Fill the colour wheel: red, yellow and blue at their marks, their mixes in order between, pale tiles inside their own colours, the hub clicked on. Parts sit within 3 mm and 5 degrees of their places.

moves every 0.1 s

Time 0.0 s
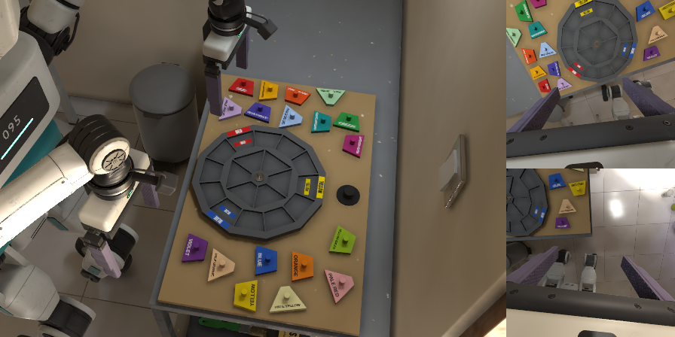C556 R453714359500600500464500407128e395659312 L490723450500600500464500407128e440653506

hold
B502500494
B508500479
B514500461
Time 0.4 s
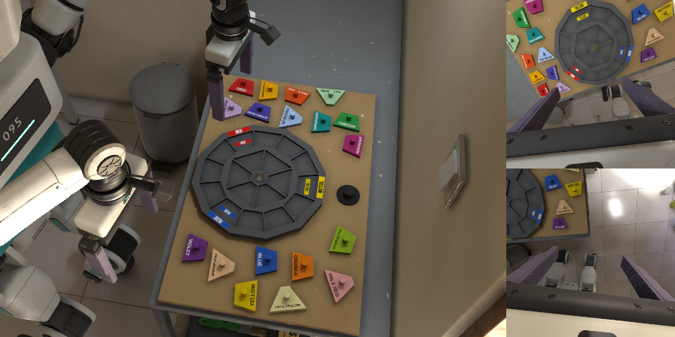C556 R452714355500600500460500408128e393659311 L493723444500600500460500408128e444653504

R501501498 L501501497 B518499449
R500501498 B519499447
B517499454
B511500470
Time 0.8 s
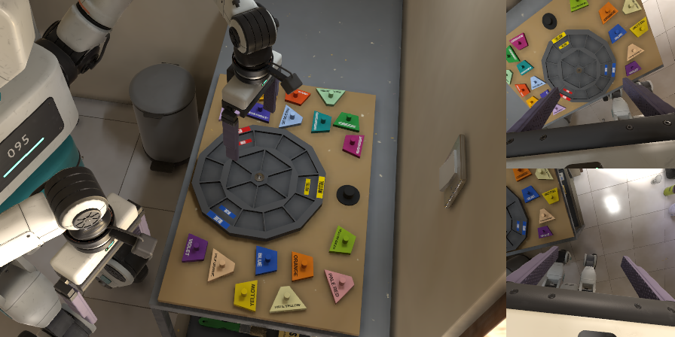C556 R448715338500600500447500415128e384659304 L502723420500600500447500415128e463653486

L500500502 B504500486
B500500487
B499500476
R500500499 B499500469
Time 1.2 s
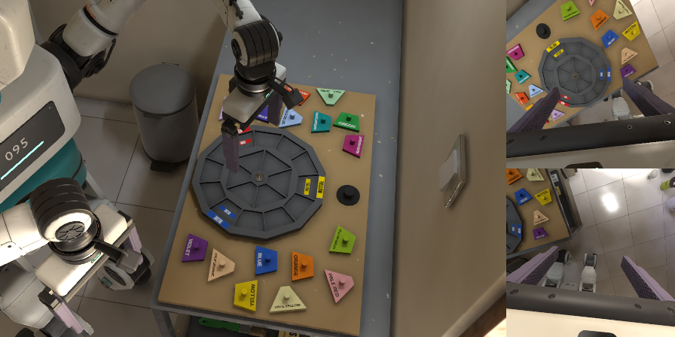C556 R444714334500600500442500418128e378659303 L503723413500600500442500418128e468653480

B500500476
hold
R501500502 L501500502
hold
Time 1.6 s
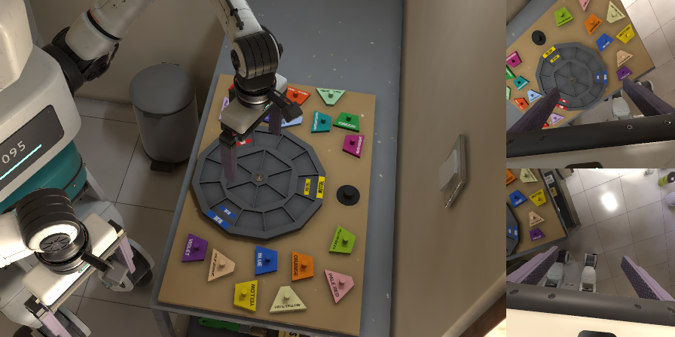C556 R442714332500600500440500420128e373659302 L503723409500600500440500420128e471653476

R500500500
hold
hold
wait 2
L501499502
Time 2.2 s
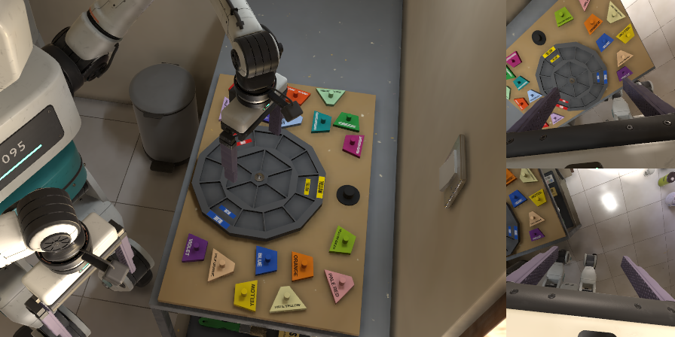C556 R442714331500600500440500420128e374659302 L503723409500600500440500420128e471653476

L503498506501499499500
L506497510501498498500
L507495514501498497500e493495507
L509494519502498496500e490493509
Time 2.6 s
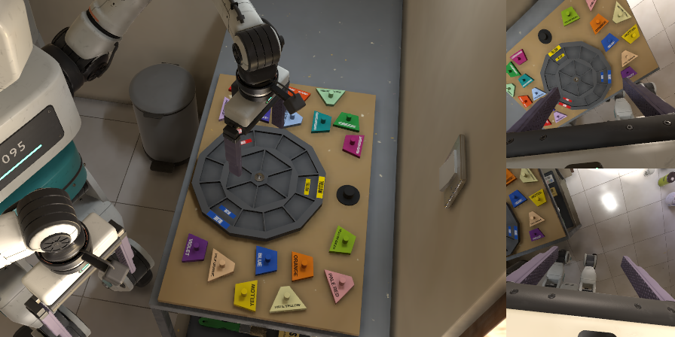C556 R442714331500600500440500420128e373659302 L505721413503600501442503419128e469653479

L510493524503497496500e489494511
L511492529503496495500e487496514
L512490533503495495500e485495516
L511490536503494495500e484495517
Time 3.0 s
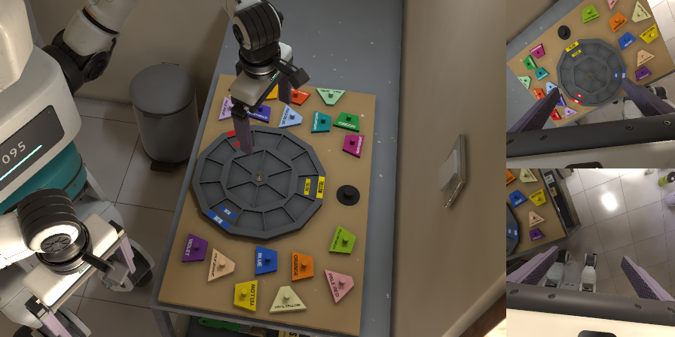C556 R442714331500600500440500420128e373659302 L510718425509599505447510416128e463651485

L510490540503494495500e483496519
L509491544503493495500e481498521
L508491547504493495500e480500522
L505493549503493496500e479502522
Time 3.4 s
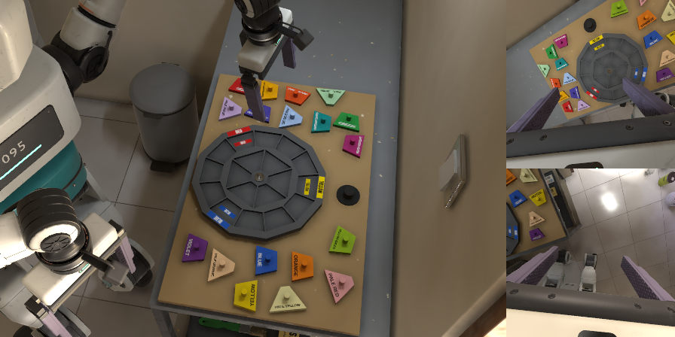C556 R442714331500600500440500420128e373659302 L514714444516598511457517411128e455650495

L502495550503492497500e478504523
L499498551503492498500e478506524
L496501551502493499500e478509525
L494505549501493499500e478512525
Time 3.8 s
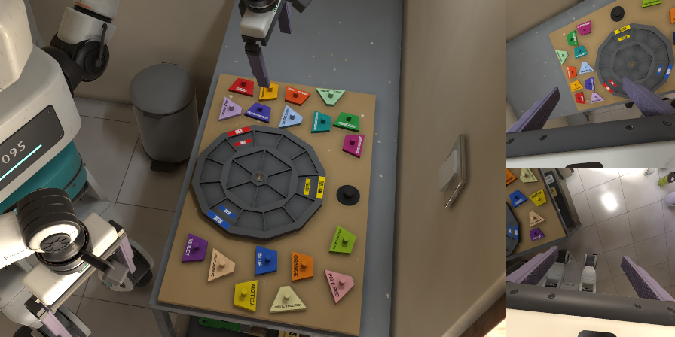C556 R442714331500600500440500420128e373659302 L514713466518597515468520407128e445654506

L491509547501493500500
L489513544500494501500
L487517540500495502500e482520522
L486521535500496502500e484522520
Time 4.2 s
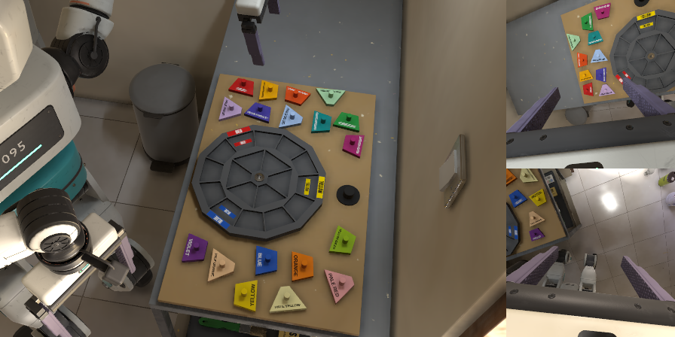C556 R442714331500600500440500420128e373659302 L509718485516598515476519405128e436662517

L486523530499497503500e486524519
L486525525498498504500e488526517
L486527519498499504500e490526515
L487528514498500504500e491527514
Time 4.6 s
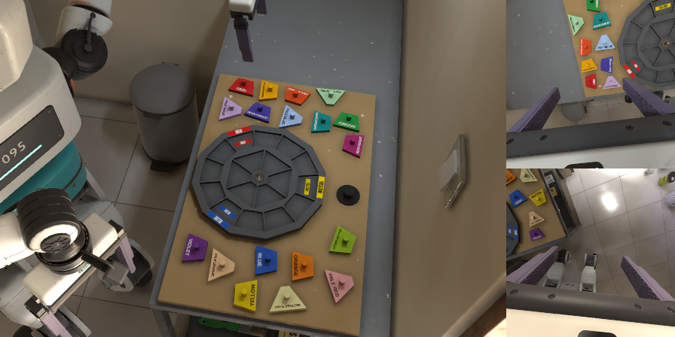C556 R442714331500600500440500420128e373659302 L503730496511599512478514403128e430673525

L488528509497501504500e495526511
L489528505497502504500e497528510
L490526501498502504500e497527509
L491525498498503503500e500526506
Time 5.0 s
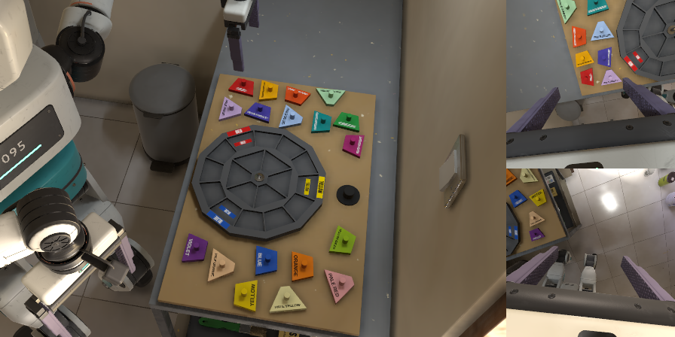C556 R442714331500600500440500420128e373659302 L498741499507600507475509404128e428685529

L493523496498504503500e500524505
L494521494497504503500e502520503
L495518493498504502500e501520503
L496516492498504502500e503520502
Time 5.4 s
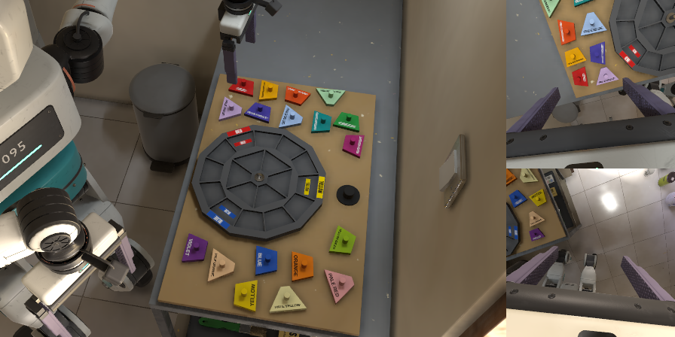C556 R442714331500600500440500420128e373659302 L495751496503600503469504405128e428695531

L496514492498504502500e503516501
L497512493499504501500e503512500
L498510494499503501500e503511500
L498508494499503501500e502508500
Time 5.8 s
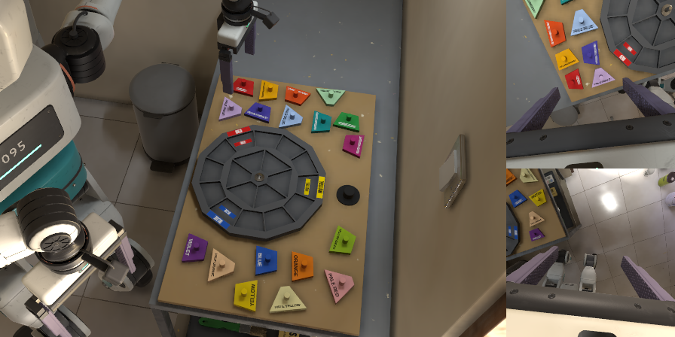C556 R442714331500600500440500420128e373659302 L494756494501600501464501407128e430701531

L499505496e502506500
L500503497500501500500e502505500
L500502498
hold
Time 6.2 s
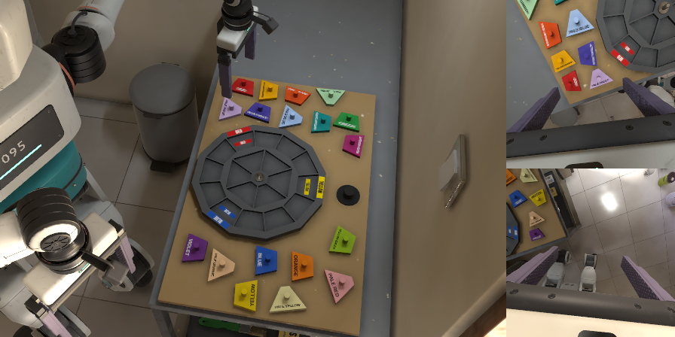C556 R442714331500600500440500420128e373659302 L493759492500600500461500408128e430703531

hold
L501510510499500500460
L503521521499500500460
L505532531500500501460
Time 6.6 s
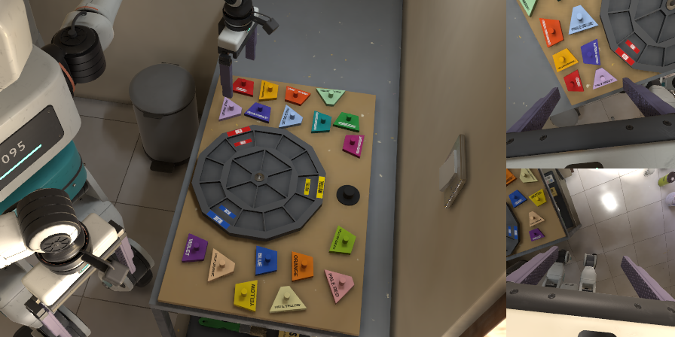C556 R442714331500600500440500420128e373659302 L494763496500600499461499408128e428703531

L507538536e491502502
L505532532500500499460e492504502
L504521522500500499460e494502502
L502510510501500499467e498500501
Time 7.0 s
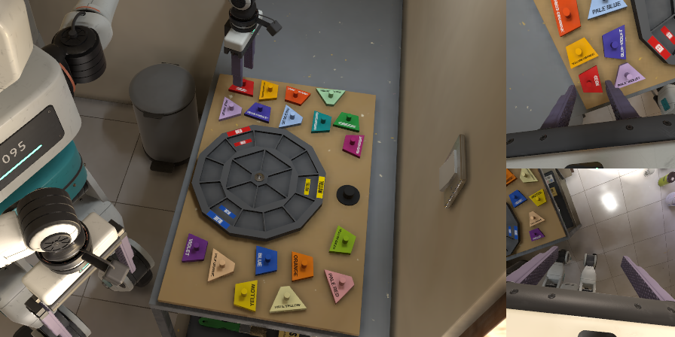C556 R442714331500600500440500420128e373659302 L496776508499600499461499408059e425704532

hold
L500500500
L500499501500500500500
hold
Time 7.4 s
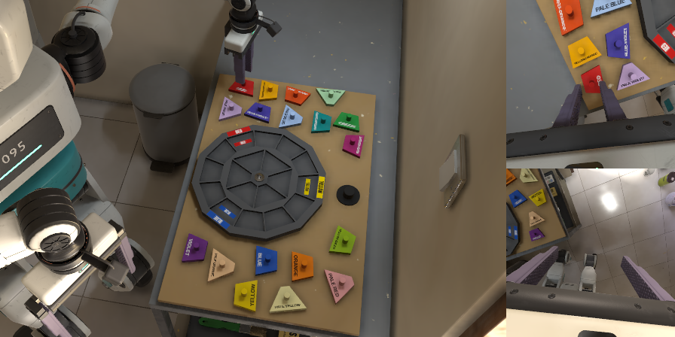C556 R442714331500600500440500420128e373659302 L496777510500600500461500408036e425704532

L500500500
L500502499
L499509498
L499516497
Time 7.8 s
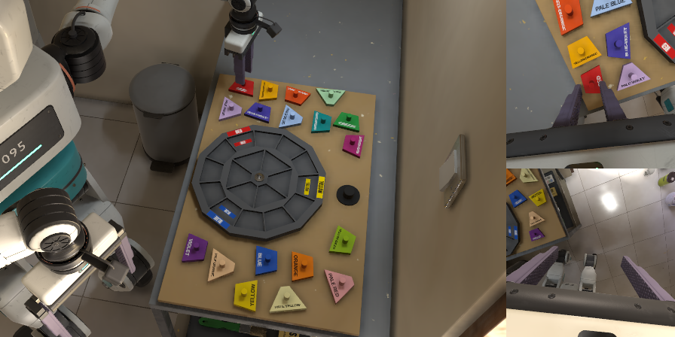C556 R442714331500600500440500420128e373659302 L496778510500600500461500408036e425704532

L499516498
L500512499500500500464
L500506500
L500502500
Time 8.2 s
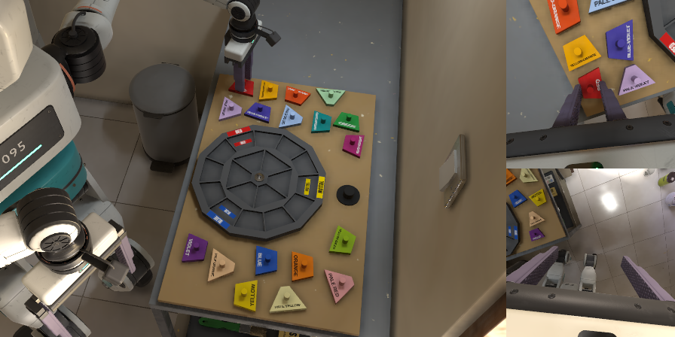C556 R442714331500600500440500420128e373659302 L496784509499600500461500408036e426704532

hold
hold
hold
L500498500
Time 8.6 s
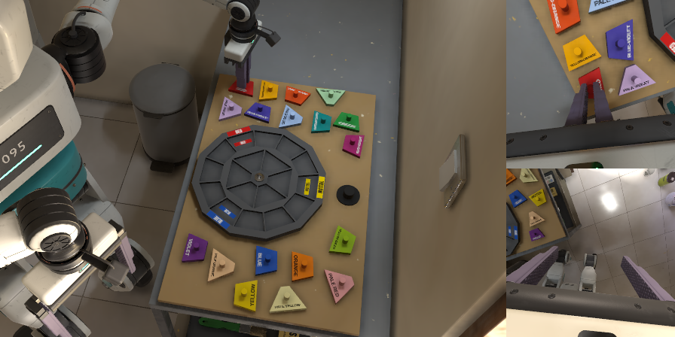C556 R442714331500600500440500420128e373659302 L496784509499600500461500408012e426704532

L500487500
L500476500500501500500e496501501
L500472495500508500500
L500474488500517500500
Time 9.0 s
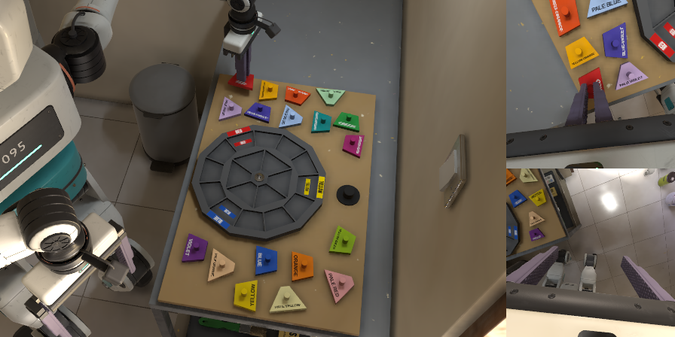C556 R442714331500600500440500420128e373659302 L496777509500600500459500409012e425704532

L501481481500527500500
L501488475500536500500
L500494471500541500500e513502498
L500498470500543500500e514504498
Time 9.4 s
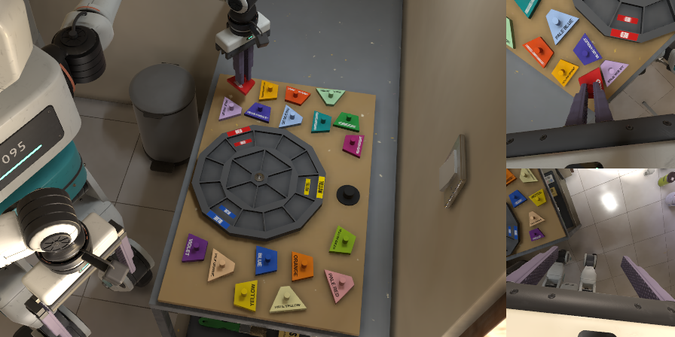C556 R442714331500600500440500420128e374659303 L496770500500600500423500436012e429703531

L501500469499544500500e516502497
L501501469499545500500e517500496
L501500469500545500500e518500495
L500500470500544500500e520500494
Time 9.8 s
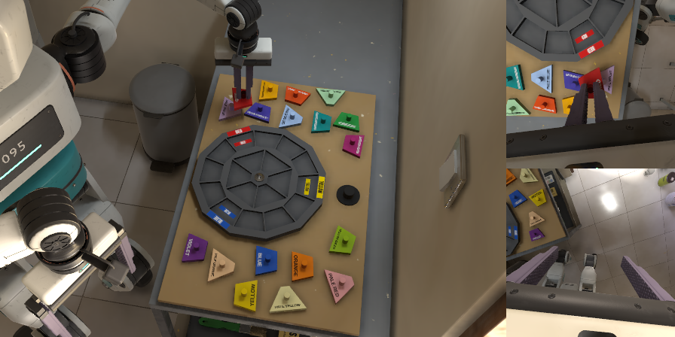C556 R442714331500600500440500420128e374659302 L497770486500600500400500499012e436703530

L500500470499544500500e520500494
L500500469499545500500e521500493
L501500469500545499500e522500491
L501501470500544499500e522500490
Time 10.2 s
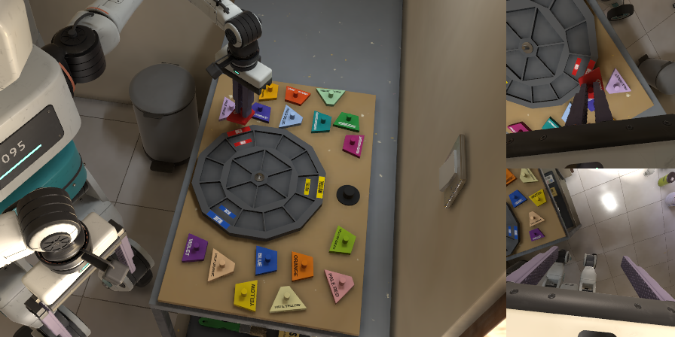C556 R442714331500600500440500420128e373659302 L497770471500600500427500569012e446703526

L501505473499538500500e520500490
L500509478499531500500e517500491
L500514485499522500500
L500517491500513500500
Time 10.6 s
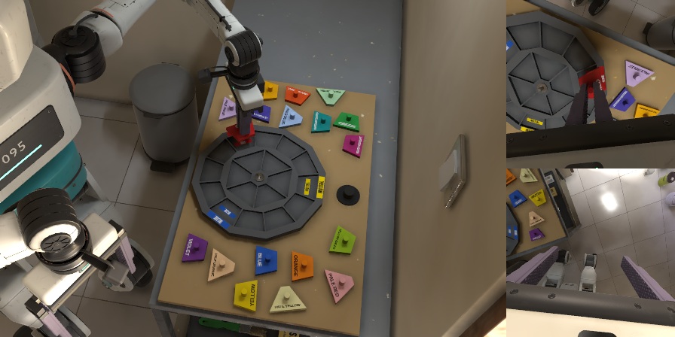C556 R442714331500600500440500420128e373659302 L497774461500600500468500595012e453703523

L501514496500506500500
L501507499
L500503500
hold
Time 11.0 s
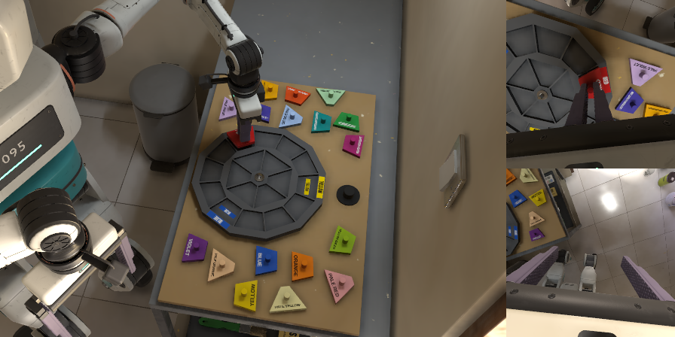C556 R442714331500600500440500420128e373659302 L497778460500600500473500596012e455703522

hold
L500500500500501500500
hold
hold
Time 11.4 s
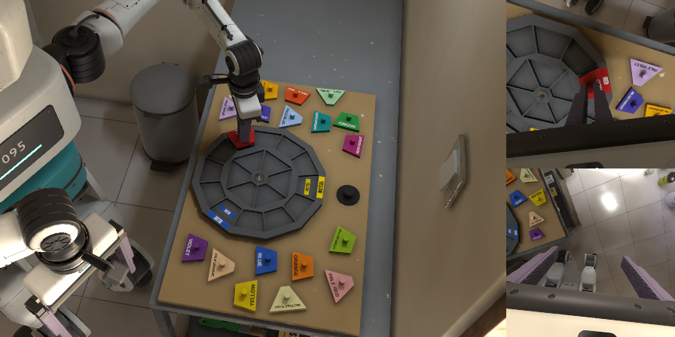C556 R442714331500600500440500420128e373659302 L497778460500600500474500597012e455703522

L500502500
L500504499
L500505499
L500506500
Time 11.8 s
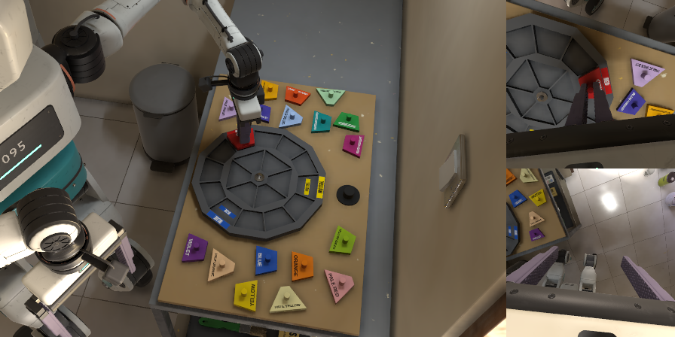C556 R442714331500600500440500420128e373659302 L497779460500600500474500597012e455703522

L500506500
L500505500
L500503500
hold
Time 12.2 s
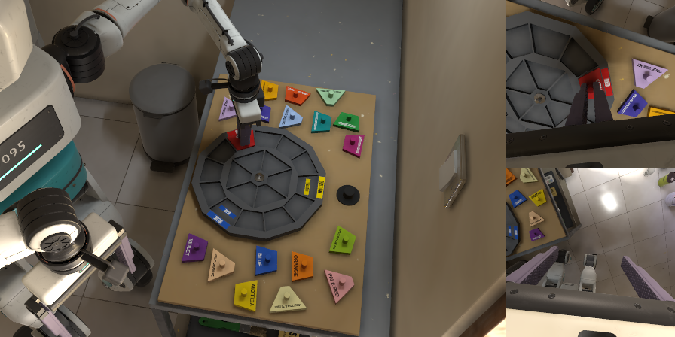C556 R442714331500600500440500420128e373659302 L497781460500600500474500596012e455703521

hold
L500501500500500500524
hold
hold
hold
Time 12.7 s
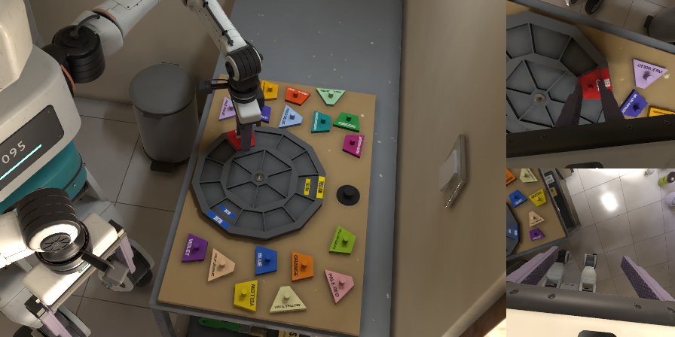C556 R442714331500600500440500420128e373659302 L497782460500600500474500596036e455703521

hold
hold
L500496500
L500488500
L500483494
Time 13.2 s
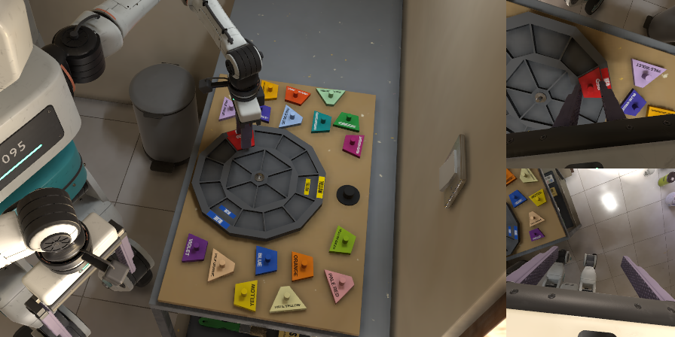C556 R442714331500600500440500420128e373659302 L497779460500600500474500596036e455703522

L500483484500499500500
L501486471
L501491459500498500500
L501495450500497500500
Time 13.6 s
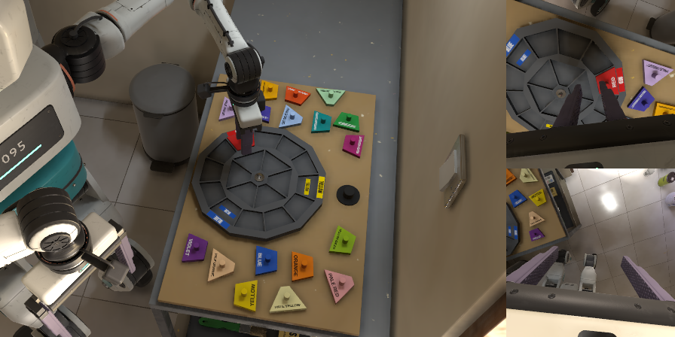C556 R442714331500600500440500420128e373659302 L497773448500600500472500596036e464704515

L501498445500497500500
L501500444500497500500
L501500443499497500500e535499455
L500500443499497500500e530497452
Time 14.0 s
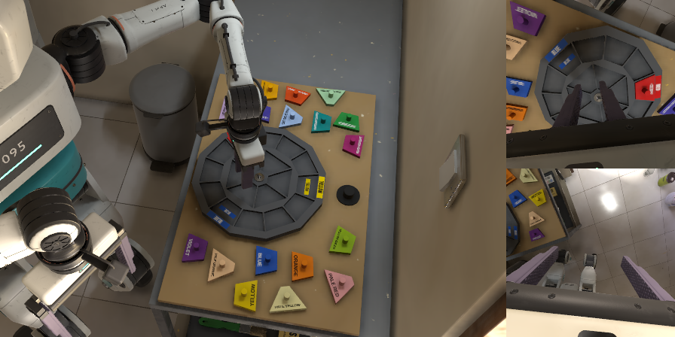C556 R442714331500600500440500420128e374659302 L498773427500600500468500595036e481704497

L501499443
L501500443500498500500
L501500443499497500500
L501500443499497499500
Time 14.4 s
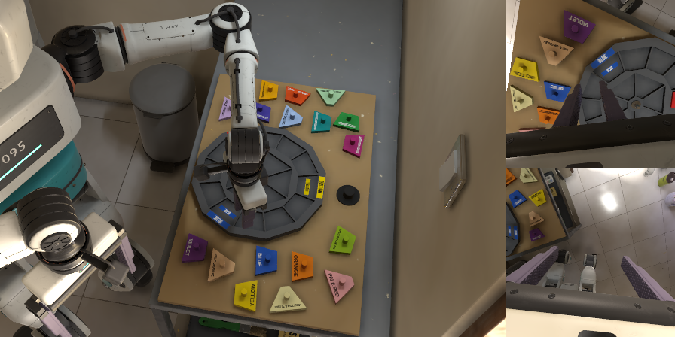C556 R442714331500600500440500420128e374659302 L498773401499600501464499593036e491704473

L501500443499497499500
L501500444499497499500e504497446
L501501447499497499500
L501502454499498499500
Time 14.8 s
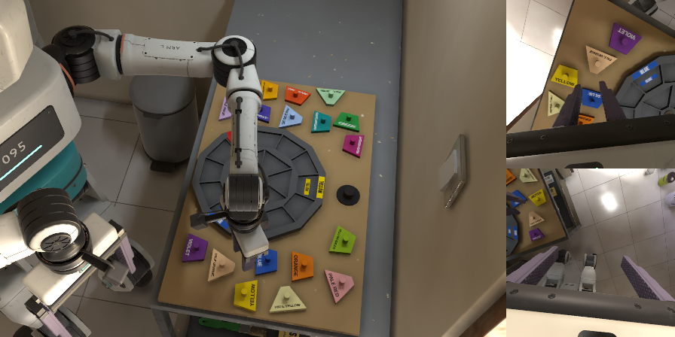C556 R442714331500600500440500420128e374659303 L499773374500600501459499591036e493704449

L501504464499498500500
L502507475
L502511486
L501510494
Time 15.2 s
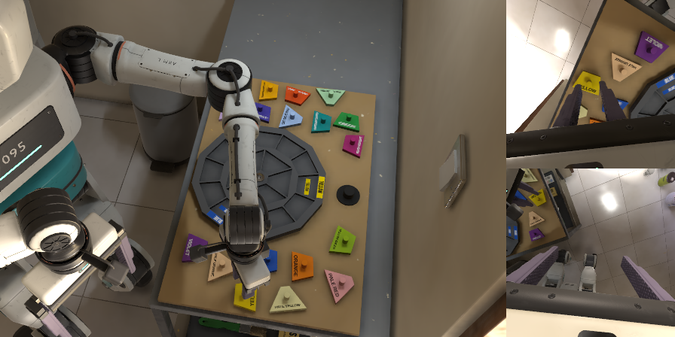C556 R442714331500600500440500420128e374659303 L499775362499600500458500591036e491706437

L500505498
hold
hold
L501509500
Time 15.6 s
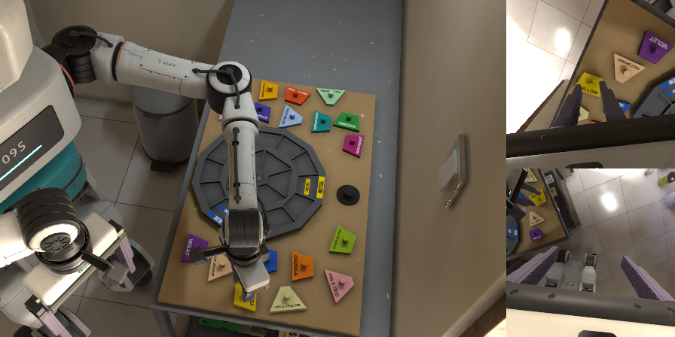C556 R442714331500600500440500420128e374659303 L499777362500600500458500591036e491707436

L502517500
L501517501
L500512500
L500507500
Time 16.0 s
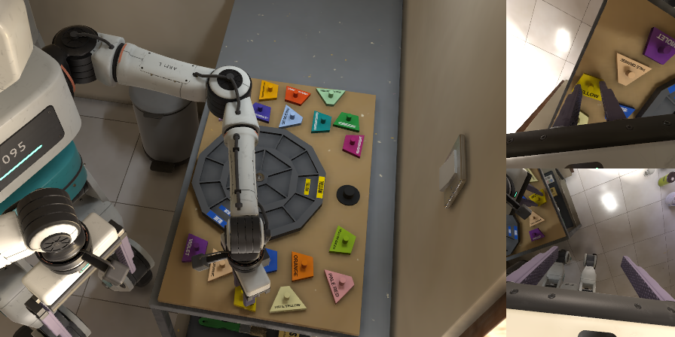C556 R442714331500600500440500420128e374659303 L499784362500600500458500591036e490710436

hold
hold
L500499500500500500464
hold
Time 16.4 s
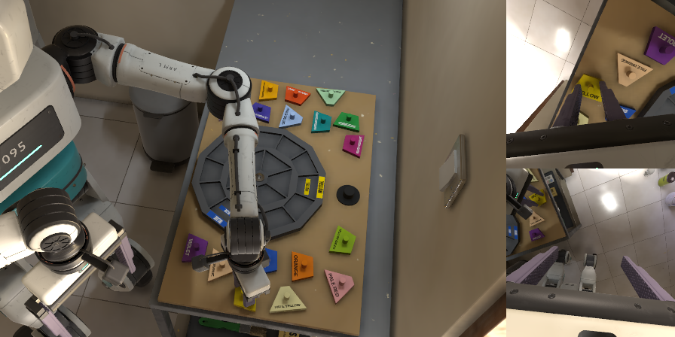C556 R442714331500600500440500420128e374659303 L499784362500600500458500591036e490710436

L500500500
hold
hold
hold
L500498500
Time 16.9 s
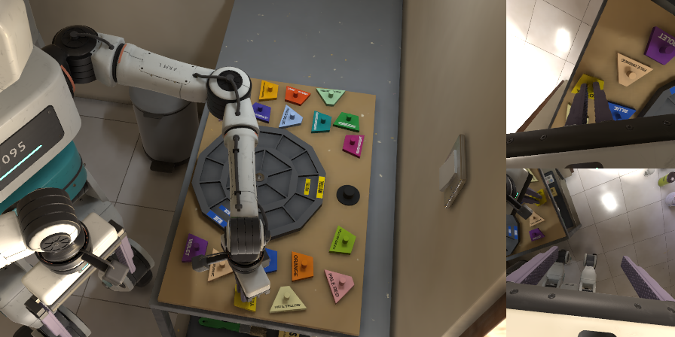C556 R442714331500600500440500420128e374659303 L499784362500600500458500591012e490710436

L500488500
L501476501
L505471509e503483509
L510473519
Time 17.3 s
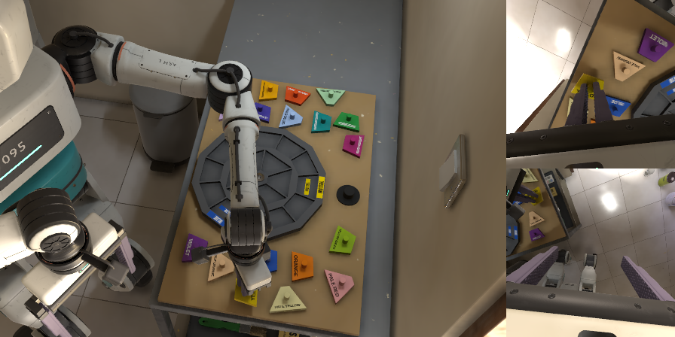C556 R442714331500600500440500420128e374659303 L500776363500600500458500591012e491706438

L515481530500501500500
L520488539500502500500
L524494546501502500500
L526498548501502500500
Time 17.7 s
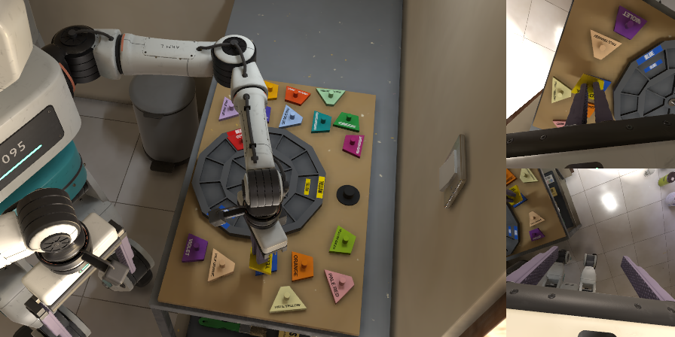C556 R442714331500600500440500420128e373659302 L509770379501600499460501592012e493703453

L526501549501503500500e499499540
L526501549e496498539
L526500549500502500500e494499537
L526500549500502500500e493500534
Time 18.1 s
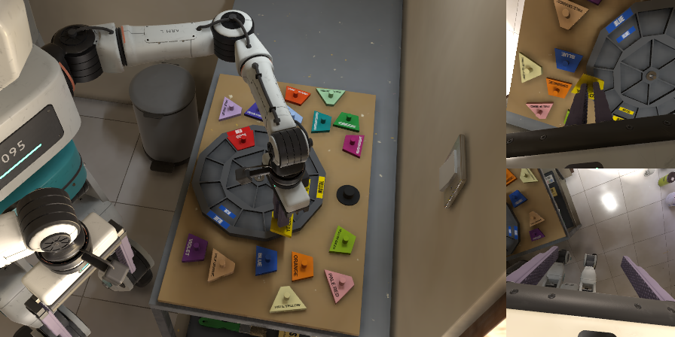C556 R442714331500600500440500420128e373659302 L520770401500600500463501593012e491703471

L526500549500502500500e493500531
L525502548501502500500e492501527
L522505542501502500500e492502522
L518509534e494502517
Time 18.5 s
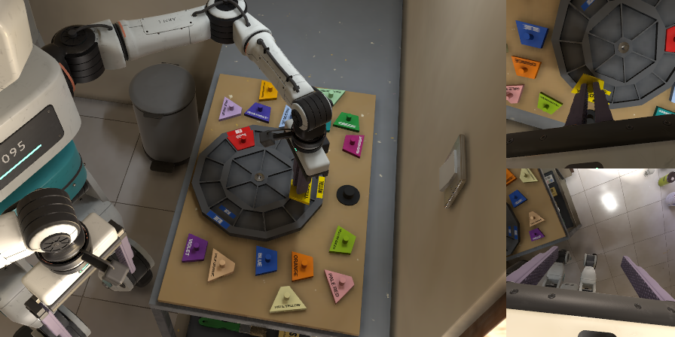C556 R442714331500600500440500420128e373659302 L531771422500600500466500594012e488704483

L513514523500501500500
L508517514
L503514507
L501508503
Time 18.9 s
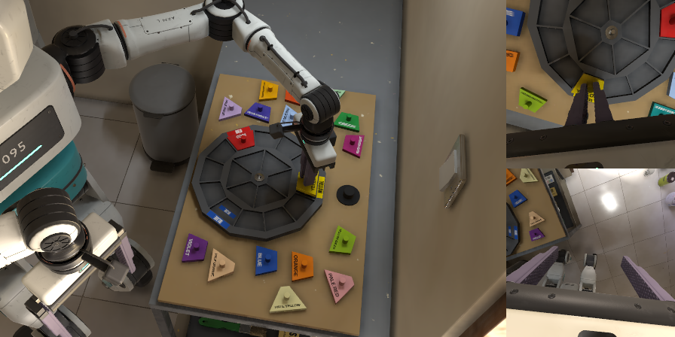C556 R442714331500600500440500420128e373659302 L534777429499600500467500594012e486705486

hold
hold
hold
L500502500
L500505500500501500500
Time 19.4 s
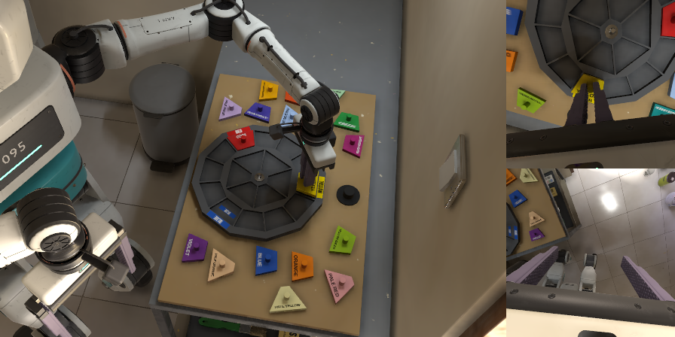C556 R442714331500600500440500420128e374659303 L535778429500600500467500594012e486706486

L500506501
L500506500
L500506500
L500505500
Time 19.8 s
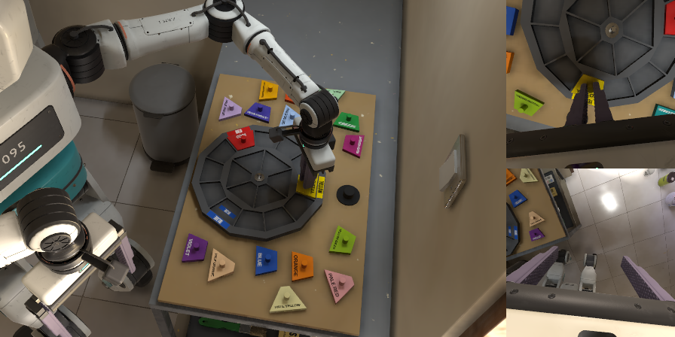C556 R442714331500600500440500420128e374659303 L535781429500600500468500595012e486707486

L500503500
hold
hold
L500501500500500500524
hold
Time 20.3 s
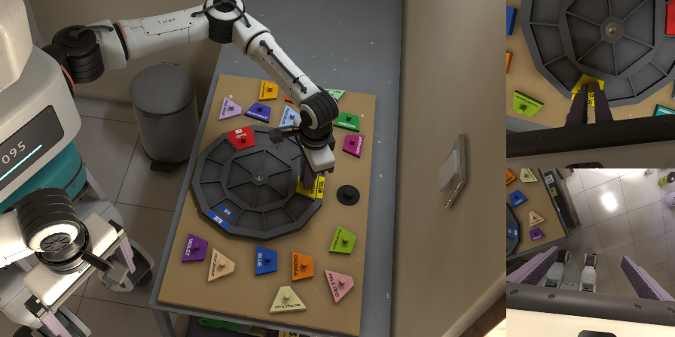C556 R442714331500600500440500420128e374659303 L535781429500600500468500595012e486707486

hold
L500501500
hold
hold
L500496500
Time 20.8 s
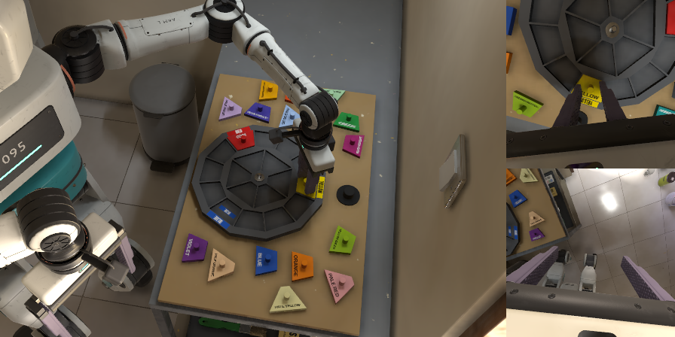C556 R442714331500600500440500420128e374659303 L535782429500600500468500595036e486707486

L500489500
L498484495
L493483485
L486486471
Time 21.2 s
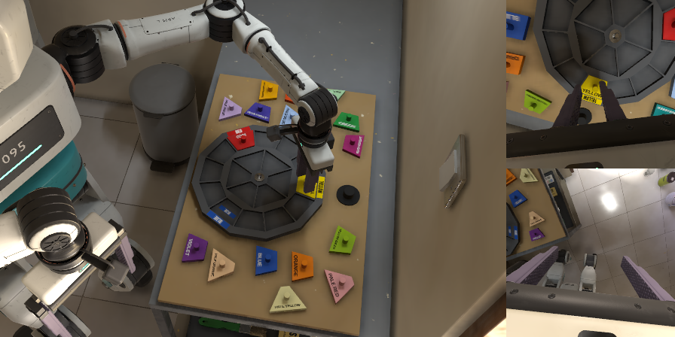C556 R442714331500600500440500420128e374659303 L532775425500600500468500595036e487705485

L480490459e508494480
L476494451
L474498446
L473501445
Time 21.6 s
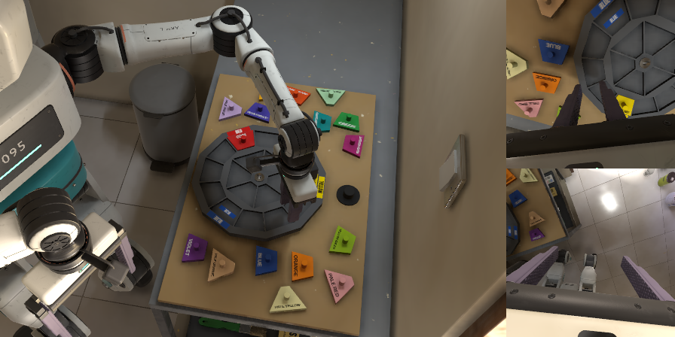C556 R442714331500600500440500420128e374659302 L522773403500600500468500595036e491704473

L474501447500499500500
L478502454
L483505464e502500472
L488508475e501499480
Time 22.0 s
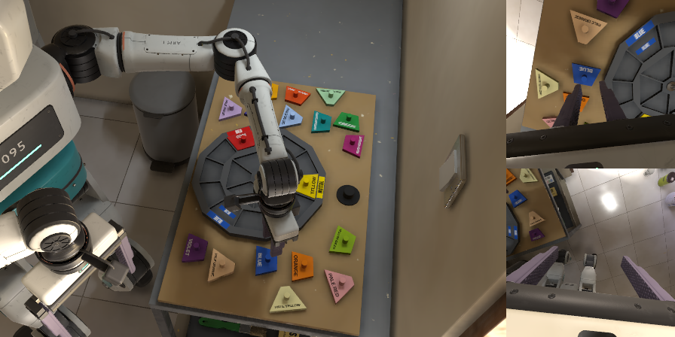C556 R442714331500600500440500420128e374659302 L513774384500600500467500594036e493705458

L493510486e500502489
L497509493
hold
L500502500
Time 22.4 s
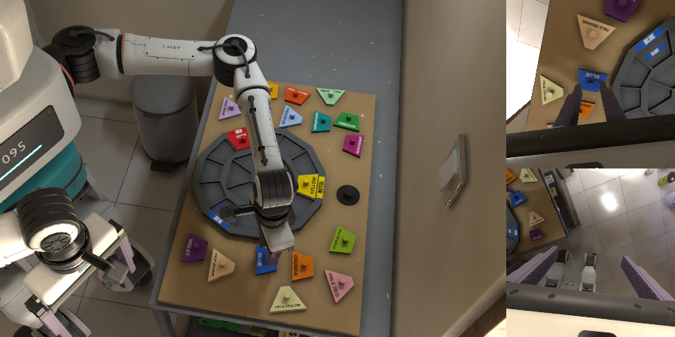C556 R442714331500600500440500420128e374659303 L512777382500600500467500594036e493706454

hold
hold
L500508500
L501516500
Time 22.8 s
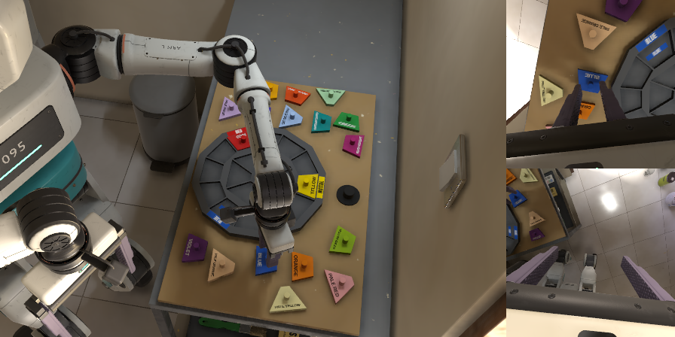C556 R442714331500600500440500420128e374659303 L512779382500600500467500594036e493707454

L501517500
L500513500500500500464
L499507500
hold
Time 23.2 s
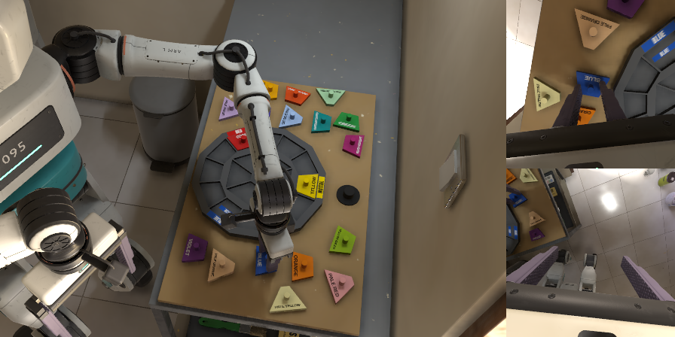C556 R442714331500600500440500420128e374659302 L512784382500600500467500594036e493709454

L500500500
hold
hold
L500498500
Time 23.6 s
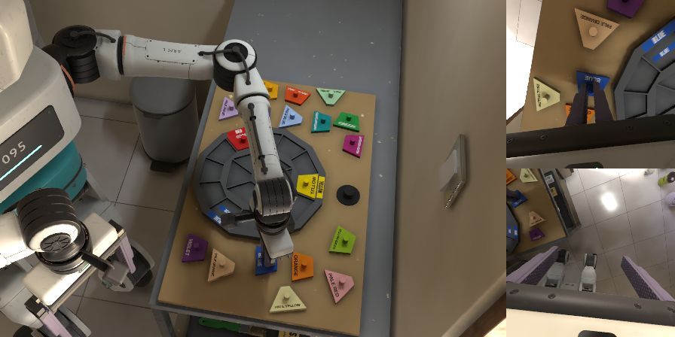C556 R442714331500600500440500420128e374659302 L512784382500600500467500594012e493709454

L500487500
L499476501500499500500
L494472508500494500500
L488473516500487500500
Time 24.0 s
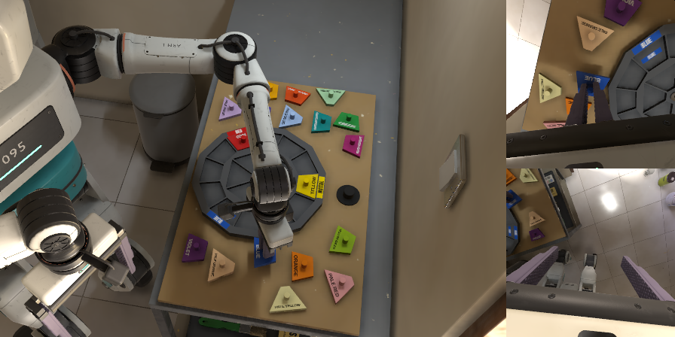C556 R442714331500600500440500420128e374659302 L511776383500600500463500593012e493706456

L481480527500478500500
L475488535500470501500e497494538
L471495540500466501500e492495541
L469500541501465501500
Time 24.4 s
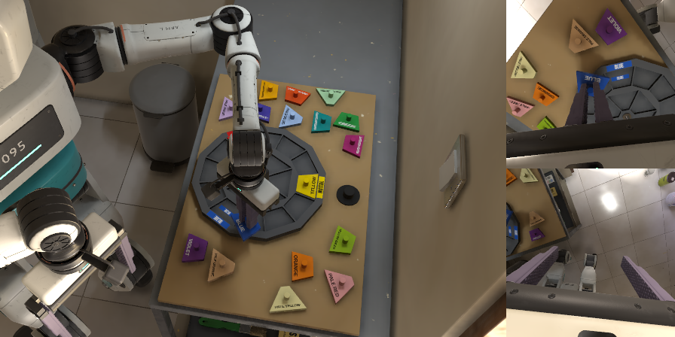C556 R442714331500600500440500420128e374659302 L499770399501600499424502565012e491703472

L472506537501468502500
L477510531500473502500
L484515522500482501500
L490518513501489501500
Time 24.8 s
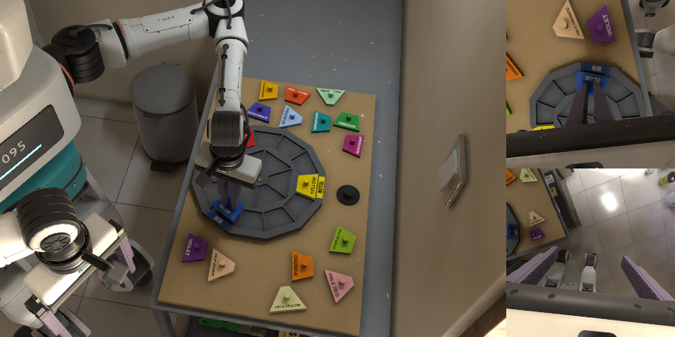C556 R442714331500600500440500420128e373659302 L490775411500600499407501536012e486705486

L495514506501495501500
L499508502500498500500
hold
hold
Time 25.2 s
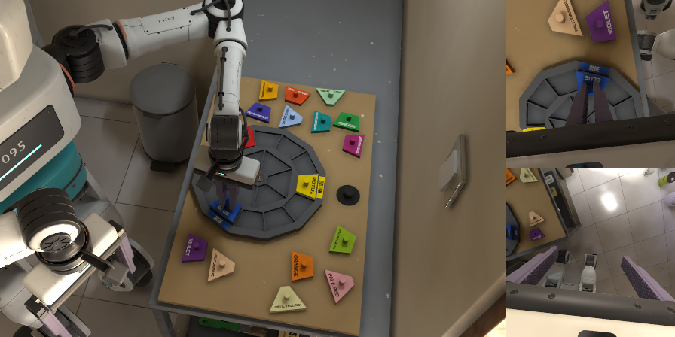C556 R442714331500600500440500420128e373659302 L489778412500600500405500532012e486706487

hold
L499502500
L499504500
L500506500
L500506500
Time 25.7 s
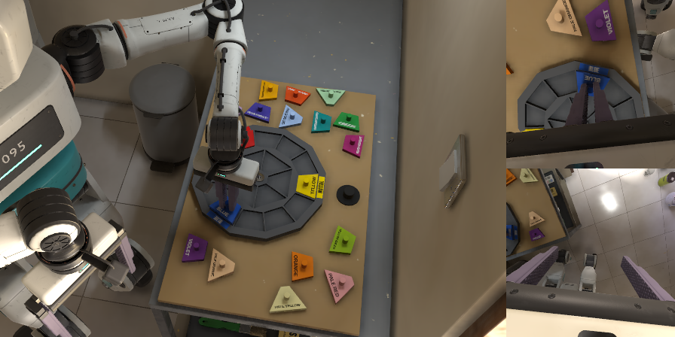C556 R442714331500600500440500420128e373659302 L489780412500600500405500532012e486707487

L500506500
L500505500
L500503500
hold
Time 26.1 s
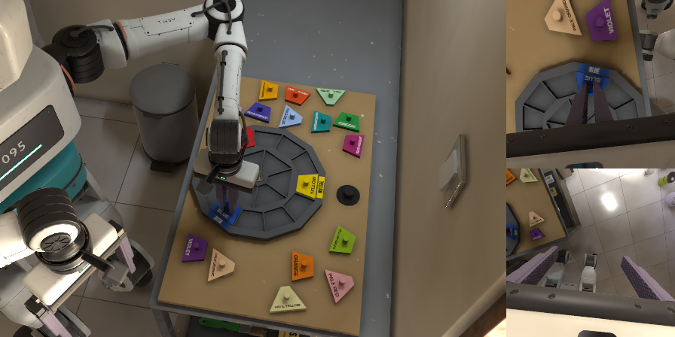C556 R442714331500600500440500420128e373659302 L489781412500600500405500532012e486707487

hold
L500501500500500500524
hold
hold
hold
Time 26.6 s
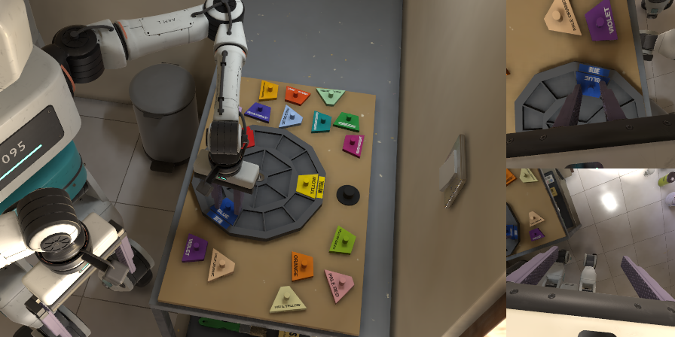C556 R442714331500600500440500420128e373659302 L489782412500600500405500532036e486707487

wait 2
L500496500
L500489500
L496484495
L489483485
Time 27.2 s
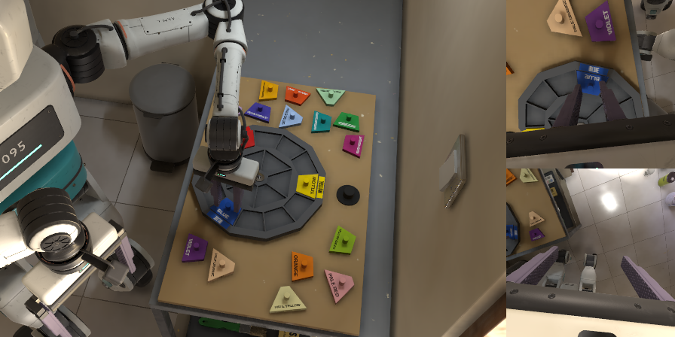C556 R442714331500600500440500420128e373659302 L489778411500600500405500532036e486706487

Re500500500 L480486472500499500500e511493471
L472491459500498500500e515493456
L470497457500498500500
L474502464
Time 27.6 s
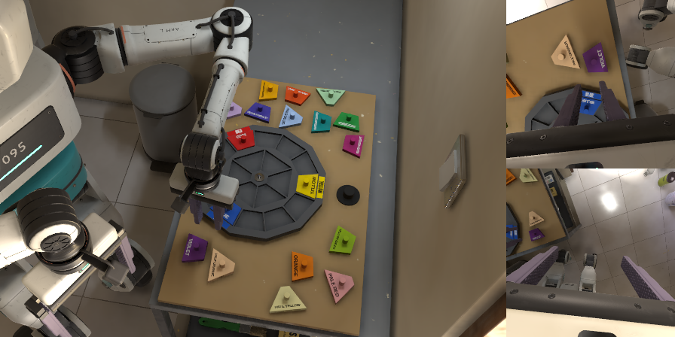C556 R442714331500600500440500420128e374660303 L478774396500600500405500530036e492704470

L482507475500499500500
L490511485
L495510493
L498505498
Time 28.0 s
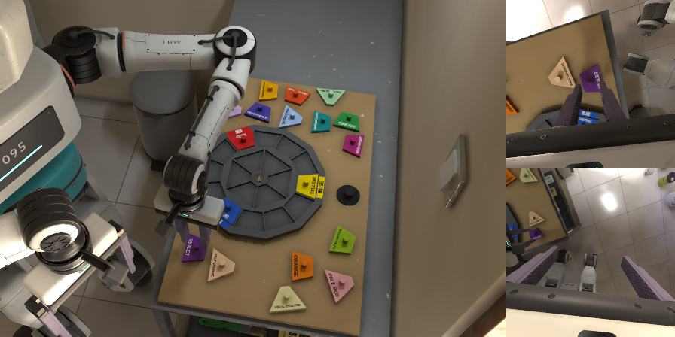C556 R442714331500600500440500420128e374659303 L472777388501600501404500529036e493706460

L500501500
hold
hold
L500509500
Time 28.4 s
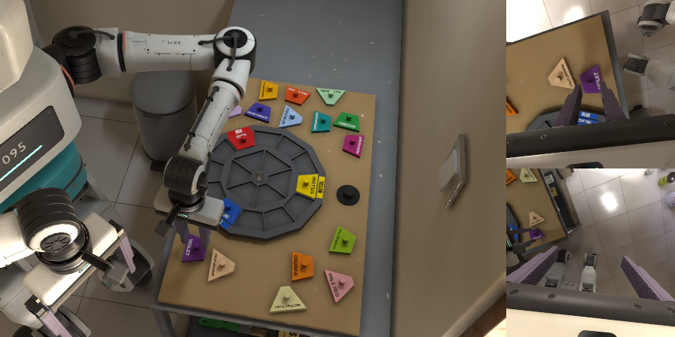C556 R442714331500600500440500420128e373659303 L472778388501600500404500529036e493706460

L501517500
L501517500
L500512500
L500506500
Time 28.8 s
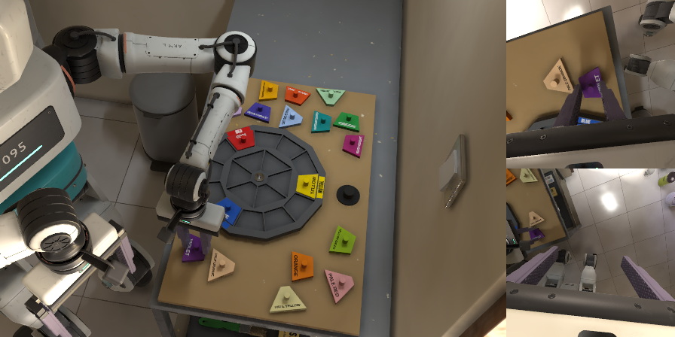C556 R442714331500600500440500420128e373659303 L472784388500600500404500529036e493710460

L500502500
hold
L500500500500500500464
hold
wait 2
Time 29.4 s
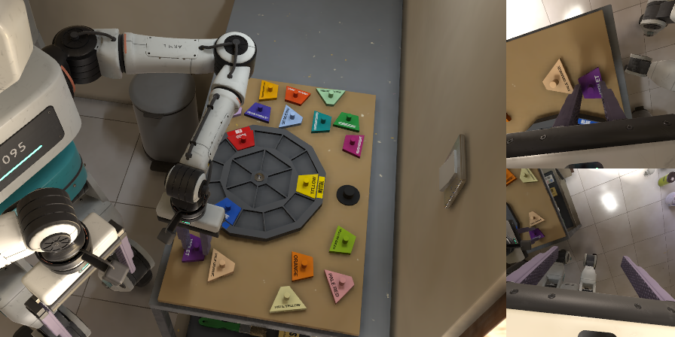C556 R442714331500600500440500420128e373659303 L472785388501600500404500529033e493710460

hold
hold
L500498500
L500488500
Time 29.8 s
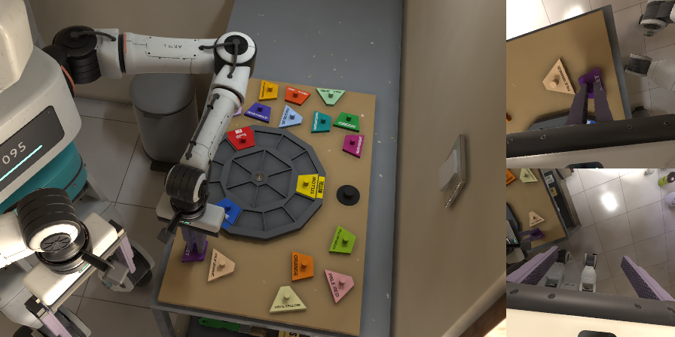C556 R442714331500600500440500420128e373659303 L472784388501600500404500529012e493710460

L500476502
L502472510
L503473520
L504480533500500501500
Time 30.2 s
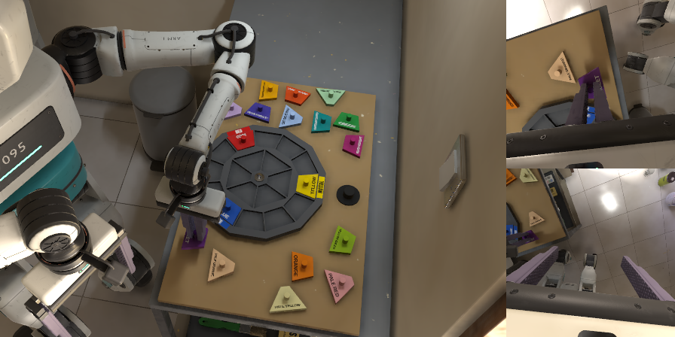C556 R442714331500600500440500420128e373659303 L473773392501600500404501529012e492705465

L506488544e491493547
L508495550e483495554
L507499553e479498556
L507501554
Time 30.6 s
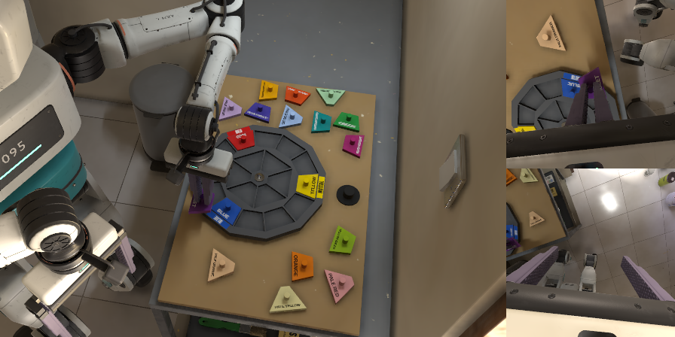C556 R442714331500600500440500420128e373659302 L476770414500600499404500529012e485703489

L507502552
L507505546
L506509538
L504514527
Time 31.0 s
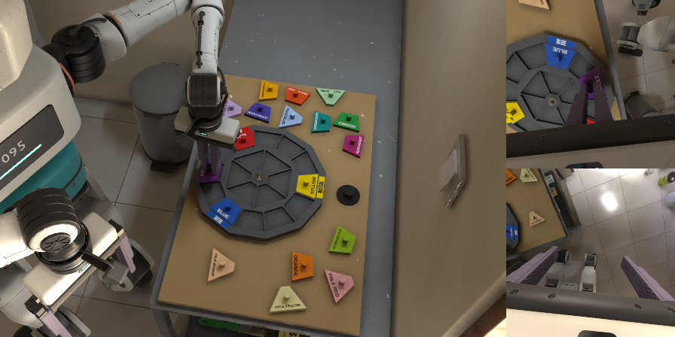C556 R442714331500600500440500420128e373659302 L479772434500600499404500529012e471704509

L502517516
L501514507
L501508503
hold
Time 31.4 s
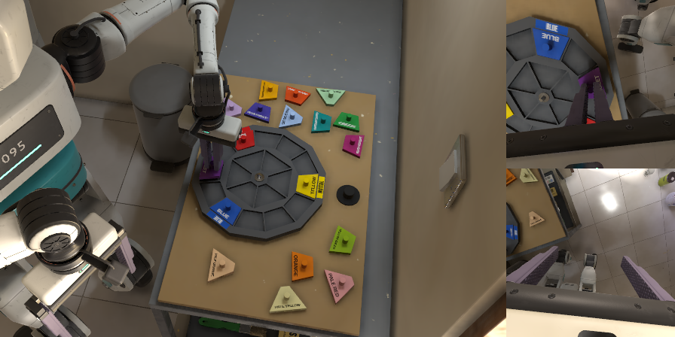C556 R442714331500600500440500420128e373659302 L479778438500600500404500529012e468704512

hold
hold
L499502499
L499505499
L499506500
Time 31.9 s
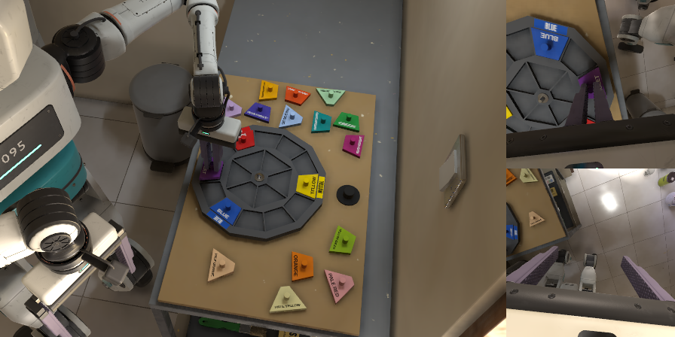C556 R442714331500600500440500420128e373659302 L479779438500600500404500529012e468704512

L500506500
L500506500
L500506500
hold
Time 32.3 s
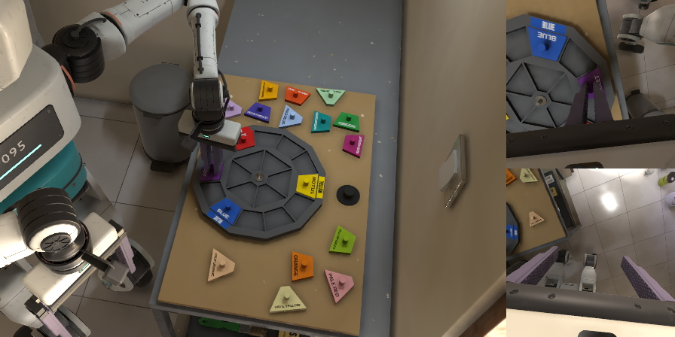C556 R442714331500600500440500420128e374659302 L479781438500600500404500529012e468705512

hold
hold
L500502500500500500524
hold
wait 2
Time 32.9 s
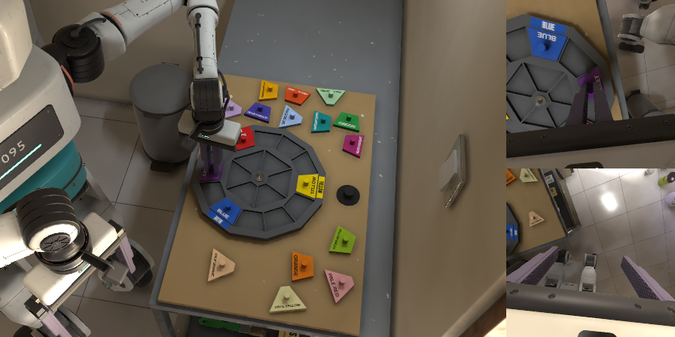C556 R442714331500600500440500420128e374659302 L479782438500600500404500529022e468705512

hold
hold
L500495500
L500488500
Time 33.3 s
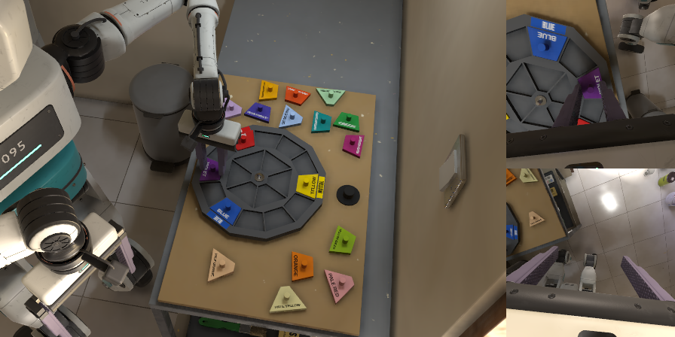C556 R442714331500600500440500420128e373659302 L479781438500600500404500529036e468705512

L503483505
L507483513
L513486523
L519490533
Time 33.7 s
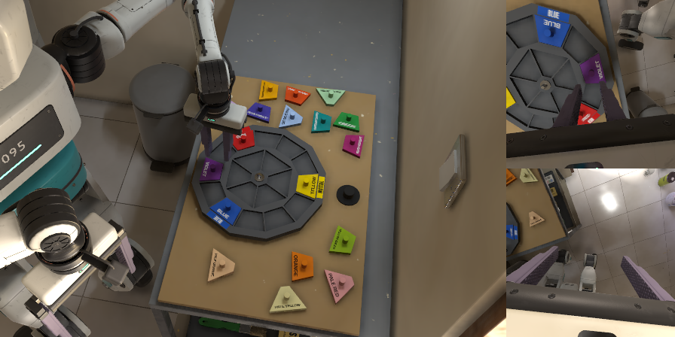C556 R442714331500600500440500420128e373659302 L483774446500600500404500530036e463703516

L524495540e471500520
L526498544e472501518
L527500546e475501515
L527500547e478500512
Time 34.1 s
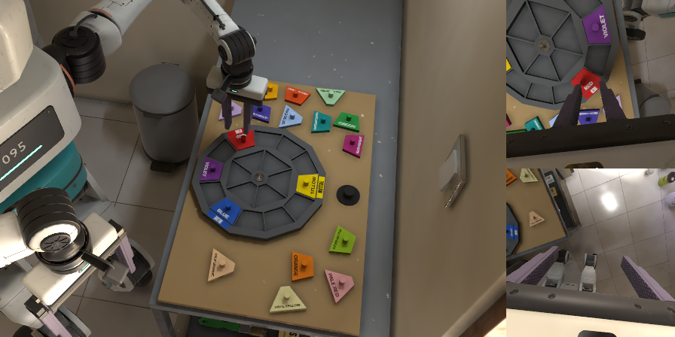C556 R442714331500600500440500420128e373659303 L495773465499600499404500529036e450703524

L526501546e483500508
L525501543e487500506
L522502537e493500503
L517504530e495500502
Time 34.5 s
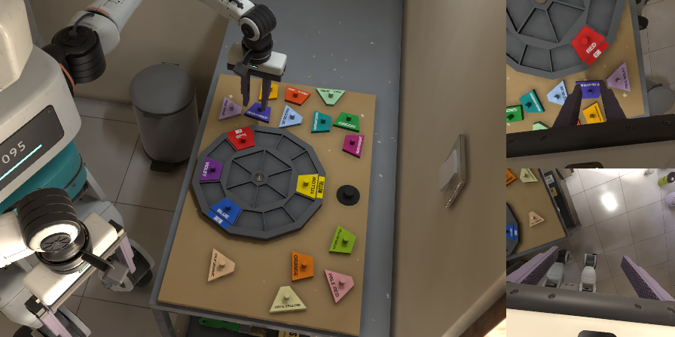C556 R442714331500600500440500420128e373659302 L505774483499600499404500529036e444703527

L512508521
L507511512501499499500
L503509505
L501504502
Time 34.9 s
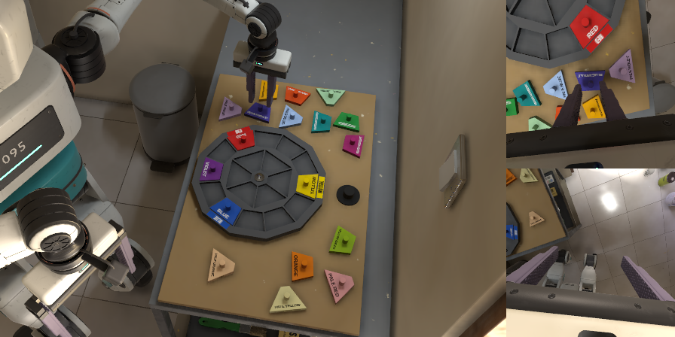C556 R442714331500600500440500420128e373659302 L507777487500600500404500529036e444703527

hold
hold
hold
L500509500
L500517500
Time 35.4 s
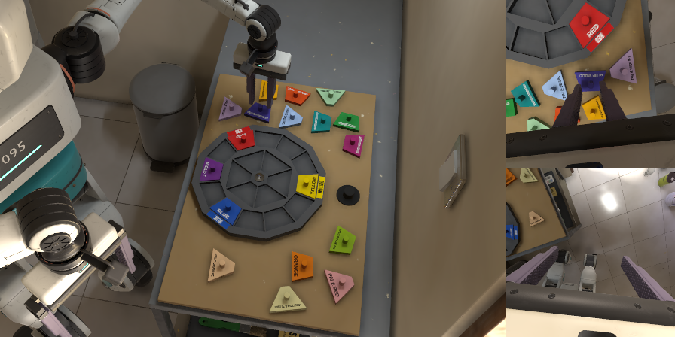C556 R442714331500600500440500420128e374659303 L508780488500600500404500529036e444703527

L500517500
L500512499500500500464
L499506499
L499502500
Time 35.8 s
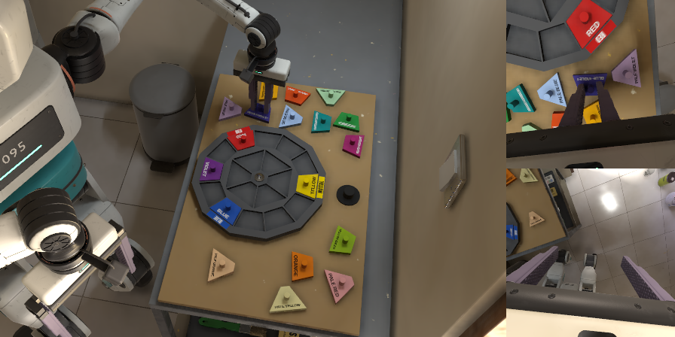C556 R442714331500600500440500420128e374659303 L507784488500600500404500529024e445703527

hold
hold
hold
L500498500
L500488500
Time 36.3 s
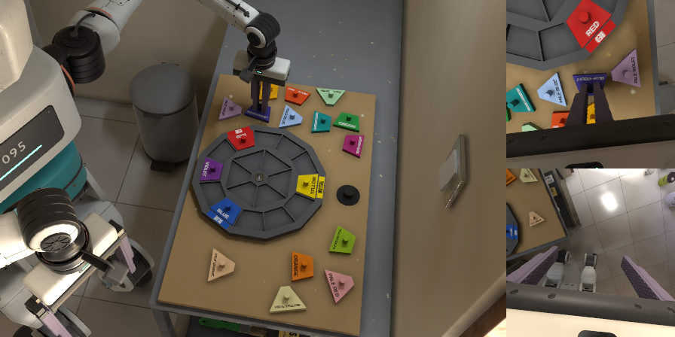C556 R442714331500600500440500420128e374659303 L507784488500600500404500529012e445703527

L500476498500501500500
L496472490500504500500
L491474479500508501500
L486480466500512501500e510504497
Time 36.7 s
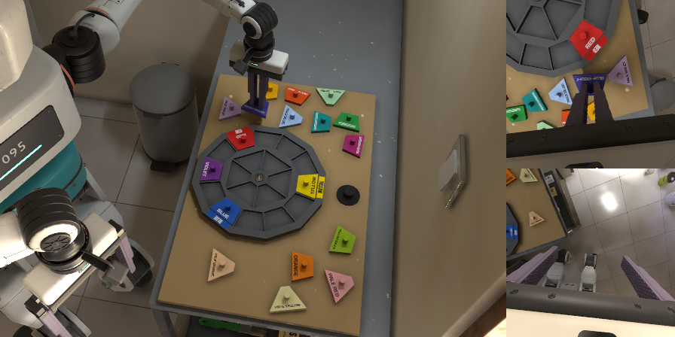C556 R442714331500600500440500420128e374659303 L505772481500600500407500537012e444702527

L481488455500516500500
L478495449500519500500
L477499446500520501500
L477500445499521501500
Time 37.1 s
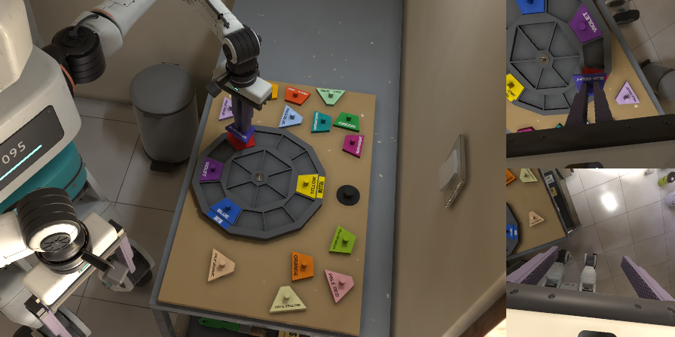C556 R442714331500600500440500420128e374659303 L497770462501600501419500559012e453703523

L476500444499521501500
L476501444499521501500
L477502446499520500500
L480505452499517500500e535501466
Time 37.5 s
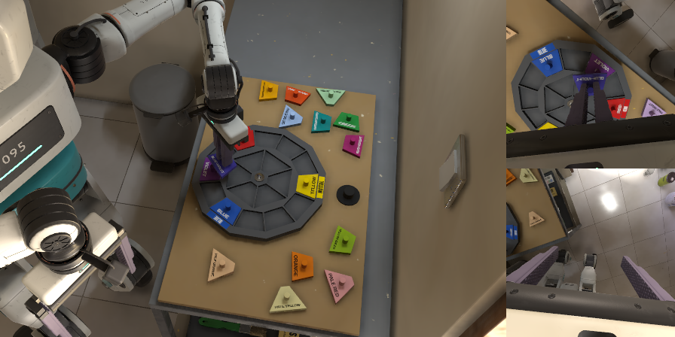C556 R442714331500600500440500420128e374659303 L485771435500600500444500583012e470704510

L483509461499514500500e529499470
L489514473499510500500
L494517484499506500500
L497513493
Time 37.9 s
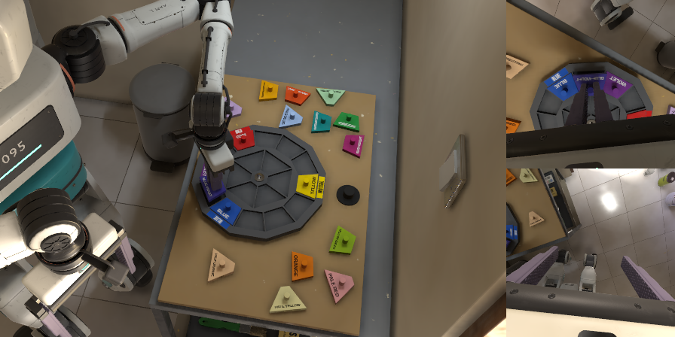C556 R442714331500600500440500420128e374659302 L481777424500600500456500590012e479705500

L499507497500501500500
hold
L500501500
hold
hold
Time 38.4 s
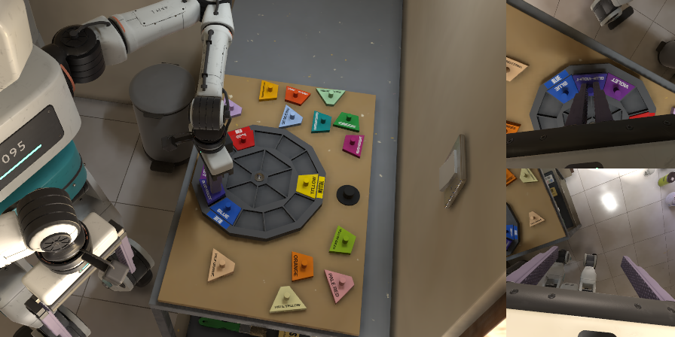C556 R442714331500600500440500420128e373659302 L481778424500600500456500590012e479705499

L500502500
L500505500
L500506500
L500506500
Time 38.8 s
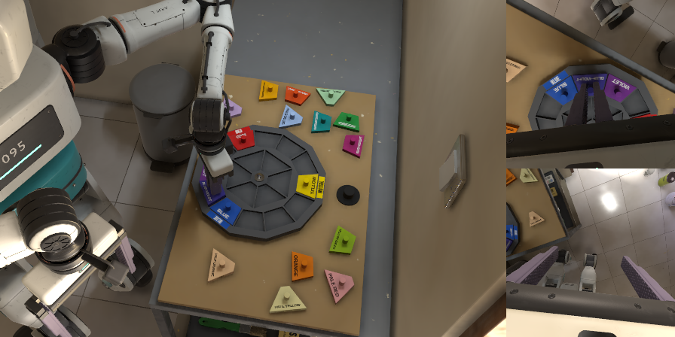C556 R442714331500600500440500420128e373659302 L481780424500600500456500590012e479706499

L500506500
L500505500
L500503500
hold
hold
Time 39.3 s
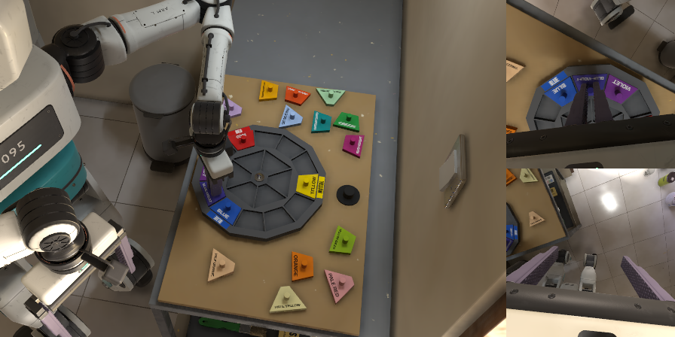C556 R442714331500600500440500420128e373659302 L481781424500600500456500590012e479706499

L500501500500501500524
hold
L500501500500500500500
hold
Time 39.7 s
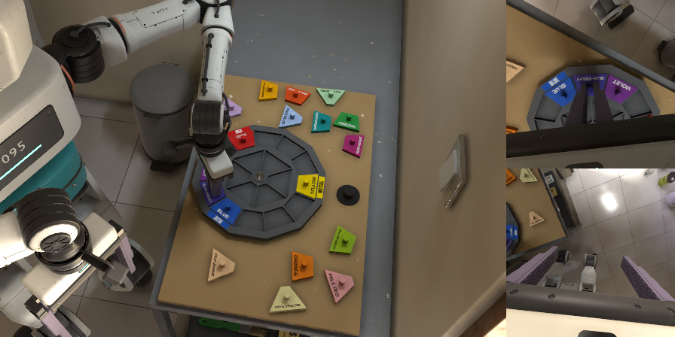C556 R442714331500600500440500420128e373659302 L481782424500600500457500590022e479706499

hold
hold
L500498499
L500490500
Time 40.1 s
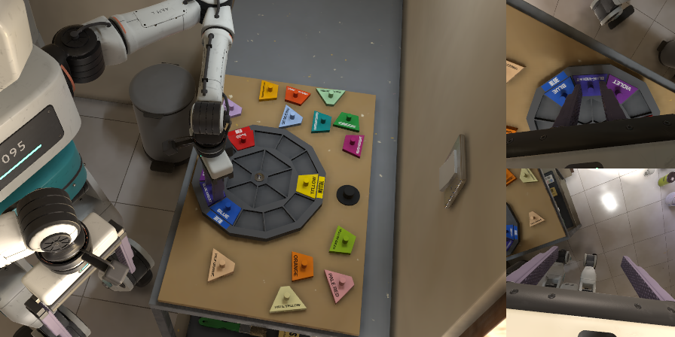C556 R442714331500600500440500420128e373659302 L481781424500600500457500590036e480706498

L500481500
L500480500
L500484500
L500491500
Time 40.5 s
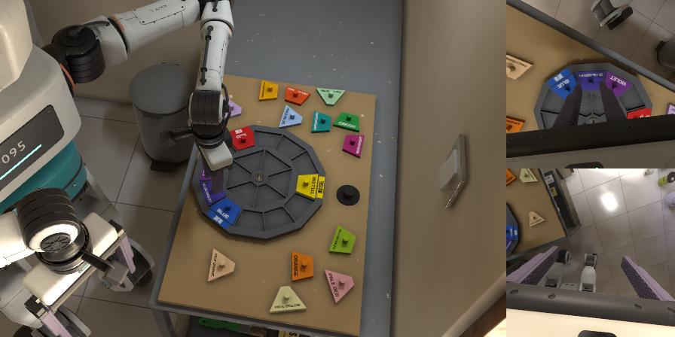C556 R442714331500600500440500420128e373659302 L481773424501600500457500590036e479705499

hold
hold
hold
B500500495
B500500482
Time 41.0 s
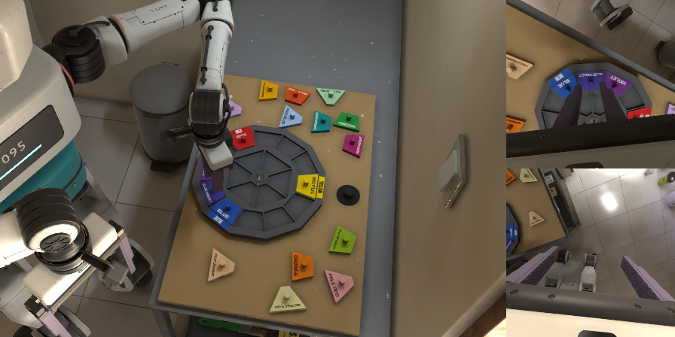C556 R441714331500600500440500420128e373659302 L481773423500600500457500590036e480704498

B500500464
R499500499 B500500450
L500500499 B500500442
R499500499 L500500499 B500500442
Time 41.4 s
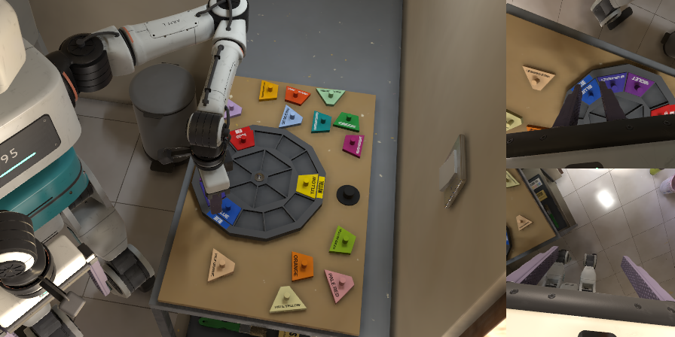C556 R429714322500600500429500429128e357659303 L481773407500600500470500595036e490704482

B500500449
B500500463
R501500501 B500500482
L501500501
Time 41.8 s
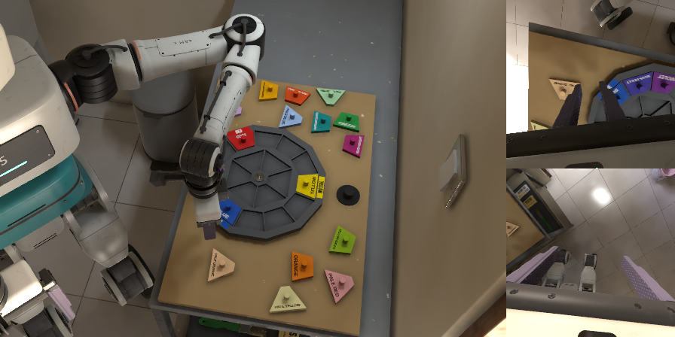C556 R418714315500600500421500438128e344659305 L479773394500600500481500598036e498704467

L501500502
hold
R500500500
hold
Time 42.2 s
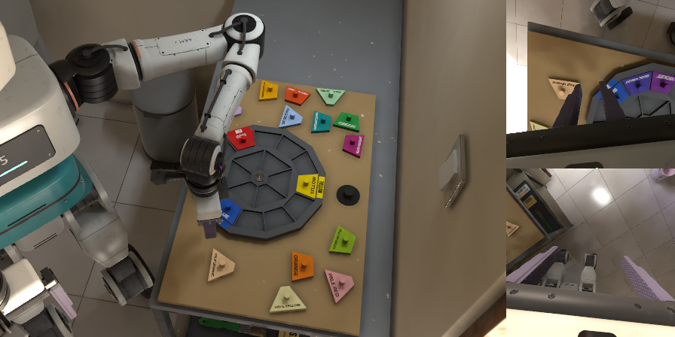C556 R418714316500600500422500438128e345659305 L480773395500600500481500598036e497704468

hold
hold
L502500500
L511500500500498500500
L522500500500495500500
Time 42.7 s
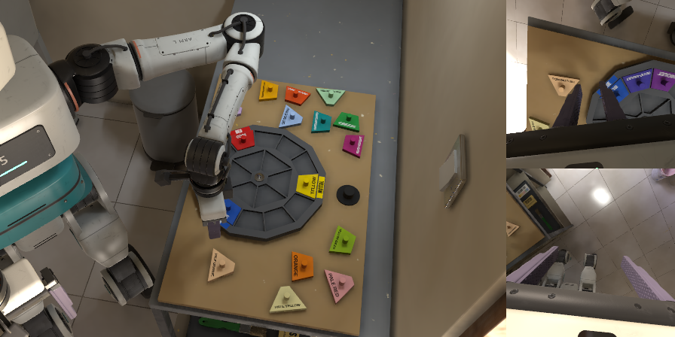C556 R418714316500600500422500438128e345659305 L482773395500600500480500598036e497704469

L535500499500493500500
L547500498500491500500
L555500498500490500500
L558500499500489500500
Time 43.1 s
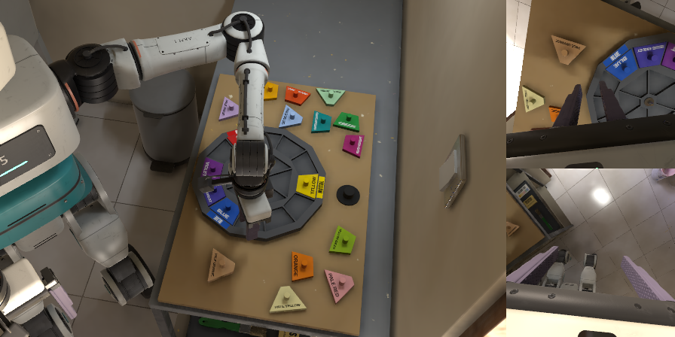C556 R418714316500600500422500438128e345659305 L504773395499600500465500594036e497705469

L559500499500488499500
L559500498500488499500
L560500498500489499500
L560500498500489499500e507498477
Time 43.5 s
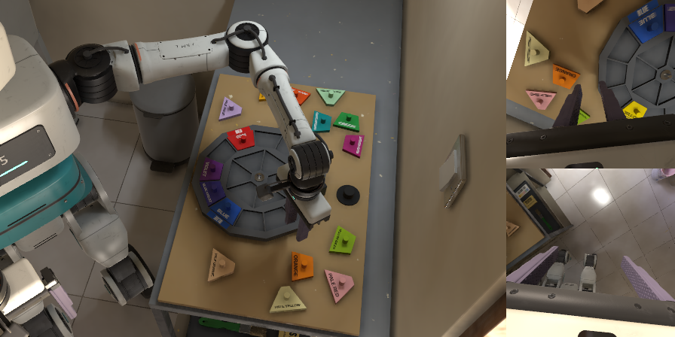C556 R418714316500600500422500438128e345659305 L530773394498600500449499586036e499705463

L557501498500489498500e506497475
L553501498499490498500
L544503498500492498500
L533506498500494499500
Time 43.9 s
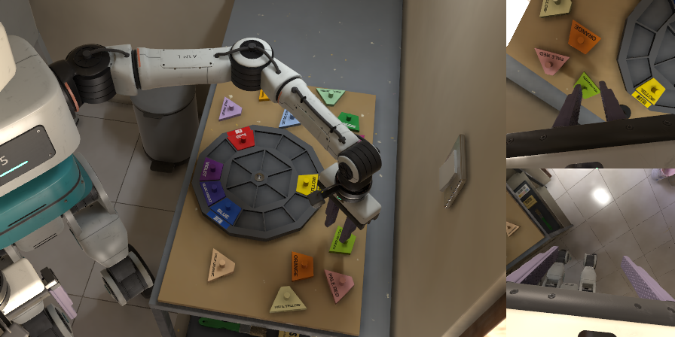C556 R418714316500600500422500438128e345659305 L551774394499600500438499578036e501705451

L521509498500496499500
L512511499500498498500
L505508499500499498500
hold
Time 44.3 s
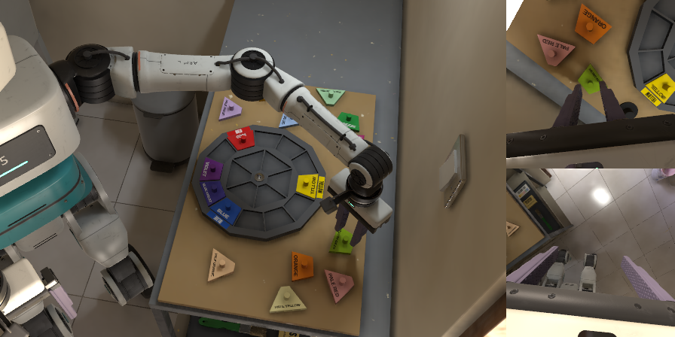C556 R418714316500600500422500438128e345659305 L555778393500600500435500576036e502707446

hold
hold
L500509500
L500517500
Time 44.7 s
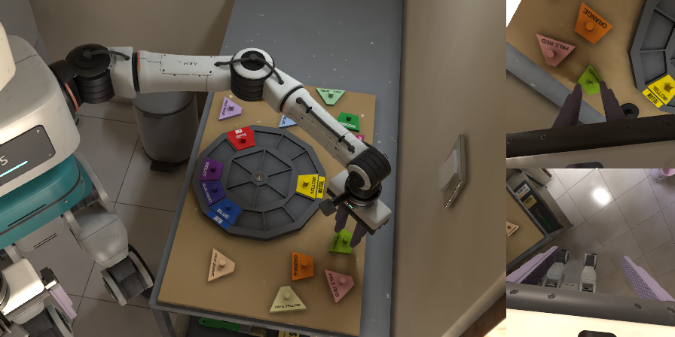C556 R418714316500600500422500438128e345659305 L555780393500600500435500576036e502707446

L500517500
L500512499500500500464
L500506499
L500502500
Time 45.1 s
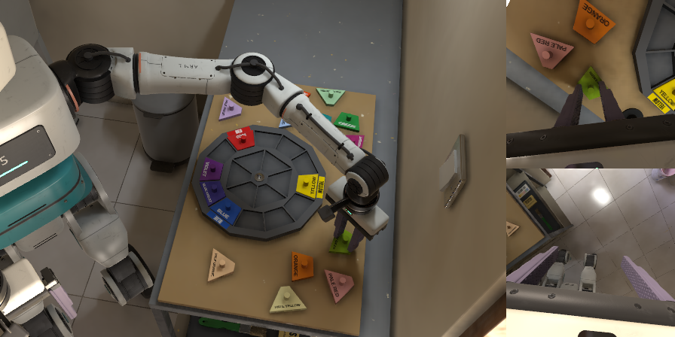C556 R418714316500600500422500438128e345659305 L555785393500600500435500576022e502709445

hold
hold
hold
L500498500
L500487500
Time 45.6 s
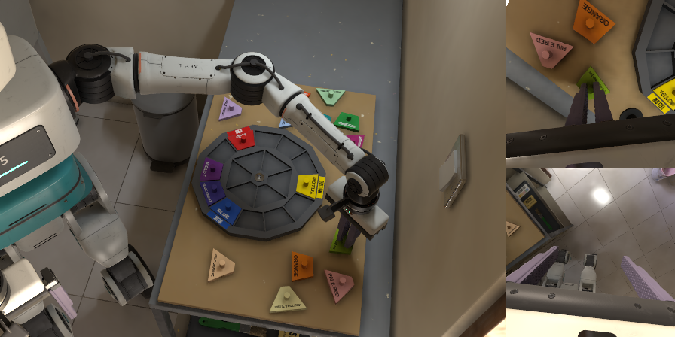C556 R418714316500600500422500438128e345659305 L555784393500600500435500576012e502709445

L500476500500499500500
L497472502500492500500
L494473504500483500500
L491480508500473501500e499490515
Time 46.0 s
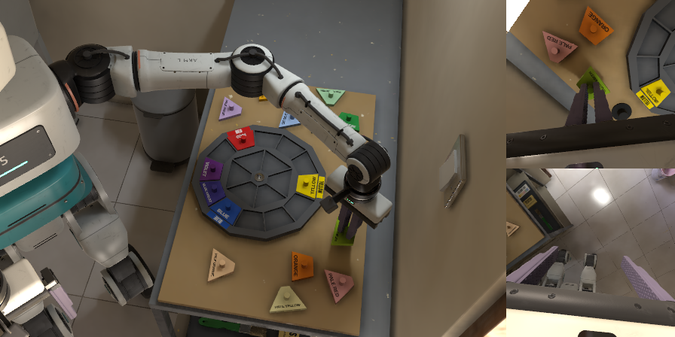C556 R418714316500600500422500438128e345659305 L554773394501600500426501567012e501706448

L488488511500465501500
L486494512500459501500
L486499512500456501500
L485500512500455501500
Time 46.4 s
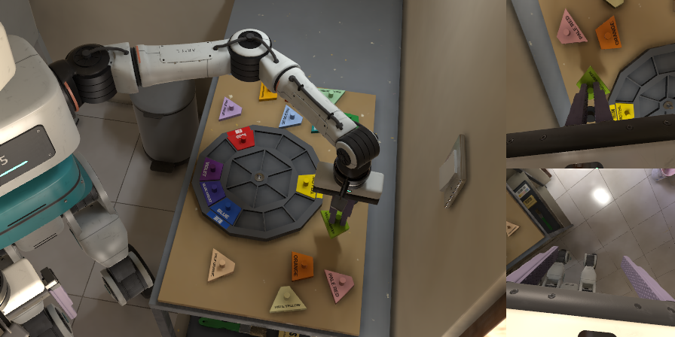C556 R418714316500600500422500438128e345659305 L549770399500600500401501514012e500704457

L485500513500455501500
L485500513500455501500
L485500512500454501500e495497518
L485500513500454501500
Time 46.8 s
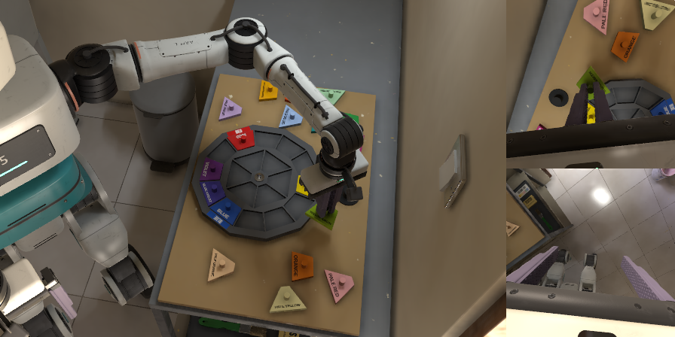C556 R418714316500600500422500438128e345659305 L542770405500600500415500448012e498704466

L486500513500455501500
L486501513500455501500
L485500512500455500500
L485500512500455500500
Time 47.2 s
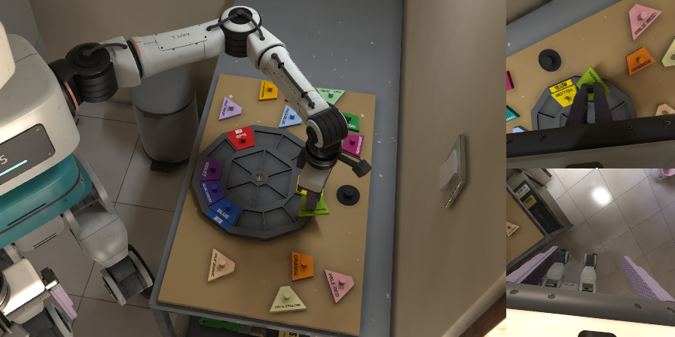C556 R418714316500600500422500438128e345659305 L536770410501600500467500406012e495704474

L486501512500456501500
L487505511500461501500
L490509509500468501500
L493514506500478501500
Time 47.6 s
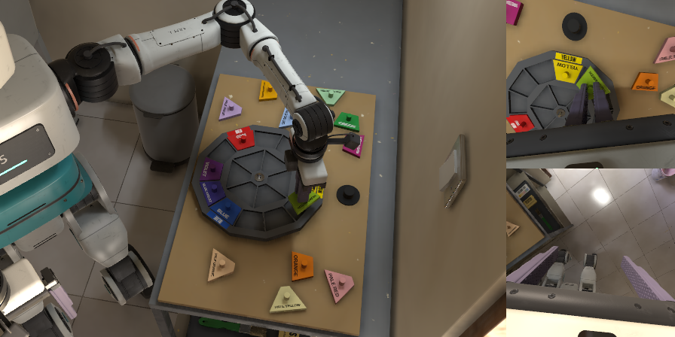C556 R418714316500600500422500438128e345659305 L530772415500600500525500403012e492704480

L496517504500487500500
L498514502500493500500
L499508500
hold
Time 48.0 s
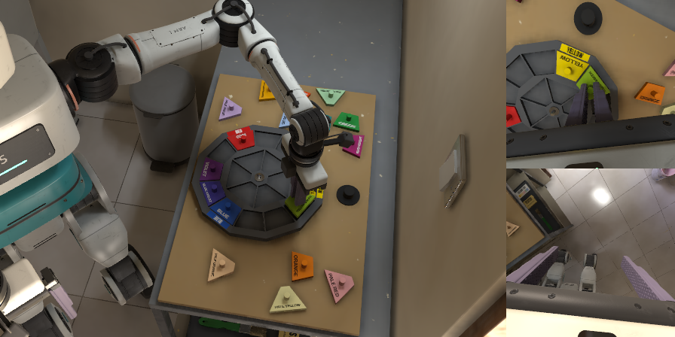C556 R418714316500600500422500438128e345659305 L529778416500600500538500407012e491704481

hold
hold
L499502500
L499505500
L500506500
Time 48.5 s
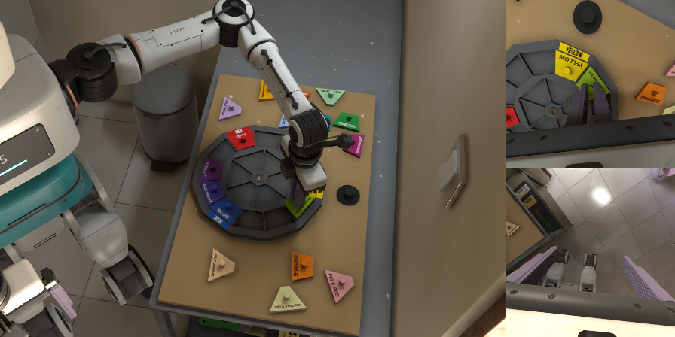C556 R418714316500600500422500438128e345659305 L528779416500600500537500407012e491704481

L500506500
L500506500
L500505500
L500503500
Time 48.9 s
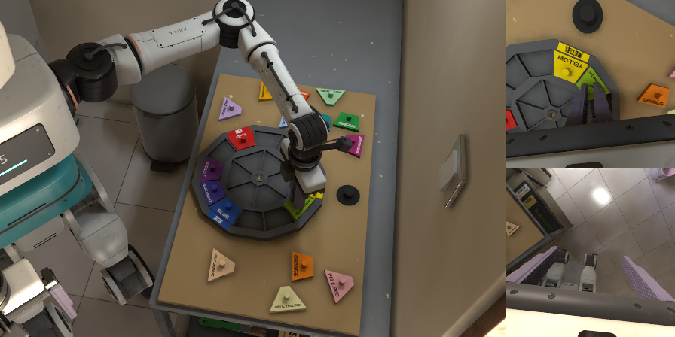C556 R418714316500600500422500438128e345659305 L529781416500600500537500407012e491705480

hold
hold
L500501500500500500524
hold
hold
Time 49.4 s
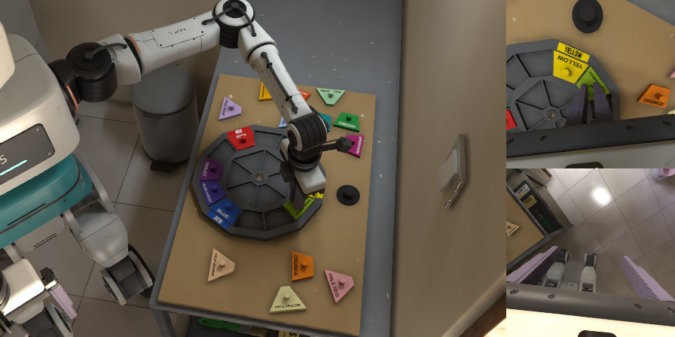C556 R418714316500600500422500438128e345659305 L528782416500600500537500407022e491705480

hold
hold
hold
L500496500
L500488500
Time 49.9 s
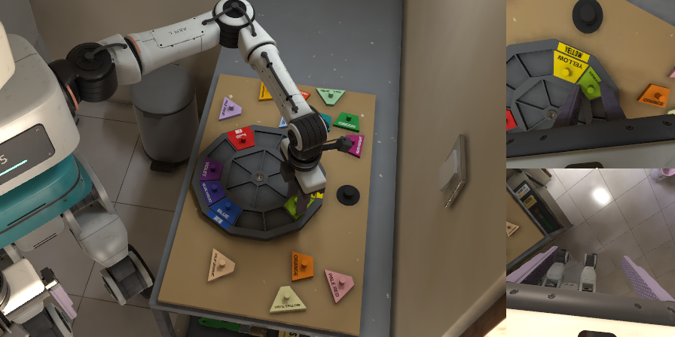C556 R418714316500600500422500438128e345659305 L529781416500600500537500407036e491705480

L502483504
L507483513500501500500
L514486525500503500500
L521490537500505500500
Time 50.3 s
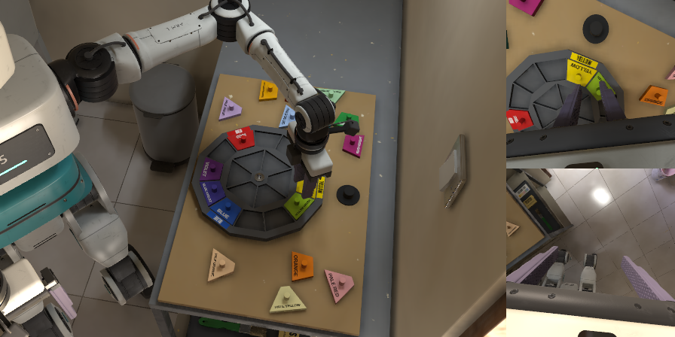C556 R418714316500600500422500438128e345659305 L533774424500600500534500406036e490703484

L525495545500506500500
L527498548500507500500e490501514
L528500550500507500500e492502511
L528500550501507500500e494501508
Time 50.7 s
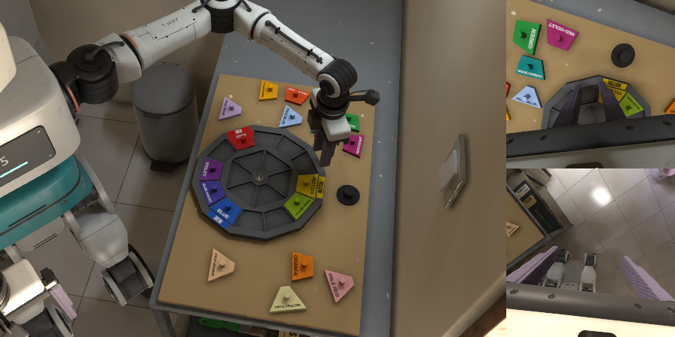C556 R418714316500600500422500438128e345660305 L545773445499600499525500403036e485703490

L528500551501507499500e498499504
L528500550501507499500e499500501
L528500549500507499500
L527501547500507499500
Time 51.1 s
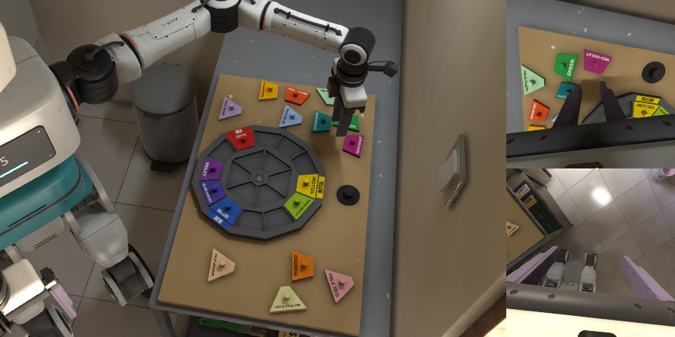C556 R418714316500600500422500438128e345659305 L557773467499600499514499401036e485703490

L523503541501506499500
L519505532501504499500
L514508521501503499500
L508511512
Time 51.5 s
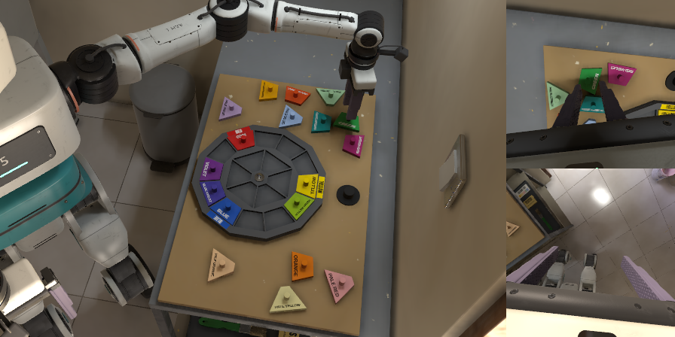C556 R418714316500600500422500438128e345659305 L564776480500600499508499400036e489705485

L504510506
hold
hold
hold
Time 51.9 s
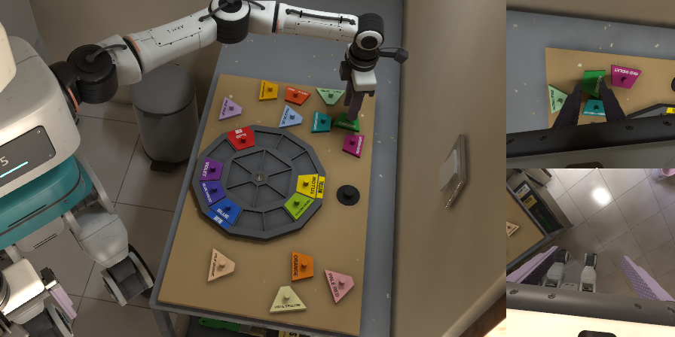C556 R418714316500600500422500438128e345659305 L564777481500600500508500400036e489705484

L500500500500501500500
hold
L500500499
hold
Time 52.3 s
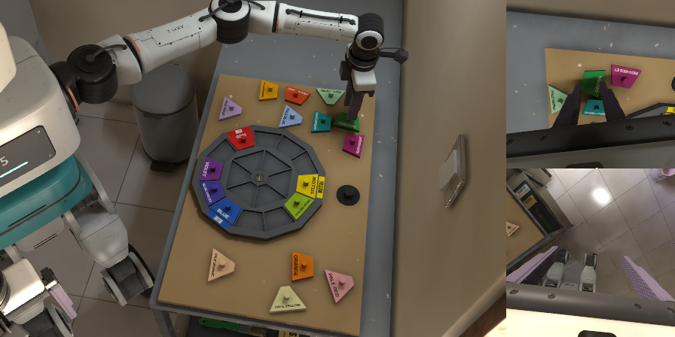C556 R418714316500600500422500438128e345659305 L564777481500600500507500400036e489705484

L500501500
L500509500
L500516500
L500517500
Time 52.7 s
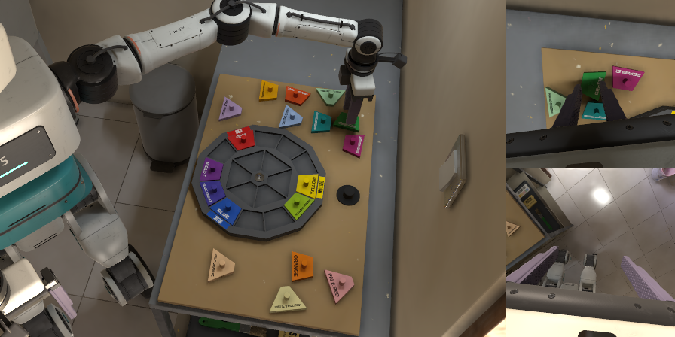C556 R418714316500600500422500438128e345659305 L564782481500600500507500400036e490706483

L500512500
L500506500
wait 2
L500500500500500500464
hold
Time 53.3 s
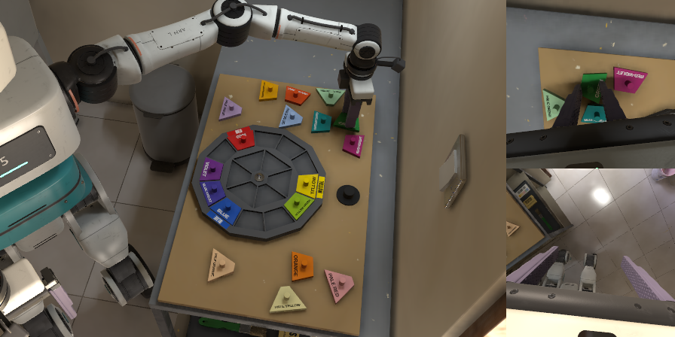C556 R418714316500600500422500438128e345659305 L564784481500600500507500400036e490706483

hold
hold
hold
hold
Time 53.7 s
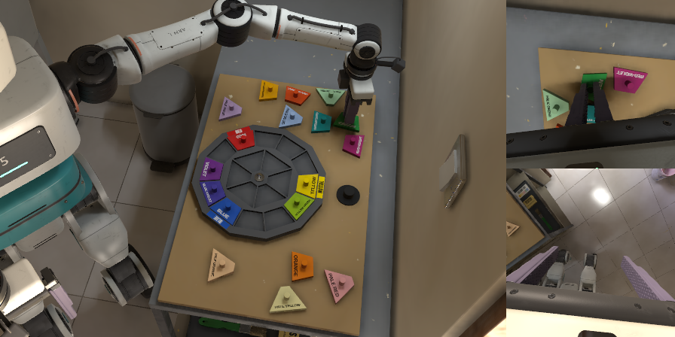C556 R418714316500600500422500438128e345659305 L564784481500600500507500400012e490706483

L500498500
L500488500
L499476499500499500500
L494471492500497500500
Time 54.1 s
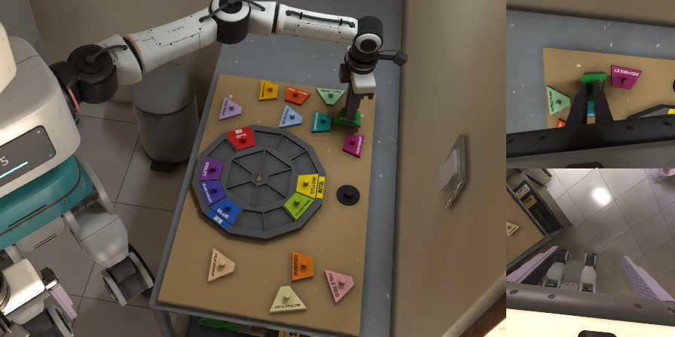C556 R418714316500600500422500438128e345659305 L564777480500600500509500400012e489705484

L489474483500496500500
L482481472500493500500
L476488463500490501500
L472494458500489501500
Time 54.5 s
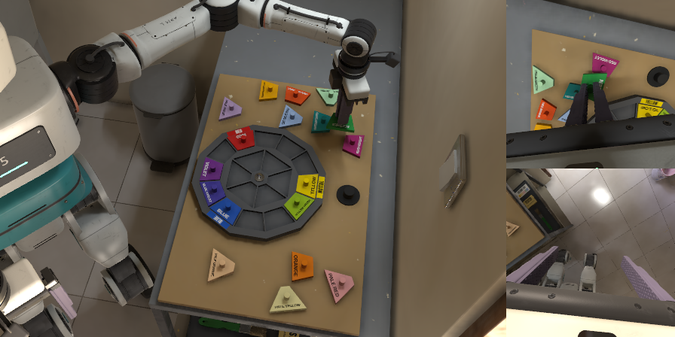C556 R418714316500600500422500438128e345659305 L555770467501600501520501402012e485703491

L470499454499489501500
L469501453499488501500
L469501453499488501500
L469501454499488501500
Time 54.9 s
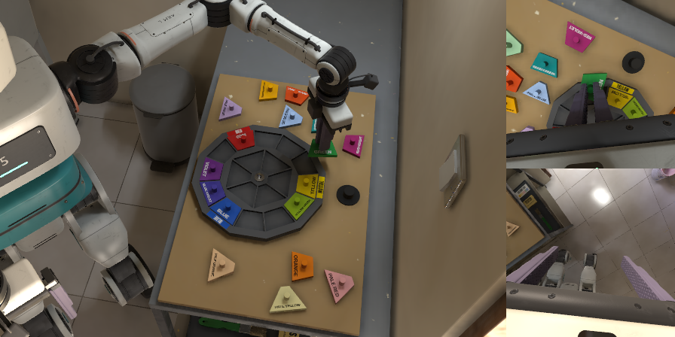C556 R418714316500600500422500438128e345659305 L542770446501600501537500407012e483702493

L469501453499488501500
L469501453499488501500
L470500453499488501500
L470500454499488501500
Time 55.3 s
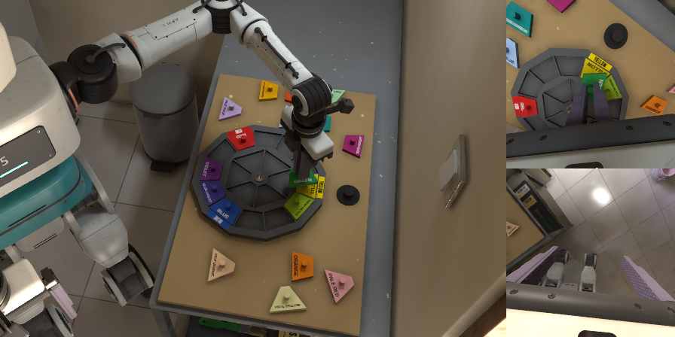C556 R418714316500600500422500438128e345659305 L529770426501600500554500416012e486703489

L470502455499489501500
L474506460500490501500
L479509467500491501500
L485514477499494500500
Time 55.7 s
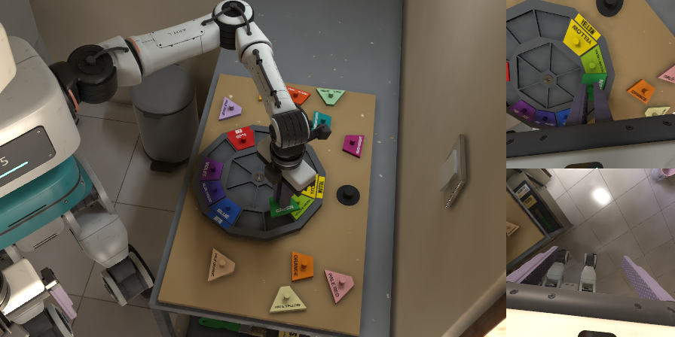C556 R418714316500600500422500438128e345659305 L518773410500600501565501424012e492706480

L491517487499497500500
L496513494
L499508498500499500500
hold
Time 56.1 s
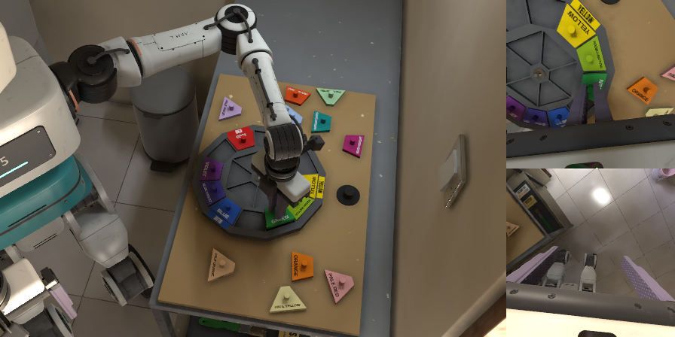C556 R418714316500600500422500438128e345659305 L517778407500600500567500426012e493707478

hold
L500500500
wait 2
L500502500
L500505499
L500506499
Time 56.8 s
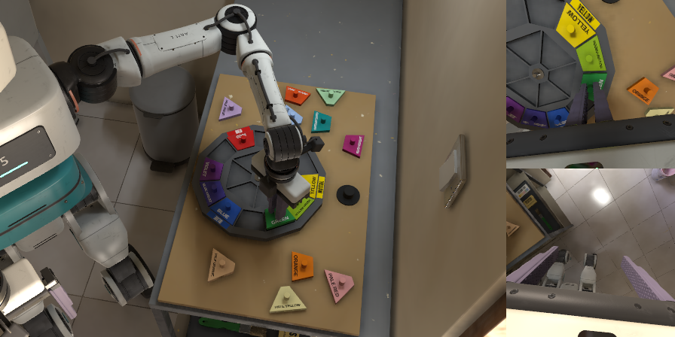C556 R418714316500600500422500438128e345659305 L517779407500600500567500426012e493708478

L500506500
L500506500
L500505500
L500503500
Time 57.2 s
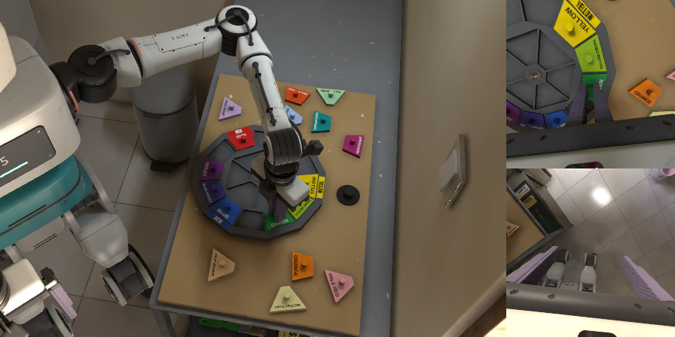C556 R418714316500600500422500438128e345659305 L517782407500600500567500426012e493708478

hold
hold
L500502500500501500524
hold
hold
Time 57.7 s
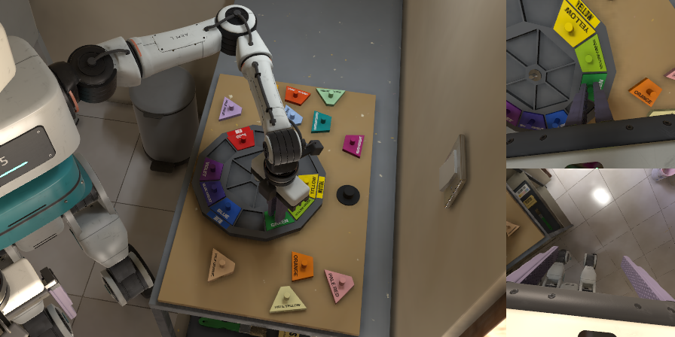C556 R418714316500600500422500438128e345660305 L517782407500600500566500425021e493708478

hold
L500498500
L500492500
L501485499
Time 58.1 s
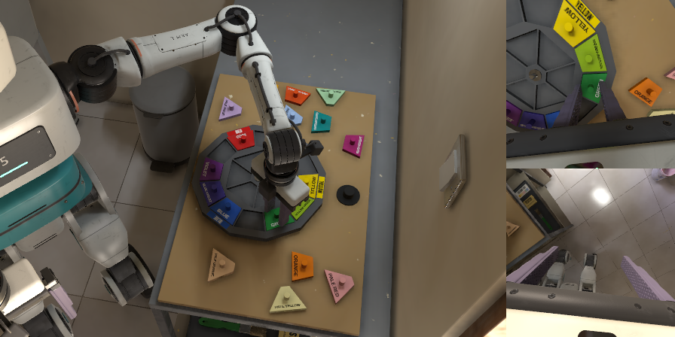C556 R418714316500600500422500438128e345660305 L517781407500600500566500425036e493708478

L505482492
L509484483
L514488471
L518493462500501500500
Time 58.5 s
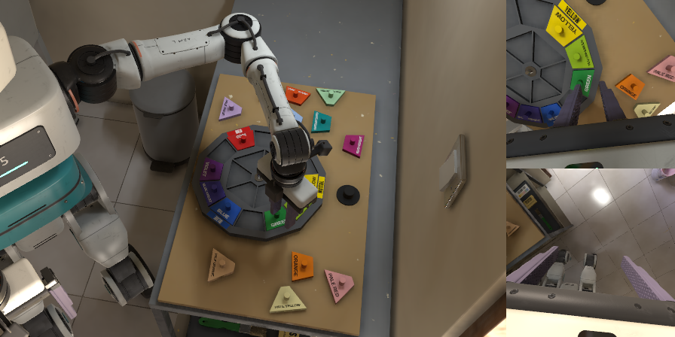C556 R418714316500600500422500438128e345659305 L521774400500600500566500425036e496709471

L520498458
L521500459
L517503466500501499500
L513506474e504501471
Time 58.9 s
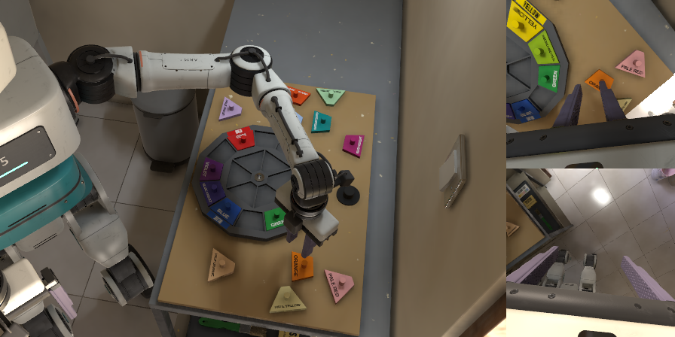C556 R418714316500600500422500438128e345659305 L529774383499600500565501424036e501713452

L509510484
L505511492
L502508497
hold
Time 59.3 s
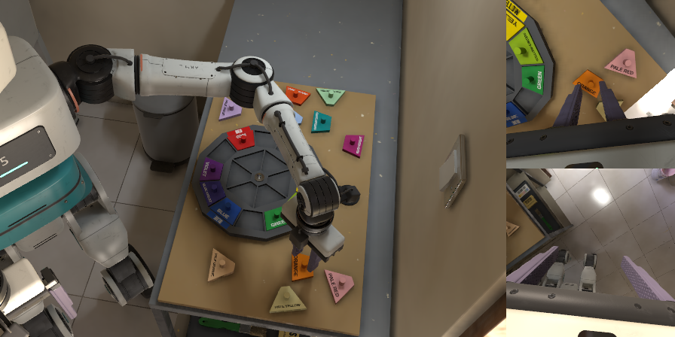C556 R418714316500600500422500438128e345659305 L531777378500600500565500424036e501713447

hold
hold
L501509501
L501517501
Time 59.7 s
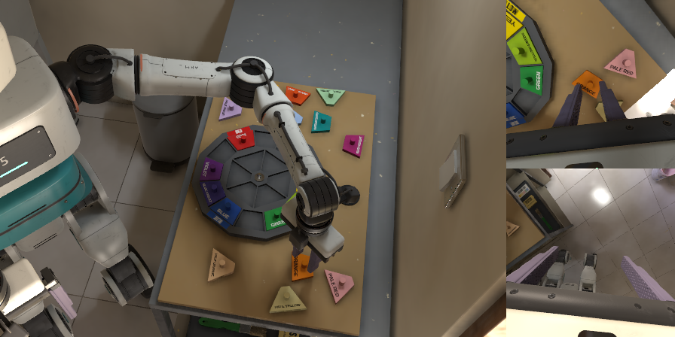C556 R418714316500600500422500438128e345659305 L532779378500600500565500424036e501714447

L500517500
L500512499500500500464
L500506500
L500502500
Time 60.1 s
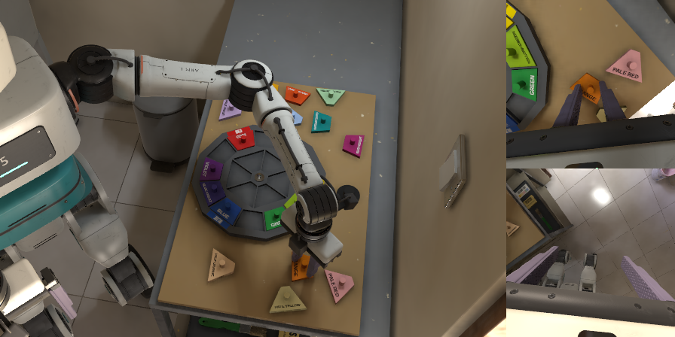C556 R418714316500600500422500438128e345659305 L532784378500600500565500424036e501716446

hold
hold
hold
L500498500
L500488500
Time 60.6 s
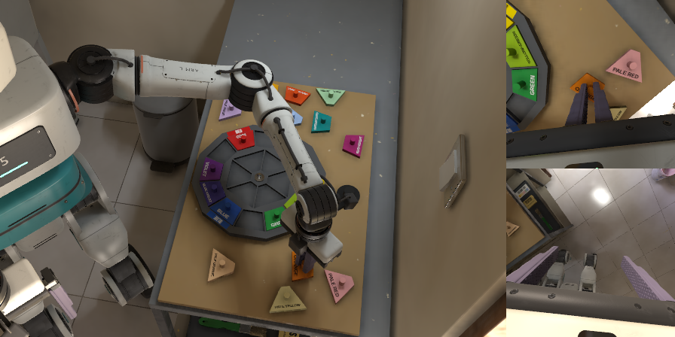C556 R418714316500600500422500438128e345659305 L532784378500600500565500424012e501716447

L500476502500502500500
L499471510500509500500
L498473521500517501500
L497480535500528501500
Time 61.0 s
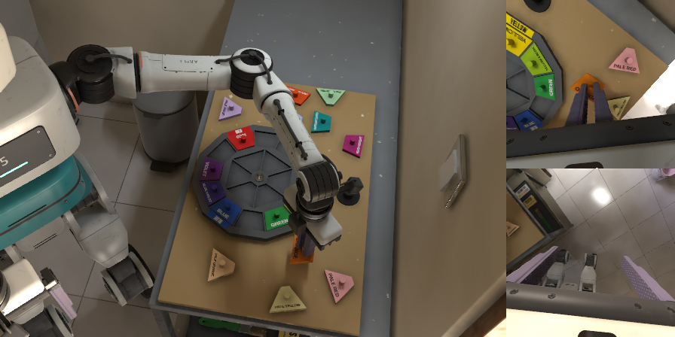C556 R418714316500600500422500438128e345659305 L531773383500600500554500416012e501712451

L496488545500537500500
L495495552500543500500
L495499555501546501500
L495500556501547501500
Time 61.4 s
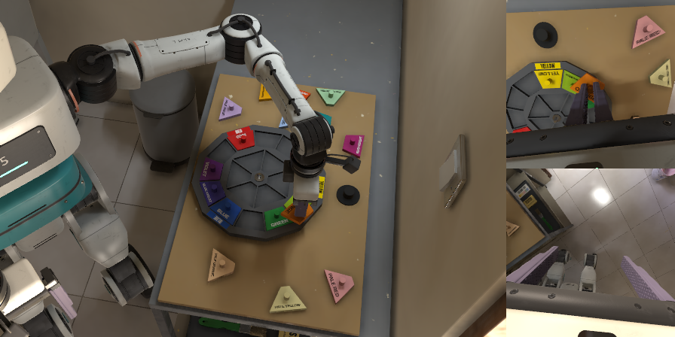C556 R418714316500600500422500438128e345660305 L529770408500600499485500401012e496708472

L495500556501547500500
L495500556501547500500
L496500556501547500500
L496501556501547501500e470487537
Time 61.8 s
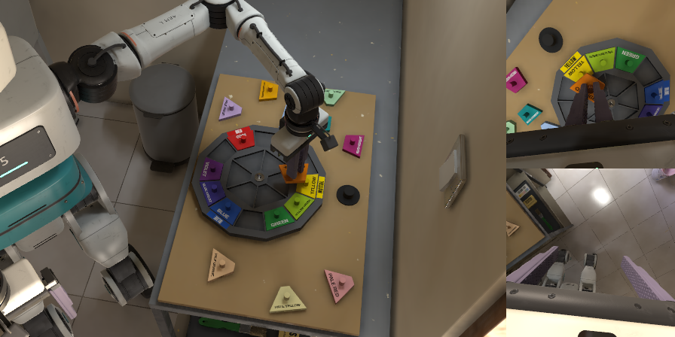C556 R418714316500600500422500438128e345660305 L527770433501600500424500435012e484702491

L495501555501547501500e469490532
L495505548500541500500
L496509541500534500500
L498514528501524500500
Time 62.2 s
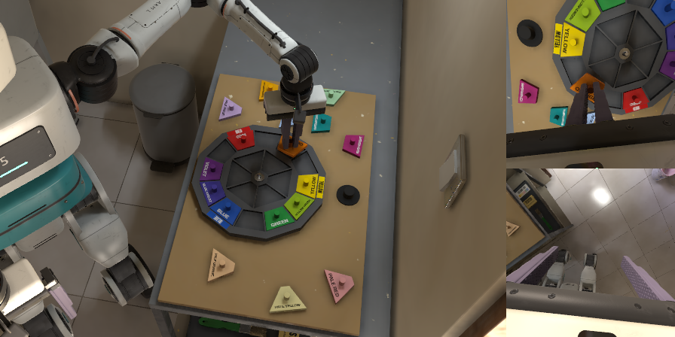C556 R418714316500600500422500438128e345660305 L525773452500600499401500486012e471697503

L499517517501514500500
L500514508501507500500
L500507502
L500503500
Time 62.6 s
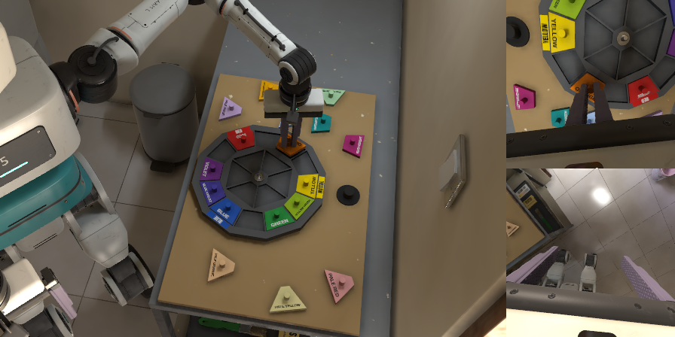C556 R418714316500600500422500438128e345660305 L525778455500600500400500496012e470696504

hold
hold
hold
L500502500
L500505500
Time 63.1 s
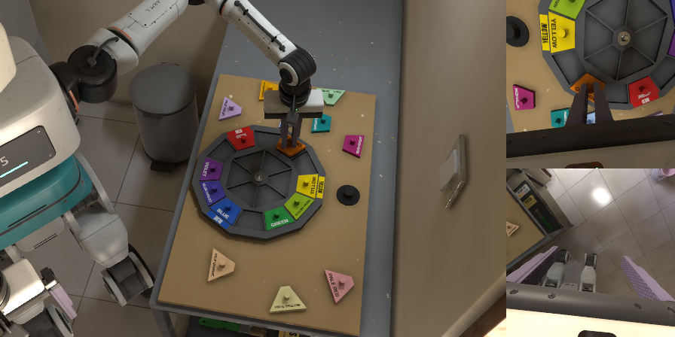C556 R418714316500600500422500438128e345660305 L525779455500600500400500495012e470696504

L500506501
L500506500
L500506500
L500505500
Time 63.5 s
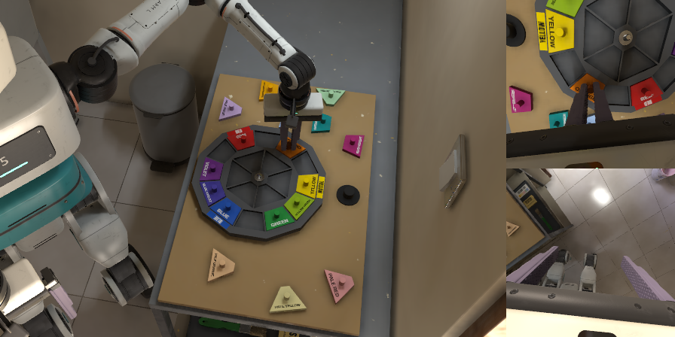C556 R418714316500600500422500438128e345660305 L525782455500600500400500495012e470696504

L500503500
hold
hold
L500501500500500500524
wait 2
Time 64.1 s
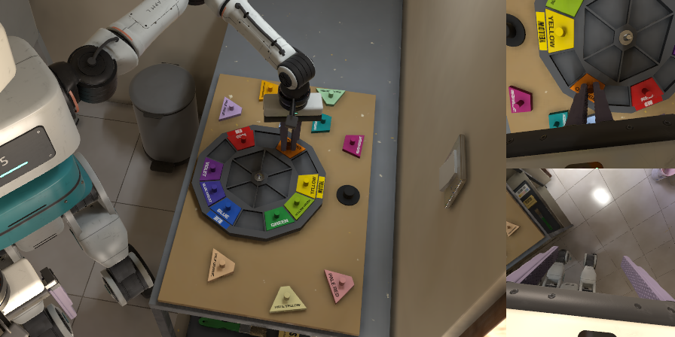C556 R418714316500600500422500438128e345660305 L525782455500600500400500495012e470696504

hold
hold
hold
L500499500
L500492500
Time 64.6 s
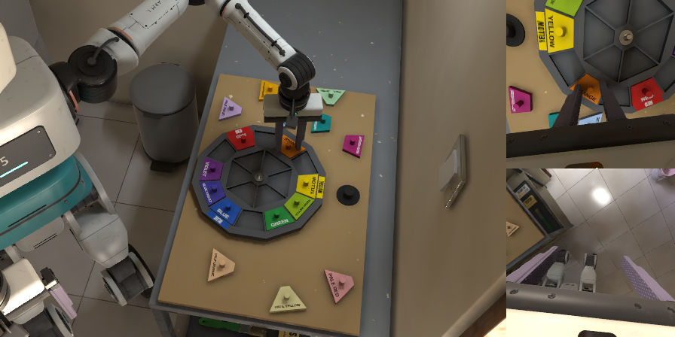C556 R418714316500600500422500438128e345660305 L525782455500600500400500495036e470696504

L502485500500501500500
L512483502500503500500
L525484504500505500500
L540489506500508500500
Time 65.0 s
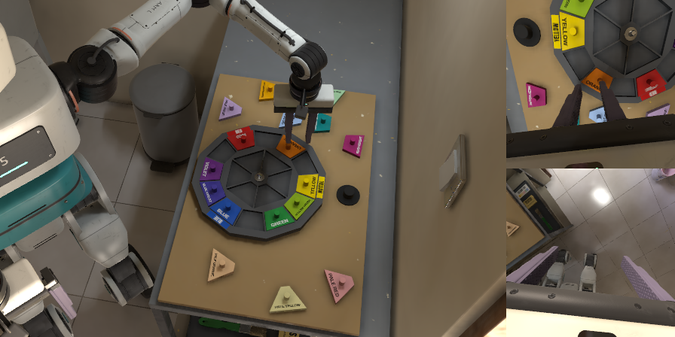C556 R418714316500600500422500438128e345660305 L532774457500600500400500501036e472697502

L552493508500510500500
L558497509500511500500
L558501509500511499500
L548504508501510499500
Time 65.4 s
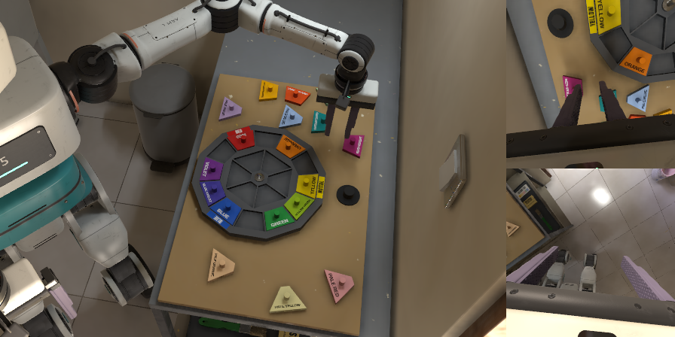C556 R418714316500600500422500438128e345659305 L556773460499600499402499517036e485703490

L536506506501508499500
L523509504
L513511503501502498500
L507508502
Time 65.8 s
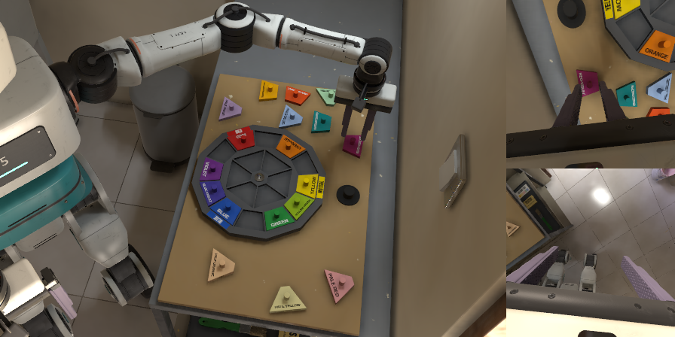C556 R418714316500600500422500438128e345659305 L565777462499600499403499523036e492707479

hold
hold
hold
L500509500
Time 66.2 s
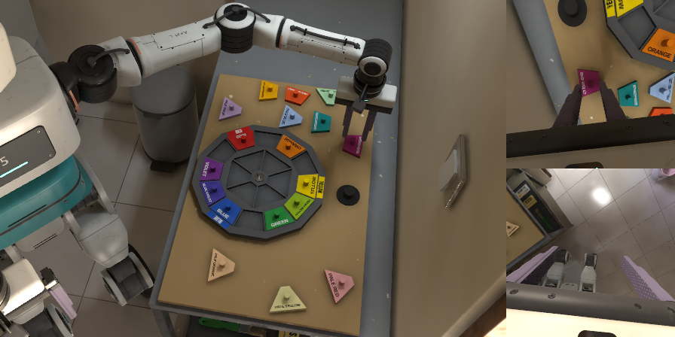C556 R418714316500600500422500438128e345660305 L566778462500600500403500524036e492707479

L500517500
L500517500
L500512500500500500464
L500506500
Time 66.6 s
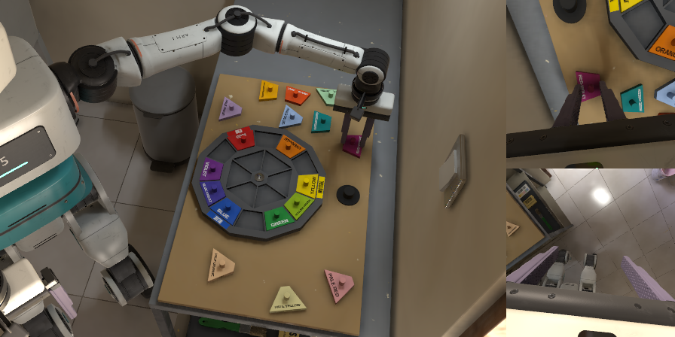C556 R418714316500600500422500438128e345660305 L566784462500600500403500523036e493708478

hold
L500500500
hold
hold
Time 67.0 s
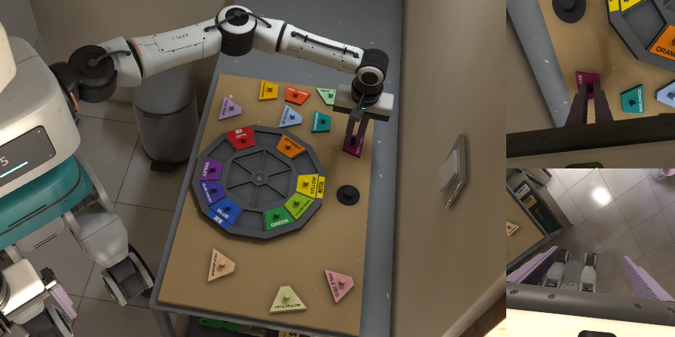C556 R418714316500600500422500438128e345660305 L565785462500600500403500523012e493709478

L500498500
L500488500
L499476499500499500500
L491471499500491500500
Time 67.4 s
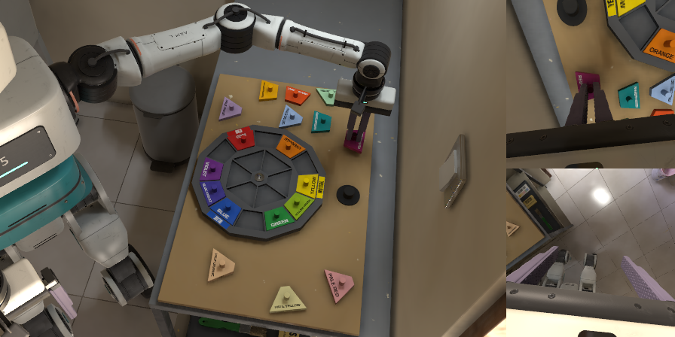C556 R418714316500600500422500438128e345660305 L565778461500600500402500521012e492707479

L481473498500482500500
L469480497500471500500
L459488495499461501500
L453495494499455501500e474489532
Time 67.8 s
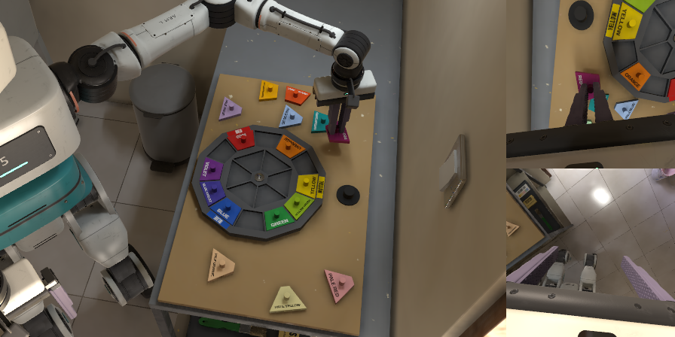C556 R418714316500600500422500438128e345660305 L550770460502600501404502473012e484701492

L450499494499452502500e472492529
L449501493498450502500e473492525
L448501494499450502500e473491522
L448501494499451502500
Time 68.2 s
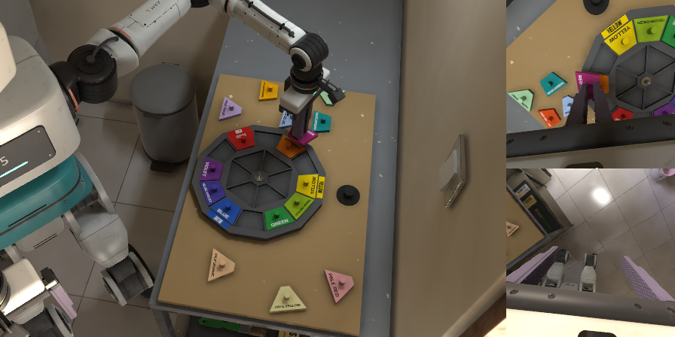C556 R418714316500600500422500438128e345659305 L528770457501600500448501415012e471697503

L448500493499451501500
L449500493499450501500
L449501493499450501500e473492514
L449501493499450502500e475496512
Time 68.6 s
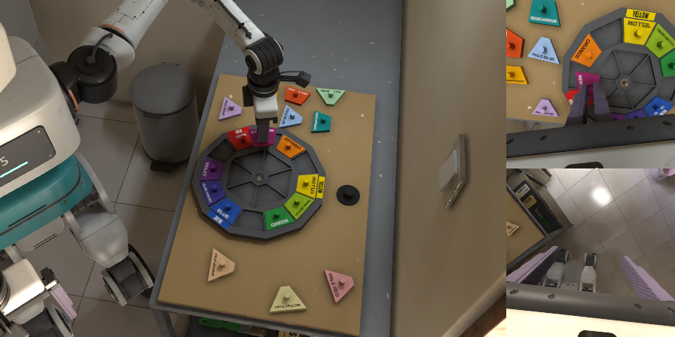C556 R418714316500600500422500438128e345660305 L509770455502600500511500401012e459693510

L450502494499452502500
L456505495499457501500
L464509495499464501500
L475515496499475501500
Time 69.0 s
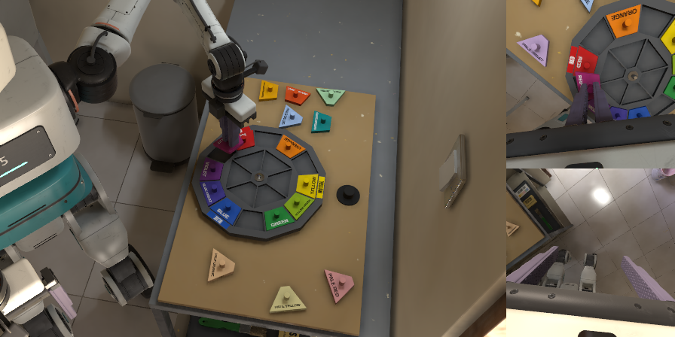C556 R418714316500600500422500438128e345659305 L489772452501600500569499427012e449690514

L485518498500485501500e498500501
L493514499500493501500e501504501
L498507499e501502501
L500503500500499500500
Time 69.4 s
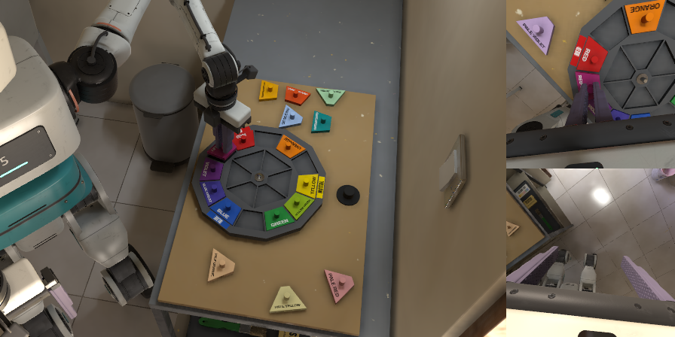C556 R418714316500600500422500438128e345659305 L485778452500600500578500438012e449690514

hold
L500500500
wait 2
L499502499
L499504498
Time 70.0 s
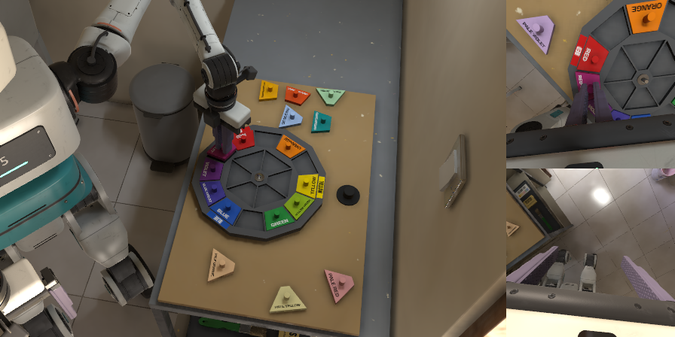C556 R418714316500600500422500438128e345659305 L485778452500600500579500438012e449690514

L500506498
L500506499
L500506500
L500505500
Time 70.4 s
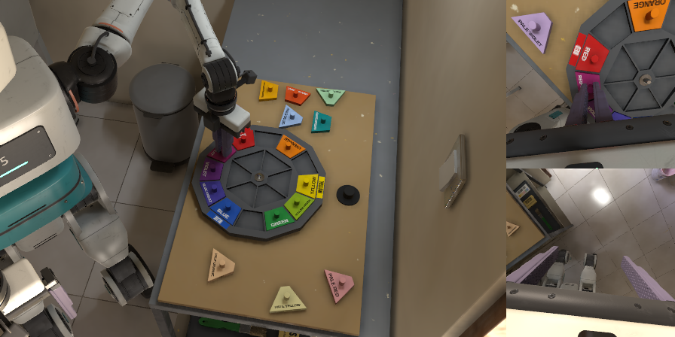C556 R418714316500600500422500438128e345659305 L485781451500600500579500438012e451690513

L500503500
hold
hold
L500501500500500500524
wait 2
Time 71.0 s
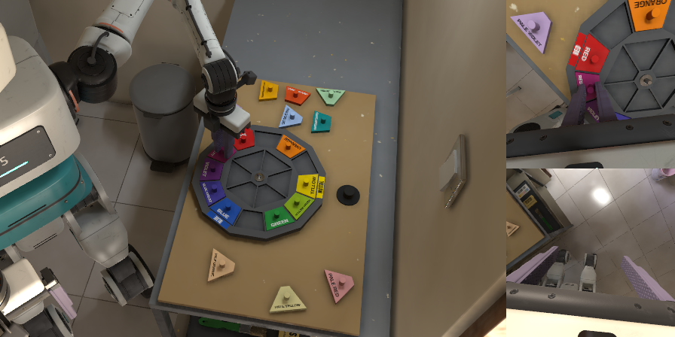C556 R418714316500600500422500438128e345659305 L485782451500600500579500438030e451690513

hold
hold
hold
L500496500
L500489500
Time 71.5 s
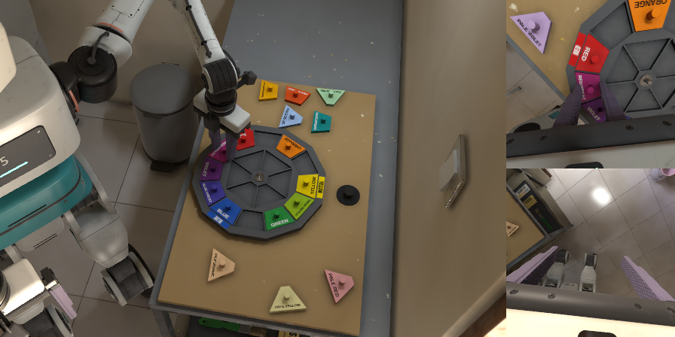C556 R418714316500600500422500438128e345659305 L485781451500600500579500438036e451690513

L504483505
L511483513
L521486522e488500504
L531491533e490502503
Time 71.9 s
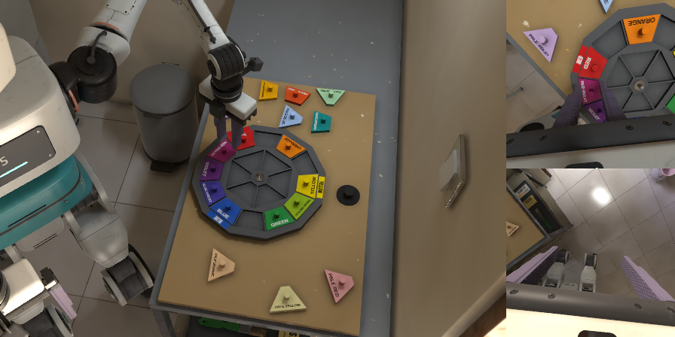C556 R418714316500600500422500438128e345659305 L490774456500600500579500438036e446689515

L538495540e493502503
L542498544e501502500
L543500545e508503498
L543501545e512504497
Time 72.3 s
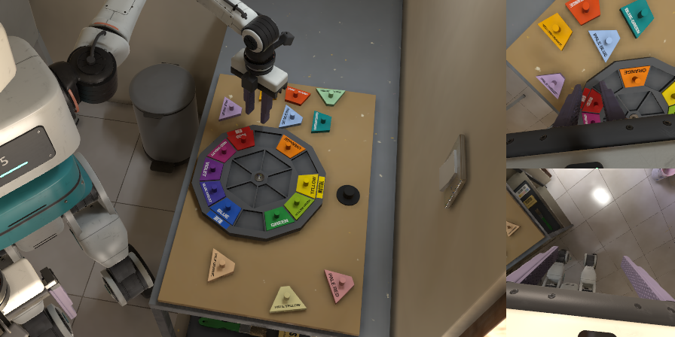C556 R418714316500600500422500438128e345660305 L505773473499600499579500438036e446691515

L543500545e515505496
L541501543e517507495
L536503537
L528505529
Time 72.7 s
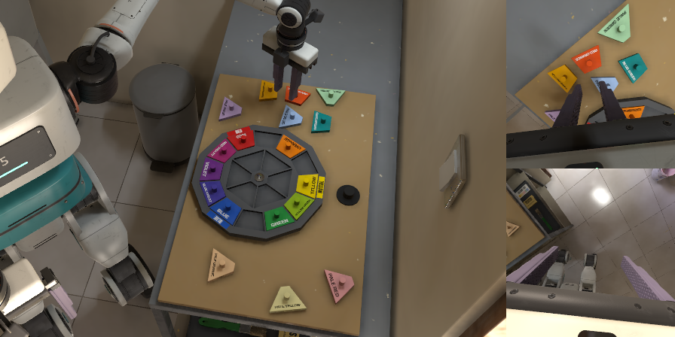C556 R418714316500600500422500438128e345660305 L525773493499600499579500438036e454694513

L519508520
L512511512
L506510506501499499500
hold
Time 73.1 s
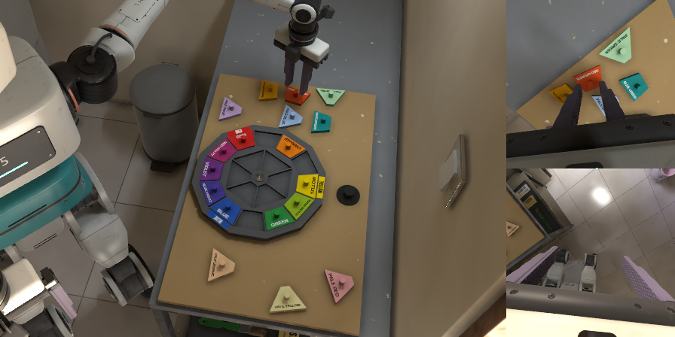C556 R418714316500600500422500438128e345660305 L531777500499600499579500439036e458695511

hold
L500500500
hold
L500505500
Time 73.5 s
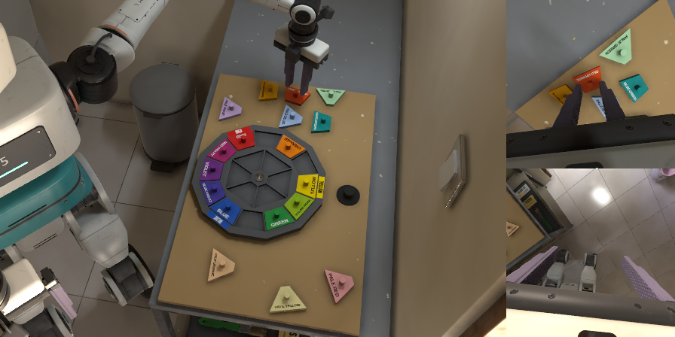C556 R418714316500600500422500438128e345660305 L531778500500600500579500439036e458695511

L500513500
L500517500
L500515500
L500509500500500500464
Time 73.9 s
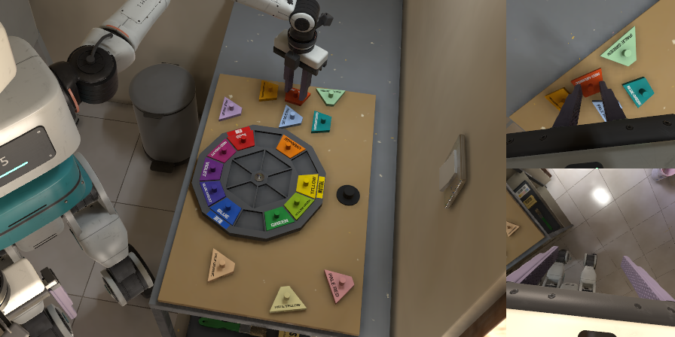C556 R418714316500600500422500438128e345660305 L531784500500600500579500439036e459696511

hold
hold
hold
L500500500
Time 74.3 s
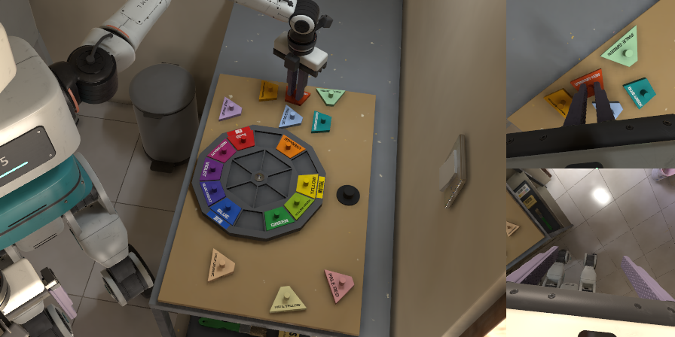C556 R418714316500600500422500438128e345660305 L531784500500600500579500439012e459696511

hold
L500494500
L500482500
L497473495
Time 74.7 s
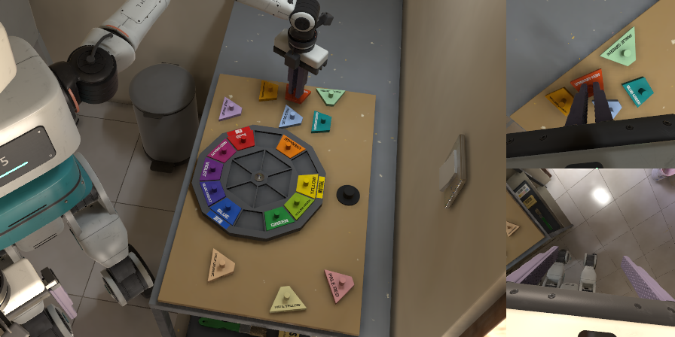C556 R418714316500600500422500438128e345660305 L531781500500600500579500439012e459695511

L492471485500498500500
L486476473500495500500
L480485461500494500500e492496503
L476492453499493501500e495499502
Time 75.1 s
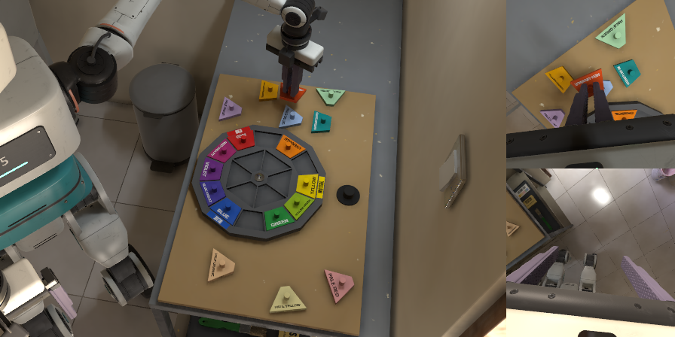C556 R418714316500600500422500438128e345660305 L525771488501600501583500444012e454692512

L474498448499492501500
L475503450499492501500
L478507456499493500500
L483512467499494500500
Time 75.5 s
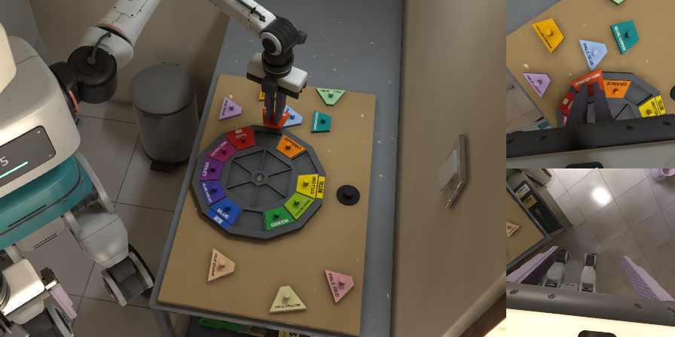C556 R418714316500600500422500438128e345660305 L516771470500600501588500453012e455691512

L489517479499496501500
L494516488
L498510495
L499505498
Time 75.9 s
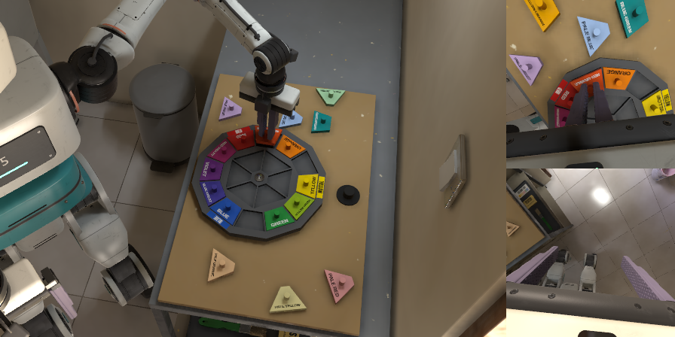C556 R418714316500600500422500438128e345660305 L511777461499600500590500457012e458692511

hold
hold
hold
L501502500500499500500
L501505501
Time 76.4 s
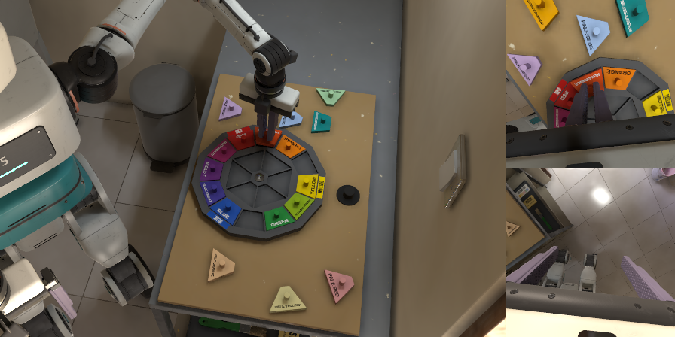C556 R418714316500600500422500438128e345660305 L511778461500600500590500457012e458692510

L500506501
L500506500
L500506499e500504501
L500505500
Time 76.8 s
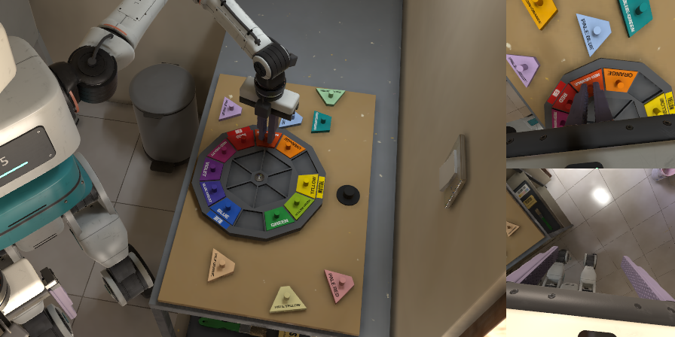C556 R418714316500600500422500438128e345660305 L511781461500600500591500458012e459692510

hold
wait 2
L500501501500500500524
hold
hold
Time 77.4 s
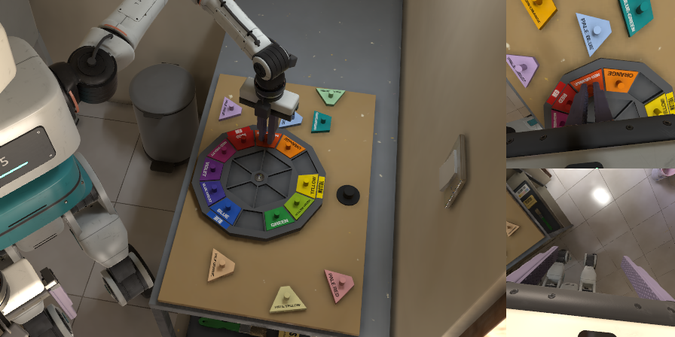C556 R418714316500600500422500438128e345660305 L511782461500600500591500458012e459693510

hold
hold
hold
L500496500
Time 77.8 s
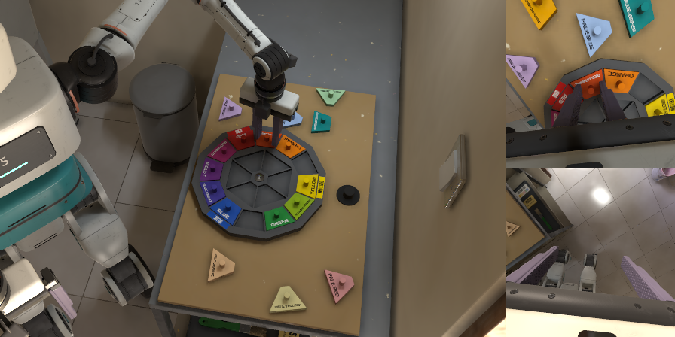C556 R418714316500600500422500438128e345660305 L511782461500600500591500458036e459693510

L500489500
L501484506
L501483518500499500500
L502486534500498500500
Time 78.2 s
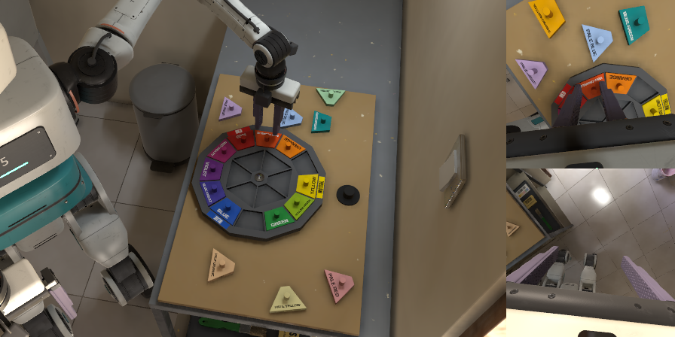C556 R418714316500600500422500438128e345660305 L512776465500600500591500458036e455691512

L503490550500497500500
L504495559500496500500e474499509
L504499562500496500500e477503508
L504502556501497500500
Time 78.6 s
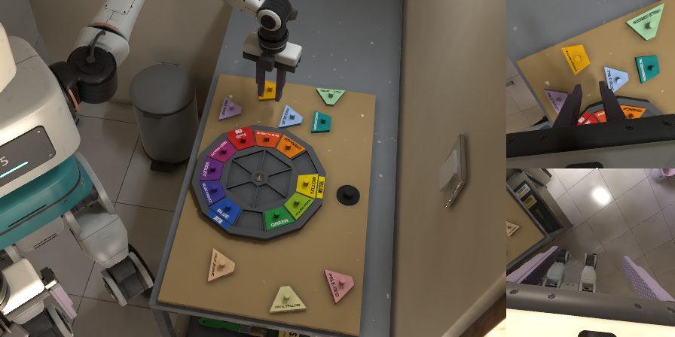C556 R418714316500600500422500438128e345660305 L513773492500600499593500464036e444691516

L503505545501497500500
L502508531
L501510518
L501509508501499500500
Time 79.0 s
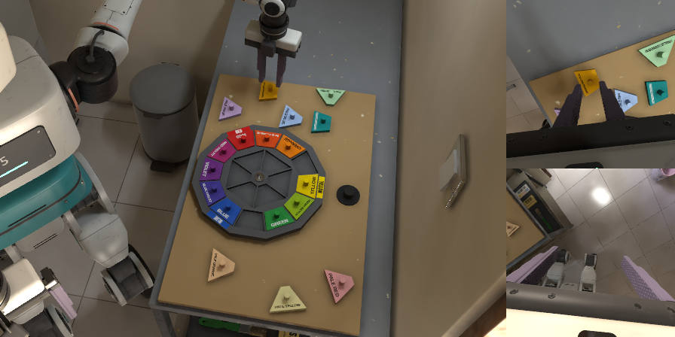C556 R418714316500600500422500438128e345659305 L514777504500600499594500466036e442692516

L500505502
hold
L500500500
hold
L500504500
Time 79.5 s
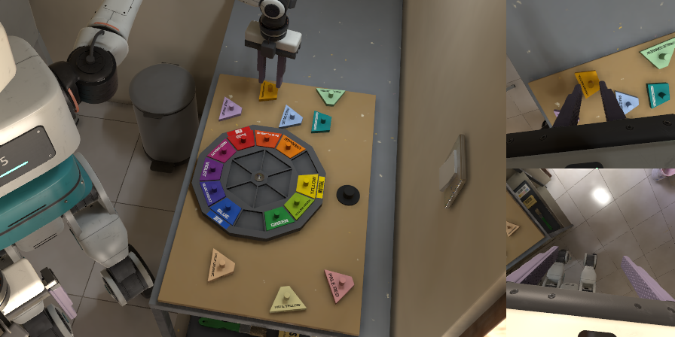C556 R418714316500600500422500438128e345659305 L514778504500600500594500466036e442692516

L500513500
L500517500
L500514500
L500509500500500499464
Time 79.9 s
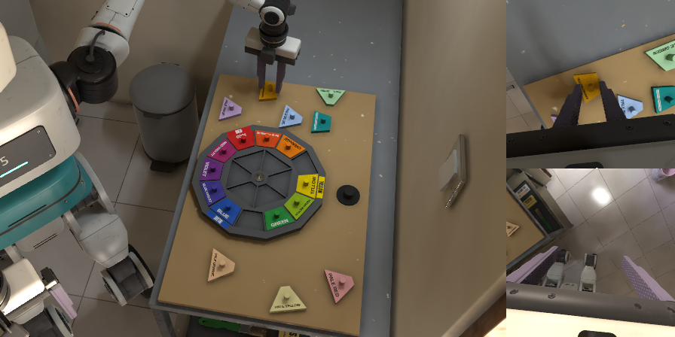C556 R418714316500600500422500438128e345659305 L514783504500600500594500466036e443693516

hold
L500501500500500500500
hold
hold
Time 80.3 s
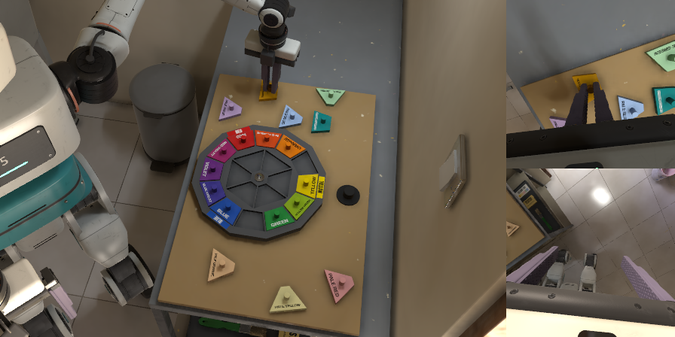C556 R418714316500600500422500438128e345659305 L514784504500600500594500466012e443693516

hold
L500494500
L500482500
L500473496500505500500
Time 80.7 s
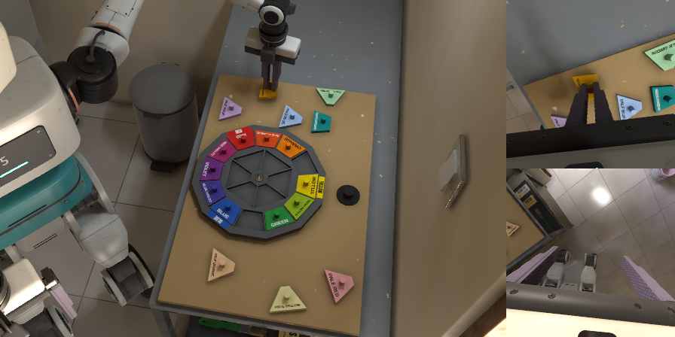C556 R418714316500600500422500438128e345659305 L514782504500600500594500466012e443692516

L502471490500513500500
L506477481500523501500e506498498
L509485472500534501500e513503497
L511492466500542500500e517505496
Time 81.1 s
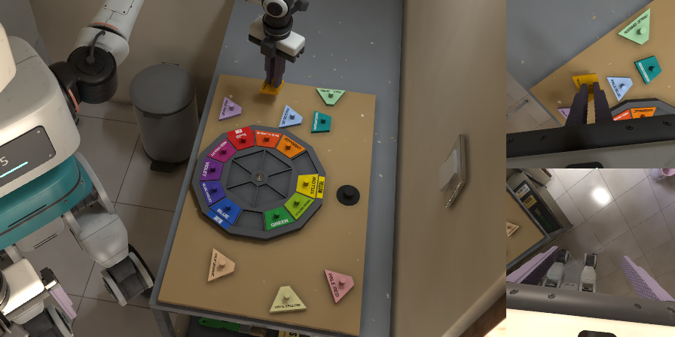C556 R418714316500600500422500438128e345660305 L516771498500600500582500443012e445691515

L511497463500546500500e519505495
L512499462500547500500e523507493
L512500462500548500500
L512500461500548500500
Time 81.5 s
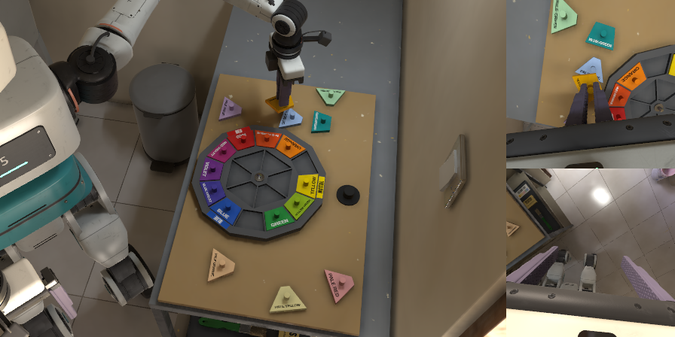C556 R418714316500600500422500438128e345659305 L522770480500600500517500401012e454694513

L512500461500548500500
L512500462500548499500
L512501462500548499500
L511501462500548500500e526509484
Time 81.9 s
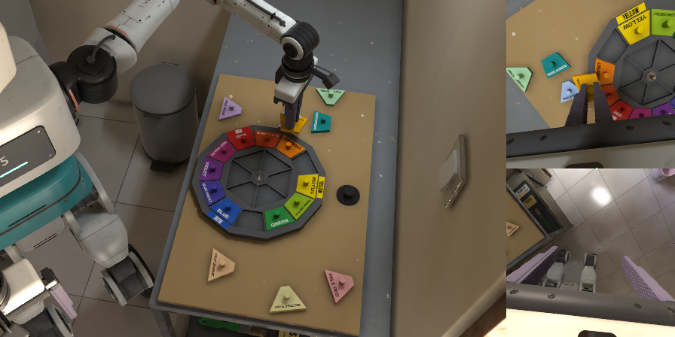C556 R418714316500600500422500438128e345659305 L527770463501600500446500416012e466696507

L512501462500548500500e527513482
L512502464500545500500
L509506469500539500500
L506512478500529499500
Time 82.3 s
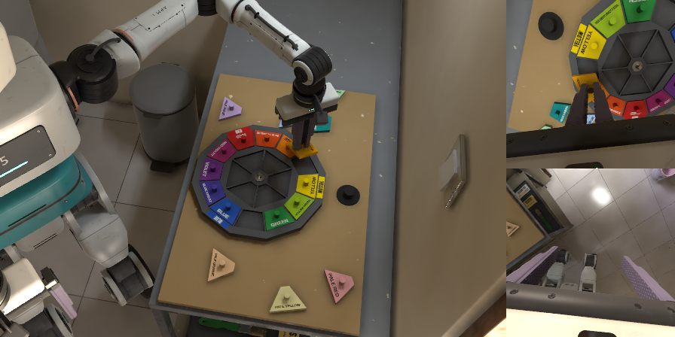C556 R418714316500600500422500438128e345659305 L532771448500600500405500468012e477700499

L505517486499518499500
L503516492499510500500
L501510496
L500505499500501500500
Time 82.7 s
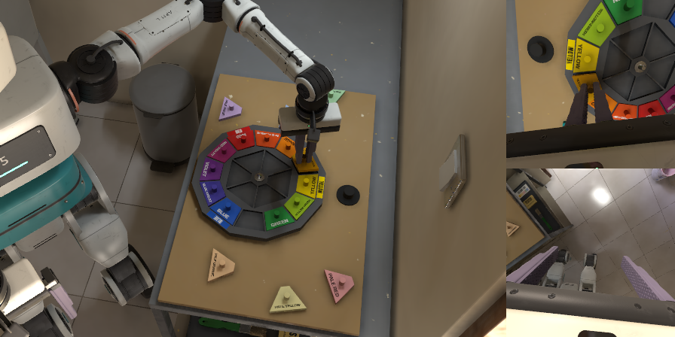C556 R418714316500600500422500438128e345659305 L533778443500600500401500486012e480701496

hold
hold
hold
L500502501
L500504501
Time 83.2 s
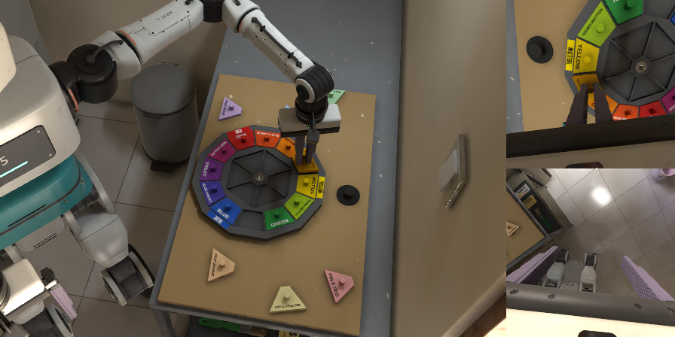C556 R418714316500600500422500438128e345659305 L533778443500600500401500486012e480701496

L500505501
L500506500
L500506500
L501505500
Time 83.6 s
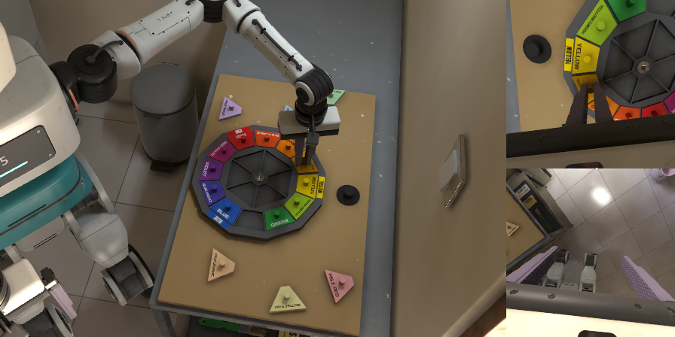C556 R418714316500600500422500438128e345659305 L533781444500600500401500486012e480701496

L500503500
hold
hold
L500501500500501500524
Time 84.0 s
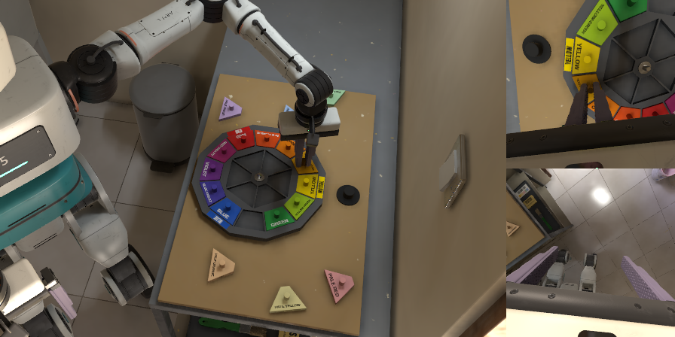C556 R418714316500600500422500438128e345659305 L533781444500600500401500486012e480701495

hold
hold
hold
hold
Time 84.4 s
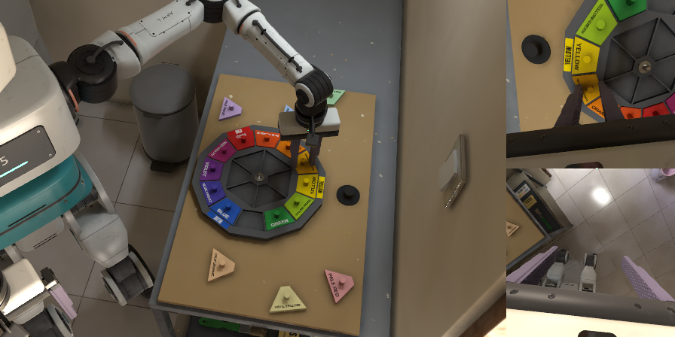C556 R418714316500600500422500438128e345659305 L533782444500600500401500487036e480701495

hold
L500496500
L500489500
L502484505500499500500
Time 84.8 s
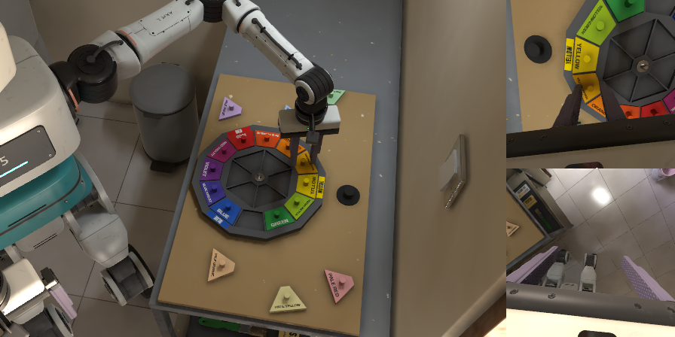C556 R418714316500600500422500438128e345659305 L533779444500600500401500487036e480701496

L507482514
L512485528500499500500
L517490541500498500500
L521496548
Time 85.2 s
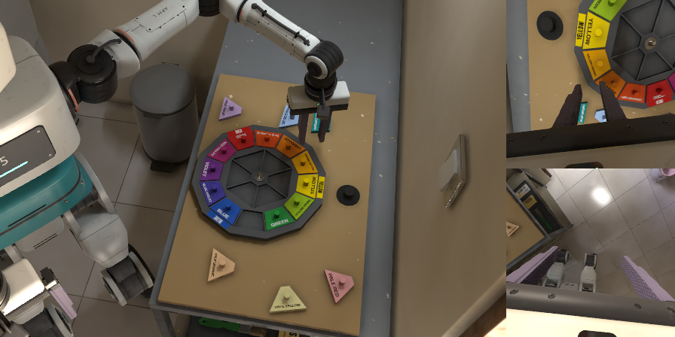C556 R418714316500600500422500438128e345659305 L538773455500600500401500485036e477699499

L522499550500498500500
L520502546
L516505537501499499500
L511508524501499499500
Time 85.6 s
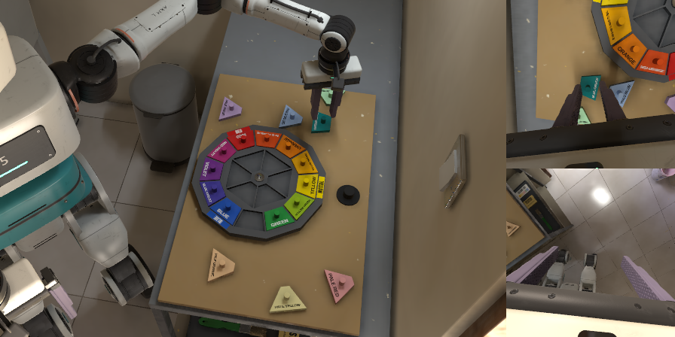C556 R418714316500600500422500438128e345659305 L546774475500600499401500483036e476699500

L506511514
L503510507
hold
hold
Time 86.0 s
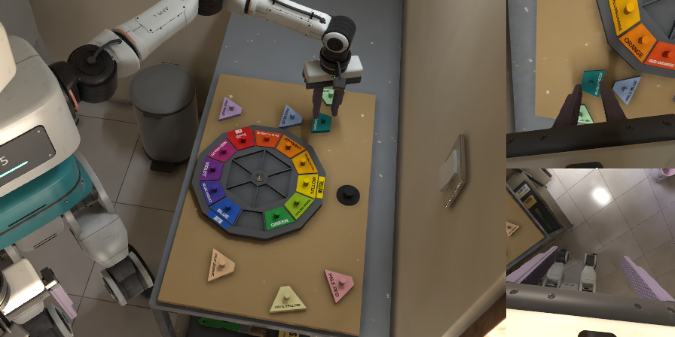C556 R418714316500600500422500438128e345659305 L548778479500600500402500482036e476699499

hold
hold
L500509500
L500517500
L500517500
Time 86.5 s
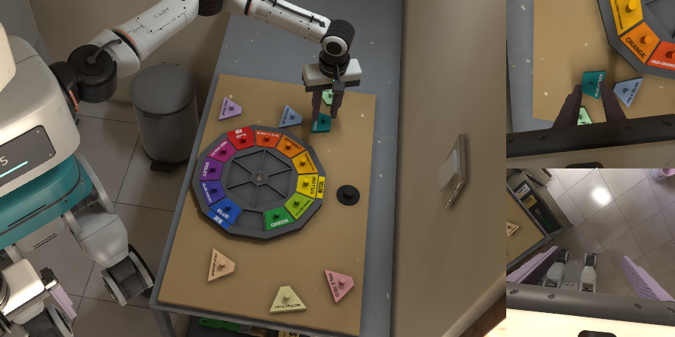C556 R418714316500600500422500438128e345659305 L548781478500600500402500482036e477699499

L500512500500500500464
L500506500
hold
hold
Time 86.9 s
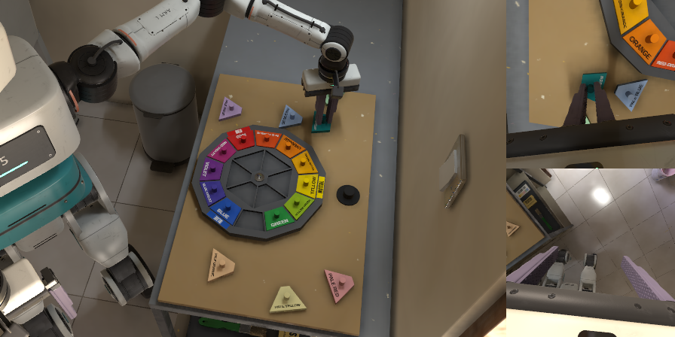C556 R418714316500600500422500438128e345659305 L548784479500600500402500482012e477699498

hold
hold
L500498500
L500488500e497503503
L499477498500499500500
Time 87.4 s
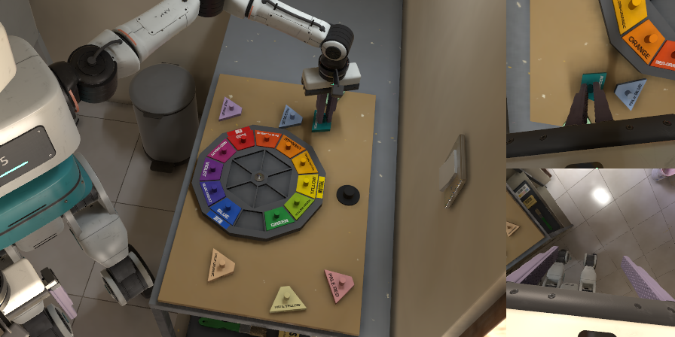C556 R418714316500600500422500438128e345660305 L548782479501600500402500482012e477700499

L494472490500494501500
L487473480500488501500
L479480468500480500500
L473488458500473500500
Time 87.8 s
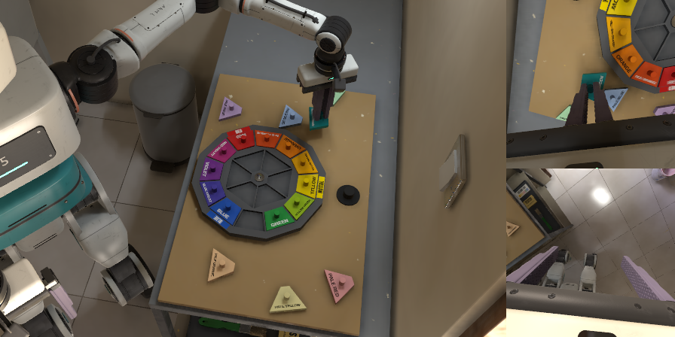C556 R418714316500600500422500438128e345660305 L543771470501600500406501465012e474699501

L469495452500470501500
L467499448499468501500
L466501446499467501500
L466501446499467501500
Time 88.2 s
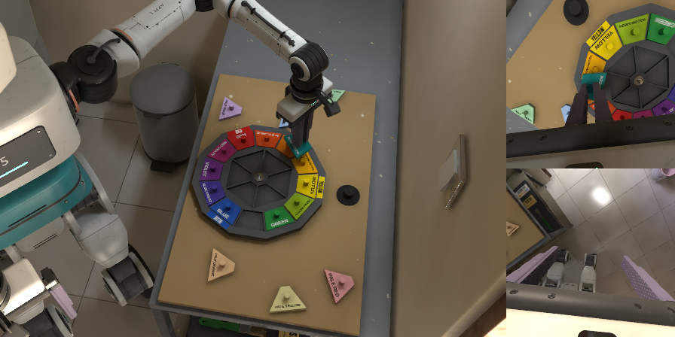C556 R418714316500600500422500438128e345660305 L529770448501600501433501426012e475698500

L466501447499467501500
L466500446499467501500
L466501446499466501500
L467502448499467501500
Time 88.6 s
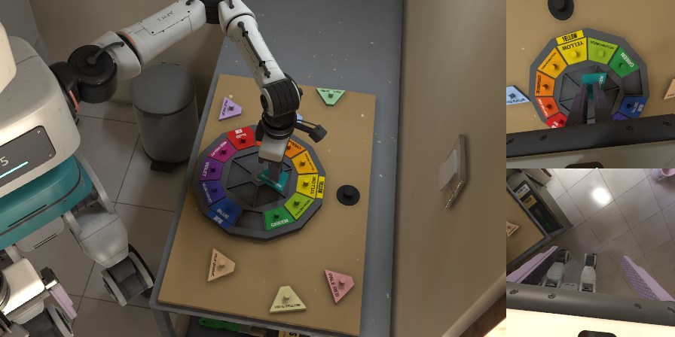C556 R418714316500600500422500438128e345660305 L514770425501600501478501403012e483701493

L471505454499471501500
L476509462499476501500
L483515474499484500500
L490518485499490500500
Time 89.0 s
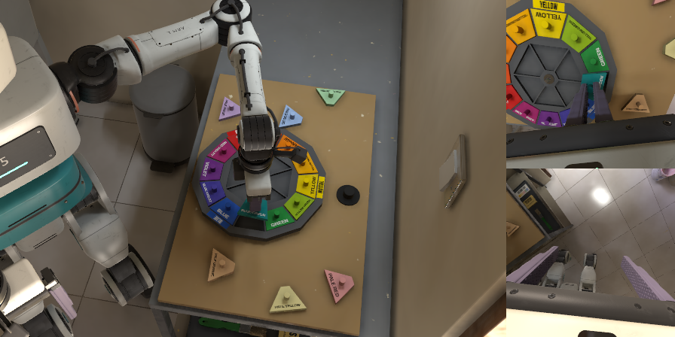C556 R418714316500600500422500438128e345660305 L504774408501600501513501401012e491706482

L495513493
L499507497499498500500
L500503499
L500501500500500500500
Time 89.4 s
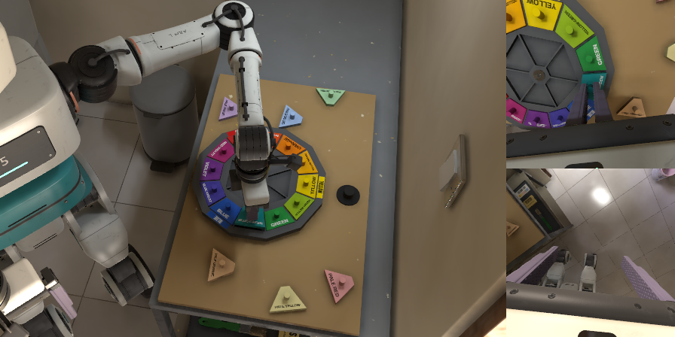C556 R418714316500600500422500438128e345660305 L502778406500600500518500402012e491707481

hold
hold
L500502499
L499505499
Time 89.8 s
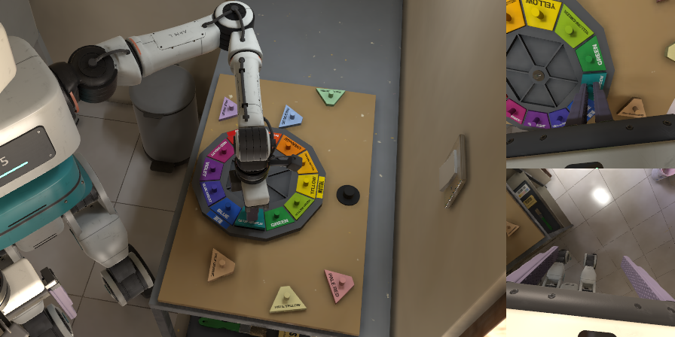C556 R418714316500600500422500438128e345660305 L502779406500600500518500402012e491707480

L499506500
L500506500
L500506500
L500506500
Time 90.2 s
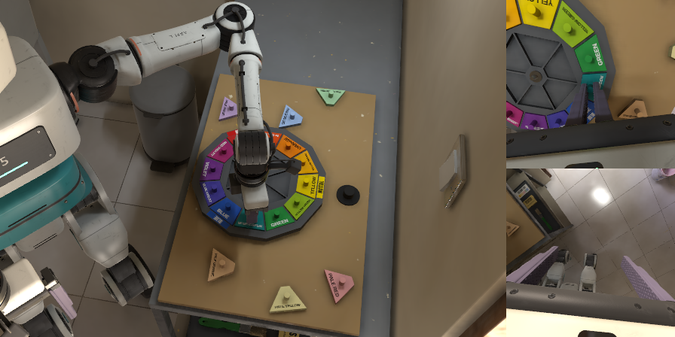C556 R418714316500600500422500438128e345660305 L502781406500600500518500402012e492708480

hold
hold
hold
L500502500500500500524
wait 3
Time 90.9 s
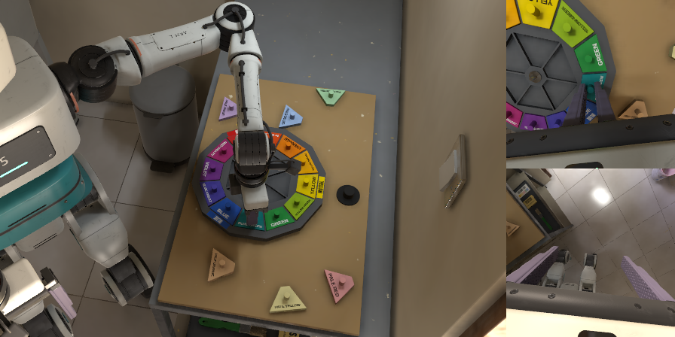C556 R418714316500600500422500438128e345660305 L502782406500600500518500402028e492708480

hold
hold
L500495500
L500488500
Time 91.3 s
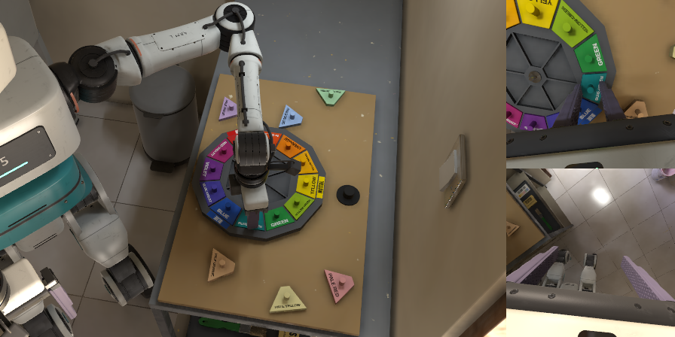C556 R418714316500600500422500438128e345660305 L502781406500600500518500402036e492708480

L498483496
L493483488e506498491
L487486477e511500480
L482490467
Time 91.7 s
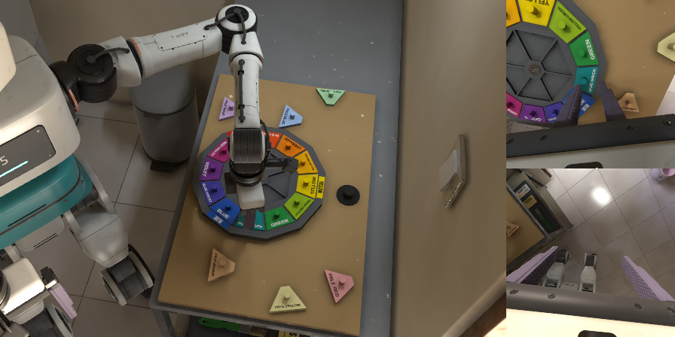C556 R418714316500600500422500438128e345659305 L499774401500600500518500402036e494707476

L479495462
L478499460
L480502464
L484505471
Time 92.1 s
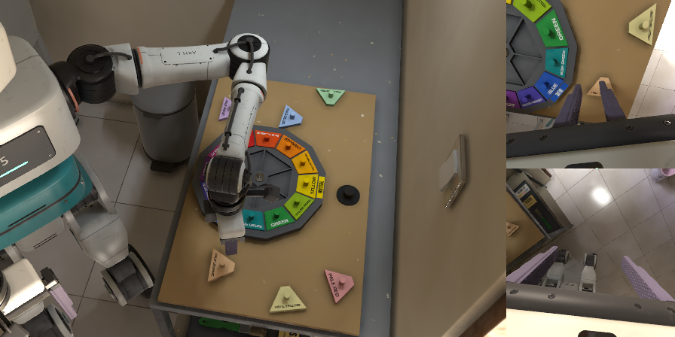C556 R418714316500600500422500438128e345659305 L490773384500600500518500402036e500711458

L489508480
L493511488
L497510495
hold
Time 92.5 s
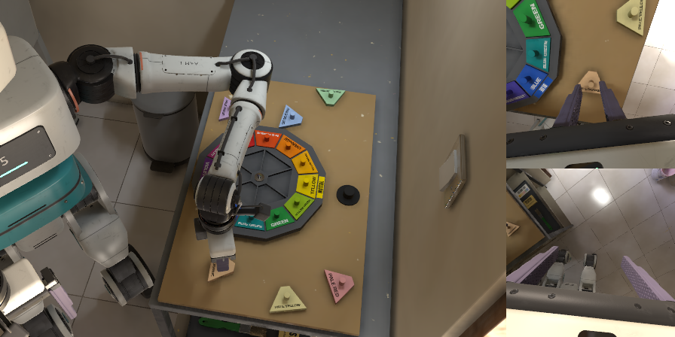C556 R418714316500600500422500438128e345659305 L487777378500600500518500402036e501714452

hold
L499500500
hold
L500505500
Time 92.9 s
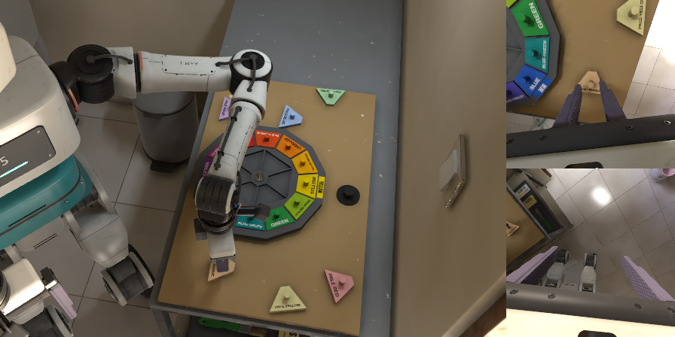C556 R418714316500600500422500438128e345659305 L487778378500600500518500402036e501714452

L501513499
L501517500
L500514500
L500509500500500500464
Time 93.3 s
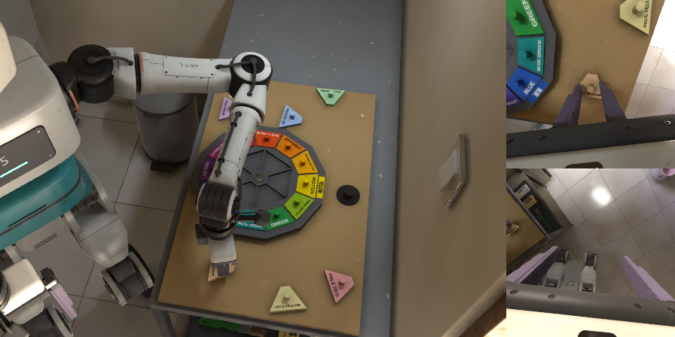C556 R418714316500600500422500438128e345659305 L487784378500600500518500402036e500716452

hold
hold
L500500500
hold
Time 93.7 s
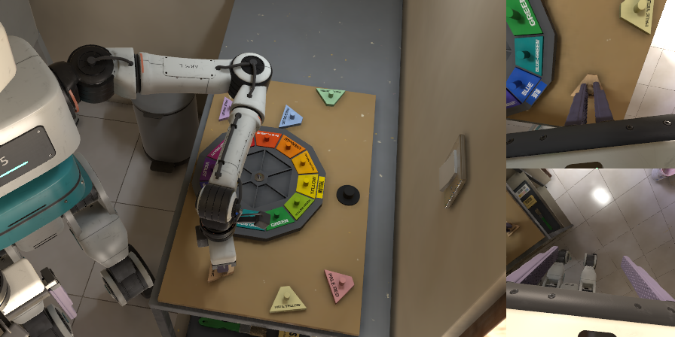C556 R418714316500600500422500438128e345659305 L487784378500600500518500402012e500716452

hold
L500493500
L500482500
L502473504500504500500
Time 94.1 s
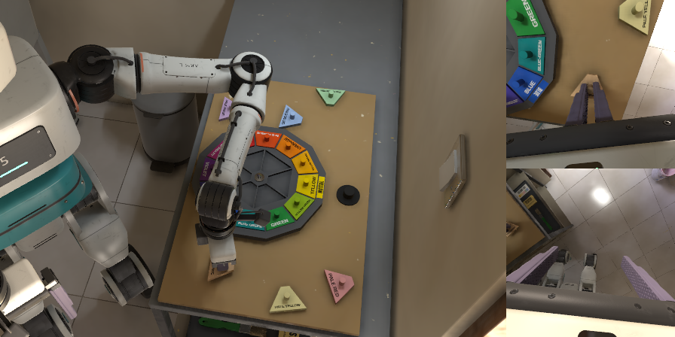C556 R418714316500600500422500438128e345659305 L487781378500600500518500402012e500715452

L505471513500512500500
L510476524500522500500
L514485534501532500500
L518492541501539500500
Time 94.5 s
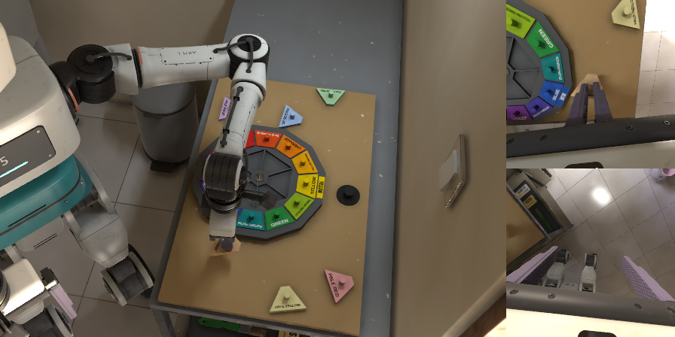C556 R418714316500600500422500438128e345659305 L490771385501600499493499400012e499710462

L519497545501543500500
L520499547501545500500
L520500548501545500500
L521500547501545500500
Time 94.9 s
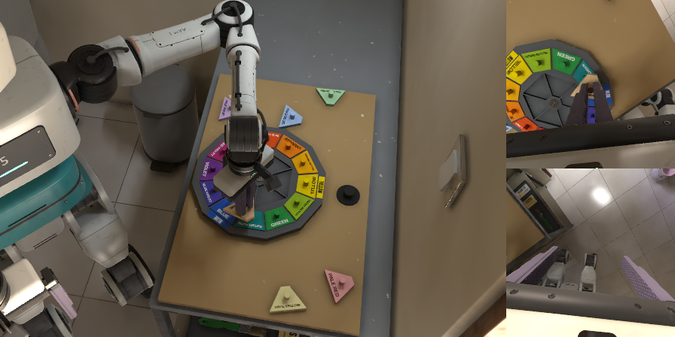C556 R418714316500600500422500438128e345659305 L500770408500600500428500431012e490705483

L520500547501546500500
L520500547500546500500e473490534
L520501547500546500500e472492530
L519503544500542499500e474493525
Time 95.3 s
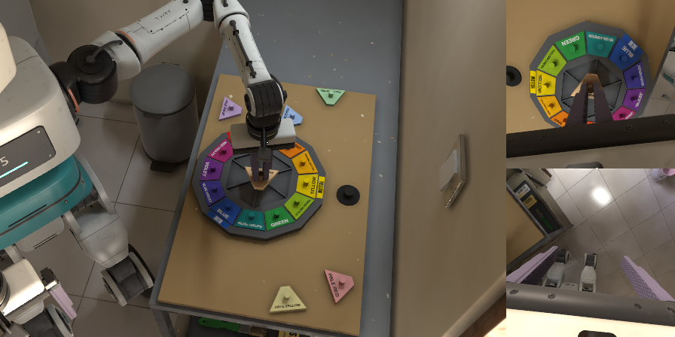C556 R418714316500600500422500438128e345660305 L507770426499600499401499484012e478700498

L516507538501536499500
L512511528501528499500
L508517518501519499500
L505516510500510499500
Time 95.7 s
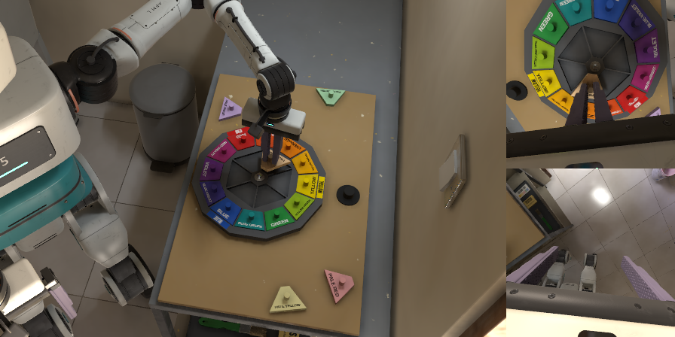C556 R418714316500600500422500438128e345660305 L514775442500600500406500535012e472698503

L502510504500504500500
L501505501
L500502500
hold
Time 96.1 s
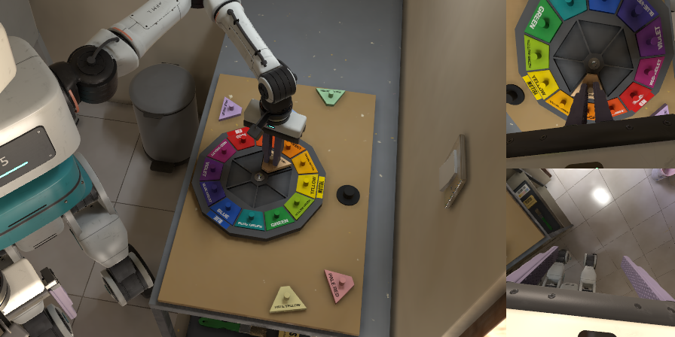C556 R418714316500600500422500438128e345660305 L514778443500600500408500538012e471698503

hold
L500502500500501500500
L500504500
L500506500
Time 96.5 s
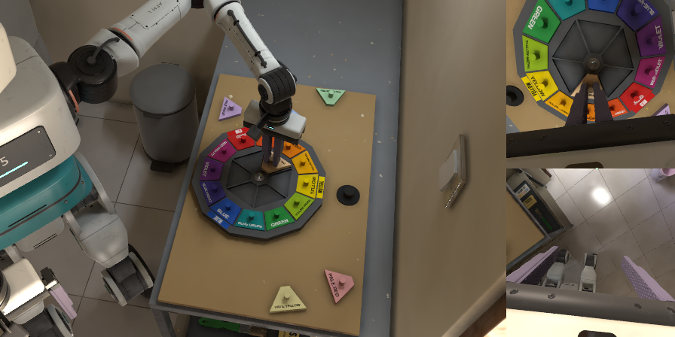C556 R418714316500600500422500438128e345660305 L514779443500600500408500539012e472698503

L500506500
L500506500
L500505500
L500503500
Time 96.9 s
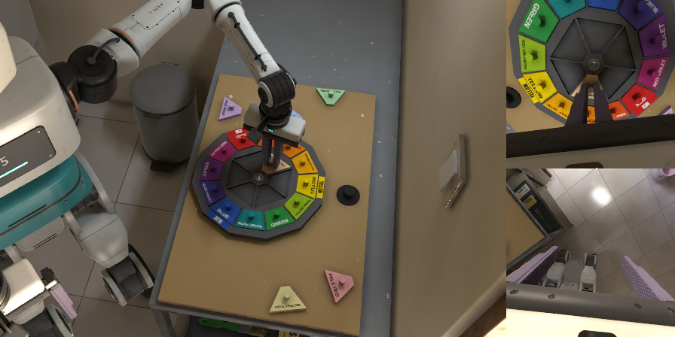C556 R418714316500600500422500438128e345660305 L514782443500600500408500539012e472698503

hold
hold
L500501500500500500524
hold
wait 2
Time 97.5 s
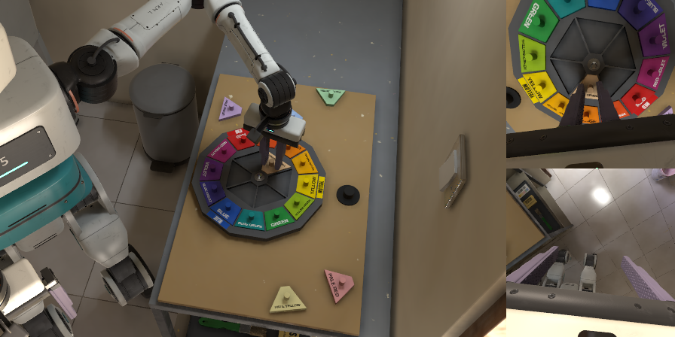C556 R418714316500600500422500438128e345660305 L514782443500600500408500539034e472698503

hold
hold
L500496500
L500489500
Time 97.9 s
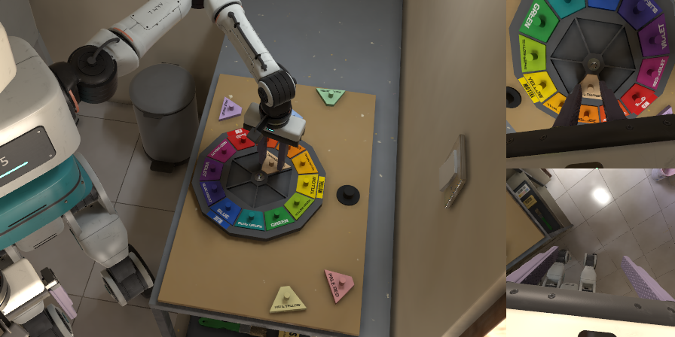C556 R418714316500600500422500438128e345660305 L514781443500600500408500539036e472697503

L502483506500495500500
L506482517500486500500
L512486531500475500500e484497511
L516491545500464500500e480497513
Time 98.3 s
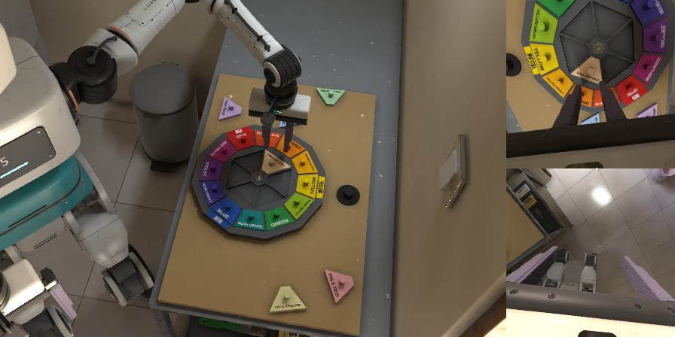C556 R418714316500600500422500438128e345660305 L517774450500600500402500519036e467696506

L519495553500457500500e482496511
L520499556500454500500e484495509
L519503551500459500500e490496505
L515505540500467500500e494499503
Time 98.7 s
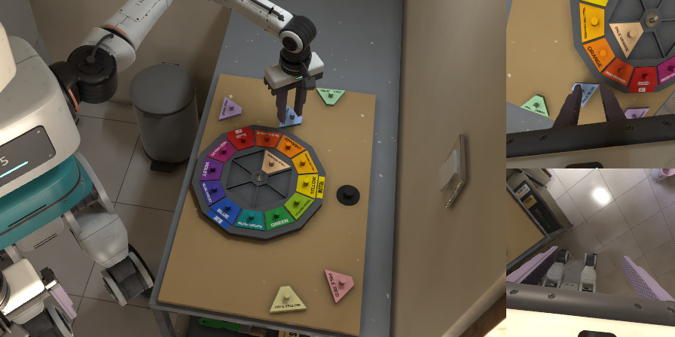C556 R418714316500600500422500438128e345660305 L526774475500600499413499450036e460695510

L510507528501477500500
L505510516501487500500
L503510507501494499500
hold
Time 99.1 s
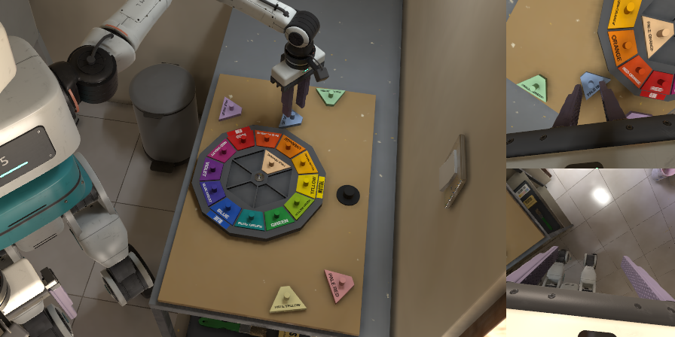C556 R418714316500600500422500438128e345659305 L528778482500600500424500435036e460695510

hold
hold
L500509500
L499517500
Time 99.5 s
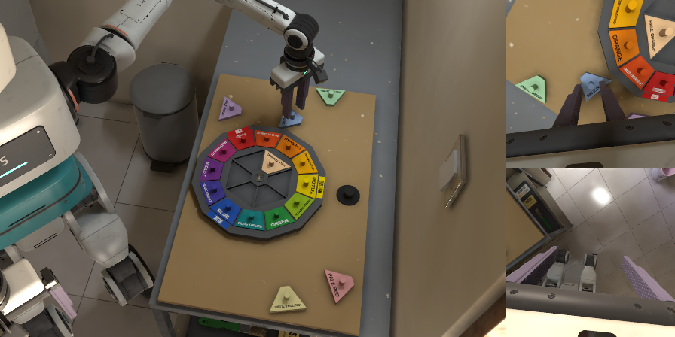C556 R418714316500600500422500438128e345659305 L528780482500600500424500435036e460695510

L499517500
L500512500500500500464
L500506500
hold
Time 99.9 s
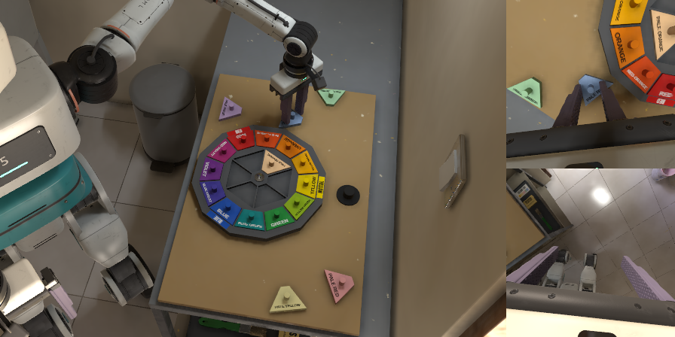C556 R418714316500600500422500438128e345659305 L528784482500600500424500435026e461695509

hold
L500500500
hold
L500498500
L500488500
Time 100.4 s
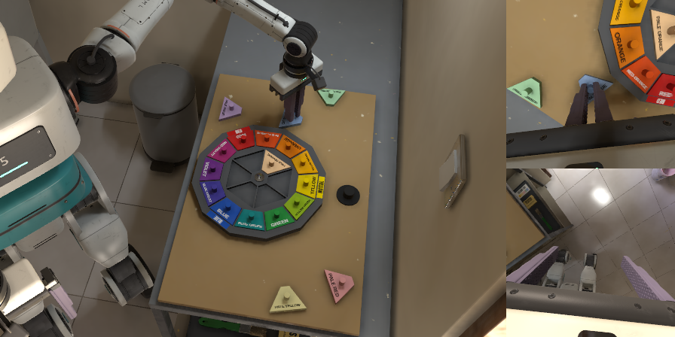C556 R418714316500600500422500438128e345659305 L528784482500600500424500435012e461695509

L499477498
L495472491500495500500
L491473482500489501500
L485480470500483501500e498499501
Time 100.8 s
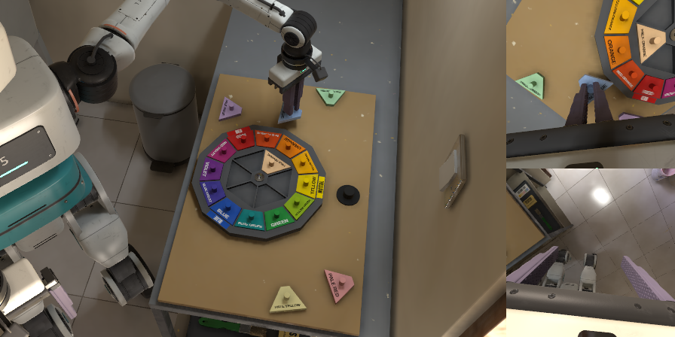C556 R418714316500600500422500438128e345659305 L526773478500600500429501429012e459693510

L480488460499477501500e502501499
L477494454499473500500e504501498
L475499451500472501500
L475501450500471501500
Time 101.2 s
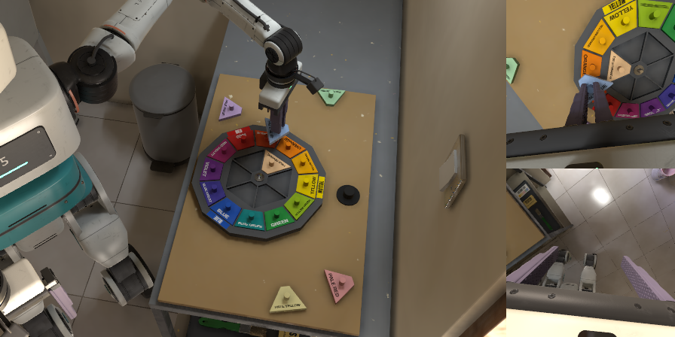C556 R418714316500600500422500438128e345660305 L518770461501600501456501410012e462694509

L475501450499471500500
L475500451499471500500
L475501452499471501500
L478505457499474501500
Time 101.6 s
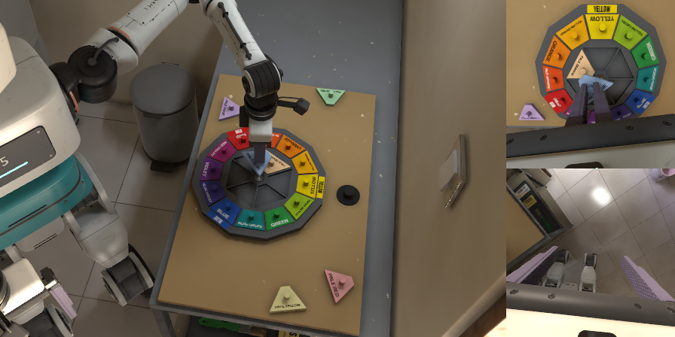C556 R418714316500600500422500438128e345660305 L505770437500600501504501400012e471695503

L482510465499479500500
L488514476499486500500
L493517485499491500500
L497514493
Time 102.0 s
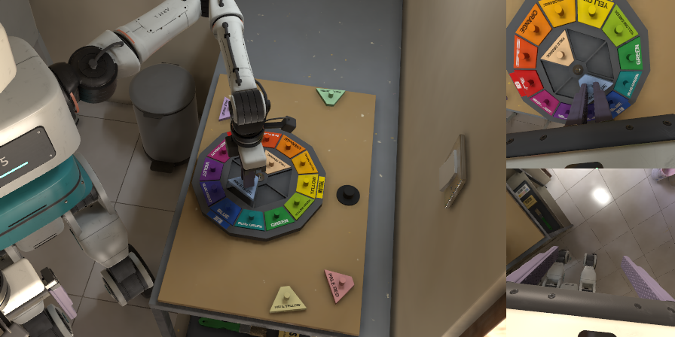C556 R418714316500600500422500438128e345660305 L500776425500600501527501404012e479699497

L499508497
hold
L500500500500499500500
hold
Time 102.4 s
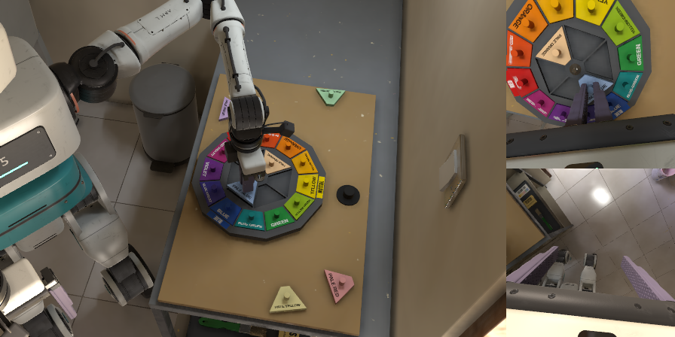C556 R418714316500600500422500438128e345660305 L499778425500600500528500404012e479699496

hold
L500502500
L499505500500501500500
L499506499
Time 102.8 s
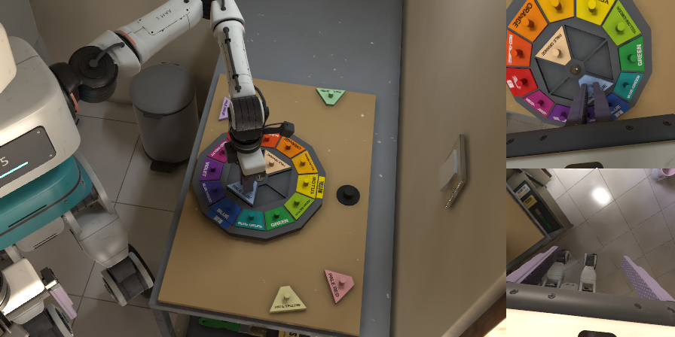C556 R418714316500600500422500438128e345660305 L499779425500600500528500404012e480699496

L500506500
L500506500
L500505500
L500503500
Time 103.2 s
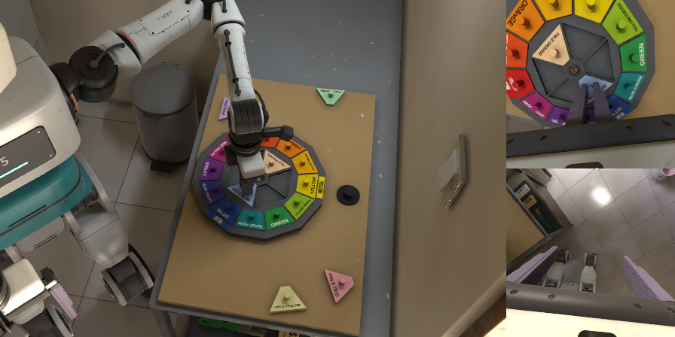C556 R418714316500600500422500438128e345660305 L499781424500600500528500404012e480699495

hold
hold
L500501500500500500524
hold
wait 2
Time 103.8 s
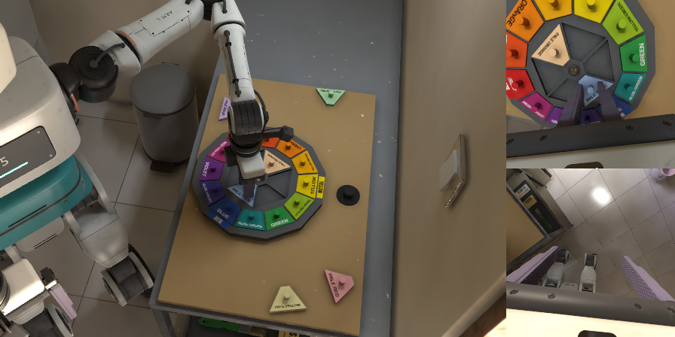C556 R418714316500600500422500438128e345660305 L499782424500600500528500404028e480699495

hold
hold
L500496500
L500489500
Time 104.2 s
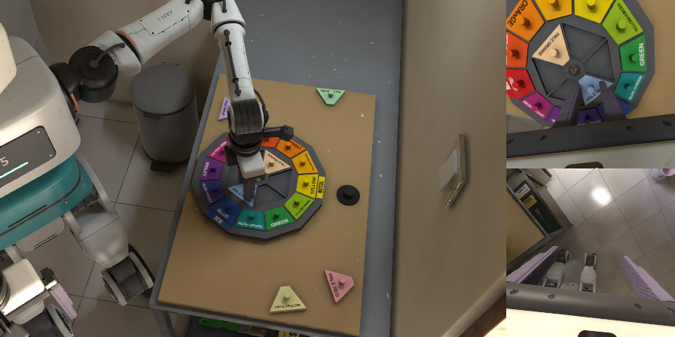C556 R418714316500600500422500438128e345660305 L499780424500600500528500404036e480699495

L504484496
L511483489
L520486478
L529490468
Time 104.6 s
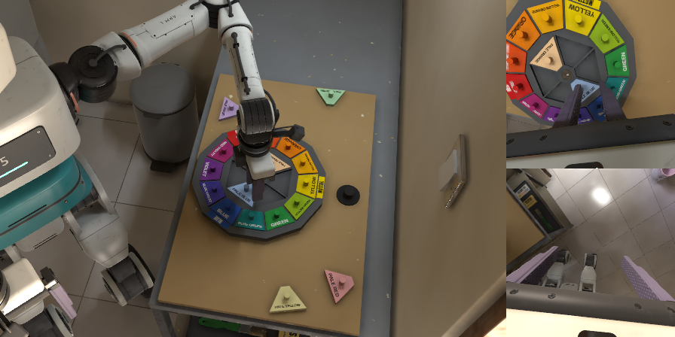C556 R418714316500600500422500438128e345660305 L506774418500600500528500404036e484702491

L535495461
L538498458e527517456
L540500457e524512451
L541500456
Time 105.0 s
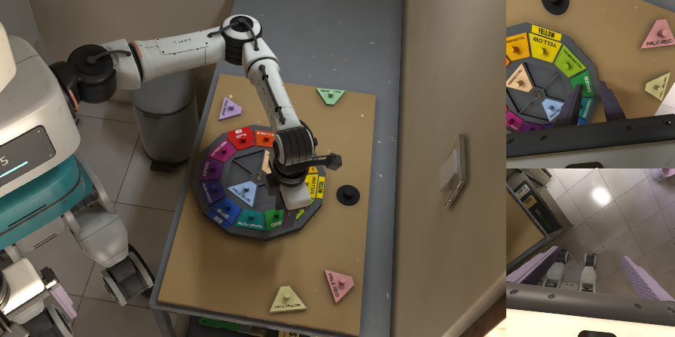C556 R418714316500600500422500438128e345659305 L523773399499600501528501404036e496709472

L541501456
L541501456
L540501457
L539501459
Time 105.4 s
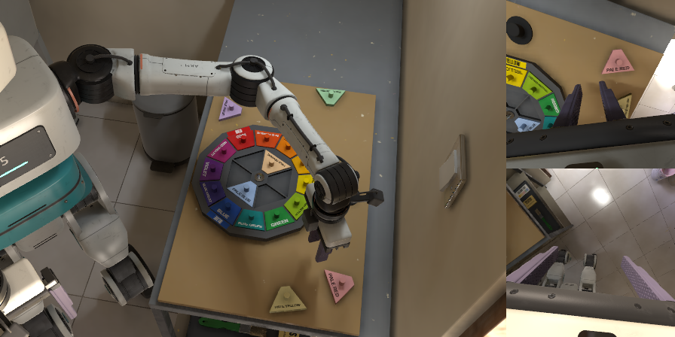C556 R418714316500600500422500438128e345659305 L540773380498600501528501404036e501713447

L534502464
L527504472
L520508481
L513511489
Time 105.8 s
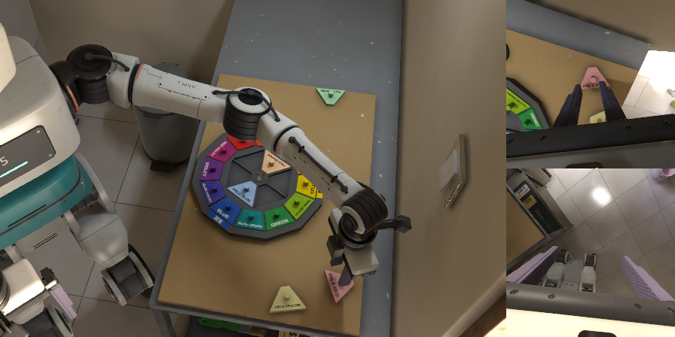C556 R418714316500600500422500438128e345659305 L550776369499600501528501404036e500712425

L507510495
hold
hold
L501500500
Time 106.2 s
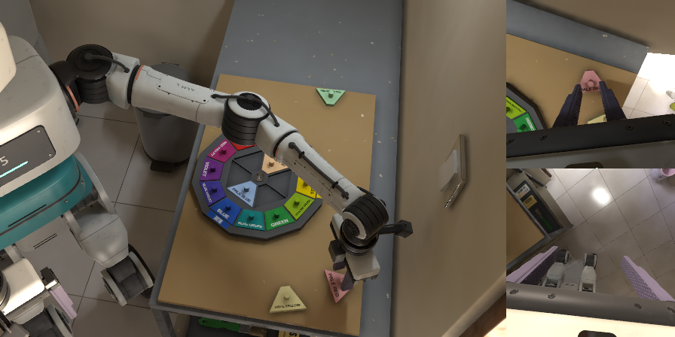C556 R418714316500600500422500438128e345659305 L551777368500600500528500404036e499712423

hold
hold
L501509500
L501517501
L501517500
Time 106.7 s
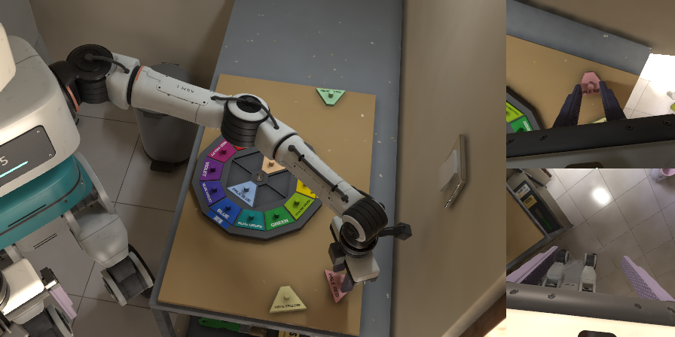C556 R418714316500600500422500438128e345659305 L551781369500600500528500404036e499714422

L501512500499500500464
L500506500
L500502500500500500500
hold
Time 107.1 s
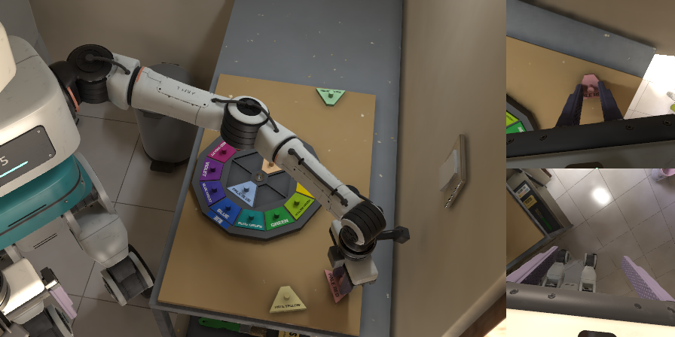C556 R418714316500600500422500438128e345659305 L551784369500600500528500404030e498716422

hold
hold
L500498500e501496501
L500488500e502491502
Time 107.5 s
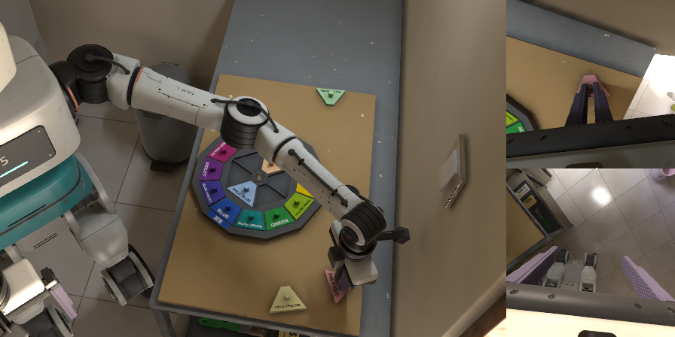C556 R418714316500600500422500438128e345659305 L551784369500600500528500404012e498715422

L499476501
L494471509500504500500
L489473518500510500500
L482480530500516501500
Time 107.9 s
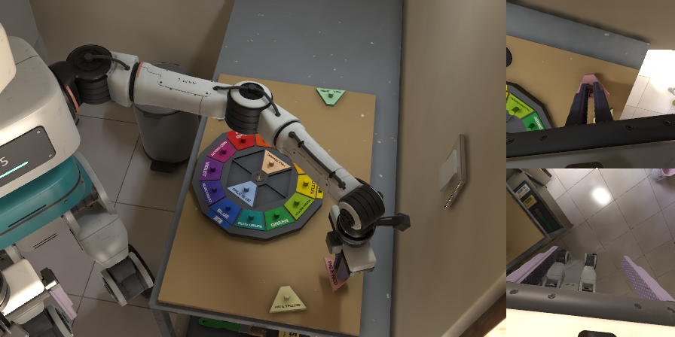C556 R418714315500600500422500438128e345660305 L550775371501600500523500403012e501711430

L475488539500521501500
L471495545500525501500
L469498548501526502500
L469500549501526502500
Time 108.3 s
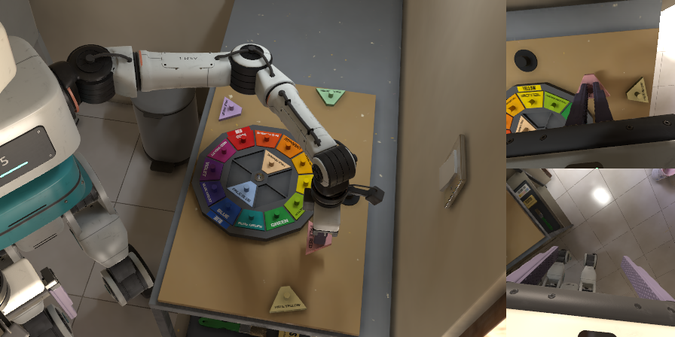C556 R418714316500600500422500438128e345660305 L537770391501600500486500401012e500711456

L469501548501527501500
L469501549501527501500
L469500549500527502500
L469500549500527502500
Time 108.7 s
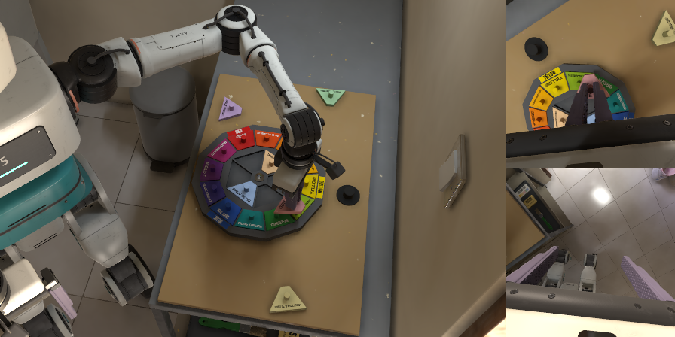C556 R418714316500600500422500438128e345660305 L524770412501600499448500415012e491706480

L469500548501527501500
L469501548501527501500e464483544
L470502547500526501500e460485540
L473505541500523501500
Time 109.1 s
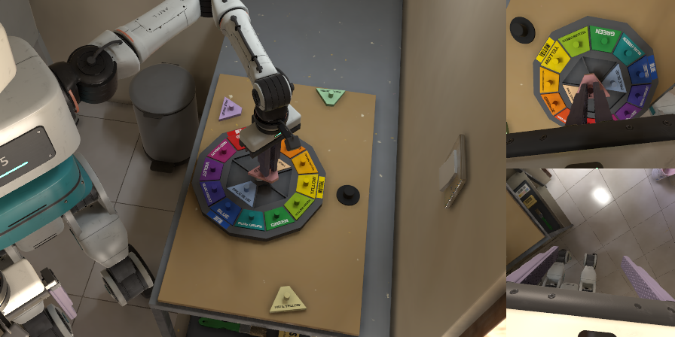C556 R418714316500600500422500438128e345660305 L510770433501600499418500442012e475698500

L478509535501519501500
L485514524501513500500
L491517514500507500500
L496514507500503500500
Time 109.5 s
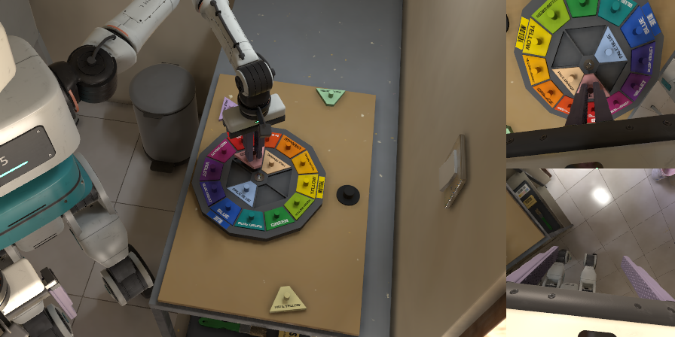C556 R418714316500600500422500438128e345659305 L503775443500600500408500460012e465694507

L499508503500501500500
hold
hold
hold
L501502500
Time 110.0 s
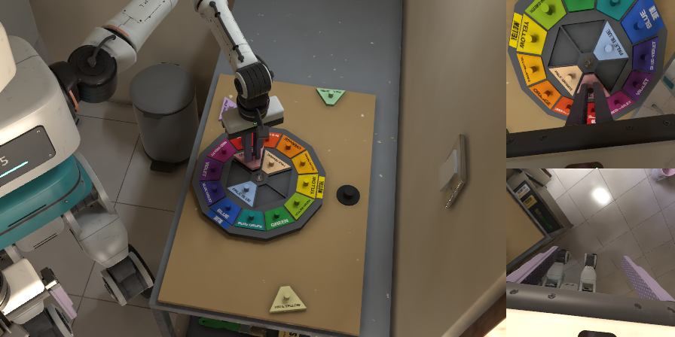C556 R418714316500600500422500438128e345659305 L502778445500600500408500461012e464694507

L501505500500501500500
L500506500
L500506500
L500506500
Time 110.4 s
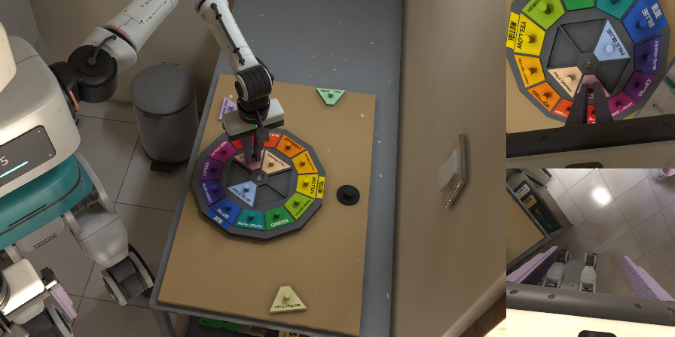C556 R418714316500600500422500438128e345659305 L503780445500600500407500462012e465694507

L500505500
L500503500
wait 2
L500501500500500500524
hold
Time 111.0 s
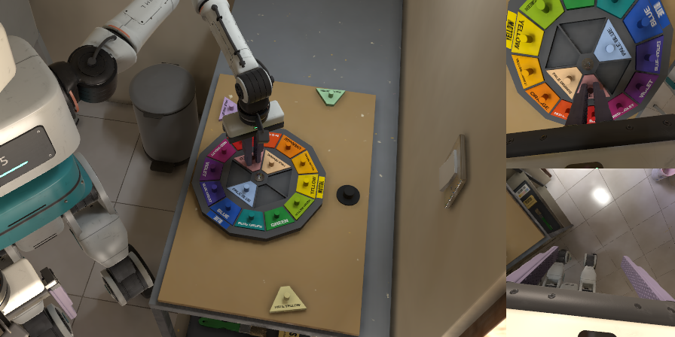C556 R418714316500600500422500438128e345659305 L503782445500600500407500462012e465694507

hold
hold
hold
hold
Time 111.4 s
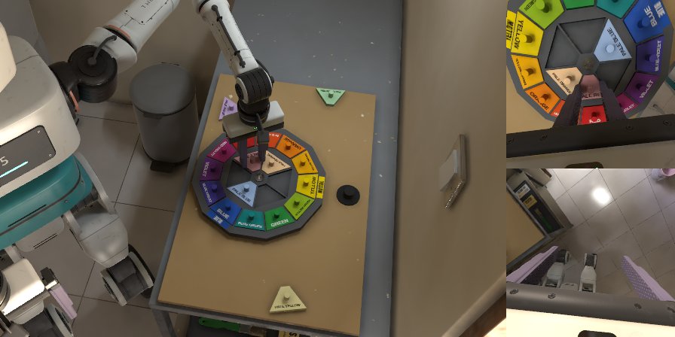C556 R418714316500600500422500438128e345659305 L503782445500600500407500462036e465694507

L500494500
L500484500
L500479500e495501503
L500481500e496503503
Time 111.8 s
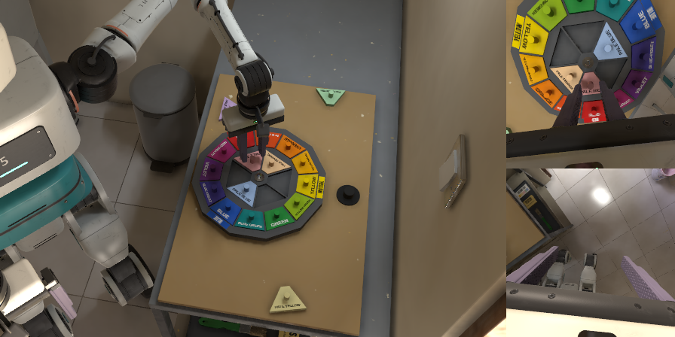C556 R418714316500600500422500438128e345660305 L503775445500600500407500462036e464694508

L500488500
L500495500
hold
hold
B500500501
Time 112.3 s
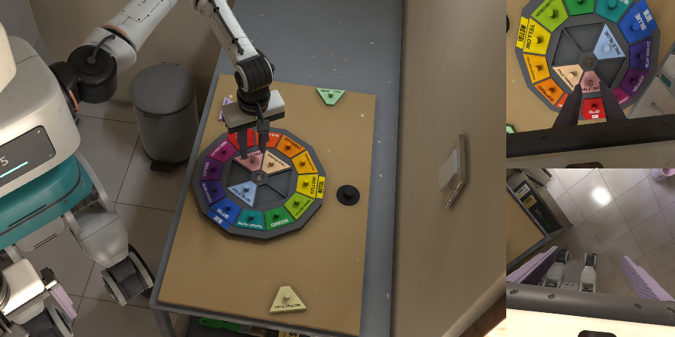C556 R418714316500600500422500438128e345659305 L503773445500600500407500462036e463694508

B500500511
B500500527
R501500501 L500500501 B500500544
B500500556
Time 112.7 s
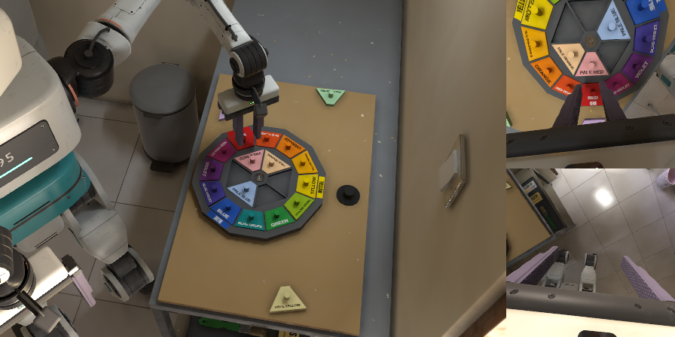C556 R426714320500600500427500432128e353659304 L500773455500600500411500455036e456694515

L500500501 B500500560
B500500556
R500500500 L500500500500499500500 B500500545
B500500528
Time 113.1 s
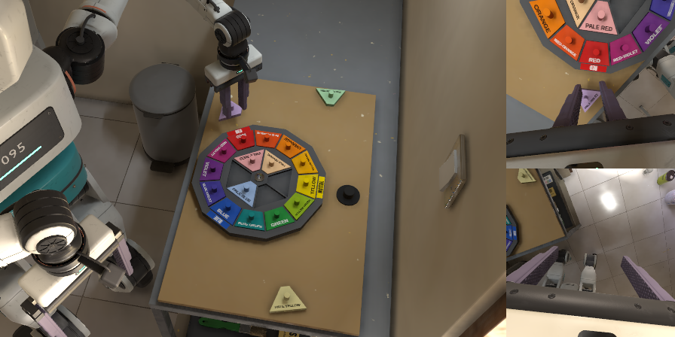C556 R442714331500600500440500420128e372659303 L491773478500600500420500440036e438694528

L500500499500500500500
R499500498
hold
hold
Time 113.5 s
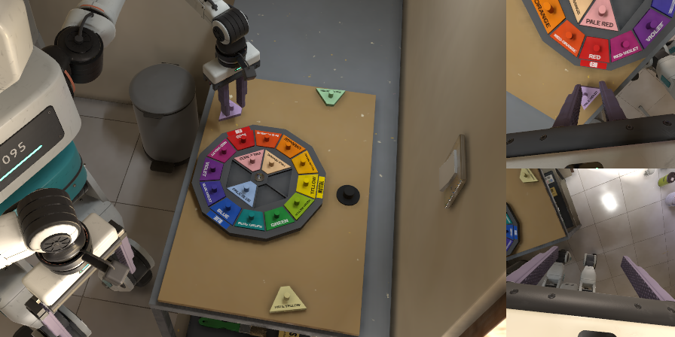C556 R442714331500600500440500420128e374660302 L490773478500600499420500439036e436694529

hold
hold
L500500501500499500500
L499500508500495500500
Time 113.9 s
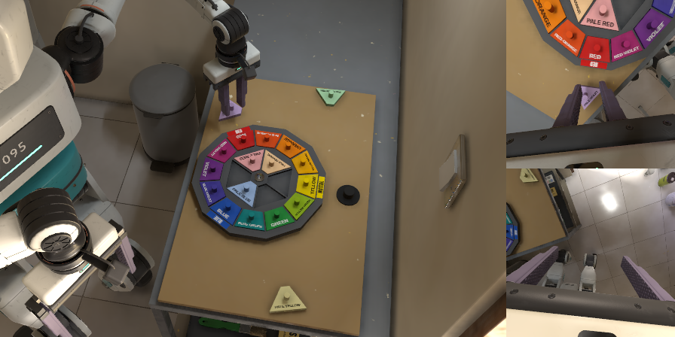C556 R442714331500600500440500420128e374660302 L490773479500600500421500438036e436694529

L497501516500491500500
L496503520500489500500
L497506520500488500500
L498509515500491500500
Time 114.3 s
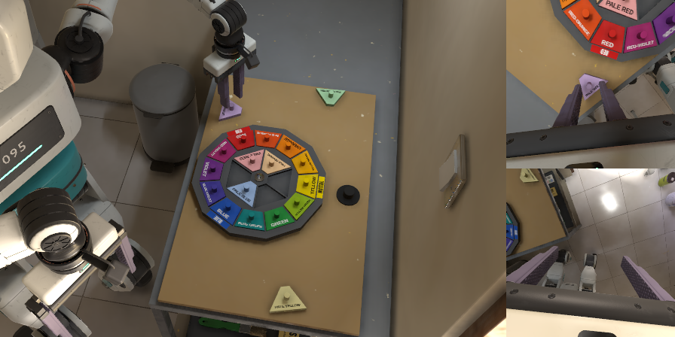C556 R442714331500600500440500420128e374660302 L489775487500600500433500426036e430692530

L499511509500495500500
L500507504
L500502501
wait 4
L501500499
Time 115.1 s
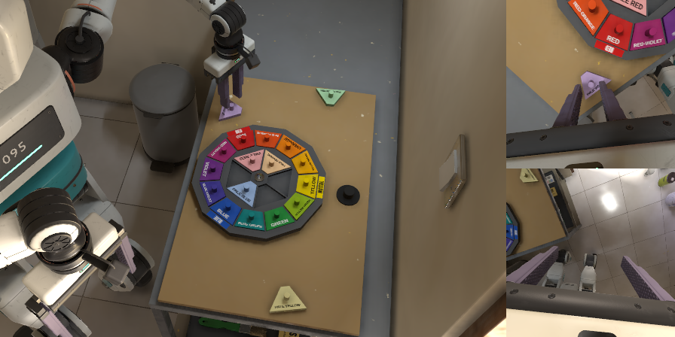C556 R442714331500600500440500420128e374660302 L489777488500600500435500424036e429692530

hold
hold
hold
L499509500
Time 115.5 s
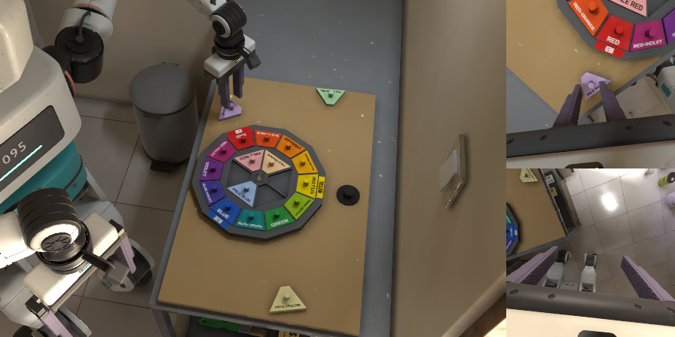C556 R442714331500600500440500420128e374660302 L489777488500600500435500424036e429692530

L499517500
L499517500501500501500
L500512500501500500464
L500507500500500500500
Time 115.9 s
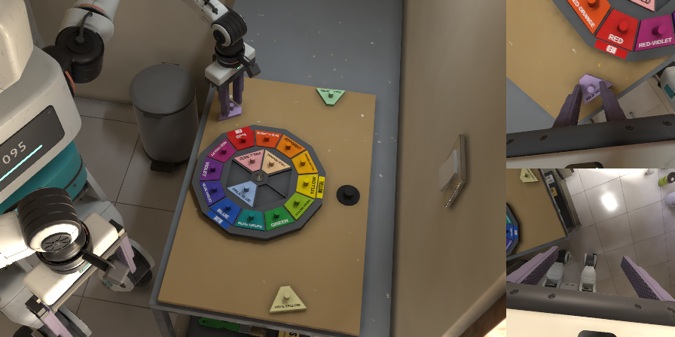C556 R442714331500600500440500420128e374660302 L489784488500600500435500424036e432692530

hold
hold
hold
hold
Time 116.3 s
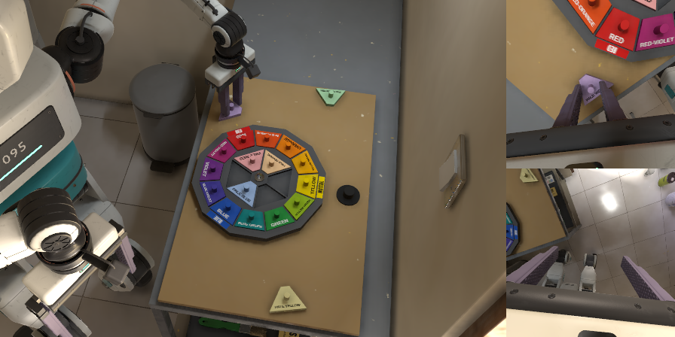C556 R442714331500600500440500420128e374660302 L489785488500600500435500424032e432692530

hold
hold
hold
hold
L500498500
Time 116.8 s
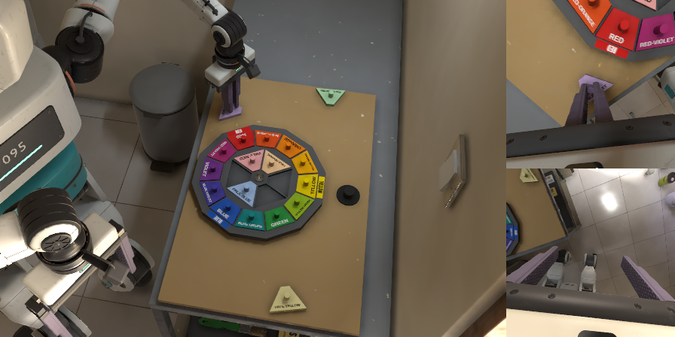C556 R442714331500600500440500420128e374660302 L489785488500600500435500424012e432692530

L500487500
L500476498e493502502
L501472489
L503474479
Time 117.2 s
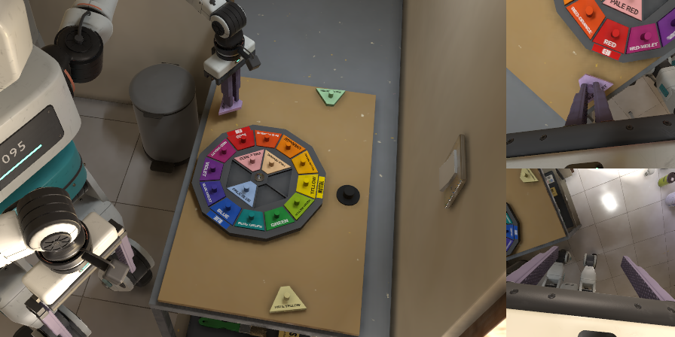C556 R442714332500600500440500420128e374659302 L489774485500600500435500424012e430692530

L505481465
L506488454
L506495448
L507499445
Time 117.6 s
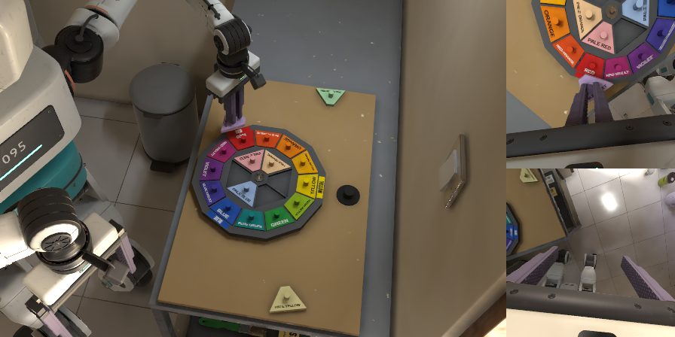C556 R442714331500600500440500420128e374659302 L491770468500600501435500424012e445696526

L507501443
L507502444
L506505451
L505509460
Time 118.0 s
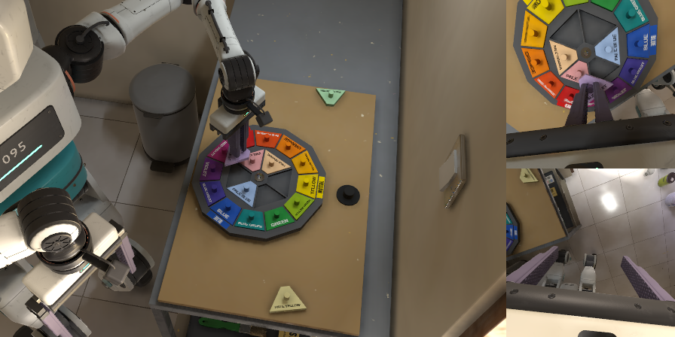C556 R442714331500600500440500420128e374659302 L494772442499600501435500424012e466704513

L504514472
L502517484
L501514493
L500508497
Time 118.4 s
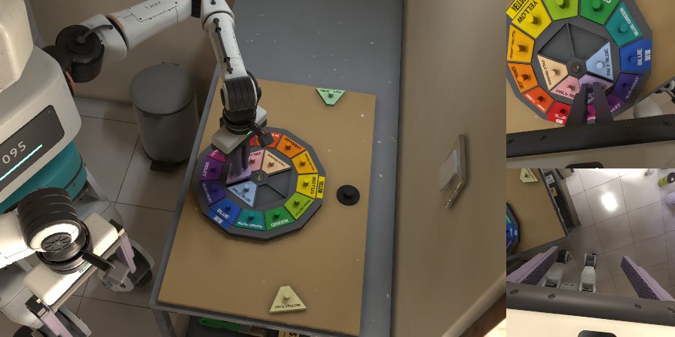C556 R442714331500600500440500420128e374659302 L495778436500600500435500424012e473708507

hold
hold
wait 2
L500502500
L500505500
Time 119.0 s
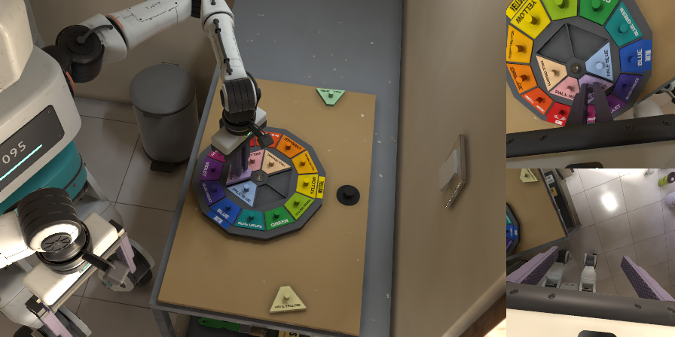C556 R442714331500600500440500420128e374659302 L495778436500600500435500424012e473708507

L500506500
L500506500
L500506500
L500505500
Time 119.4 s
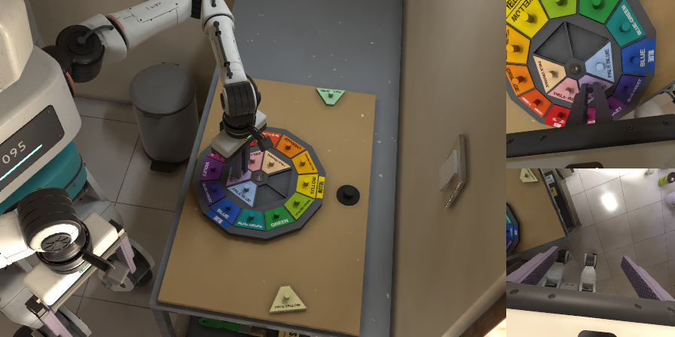C556 R442714331500600500440500420128e374659302 L495781436500600500435500424012e473709507

L500503500
hold
hold
L500501500500500500524
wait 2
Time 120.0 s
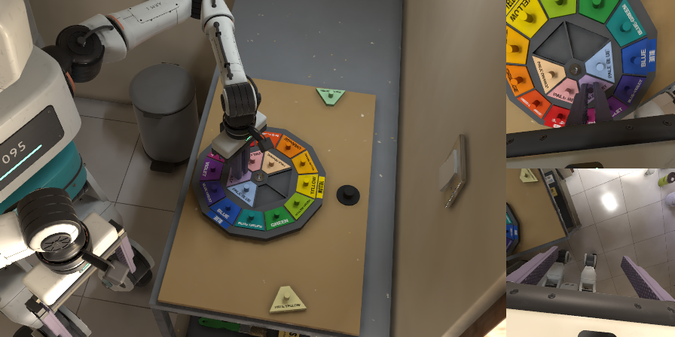C556 R442714331500600500440500420128e374659302 L495782436500600500435500424012e473709507

hold
hold
hold
L500496500
L500489500
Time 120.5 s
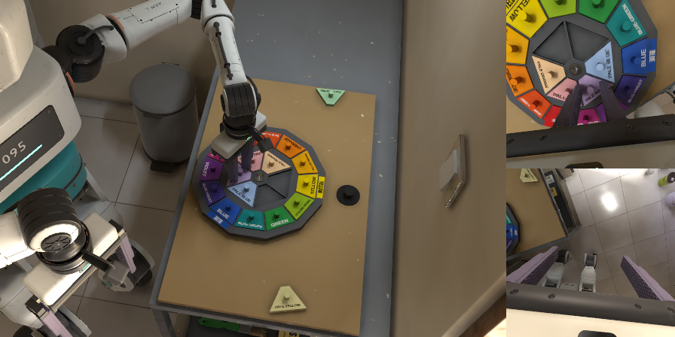C556 R442714331500600500440500420128e374659302 L495781436500600500435500424036e473709507

L504483504500499500500
L510482512500498500500
L519486522500495500500
L528491531500493500500
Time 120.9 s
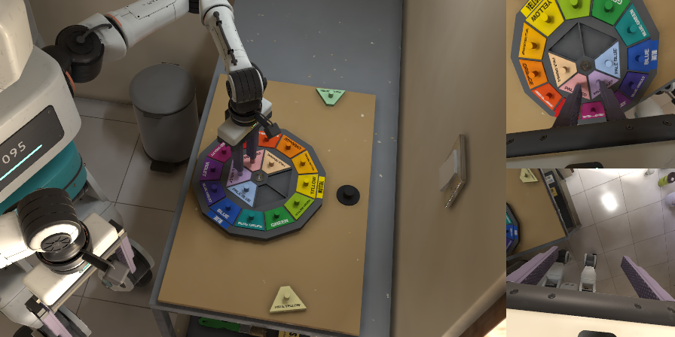C556 R442714331500600500440500420128e374659302 L498775439500600500436500423036e470706510

L535495537500491500500
L538498541500490500500
L540500543501490500500
L540500543501490499500
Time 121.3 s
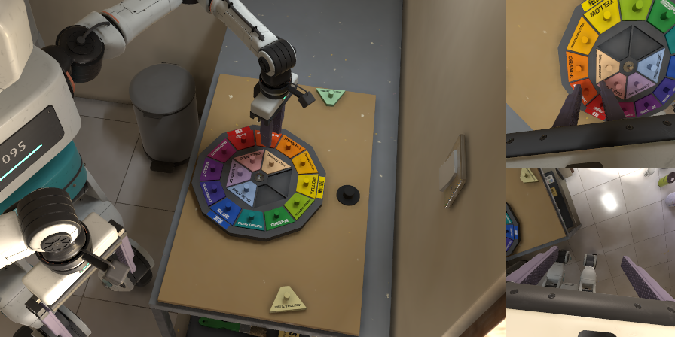C556 R442714331500600500440500420128e374659302 L516773458499600500450499414036e466704514

L539500542500490499500
L539500543500490499500
L540500543501490499500
L540500542501490499500
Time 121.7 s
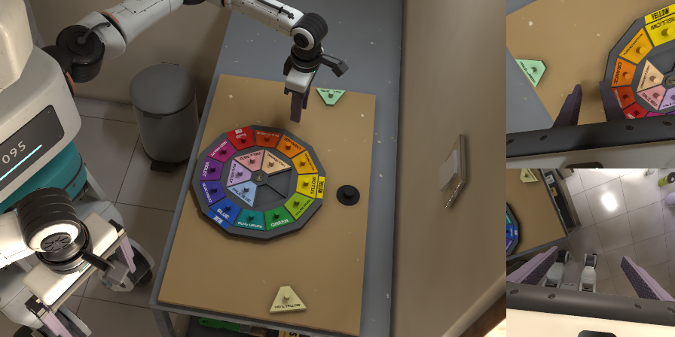C556 R442714331500600500440500420128e374659302 L533773477499600499463499407036e467705513

L539501541501490499500
L538501540501491499500e519506481
L533502535501492499500e520504479
L527505527501493499500
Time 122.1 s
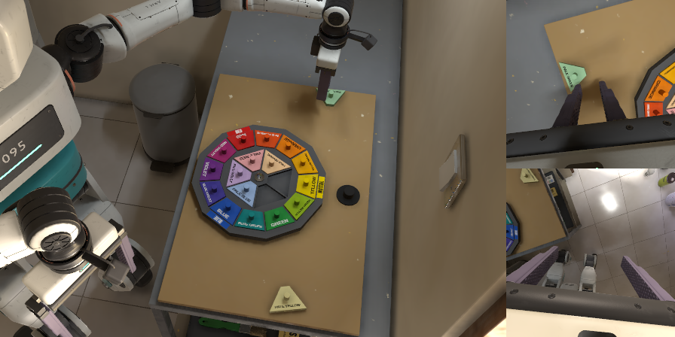C556 R442714331500600500440500420128e374659302 L549773495499600499477499403036e475707505

L519508518501496499500
L511511510501498499500
L506509505
hold
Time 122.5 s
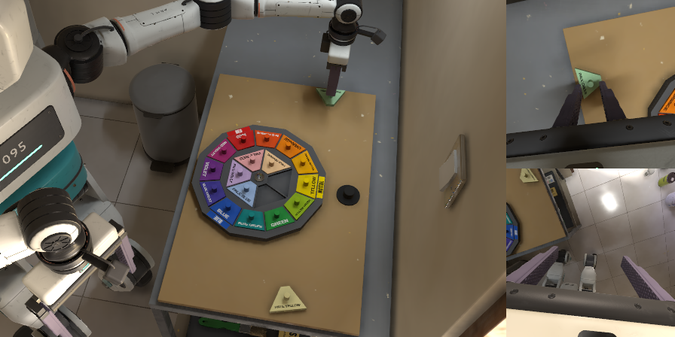C556 R442714331500600500440500420128e374659302 L554777500499600499481499402036e479709498

L501501500
hold
hold
L500509499
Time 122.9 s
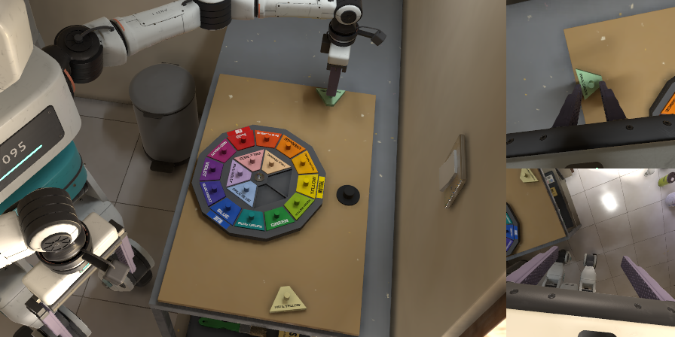C556 R442714331500600500440500420128e374659302 L554778500500600500481500402036e479709498

L500517499
L500517500
L500512500500500500464
L500506500
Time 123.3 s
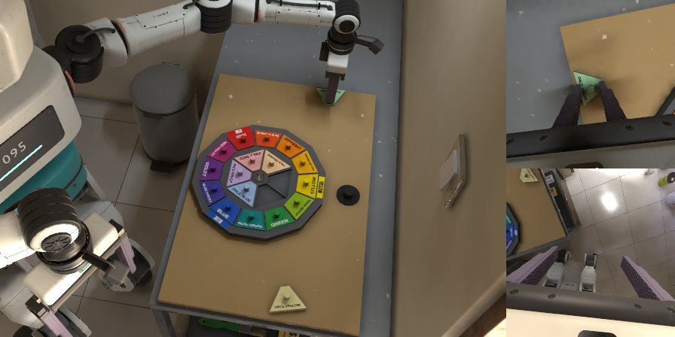C556 R442714331500600500440500420128e374659302 L554784500500600500481500402036e479712498

L500502500
hold
hold
hold
L500498500
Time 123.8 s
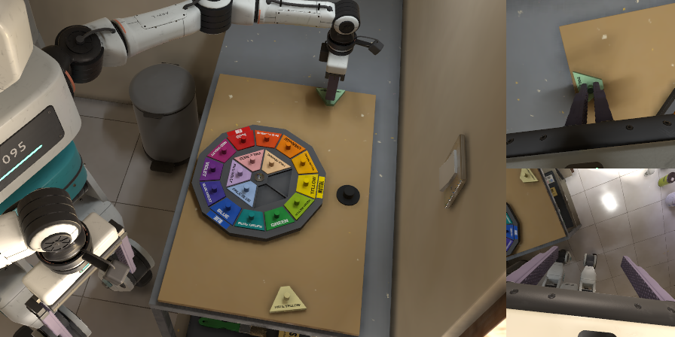C556 R442714331500600500440500420128e374659302 L554785500500600500481500402012e479712498

L500487500
L499476499500501500500
L495472491500508500500
L490473482500518500500
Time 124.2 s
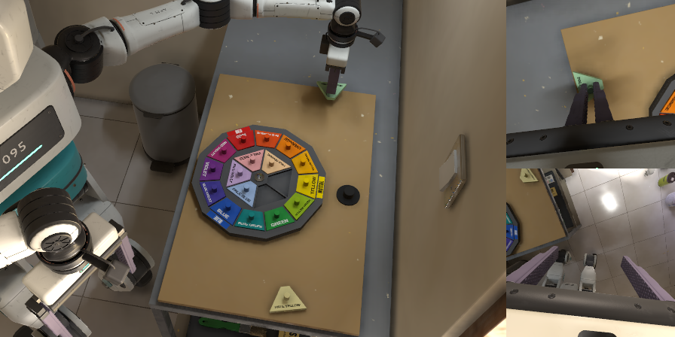C556 R442714331500600500440500420128e374659302 L553776499500600500476500403012e478709500

L483480470500530500500
L478488461500539500500
L474495455500544501500
L473499452500547502500
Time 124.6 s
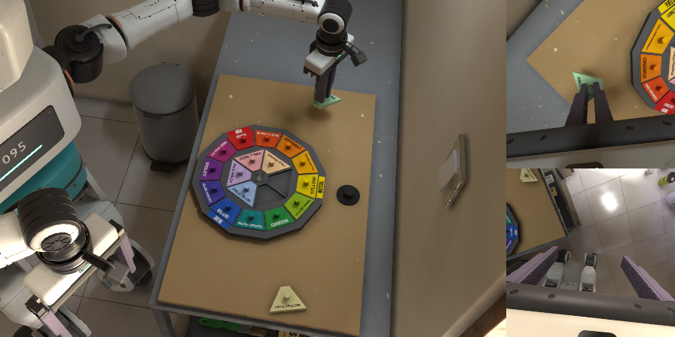C556 R442714331500600500440500420128e374659302 L545770483501600501429501430012e473707507

L473501451499549501500
L473501451499549501500
L472500451499549501500
L472500450500549501500e507501493
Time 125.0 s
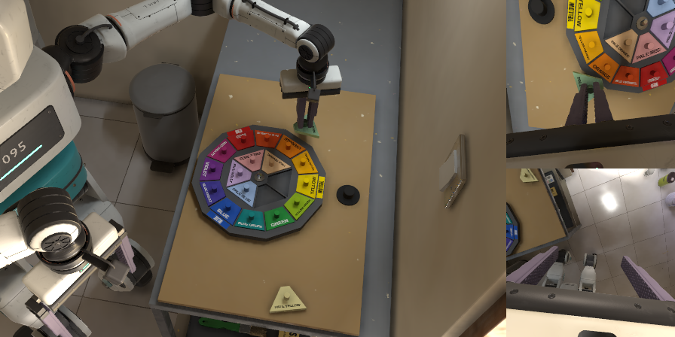C556 R442714331500600500440500420128e374659302 L533770461501600500400501497012e473707507

L473501451500548501500e509500490
L473500451499548501500
L473501451499548501500
L473502452500547500500
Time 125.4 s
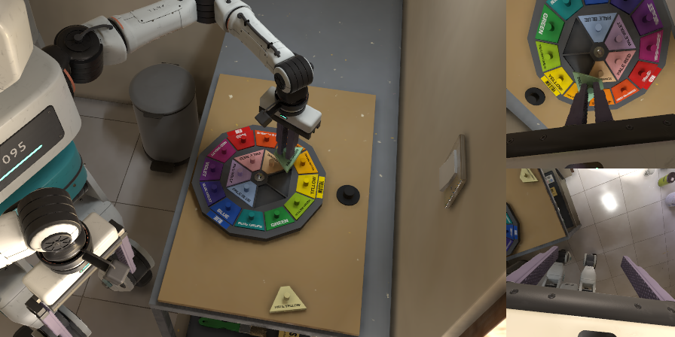C556 R442714331500600500440500420128e374659303 L522770442500600500419500558012e478709501

L476505458500542500500
L481509466500535501500
L487515477500524501500
L492518486499514500500
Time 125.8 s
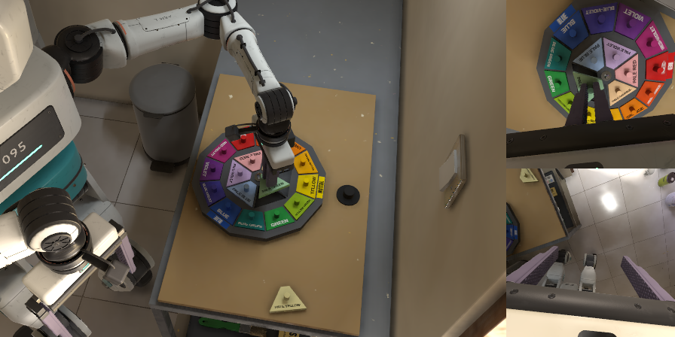C556 R442714331500600500440500420128e374659302 L512774425500600501468499595012e483712493

L496513493499506500500
L499507497499502500500
hold
hold
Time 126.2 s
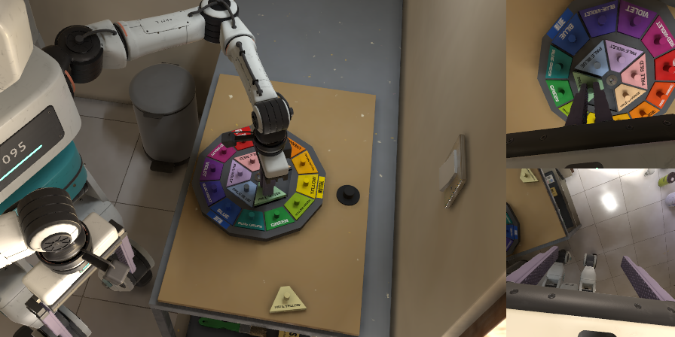C556 R442714331500600500440500420128e374659302 L511778423500600500474500596012e483713492

hold
L500503500
L501505500
L501506500
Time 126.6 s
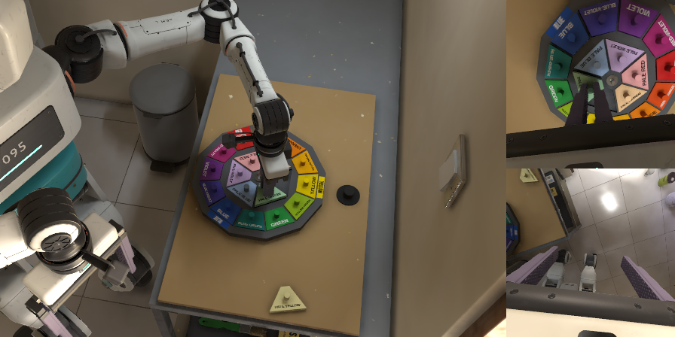C556 R442714331500600500440500420128e374659302 L511779423500600500474500596012e483713492

L500506500
L500506500
L500505500
L500503500
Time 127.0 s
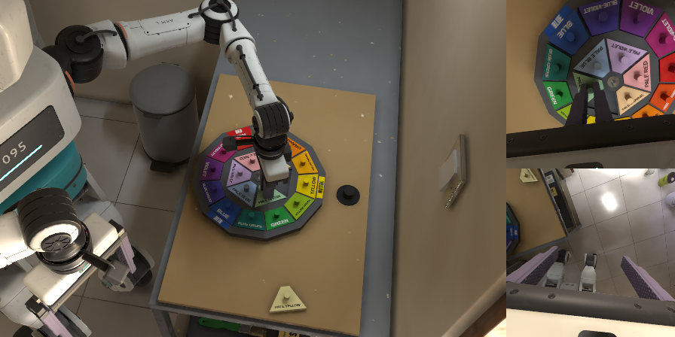C556 R442714331500600500440500420128e374659302 L511782423500600500474500596012e483714492

hold
hold
L500501500500500500524
hold
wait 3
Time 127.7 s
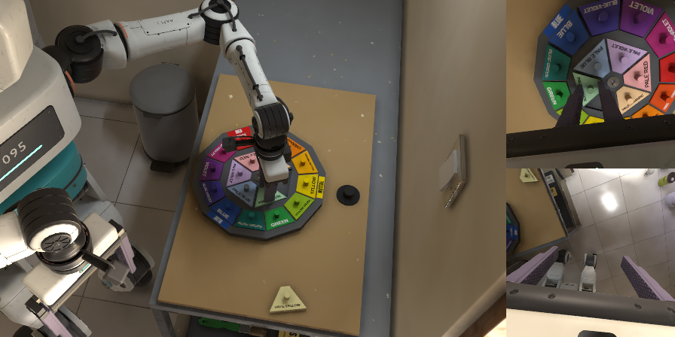C556 R442714331500600500440500420128e374660302 L511782423500600500474500596030e483714492

hold
L500496500
L500489500
L501483495
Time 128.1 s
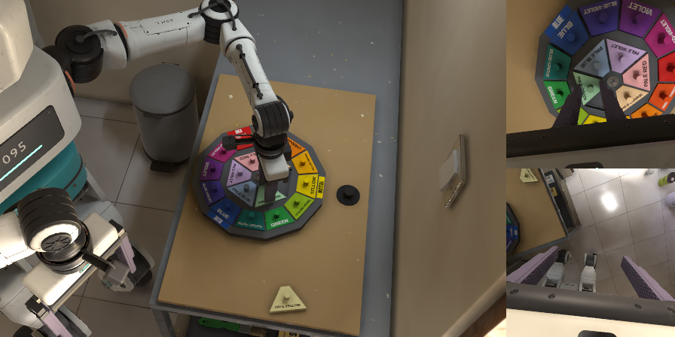C556 R442714331500600500440500420128e374659302 L511780423500600500474500596036e483714492

L502482485e508494486
L505486470
L507491457500501500500
L508495448
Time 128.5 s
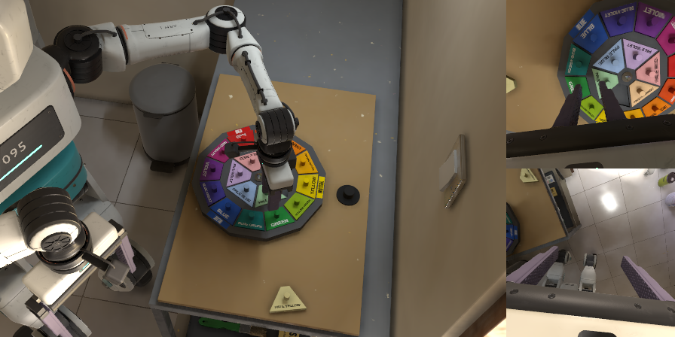C556 R442714331500600500440500420128e374660303 L513774411500600500474500597036e488713481

L510498443500501500500
L510500441
L509501441500501499500
L509500442
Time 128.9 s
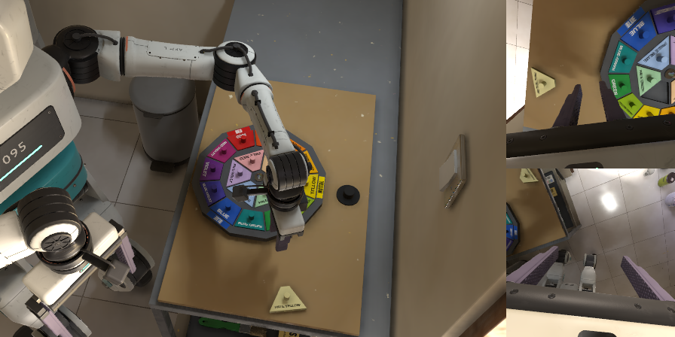C556 R442714331500600500440500420128e374659303 L518773385499600501475499597036e492714455

L510501444500501499500
L509503452
L507505462499501499500
L505508474
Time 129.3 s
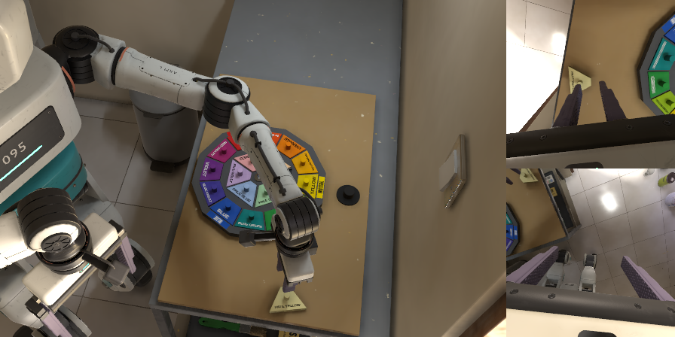C556 R442714331500600500440500420128e374659303 L521774364499600501477499597036e489713431

L504511485
L503510493
hold
hold
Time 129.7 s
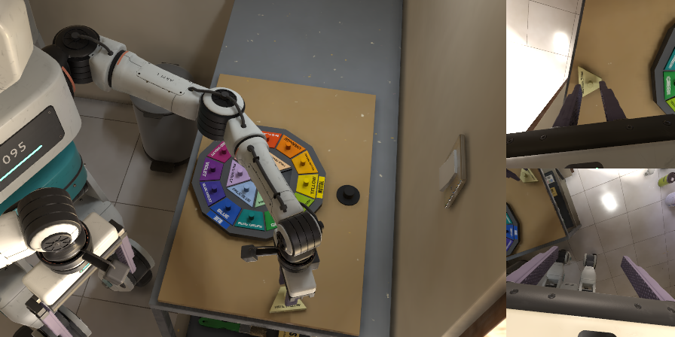C556 R442714331500600500440500420128e374660303 L522778360499600501477499597036e487714426

hold
L500509499
L501517499
L500517500
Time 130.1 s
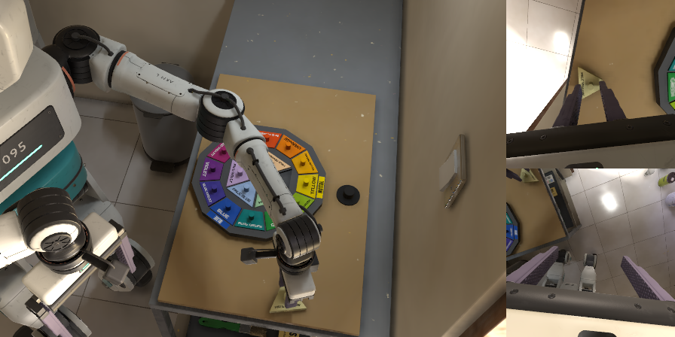C556 R442714331500600500440500420128e374660302 L522781360500600500477500597036e486715426

L500512500500500499464
L500507500
hold
hold
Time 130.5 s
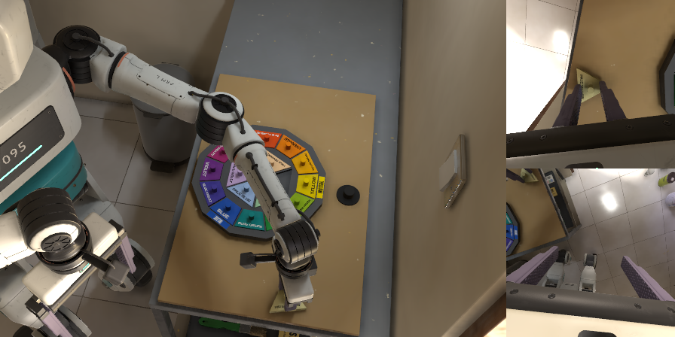C556 R442714331500600500440500420128e374660302 L522785360501600500477500597036e486717426

hold
hold
hold
hold
L500498500
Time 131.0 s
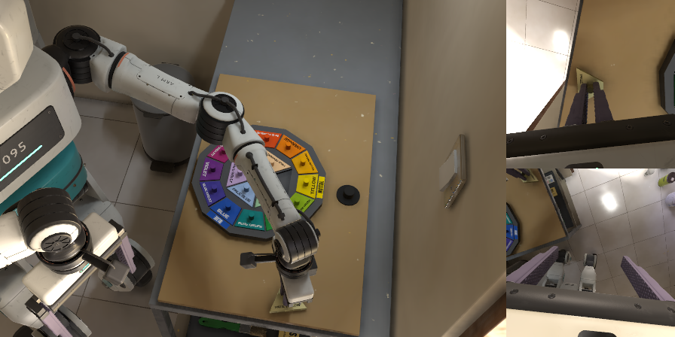C556 R442714331500600500440500420128e374660302 L522785360501600500477500597012e486717426

L500487500
L500476502e504485504
L500472511500495501500
L499473523500488501500
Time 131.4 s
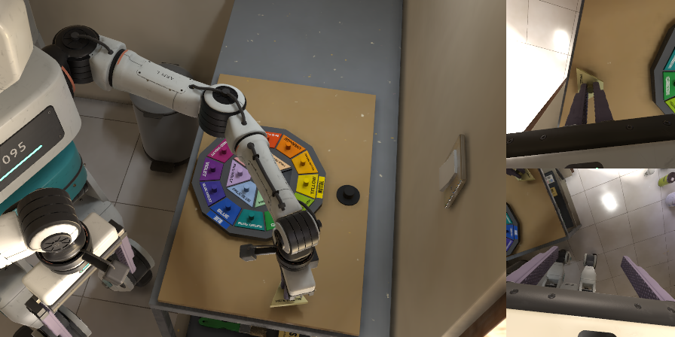C556 R442714331500600500440500420128e374659302 L522776362501600500474500597012e488712429

L498480538500480500500
L498488551500474500500
L498495559500470501500
L497499562500468502500
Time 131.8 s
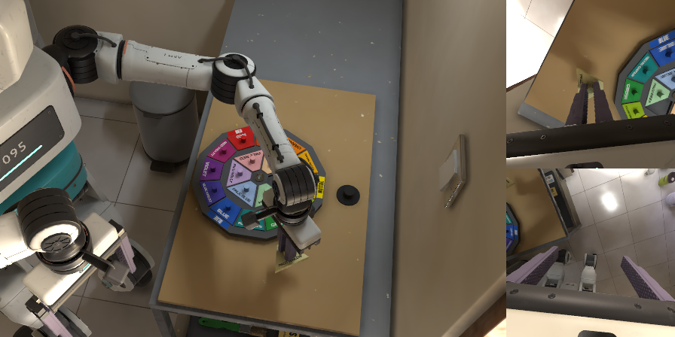C556 R442714331500600500440500420128e374660302 L521770382502600499441501581012e492713452

L497501563500467502500
L497501563501467501500
L497501563501467501500
L497502562500468501500e483494556
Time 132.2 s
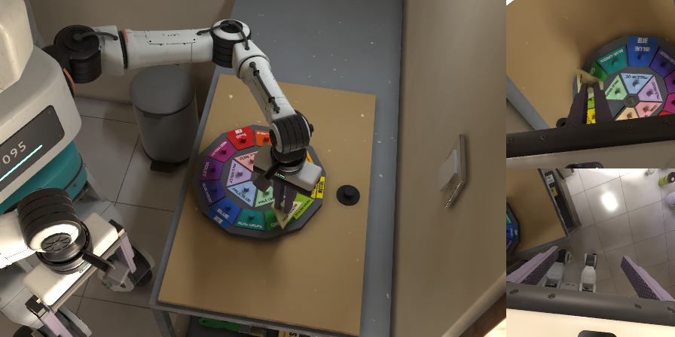C556 R442714331500600500440500420128e374660302 L520770410501600500409501543012e489714478

L498505555500471501500e482492548
L498509545501476501500
L499514531501484501500
L499517518500491501500
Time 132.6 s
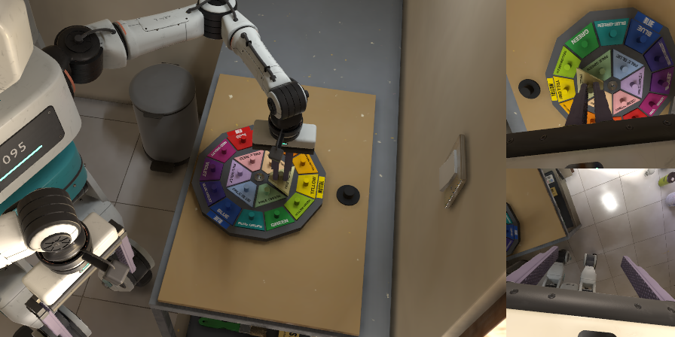C556 R442714331500600500440500420128e374660302 L519773428501600500400501510012e482712494

L499514509500495500500
L500508503
L500503501
hold
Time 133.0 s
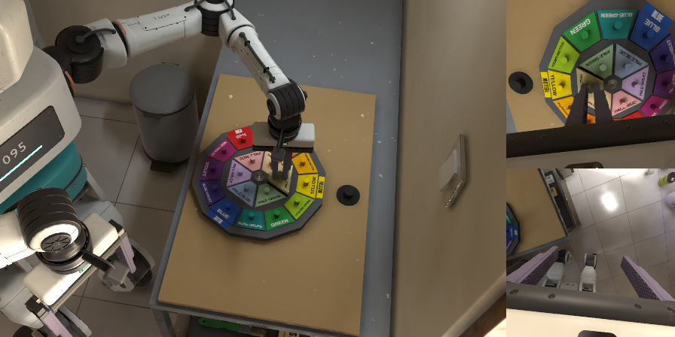C556 R442714331500600500440500420128e374660303 L519778432500600500400500504012e480712496

hold
hold
L500503500
L499505501
L499506501
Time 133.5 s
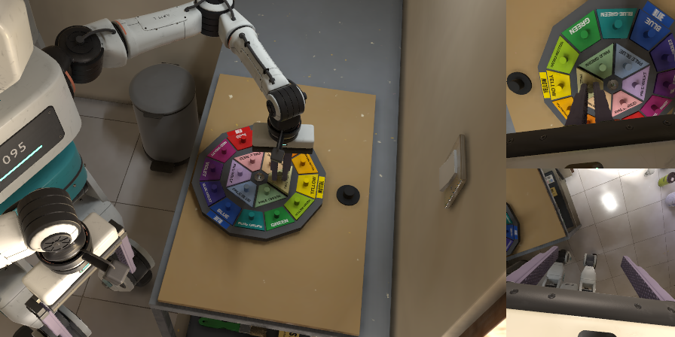C556 R442714331500600500440500420128e374660303 L519779432500600500400500504012e480712497

L500506501
L501506500
L500505500
L500503500
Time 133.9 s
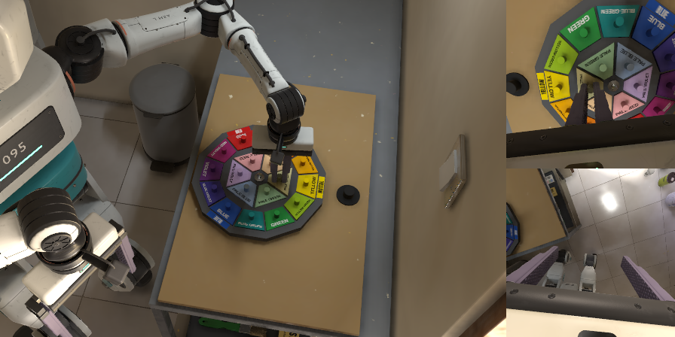C556 R442714331500600500440500420128e374660303 L519782432500600500400500504012e480713497

hold
hold
hold
L500501500500500500524
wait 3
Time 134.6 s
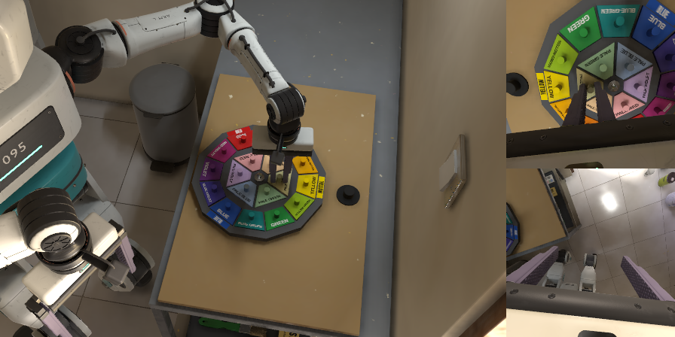C556 R442714331500600500440500420128e374660303 L519782432500600500400500504017e480713497

hold
hold
L500498500
L500492500
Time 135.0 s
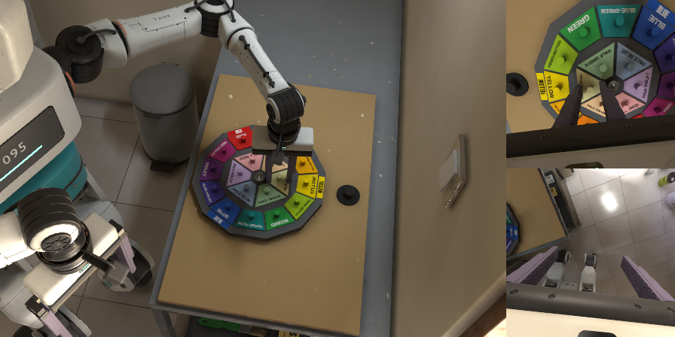C556 R442714331500600500440500420128e374660303 L519782432500600500400500504036e480713497

L502485499
L512483498
L525484496500501500506
L541488493
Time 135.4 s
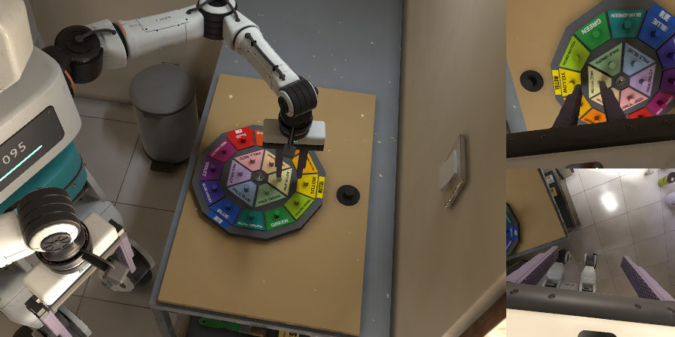C556 R442714331500600500440500420128e374660303 L526774431500600500400500505036e482712494

L553492490500502500500
L555497490
L554500490501502499500
L548503492
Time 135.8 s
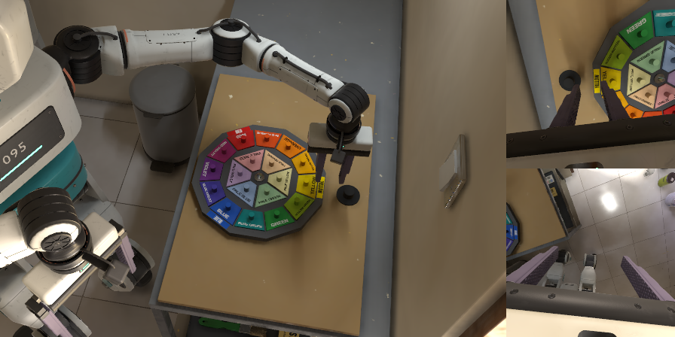C556 R442714331500600500440500420128e374660303 L547773427499600500400499507042e490713474

L539506493500501498500
L527509496500501498500
L516511498
L509508500
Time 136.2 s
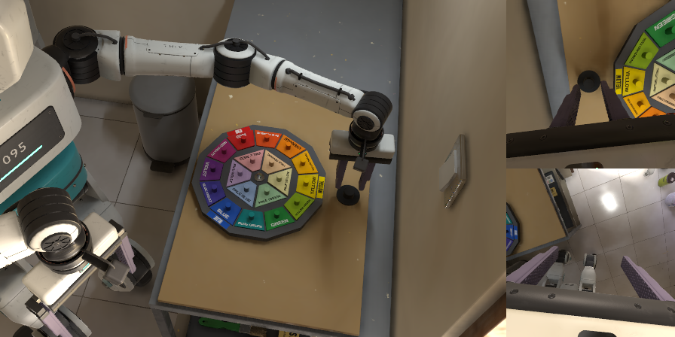C556 R442714331500600500440500420128e374660303 L559777425499600500400499508042e492712459

L504504500
hold
hold
L501511501
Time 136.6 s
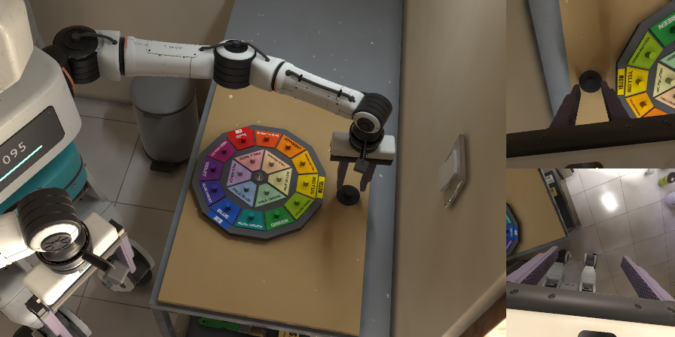C556 R442714331500600500440500420128e374660303 L560778425500600500400500508042e492712458

L501521501
L500522500
L500516499500500500460
L500508499500500500460
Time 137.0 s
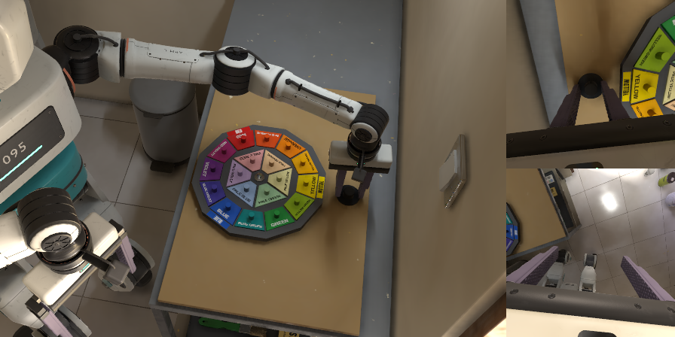C556 R442714331500600500440500420128e374660303 L560786425500600500400500508042e492716457

L500502500500500500460
hold
L500500501500500500475
hold
L500498500
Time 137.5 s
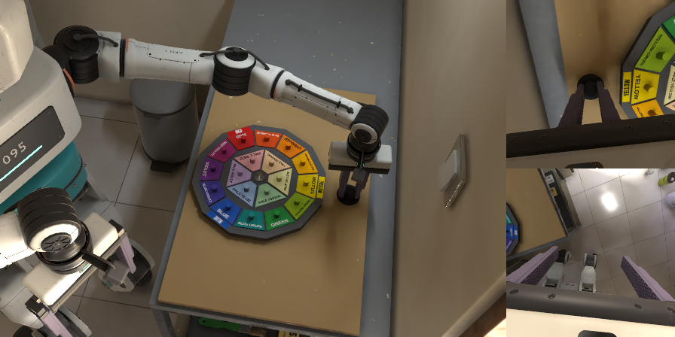C556 R442714331500600500440500420128e374660303 L560786425500600500400500508025e492716457

L500487500
L498474500e502486507
L490469501
L479471503
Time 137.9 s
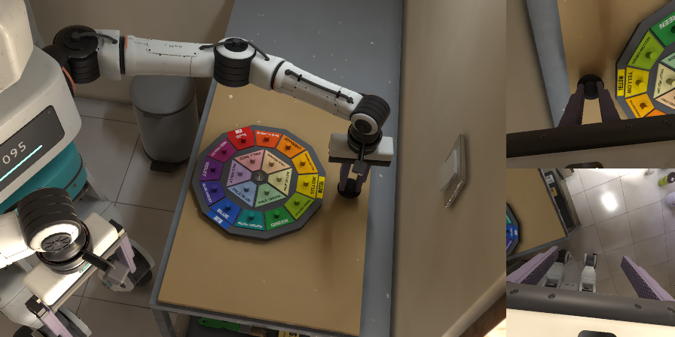C556 R442714331500600500440500420128e374659302 L559777425501600500400501508025e492712461

L467480506
L458488508
L450494509
L444498509
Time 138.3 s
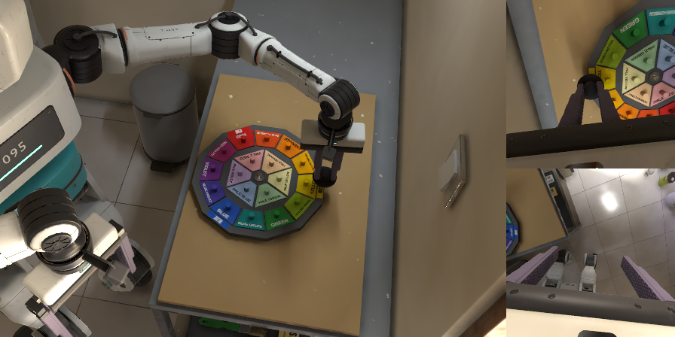C556 R442714331500600500440500420128e374660302 L541771428502600500400502508025e488712481

L442501509
L442501509
L448503509
L456505507
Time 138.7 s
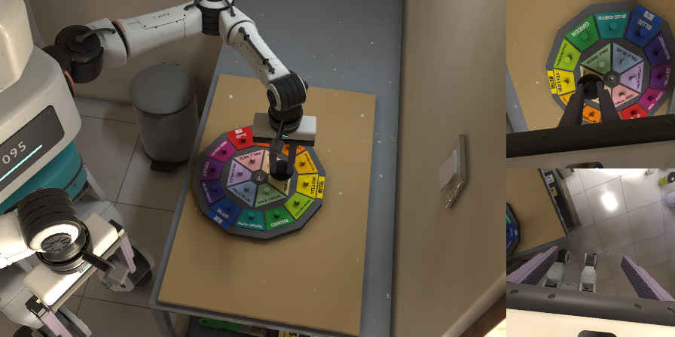C556 R442714331500600500440500420128e374660302 L520771432502600500400502508025e480711498

L469508504
L481511503
L490510502
L496506500
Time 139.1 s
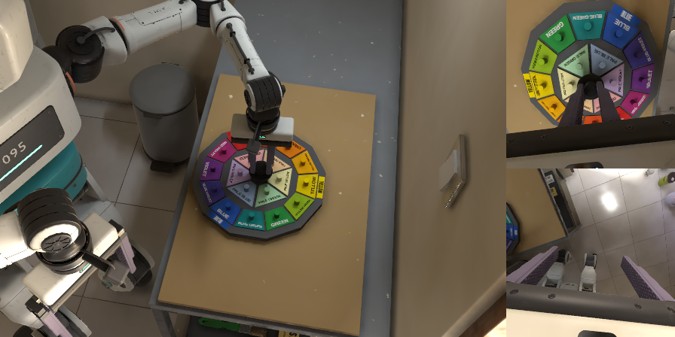C556 R442714331500600500440500420128e374660302 L507775434500600500400500508025e476711502

L499503500
hold
hold
L500502500
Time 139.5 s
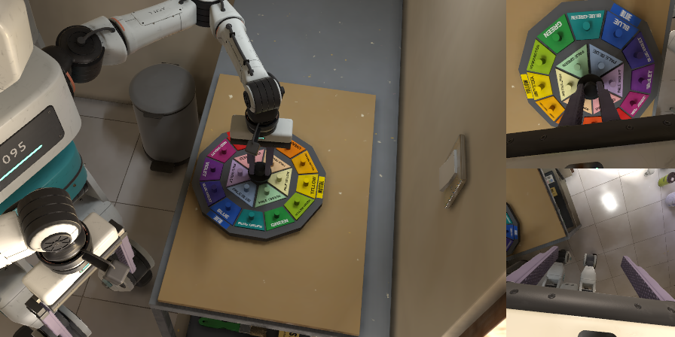C556 R442714331500600500440500420128e374659302 L507776434500600500400500508025e476711502

L500504500
L500506500
L500507500
L500508500
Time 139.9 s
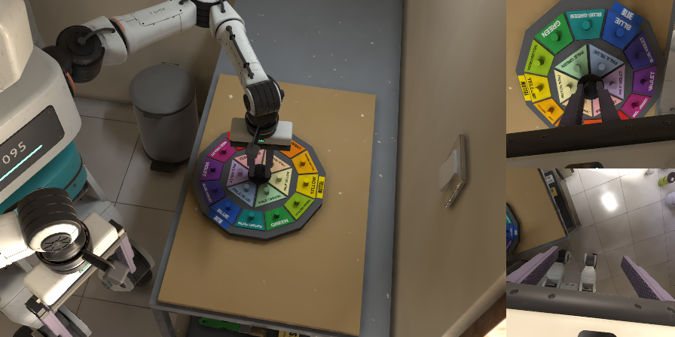C556 R442714331500600500440500420128e374659302 L507779434500600500400500508025e476711502

L500508500
L500508500
L500508500
L500510500
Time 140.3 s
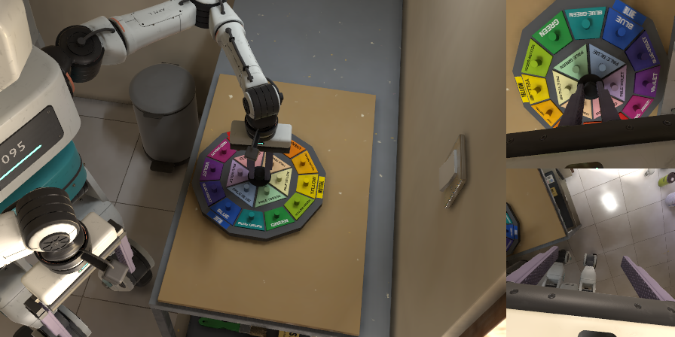C556 R442714331500600500440500420128e374659302 L507781434500600500400500508025e476712502

L500513500e501499499
L500514500
hold
hold
L501507501
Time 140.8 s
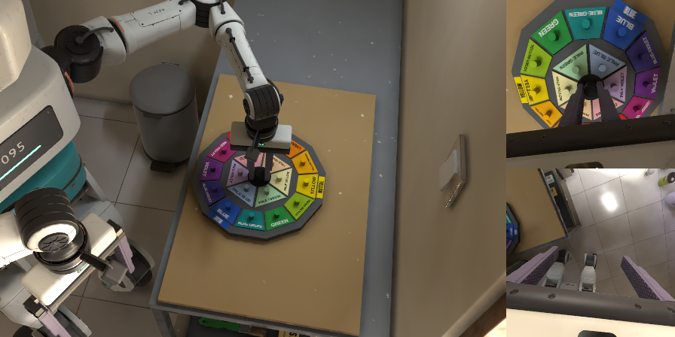C556 R441714331500600500440500420128e374660302 L507781434500600500400500508025e477711502

L501502501
L501500501
L501498500
hold
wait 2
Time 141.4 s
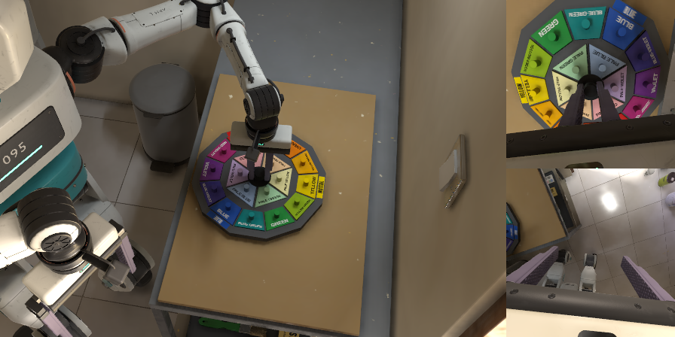C556 R442714331500600500440500420128e374660303 L507781434500600500400500508025e476711502

L501499501
L501500501500500500515
hold
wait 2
L499499499
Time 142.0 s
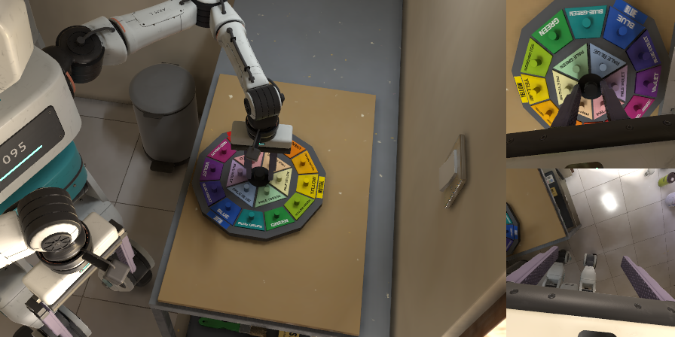C556 R442714331500600500440500420128e374660303 L507781434500600500400500508040e476711502

L499490499
L499478500
L496466501
L490459502500500500540
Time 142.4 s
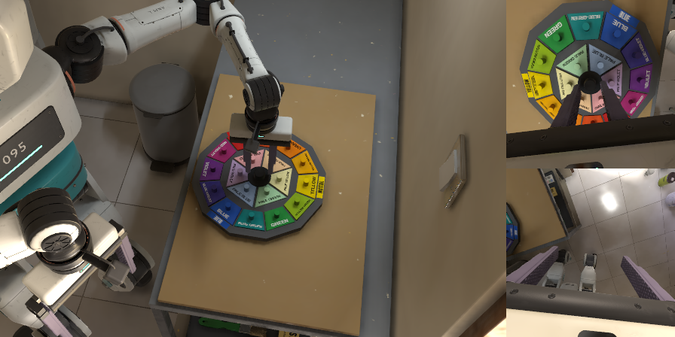C556 R442714331500600500440500420128e374660303 L506772434500600500400500508040e476709503

L480454505500500500540
L471452507501500500540
L465455508501500500540
L464462509500500501540
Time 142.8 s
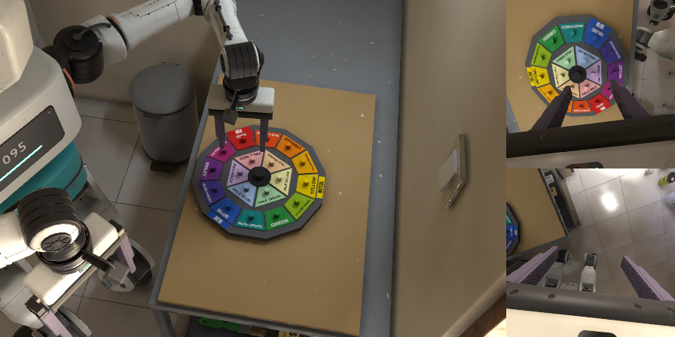C556 R442714331500600500440500420128e374660303 L495752436501600500400501508085e474705506

L471474507500500501540
L481485505501500501522
L491493502
hold
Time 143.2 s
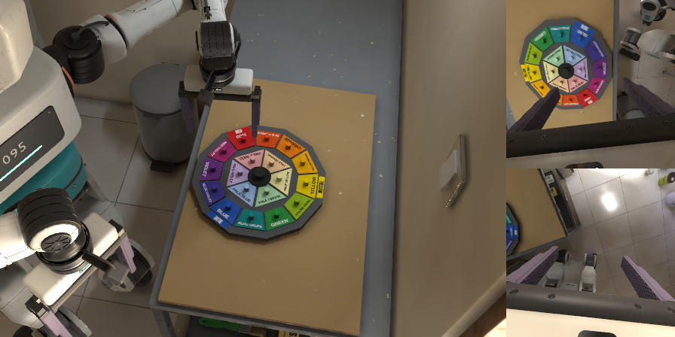C556 R442714331500600500440500420128e374660303 L486744439501600500400501508128e472704507

hold
hold
hold
hold
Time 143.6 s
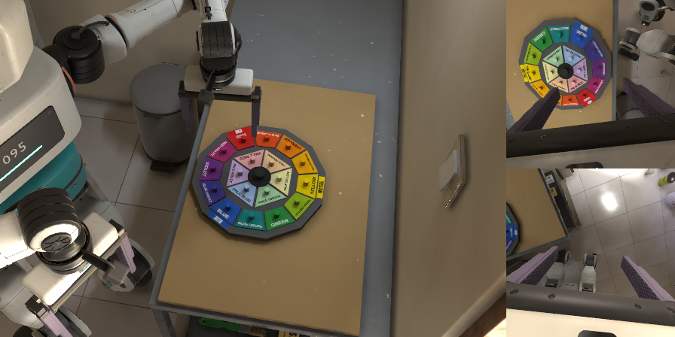C556 R442714331500600500440500420128e374660303 L486744439500600501400500508128e473704507

hold
hold
hold
hold
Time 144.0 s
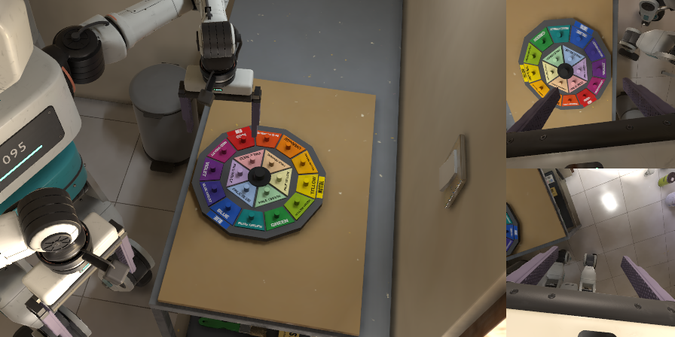C556 R442714331500600500440500420128e374660303 L486744439500600501400500508128e473704507

hold
hold
hold
hold
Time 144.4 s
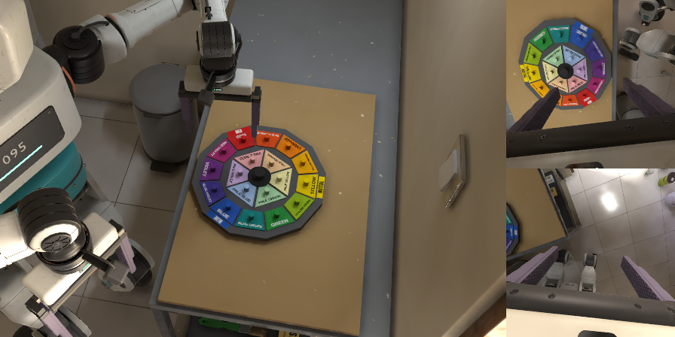C556 R442714331500600500440500420128e374660303 L486744439500600501400500508128e473704507

done
